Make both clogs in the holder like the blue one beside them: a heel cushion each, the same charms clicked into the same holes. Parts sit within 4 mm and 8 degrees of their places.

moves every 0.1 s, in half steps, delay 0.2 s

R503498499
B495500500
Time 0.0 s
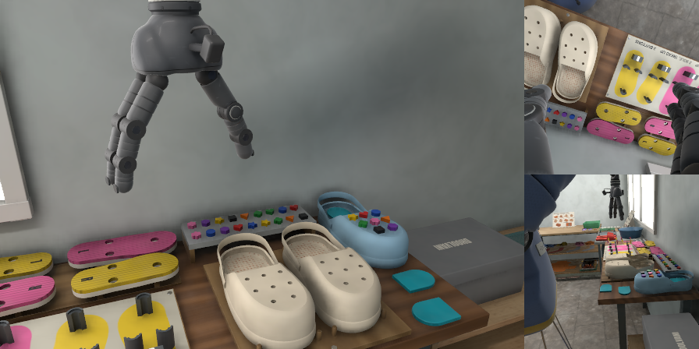C521 R474543376500600499420500440152t500408677i515590678m485590678e578446415

B483500500
B468500500
B456500500
B450500500
B449500501
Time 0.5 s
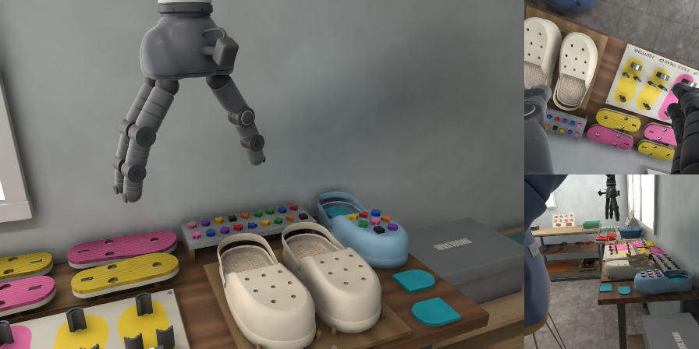C521 R482543365500600499420500440152t500408677i515590678m485590678e586445405

B455500501
B465500500
B480500500
hold
hold
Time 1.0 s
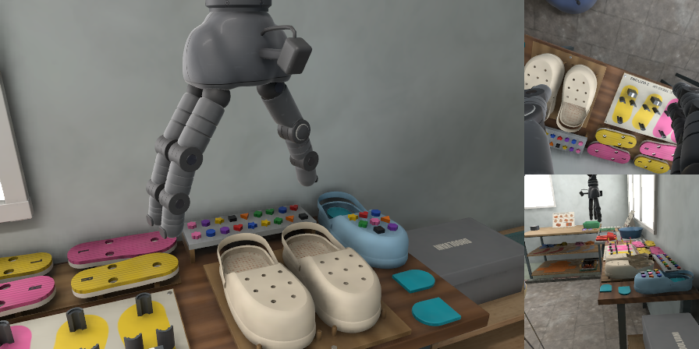C521 R494542347500600500420500440152t500408677i515590678m485590678e598446388

hold
R505494493
hold
hold
hold
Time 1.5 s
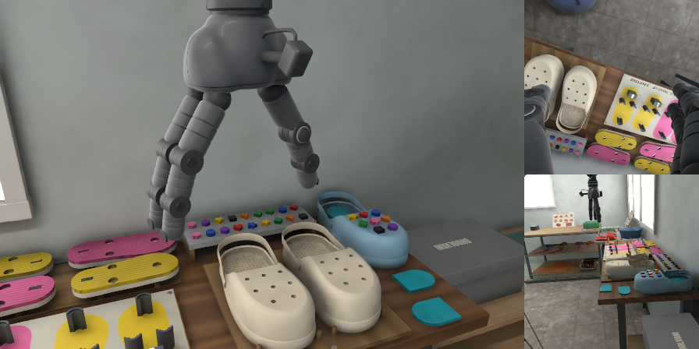C521 R494543348500600499420500440152t500408677i515590678m485590678e598446388

hold
R511504504500490500500t500508500i500492500m500492500e513488500
R524510509500476500500t500512500i500488500m500488500e527474501
R537514516500466500500t500511500i500489500m500489500e532476516
R546518521500458500500t500509499i500490499m500490499
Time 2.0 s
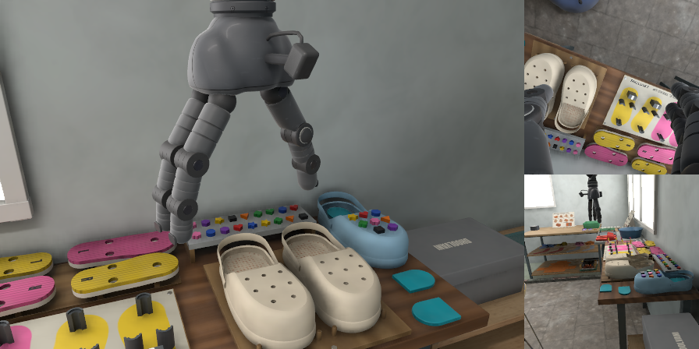C521 R496544349500600499425500433144t500416677i515582679m485582679e601443388

R547522524500454500500t500506499i500489499m500489499e531496543
R547524524500452500500t500506500i500489500m500489500e530502547
R547524524500452500500t500506500i500488500m500488500
R547522522500452500500t500507500i500488500m500488500
R547522522501452498500t500508500i500488500m500488500
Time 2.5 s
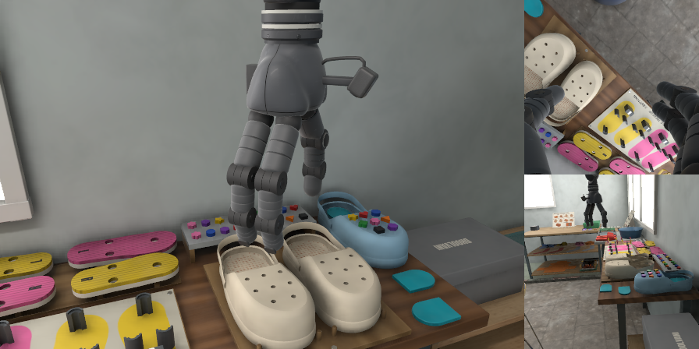C521 R508551356500600500461500408115t500428677i515565678m485565678e610440398

R547524524501452498500t500508500i500488500m500488500
R545524523500454500500t500509500i500488500m500488500e534490523
R547524524500454500500t500509500i500488500m500488500
R547522522500452500500t500510500i500488500m500488500
R546522521500452500500t500510500i500495500m500495500
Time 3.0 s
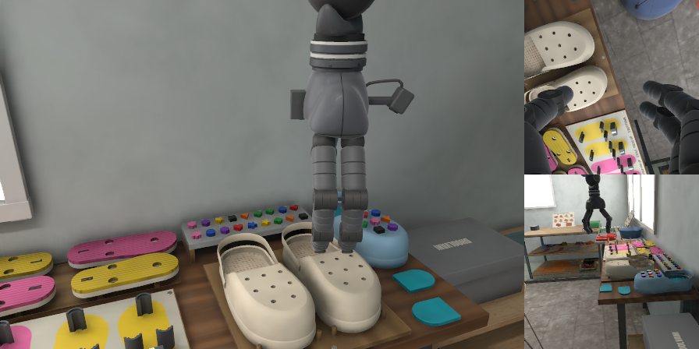C521 R521558363500600500506500400083t500441677i515546678m485546678e620437405

R545524523501454498500t500510500i500495500m500495500
R545524523501452498500t500512500i500496500m500496500e529490515
R545524523500452500500t500511500i500497500e531490514
R546522521500454500500t500510498i500491498m500491498e531492515
R546522521501454498500t500503500i500499500m500499500e529494515
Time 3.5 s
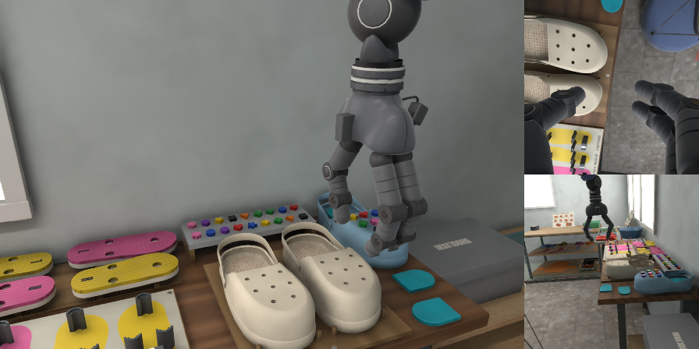C521 R534566370499600500552500414058t500457677i515538678m485538678e630434410

R546522521501452498500t500501500e529494515
R546524521501452498500e526496516
R544524520500452500500m500502500e528496517
R543524522500454500500e529496515
R546524521501452498500e527496514
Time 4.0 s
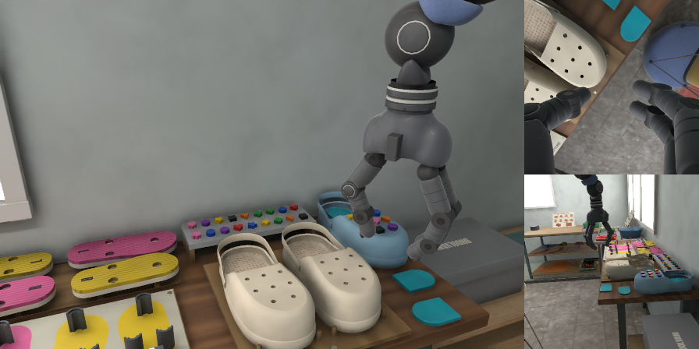C521 R547573377500600500584500446053t500461676i515536678m485536678e638432414

R547522524501452498500e527498514
R546522521500454500500e527498514
R546524521498452499500e527498514
R546524521501452498500
R544526520501452498500
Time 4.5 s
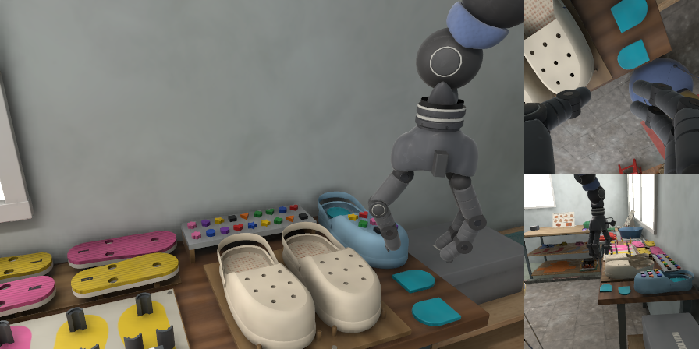C521 R560580384500600500599500490053t500461676i515536678m485537678e647430417

R542528520500454500500
R536538518500460500500
R531554515500468500500e491520520
R517572506500482500500e466534522
R506584500e447550528
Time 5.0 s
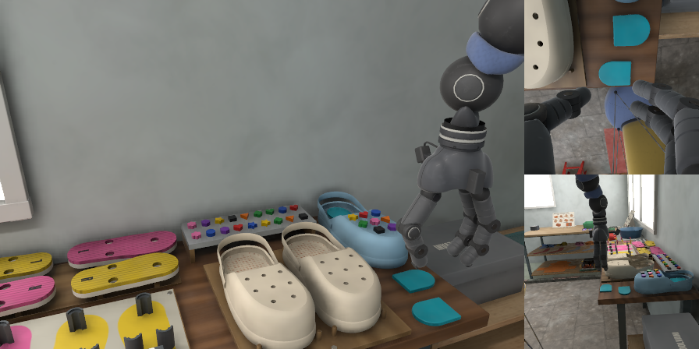C521 R571591389500600499595500530053t500461676i515536678m485537678e649433422

R501574498
R501552498
R501524498502500501500
hold
hold
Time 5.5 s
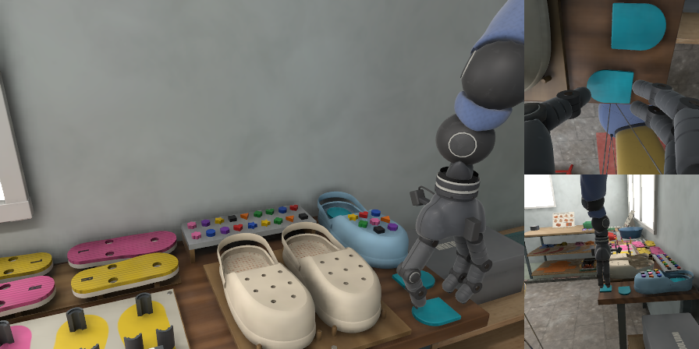C521 R572608390500600500595500533053t500461676i515536678m485537678e639443428

hold
hold
hold
R500498496
hold
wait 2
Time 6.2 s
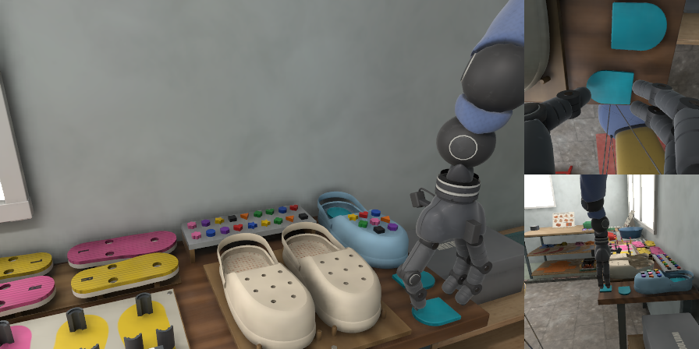C521 R571608390500600500595500533053t500461676i515536678m485537678e639443427

R501510498e499526525
R501520498e499548544
R500520500e496540535
R500512500t500504500i500496500m500496500e494518515
Ri500495500m500495500
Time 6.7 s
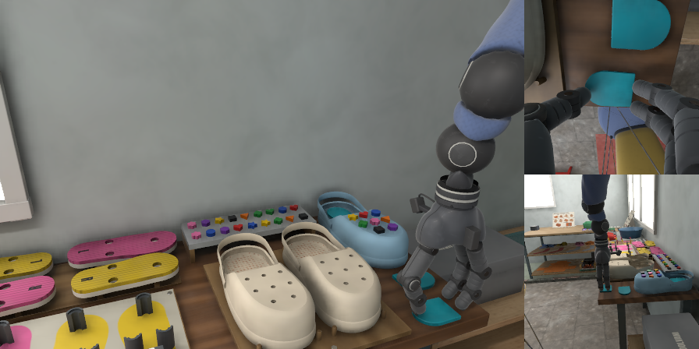C521 R572611390500600500595500533053t500461676i515536678m485537678e638449433

R500498496t500504500i500495500
Rt500504500i500495500m500495500
Rt500501500i500499500m500499500
Rt500504499i500497499m500497499
Rt500507498i500495498m500495498
Rm500495499
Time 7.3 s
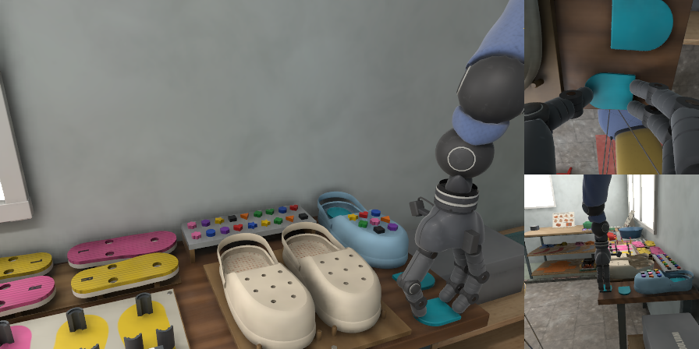C521 R572612390500600500595500533046t500464676i515532678m485533678e638449433

hold
R501490498i500495499
R501478498
R500462496
R500446496
R496430499e540462483
R492422504500504500500e544458480
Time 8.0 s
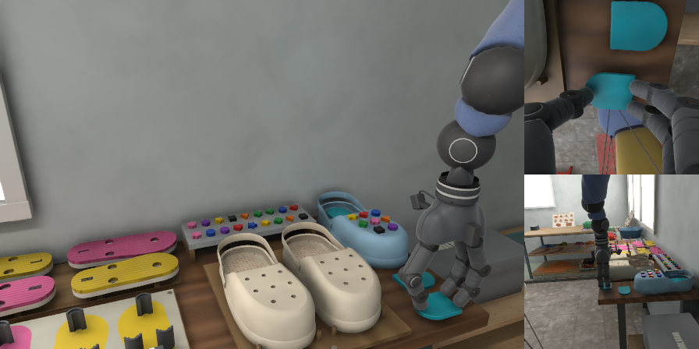C521 R572606390500600500595500532045t500465676i515532678m485532678e643445432

R479430511500518500500e535470485
R465446521500532500500e517488494
R455468528502546501500e499504504
R450482533501556503500e486514510
R445492533501558503500e479520511
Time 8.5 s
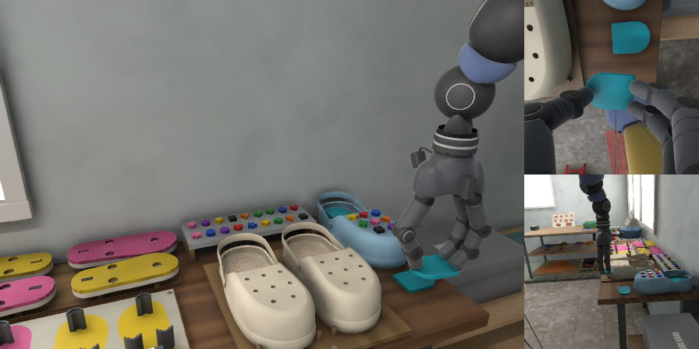C521 R566589394499600500599501515045t500465676i515532678m485532678e650438428

R442496536503558503500e472522511
R441496538505558504500e471524510
R444496537503558503500e471524510
R442496536502558505500e469526508
R442496536504558506500e466528507
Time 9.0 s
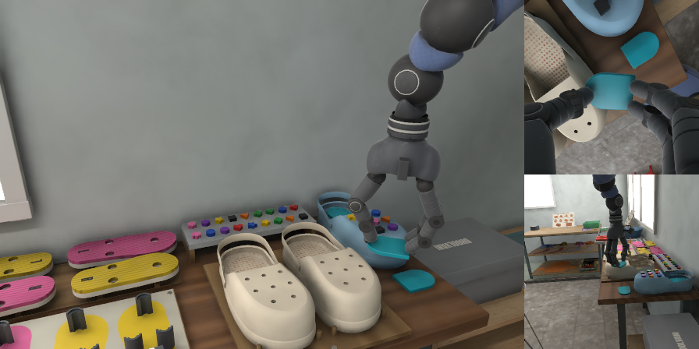C521 R550587405498600502591503460045t500465676i515532678m485532678e643444431

R440496536503558503500e462530505
R439496537503558503500e460530504
R441502538503556503500e457534506
R445508535503550503500e458536504
R452516531503534503500e461534503
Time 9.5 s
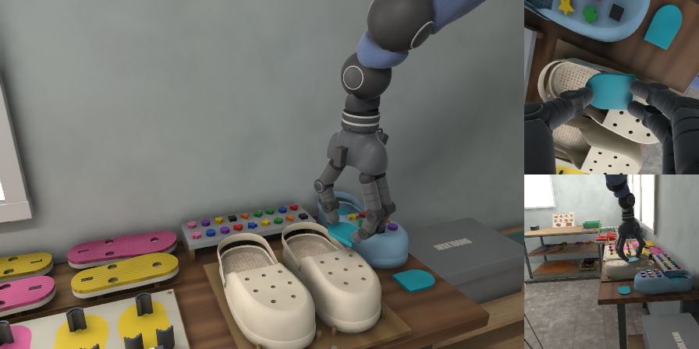C521 R534587416497600505555506417045t500465676i515532678m485532678e632452432

R459522525503518503500
R470522519
R481518512
R490510505502500501500
hold
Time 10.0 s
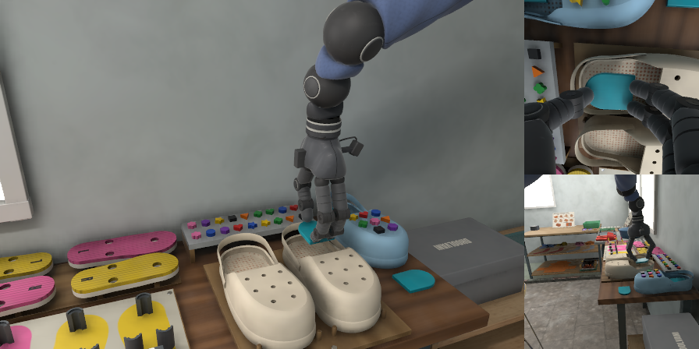C521 R522593424497600507535507406045t500465676i515532678m485532678e624459432

hold
hold
hold
R501512498
R501528498
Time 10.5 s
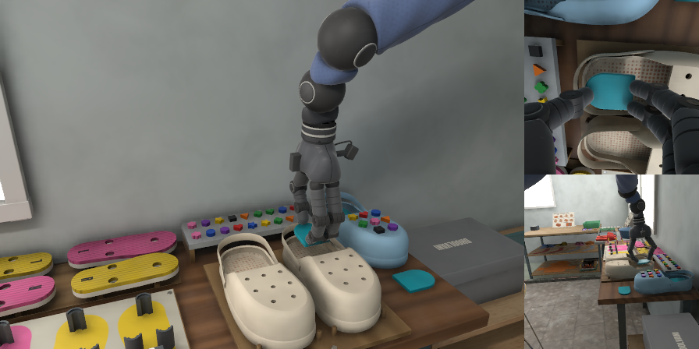C521 R522594424497600507534508406045t500465676i515532678m485532678e623459432

R501534498
R501532498500498500500
R501524498
R501516498m500496499
R500506496t500504499i500497499m500498499
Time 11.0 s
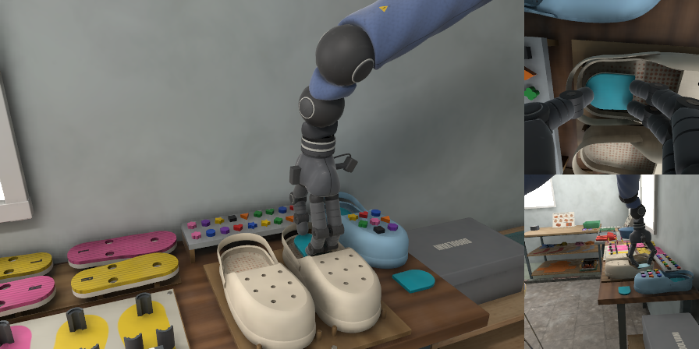C521 R522602425497600507535508407045t500465676i515532678m485532678e621464434

R500498494t500501500i500501500m500501500
R500492494t500498500i500503500m500503500
R501484496i500503500m500503500e500492494
R501466496e506480489
R500446496
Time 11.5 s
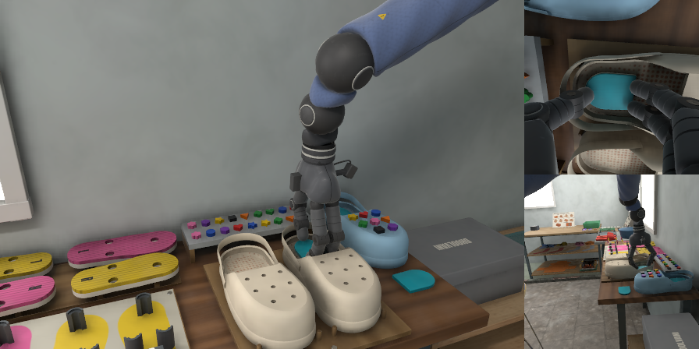C521 R522602424497600507535508407047t500464676i515534678m485534678e621464434

R499434497
R501436498
R501458498
R499486497
hold
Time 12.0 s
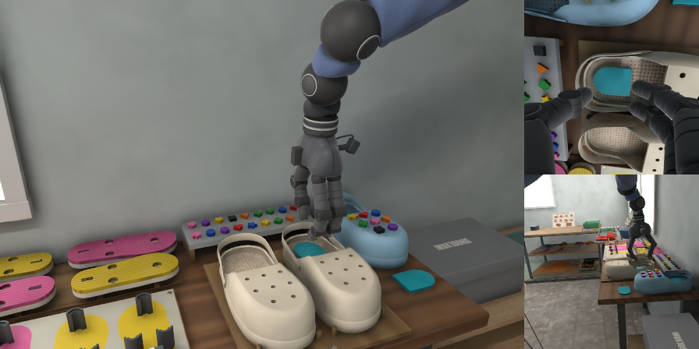C521 R522588424497600507535508407050t500463676i515535678m485536678e626456431

hold
R515498493498516499500t500498500i500502500m500501500
R534496489498532499500e521506518
R550496486496546500500i500501500e534508529
R560496482494558500500e543514539
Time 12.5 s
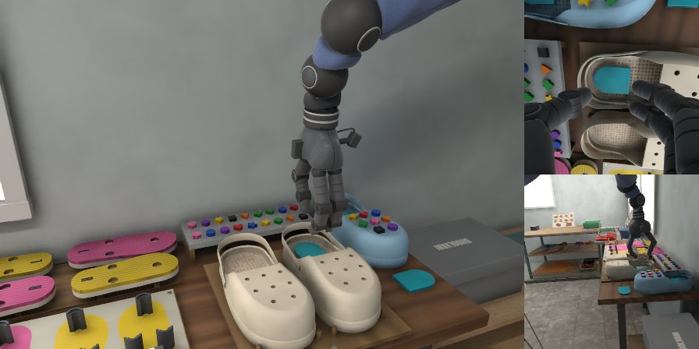C521 R524588423498600507527507404051t500462676i515536678m485536678e628456433

R567498480494562500500e548518543
R567498480494564500500e552520545
R567496480494564500500e552522543
R567498480496564499500e554520539
R567498480498564499500e551518534
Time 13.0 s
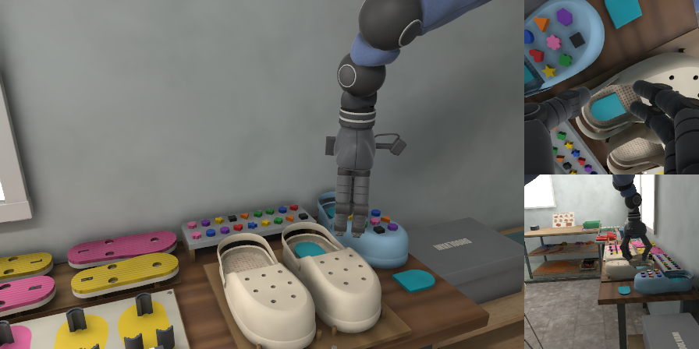C521 R542587419499600502471502404053t500461676i515537678m485536678e643460444

R567496480498566499500e553514530
R567498480498566499500e552514528
R565502479498564499500e548516526
R557516483499558497500
R548534486501548498500
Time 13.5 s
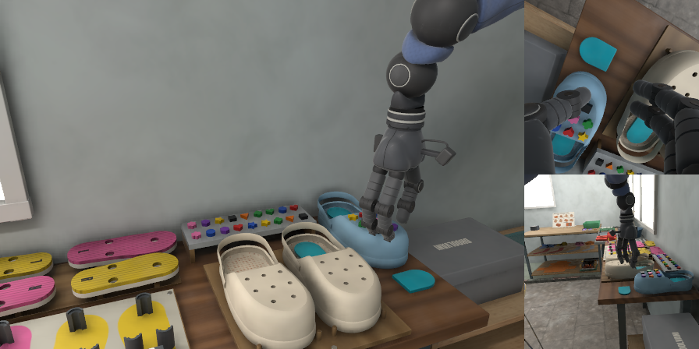C521 R561587414499600500420499440053t500461676i515537678m485536678e659463452

R529564491501526498500
R511582493498508499500e483554524
R501574496
R501552496
R501524496
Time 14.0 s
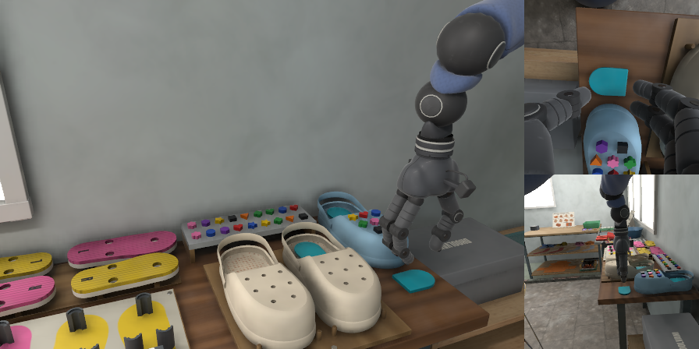C521 R570603412500600500406500466053t500461676i515537678m485536678e658474459

hold
hold
hold
R499500502
R500504504503500499500
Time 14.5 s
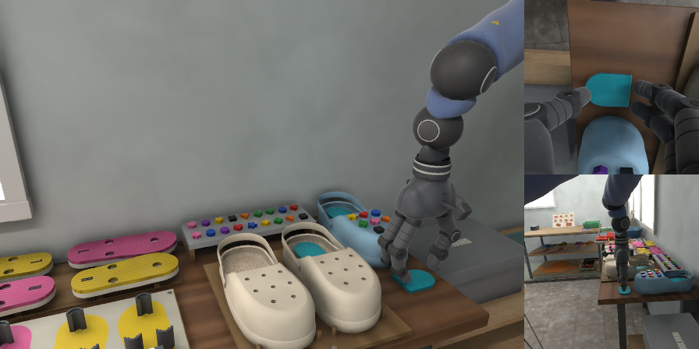C521 R571608412500600500406500466053t500461676i515537678m485536678e657477460

R499510502
R498512499
R501510498
R501508498t500504500i500496500m500496500
R501504498i500495500m500495500
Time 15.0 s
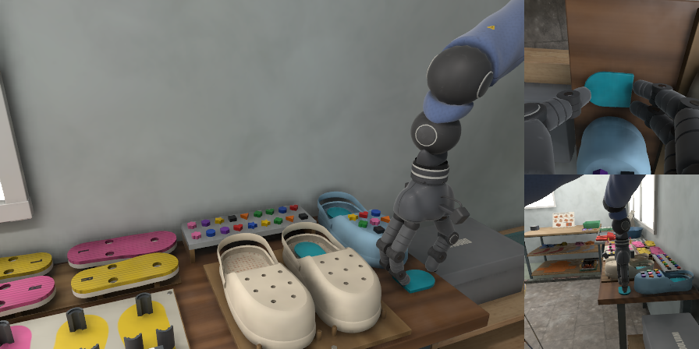C521 R570611413500600501406501466053t500461676i515537678m485536678e656478460

Rt500504500
Rt500504500i500495500m500495500
Rt500504500i500495500m500495500
Rt500504500m500495500
Rt500504500i500495500m500495500
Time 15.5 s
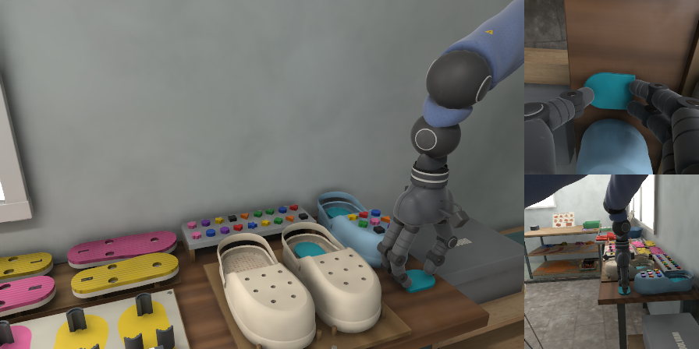C521 R571612413500600501406501466041t500467676i515531678m485531678e656479460

Rt500504500i500495500m500495500
Rt500504500i500495500m500495500
Rt500504500i500495500m500495500
Rt500504500i500495500m500495500
Rt500504500i500495500m500495500
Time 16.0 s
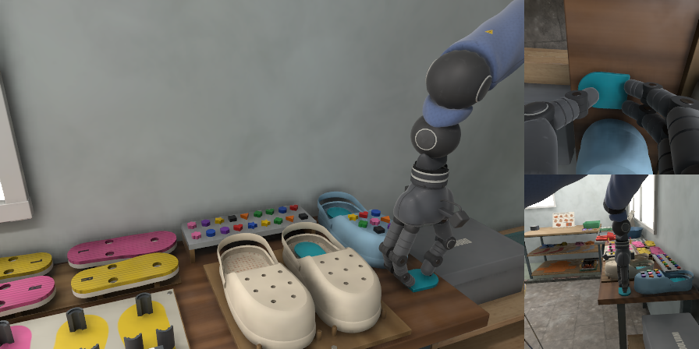C521 R571612413500600501406501466029t500473676i515524678m485524678e656479460

Rt500504500i500495500m500495500
Rt500504501i500495500m500495500
Rt500504501i500495500m500494500
Rt500505500i500500499m500500499
Rt500506499
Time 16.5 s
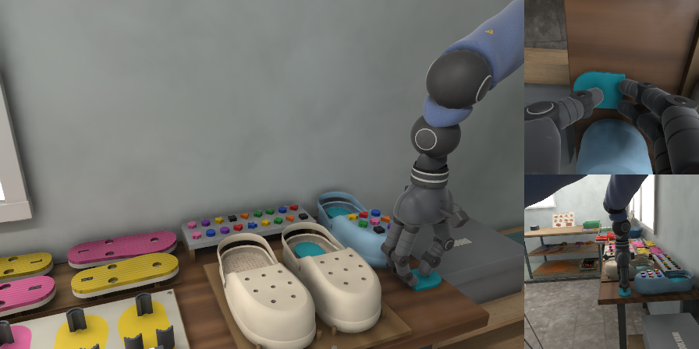C521 R571611413500600501406501466017t500479677i515518679m485518679e656479460

Rt500506500i500501500
Rt500505500m500501500
Rt500504500i500501500
Rt500505500i500501500
Rt500505500
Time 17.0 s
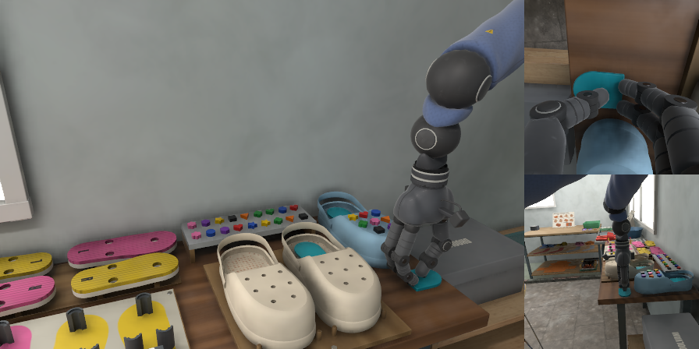C521 R571611413500600501406501466009t500486677i515518678m485518678e656479460

Rt500501499i500498500m500499500
Rt500503498i500494499m500495499
Rt500505497i500493498m500494498
Rm500495499
Rt500503499i500497499
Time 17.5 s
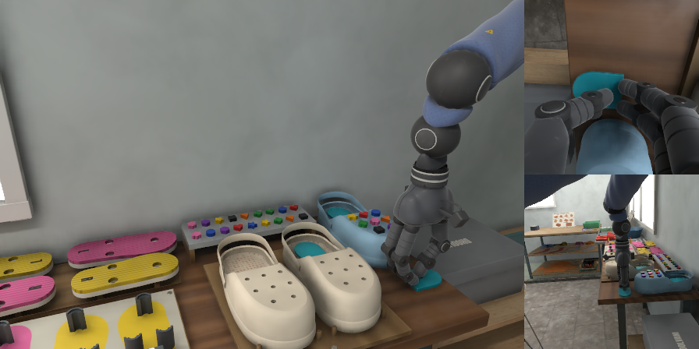C521 R571612413500600501406501466001t500492675i515515677m485515677e656479460

Rt500497503i500499502m500499502
Rm500499502
Ri500498501m500497501
Ri500496500m500496500
R499490497t500501500i500499500m500499500
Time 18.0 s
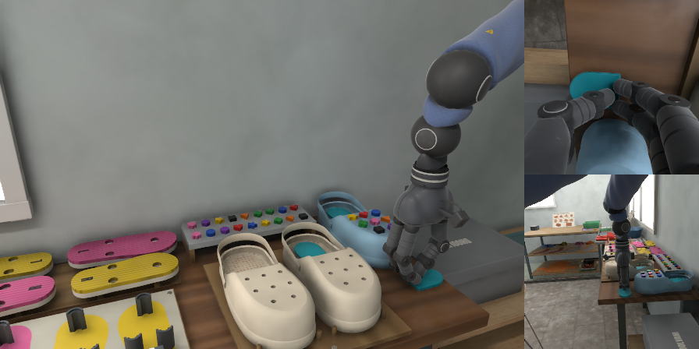C521 R571611413500600501406501466000t500492676i515511678m485511678e656479460

R499478497t500504499i500498499m500498499e508486496
R500460496t500507497i500496498m500496498e512474491
R500446496e520470492
R497430497e522464487
R488420498500496500500e518458481
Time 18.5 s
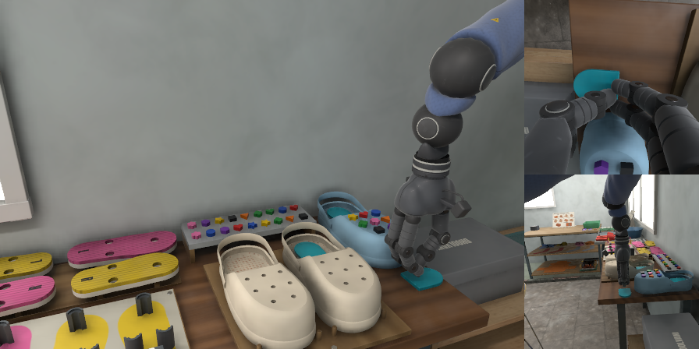C521 R570604413500600501406500466000t500495675i515508677m485508677e658473458

R467426496501482498500e494458475
R446444497501466498500t500501499i500498499m500498499e465464468
R424470498503452497500t500499500i500499500m500499500
R409486499503442499500
R403494496503440499500t500501500
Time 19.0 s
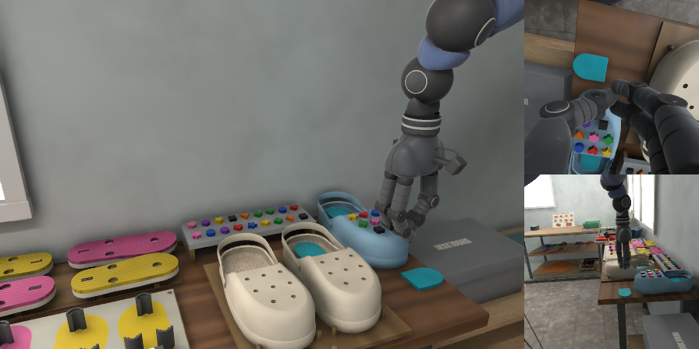C521 R559588413501600502417502444000t500494676i515508677m485508677e653462450

R407496498504442500500e418490455
R405496497504440500500e419488449
R405496497504440500500e422492450
R405496497504440500500e423496448
R404496499504440500500e426498445
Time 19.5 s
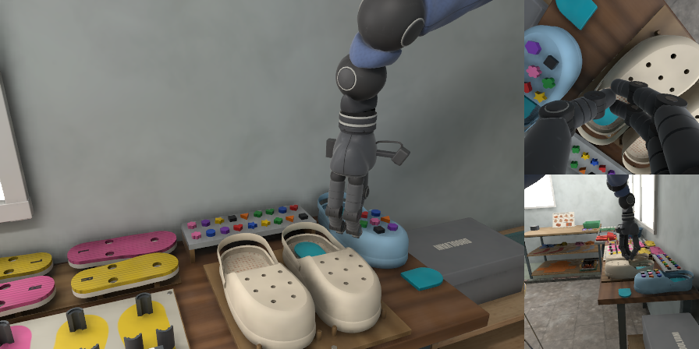C521 R532587413501600505461505408000t500494676i515508677m485508678e630459437

R403496498504440501500e427500443
R403496496502440501500e430502442
R407500498504442500500
R411506499504448501500
R424514498502466501500
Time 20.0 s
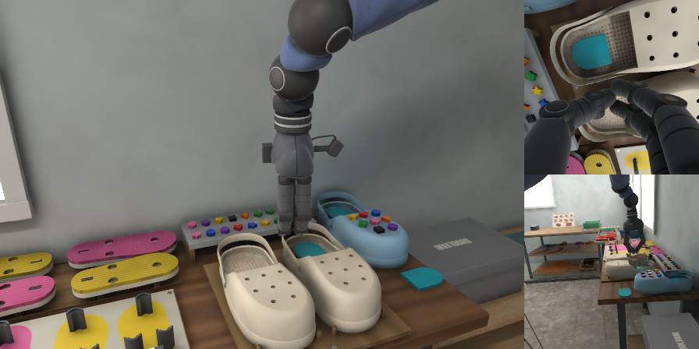C521 R506587412500600507518507402000t500494676i515508677m485508678e609459419

R443524498502482501500
R460526498
R475520499501498503500
R489510500
hold
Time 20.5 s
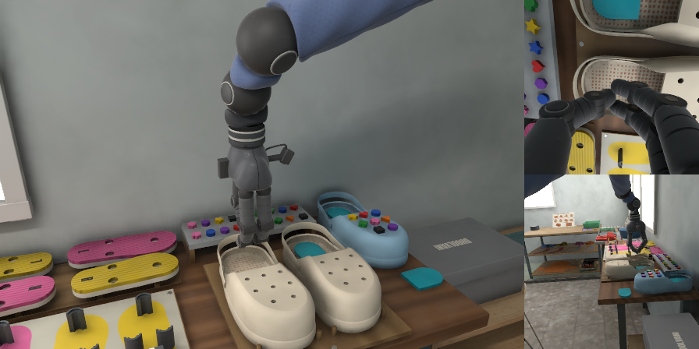C521 R490593412498600507535507407000t500494676i515508677m485508678e597466412

hold
hold
hold
hold
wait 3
R507476498492504499500t500498500i500502500m500502500
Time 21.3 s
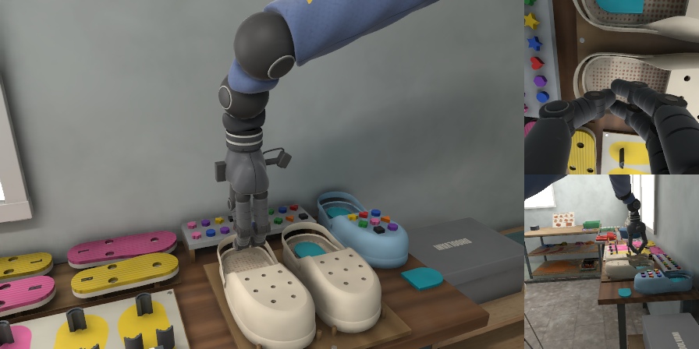C521 R490593412498600508535508407000t500494676i515508677m485508678e597466412

R520458499484510496500t500485501i500514501m500514501
R556464504488528498500t500471501i500526501m500526501e545486540
R589480501496546499500t500470500i500527500m500527500
R604490500500556500500
R609496499500558500500i500509500
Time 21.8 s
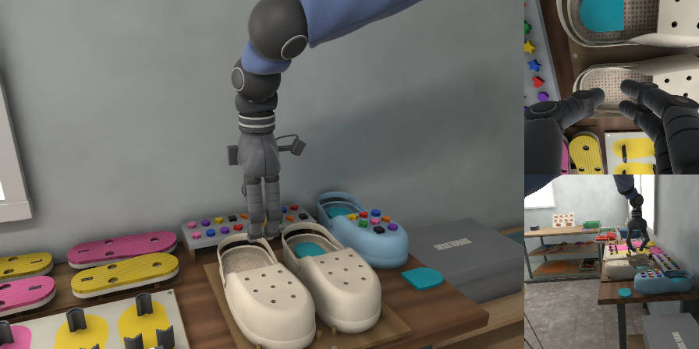C521 R502587413499600501515501401039t500469677i515530678m485530678e608462421

R611500500498558499500t500497500e583506571
R609500499498558499500e583506565
R609498499499558497500e582508560
R610498498499560497500e584510556
R607500499499558497500e584512550
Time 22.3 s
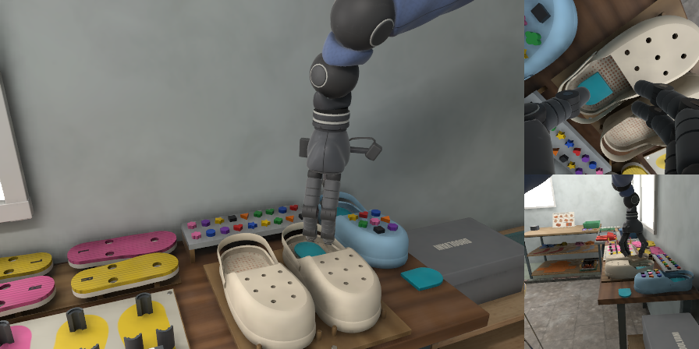C521 R532586414499600501460500409056t500460677i515539678m485539678e633462441

R607500499499558497500e585514546
R611500498499560497500e589514543
R607500499498558499500e588514539
R598514500499554497500e578520537
R585534499501550498500e562532535
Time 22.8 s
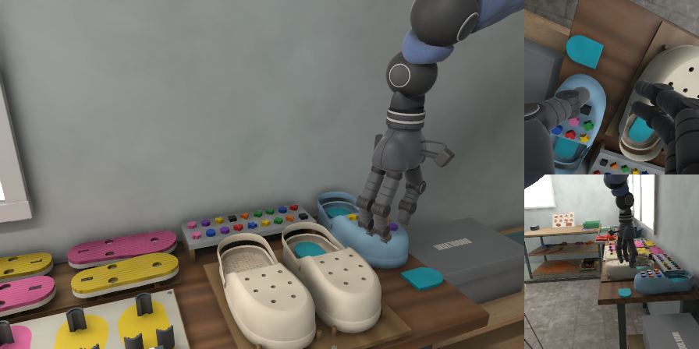C521 R563587414499600500417499445056t500460677i515539678m485539678e659465454

R552564498501530498500e523544530
R520586497e490556528
R503578499e479552522
R501554498e486538516
R501526496e495522509
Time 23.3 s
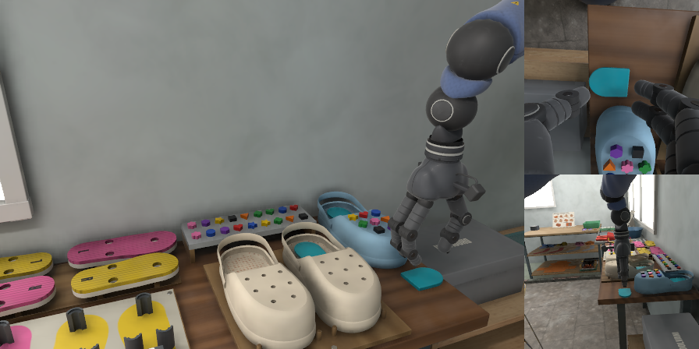C521 R575605415500600500406500466056t500460677i515539678m485539678e663476461

Re500508504
hold
hold
hold
hold
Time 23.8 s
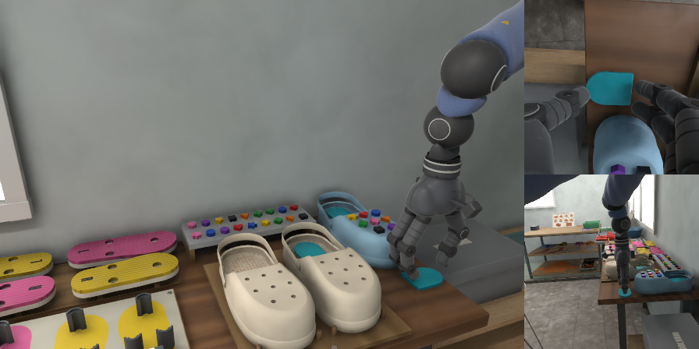C521 R575608414500600500406500466056t500460677i515539678m485539678e662478462

R499498497
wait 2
R498506499500498500500
R500516500498498499500
R501516498498498499500
R501512498
hold
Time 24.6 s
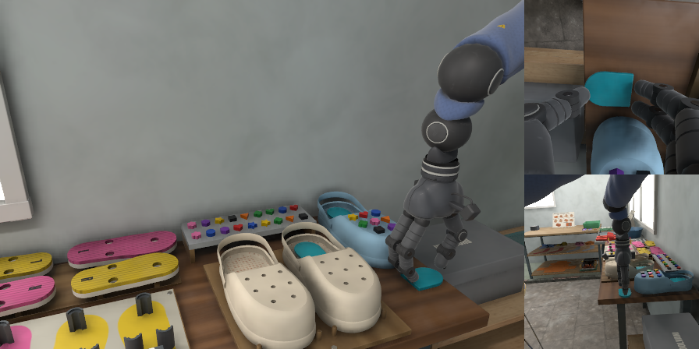C521 R575611415500600500406500465056t500460677i515539678m485539678e662481463

R499500497
Rt500504500i500495500m500496500
Rt500512500i500488500m500488500
R501498498t500503500i500498500m500498500
Rt500505499i500496499m500496500
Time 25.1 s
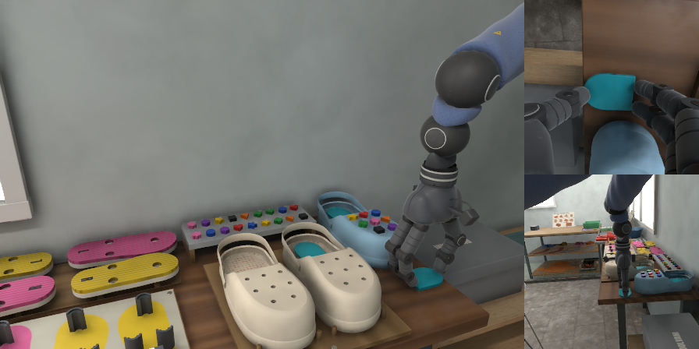C521 R575612415500600499407500464052t500462677i515536678m485537678e661481463

Rt500507498i500496499m500496499
Ri500495499
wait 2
R501490498503500499500
R501478498
R500462496
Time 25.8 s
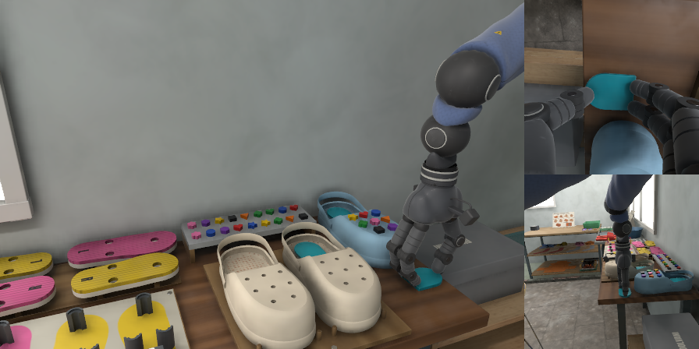C521 R575611415500600500407500464045t500465677i515533678m485533678e661481463

R500446496e517470489
R497430497e518456481
R488418498500498500500e516452478
R467426498501484498500
R441442498501466498500
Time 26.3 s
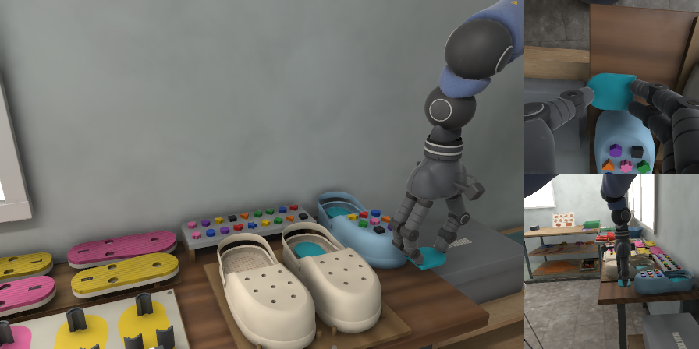C521 R574595415500600501407500464045t500466677i515533678m485533678e666470459

R419468496503452497500
R404488495503444497500e414482462
R398494494503440499500e411486459
R397494496504440500500e415490458
R399496497504440500500e415492454
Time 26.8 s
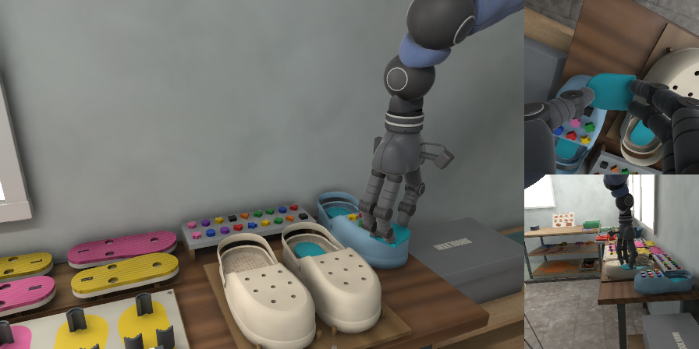C521 R552588414502600502433503426045t500466677i515533678m485533678e646463448

R400498495504440500500e416494450
R398496494504442501500e419496447
R395496496504440501500e420498445
R397496496504440501500e421498441
R399496497504442500500
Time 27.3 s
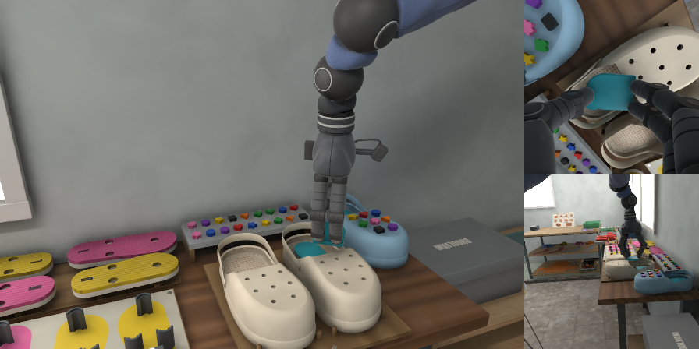C521 R523587414501600506485506401045t500466677i515533678m485533678e623461433

R400502495504444500500
R406508495502450501500
R422516497502466501500
R441524499503482503500
R458526497501492503500
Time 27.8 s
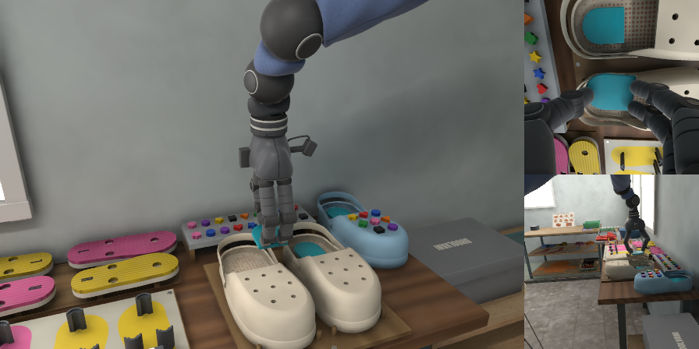C521 R497589413499600507531507405045t500466677i515533678m485533678e603464417

R475520499
R488510498
hold
hold
hold
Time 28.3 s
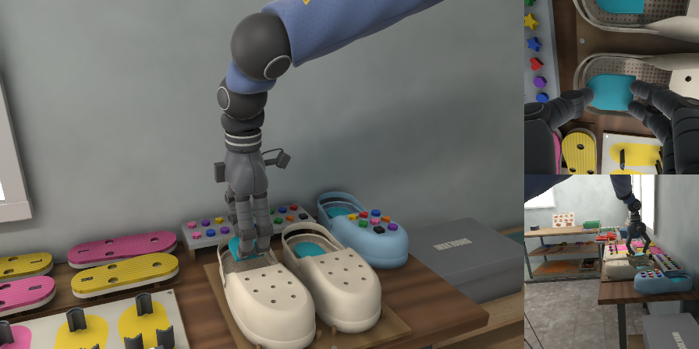C521 R490594413498600507535507407045t500466677i515533678m485533678e597468414

hold
R503500499
hold
hold
R501496498
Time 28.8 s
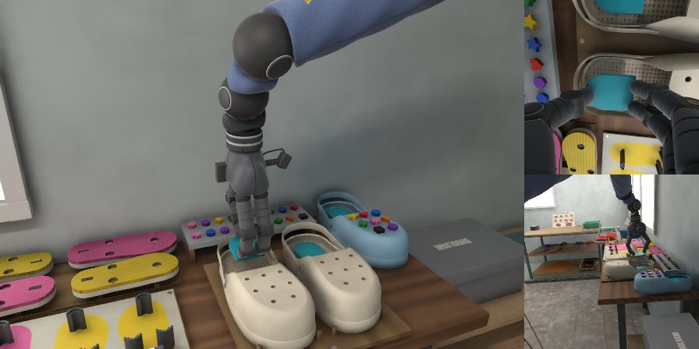C521 R490594413498600507535508407045t500466677i515533678m485533678e597468414

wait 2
R502512501e496508500
R504528501501500503500
R502534501
R502530501
R501524498
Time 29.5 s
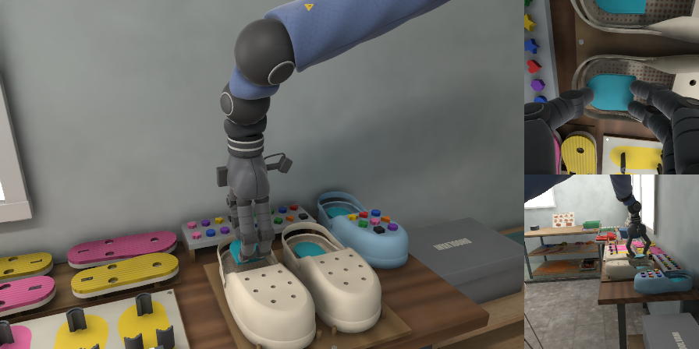C521 R491598413497600508535508407045t500466677i515533678m485533678e597470416

R501516498
R501506496t500504499i500497499m500498499
R502498494t500500499i500501500m500501500
R502492494t500497500i500502500m500502500
R502484494i500503500m500502500
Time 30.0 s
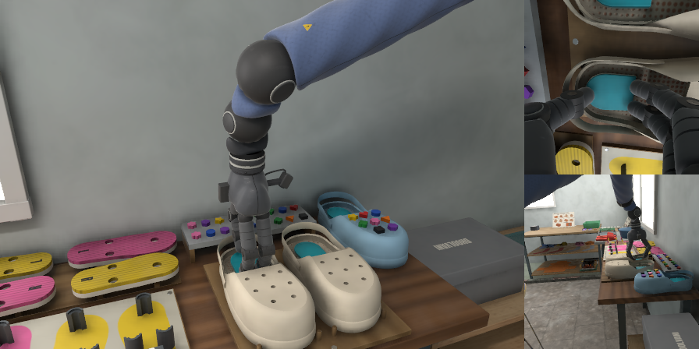C521 R491603413497600508535508407045t500466676i515533678m485533678e596473417

R501466496i500502500
R501448496
R501438496
R501438498e507470481
R501462498
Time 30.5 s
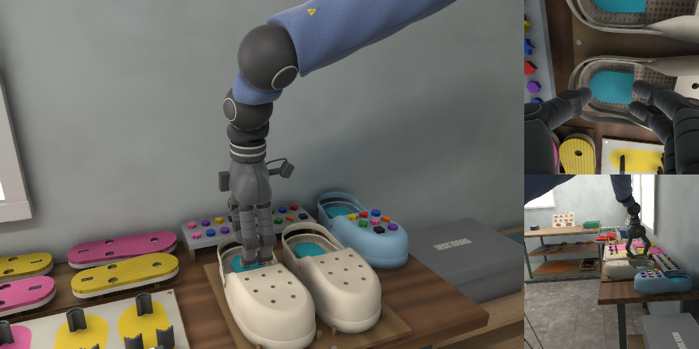C521 R491595413497600508535509407050t500463676i515536678m485535678e599467415

R499486497
hold
hold
Rm500501500
Rt500492503i500508502m500508502
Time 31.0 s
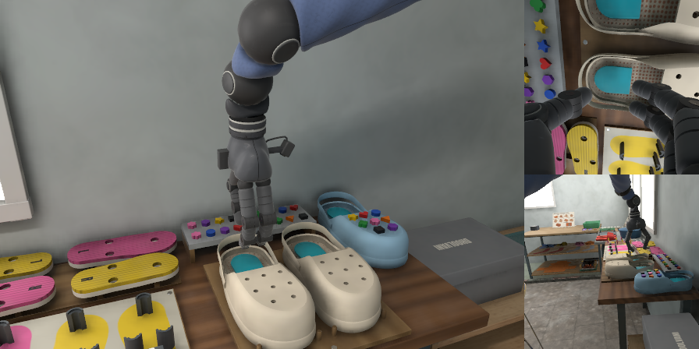C521 R491588413497600508535508407050t500463676i515536678m485535678e599464413

Rt500474506i500526505m500526505
Rt500457503i500537503m500540503
Rt500460498i500544497m500540498
Rt500470494i500531495m500530495
hold
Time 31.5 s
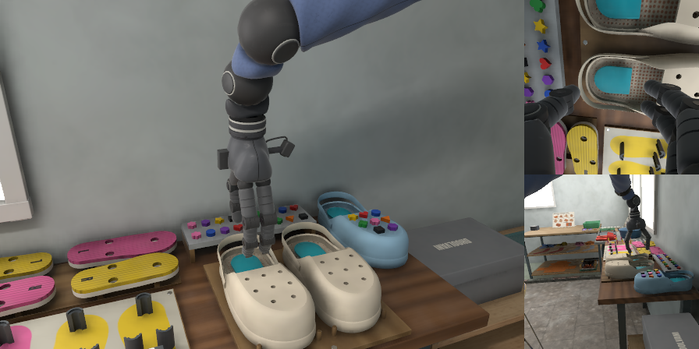C521 R491588413497600508535508407116t500429682i515566683m485568683e600464413

hold
Rt500498499
R500498500t500504500i500496500m500496500
R498498506500506500500t500512500i500488500m500488500
R496498511500514500500t500512500i500489500m500488500
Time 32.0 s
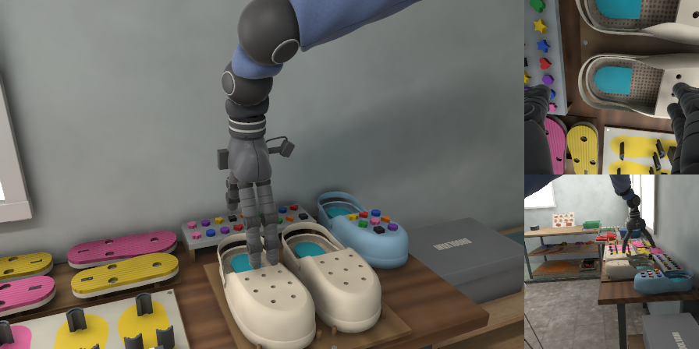C521 R491588413497600508535508407152t500408677i515590678m485590678e599464413

R495498513499518502500t500510499i500490499m500490499
R493496514499518502500t500507499i500490499m500489499
R492496516499518502500t500506500i500489500m500489500
R493498514502518501500t500506500i500488500m500488500
R494498515502518501500t500507500i500488500m500487500
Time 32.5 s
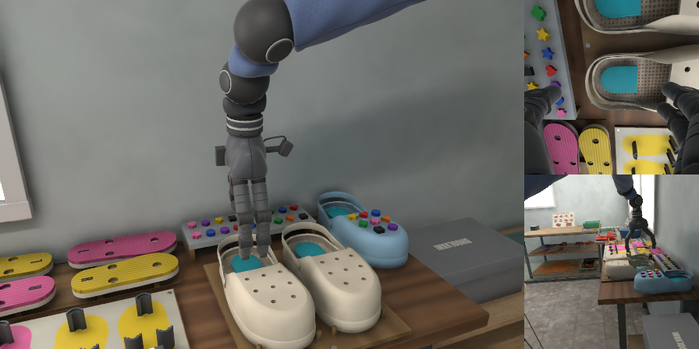C521 R489588417497600507521508403124t500425677i515572678m485571678e599467415

R493498514499518502500t500508500i500488500m500488500
R494498517499518502500t500508500i500488500m500488500
R494496517501518503500t500509500i500488500m500488498
R493496514501518503500t500509500i500488495m500488493
R493498514500518500500t500509500i500488489m500488488
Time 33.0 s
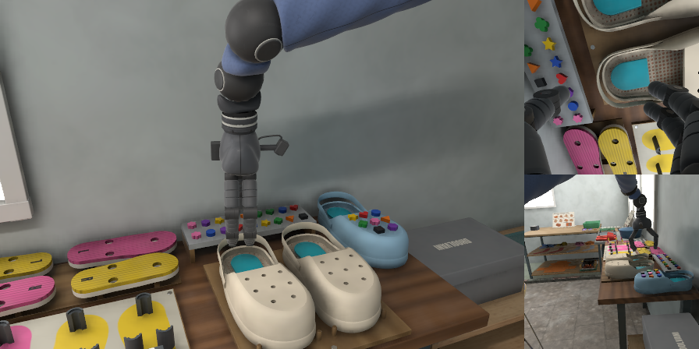C521 R487588422497600508503508400094t500436677i515553678m485552678e597470416

R494498515500518500500t500510500i500487483m500487485
R494498515499518502500t500510499i500489487m500489489
R492496516499520502500t500512492i500489493m500490494
R493496514502518501500t500512486i500490498m500491498
R493496514502518501500t500512484i500488500m500488500
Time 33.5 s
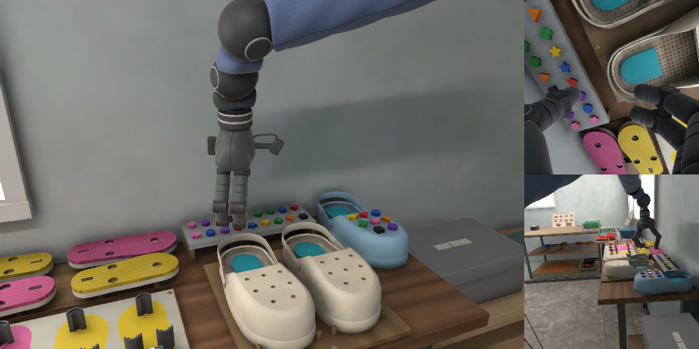C521 R485588427498600507485507401058t500451676i515533661m485532661e596474417

R494498515499518502500t500511489i500489500m500489500
R494498515499518502500t500508495i500495500m500495500e490514498
R494496517501518503500t500506499i500496500m500497500
R493496514501518503500t500505500
R494496515500518500500t500506500
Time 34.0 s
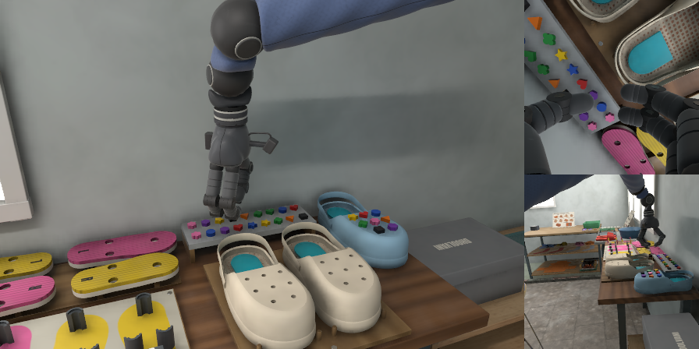C521 R483588431498600508468507405027t500469658i515519660m485518660e594477417

R494498515500518500500t500507500
R492498516499518502500t500506500
R493498514499518502500t500505500
R494496515502518501500t500502499i500498499m500498499
R493496514502518501500t500506497i500494497m500494497
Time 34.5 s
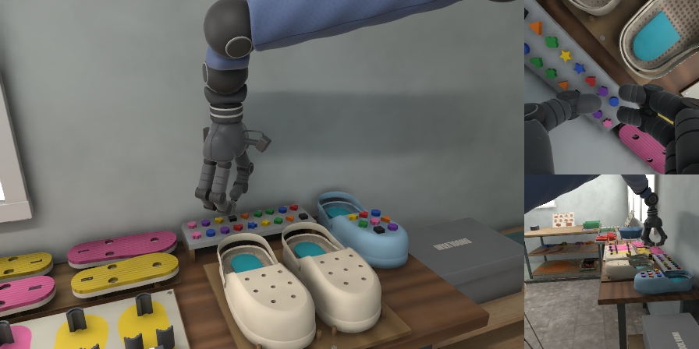C521 R481588437498600507452506413016t500478658i515517660m485517660e592481417

R493496514499518502500t500502499i500498499m500498499
R494498517499518502500t500501501i500502501m500502501
R494500517501518503500t500499502
R494498517502518501500
R494498515500518500500
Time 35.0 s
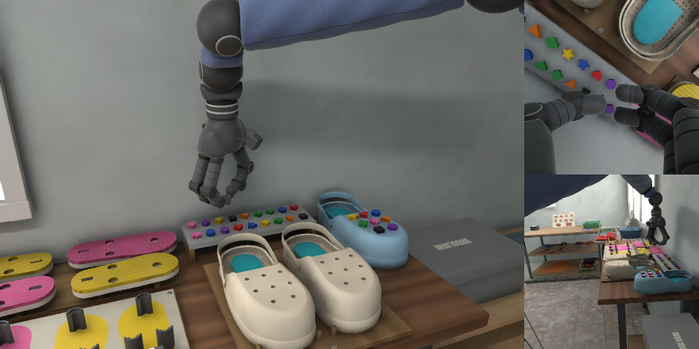C521 R479587442498600507437505423011t500482658i515515659m485516659e589485416

R493500512499518502500
R493502512501518503500
R495504513502518501500
R496504511500518500500
R496504511499514502500
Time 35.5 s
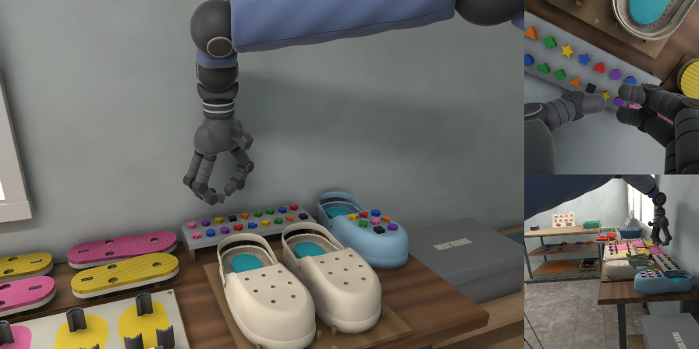C521 R477588446499600508424504435013t500482658i515517660m485517660e586489415

R497504509501508503500
R498508510502504501500
R497510509
R497512508
R498514506
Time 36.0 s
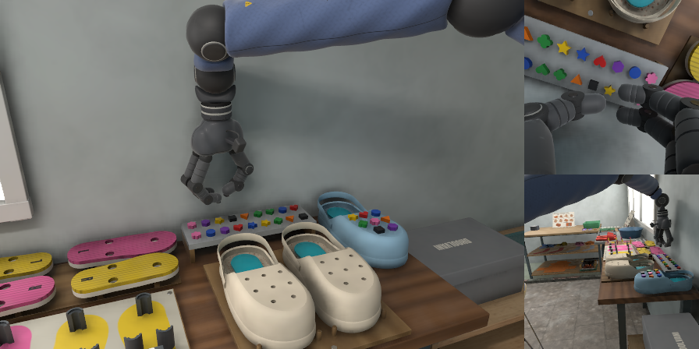C521 R476591450499600508418503442013t500482658i515517660m485517660e583493414

R498514506
R498514506
R500516504
R500518504
R500516504
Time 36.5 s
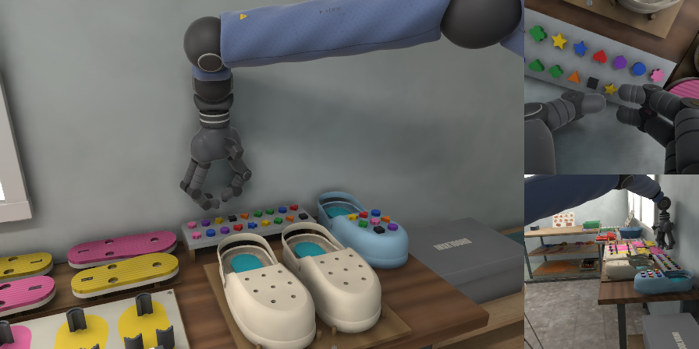C521 R474595452499600508418504442013t500482658i515517660m485517660e582497414

R501516503
R501518503
R500520500e489520494
R501512498
hold
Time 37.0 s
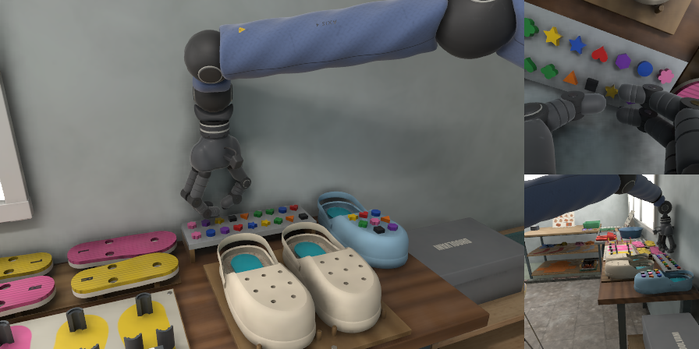C521 R474601454499600508418504442013t500482658i515517660m485517660e581501414

hold
hold
hold
hold
R504504500500510500500
R506510502500516500500
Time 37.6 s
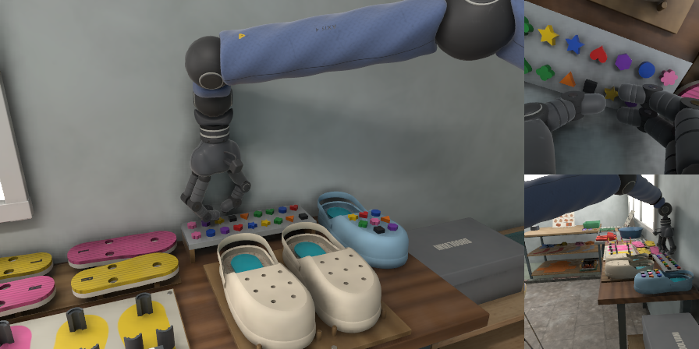C521 R474602454499600508418504442013t500482658i515517660m485517660e581501414

R504512501500510500500
R503510499
R503510499
R501508498
hold
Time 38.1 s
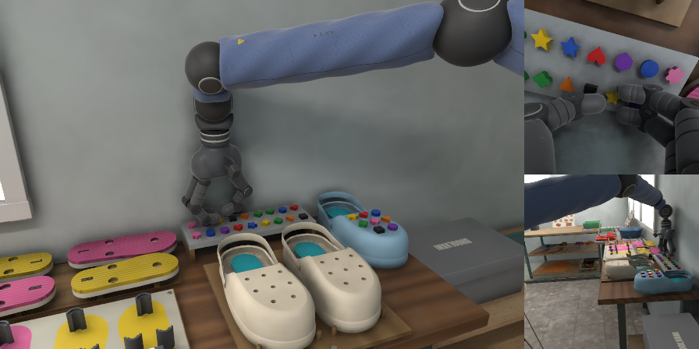C521 R475605454500600508414504449013t500482658i515517660m485517660e581504415

hold
R503500497t500505500i500496500m500496500
Ri500495500m500495500
Rt500505500i500495500m500495500
Rt500499500i500499500m500499500
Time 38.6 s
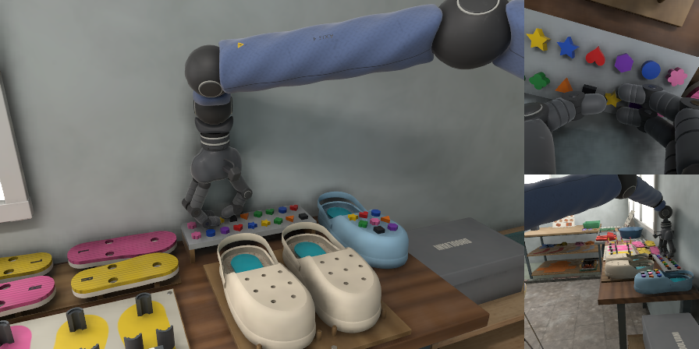C521 R474606454500600508414504449008t500485658i515515660m485515660e581504415

Rt500501499i500499499m500499499
hold
R503496499t500502499i500498499m500498499
R503488499
R501476496
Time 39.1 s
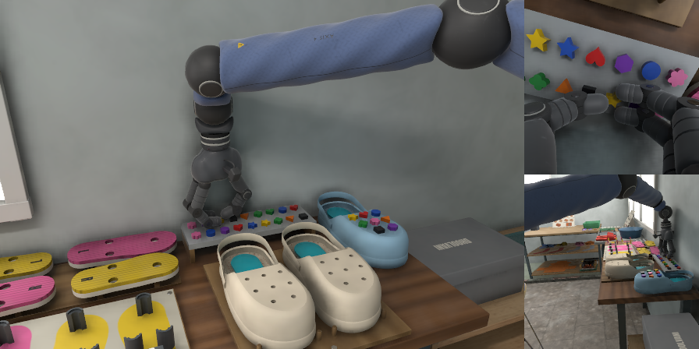C521 R474606454499600508414504449007t500485658i515514660m485514660e581504415

R506460485
R508450471500498500500
R516444450500496500500
R522450429500496500500e523446506
R525464415498496499500e524438498
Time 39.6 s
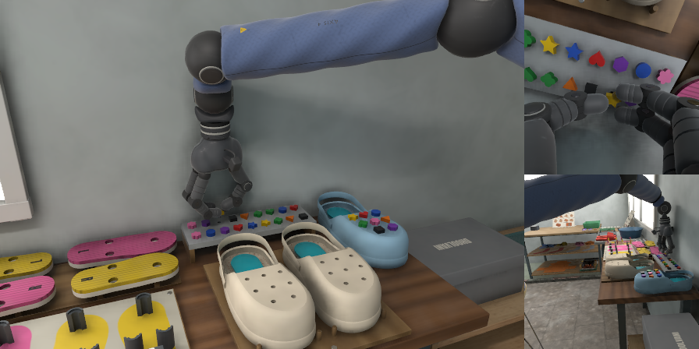C521 R476597450499600508415503448007t500485659i515514660m485514660e584495416

R526482405498494499500e522450499
R525494403498494499500
R525498403498494499500
R525500403498494499500
R526500401498494499500e505486498
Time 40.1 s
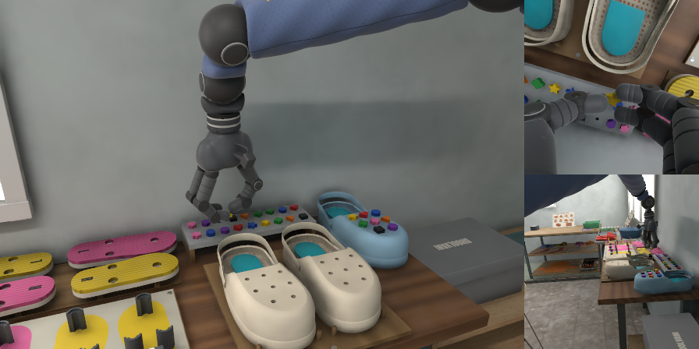C521 R482591426499600508418503443007t500485659i515514660m485514660e592481419

R526498401
R525496403498496499500
R523500415499494497500
R521502425
R515502442498498499500
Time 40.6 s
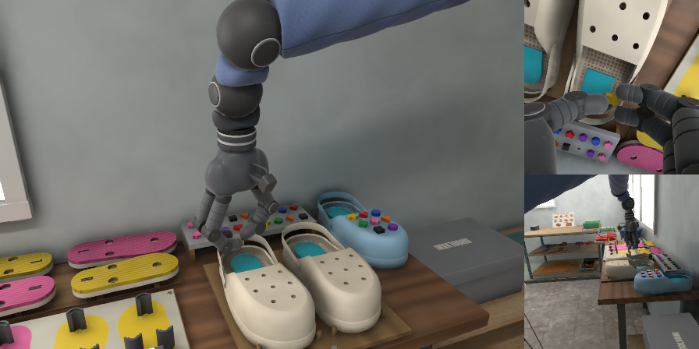C521 R489591399498600508420503439007t500485659i515514660m485514660e594477418

R510502461
R506500479
hold
hold
hold
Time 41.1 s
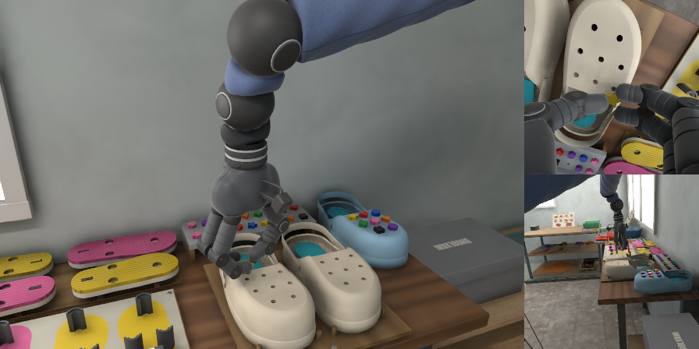C521 R492591388498600508421504438007t500485659i515514660m485514660e593477417

R503510499e496504499
R503518499502500501500
R501514498
R501508498
R501506498
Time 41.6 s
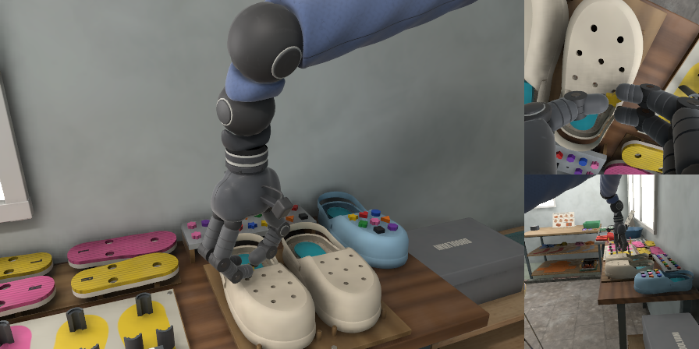C521 R492594388499600508421504438007t500485659i515514660m485514660e593478417

R501506498
R501506498
R503504499
hold
R501498498m500499499
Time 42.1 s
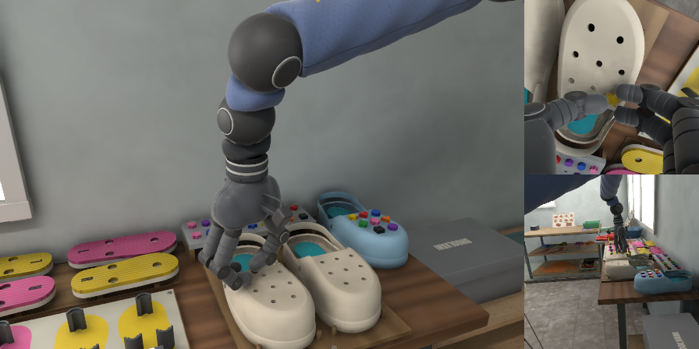C521 R492597388498600508421504438007t500485659i515514660m485514660e592480417

Rt500501500i500499500m500499500
Rt500499500i500501500m500501500
Rt500497500i500502500m500502500
Ri500503500m500503500
hold
R501496498t500497500i500504500m500503500
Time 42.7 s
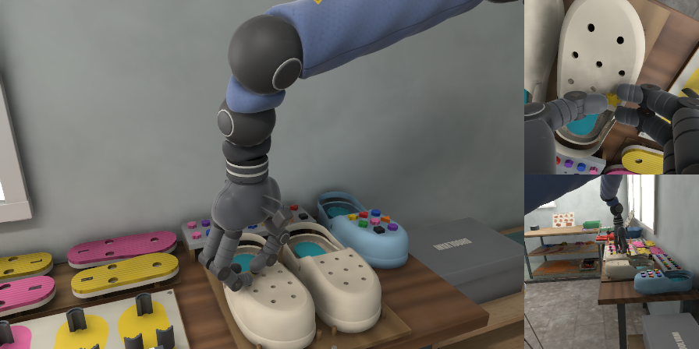C521 R492597388498600508421504438010t500483659i515515661m485515660e592480417

R501490498
R503482499
R502484505502500505500
R502488511507500511500
R503490516510500514500
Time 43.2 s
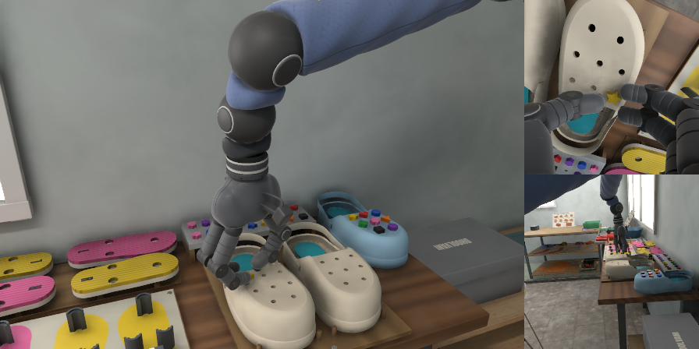C521 R493595388498600508421503438017t500480659i515519661m485519660e594478418

R502490518510500519500
R503490516511500517500
R504492512508500514500
R502496505504500508500
hold
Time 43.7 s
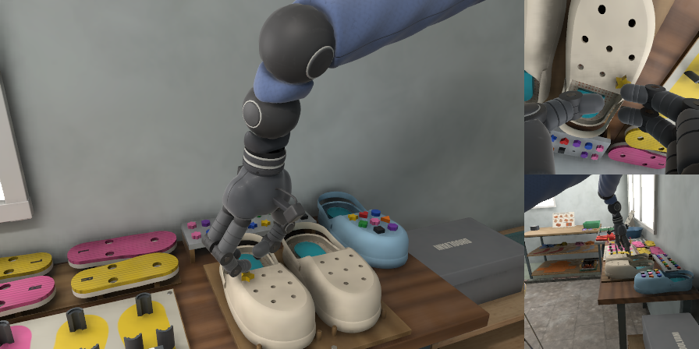C521 R493592393484597517421498438017t500480659i515519661m485519660e600475424

hold
hold
R499508497
R497518497503500499500
R496526494e486514493
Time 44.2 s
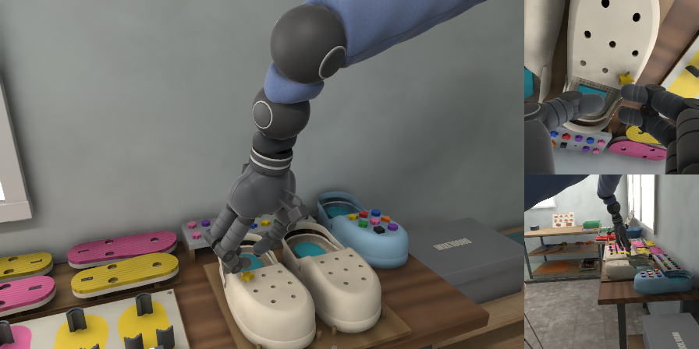C521 R493593394482597518421496438017t500480659i515519661m485519660e601476424

R494526493
R494530493
R494534493
R498532495i500506508
hold
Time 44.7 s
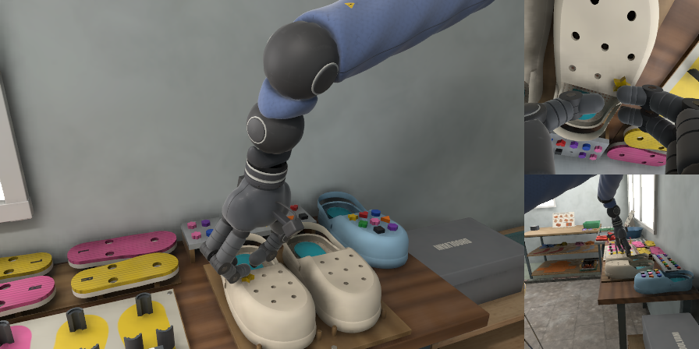C521 R490597393482597518421496439014t500480659i515513652m485519660e598479423

Ri500511514
Ri500513515
R503522499i500514516
R506514500i500516517
R510502502i500517517
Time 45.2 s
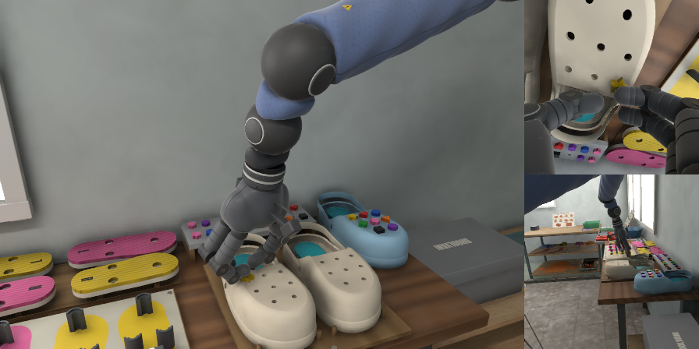C521 R490597393482597516421496439014t500479659i515512652m485519660e598479424

R509490503i500518516
R508480507i500517514
R499482532i500516510e511486504
R491488559504498501500e513494511
R489492583i500503500e516504521
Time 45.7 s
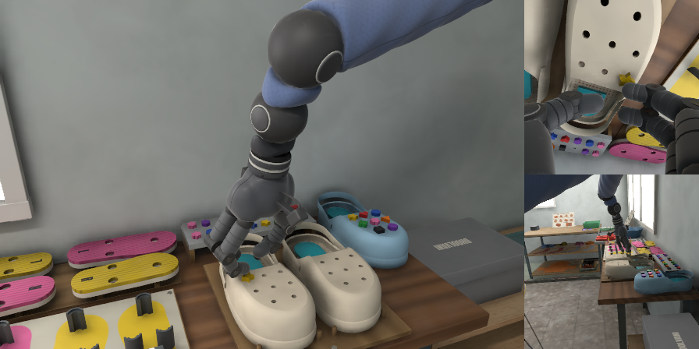C521 R492593397482597518421497438021t500479659i515527668m485519660e601476425

R488494596i500491492e516512525
R487494600500498500500i500488491e516512525
R488498598i500491493e513514522
R486498597502498501500e510520521
R486502597e506522517
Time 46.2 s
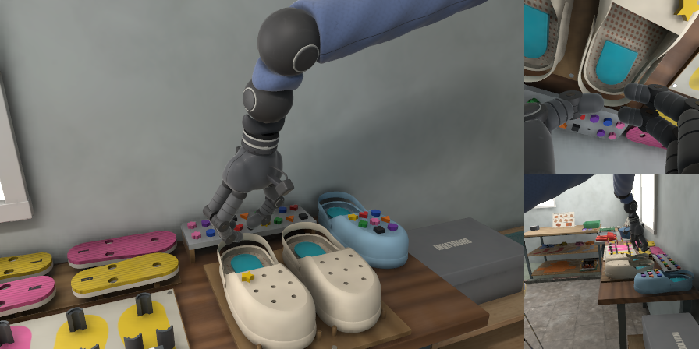C521 R488592423482597518423497437018t500479659i515521661m485519660e606477431

R487516589501498503500e500528517
R489532577
R493540553
R495538530
R499520508
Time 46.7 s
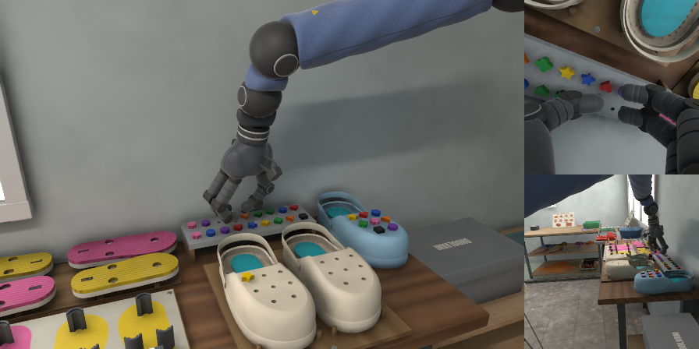C521 R485599446481597517424496436018t500479659i515520660m485519660e607485435

R501504498
hold
hold
hold
hold
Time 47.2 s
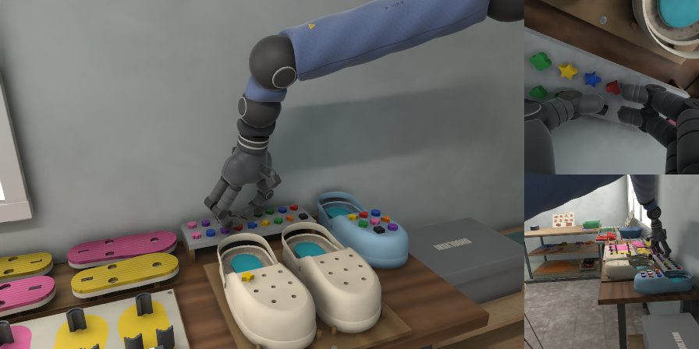C521 R485602448481596518423496436018t500479659i515520660m485519660e606487436

R499498497
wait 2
R497506497501498498500
R497516497501496498500
R498516495
R499508497
R501502498
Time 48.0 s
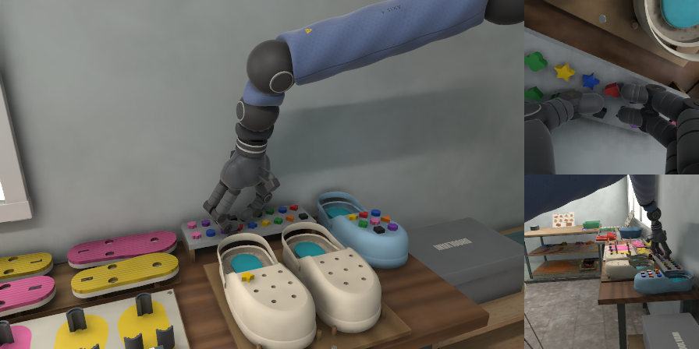C521 R484605447481597518425497434018t500479659i515520660m485519660e605488436

R501500496
hold
Rt500503500i500495500m500495500
hold
Rt500504500i500495500m500494500
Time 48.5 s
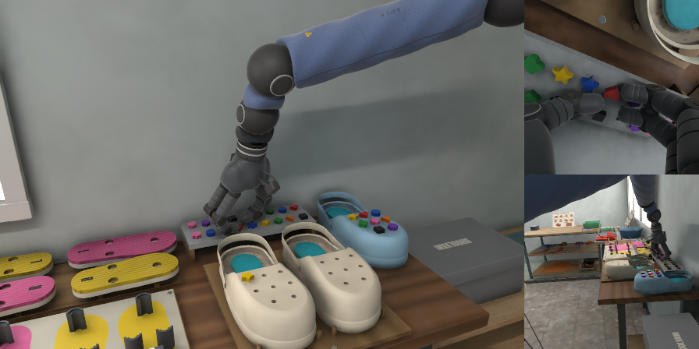C521 R484605447481597518425497434016t500480659i515519660m485518660e605489436

Rt500504500i500494500m500494500
Rt500499500i500499500m500494500
Rm500494499
Rt500502498i500497498m500500499
Rt500504498i500497498m500500499
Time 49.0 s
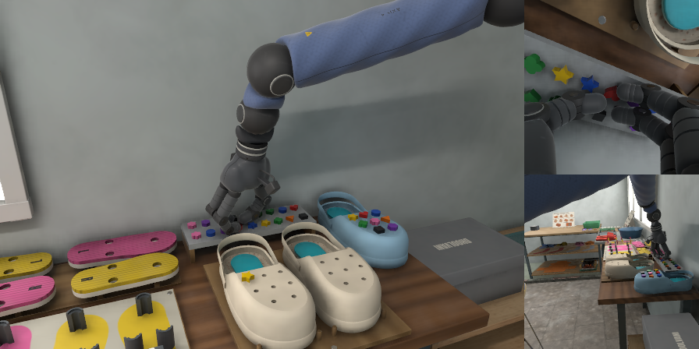C521 R484605447481597518425497434008t500482659i515515661m485509660e605489436

R501496498
R501488498t500503499
R500476496
R501462485e502480490
R506450472e504470489
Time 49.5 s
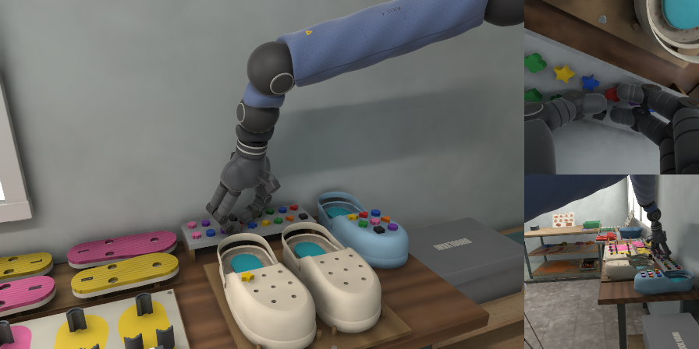C521 R484603447481597518425497434007t500483659i515515661m485509660e606487436

R512446451e507466488
R515452431
R518466415
R521480408
R522492406e494488487
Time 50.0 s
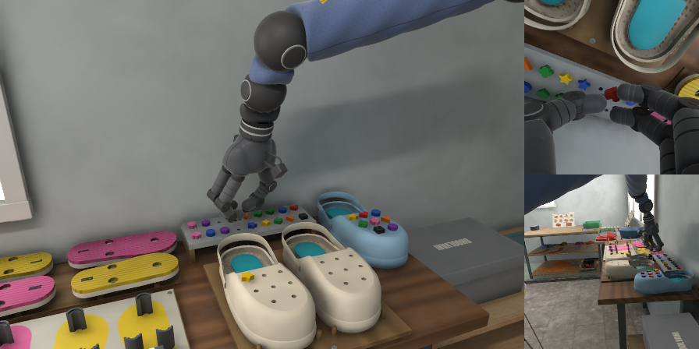C521 R488591432481596518425497434007t500483659i515515661m485509660e608478433

R521498401e491488484
R521500401e487490483
R522498406e485494482
R521500414e485498484
R517500425e486500486
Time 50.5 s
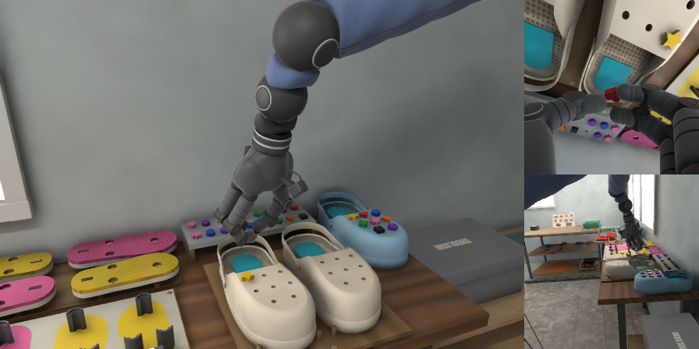C521 R494590406481596518425497434007t500483659i515515661m485509660e607473429

R512502445e487500489
R508502460
R504500478
hold
hold
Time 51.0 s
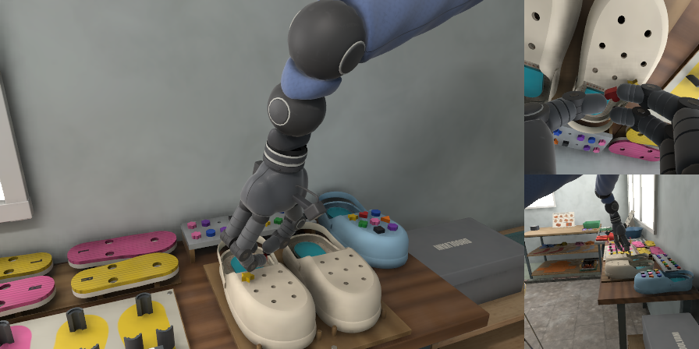C521 R497591393481597518425497434007t500483659i515515661m485509660e604472425

R501498498
R501500496
R504508495500500506500
R507514494500498511500
R504510495
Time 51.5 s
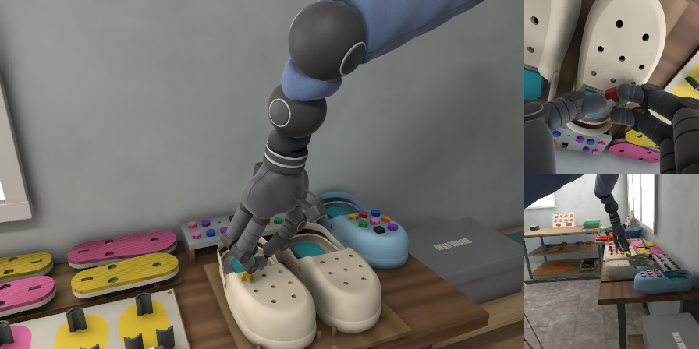C521 R498592392479596518425496434007t500483659i515515661m485509660e605473427

R501504496
R499504497
R501506498
R501506498
R501506498
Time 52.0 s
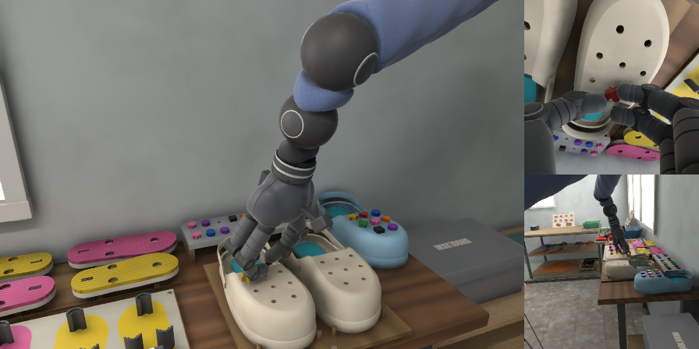C521 R498595392476596518425494434007t500483659i515515661m485509660e606474429

R499506497
R499504497
hold
Rt500502500
Rt500501500i500499500
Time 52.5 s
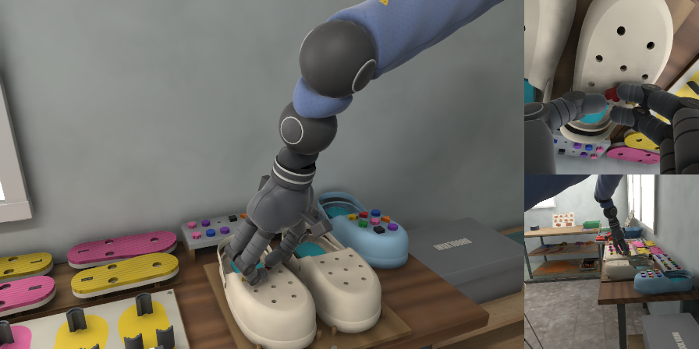C521 R498596392477596517425494434007t500483659i515515661m485509660e605475429

Rt500499500i500501500m500501500
R501500498t500497500i500503500m500503500
Rt500496500i500504500m500504500
Rt500499500i500502500m500507501
Ri500500499
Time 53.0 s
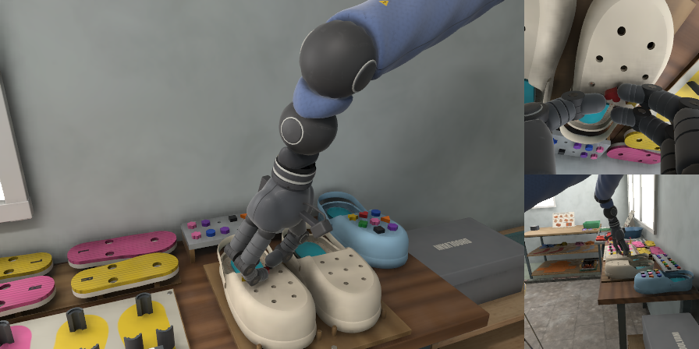C521 R498597392476596517425494434012t500480659i515518661m485511659e605476429

Rt500502499m500504500
R499496497t500499500i500501500m500504500
R499488497t500499500i500501500
R500482500m500502500
R505480515500500496500
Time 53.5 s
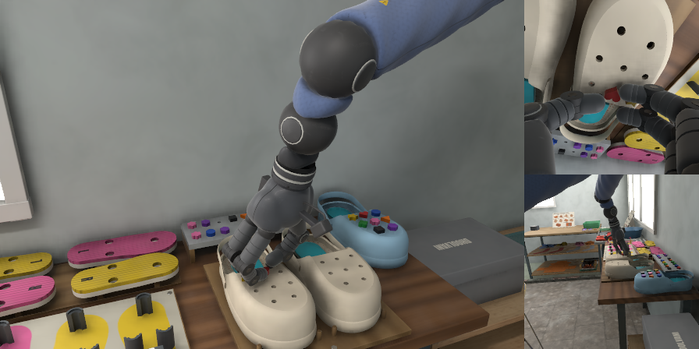C521 R498596392476596517425494434016t500480659i515518660m485518660e605475429

R507480528499500491500
R504488523
hold
hold
hold
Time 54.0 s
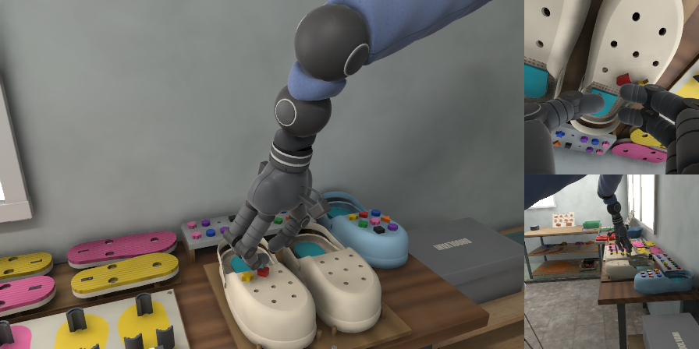C521 R499592397480597517425496434016t500480659i515519660m485519660e607474429

R499506497e494502493
R497516497503500499500e489508494
R495522496e485518499
R491526495e485522501
R490530492e484522498
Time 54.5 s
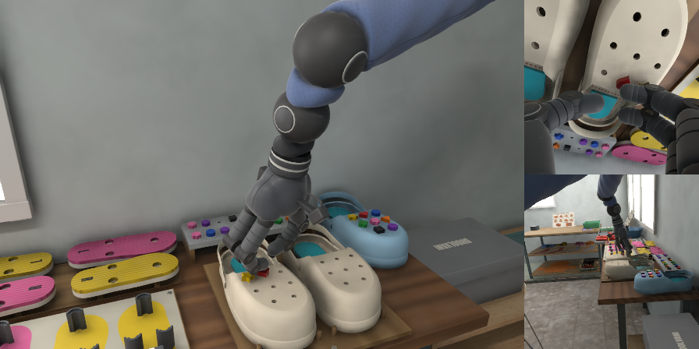C521 R499595396480596518425497434016t500480659i515518659m485519660e605475428

R492534493i500504504
R495530496i500507508
Ri500509510
Ri500513514
Ri500515515
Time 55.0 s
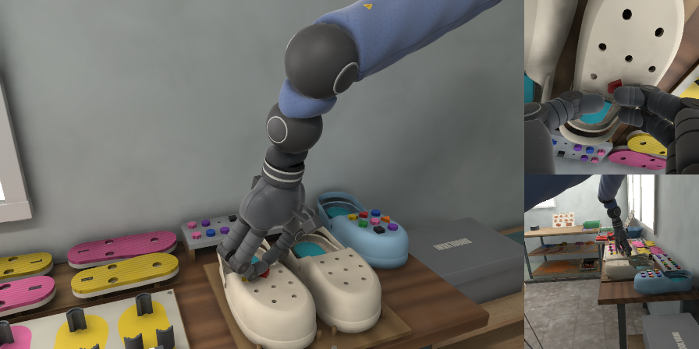C521 R497598395481597516425496434013t500480659i515511650m485519660e603477428

R502520501i500517517
R506510502i500518518
R511500506i500519517
R511490506i500520515
R505480508i500519513
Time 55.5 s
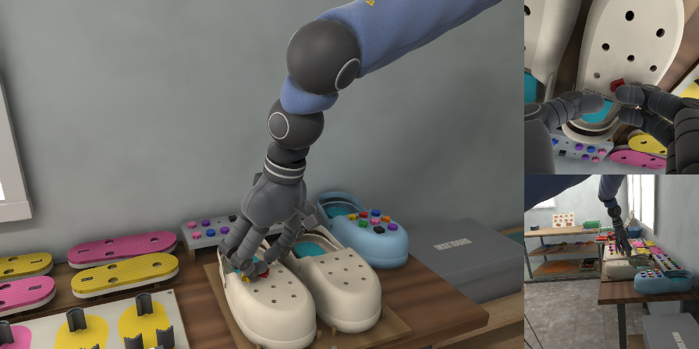C521 R498596396481597516425496434015t500480659i515515658m485519660e605476429

R486482527504502501500i500517509
R468486548502504501500e493502495
R454492566502506501500i500498498e486508493
R448494579502508501500i500488492e481516493
R446496583502508501500i500487491
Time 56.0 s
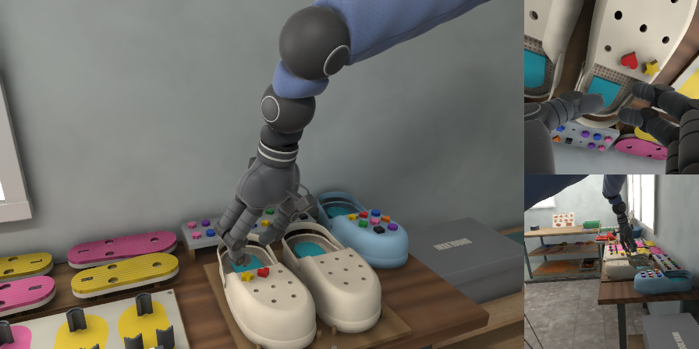C521 R492592407481597518424497436024t500480659i515533669m485519660e605475428

R446498583502508501500i500491494
R444498582502508501500i500496497
R446502583502506501500e464532482
R449518575501504503500e461540484
R456532567503504503500e461548486
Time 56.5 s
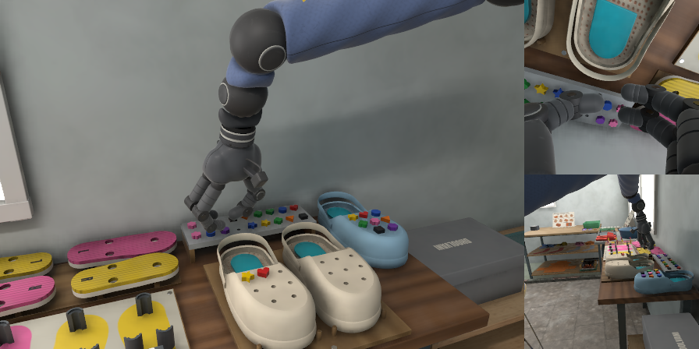C521 R477593430483597518419497441017t500480659i515520660m485519660e597482425

R471540545
R483536524
R495520509
hold
hold
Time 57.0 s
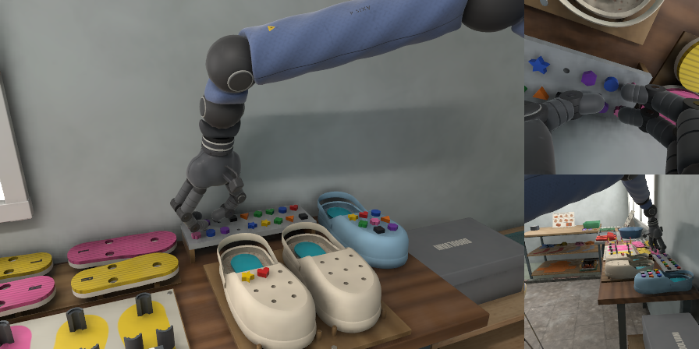C521 R470602442483597519418497443017t500480659i515520660m485519660e591491423

R499498497500500500500
hold
hold
R503510497
R503518497
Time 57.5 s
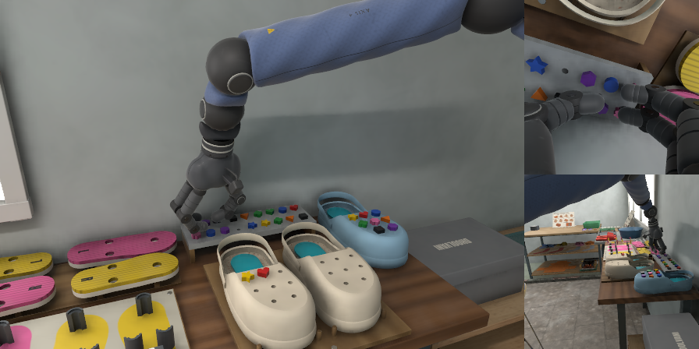C521 R469602442483597520418497443017t500480659i515520660m485519660e591491423

R501516498
R501510498
hold
hold
Rt500503500i500496500m500496500
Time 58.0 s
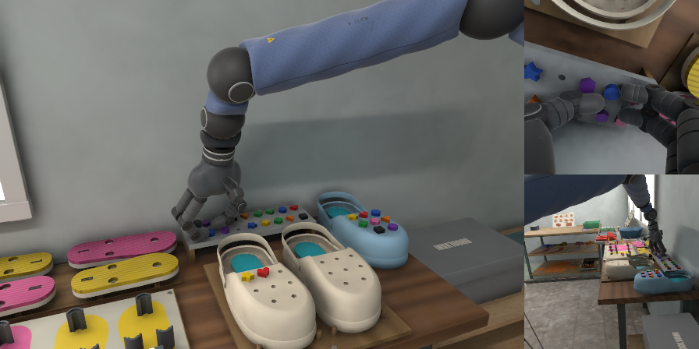C521 R470606442483596520418497443017t500480659i515520660m485519660e591493424

Rt500504500i500495500m500495500
Rt500504500i500495500m500495500
Rt500499500i500499500m500495500
Rm500495500
Rm500495500
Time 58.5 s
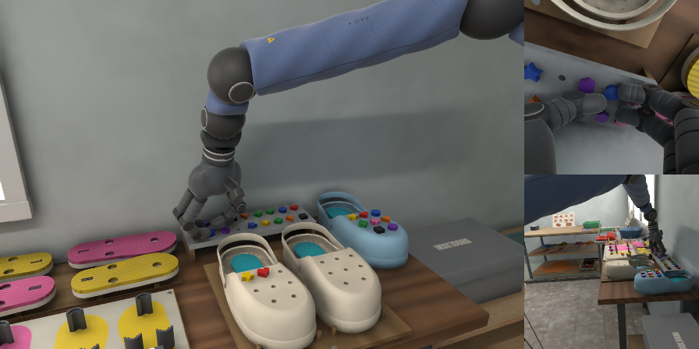C521 R470605442483596520418497443010t500482659i515517661m485513660e591493424

Rm500495500
Rt500503499i500498499m500500499
Rt500504500i500496500m500498500
Rt500501500i500499500m500499500
Rt500502498i500498498
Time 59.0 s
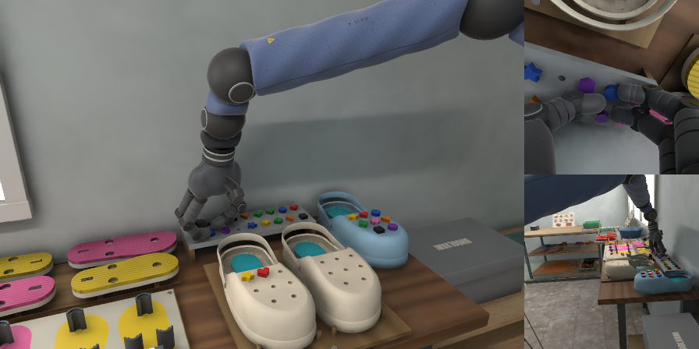C521 R470606442483596520418497443008t500482659i515516661m485509660e591493424

Rm500499499
R501496498t500503498i500496498m500498499
R501488498t500503499
R501476496
R507460488
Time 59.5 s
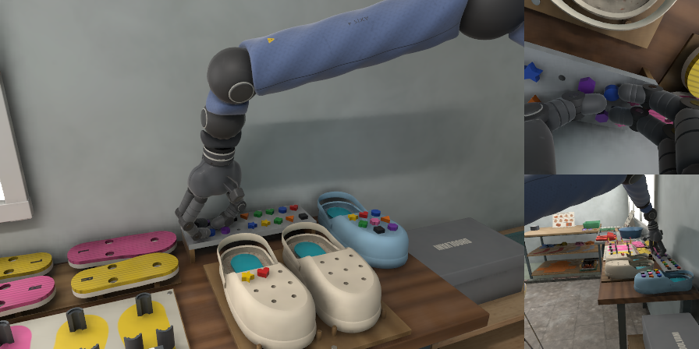C521 R470605442483597520418497443007t500482659i515517661m485506659e591493424

R518448475
R532444459e523458502
R544450439e530454507
R552466428e532464512
R557482421e529474515
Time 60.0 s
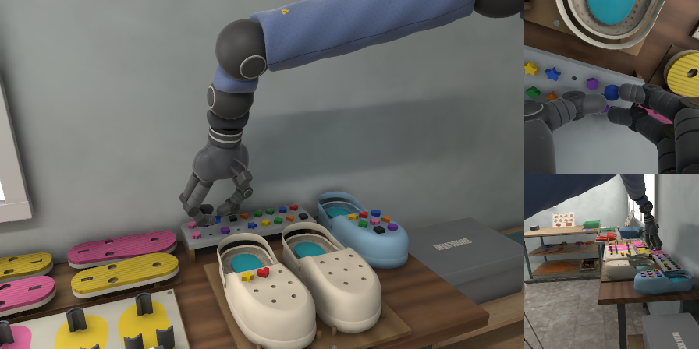C521 R476592433482596520418497443006t500482659i515517661m485506659e598482425

R560494418e525482513
R558496417e522484510
R560500418e518486509
R560500418e515486506
R554500424e509492503
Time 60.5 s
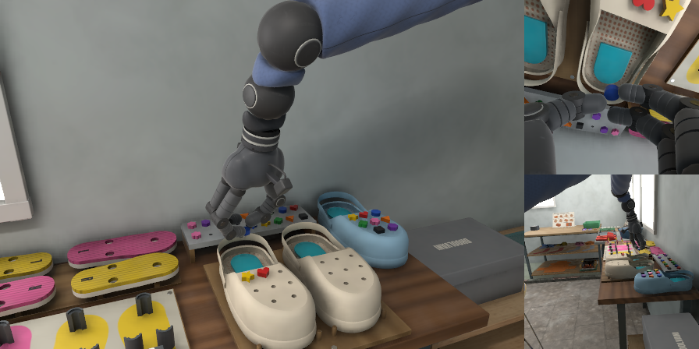C521 R493590411482596520418496443006t500482659i515517661m485506659e606474429

R544502437e506498502
R533504450e502500501
R524504464e499502502
R512502479e497504501
hold
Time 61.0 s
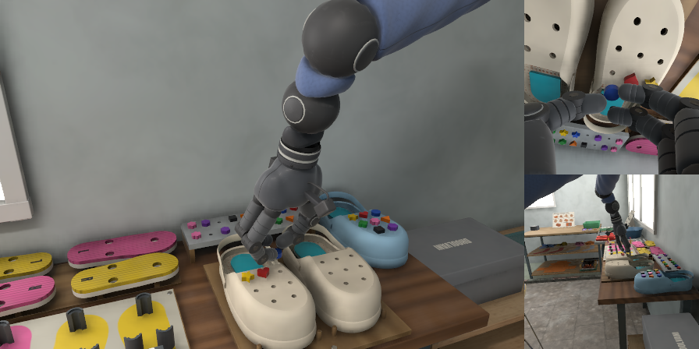C521 R504591396482596520418497443006t500482659i515517661m485506659e608472429

hold
R501498498
hold
hold
R501508496
R502518494497500501500
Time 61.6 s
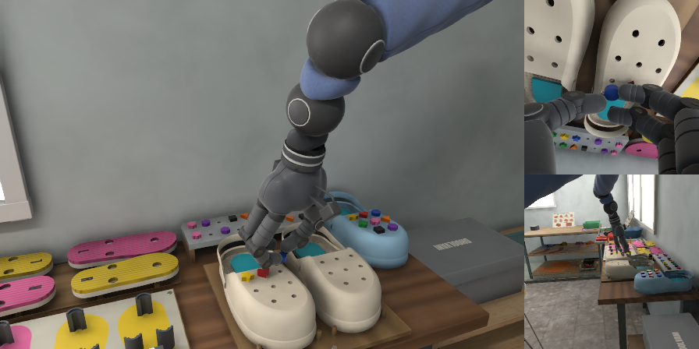C521 R505591395482596520418497443006t500482659i515517661m485506659e608472429

R501516496
R501508498
R499506497
R499506497
R501506498
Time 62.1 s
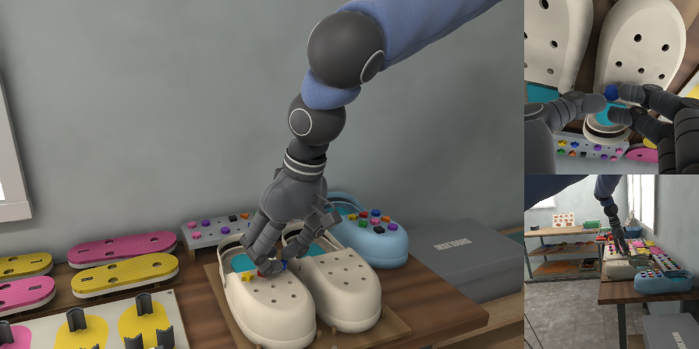C521 R505595395482597518418496443006t500482659i515517661m485506659e608475430

R501504498
R501502498
Rt500502499i500497499
Rt500501500i500499500
Rt500499500i500501500m500501500
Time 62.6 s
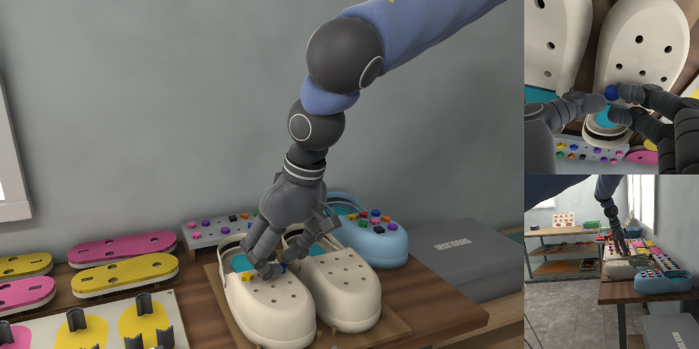C521 R505596395482597518418496443006t500483659i515517661m485506659e607475431

Rt500497500i500502500m500503500
Rt500496500i500504500m500504500
Rt500499500i500501500m500509501
Rt500501500i500499500m500508501
Ri500498499
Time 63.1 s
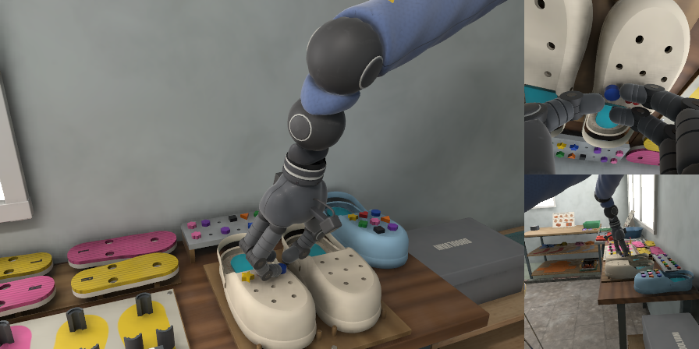C521 R505596395482597518418496443013t500480659i515519661m485510659e607475431

R500496496t500499499i500500499m500505500
R500490496
R502482501t500499500
R507478515
R513482528503500499500e518488509
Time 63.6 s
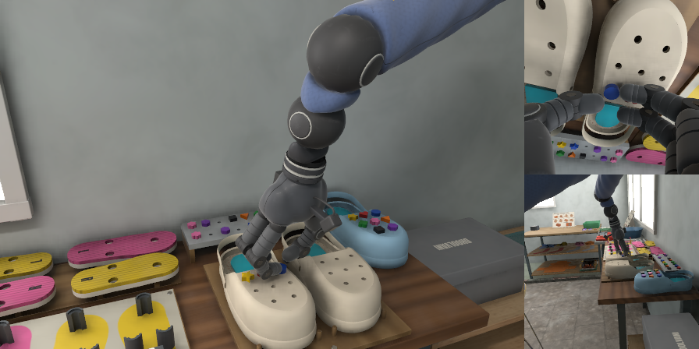C521 R505594395482597518418496443016t500480658i515519660m485518660e608474431

R509488522
R502494507
hold
hold
R501508496
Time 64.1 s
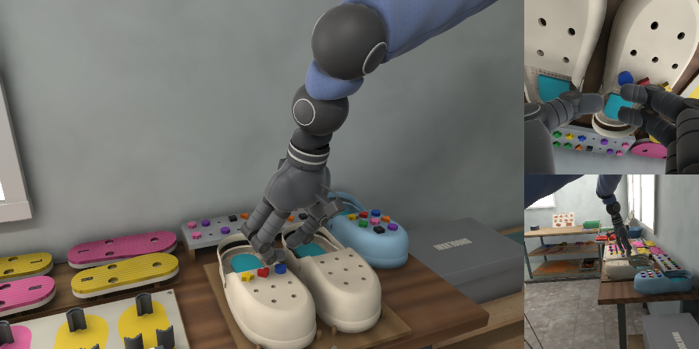C521 R507592399482597519418497443017t500479659i515519660m485519660e611472432

R500518496
R495524496
R491526495
R490528492
R490532492i500504505
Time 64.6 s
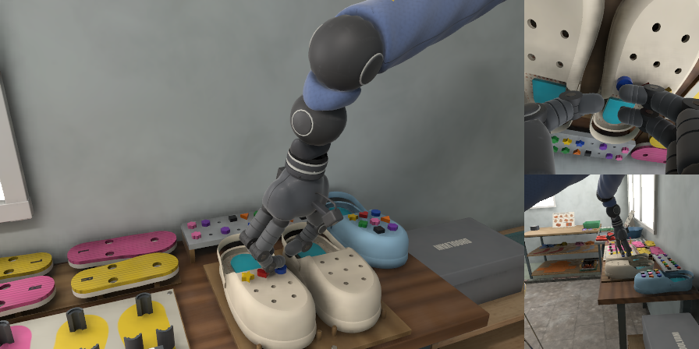C521 R506596399482597519418496443015t500479659i515516656m485519660e609475432

R495530496i500507508
Ri500511512
Ri500513514
Ri500515516
R503520499i500517517
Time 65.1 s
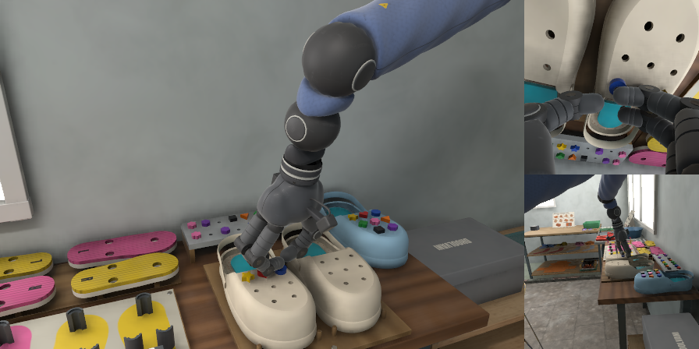C521 R504598398482597517418495443013t500479659i515511650m485519660e608478432

R506510500i500519518
R511500504i500520517e501492496
R511488504i500522516e507482494
R508480507t500501499m500499500
R496482528505502498500t500501500
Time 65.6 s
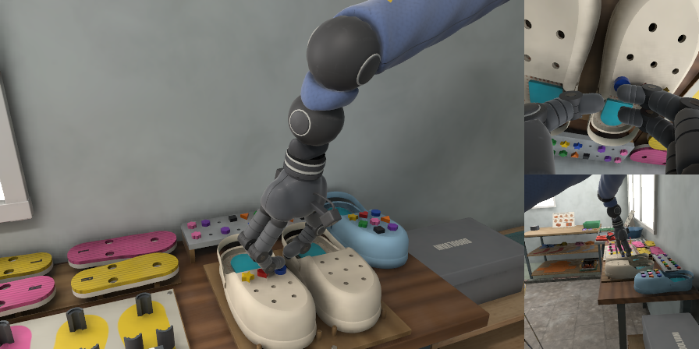C521 R506595399482597518418496443016t500480659i515518661m485519660e610475433

R484488554506502496500i500510505
R477492575507502492500i500499499e488500491
R475494587507502492500i500488492e481502487
R473494590507502492500i500486491e478508485
R473496592508502490500i500490493e471512481
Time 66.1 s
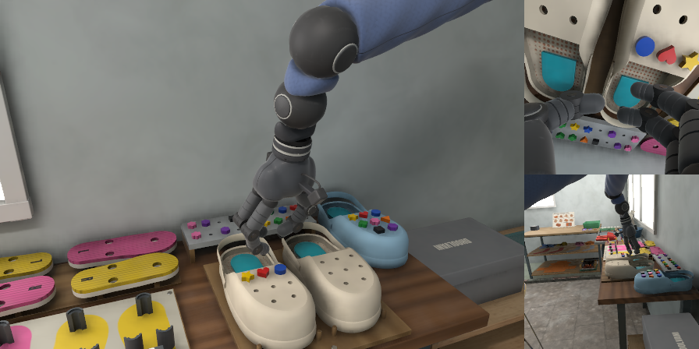C521 R502592415488597522417502444020t500480659i515528667m485518660e609473431

R473498592510502491500e465516479
R471498590510502491500e463520478
R473498590508502490500e458526474
R473502590507502492500e457530473
R473518584508500495500
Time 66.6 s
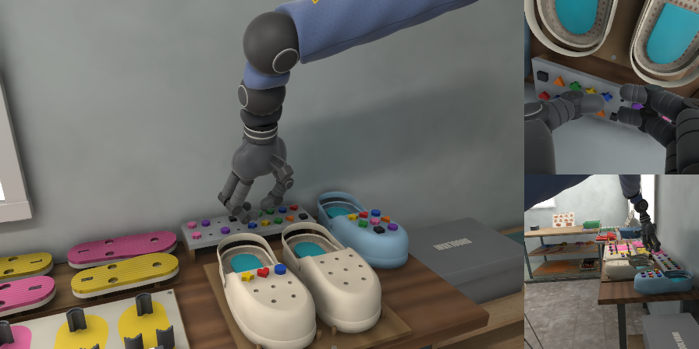C521 R494592442498596528417514446015t500481659i515518660m485518660e601477425

R478532573506500496500
R484538550
R492534527
R499520508
hold
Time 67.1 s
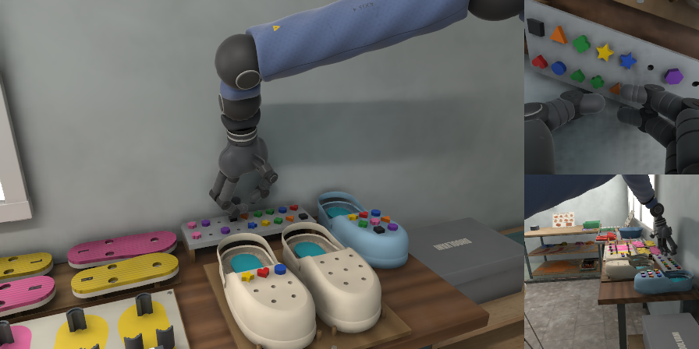C521 R489600460502595530417518447015t500481659i515518660m485518660e593487423

hold
R499496497502500501500
R499500497
R499508497
R499514497502500501500
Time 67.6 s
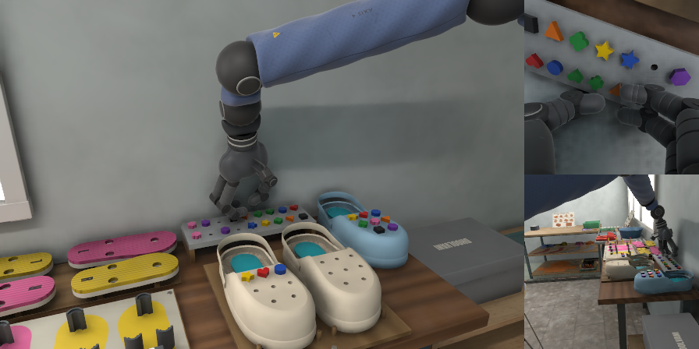C521 R489602460501595531417518447015t500481659i515518660m485518660e593488423

R499512497
R501508498
R506504500
R511500504
R512496507
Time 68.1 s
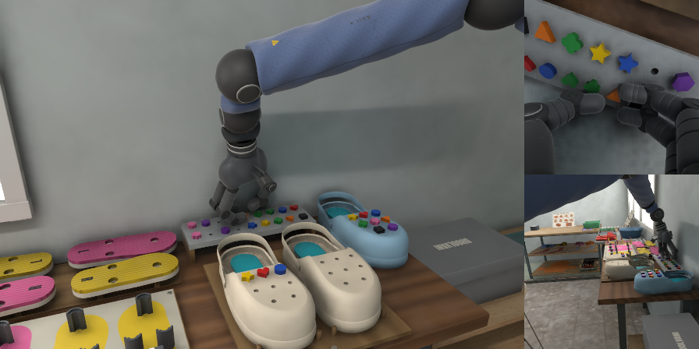C521 R489605460501595532417519447015t500481659i515518660m485518660e593490424

R512496507
R508490503
R503486499499500502500
R495488496496498505500
R491492497494498511500e518500520
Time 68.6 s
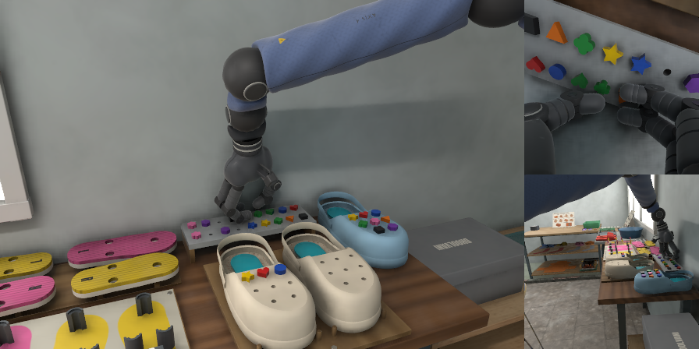C521 R491603462500595532417518447015t500481659i515518660m485518660e596488427

R488496498489498517500e532502535
R485494499486498520500
R488494498487498519500
R490496498491498514500
R492496497495500509500
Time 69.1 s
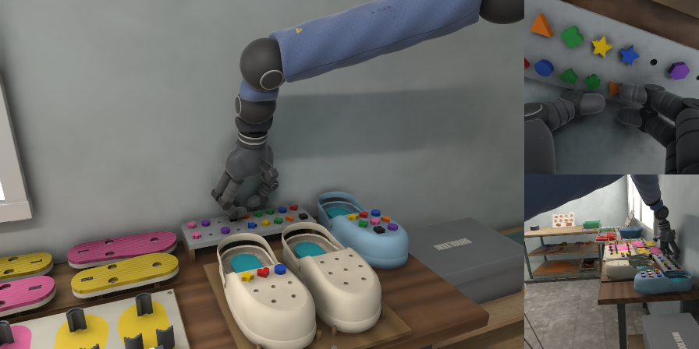C521 R488602461486596522417501444015t500481659i515518660m485518660e605488436

R497498497499500504500
hold
hold
hold
hold
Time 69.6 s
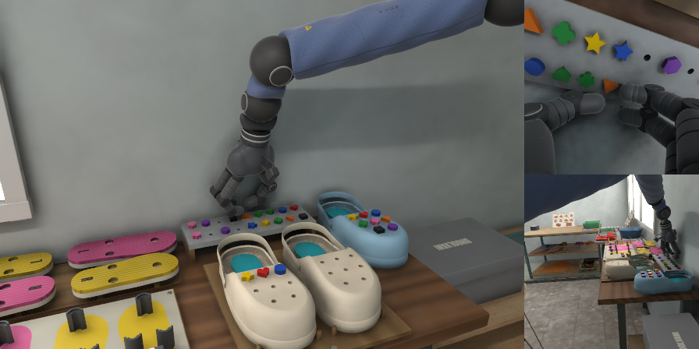C521 R487602461482596520417496444015t500481659i515518660m485518660e608488438

R501506498498504499500
R503514499499506497500
R503514499501504498500
R501508498500502500500
hold
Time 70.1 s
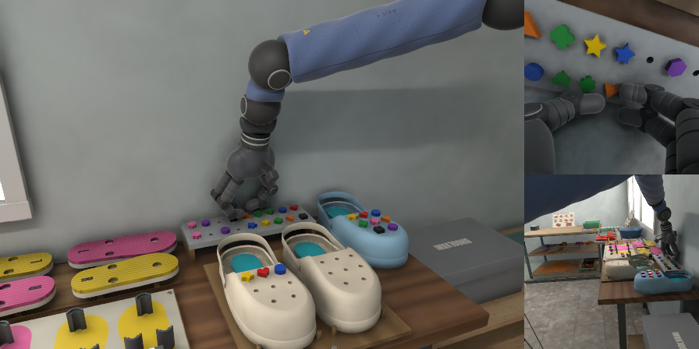C521 R487605461484597520415497447015t500481659i515518660m485518660e606490438

hold
Rt500503499i500496500m500496500
R499498497i500495500m500495500
Rt500504500i500500501
Rt500504500i500501500m500495500
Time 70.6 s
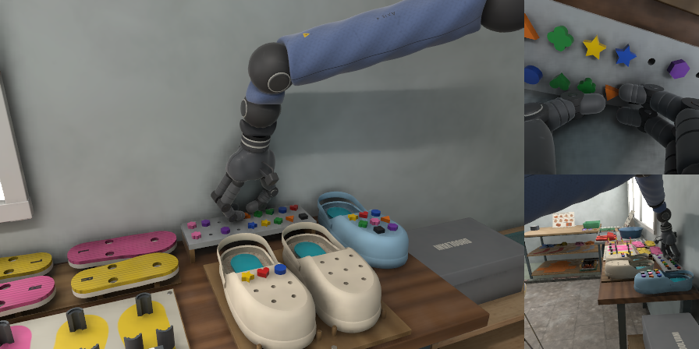C521 R487605461484597520415497447010t500483658i515516660m485515660e607491438

Rt500498500m500495500
Rm500495500
Rt500500499i500499500m500501500
Rt500503499i500498499m500501499
hold
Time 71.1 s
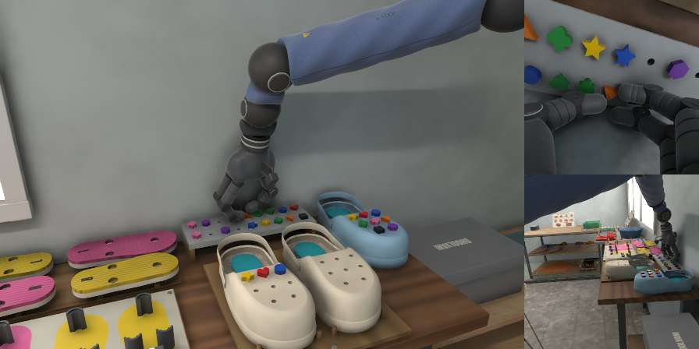C521 R487606461484597520415497447008t500482658i515517660m485509660e607491438

hold
R499496497
R499486497
R502472494500502500500
R505456481500508500500
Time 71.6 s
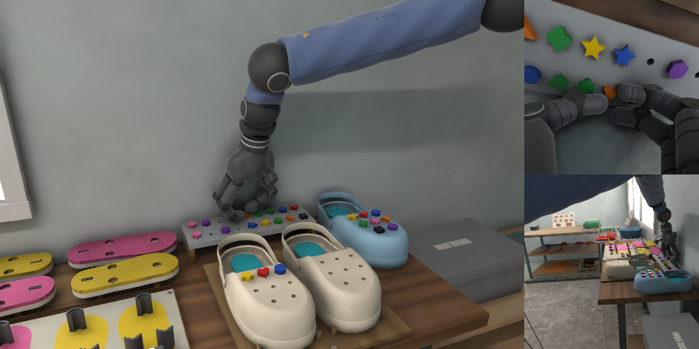C521 R487605462484597520415497447007t500484658i515517660m485510659e607490438

R509446463500516500500
R516446440500526500500e495468479
R521452420501532498500
R524470405501534498500e484476473
R527486397500536500500e483468466
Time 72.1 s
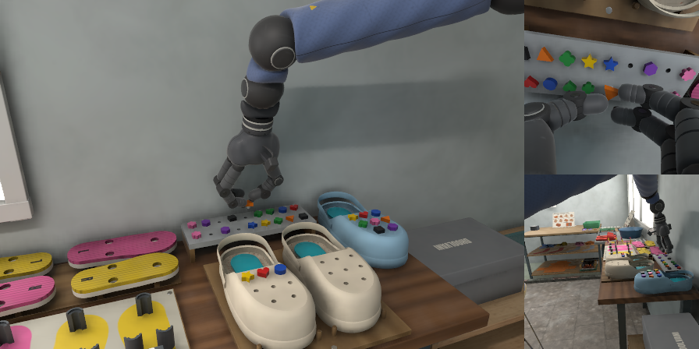C521 R491592449487597523407496464007t500484658i515517660m485510659e608482435

R530496394501538498500e475468457
R531498392501538498500e471464447
R529500391499538497500e470458438
R529498391499536497500e470462438
R531498392498536499500e472484455
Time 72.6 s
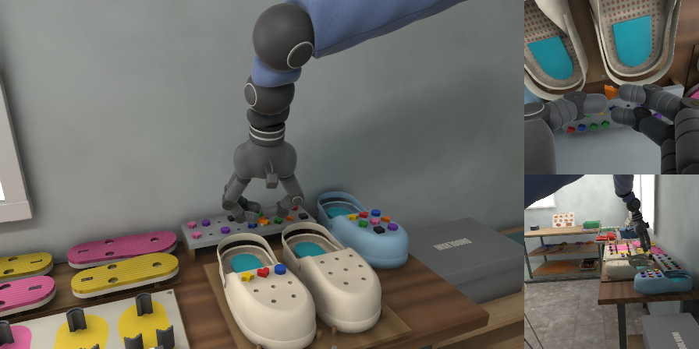C521 R499590421496596526400496499007t500484658i515517660m485510659e603470422

R530500396498536499500e472486454
R526502405498532499500e472480447
R523500415501526498500e476490461
R520500433501516498500e482502479
R513504454498506499500e490506492
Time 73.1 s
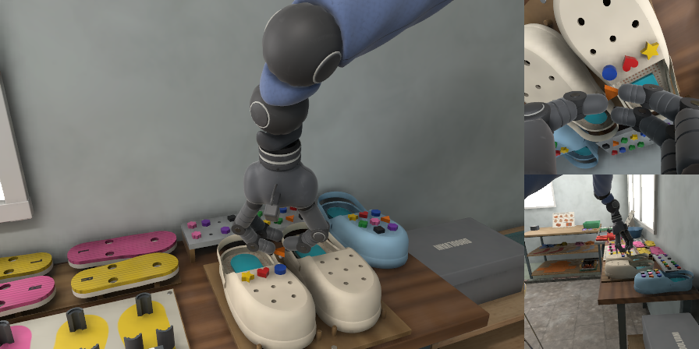C521 R507590394504596527404496529007t500484658i515517660m485510659e597463409

R508502477e494506498
hold
R501498498
hold
R501500498t500502499i500498499m500499500
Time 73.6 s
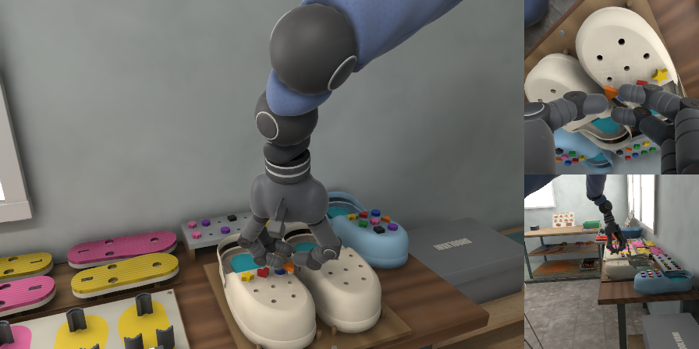C521 R509591388505597526405497532007t500484658i515517660m485510659e596463408

R501510496499502497500t500503499i500497499
R502518494497504497500
R502516494t500503499m500499500
R501508496i500496498m500499500
R501506498t500503499
R501506498i500495498m500499500
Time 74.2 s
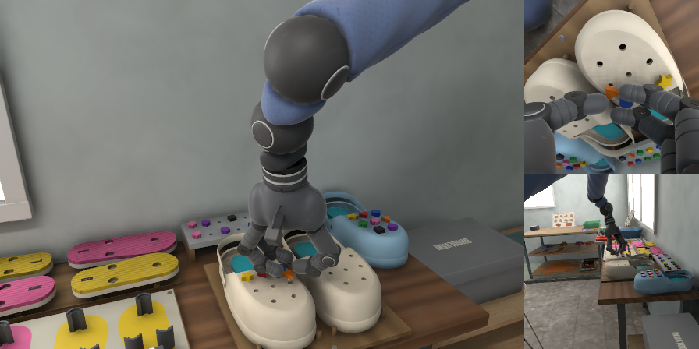C521 R509594387507597524406499534006t500485658i515517661m485509659e594466408

R501506498
R501506498
hold
Rt500502499i500497499
Rt500501500i500499500
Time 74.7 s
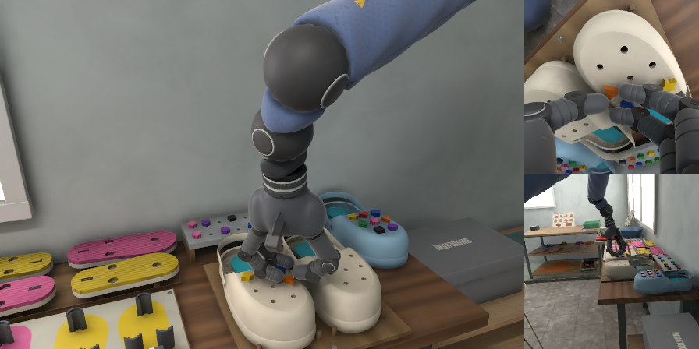C521 R509597387507597524406499534005t500485659i515517661m485508659e593468409

Rt500499500i500501500m500501500
Rt500498500i500503500m500503500
Rt500496500i500504500m500504500
Rt500497500i500501500m500507501
Ri500498500m500506501
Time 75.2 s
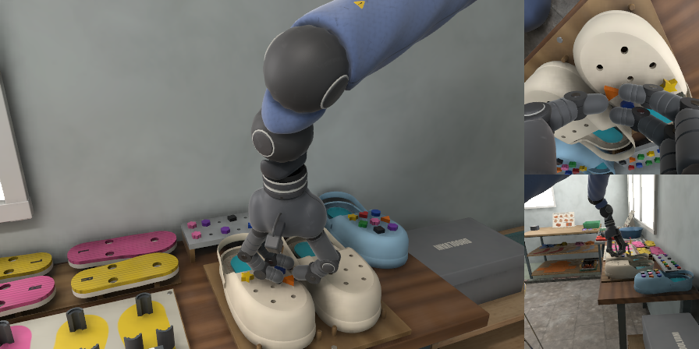C521 R509597387507597524406499534008t500484659i515518661m485510659e593468409

hold
R501496498t500498500i500500499m500504501
R501488498m500503500
R504480500i500501500
R523478502502500501500e517482506
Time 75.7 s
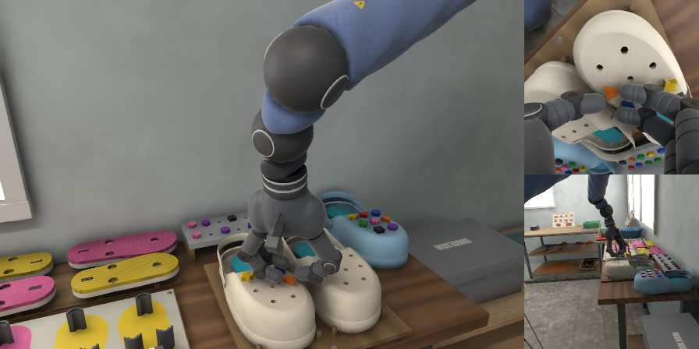C521 R509596387507597524406499534015t500480659i515518660m485517660e594467409

R537482503503500503500e528480517
R529488502e522488516
hold
hold
hold
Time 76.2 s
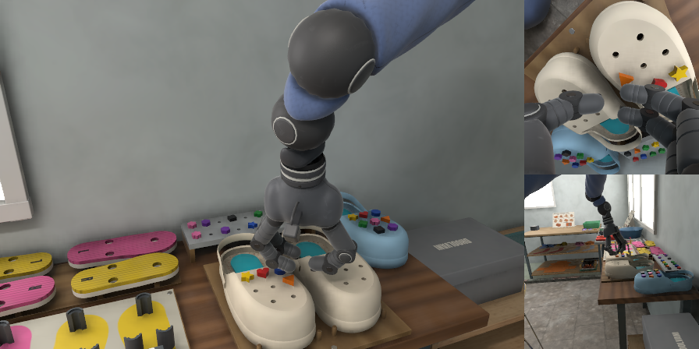C521 R515592388505597525406496533017t500480659i515519660m485519660e598463411

R499508497
R499516497
R498524499
R495526502
R495530502
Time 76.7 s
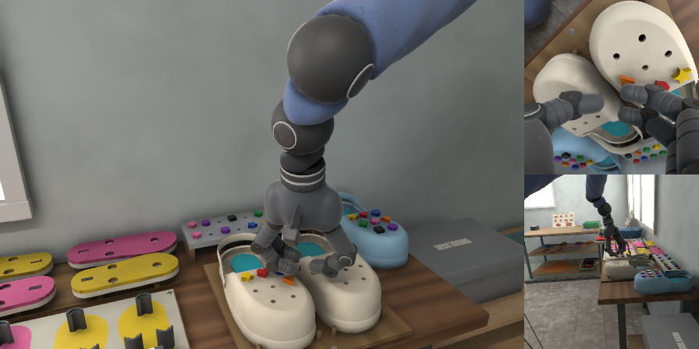C521 R514595388506597525406497534017t500480659i515519660m485519660e597465411

R497534503i500504505
R499530502i500506508
hold
Ri500509511
Ri500511513
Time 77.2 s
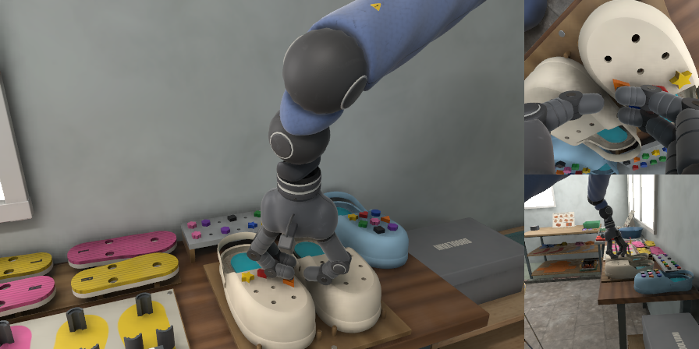C521 R513598389504597524406495534014t500479659i515512651m485519660e597468413

R505522498i500512514
R508510496i500514515
R511498493i500516517
R509488493i500517516e494488481
R503478497i500516514e495482479
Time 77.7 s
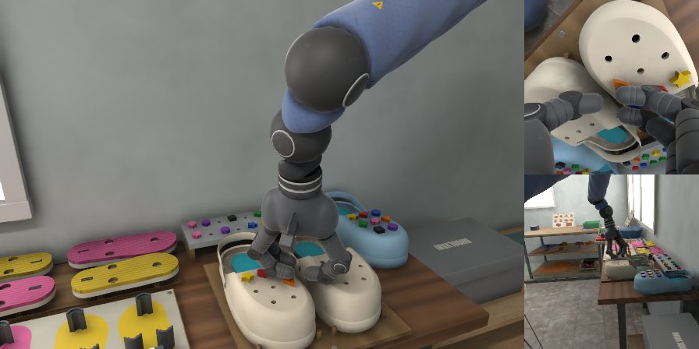C521 R513597388504597524406495534015t500479659i515515655m485519660e598467414

R484480515501494496500i500515510e493490485
R461488537501486496500i500510504
R446494555501480498500i500496495
R439494563502476501500i500489491e486510491
R435496568502472501500i500490492e484512490
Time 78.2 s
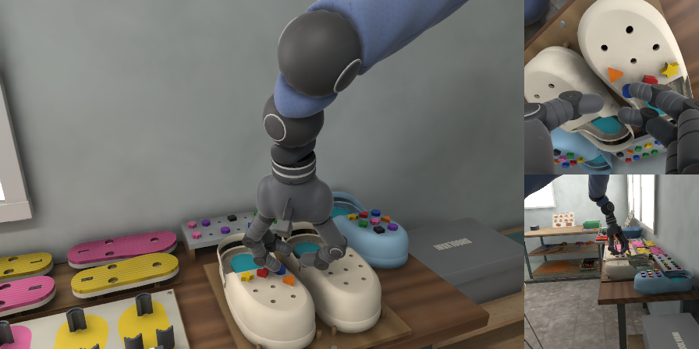C521 R508593394505597525404498527023t500479659i515530669m485519660e597465411

R433496567502470501500e484516492
R432498569501468503500e482518496
R432498569501468503500i500499499e481526499
R433498567501468503500e480546514
R433500567501470503500e479554518
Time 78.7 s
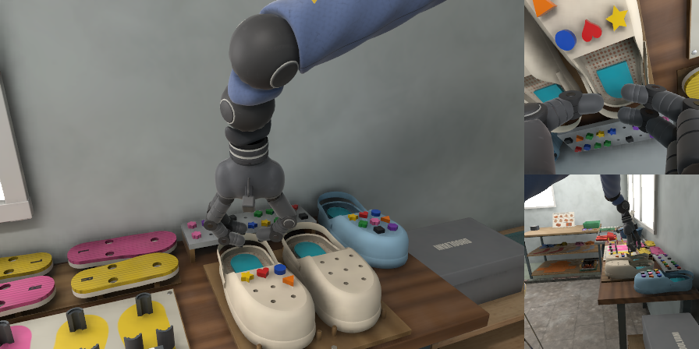C521 R489592413498597525400498499017t500479659i515520661m485519660e592469408

R434500570501470503500e475560516
R435504566501472503500e471562509
R439520563501478503500e464578506
R447534553501486503500e459578496
R463542536e467564492
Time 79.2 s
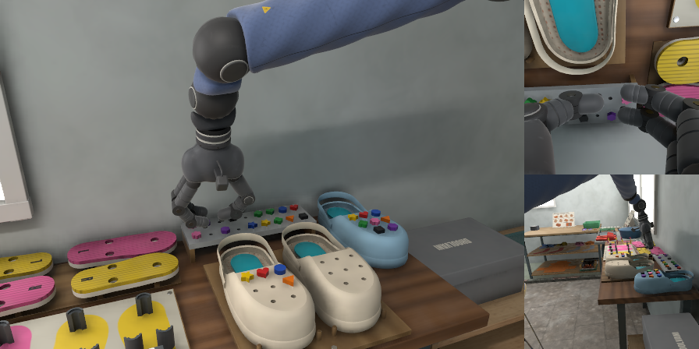C521 R470594432491597523404497472017t500479659i515519660m485519660e585485411

R480536518e478548496
R493518506
hold
R503496499502500501500
hold
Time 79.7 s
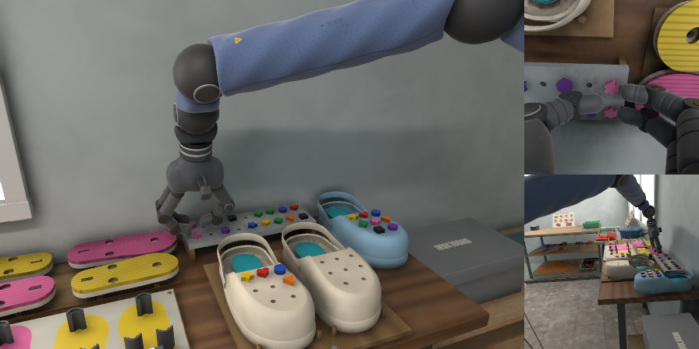C521 R463602440489597522405497468017t500479659i515519660m485519660e580494410

R501500498
R501508498
R503514499502498501500e497526509
R503512499e498530512
R503508499e495526507
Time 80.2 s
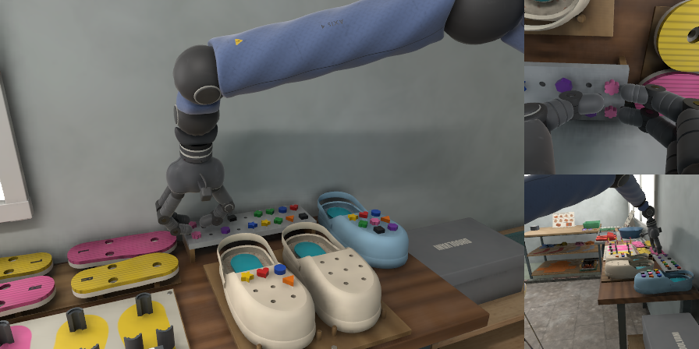C521 R463604439489597523405497468017t500479659i515519660m485519660e580496410

Re492518499
R501498498
hold
Rt500504500i500496500m500496500
Rt500505500i500495500m500495500
Ri500495500
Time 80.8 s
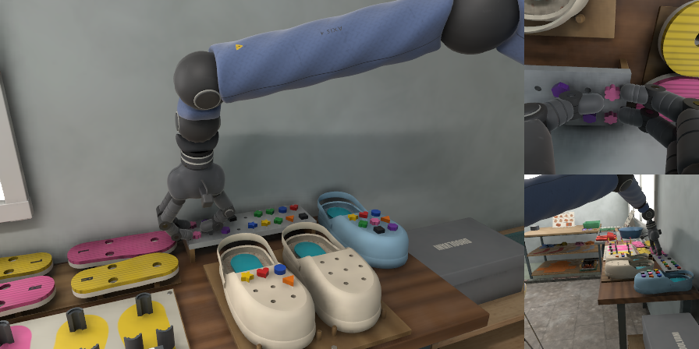C521 R463606440489597524406497467017t500479659i515519660m485518660e580498412

Rt500504500i500495500m500495500
Rt500499499i500500499m500495500
Ri500500499m500495500
Rt500499499m500495500
Rt500502499i500498499m500500499
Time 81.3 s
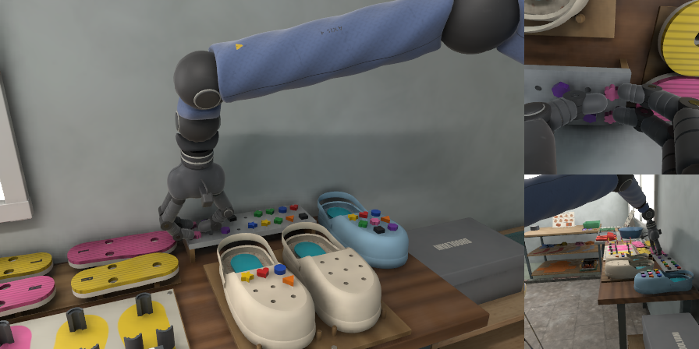C521 R463606440489597524406497467008t500482659i515516661m485511660e580498412

Rt500503499i500497499
R501486498
R503476497
R509462488
R517452476500502500500
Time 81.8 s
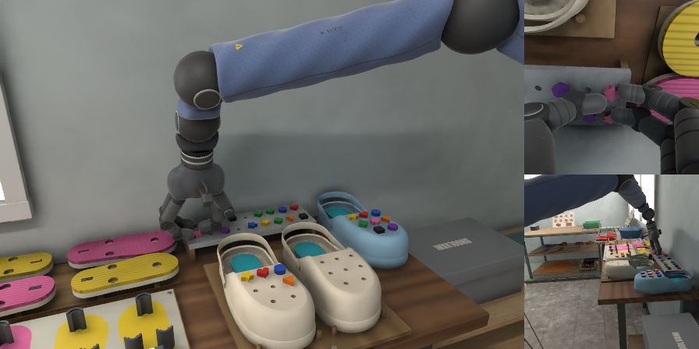C521 R463604440489596524406497467008t500483659i515516660m485510659e581497412

R530448460
R540450442500502500500
R550464429e531458515
R554480424e529464515
R556492418499502497500e524478515
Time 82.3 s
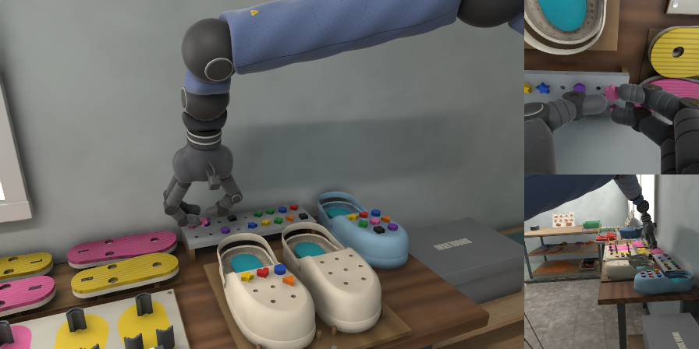C521 R470592429488596524405496468008t500483659i515516660m485510659e589484415

R558498417499504497500e520484514
R556502418e518468498
R556500418498502499500e516456487
R558500417e514468492
R558500419499502497500e509486499
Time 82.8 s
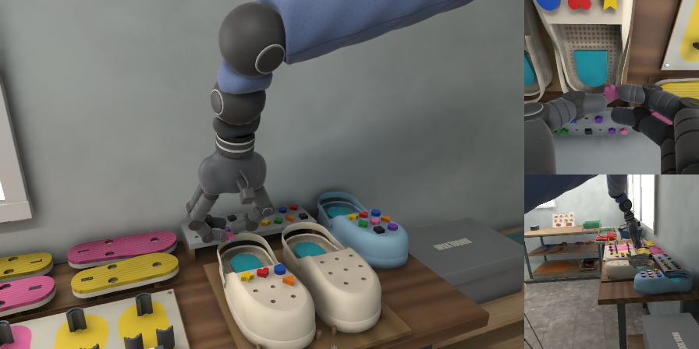C521 R486590407488596525405496470008t500483659i515516660m485510659e595473417

R550502429e503494499
R540502438498502499500e501496498
R532502452e501498498
R523502466
R511502481
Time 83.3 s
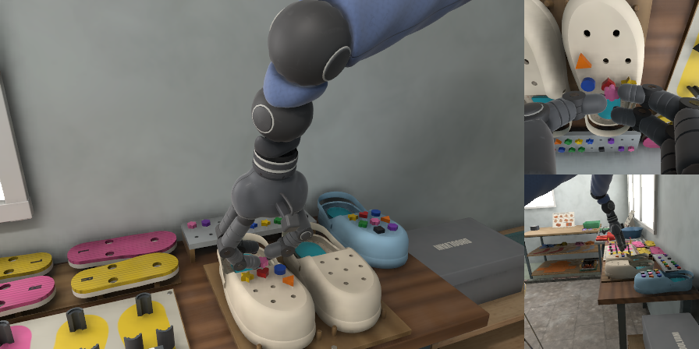C521 R499591388489596525404496472008t500483659i515516660m485510659e598469416

R505500493
R501500498499500497500
R501498498
hold
hold
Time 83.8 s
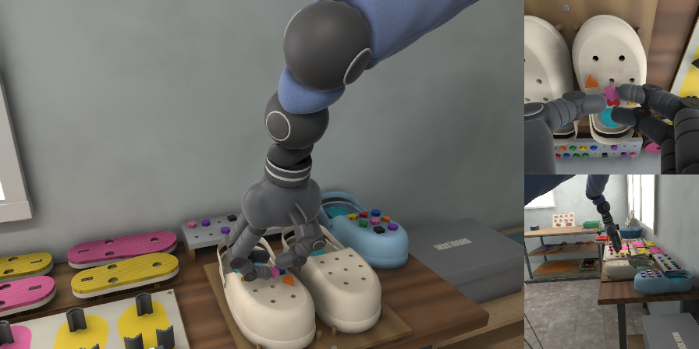C521 R502591385490597524404497472008t500483659i515516660m485510659e598469416

hold
R501508496499498502500
R502518494499494502500
R501516496501496503500
R501506498
R501504498
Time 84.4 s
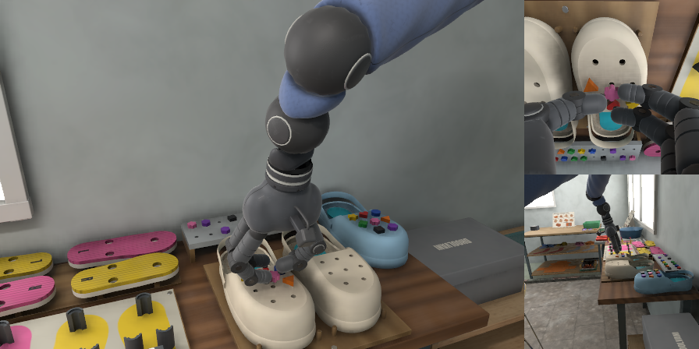C521 R502594384488597523405496469008t500483659i515516660m485510659e597471417

R501506498
R501506498
R501504498
hold
Ri500497499
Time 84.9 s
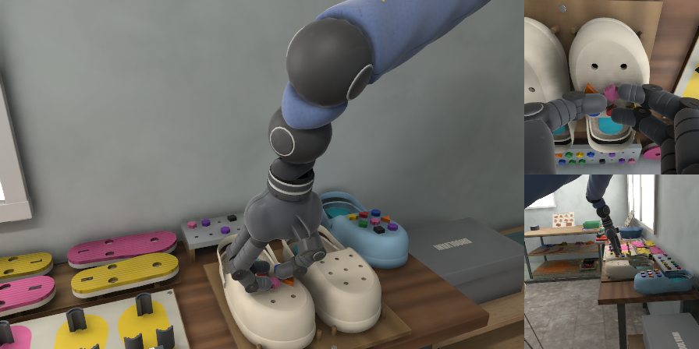C521 R502596384488596524405496469008t500483659i515516660m485510659e597472417

Rt500501500i500499500
Rt500499500i500501500m500501500
Rt500497500i500502500m500503500
hold
Ri500501500
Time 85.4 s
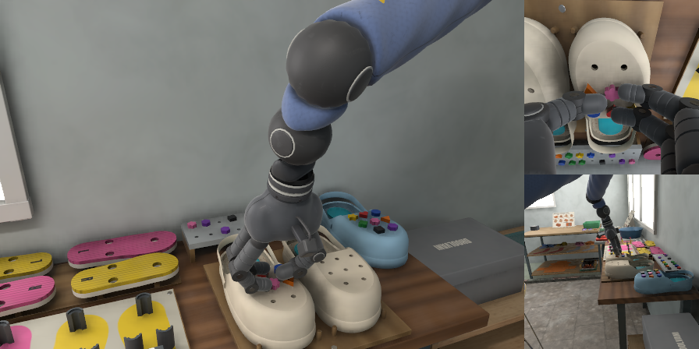C521 R502596384488596524405496469008t500483658i515517661m485510659e597472417

Rt500497500i500502500m500503500
R501490498t500496501m500502500
R502482501
R514478514t500500501m500504500
R523482525501500498500t500502500m500504501
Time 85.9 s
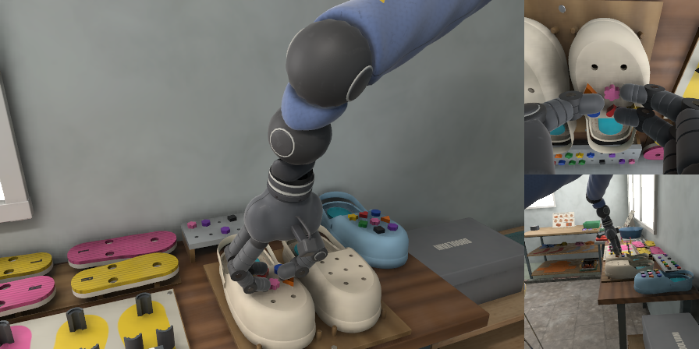C521 R502595384488596524405495469016t500478659i515519661m485514659e598471417

R518488520
Rm500502501e504496501
Ri500499499
R499498497
R499500497
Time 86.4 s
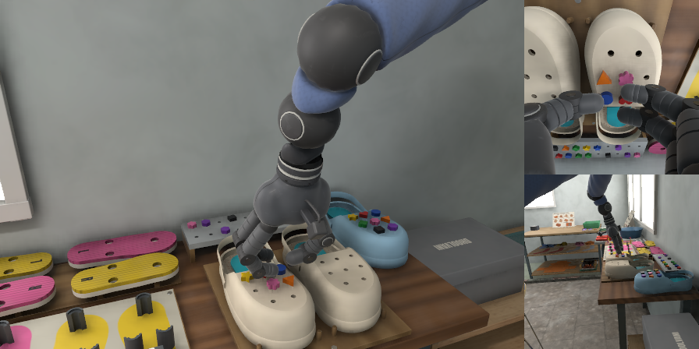C521 R505592388488596524405496469017t500479659i515520661m485518660e601469420

R498508499498500499500
R498516499
R496524499
R495526496
R495528496501500498500
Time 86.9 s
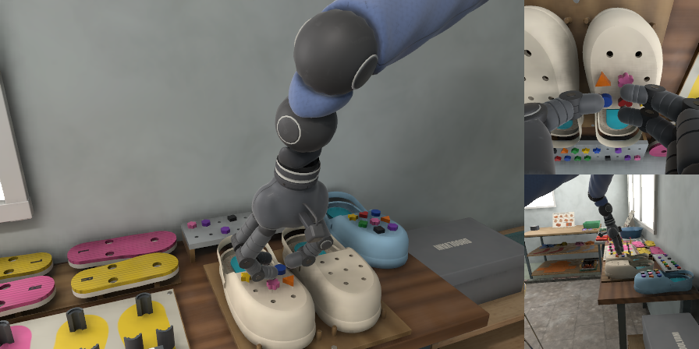C521 R505595388489597523405496469017t500479659i515519660m485519660e600472420

R495532496i500503504
R497532497i500505507
Ri500506509
Ri500507511
Ri500508512
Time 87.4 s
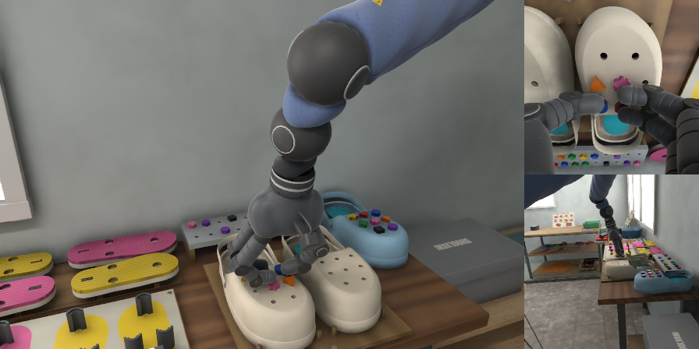C521 R503597388489597522405496470014t500480657i515515653m485519660e599474421

Rt500499502i500510513
R503520497t500499503i500512514
R508508496i500513515e495494490
R511496498i500515514
R509482499t500501500i500514513m500499500
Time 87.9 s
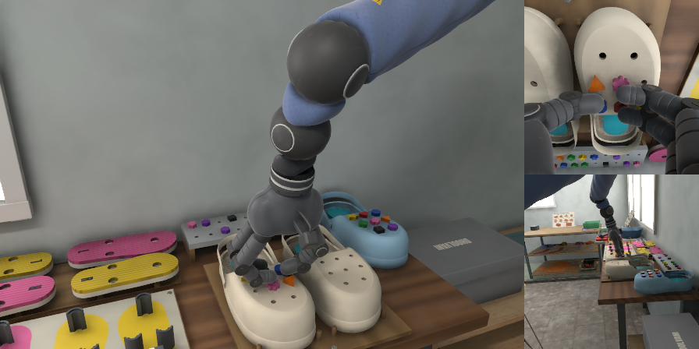C521 R503597388489597521405495470014t500480659i515514656m485519660e600473421

R506482519504494500500
R503486550504488500500t500501499
R503490578503482499500i500504502e536494535
R503494595500476500500i500494494e545498544
R504496604500472500500i500491492e552502549
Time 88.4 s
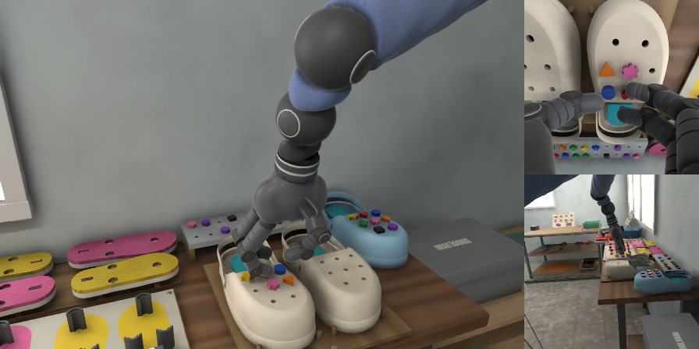C521 R505593396488597522407497463020t500480659i515528670m485518660e606470425

R504496604502470501500i500492493e552506549
R503496601502470501500i500496496e549508546
R504498599500470500500e546510543
R501500601500472500500e543512539
R503500601501472503500e538514535
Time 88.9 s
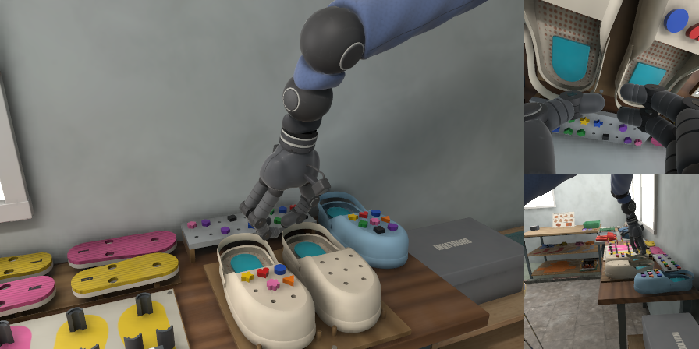C521 R505592425483597518421497439016t500480659i515519661m485518660e620470438

R503512595502478501500e529522532
R502528586500484500500e515532529
R501540562500490500500
R501540537
R499524515
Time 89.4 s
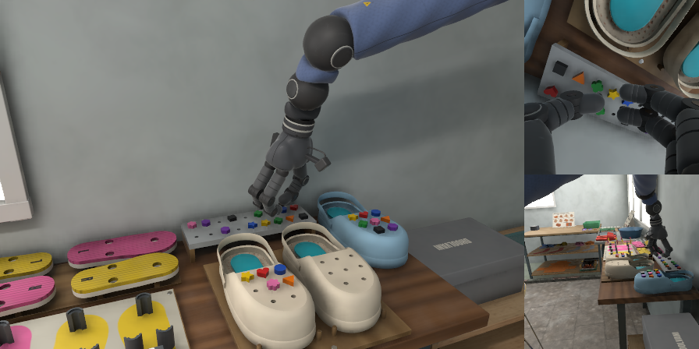C521 R506597452479597513435497424015t500480659i515518660m485518660e627476446

R501508503
hold
hold
R498506495501500503500
R498514495
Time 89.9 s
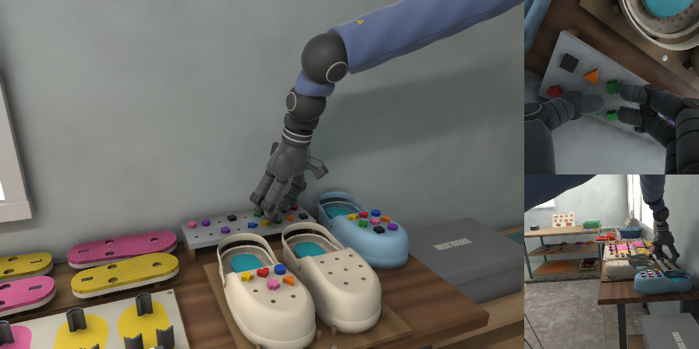C521 R506602455479597514436497423015t500480659i515518660m485518660e627478447

R500514496
R499508497
hold
hold
Rt500504500i500495500m500496500
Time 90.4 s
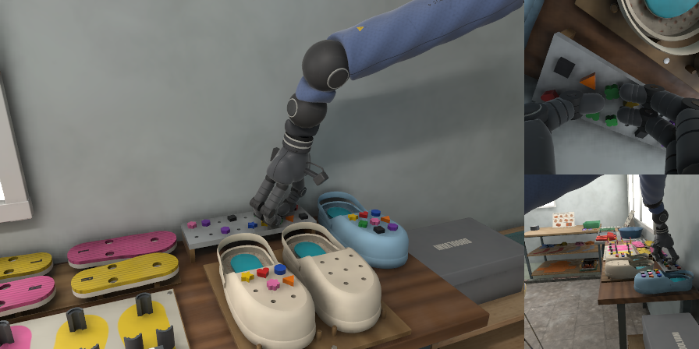C521 R506605455478596514436496423015t500480659i515518660m485518660e627480448

Rm500495500
Rt500505500i500495500m500495500
Rt500499499i500499499m500495500
Rt500499499m500495500
R499500497m500495500
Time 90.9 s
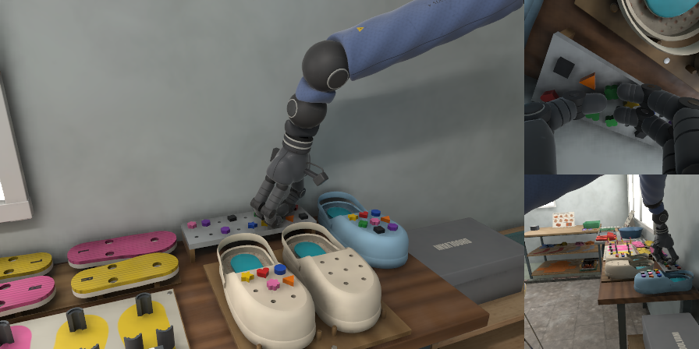C521 R506605455478596514436496423008t500483660i515515661m485512660e627480448

Rt500502499i500499499m500500499
Rt500503499i500498499m500501499
R501496498
R501486498i500497499
R500474494
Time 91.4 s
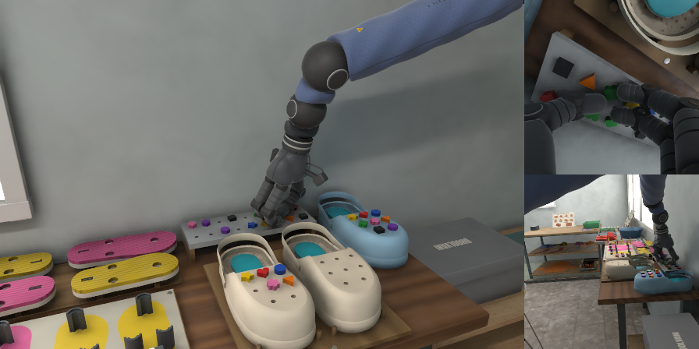C521 R506605455478596514436496423007t500483659i515515660m485510659e627480448

R498458482e497478486
R493446466
R490444439
R485452418500498500500
R482470404e471478468
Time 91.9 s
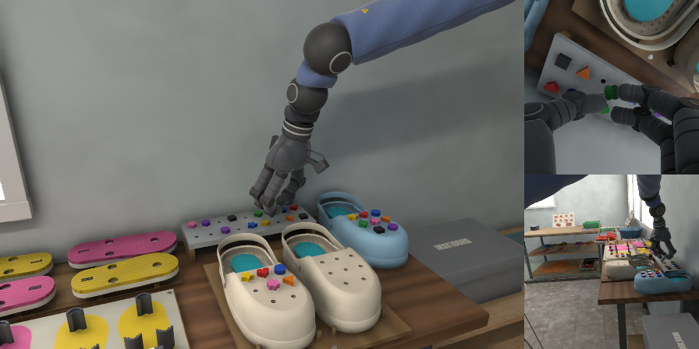C521 R505594448477596514436496423007t500483659i515515660m485510659e627473444

R482488398501498498500
R483494396501496498500
R482496393500496500500
R483498396e460498468
R483500396500498500500e456498463
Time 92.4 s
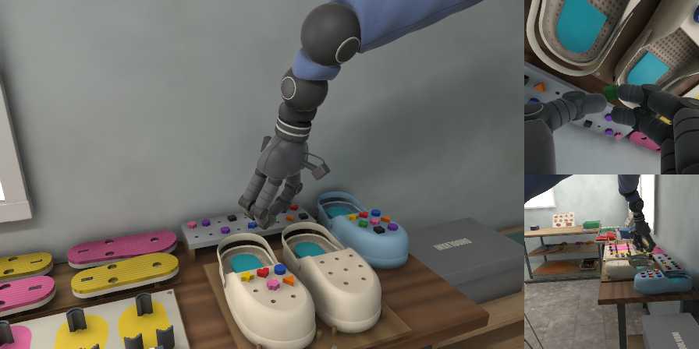C521 R500590420477596514438497422007t500483659i515515660m485510659e618469435

R483500396500496500500e456500463
R483500396e456502463
R484500405498498499500e458502463
R485500418498498499500
R489500438
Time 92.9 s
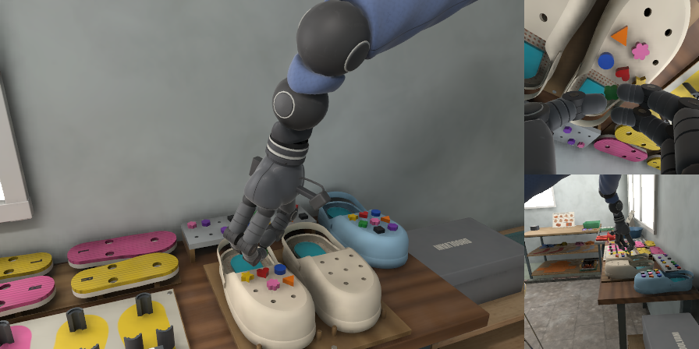C521 R496590392477596513440497420007t500483659i515515660m485510659e607467424

R492502457
R496500475
hold
hold
hold
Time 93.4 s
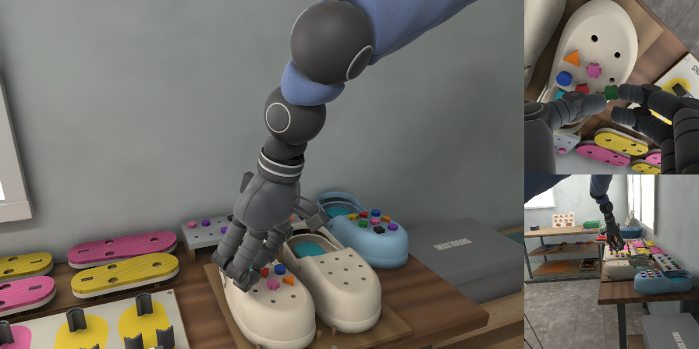C521 R494591382477596513440497420007t500483659i515515660m485510659e602467419

hold
hold
R504508495499492502500
R505514493499488502500
R503512497499492502500
R500506496
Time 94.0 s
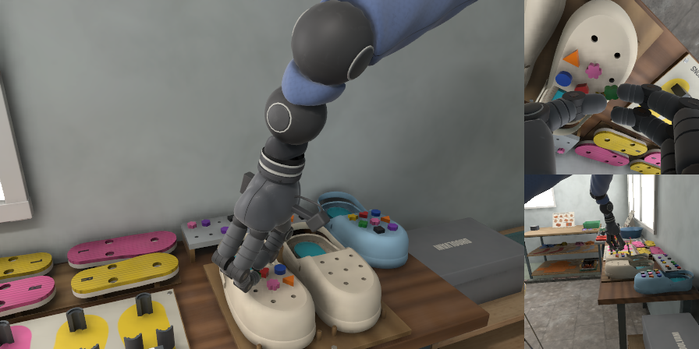C521 R494592381476596512443496418007t500483659i515515660m485510659e603469421

R499504497
R501504498
R501506498
R501506498
R501504498
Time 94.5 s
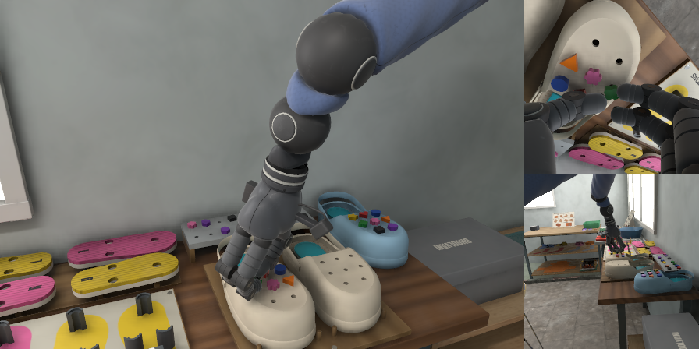C521 R494595381475596511445495417007t500483659i515515660m485510659e602470422

R501504498
hold
Ri500497499
Rt500501500i500499500
Rt500499500i500501500m500501500
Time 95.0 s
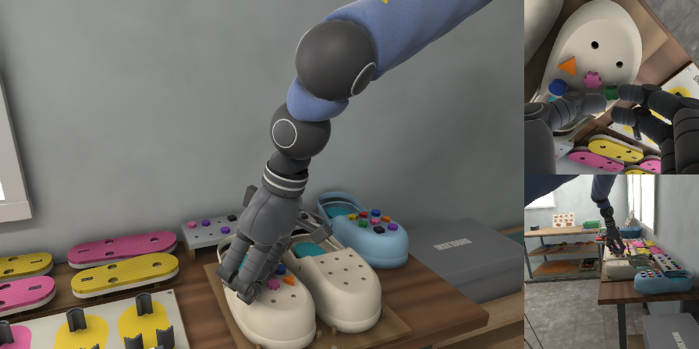C521 R494596381475596511445495417007t500483659i515515660m485510659e602471422

Rt500498500i500502500m500503500
Rt500497500i500503500
Rt500499500
R500496496t500498500i500502500m500506501
R500488496
R502482501t500499500e504490495
R501480520501500498500m500503500
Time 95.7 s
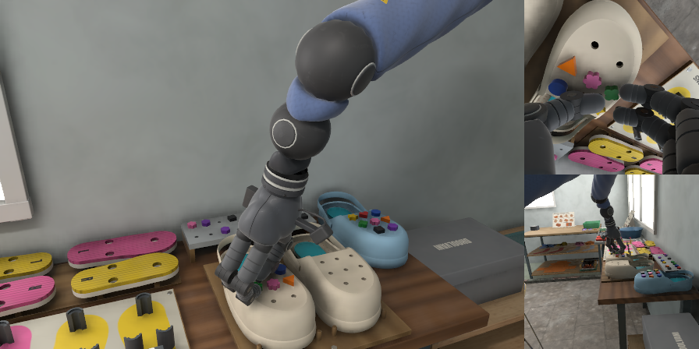C521 R494596381475596511445495417014t500480659i515518660m485515660e602470422

R501482532
R500490523501500498500m500501500
R502496507
hold
hold
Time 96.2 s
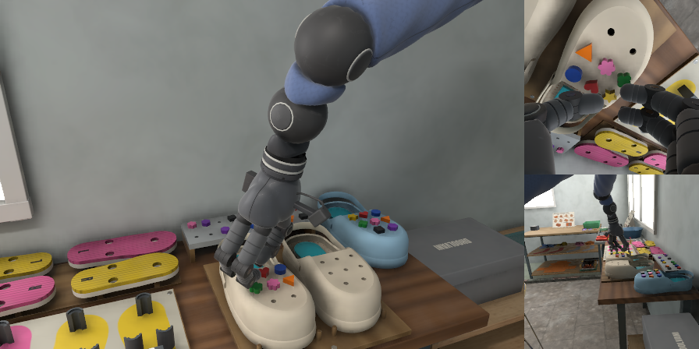C521 R494592386476597511445496417017t500479659i515519660m485519660e605468423

R499508497502500501500
R499518497
R497524497
R496526494
R494530493
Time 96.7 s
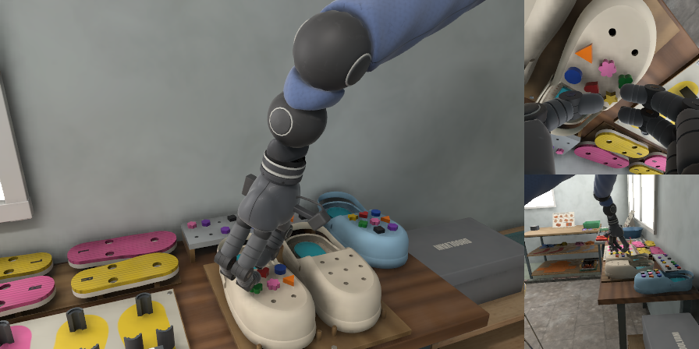C521 R494595386476596512445497417017t500479659i515518660m485519660e603470423

R494534493i500503504
R496536494i500504505
R496534494t500501502i500505507e487514495
Re488514498
Rt500502503i500506509
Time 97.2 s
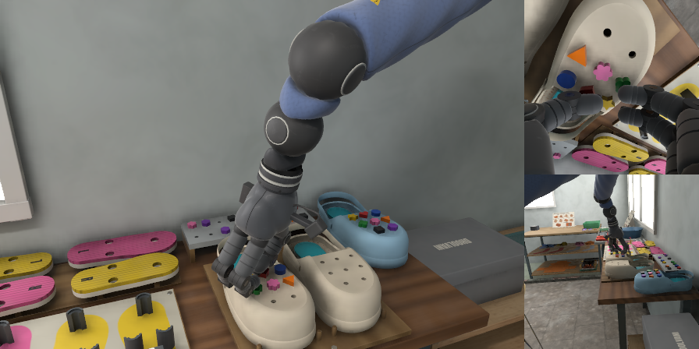C521 R493597385477597511445497417017t500478656i515516655m485519660e601471422

R500530496t500502504i500507510
R503520499i500509511
R507506505i500511512
R508492507i500512512
R505480510t500498502i500512511
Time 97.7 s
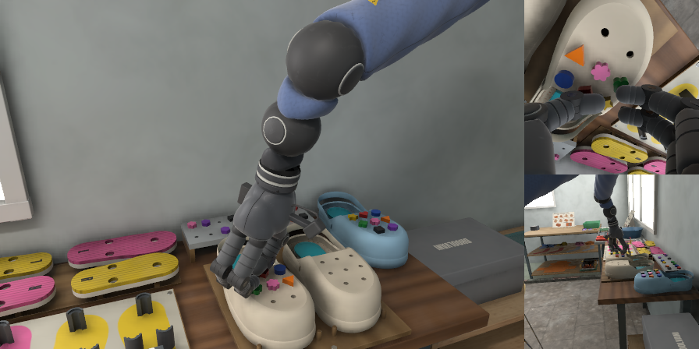C521 R493596385477597511445496417013t500482659i515515656m485519660e602471422

R492480529504504501500t500499499i500511508
R480484550502510501500e500500500
R470490570502514501500i500499497e496508500
R465494583502518501500i500493493e490516503
R465496585502520501500i500493493e486522503
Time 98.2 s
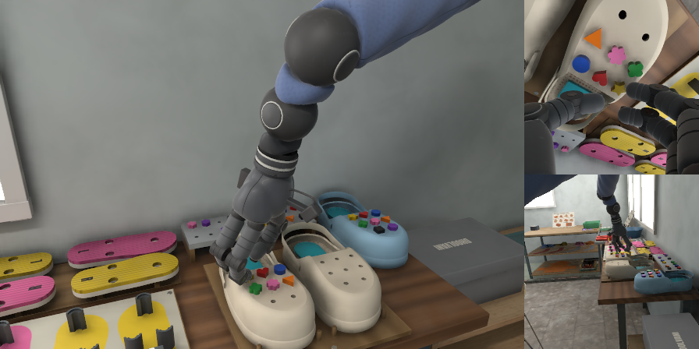C521 R491592395477597513441497419021t500480659i515527668m485519660e604470423

R462496586502520501500i500495496e482526502
R462498586502522501500e479528499
R464498587502522501500e476530495
R462496586501520503500e475532493
R462496586501520503500e471536492
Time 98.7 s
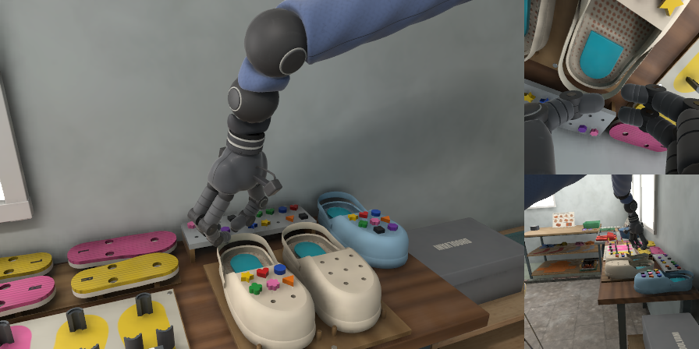C521 R480592419481597517426497433017t500480659i515520660m485519660e599476423

R465498585502522501500e463540484
R465504585504520501500e458544480
R465518579504514501500e458554482
R471532568502508501500
R479538546e471562498
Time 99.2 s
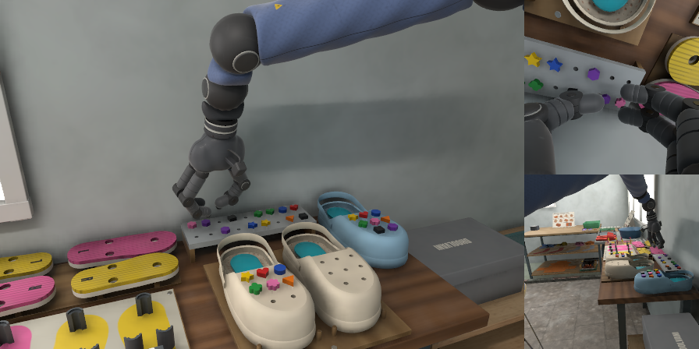C521 R470593444484597520415497448017t500480659i515519660m485519660e590486419

R489534524e482558508
R497520508
hold
hold
R501496498
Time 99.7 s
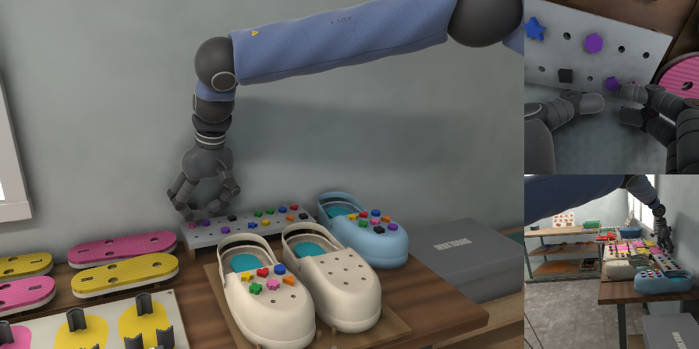C521 R466602454485597521414497450017t500480659i515519660m485519660e587496420

hold
hold
R501510498
R501522496500502500500
R501520496
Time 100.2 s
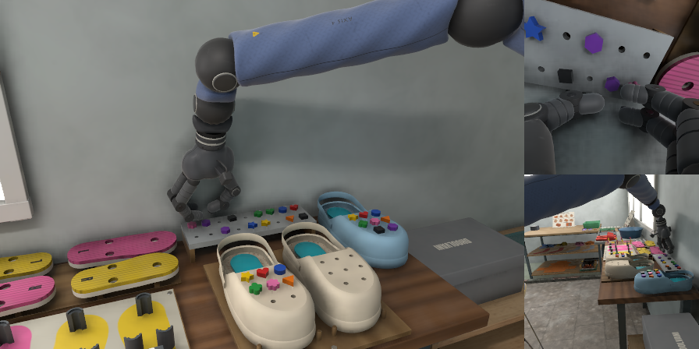C521 R466602454484596521414497450017t500480659i515519660m485519660e587497420

R501510498
hold
Rt500504499i500496500m500496500
Ri500495500m500495500
R501500498t500504500m500495500
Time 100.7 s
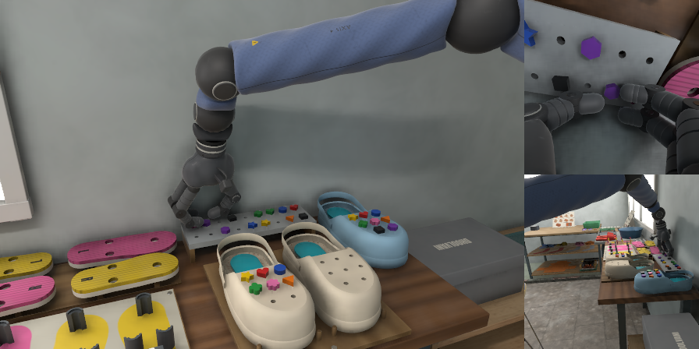C521 R466605454484597521413497450015t500481659i515518660m485518660e586499421

Rt500499500i500501500m500495500
Ri500501500m500495500
Rm500495500
Rt500499500m500495500
Rt500502499i500498499m500500499
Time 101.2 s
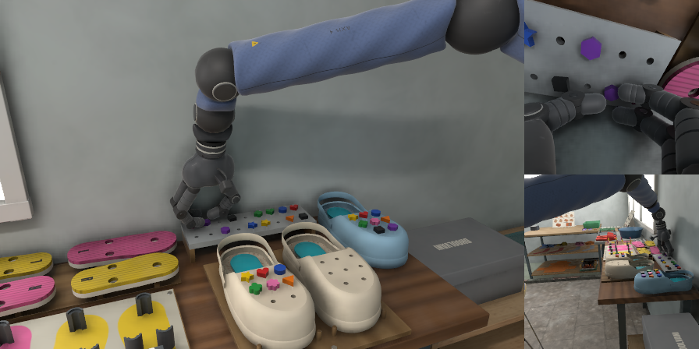C521 R466606454485597521413497450009t500482659i515517660m485510660e586499421

Rt500504500i500497500m500498500
Rt500505500i500495500m500498500
Rt500501500i500499500m500499500
Rt500501498i500498498
R501498498
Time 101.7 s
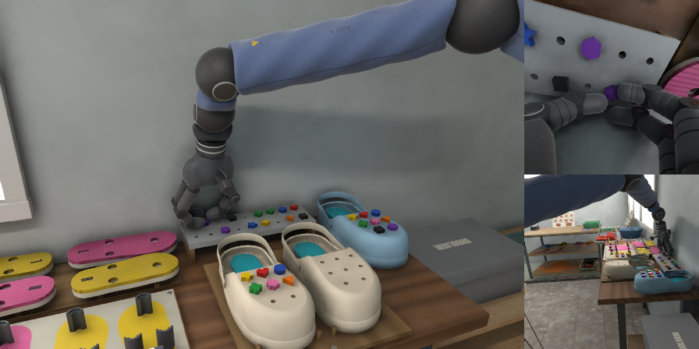C521 R466605454484597521413497450006t500483659i515516661m485507660e586499421

R501488498
R504474495
R510456484500502500500
R517446470500504500500
R530444447500506500500
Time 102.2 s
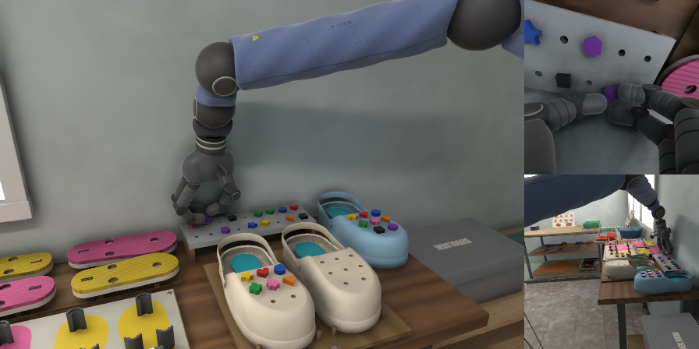C521 R467601452484597521413497451007t500483658i515516660m485508660e588495421

R540452427500508500500e526454505
R548468415500510500500e527460508
R551486408500510500500e522474510
R552496406498510499500e518480509
R553498407499510497500
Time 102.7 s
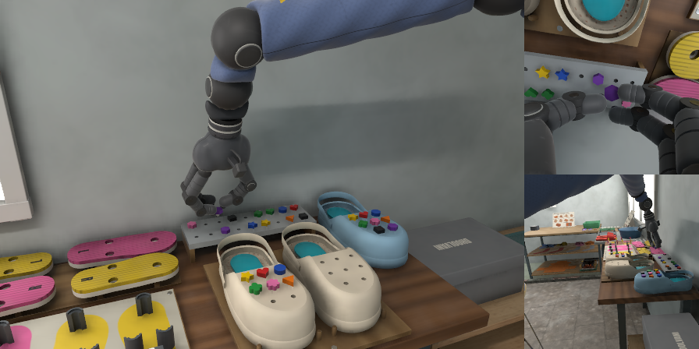C521 R478590433485596523409496458007t500483658i515516660m485508660e596483424

R554500405499510497500e507474492
R552502404499510497500e505464481
R552500404499512497500e502472482
R552500404498512499500e500480483
R552500406498510499500e500462470
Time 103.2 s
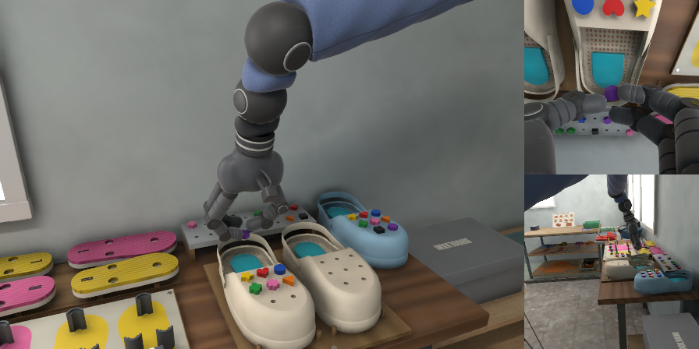C521 R492590407487596525406496467007t500483658i515516660m485508660e600473422

R553500407499510497500e496462464
R549500414499508497500e494480476
R540502425497506497500e492496486
R531504445e493500491
R521504459498502499500
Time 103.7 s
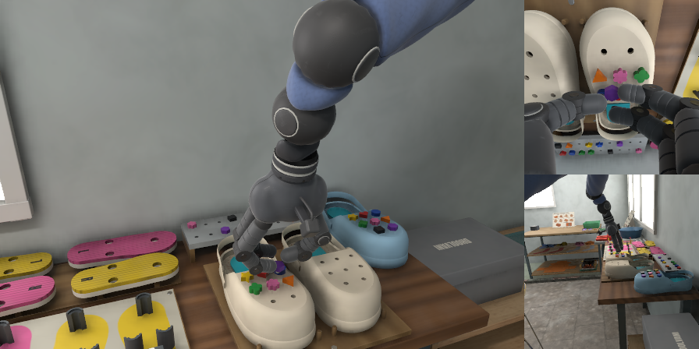C521 R506590384490596525403496475007t500483658i515516660m485508660e600465415

R513502477
hold
R501498498
hold
R501500496
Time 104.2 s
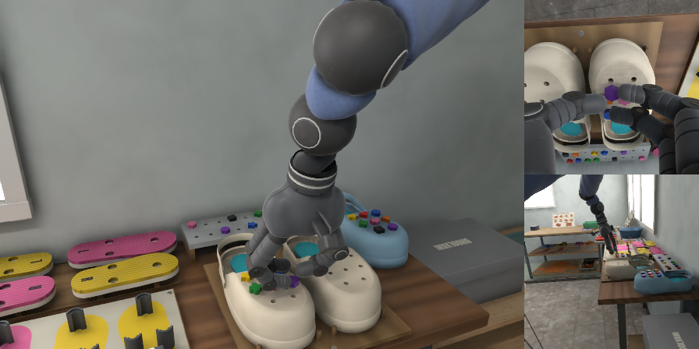C521 R509591379490596524403496476007t500483658i515516660m485508660e599465414

R501506496498492499500
R504512495498486499500
R503510497498490499500
R501506498
R501504498
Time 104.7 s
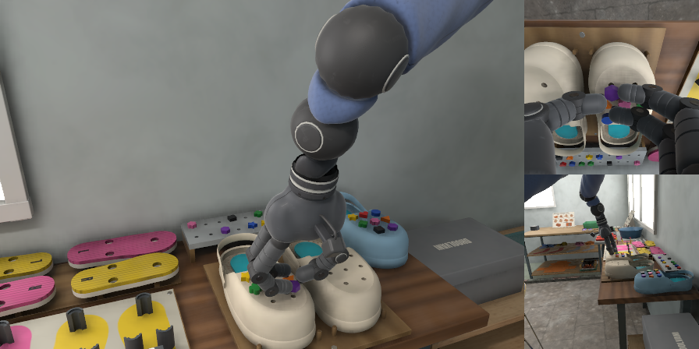C521 R509594378489597522405496469007t500483658i515516660m485508660e600466416

R501504498
R501504498
R501506498
R501506498
R501504498
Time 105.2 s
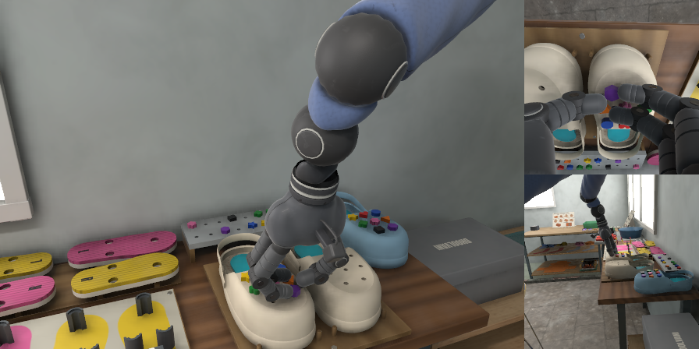C521 R509596378489597522405496469007t500483658i515516660m485508660e599468416

R501502498
Rt500502500m500499500
Rt500501500i500499500m500499500
Rt500499500i500501500m500501500
Rt500497500i500502500m500503500
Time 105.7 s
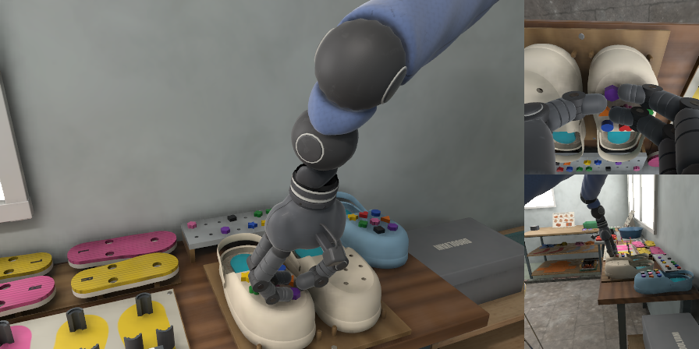C521 R509596378489597522405496469006t500483658i515516660m485507660e599468417

Ri500503500m500504500
Rt500499500i500501500m500509500
Ri500499500
Rt500501500
R501496498t500499500i500501500m500504500
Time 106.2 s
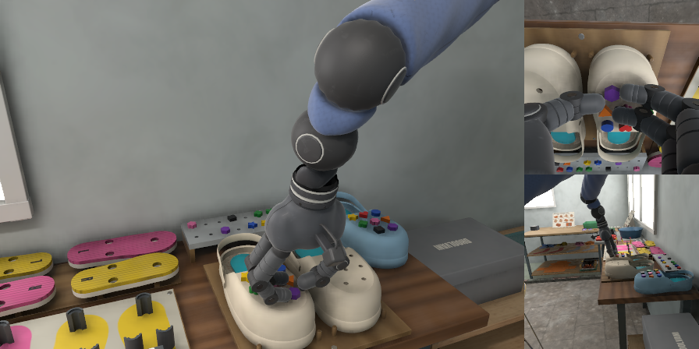C521 R509597378489597522405496469013t500481658i515518660m485515660e599468417

R501488498
R502482501
R512480513503500499500
R521480525
R517486519502500501500e517488511
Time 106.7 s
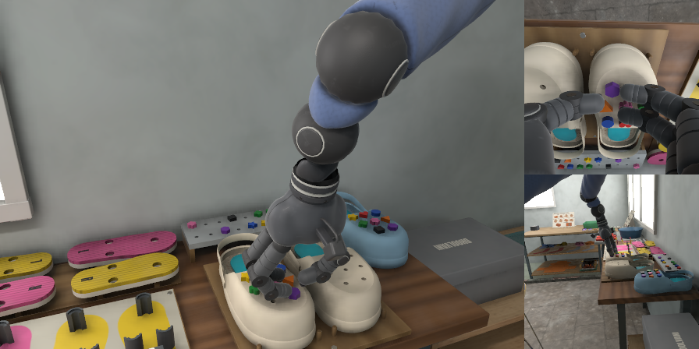C521 R511594380489597523405497469016t500480658i515519660m485519660e601467417

hold
hold
hold
R499510497
R499520497
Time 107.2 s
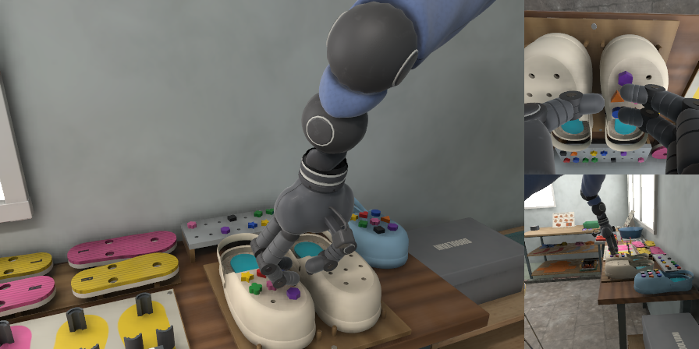C521 R512592382489597524405497469017t500480658i515519660m485519660e603465418

R497524497
R496526499
R496530499
R496534500i500503505
R497530501i500505508
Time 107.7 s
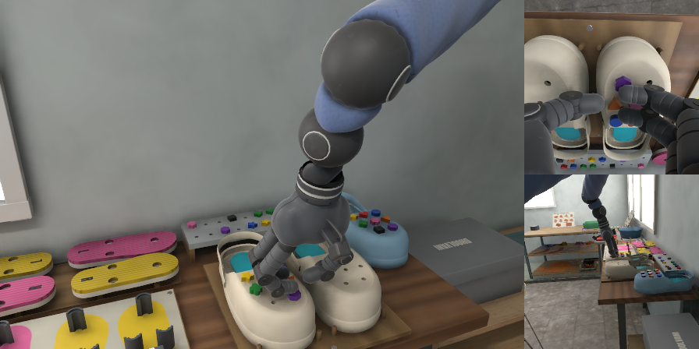C521 R511597382489597523405496469015t500480658i515516654m485519660e601469419

hold
Ri500507511m500501501
Ri500508513m500502502
R504522501i500510514
R508512503i500511515
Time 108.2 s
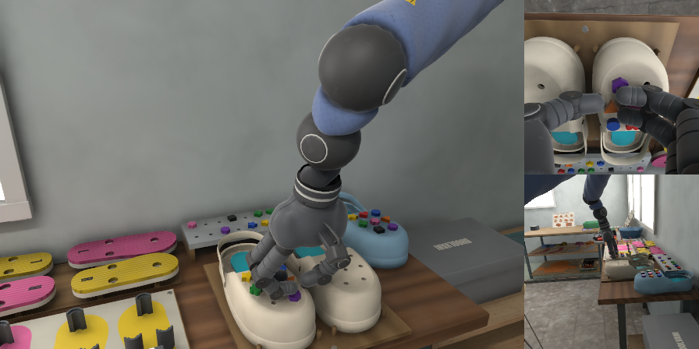C521 R510598382488597521405495469013t500480658i515514651m485518659e601470420

R510500502i500513517e497490486
R508488501i500514516
R508480503505498498500t500501500i500508508m500499499
R506482519504492500500i500506504
R505488538503484499500i500503500
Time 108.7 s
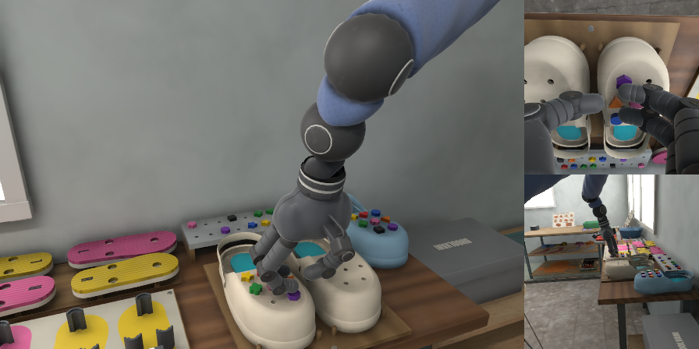C521 R512594382489597522405496469017t500480658i515520665m485519661e603466420

R508490558503476499500i500497496m500499500
R509492574502470501500i500496495e550494544
R510496576500466500500i500496496e555496548
R509498569500464500500e551502546
R507498567500466500500e550506544
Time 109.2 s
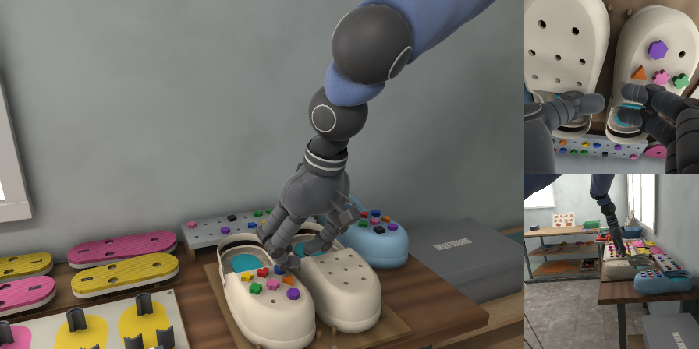C521 R514592399484597520416497446016t500481658i515519661m485518660e615464429

R508498565500466500500e551508542
R508498565500466500500e549508539
R507498567500466500500e546510538
R507498567500466500500e544510536
R507498567500466500500e543510533
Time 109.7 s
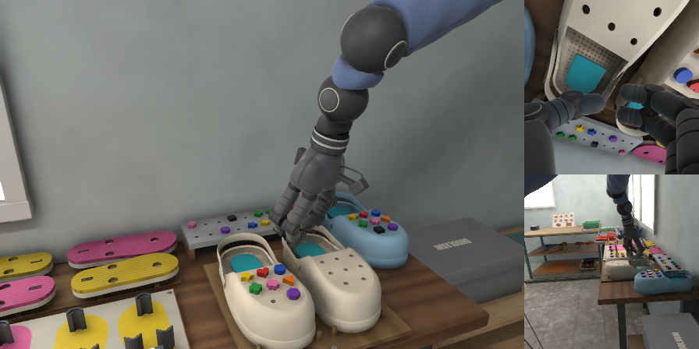C521 R516592418478597513438497422015t500481658i515518660m485518660e629465440

R506498564500466500500e540512530
R506498566500466500500e535512526
R507498567500466500500e534510523
R507496569500466500500e530510522
R506498570500466500500e525512520
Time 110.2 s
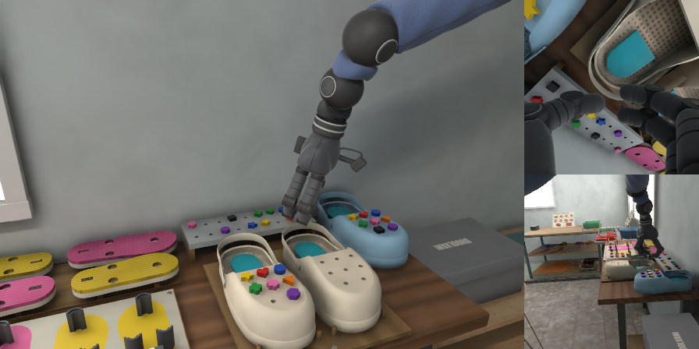C521 R518592438475597505468496405015t500481658i515518660m485518660e640467447

R507504573502468501500e519516518
R507516573502478501500e513522517
R506528564500490500500e504530518
R503536537
R502540511e496542522
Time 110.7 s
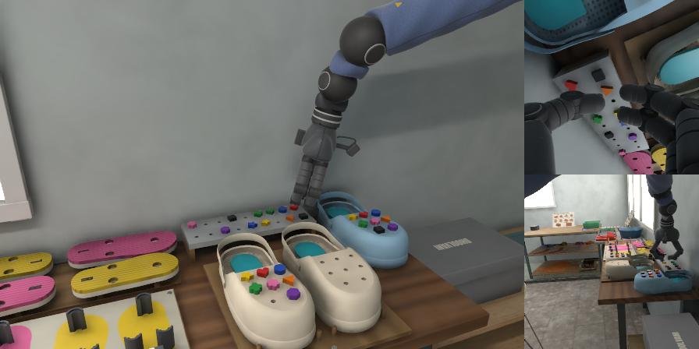C521 R520596458475597499491496400015t500481658i515518660m485518660e645471452

R501524498502500501500e498532516
Re499516508
hold
R499498497
R499498497500502500500
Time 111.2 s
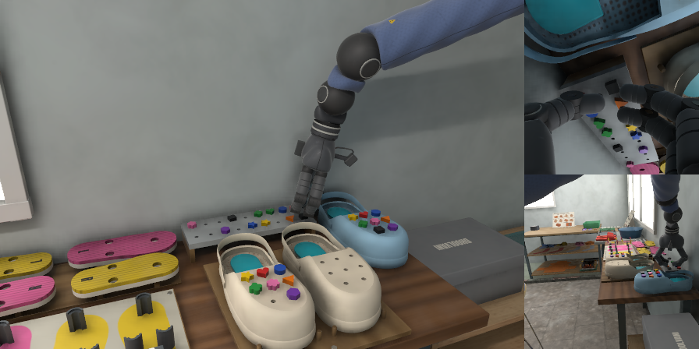C521 R520602460474597499491497400015t500481658i515518660m485518660e645476455

R499498497500510500500
R501498498500520500500
R501498496502526501500
R501496496502530501500
R501496496500532500500e490506498
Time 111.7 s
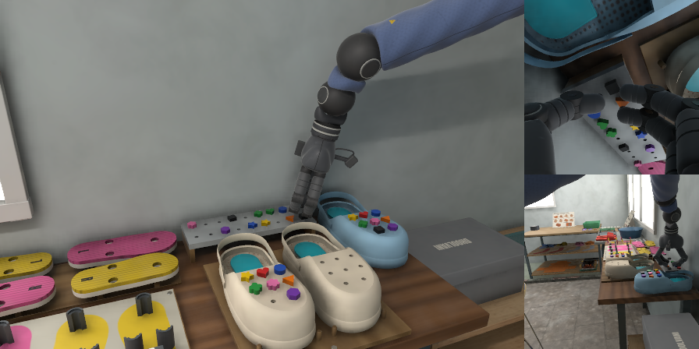C521 R520602460474597502478497403015t500481658i515518660m485518660e645477455

R501498498500532500500
R499498497500530500500
R501498498500530500500
R501498498502530501500
R501498498503530499500
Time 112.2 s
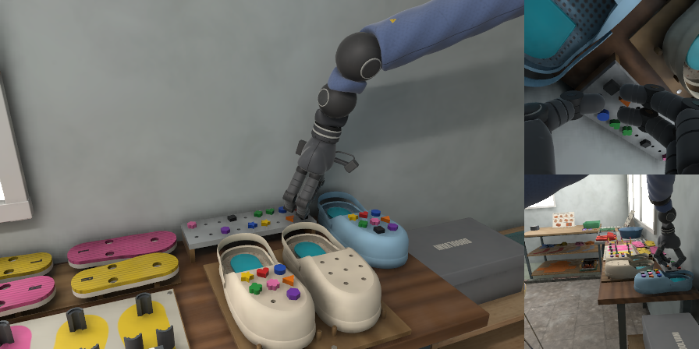C521 R520602460476597510450496414015t500481658i515518660m485518660e643478455

R501498496500532500500e481504493
R501498496500532500500
R499496497500530500500
R499498497500530500500
R501498498502530501500
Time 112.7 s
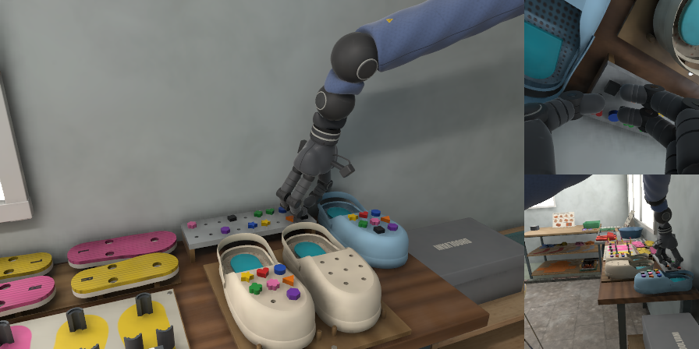C521 R521602460480597516426496432015t500481658i515518660m485518660e639478454

R501498498503530499500
R501496498501530498500
R499496497500530500500e477506492
R501498498500532500500
R501498498502530501500
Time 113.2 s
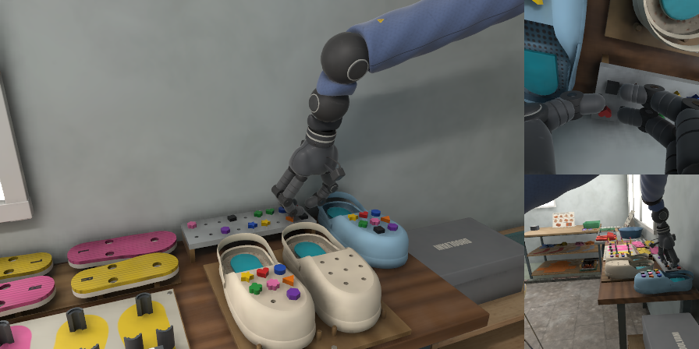C521 R521602461486597522410496457015t500481658i515518660m485518660e635480452

R501498498502528501500
R499498497500524500500
R500504496501514498500
R500510496
R501510498
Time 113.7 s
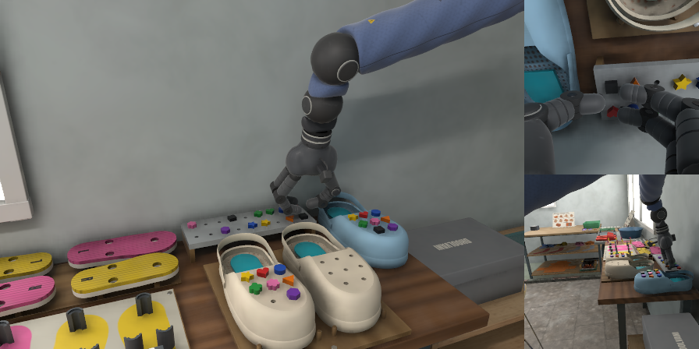C521 R521603461491597525402496479015t500481658i515518660m485518660e630482451

R500508500
R501502498
hold
hold
Rt500503500i500496500m500496500
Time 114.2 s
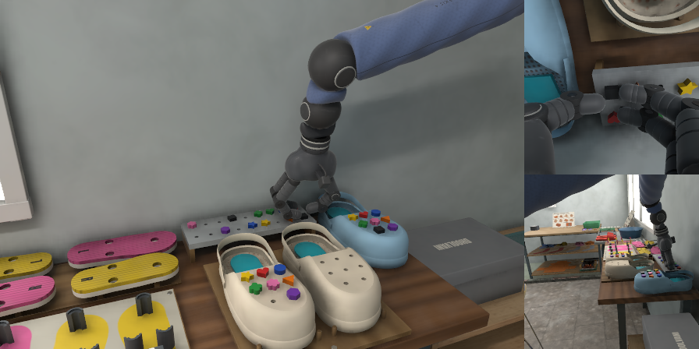C521 R521605461491596525402497479015t500481658i515518660m485518660e630483451

Rt500504500i500495500m500495500
Rt500504500i500495500m500495500
Rt500504500i500495500m500495500
Rt500499500i500500499m500495500
Ri500500499m500495500
Rt500501499i500498499m500500499
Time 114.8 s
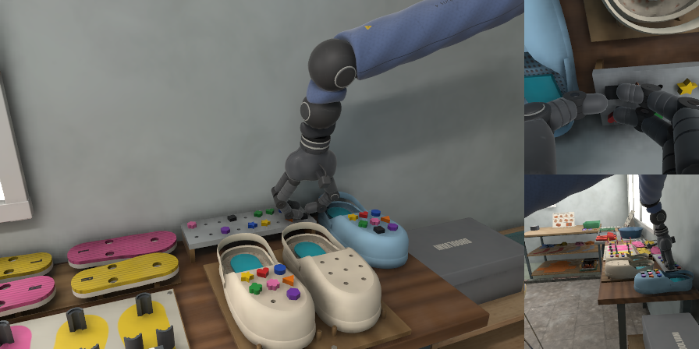C521 R521605461491596525402497479007t500484659i515515661m485512660e630483451

Rt500503499i500497499m500501499
hold
hold
hold
R501486498
R500474496e500486494
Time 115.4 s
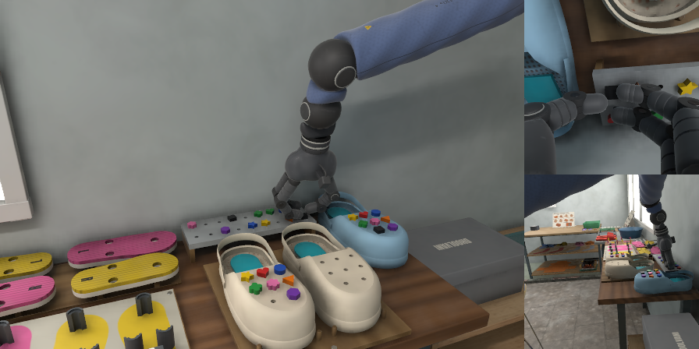C521 R521605461491596525402497479006t500484659i515515661m485510659e630483451

R496458482
R492448463
R486448439500502500500
R479452418e472474471
R476470404e460480464
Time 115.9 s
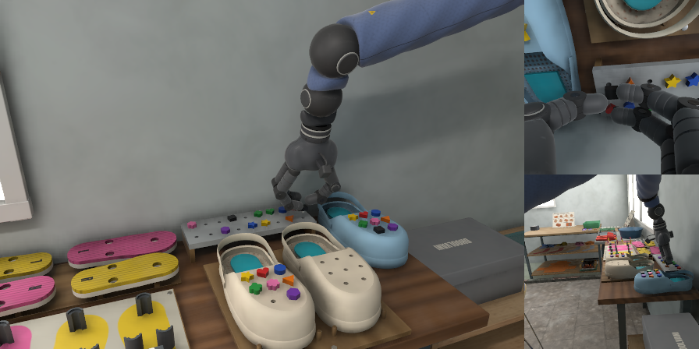C521 R520595455491596525402496479006t500484659i515515661m485510659e629476447

R474486397500502500500e454490464
R475498395e449482454
R476498397500502500500e449470443
R475498393e448480445
R475496395498502499500e449496454
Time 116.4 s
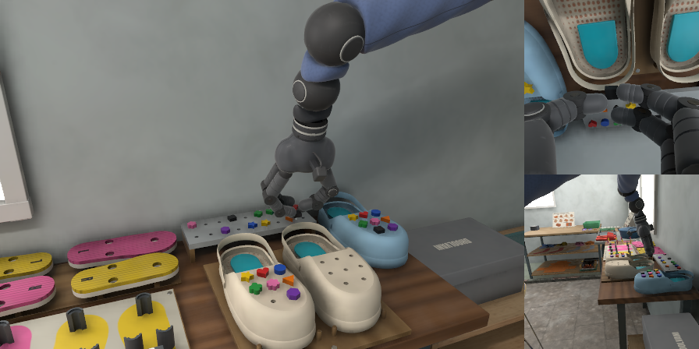C521 R514591428491596525402496481006t500484659i515515661m485510659e617468434

R476498397498502499500e449504458
R476500397e448506455
R475500395500502500500e448506451
R476498397e449502447
R478498404e456482433
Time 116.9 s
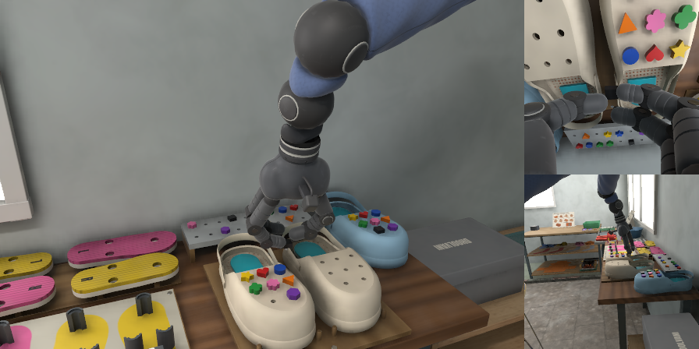C521 R507591400492596525402497483006t500484659i515515661m485510659e603467420

R481500418e463478433
R487502438e472494455
R491502456
R496500477
hold
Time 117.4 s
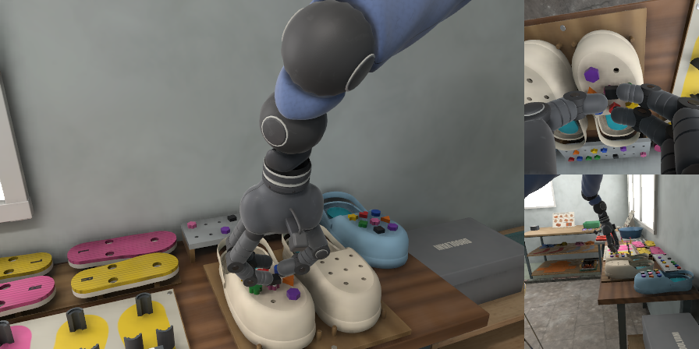C521 R502591378493596526401497484006t500484659i515515661m485510659e594464405

hold
R503498499
hold
R503498499
hold
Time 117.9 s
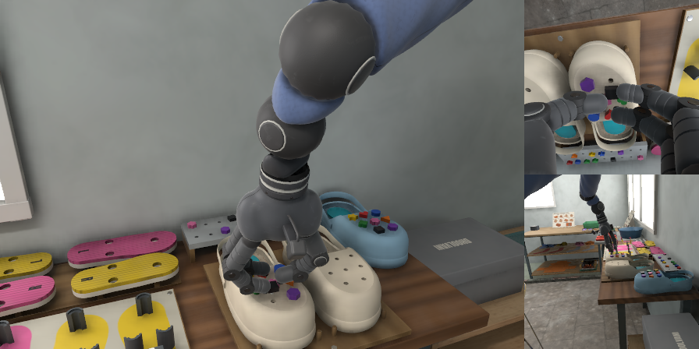C521 R502591376492596525401497483006t500484659i515515661m485510659e594464405

R503498499
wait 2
R502504494500494500500
R503510492502486501500
R502508494
R501504498500496500500
R501504498
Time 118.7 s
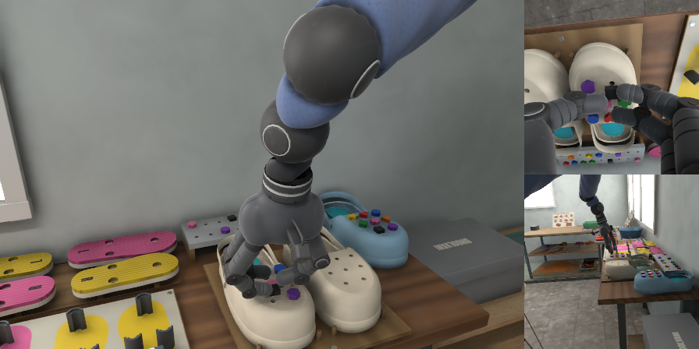C521 R502593375491596525403497477006t500484659i515515661m485510659e594464406

R501504498
R501504498
R501506498
R501506498
R501504498
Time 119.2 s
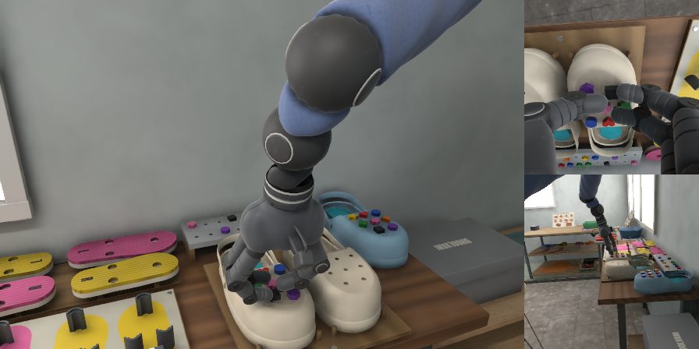C521 R502595375491596525403497477006t500484659i515515661m485510659e593465406

hold
Rt500501499
Ri500499500
Rt500499500i500501500m500501500
Rt500498500i500503500m500503500
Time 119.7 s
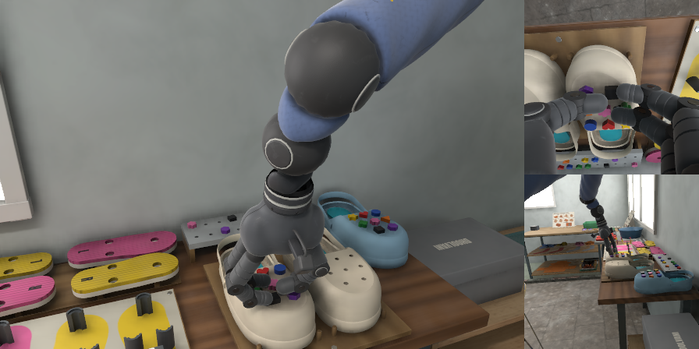C521 R502596375491596525403497477006t500484659i515515661m485510659e593466406

Rt500496500i500504500m500504500
Rt500498500i500502500m500505501
hold
Rt500501500m500503501
Rt500499499i500501499m500504500
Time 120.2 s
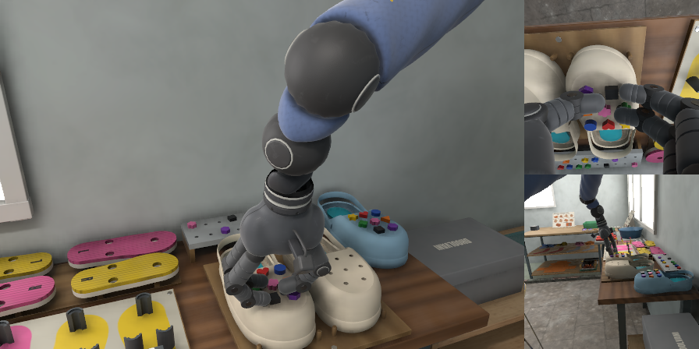C521 R502596375491596525403497477013t500481659i515518661m485515660e593466406

R501490498t500499500
R504482501m500502500
R516480514e519486513
R525484526498500499500e527488525
R518490520
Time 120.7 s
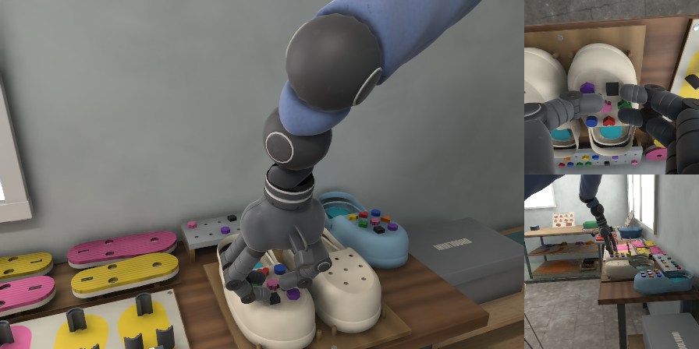C521 R503593377491596525403497476016t500480659i515519660m485519660e595464407

hold
hold
hold
hold
R501506498
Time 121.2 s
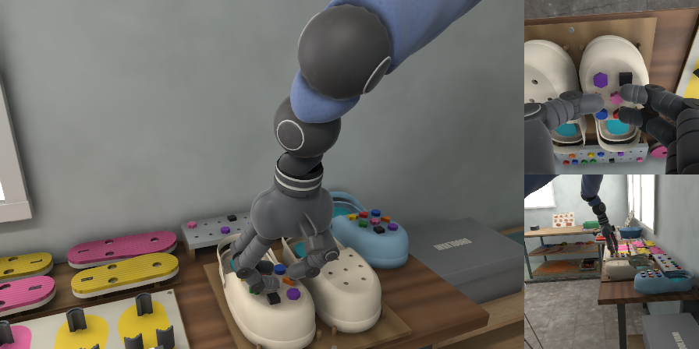C521 R505592379491597524403497476016t500480659i515519660m485519660e598463410

R501516498
R499524497
R494526498
R494528498
R496532500502500501500i500503504
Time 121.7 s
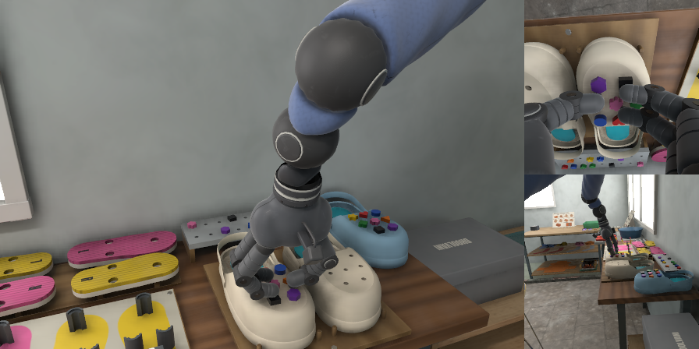C521 R505596379491597524403497477015t500480658i515516656m485519660e596466410

R496532500i500504506
Rt500500502i500505507
Rt500500503i500506509
hold
R500528500t500501504i500508511
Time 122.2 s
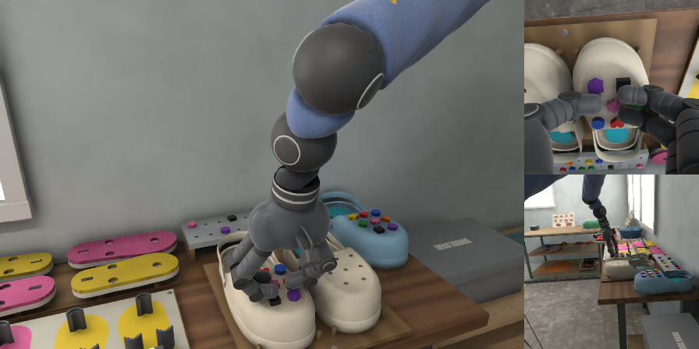C521 R504597379491597523403496477016t500479656i515516655m485519660e595467411

R502518501i500509511
R504506500t500501504i500510512e498496493
R506492500t500500503i500511511e503488492
R507480505t500501501i500506507e508484496
R503480527501496498500t500502499i500504504m500498500e514488509
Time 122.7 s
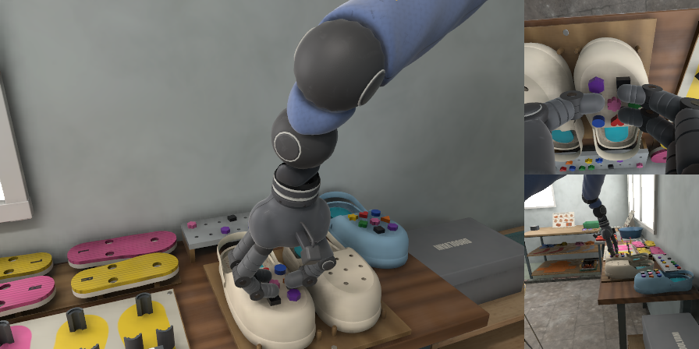C521 R505595379490597523403496476015t500480661i515517660m485519660e597465411

R500486553499492497500t500502498i500500499e521496523
R497490578497490497500t500501498i500497496e527502536
R496494592496488494500i500497496e527510542
R495494596494486493500e527512542
R495498596494484493500i500499499e525512537
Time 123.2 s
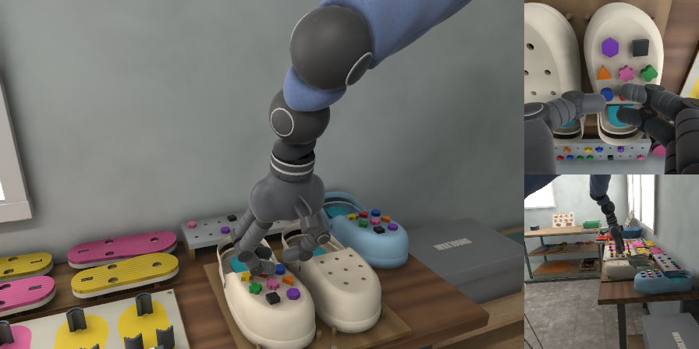C521 R504592396492598520405499469013t500482659i515518661m485517660e603464418

R495498596494484493500e521512531
R495498594494484493500e516514527
R495496596494484493500e511516523
R493498593496484494500e504520518
R493500593495484496500e498518512
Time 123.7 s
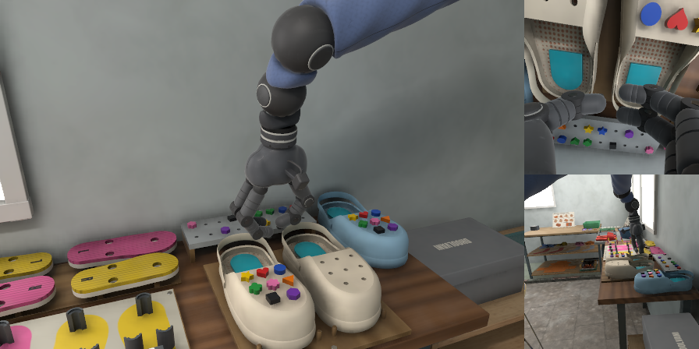C521 R503592423496599512411502454013t500482658i515517660m485517660e609467426

R494504592495486496500
R495520583497490497500
R495538571499494497500
R497542548
R498534523
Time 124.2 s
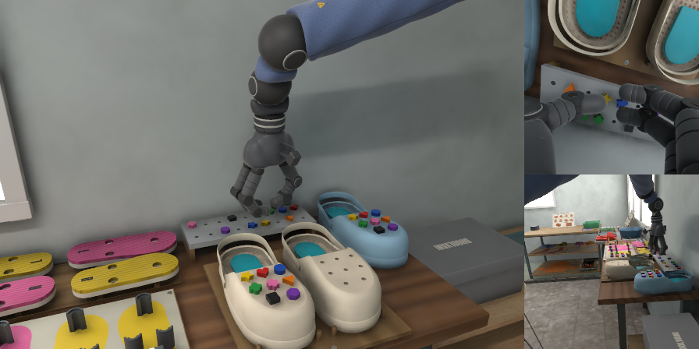C521 R501597448499600507417503444013t500482658i515517660m485517660e607474429

R500518506e493528512
hold
hold
hold
hold
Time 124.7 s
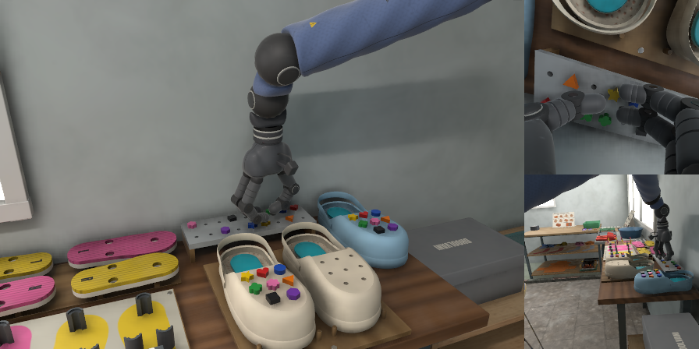C521 R501602451499600508417503444013t500482658i515517660m485517660e607478432

hold
R499498497
hold
R499498497
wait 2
R499508497
R496518499
R498518499
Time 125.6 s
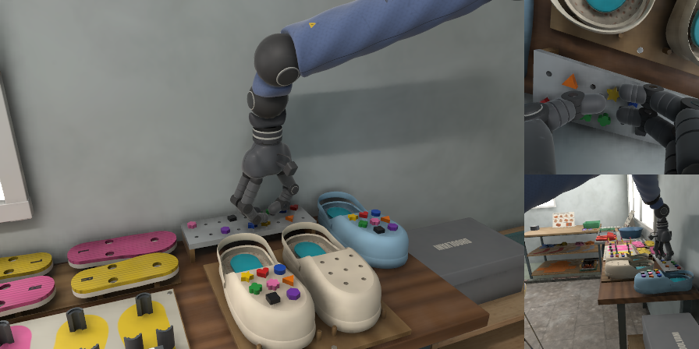C521 R501602451499600508417503444013t500482658i515517660m485517660e606479432

R499508497
R501500498
R501498498
Rt500504500i500496500m500496500
Ri500495500m500495500
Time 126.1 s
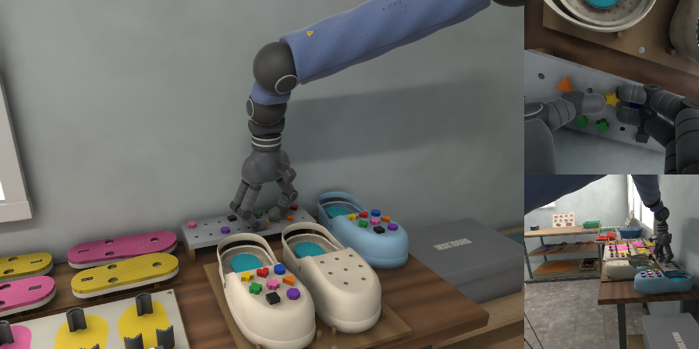C521 R500606451499600508417503444013t500482658i515517660m485517660e606481432

Rt500504500i500495500
Rt500499500i500499500m500499500
Rt500501499i500499499m500499499
hold
Rt500502499i500499499m500499499
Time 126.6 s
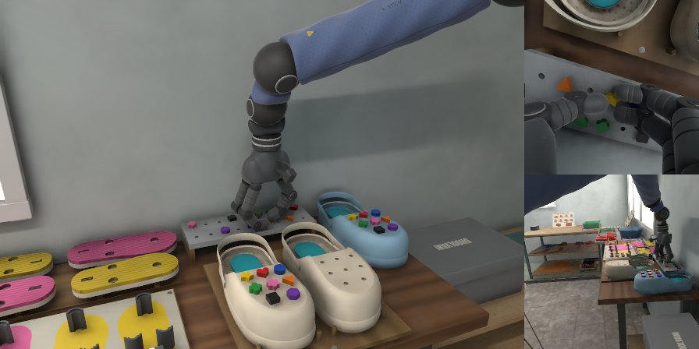C521 R500606451499600508417503444007t500484659i515514661m485513660e606481432

R501488496
R502476494
R505460487
R510450474501498498500
R520446452501496498500
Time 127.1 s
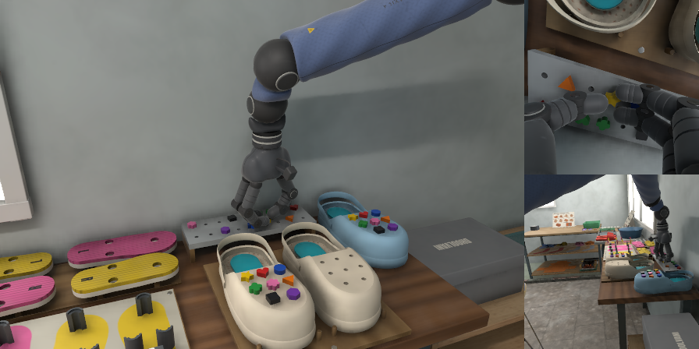C521 R501603451499600508417503444007t500484659i515514660m485513660e607478432

R529450434500496500500e524458492
R535464421500496500500e525462494
R539480412498496499500e523474500
R539494410498496499500e518484504
R539498410499496497500e514488503
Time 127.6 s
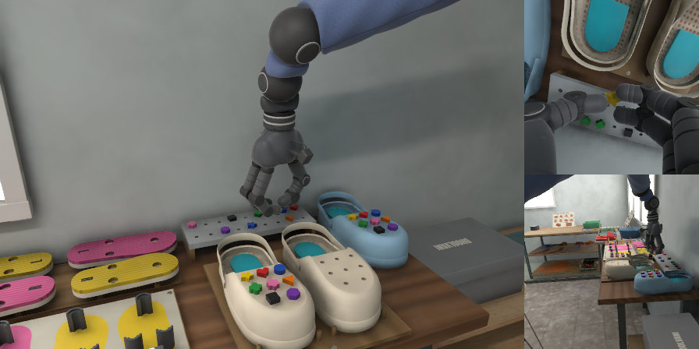C521 R508591435498600509419504442007t500484659i515514660m485513660e615466431

R542500409499496497500e510490502
R541500411e511490500
R536500419498498499500e506494500
R530500430498496499500e503496499
R522504446
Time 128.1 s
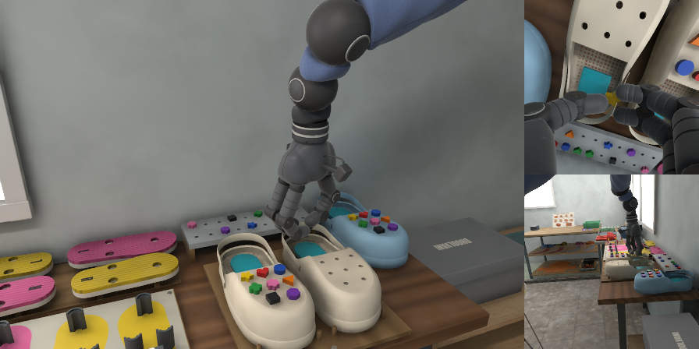C521 R520591410498600509421504439007t500484659i515514660m485513660e619461431

R514504461
R508502479
hold
hold
hold
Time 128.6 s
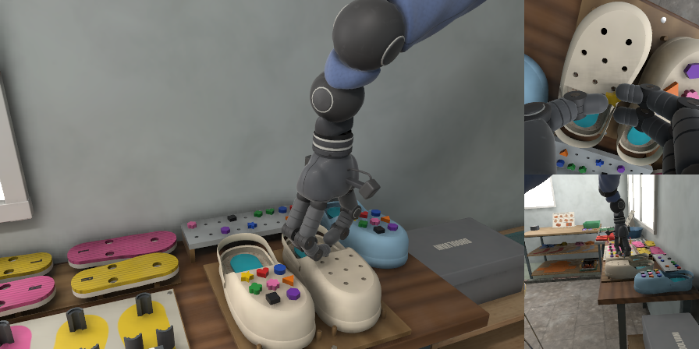C521 R524592400498600508422504438007t500484659i515514660m485513660e619461430

R501508498499500497500
R501516498497500497500
R499514497499500497500
R499508497
R500506496
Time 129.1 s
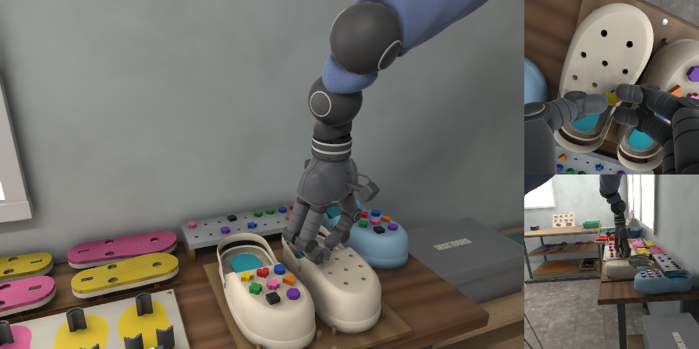C521 R524594400500600506422504438007t500484659i515514660m485513660e618463431

R501506498
R501506498
R501506498
hold
Ri500499500m500499500
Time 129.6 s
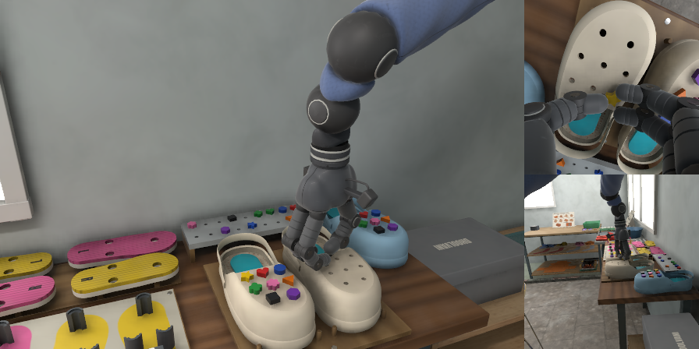C521 R524596400500600507422504438007t500484659i515514660m485513660e617464431

Rt500501500
Rt500499500i500501500m500501500
Rt500497500i500502500m500502500
Ri500503500m500503500
hold
R499496497t500497500i500504500m500504500
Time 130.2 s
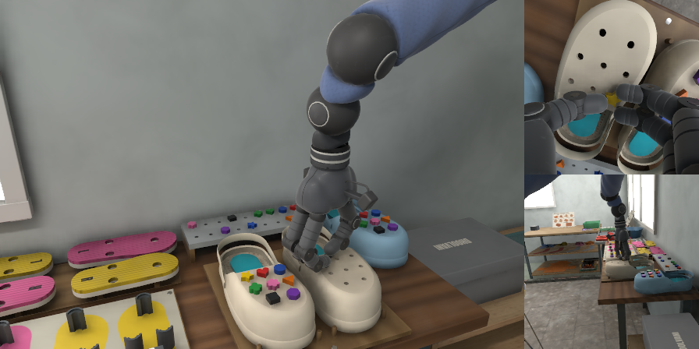C521 R524597400500600507422504438010t500482659i515515660m485515660e617465431

R499488497t500498500i500503500
R499482497
R501484503504500506500
R501490509509500512500e519488507
R503490514511500517500e528486510
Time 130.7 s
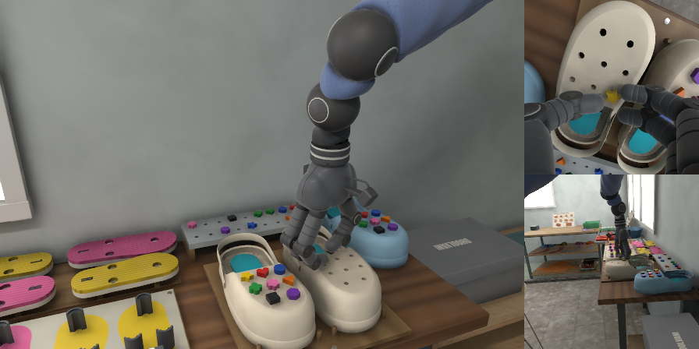C521 R524595400500600507422504438017t500480659i515519660m485519660e619463431

R504490518512500519500e532490516
R502492518510500519500e530494517
R501492513510500514500
R500496504505500508500
hold
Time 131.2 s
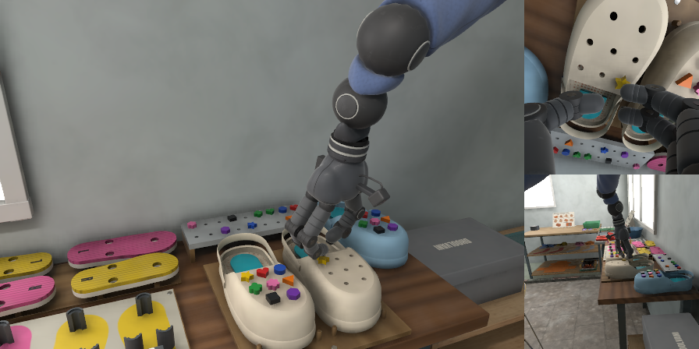C521 R525593405484597517422498438017t500480659i515519660m485519660e626459434

hold
hold
R501506496
R501516496502500501500
R497524497
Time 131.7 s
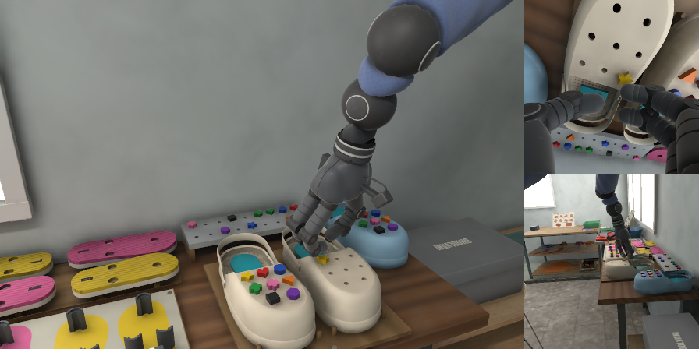C521 R525593406482597518422496438017t500480659i515519660m485519660e626460435

R493528495
R492530493
R492534493i500503505
Ri500506509
R503524499i500509512
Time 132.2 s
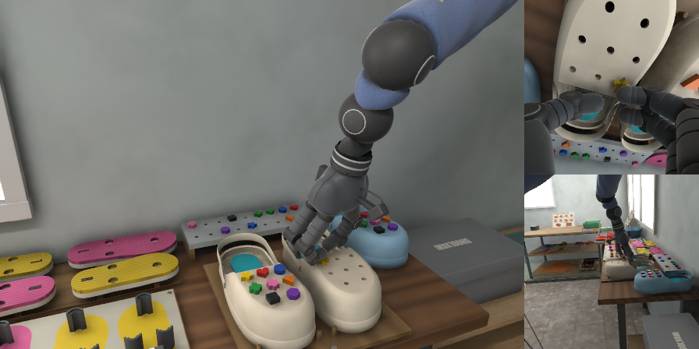C521 R523598405481597517421496438014t500480659i515512651m485519660e623464435

Ri500512514
Ri500513515
R504522500i500515516
R508512501i500517517
R511500504i500518517e501490492
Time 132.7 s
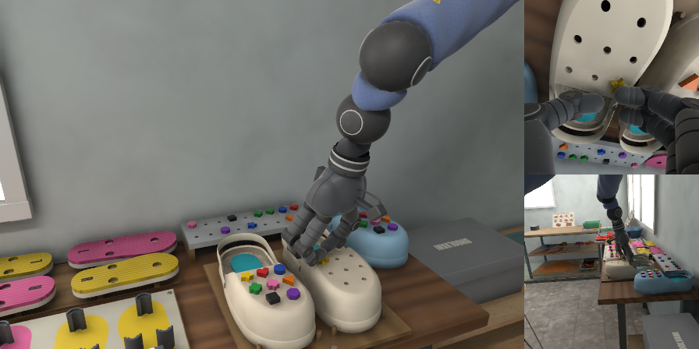C521 R523597405481597516421495438014t500480659i515512652m485519660e624464436

R511490504i500519516
R506480500i500518513
R493478489
R480482473
R463486455i500500498
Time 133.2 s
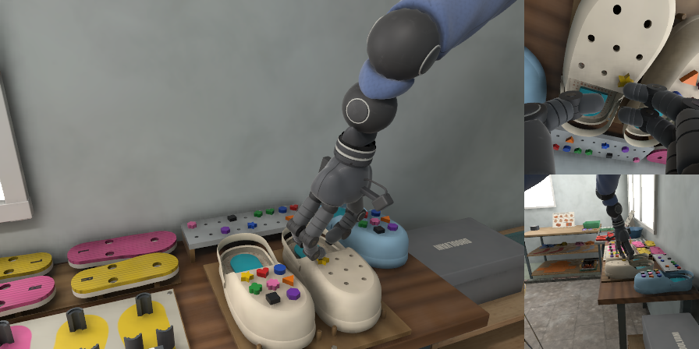C521 R524593405481597518422496438022t500479659i515529669m485519660e626460434

R450488439i500489492e444498456
R445492431i500488491e436500449
R443494430i500491494e438506449
R445496435i500496497e443510453
R449500441e448512457
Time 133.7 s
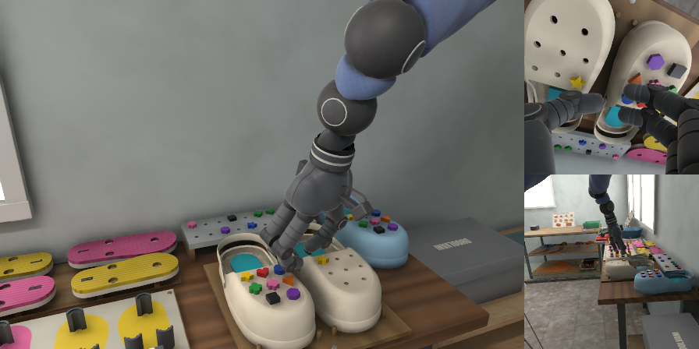C521 R511591389482597519422497438018t500479659i515521661m485519660e611459422

R466510458
R483518477
R495518492
R500516496
R499520497
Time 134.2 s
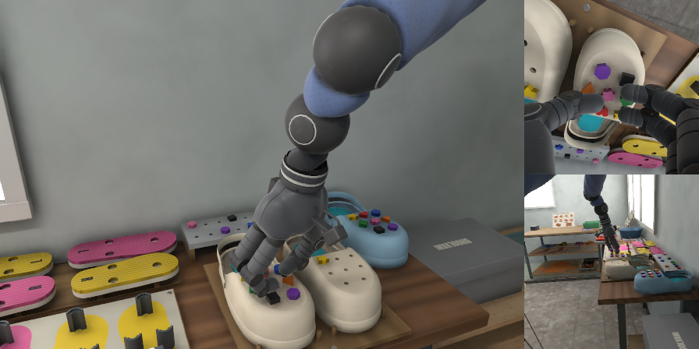C521 R503594380482597519421497438017t500480659i515519660m485519660e602463415

R497528497
R497536497
R496542499i500503505
R498540499i500504507
Ri500504509
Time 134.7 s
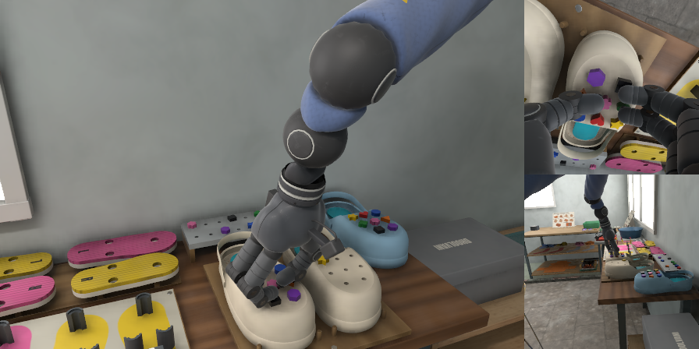C521 R502597379481597518421496438016t500479656i515517654m485519660e600466416

R497538501t500500504i500505510
Ri500506511
Rt500500505i500507513
R502528501
R505514504t500500505i500509514e496496492
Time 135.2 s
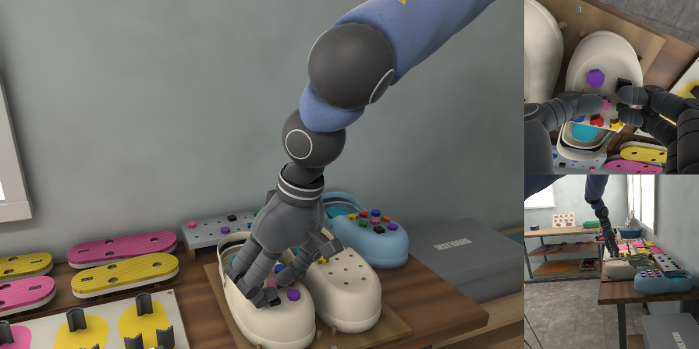C521 R502597379481597517421495438016t500479656i515516654m485519660e600467416

R507498505t500500504i500510513
R507482505t500499503i500511513
R509480527t500500499i500511510
R512484555t500500498
R515490582503502499500i500505501e534496534
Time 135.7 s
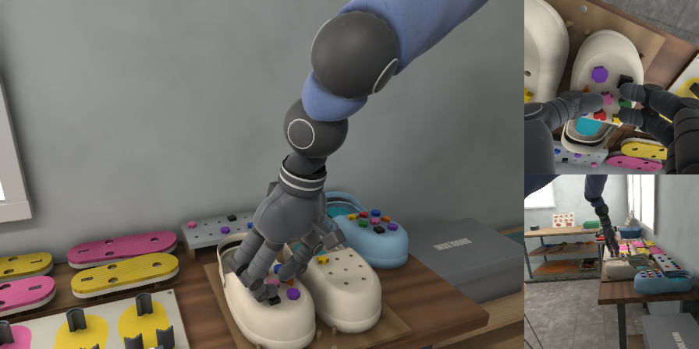C521 R503593382481597517422496438019t500479661i515523667m485519660e603463417

R517494598502504501500i500496494e541500540
R518494602502504501500t500500499i500493492e544504544
R518496602i500494493e541508545
R518498602500504500500i500497496e540510542
R516498602e537510539
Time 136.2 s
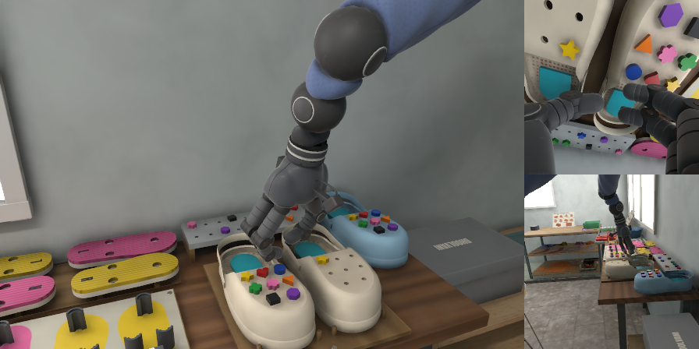C521 R507592409482597519420497440018t500479659i515521662m485519660e615463428

R518498602502504501500
R518496602502504501500
R518498602503504499500
R515498604502504501500e526514527
R517500600500504500500e525514524
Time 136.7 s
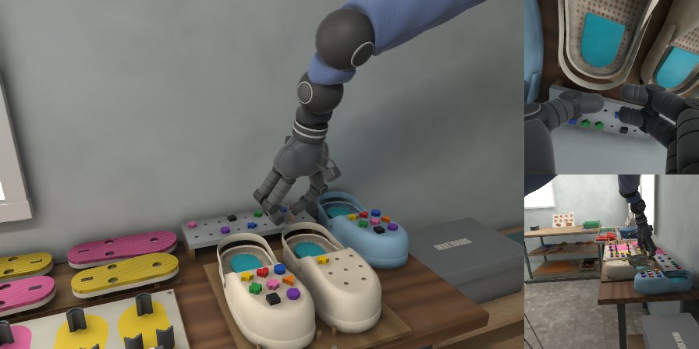C521 R512592438483597519418497443017t500480658i515519660m485519660e626465439

R516498602e523518525
R515510597502504501500e516526527
R516528591e509534527
R510538565
R506540536e499544525
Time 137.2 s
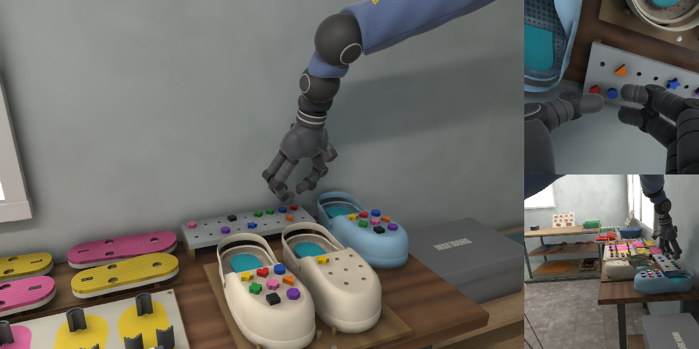C521 R516595467483597520416497445017t500479658i515519660m485519660e633470446

R503526516e499538521
Re498522512
hold
hold
R500508496500498500500
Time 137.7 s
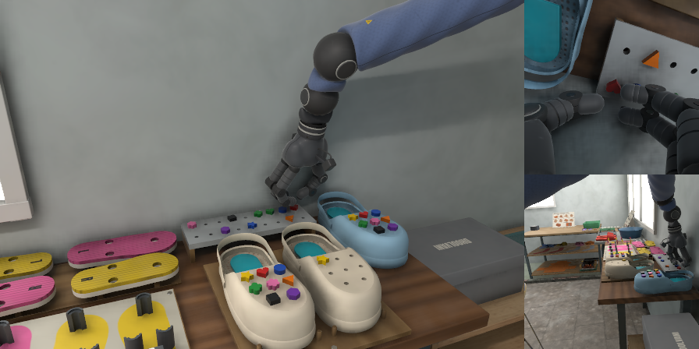C521 R517602472483596520416497445017t500479658i515519660m485519660e633476450

R498518495
R499516497500498500500
R499510497
hold
hold
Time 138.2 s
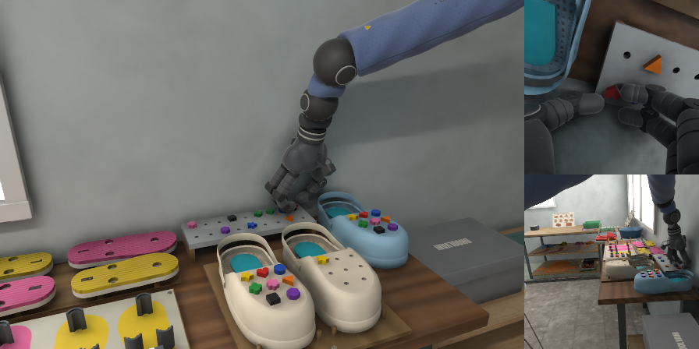C521 R517605472483597520417497444017t500479658i515519660m485519660e633478450

Rt500503500i500496500m500496500
Rt500504500i500495500m500495500
Rt500504500m500495500
Rt500504500i500495500m500495500
Rt500499500i500501500m500495500
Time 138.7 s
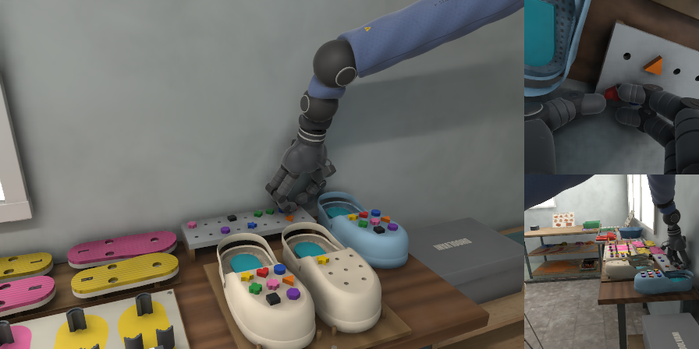C521 R517605472483597520417497444010t500483659i515516660m485515660e633478450

Rm500495500
Ri500500499m500495500
Rt500502499i500498499m500500499
Rt500503499i500497499
Rt500505500i500495500m500498500
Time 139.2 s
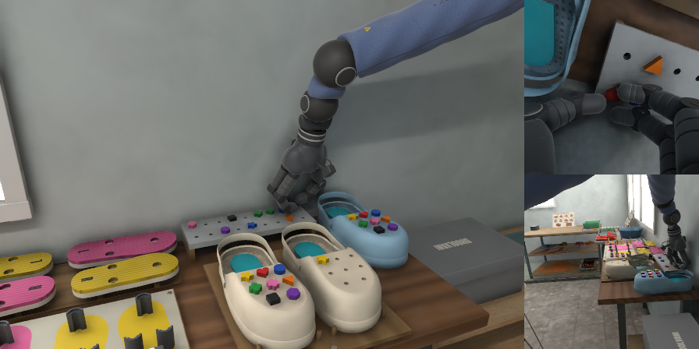C521 R517605472483597520417497444007t500482659i515516660m485508660e633478450

Rt500501499i500499499m500499500
Rt500502499m500498500
Ri500498498
R499492497i500497499m500499500
R500486496m500499500
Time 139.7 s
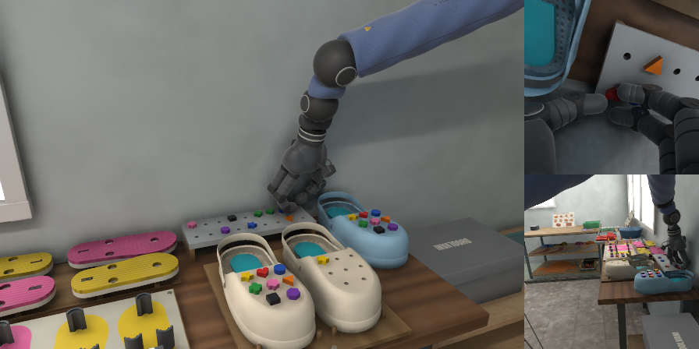C521 R517605472483597520417497444006t500483659i515516660m485508659e633478450

R501482496
R501480498
hold
R499494497
hold
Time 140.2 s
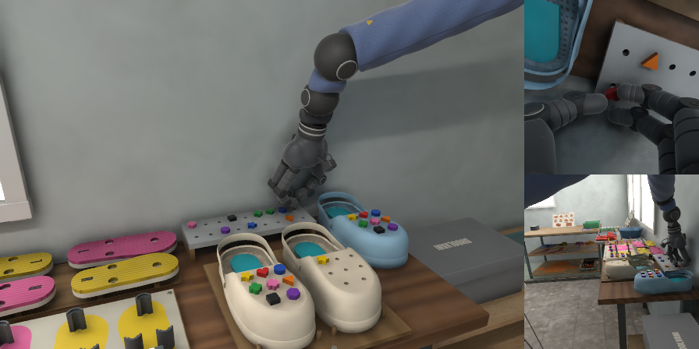C521 R517602472483596520417496444005t500483659i515516660m485507659e634477450

hold
R502480488
R505464476e502480490
R508452456501500498500e504470484
R511450436e506470485
R515464418e507472486
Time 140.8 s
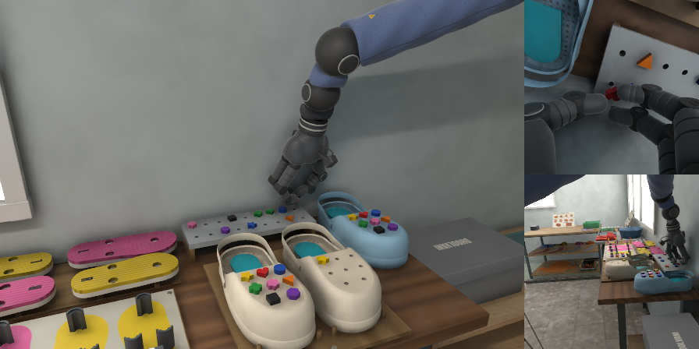C521 R518597469483596520417497444005t500483659i515516660m485507659e635472448

R517478406e505476487
R518488400e498484489
R518496398e493488489
R517500395e490490488
R517498395e487488484
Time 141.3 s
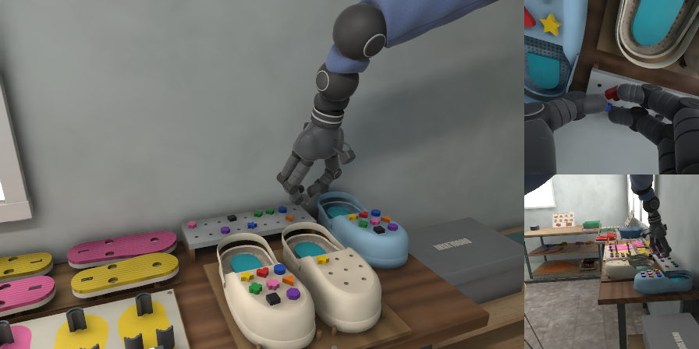C521 R523590445483596520417497444005t500483659i515516660m485507659e636464444

R519496396e485488484
R520498399e483490483
R516500406e480494484
R513502419e480496486
R510502438e483498489
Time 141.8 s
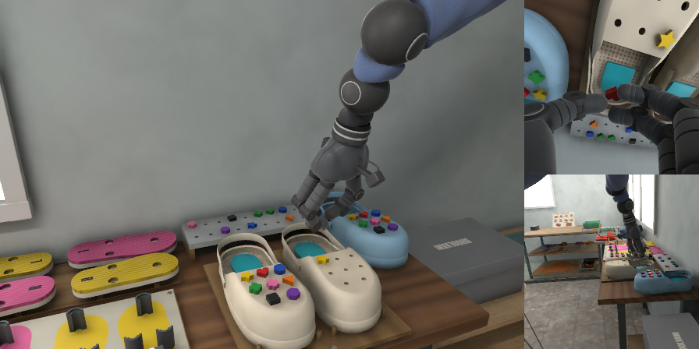C521 R528590417483596520417497444005t500483659i515516660m485507659e632460438

R508502456e488502493
R505502476e494504498
hold
hold
hold
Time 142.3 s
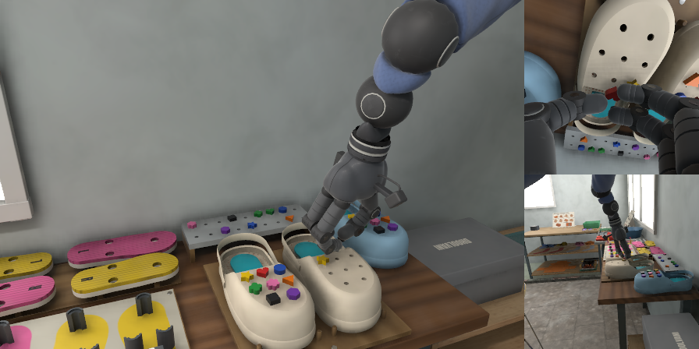C521 R530591404483597520417497444005t500483659i515516660m485507659e629459435

R500500496504496508500
R503504492506494513500
R505508493507492515500
R502508494507492515500
R502506494505496510500
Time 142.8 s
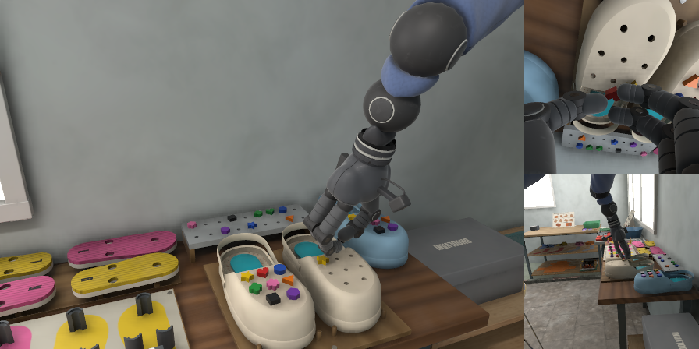C521 R530592404477595522419494442005t500483659i515516660m485507659e631459437

R500504496
R499504497
R499504497
R501504498
R501506498
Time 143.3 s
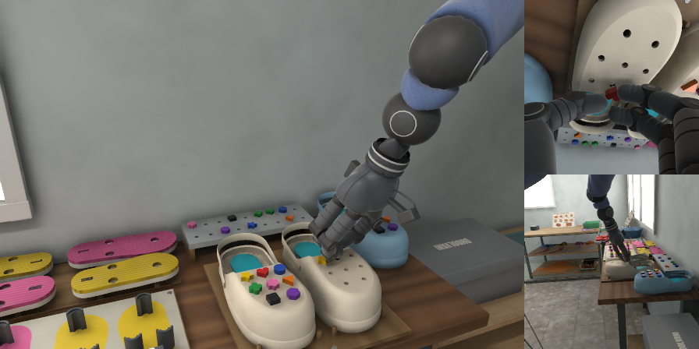C521 R531594404470592524421490439005t500483659i515516660m485507659e632461439

R499506497
R500504496
hold
R499500497i500498499
Rt500501500i500499500
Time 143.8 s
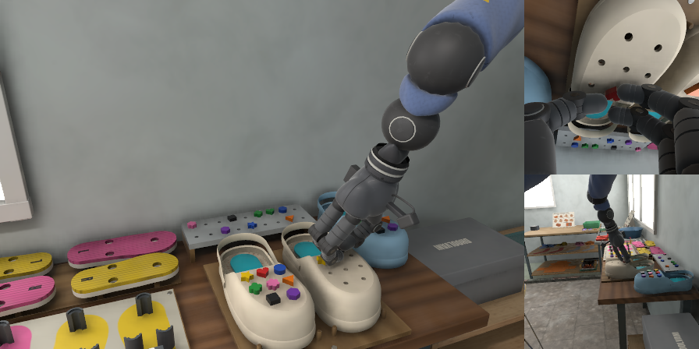C521 R531596404470592524421490439005t500483659i515515660m485507659e631462439

Rt500499500i500501500m500501500
Rt500497500i500502500m500503500
Rt500496500i500504500m500504500
Rt500499500i500501500m500509501
hold
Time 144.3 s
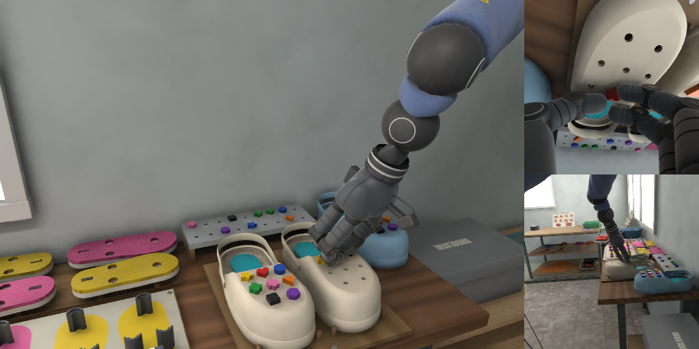C521 R530596404470592524421490439008t500482659i515517660m485508659e631462439

hold
R501496498t500499500i500501500m500504500
R501488498m500503500
R500482500501500498500e506488496
R501480515494500487500t500499500i500501500e507490498
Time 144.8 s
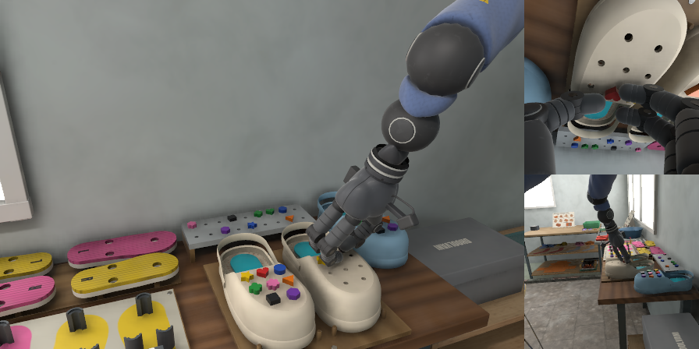C521 R531596404470592524421490439014t500481659i515518660m485517660e631461439

R502482529489498477500
R502490524492498482500
hold
hold
hold
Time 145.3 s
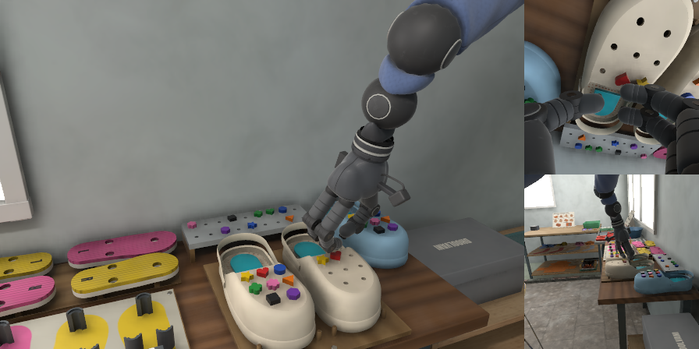C521 R531592409481596518421496439017t500480659i515519660m485519660e633460439

R501506496
R501518496501500498500
R497528497
R493532495
R491534495
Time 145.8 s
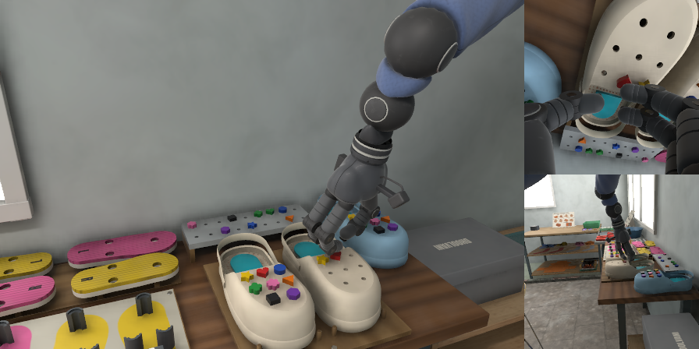C521 R531595408482597518421497439017t500480659i515519660m485519660e630462439

R491540495i500504505
R497536497i500507509
Ri500508511
Ri500510513
Ri500512515
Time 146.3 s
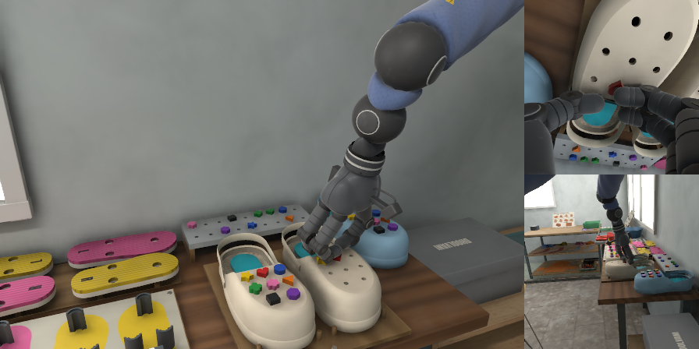C521 R529598407482597517421496439013t500480658i515511649m485519660e629465440

Ri500514516
R506516502i500516517e492498493
R509502503i500518519
R511488504i500519518
R509476503i500519516
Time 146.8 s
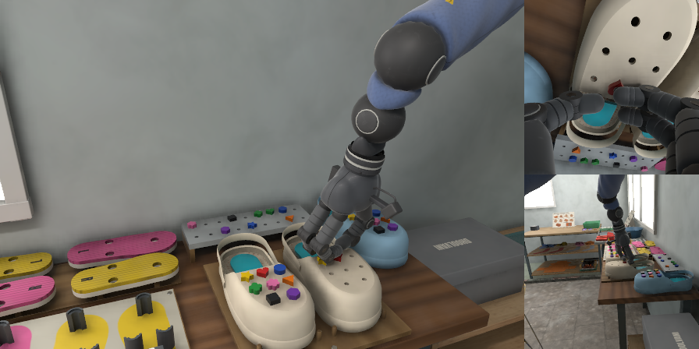C521 R530597407482597516421496439014t500480659i515513653m485519660e630464440

R496476522504502501500i500517512
R481482546504504501500e506496502
R474490569503506499500i500505501e502504505
R470494583502506501500i500492493e502514511
R466496592502506501500i500488491e501520515
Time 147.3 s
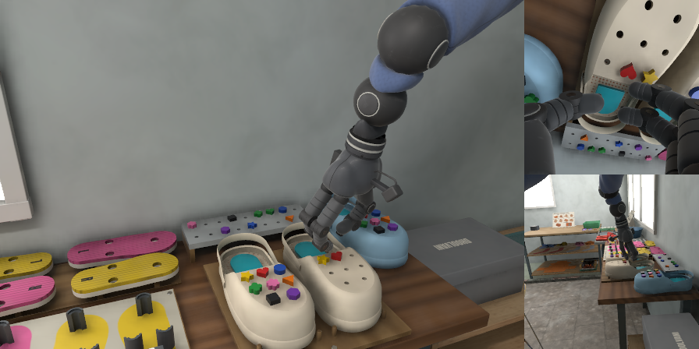C521 R529592416482597518420497440024t500479659i515532671m485519660e633462440

R466496592502508501500i500489492e495522513
R467496590502508501500e492522510
R466498592502508501500e488522509
R466498592502508501500e485524507
R467500590502506501500e481528506
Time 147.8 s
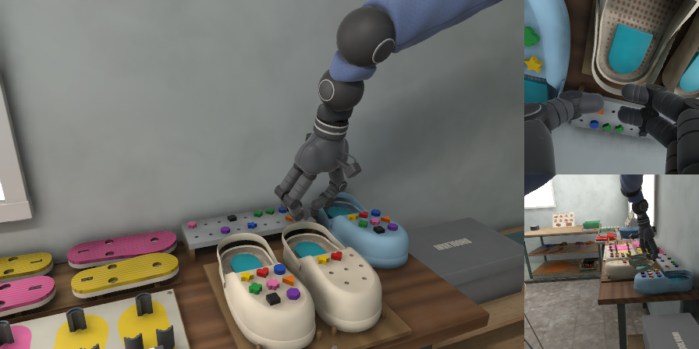C521 R520592442484597519416497446017t500479659i515520661m485519660e632467443

R466512586504506501500e478534507
R471528579e473542509
R479536556502502501500e477542511
R488538532e483536511
R493524512e491524507
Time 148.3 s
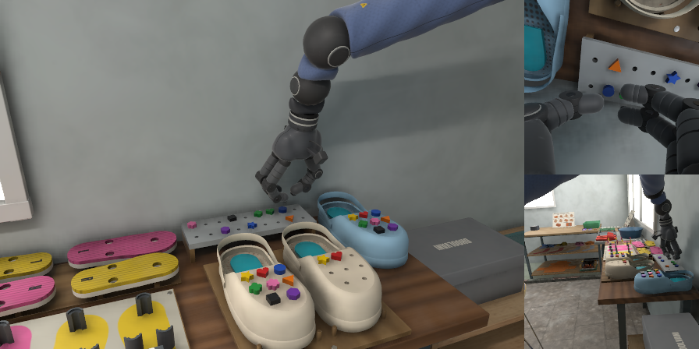C521 R511597466485597520413497450017t500479659i515519660m485519660e626475445

R497508501
hold
hold
R498508495501500503500
R498518495
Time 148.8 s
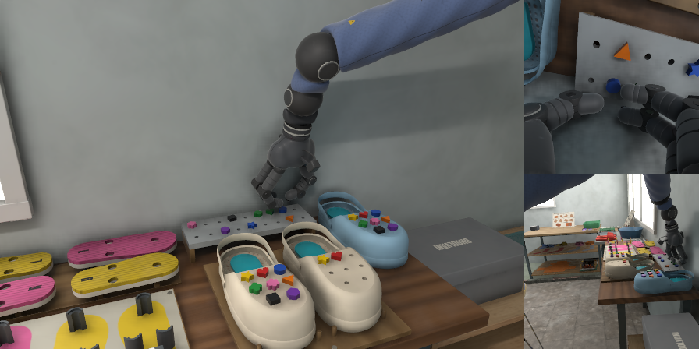C521 R510601469485597521413497450017t500479659i515519660m485519660e625478446

R497518497
R499508497
hold
R501498498
R499498497t500502500i500495500m500496500
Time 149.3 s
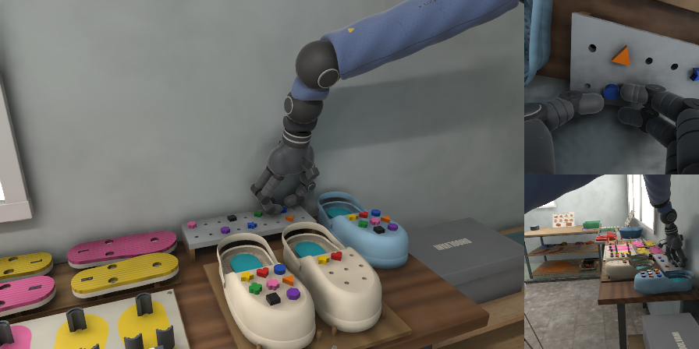C521 R509605469484596521413496450017t500479659i515519660m485519660e625480447

Rt500503500m500495500
Rt500504500i500495500m500495500
Rt500504500i500495500m500495500
Rt500499499i500499499m500495500
Rm500495500
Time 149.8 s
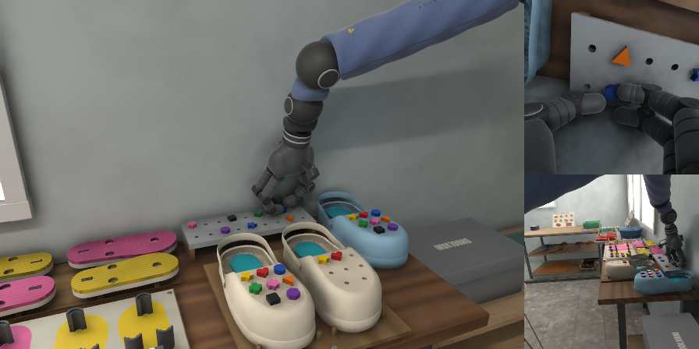C521 R509605469484596521413496450010t500482660i515516661m485513660e625480447

Rt500501499i500498499m500498500
Rt500504499i500497499m500500499
R501496498
R501488498i500496498
R502476494
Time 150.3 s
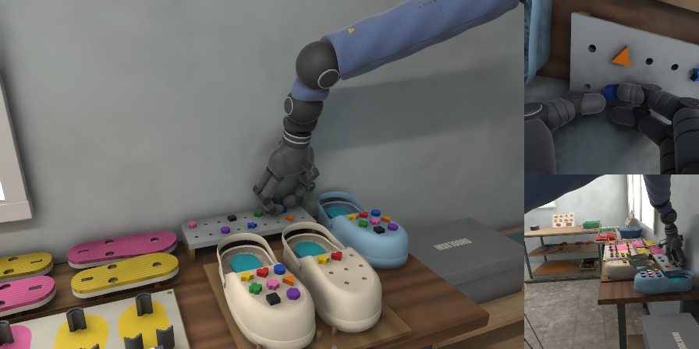C521 R509605469484596521413496450009t500482659i515516661m485510660e625480447

R504460484
R510450474e512472491
R519448454e519462490
R529450434e522462491
R533464421e522470493
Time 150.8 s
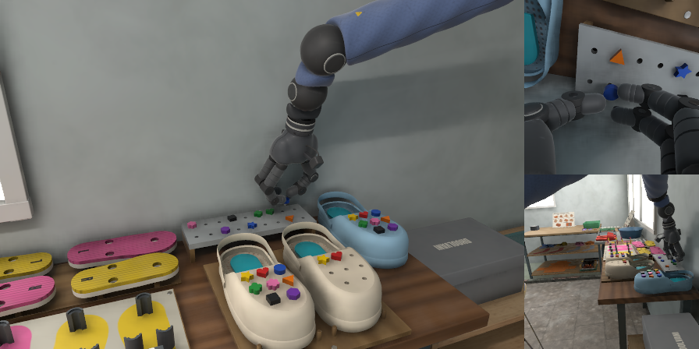C521 R512595463484596521413496450009t500482659i515516661m485510659e629472445

R534482412e518478496
R538494408e514484497
R539496406e510484495
R538500408e506488496
R537500405e502488494
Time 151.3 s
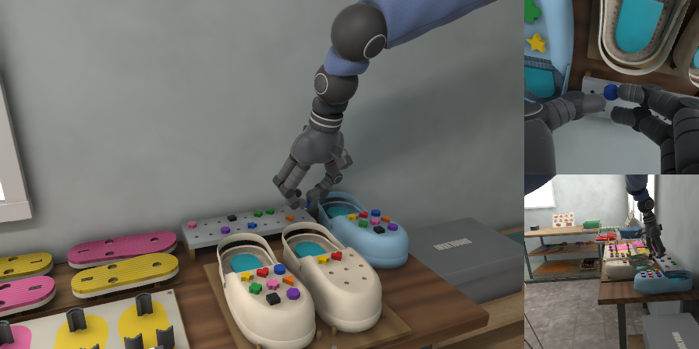C521 R522590440483596522413496450009t500482659i515516661m485510659e634464443

R538500408e501488492
R538498409e499488491
R532500418e495492492
R528500429e493494491
R522502446e494498493
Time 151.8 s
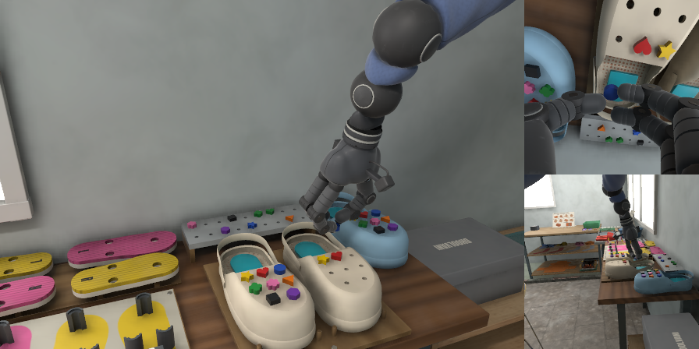C521 R533590415483596522413496450009t500482659i515516661m485510659e634460440

R514502461e494500498
R506500479e497502501
hold
hold
hold
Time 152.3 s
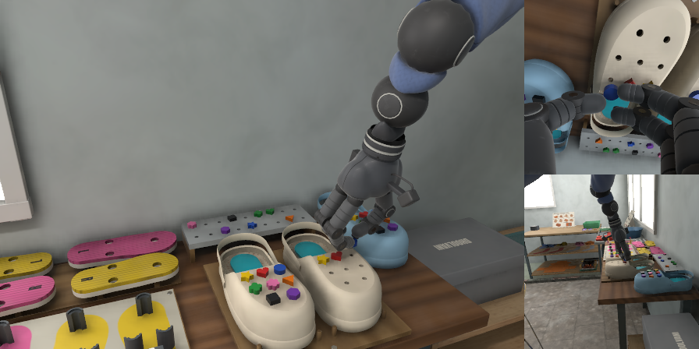C521 R536591407484596521413496450009t500482659i515516661m485510659e633459438

R502508494498500499500
R503518492
R501516496
R501508498
R501506498
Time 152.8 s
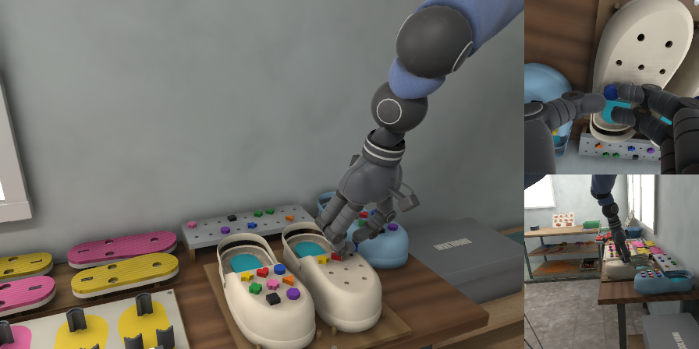C521 R537594406484597520413496450009t500482659i515516661m485510659e632461439

R501506496
R499506497
R499504497
hold
Rt500502499i500497498
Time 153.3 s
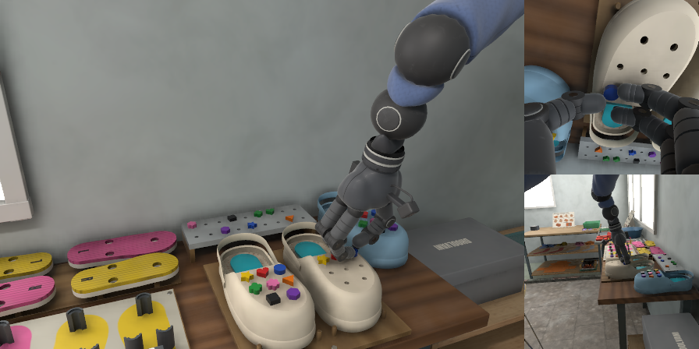C521 R537596406484597520413496450009t500482659i515516661m485510659e632462440

Rt500501500i500499500
Rt500499500i500501500m500501500
Rt500497500i500502500m500503500
Ri500503500
R499498497t500500499i500501500m500506501
Rt500500499i500502499m500507500
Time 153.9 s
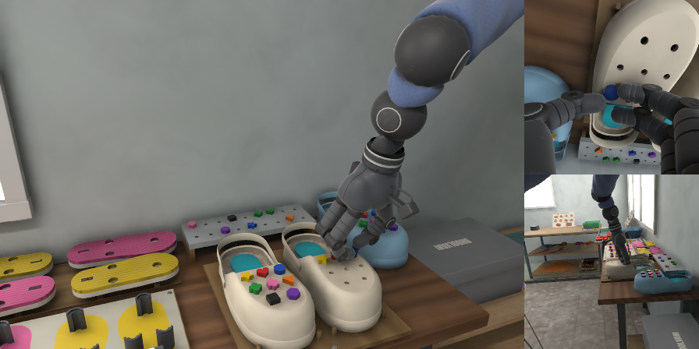C521 R537596406484597520413496450012t500480659i515517661m485512659e632462440

R499490497m500505500
R502480501m500503500
R510478514e521488506
R518484528
R512490519
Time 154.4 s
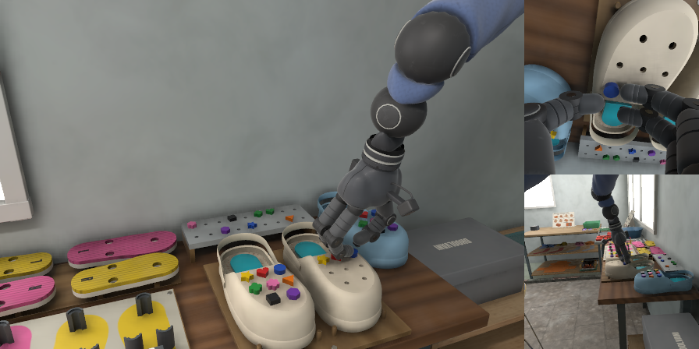C521 R537594407484597520413496450017t500480658i515519660m485518660e634460440

R504496506
hold
hold
R499506497503500499500
R498518499
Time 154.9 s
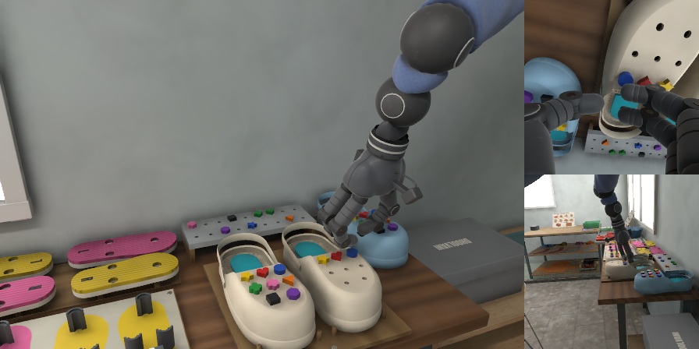C521 R539592411484597520413496450017t500480658i515519660m485519660e637460441

R495528496
R491532495
R490536492
R492540493i500504506e473524499
R498536495
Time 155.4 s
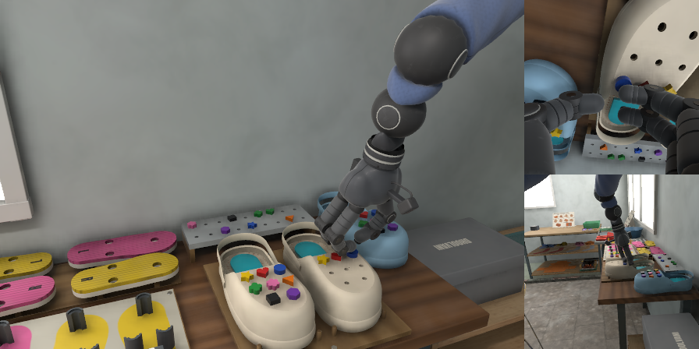C521 R538597411484597521413496451015t500480658i515515654m485519660e633464442

hold
Ri500511513
Ri500512515
R505526498t500500501i500514517
R509514499i500516518
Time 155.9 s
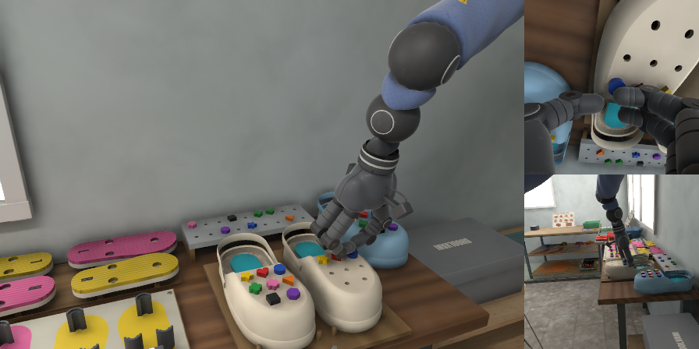C521 R536598410484597519413495451013t500480658i515511649m485519660e633464442

R514498503i500518519
R514486503i500519518
R509476505t500501500i500517515m500499500
R496478518504508500500i500515511e500484489
R482486532504516500500
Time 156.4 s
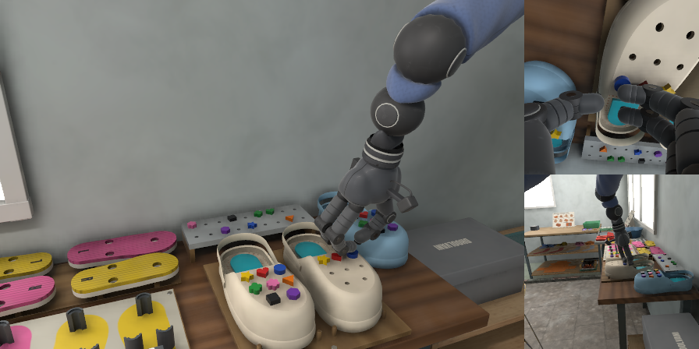C521 R539595411484597519413496450017t500480659i515519662m485519660e636462442

R471492549504526500500i500500499
R465496562502534501500i500490492
R467496560502536501500i500488491e474518497
R469496555502534501500i500492493e469514491
R470496553502534501500e469516493
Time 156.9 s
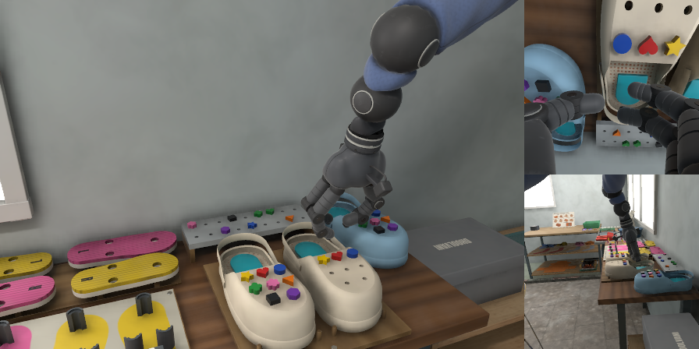C521 R532593424490597523404497471018t500480659i515524665m485518660e631463440

R470498553502536501500
R470498553502536501500
R469498555502536501500i500499500
R469500557502534501500
R469506557502532501500e457530489
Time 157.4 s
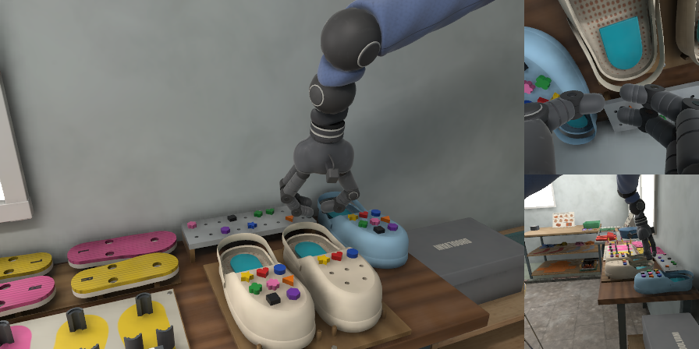C521 R524592440499597525400497505015t500480659i515519660m485518660e623469439

R467516560504526501500
R467528554502516501500
R479538541502508501500
R487538523
R495522507
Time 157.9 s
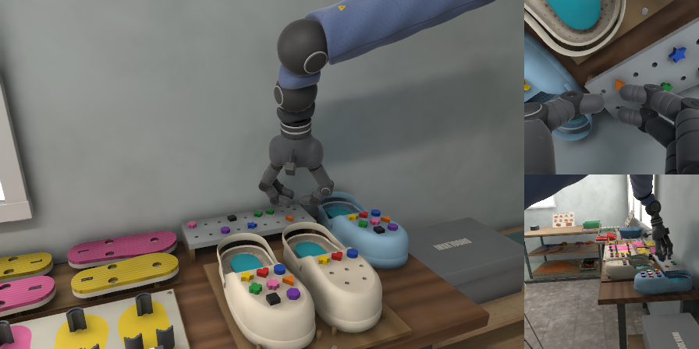C521 R516598456505597525404497529015t500481659i515518660m485518660e614478438

hold
hold
hold
R499510497
R499518497
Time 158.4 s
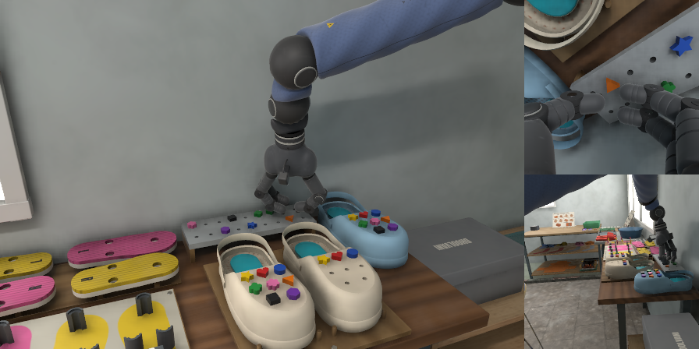C521 R515602458505596526404497529015t500481659i515518660m485518660e613480438

R501516498e491512501
R501508498
R499502497
hold
hold
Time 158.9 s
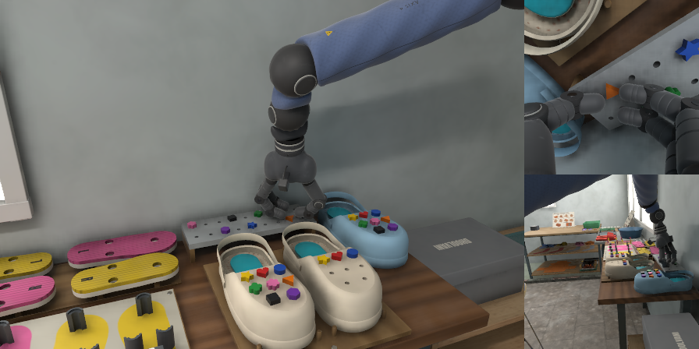C521 R515606458505596526404497529015t500481659i515518660m485518660e612482439

Rt500504500i500496500m500496501
Rt500505500i500495500
Rt500505500i500495500m500495500
Rt500499499i500499499m500494499
Rt500499499m500494500
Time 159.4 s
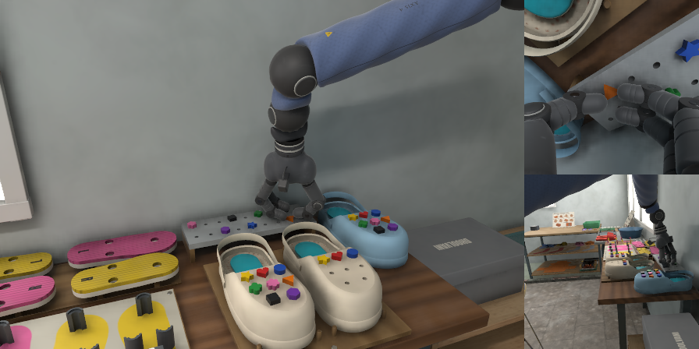C521 R514606459504596526404497529009t500484660i515516661m485514661e612482439

Rm500495500
Rt500502499i500499499m500500499
Rt500503499i500498499
R501494498
R501486498i500497499
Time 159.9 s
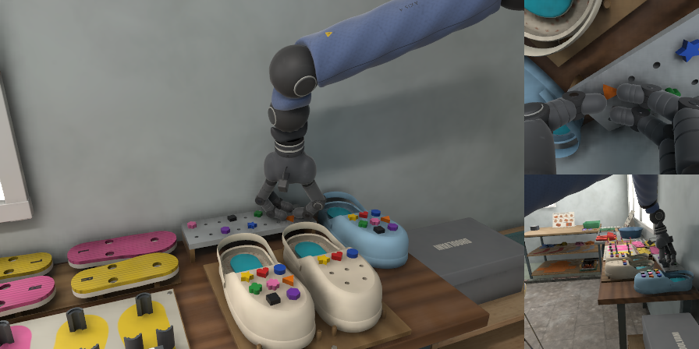C521 R514606459504596526404497529007t500483659i515515660m485509659e612482439

R502474494
R506458483m500499500
R512446466
R522444440e514456484
R532452420e512434466
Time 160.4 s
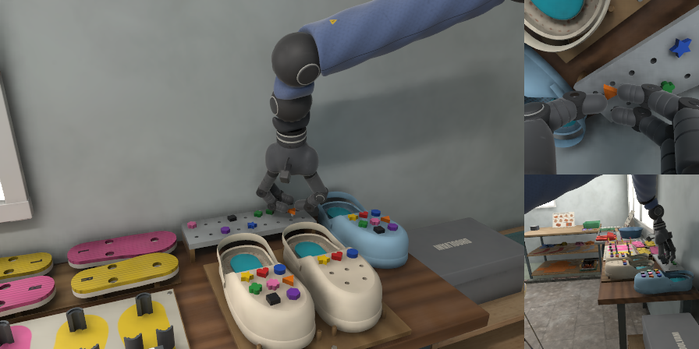C521 R516597455504596526404496529007t500483659i515515660m485510659e615477438

R538470408501502498500e511444470
R541486400e509470486
R544498399498502499500e508484495
R543500401e504490495
R542498398e499490491
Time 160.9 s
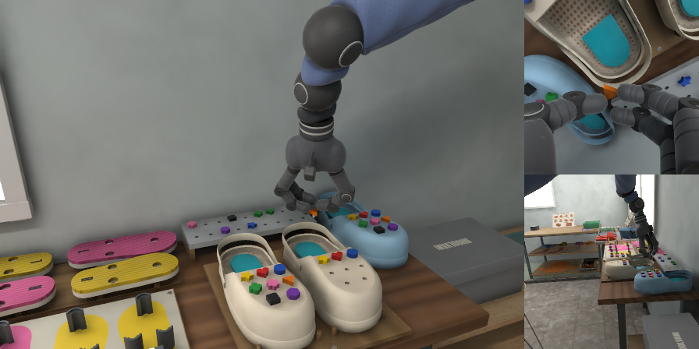C521 R527590431504596527405496530007t500483659i515515660m485509659e620463432

R539498399498502499500e495486485
R536500407e492466465
R532502418e490468462
R525502437e492488480
R518502456e493500495
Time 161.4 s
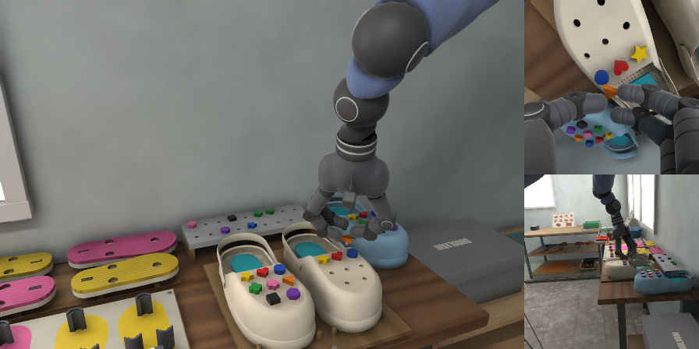C521 R538591405504596527405495531007t500483659i515515660m485509659e619455425

R510502478
hold
R500498496499502497500
hold
R499498497
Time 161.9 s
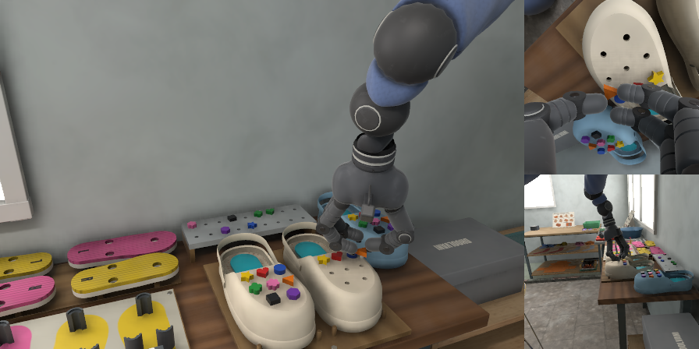C521 R540591400505596526405497532007t500483659i515515660m485509659e618455424

R499500497i500496498
R500508496t500504498i500495498m500499500
R500516494501500498500
R500516494
R500510496i500494497
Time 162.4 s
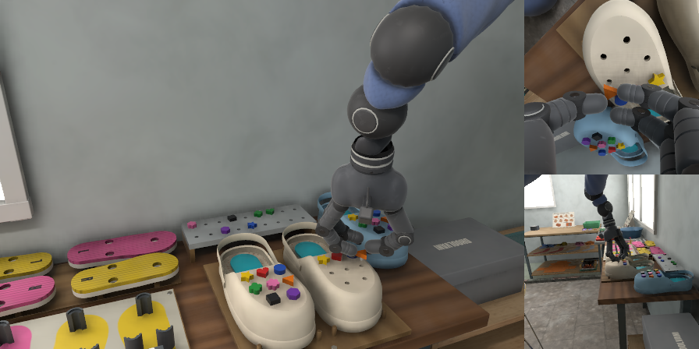C521 R540593399506596526405498532006t500484659i515516661m485509659e617456424

R501506498
R501506498
R501506498
R499504497
R499502497
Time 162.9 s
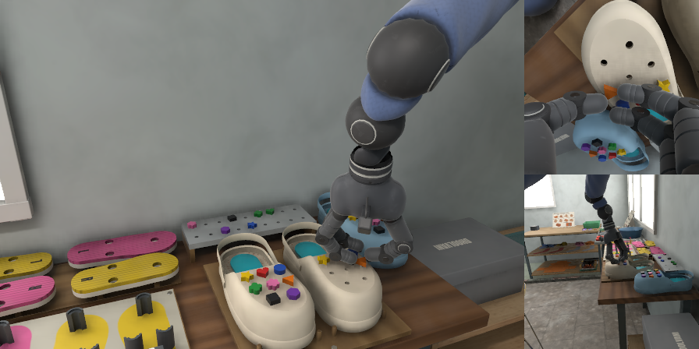C521 R540596399507596526405498532006t500484659i515516661m485508659e615458425

Rt500503499i500495498
Rt500501500i500498500
Rt500499500i500501500m500501500
Rt500498500i500502500m500503500
Rt500496500i500504500m500504500
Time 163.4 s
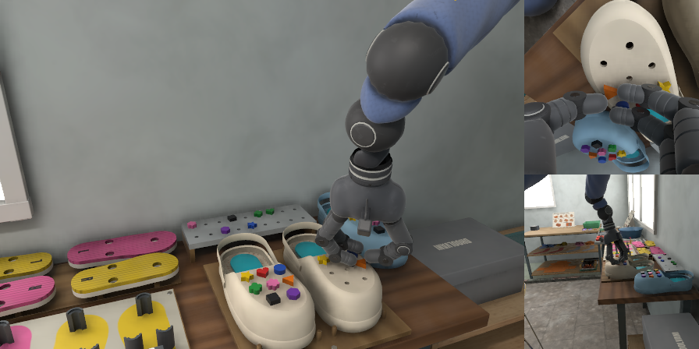C521 R540597399506596526405498532006t500483659i515516661m485508659e615458425

Rt500498500i500502500m500507501
Ri500500499
Rt500501499
R501496498t500499499i500501499m500504500
R501488498i500501500
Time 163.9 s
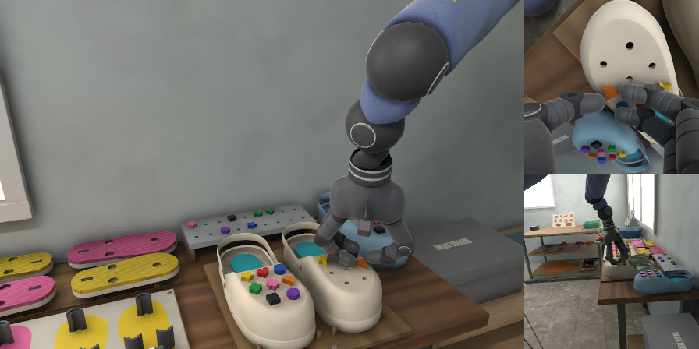C521 R540597399506596526405498532013t500481659i515518660m485516660e615458425

R503480497
R520478499499500502500e523486506
R536482500e537484516
R530488500499500502500
hold
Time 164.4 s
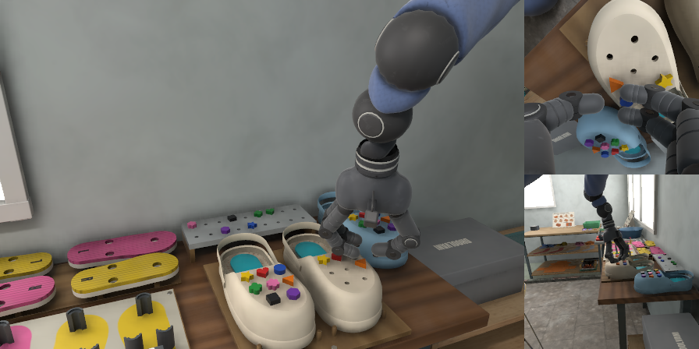C521 R545593399505597526405497532016t500480658i515519660m485519660e621455426

hold
hold
R499508497
R498518499
R496526500
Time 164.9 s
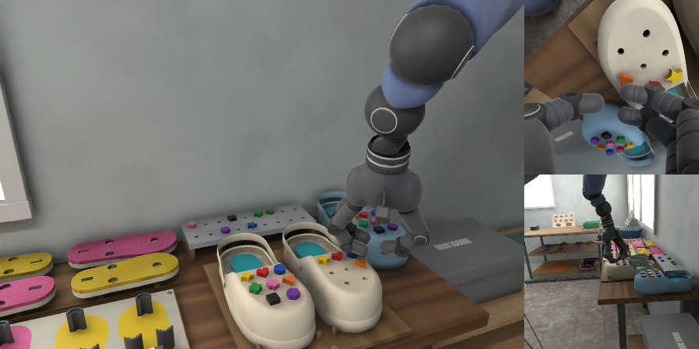C521 R546593399505597525405497532017t500480658i515519660m485519660e621455427

R492532499
R492536499i500502502
R494540500i500505506e475524499
R496536499501498496500e474520495
R501532496m500503503
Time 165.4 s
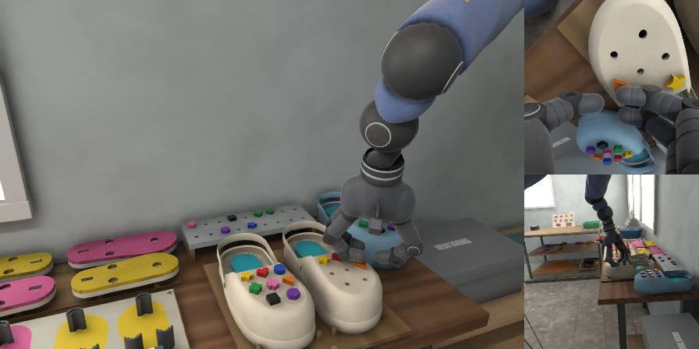C521 R543598401503597525406495533012t500480658i515512650m485517658e619459429

Ri500510512m500504504
Ri500512514m500505505
R505528493i500514516
R507516492i500516517m500506506
R512502491i500518518m500507506
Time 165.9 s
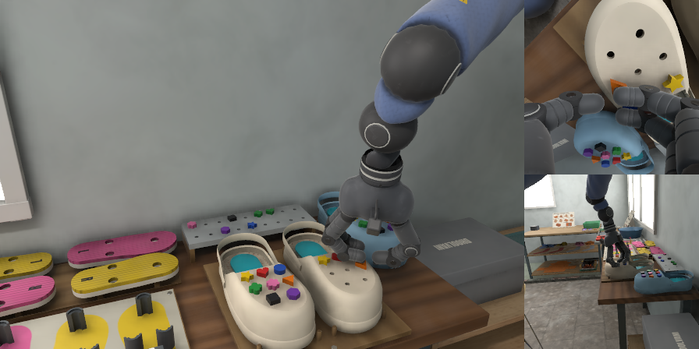C521 R543598401503597524406494532011t500480658i515511650m485516657e620459429

R512486491i500520518m500506504
R504476495i500520515m500501500
R477480511504494495500m500498498e488488481
R449486528503486497500i500511505m500497498e480496480
R428492540503480499500i500494495m500498498e474506484
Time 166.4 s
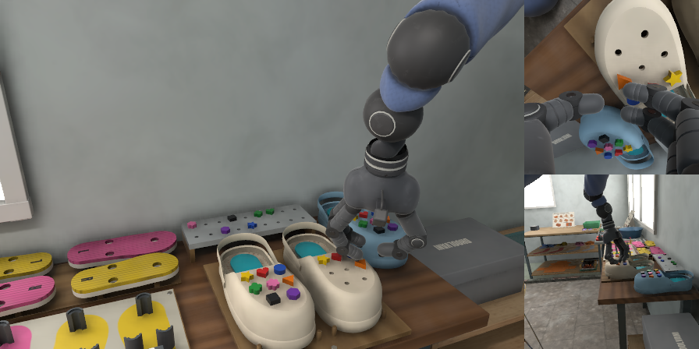C521 R543593401504597525405496530024t500479658i515530669m485522662e621456427

R416496548500478500500i500490492e471512487
R414498549500474500500i500489491m500499499
R413498551502472501500
R414498549502472501500i500497498e466520488
R411496550501472503500e466518483
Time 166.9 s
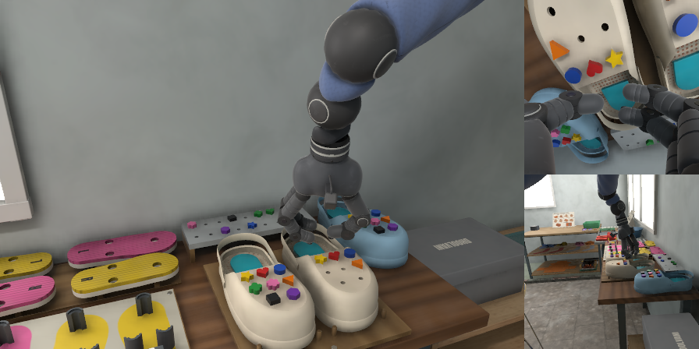C521 R520592414500597526400498508018t500479658i515520661m485519660e613459423

R411496550501472503500e465522485
R411498550501470503500e462528486
R411498550501470503500e461532486
R411498550501472503500e459548496
R413498551501472503500e459564506
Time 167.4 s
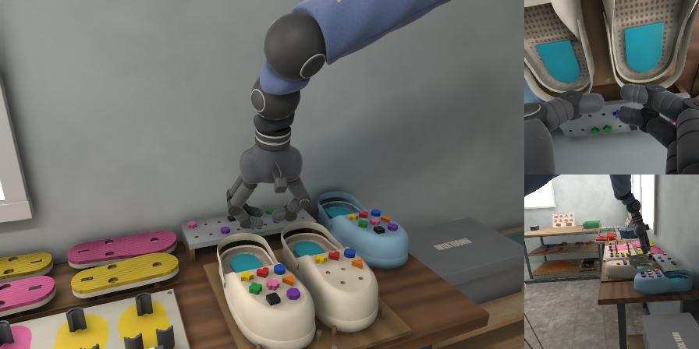C521 R495592429493597524402498480017t500480658i515519660m485519660e602465418

R413498551501472503500e458576510
R411498550501472503500e452582504
R414502549501474503500e446584491
R420518545503480503500e440592482
R428534540503486503500e438596473
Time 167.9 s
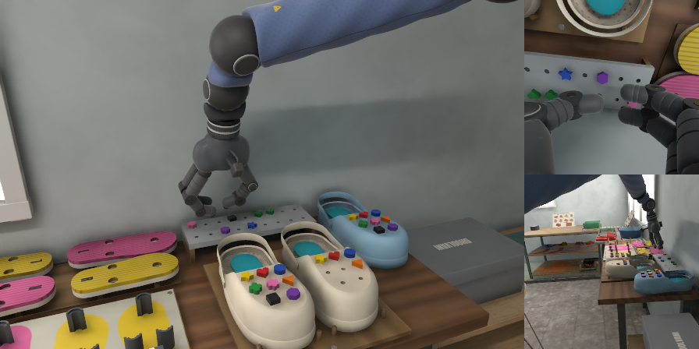C521 R470593444487597521410497456017t500480658i515519660m485519660e590484417

R449540528e451586478
R474536514e464570487
R492520505e482542496
R498504499502498501500e491520495
hold
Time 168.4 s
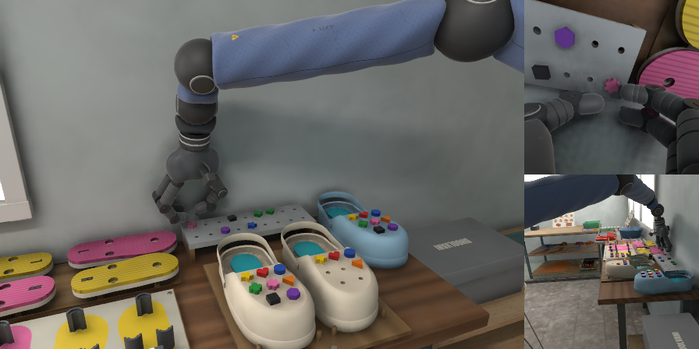C521 R458602451485597520413497451017t500480658i515519660m485519660e579502412

hold
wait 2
R503498499
R504498500
hold
hold
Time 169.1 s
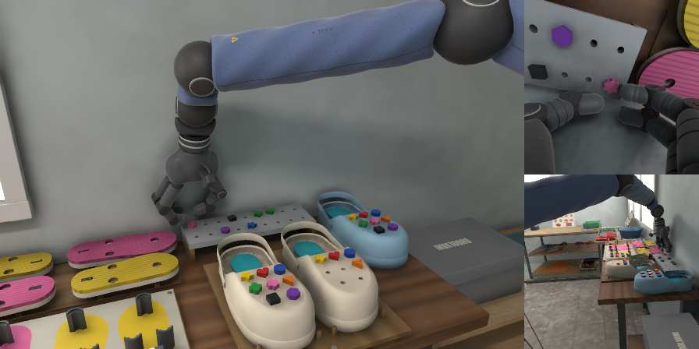C521 R458602451485597521414497450017t500480658i515519660m485519660e579502412

hold
R501508496499502502500
R501516496
R503516499
R503508499
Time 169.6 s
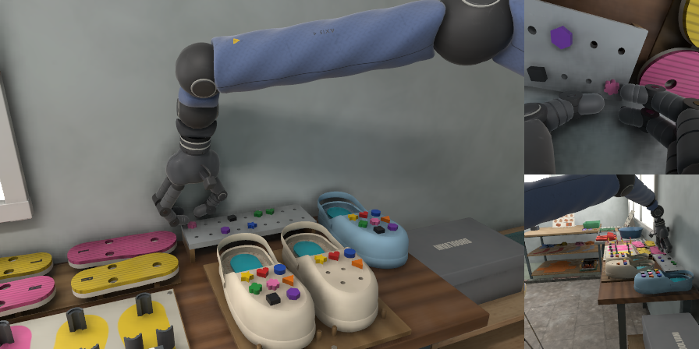C521 R458604451484597521413496450017t500480658i515519660m485519660e580503413

hold
R501498496
Rt500503500i500496500m500496500
Rt500504500i500495500m500495500
R503498499i500495500m500495500
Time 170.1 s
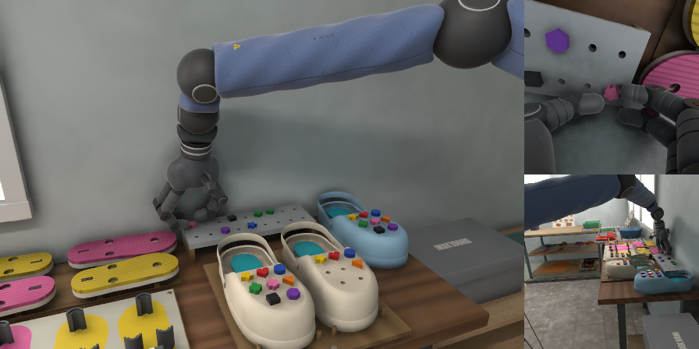C521 R458605451484597521413496450016t500480658i515519660m485518660e580504414

Rt500504500i500495500m500495500
Rt500499500i500499499m500495500
Rm500495500
Rm500495500
Rt500502499i500498499m500500499
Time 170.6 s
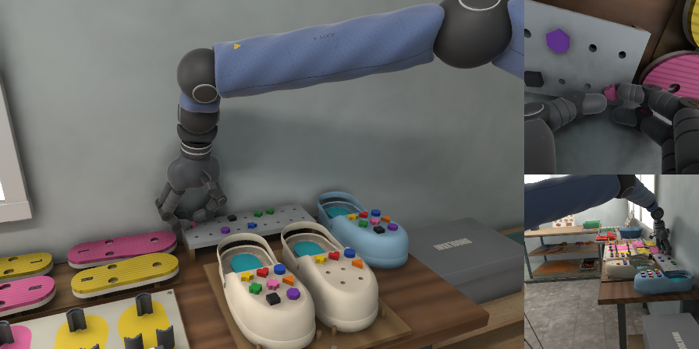C521 R459606451484597521413496450009t500482659i515516660m485511660e580504414

Rt500503499m500501499
R501486498i500497499
R503474497
R512460490
R524450481500502500500
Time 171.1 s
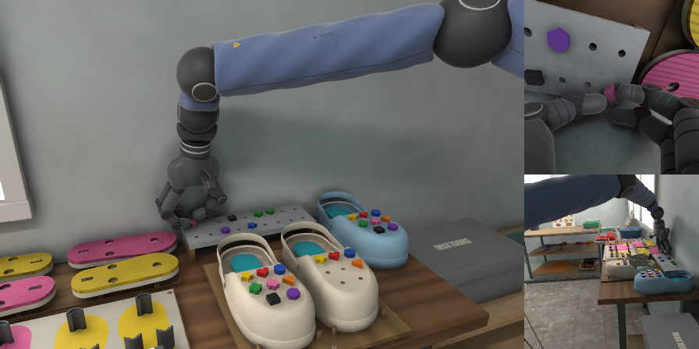C521 R459603451484597521413496450008t500482659i515516660m485510659e580502414

R543444469500506500500
R561450456500508500500
R572466448500508500500e553450541
R579482442498508499500e550458538
R582494439499508497500
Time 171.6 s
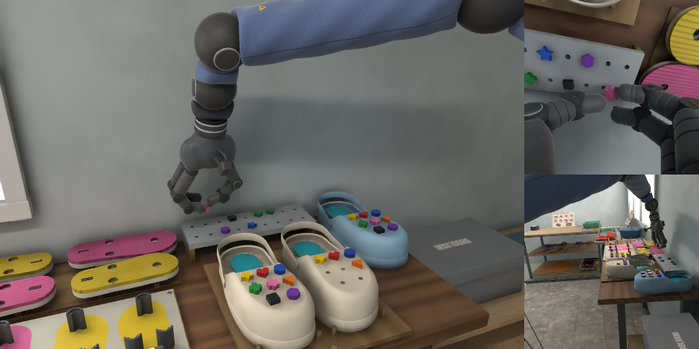C521 R471591441484596522411496455008t500482659i515516660m485510659e593488423

R581498436499508497500
R578500437498508499500e541468521
R580500438497508497500e540454508
R583500437497508497500e536466511
R581500436499508497500e534482519
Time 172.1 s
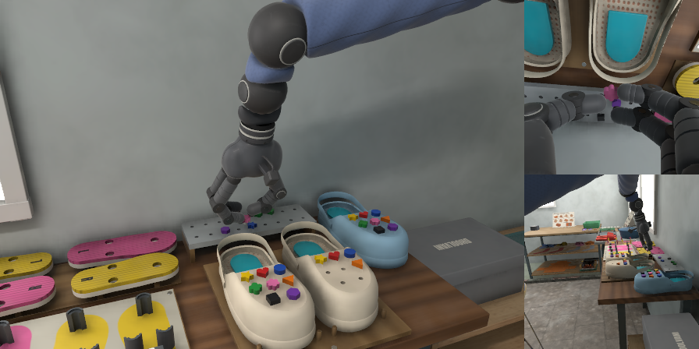C521 R494590425486596523408496462008t500482659i515516660m485510659e607476431

R580500438499508497500e531482515
R578500439499508497500e528456493
R579500435499508497500e527456491
R579498435499506497500e525474501
R574502444497506497500e521488508
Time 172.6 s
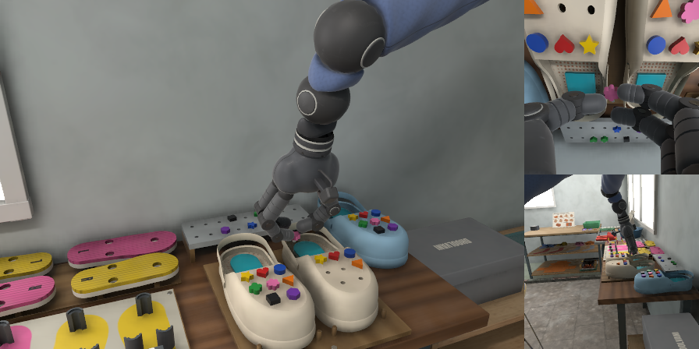C521 R516590408487596524405495469008t500482659i515516660m485510659e617466432

R562504453497506497500e514494507
R546504462
R532504471
R516502485
hold
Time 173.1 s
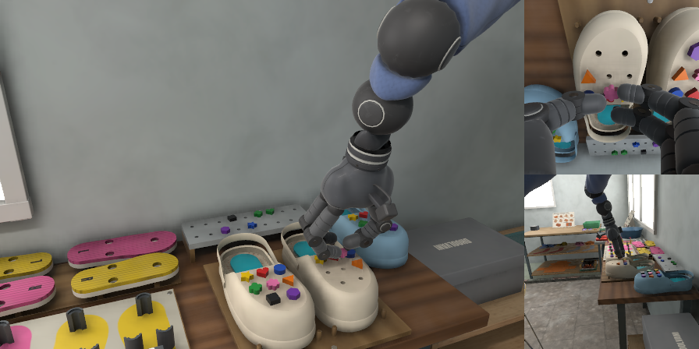C521 R532591396489596524404496472008t500482659i515516660m485510659e621463433

hold
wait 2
R500498496
hold
R498498495
hold
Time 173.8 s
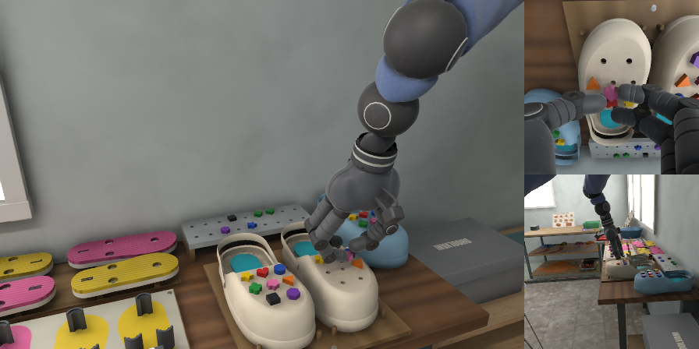C521 R532591396489597524404496472008t500482659i515516660m485510659e621463433

hold
R501498498
R501500498
R498508499504500501500
R496516500506500502500
R496514499
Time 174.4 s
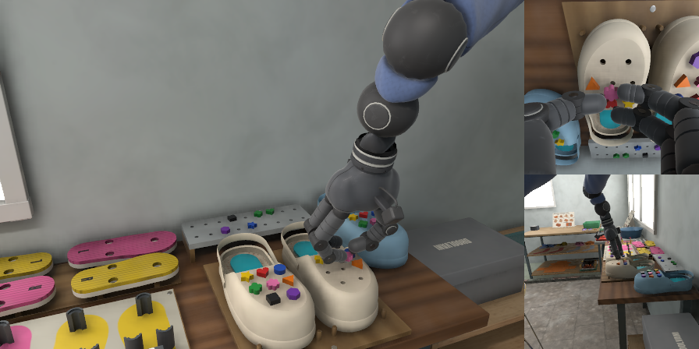C521 R532591396489597524404496472008t500482659i515516660m485510659e620463433

R499508497502500501500
R501506498
R501506498
R499506497
R499504497
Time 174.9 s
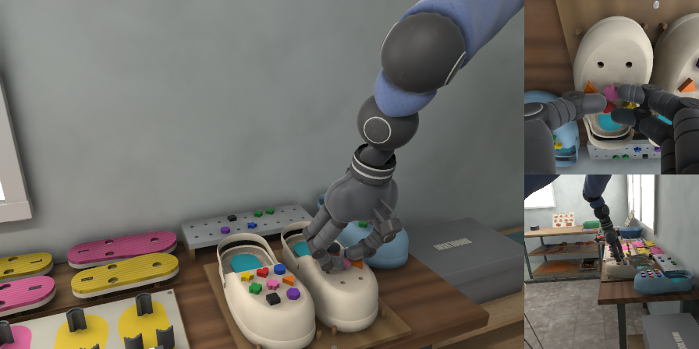C521 R532595396488596526404496472008t500482659i515516660m485510659e618465433

hold
Rt500502499i500497499
Rt500501500i500499500
Rt500499500i500501500m500501500
Rt500497500i500502500m500503500
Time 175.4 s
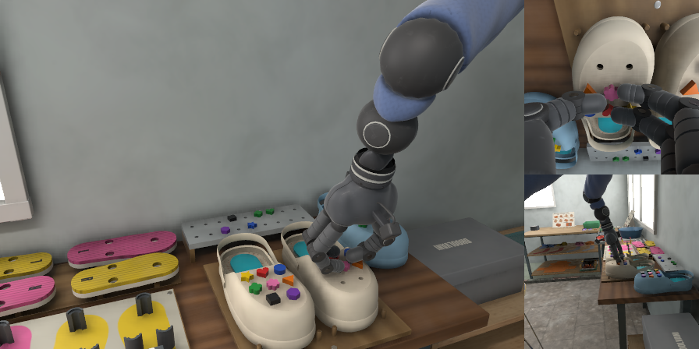C521 R532596396488596526404496472008t500482659i515516660m485510659e618465433

Ri500503500
Rt500499500i500501500m500505501
Rt500499500i500502500m500506501
R499490497
R503482499m500503500
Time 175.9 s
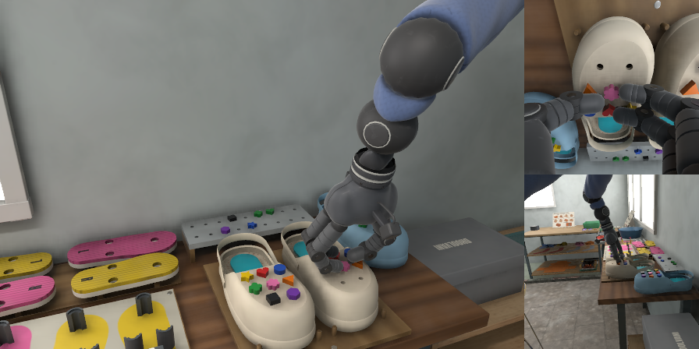C521 R532596396488596526404496472014t500480659i515518661m485514660e618465433

R514480514498500499500m500502500e526490512
R523482525496498499500
R517488517
R507496505499500497500
hold
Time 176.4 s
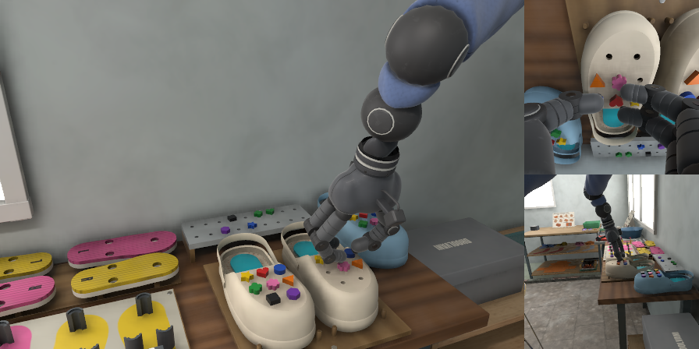C521 R535592400488596524404496471017t500479659i515519661m485519660e624463436

hold
R499508497
R499518497
R499528497
R497532497
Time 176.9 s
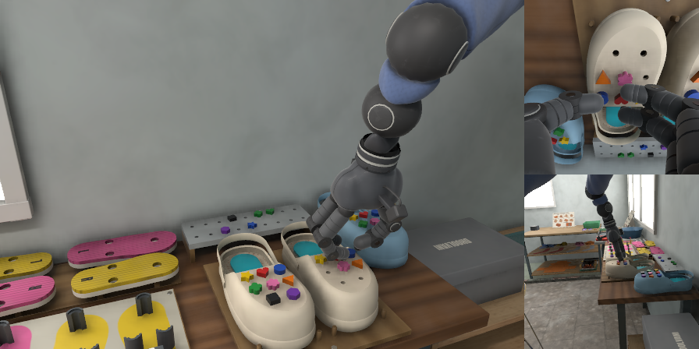C521 R535594400490596524404497471017t500479659i515519661m485519660e623465436

R499536497500500500500i500501502
R501540498i500503505e483524505
R503540499i500504508
Ri500504510
hold
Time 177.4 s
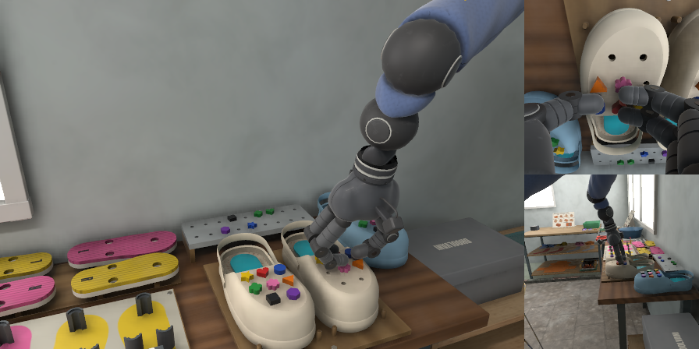C521 R534597400488597523404495472016t500479657i515517653m485519660e622467438

Rt500500503i500505512
Ri500506513
R505526498t500500504i500507514
R507512498i500508516
R507498498i500510515
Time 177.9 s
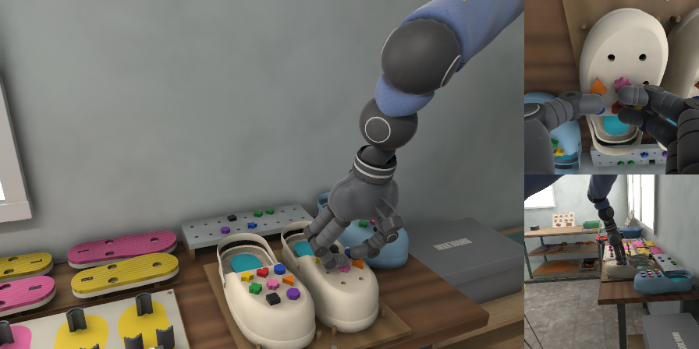C521 R534597400488597522404494472015t500480657i515516654m485519660e623467438

R506482500t500499500
R494480517505496498500t500500498i500511510e502484490
R474484542504494500500i500510506e501492496
R458490561504492500500i500506501e502504505
R451494576502490501500i500496494e502514511
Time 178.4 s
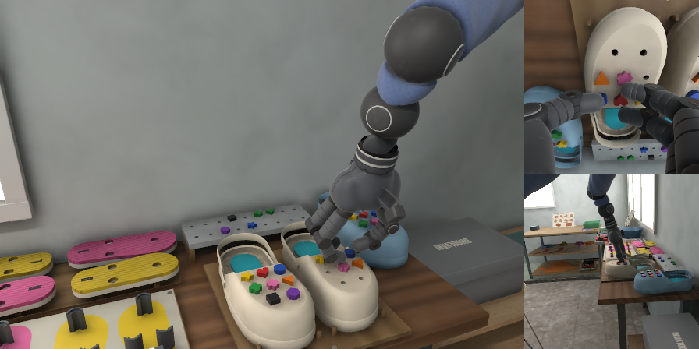C521 R533593403489597523405496470019t500479659i515524669m485519660e625465437

R449498581502490501500i500493491e501518513
R448496583502488501500i500494493e498518512
R448496583502486501500i500497496e496520511
R448496583502486501500e492522510
R448498583502488501500e489522507
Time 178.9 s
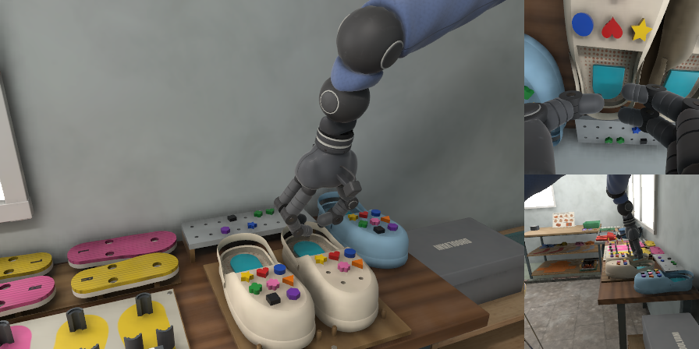C521 R519592425487597522408497460017t500479658i515520661m485519660e625468440

R446498583501488503500e486522503
R448498583501488503500e482524502
R448500583501488503500e476528502
R450514578502490501500e470538502
R456530569502492501500e463548501
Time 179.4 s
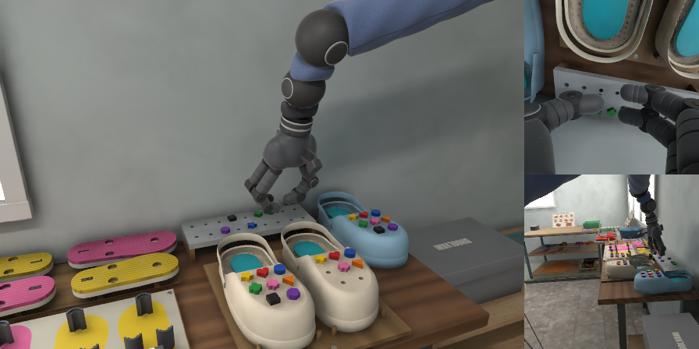C521 R504592449485597520414497450017t500480659i515519660m485519660e620474440

R466540551e470546502
R481538529
R492524510
hold
R499498497
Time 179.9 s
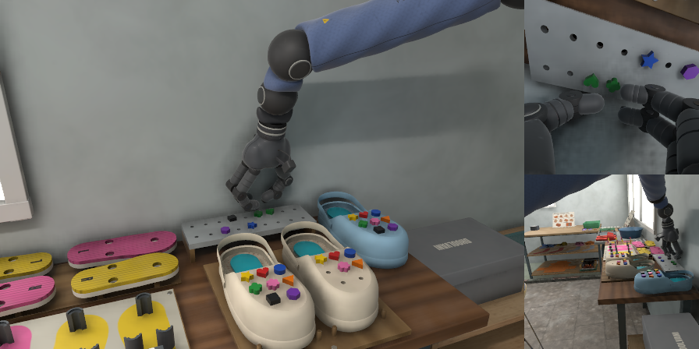C521 R495602464484597519416497446017t500480659i515519660m485519660e614483440

hold
hold
R499504497
R497512497
R497514497
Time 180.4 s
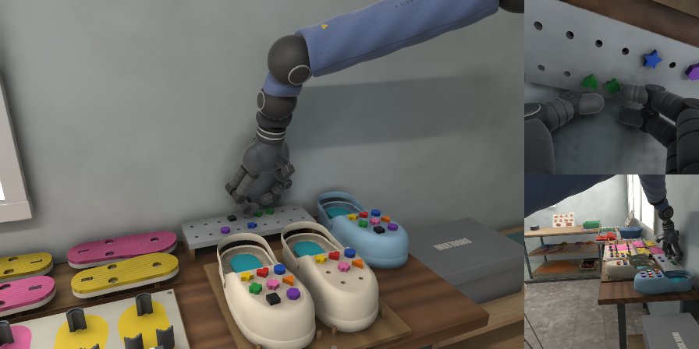C521 R495602464483597520416497446017t500480659i515519660m485519660e614483441

R498510495
R500504496
hold
Rt500501500i500499500m500498500
Rt500504500i500495500m500495500
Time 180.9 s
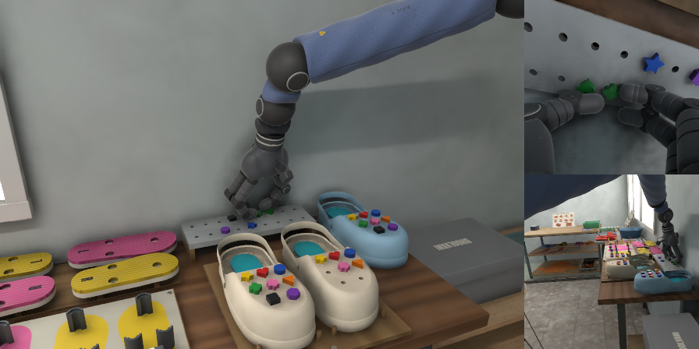C521 R495605464483597520416497446017t500480659i515519660m485519660e613485441

hold
Rt500504500i500495500m500495500
Rt500499500i500499500m500495500
Ri500500499m500495500
Rm500495500
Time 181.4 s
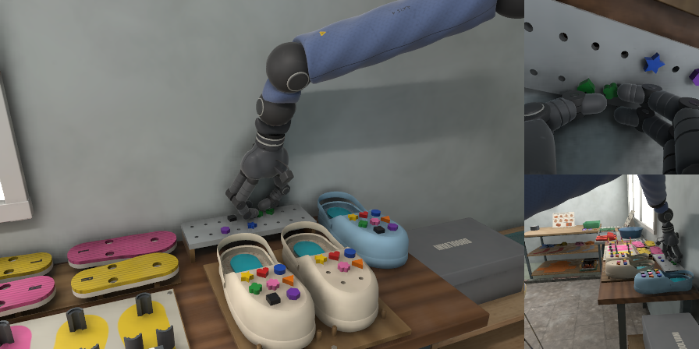C521 R495605464483597520416497446009t500482659i515516661m485513660e613485441

Rt500501500i500499500m500500499
Rt500503499i500498499m500500499
Rt500506500i500495500m500498500
Rt500501500i500499500m500500501
Rt500502499i500498499m500499500
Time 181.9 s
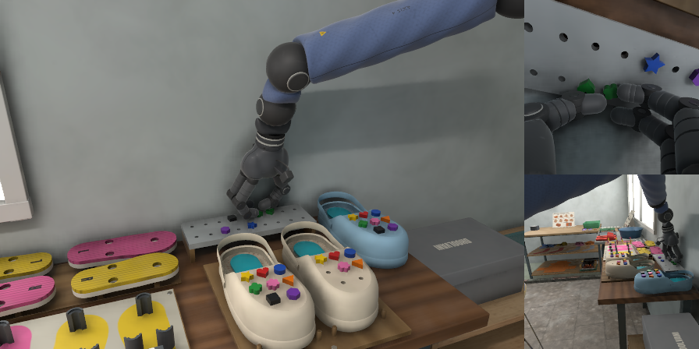C521 R495605464483597520416497446007t500483659i515516660m485509659e613485441

hold
R501496498t500503498i500496498m500499499
R501490498
R499484497
R499480497
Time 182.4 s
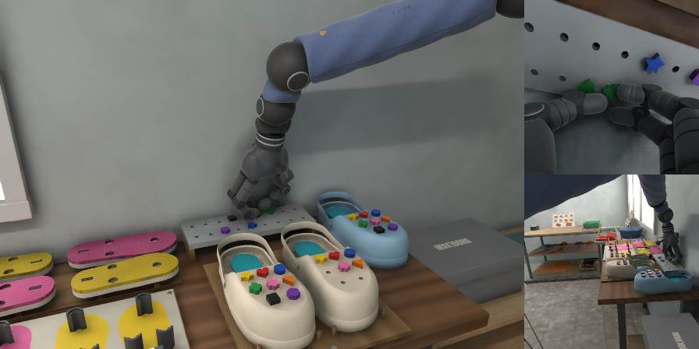C521 R495605464483597520416497446006t500483659i515516661m485508659e613485441

R499482497
hold
hold
hold
R504482489500498500500
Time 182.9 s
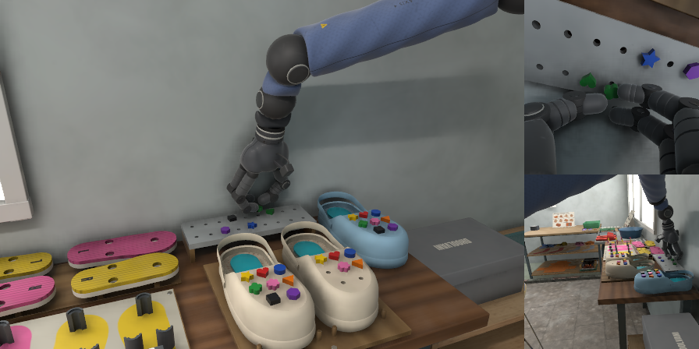C521 R495602464483597520416497446006t500483659i515516661m485508659e613484440

R510466478500496500500
R516454461502492501500e518466496
R523454444500490500500e523460496
R529462427500490500500e526466499
R533476416500488500500e525474501
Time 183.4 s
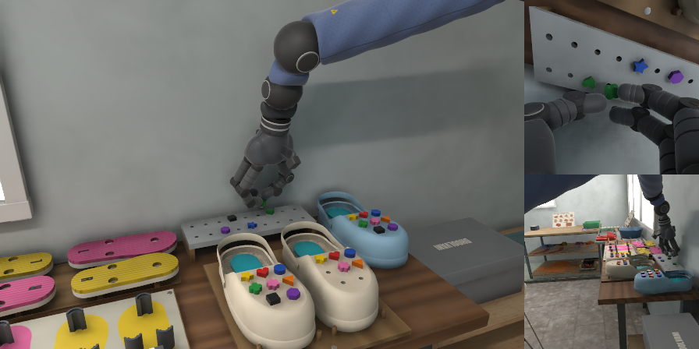C521 R498593456482596520419496441006t500483659i515516661m485508659e618475440

R535488411498488499500e521478501
R536496407498486499500e518482502
R536500407499486497500e513488500
R539500406499488497500e510490497
R536498407498488499500e510488497
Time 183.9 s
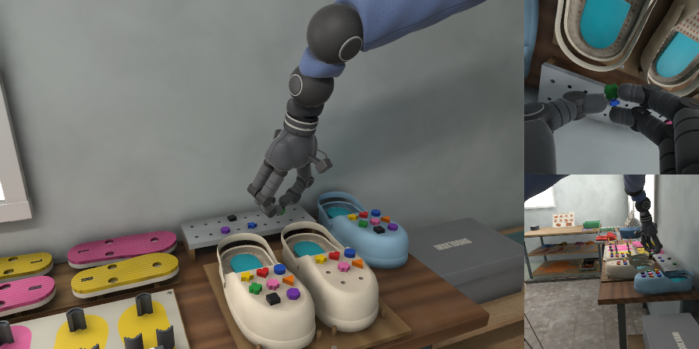C521 R508590432479596517427497432006t500483659i515516661m485508659e625468440

R536498407498486499500e506488496
R536498409498488499500e502490494
R536500409499488497500e498492493
R532500418499490497500e495494492
R528500429498492499500e495494492
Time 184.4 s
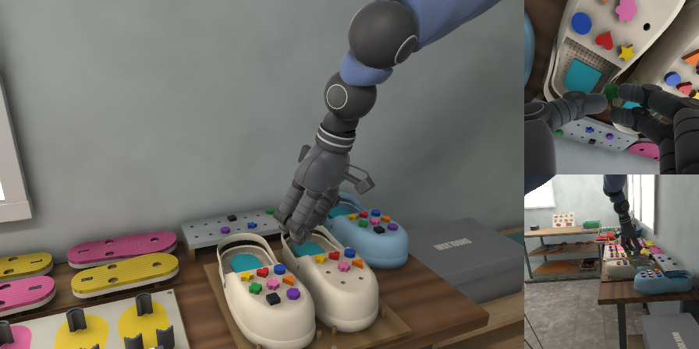C521 R519590407477596515436497424006t500483659i515516661m485508659e627463437

R520502446
R514502461500498500500
R508502479
R501500492
R499498497499500497500
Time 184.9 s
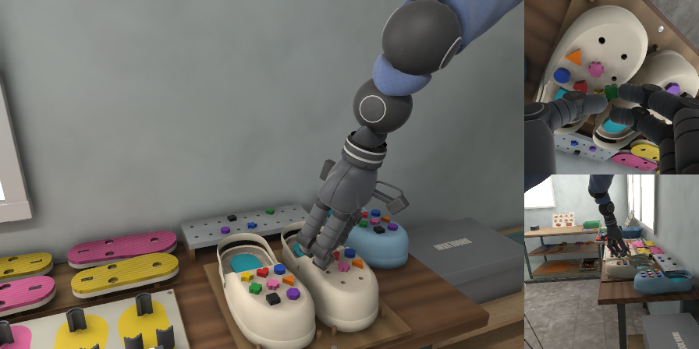C521 R524591394477596514439496421006t500483659i515516661m485508659e626461435

hold
hold
R500508496497506501500
R500516494497510503500
R500514496497508501500
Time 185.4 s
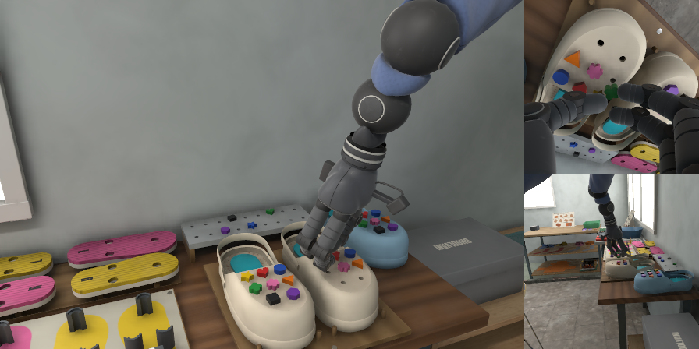C521 R524592394477597513437496422006t500483659i515516661m485508659e625462436

R499508497
R499506497
R501506498
R501506498
R499504497
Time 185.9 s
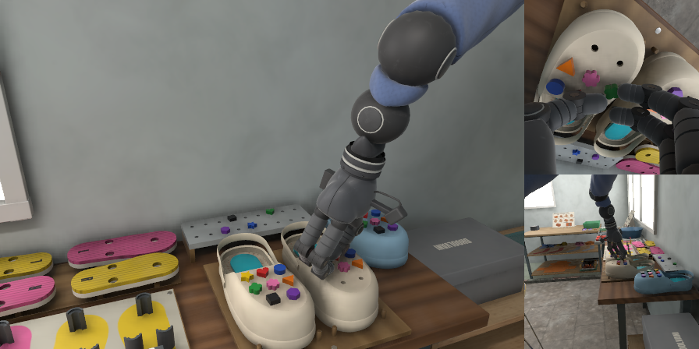C521 R524595393477597513434494425006t500483659i515516661m485508659e624465437

R499502497502500501500
Rt500502499i500497498
Rt500501500i500499500
Rt500499500i500501500m500501500
Rt500497500i500502500m500503500
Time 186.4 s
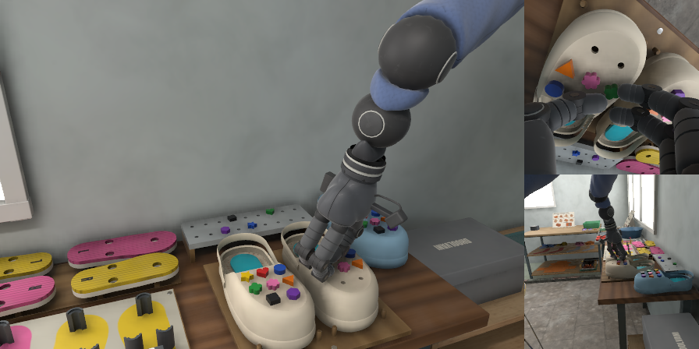C521 R524596393477596513434495425006t500483659i515516661m485508659e624465437

Rt500496500i500504500m500504500
Rt500499500i500502500m500506500
Ri500499500m500506501
hold
R501496498t500499500i500501500m500505501
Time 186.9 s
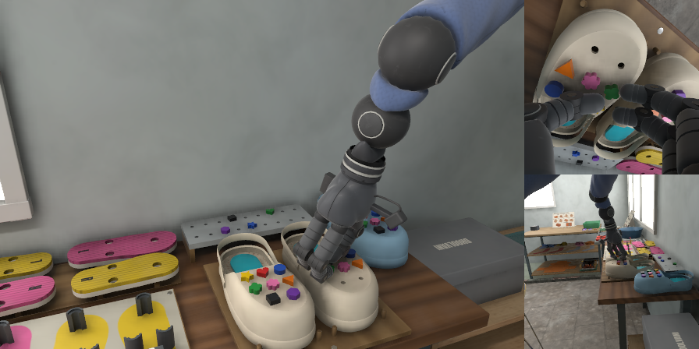C521 R524596394477596513434495425013t500481659i515518661m485514659e624465437

R501488498
R500482500
R503480514
R507484528503500499500e516490504
R504490523
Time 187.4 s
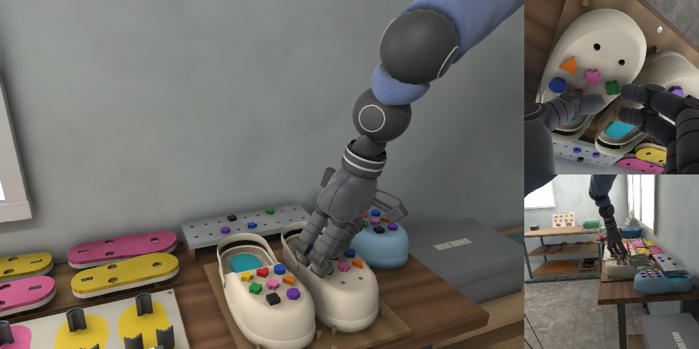C521 R524593395477596513434495425017t500480659i515519661m485519660e626464437

hold
hold
hold
R499508497501500498500
R499518497
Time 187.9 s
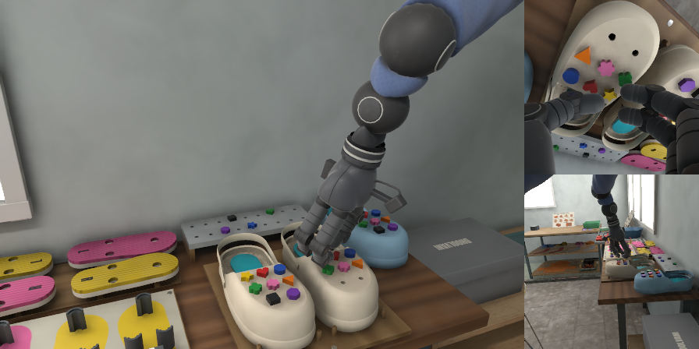C521 R525592398478596514434496425017t500480659i515519661m485519660e627462437

R498526495503500499500
R498532493
R498538493
R500542496
R501542496t500499501i500504507
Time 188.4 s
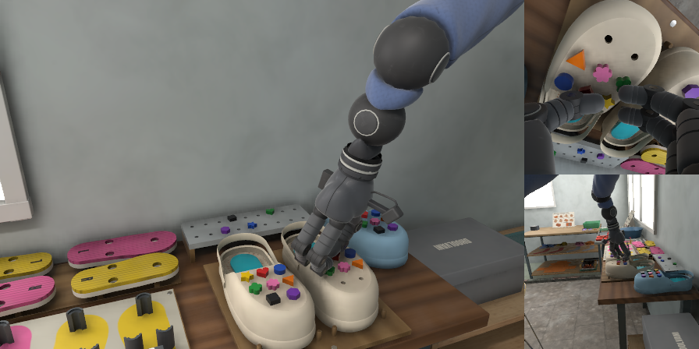C521 R524597398478596515434496425014t500481657i515516655m485519660e624465438

R501540496i500505509e484518498
Rt500498504i500506511
Ri500507512
R503536497i500509513
R506524500t500499505i500510514
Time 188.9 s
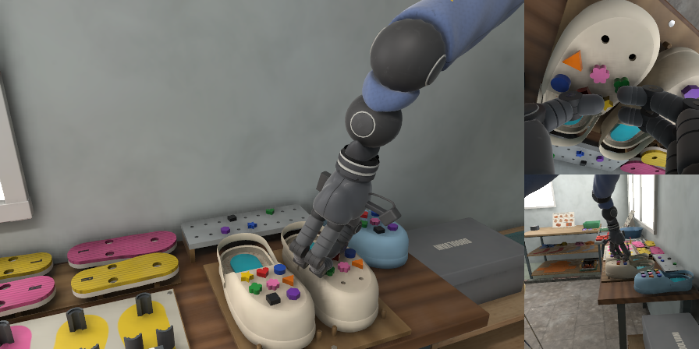C521 R523597397479597514434496425015t500480656i515515653m485519660e623466437

R508510503i500512515
R508494503t500498504i500513514
R504480506i500513513
R481480523504506501500t500500499i500513510e496490492
R456486539502514501500t500501498i500509505e481500489
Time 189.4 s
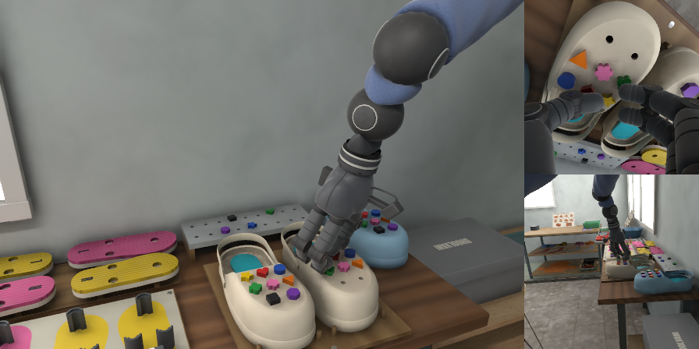C521 R524594399479597514434497425018t500479661i515520665m485519660e626464437

R438492554502520501500t500501498i500500498e468512488
R431496566504524501500i500493492e460522487
R430498570504526501500t500500499i500492491e456526486
R426496569502526501500i500494494e451530482
R425496570502528501500e446532478
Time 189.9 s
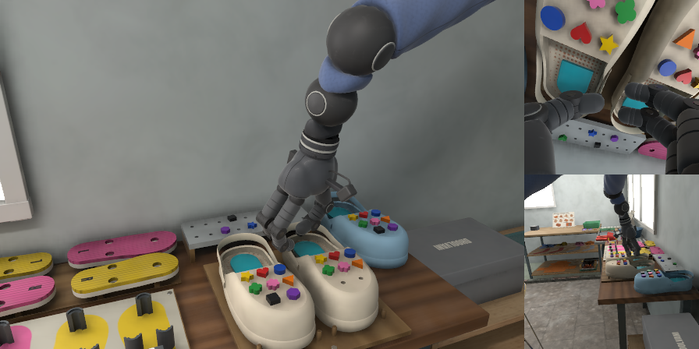C521 R508592415482597518421497439018t500480659i515522663m485519660e618467434

R425498570502530501500e443536475
R425498570503528503500e440538472
R428502569503526503500e437542468
R432516564504520501500
R440532559504514501500
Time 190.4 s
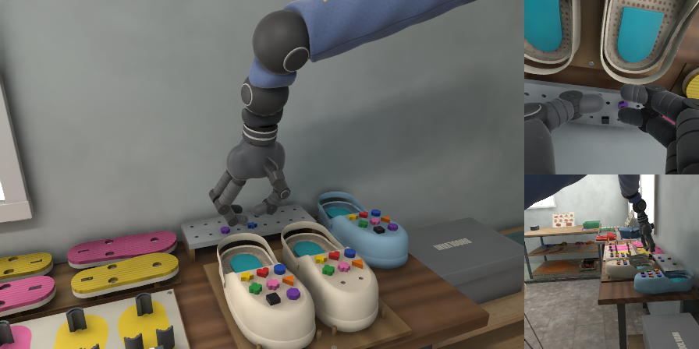C521 R487593435488597522408497461017t500480659i515519660m485519660e602476426

R458540540
R477536521
R493518508
R500504500
hold
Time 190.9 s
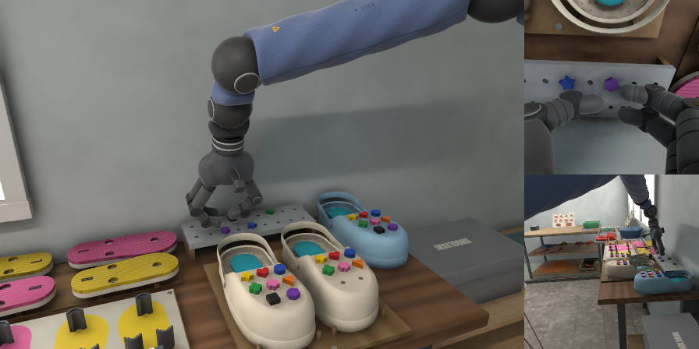C521 R477602445489597524406498467017t500480659i515519660m485519660e592487422

hold
R501510498499502502500
R501520496
R501518496
R501508498
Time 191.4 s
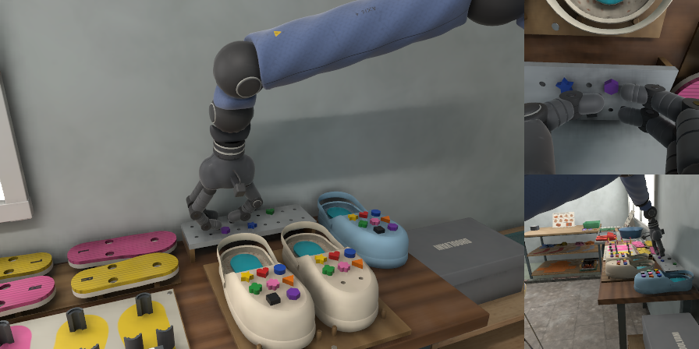C521 R478604445489596524405497468017t500480659i515519660m485519660e593489424

R501502498
hold
Rt500504500i500494500m500495500
hold
Rt500504500i500494500m500495500
Rt500499500i500500499m500495500
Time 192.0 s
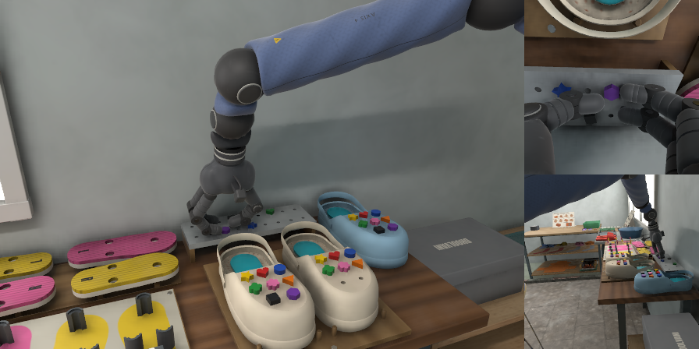C521 R478606445488596524405497468013t500482659i515516661m485517660e593490424

Ri500500499m500495500
Rm500495500
Rt500501499i500499499m500500499
Rt500503499i500498499m500500499
hold
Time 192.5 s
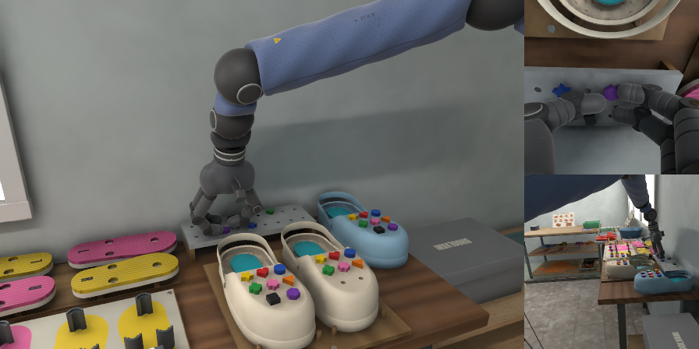C521 R478606445488596524405497468009t500481659i515516660m485510660e593490424

Ri500498499
R501492496i500497499
R501482496
R505468493e502486494
R514454486e510472495
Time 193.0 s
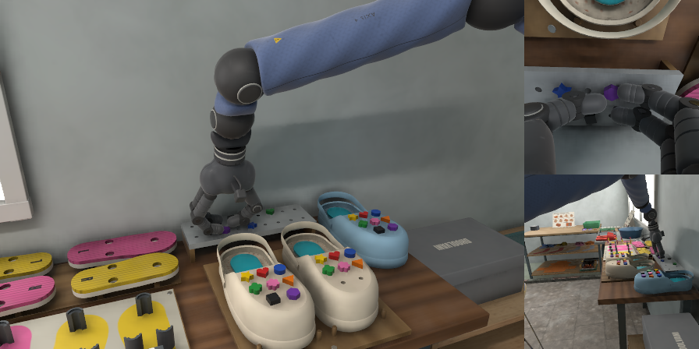C521 R478605445488596524405497468008t500482659i515516660m485510660e593489424

R529446472500502500500e522464504
R548446456e534456511
R561456444498504499500e539456514
R569474434498504499500e540466519
R572490431499504497500e537476520
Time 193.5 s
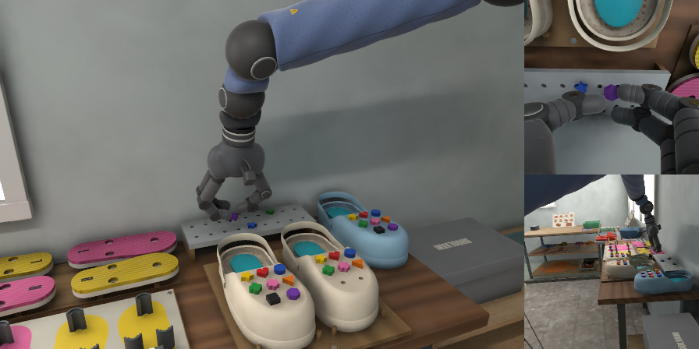C521 R486592437488596524405496469008t500482659i515516660m485510660e602476426

R572496431499504497500e534482519
R573498429499504497500e530484517
R573500429499504497500e527486514
R574500427498504499500e526488512
R573500429499504497500e522490510
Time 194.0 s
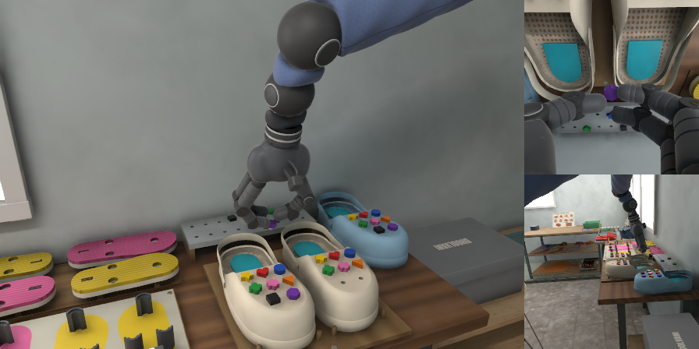C521 R506590418489596524404496473008t500482659i515516660m485510660e613469431

R573500429499504497500e517490506
R570500430499504497500e515482499
R568500431499504497500e514460480
R561500439499504497500e509460476
R550502450e506480489
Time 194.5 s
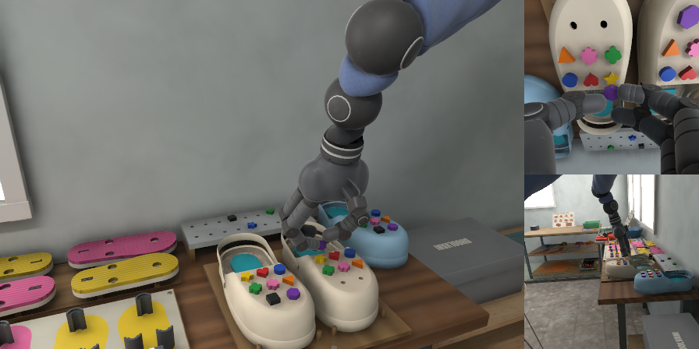C521 R526590400490596525403496476008t500482659i515516660m485510660e619461430

R535504462
R521504478
hold
R501498496
hold
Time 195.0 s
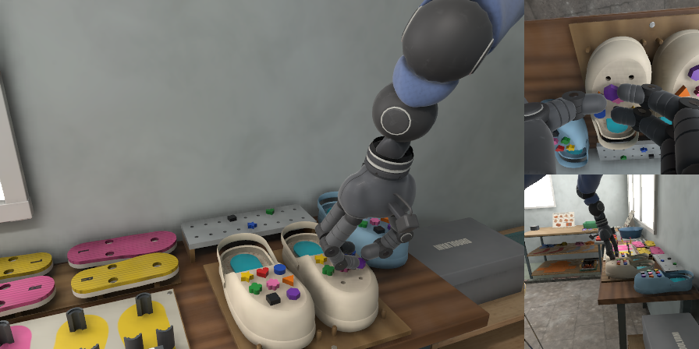C521 R537591390491597524403496477008t500482659i515516660m485510660e620458428

hold
R501510496498502495500
R504520495495502492500
R501516496
R501508498499500497500
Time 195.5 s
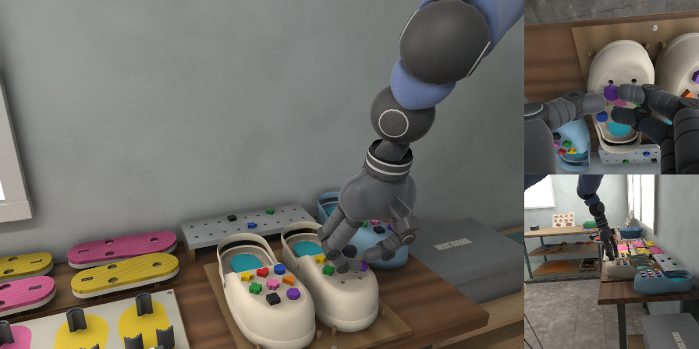C521 R537593389494597522402499478008t500482659i515516660m485510660e619460429

R501506496
R500506496
R499506497
R498504499
R499502497
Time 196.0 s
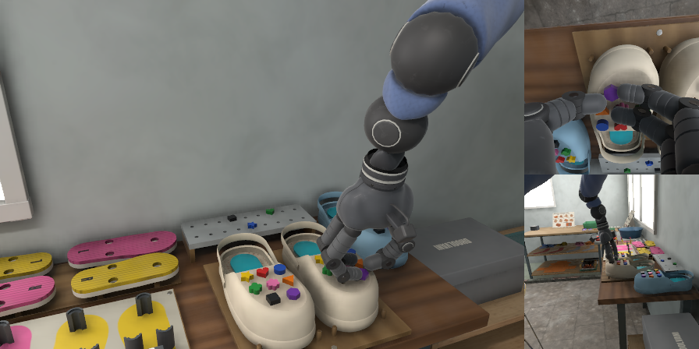C521 R538596389495598522402500478008t500482659i515516660m485510660e617462429

Ri500498500
Rt500501500i500499500
Rt500499500i500501500m500501500
Rt500498500i500503500m500503500
Rt500497500
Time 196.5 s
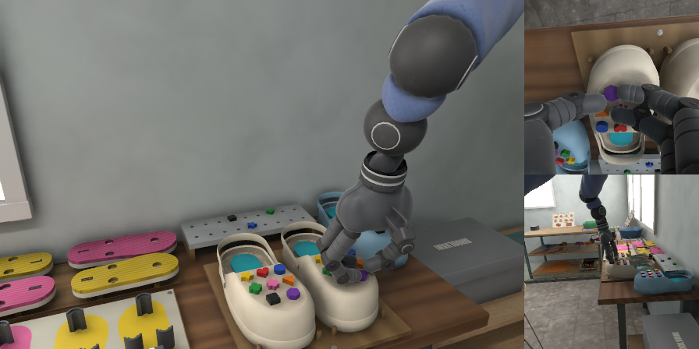C521 R538596389495598522402500478008t500482659i515516660m485510660e617462429

R501498498t500499500i500501500m500505500
R501496498t500499500i500501500m500507501
R499488497
R503482499502500501500m500503500
R516480510504500506500m500501500e524482505
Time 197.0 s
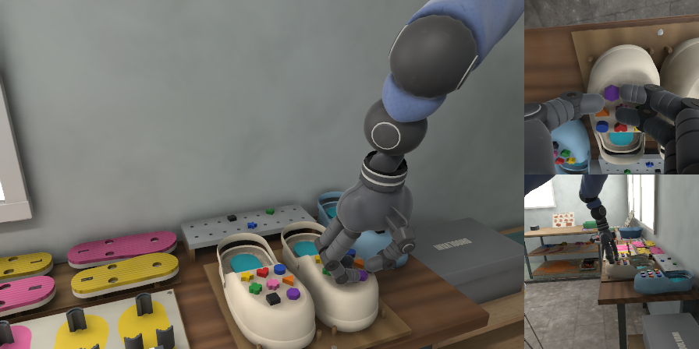C521 R538596389495598522402500478016t500480659i515518660m485518660e618462429

R527482520505500508500
R520488514
R507494505
hold
hold
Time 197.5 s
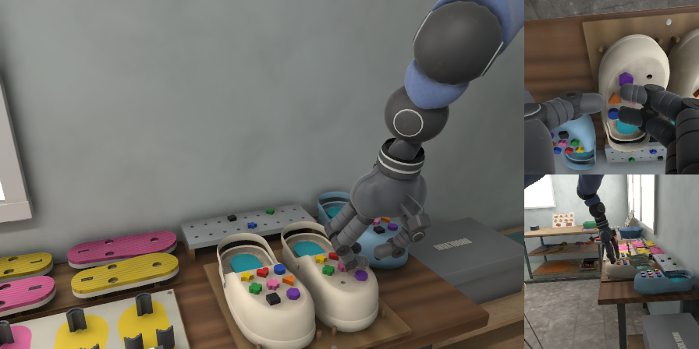C521 R542592393491597524403497478016t500480659i515518660m485519660e624458431

R499508497502500501500
R499518497
R497528497
R496532499
R498536499i500502502
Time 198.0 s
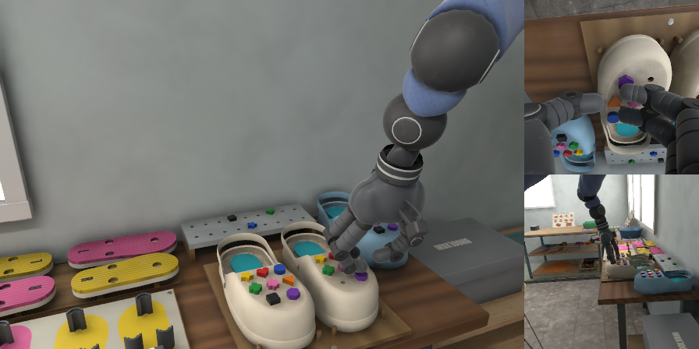C521 R541596393491596525403496478016t500480659i515517658m485519660e621460432

R502540501i500504505e482524504
R504536501i500506509
Ri500508512
Ri500510514m500502503
Ri500511515
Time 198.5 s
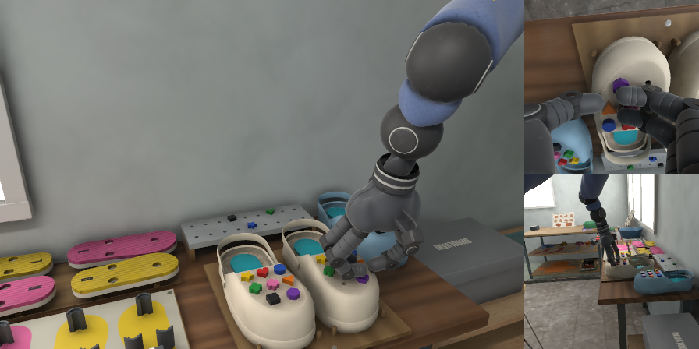C521 R540598392489597523403494479014t500480659i515514651m485518658e621463433

R506530500i500512516m500503503
R508518501i500514517m500503504
R508504501
R506490502i500516516m500501500
R500478504t500501500i500514514m500498499
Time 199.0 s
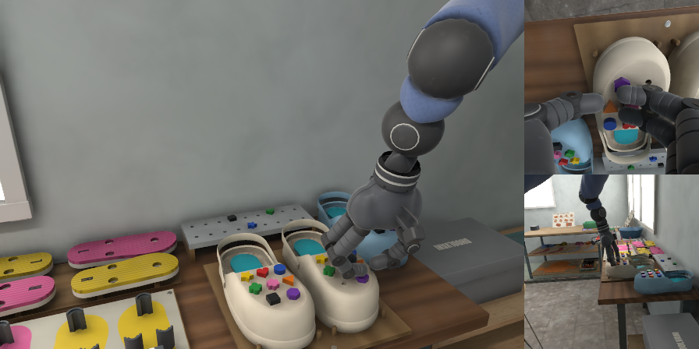C521 R541596393490597522403495478016t500480659i515516657m485520662e623462434

R481478523505498498500e500486489
R459486542504494500500i500509505m500498499e496496494
R442492560503492499500i500498496e493508502
R434496570503492499500i500493492e491516507
R431498573502490501500i500491492e488520509
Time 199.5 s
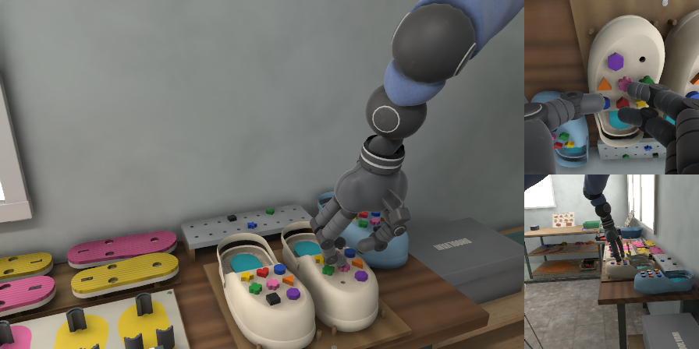C521 R533592402490597524403497474020t500480659i515528669m485518660e623460432

R432498575502488501500i500494495e487520506
R432496575501488503500i500497497e485520505
R431496573501488503500e482522504
R430496574501488503500e477524500
R432498575502488501500
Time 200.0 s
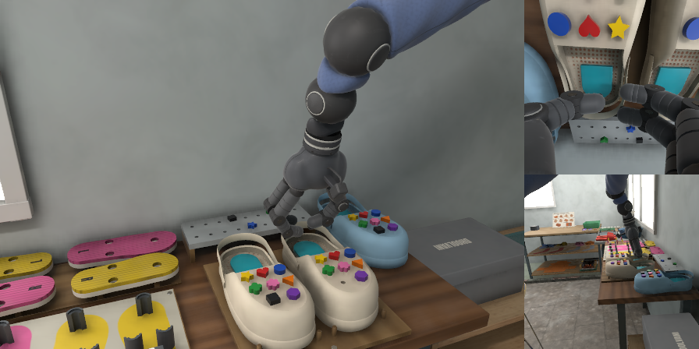C521 R513592423488597523407497464015t500481659i515518660m485518660e619465433

R431496573501488503500
R428496574501488503500e464532493
R430498574502488501500e459530485
R431500571504490501500e455536483
R435516568503492503500e453548489
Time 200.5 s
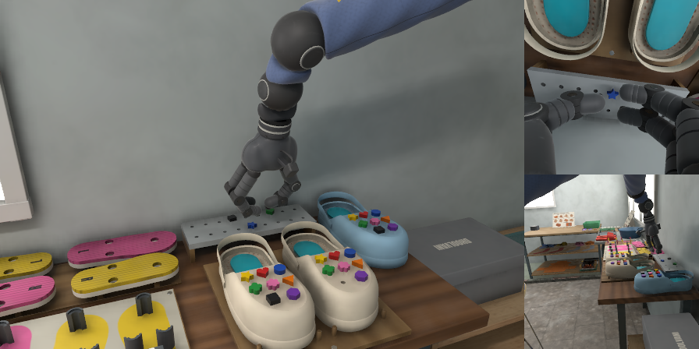C521 R494592444486597521411497454015t500481659i515518660m485518660e610472431

R444534560501494503500e452558491
R461540541
R480536520
R491518507
R498504499
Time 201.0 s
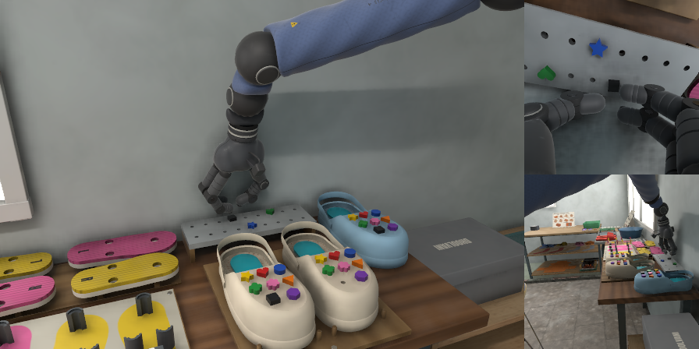C521 R481601459485597520413497450015t500481659i515518660m485518660e599484428

hold
hold
R497508497
R495518496
R497518497
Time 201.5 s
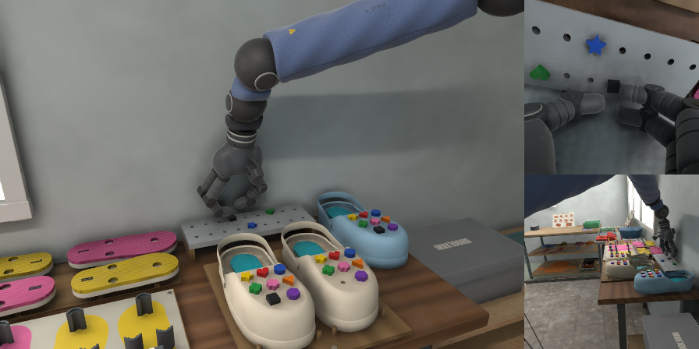C521 R480602459484596521413497450015t500481659i515518660m485518660e599485428

R501510498e495524509
R501502498
hold
hold
Rt500504500i500496500m500496500
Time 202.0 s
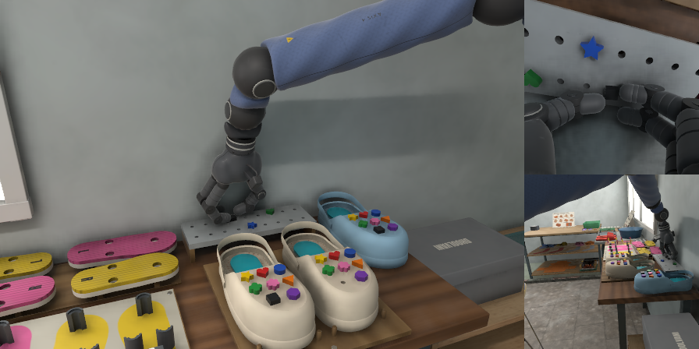C521 R480606459484596521413496450015t500481659i515518660m485518660e599488430

Rt500505500i500495500m500495500
Ri500495500m500495500
Rt500499499i500500501m500495500
Ri500501500m500495500
Rm500495500
Rt500501499i500498499m500500499
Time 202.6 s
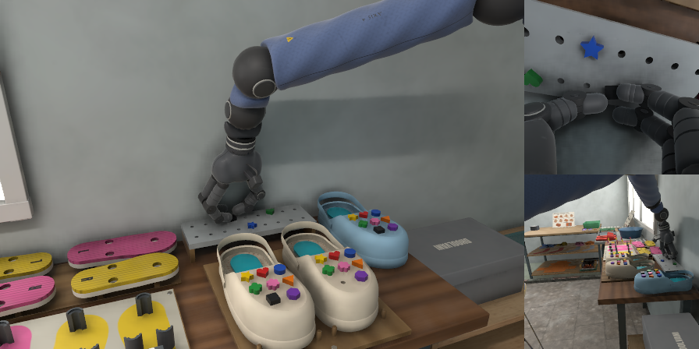C521 R480605459484596521413496450008t500483659i515515661m485511660e599488430

Rt500503499i500497499m500500499
Rt500503500i500496500m500498500
Rt500501500i500499499m500500501
R501496498t500502499i500498499m500499500
R501486498
R502474494t500503499i500497499m500499499
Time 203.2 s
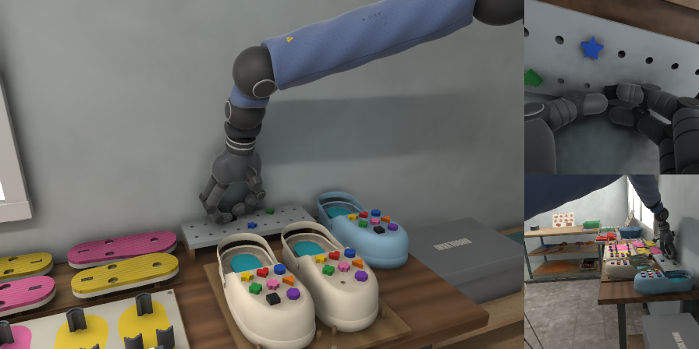C521 R480605459484596521413497450006t500483659i515515661m485509660e599488430

R508458484500502500500
R518446468500506500500
R534444449500510500500
R546452432500512500500e528456500
R553470419501514498500e526462499
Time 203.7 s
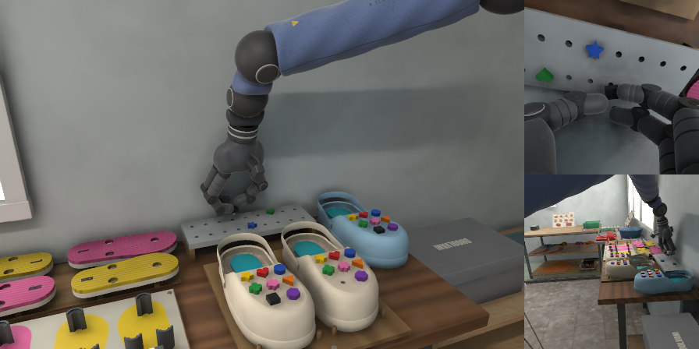C521 R483596454484596522412496453005t500484659i515515661m485508659e604479430

R558486413499514497500e522476504
R558496411498514499500e521482506
R559500409498514499500e516484504
R559500409499514497500e510488502
R560500411499514497500e507490498
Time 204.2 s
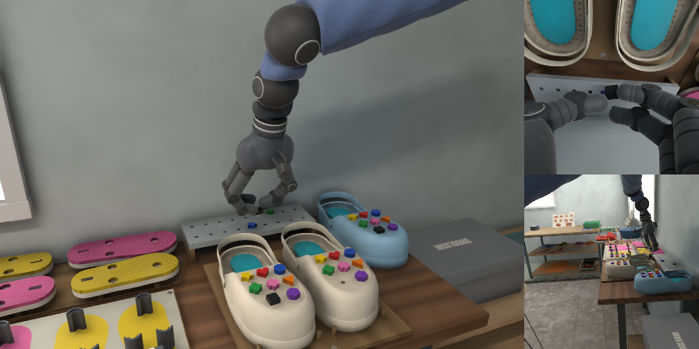C521 R499590432486596524407496465005t500484659i515515661m485508659e612470431

R560502407499514497500e504490495
R559502409499514497500e500492494
R559502409499514497500e496492492
R558500411499514497500e496474475
R552500417499512497500e495458462
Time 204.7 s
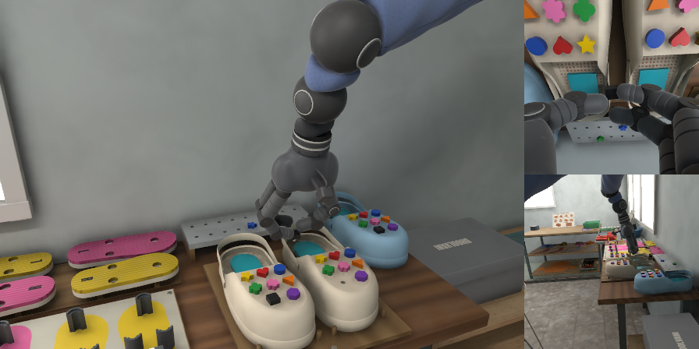C521 R516590407490596525403496477005t500484659i515515661m485508659e614465429

R547502424499510497500e494472470
R536504443e494492487
R525506460e495500496
R512502479
hold
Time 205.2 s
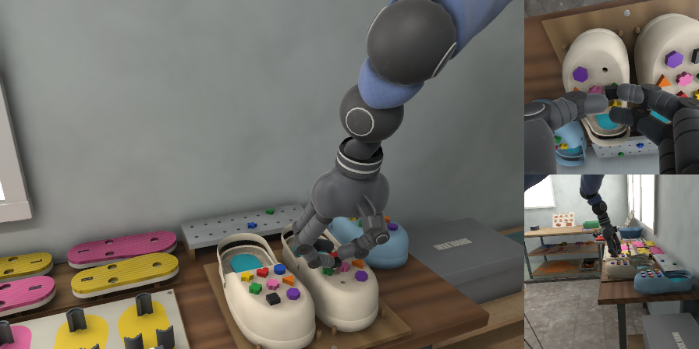C521 R528591389492596526401496485005t500484659i515515661m485508659e613458422

hold
R501498498
R501498498498500499500
R503506497496498500500
R506512496493496502500
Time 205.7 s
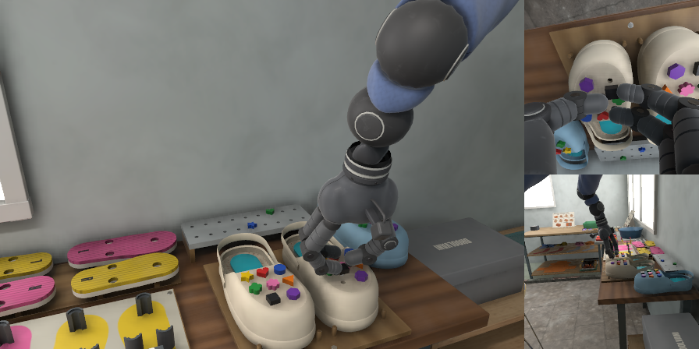C521 R529591387493597525401497486005t500484659i515515661m485508659e613458423

R505510498
R503504499
R499504497
R499504497
R499506497
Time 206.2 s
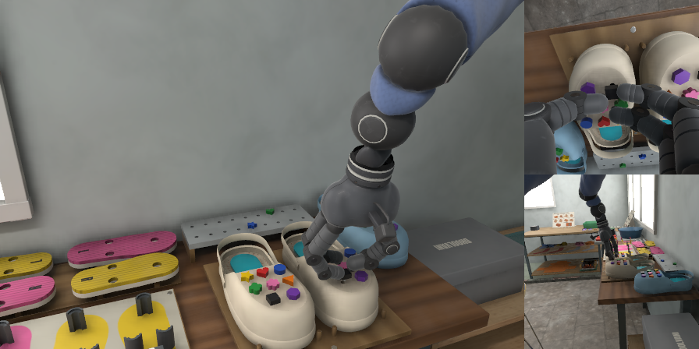C521 R530594387492597522401495484005t500484659i515515661m485508659e614461426

R501506498
R501506498
R499504497
hold
Rt500501499i500497499
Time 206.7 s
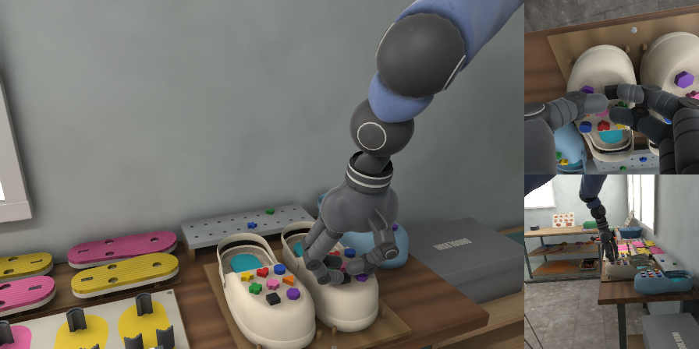C521 R530596387492597522401495484005t500484659i515515661m485508659e613462426

R501498496i500499500
Rt500499500i500501500m500501500
Rt500498500i500503500m500503500
Rt500496500i500504500m500504500
Rt500498500i500502499m500508500
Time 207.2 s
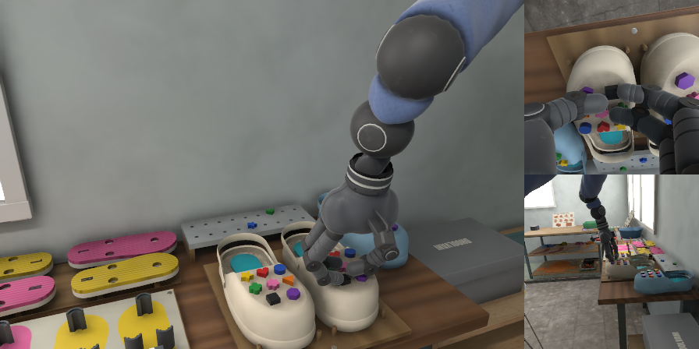C521 R530596387492597522401495484007t500483659i515516661m485509659e613462426

Ri500500499
Rm500505501
Rt500498500i500501500m500504501
R499490497
R502482501
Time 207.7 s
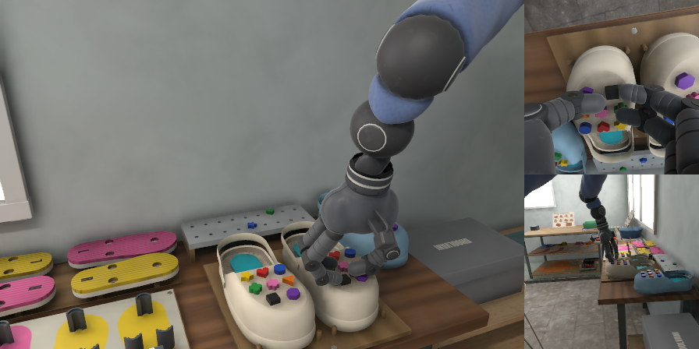C521 R530596387492597522401495484014t500481659i515518660m485517660e613462426

R515480512503500499500
R525482520505500498500e519482501
R517490513504500500500
R506496502
hold
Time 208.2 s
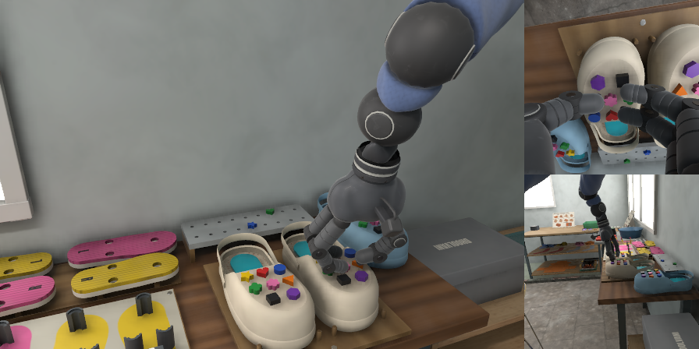C521 R534592390492597524401496484017t500479659i515519660m485519660e617459427

hold
R500508496
R500518496503500499500
R499526497
R497532497
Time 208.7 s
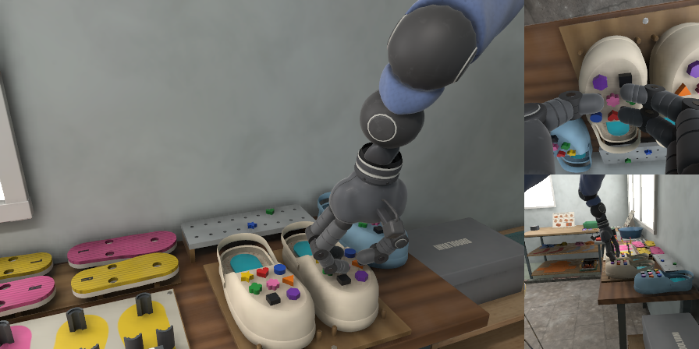C521 R534594390493597525401497484017t500479659i515519660m485519660e616460426

R499536497
R500540500t500500501
R500540500i500503506
R500540500t500500504
Ri500503509
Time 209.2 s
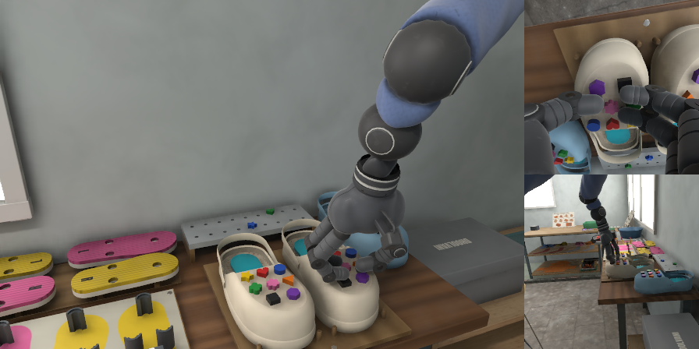C521 R533597390492597524401496484016t500480655i515518655m485519660e615463428

Rt500500506i500503510
R501536498e479512492
R501524498t500500506i500504511e484504490
R502510501t500500506i500505511e491500490
R502494501e499492491
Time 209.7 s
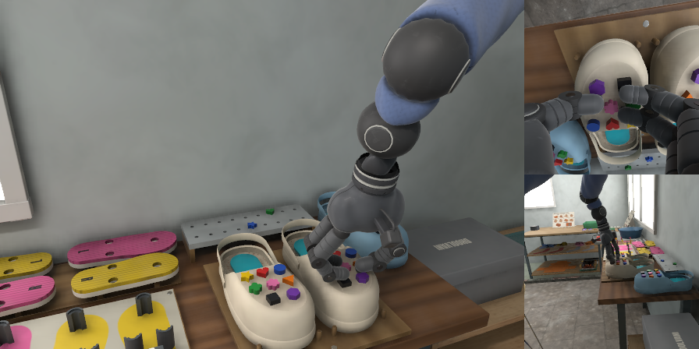C521 R533596390493597523401496484016t500480658i515517657m485519660e615462428

R504476500t500495503i500512509m500505500e505482491
R503452497504496500500t500485500i500524506m500513500e515468488
R498428493502492501500t500482501i500529507m500520508e523456483
R488410485502490501500t500484507i500516505m500517510e523452477
R477404477501490498500t500491506i500505502m500511508e517454470
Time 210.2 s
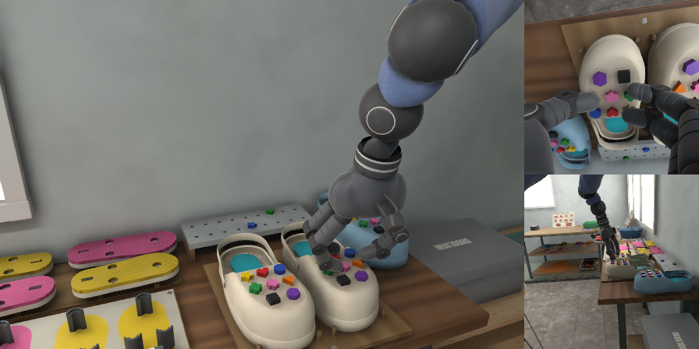C521 R533586390492597524402497481045t500467662i515538669m485530662e620455425

R468404471501490498500i500497499e510456461
R463406467500490500500i500497499e507458458
R464408465500490500500e504460459
R467412469500490500500e503462456
R472428473500490500500e506456449
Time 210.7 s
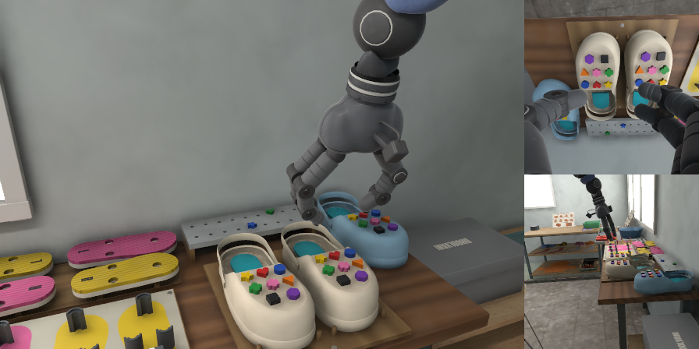C521 R525560382490597524404497471061t500458669i515542670m485541670e623442414

R480448480t500499500e509456448
R488472487502498501500t500499501e505474468
R496492494e501494492
Re500502504
hold
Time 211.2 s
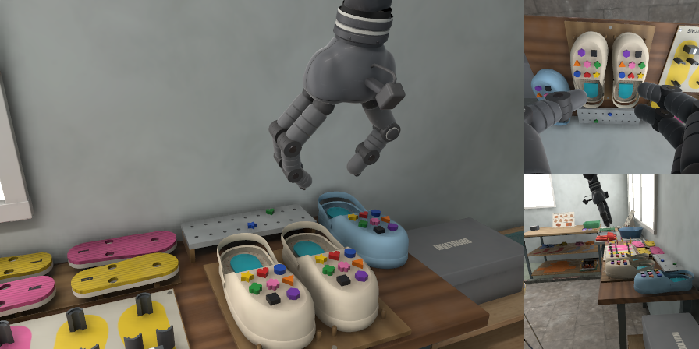C521 R520548378489596524406497466062t500457669i515542670m485541670e625433403

hold
hold
hold
hold
hold
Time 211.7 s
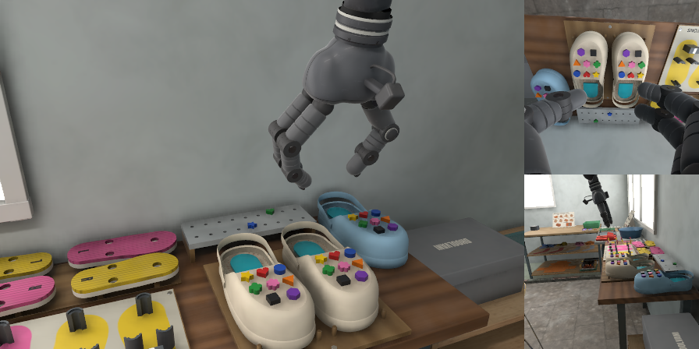C521 R521548378488596524406497466062t500457669i515542670m485541670e625432404

hold
hold
hold
hold
hold
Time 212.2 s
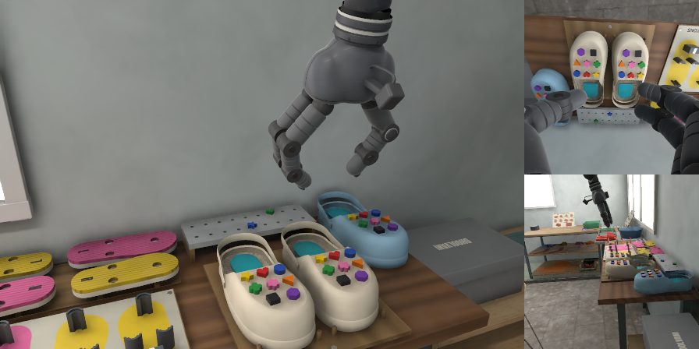C521 R520548378488596524406497466062t500457669i515542670m485541670e625433404

hold
hold
hold
hold
hold
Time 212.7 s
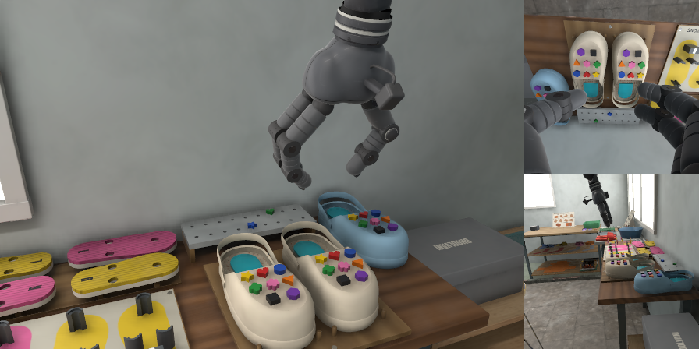C521 R520548378488596524406497466062t500457669i515542670m485541670e625433404

done
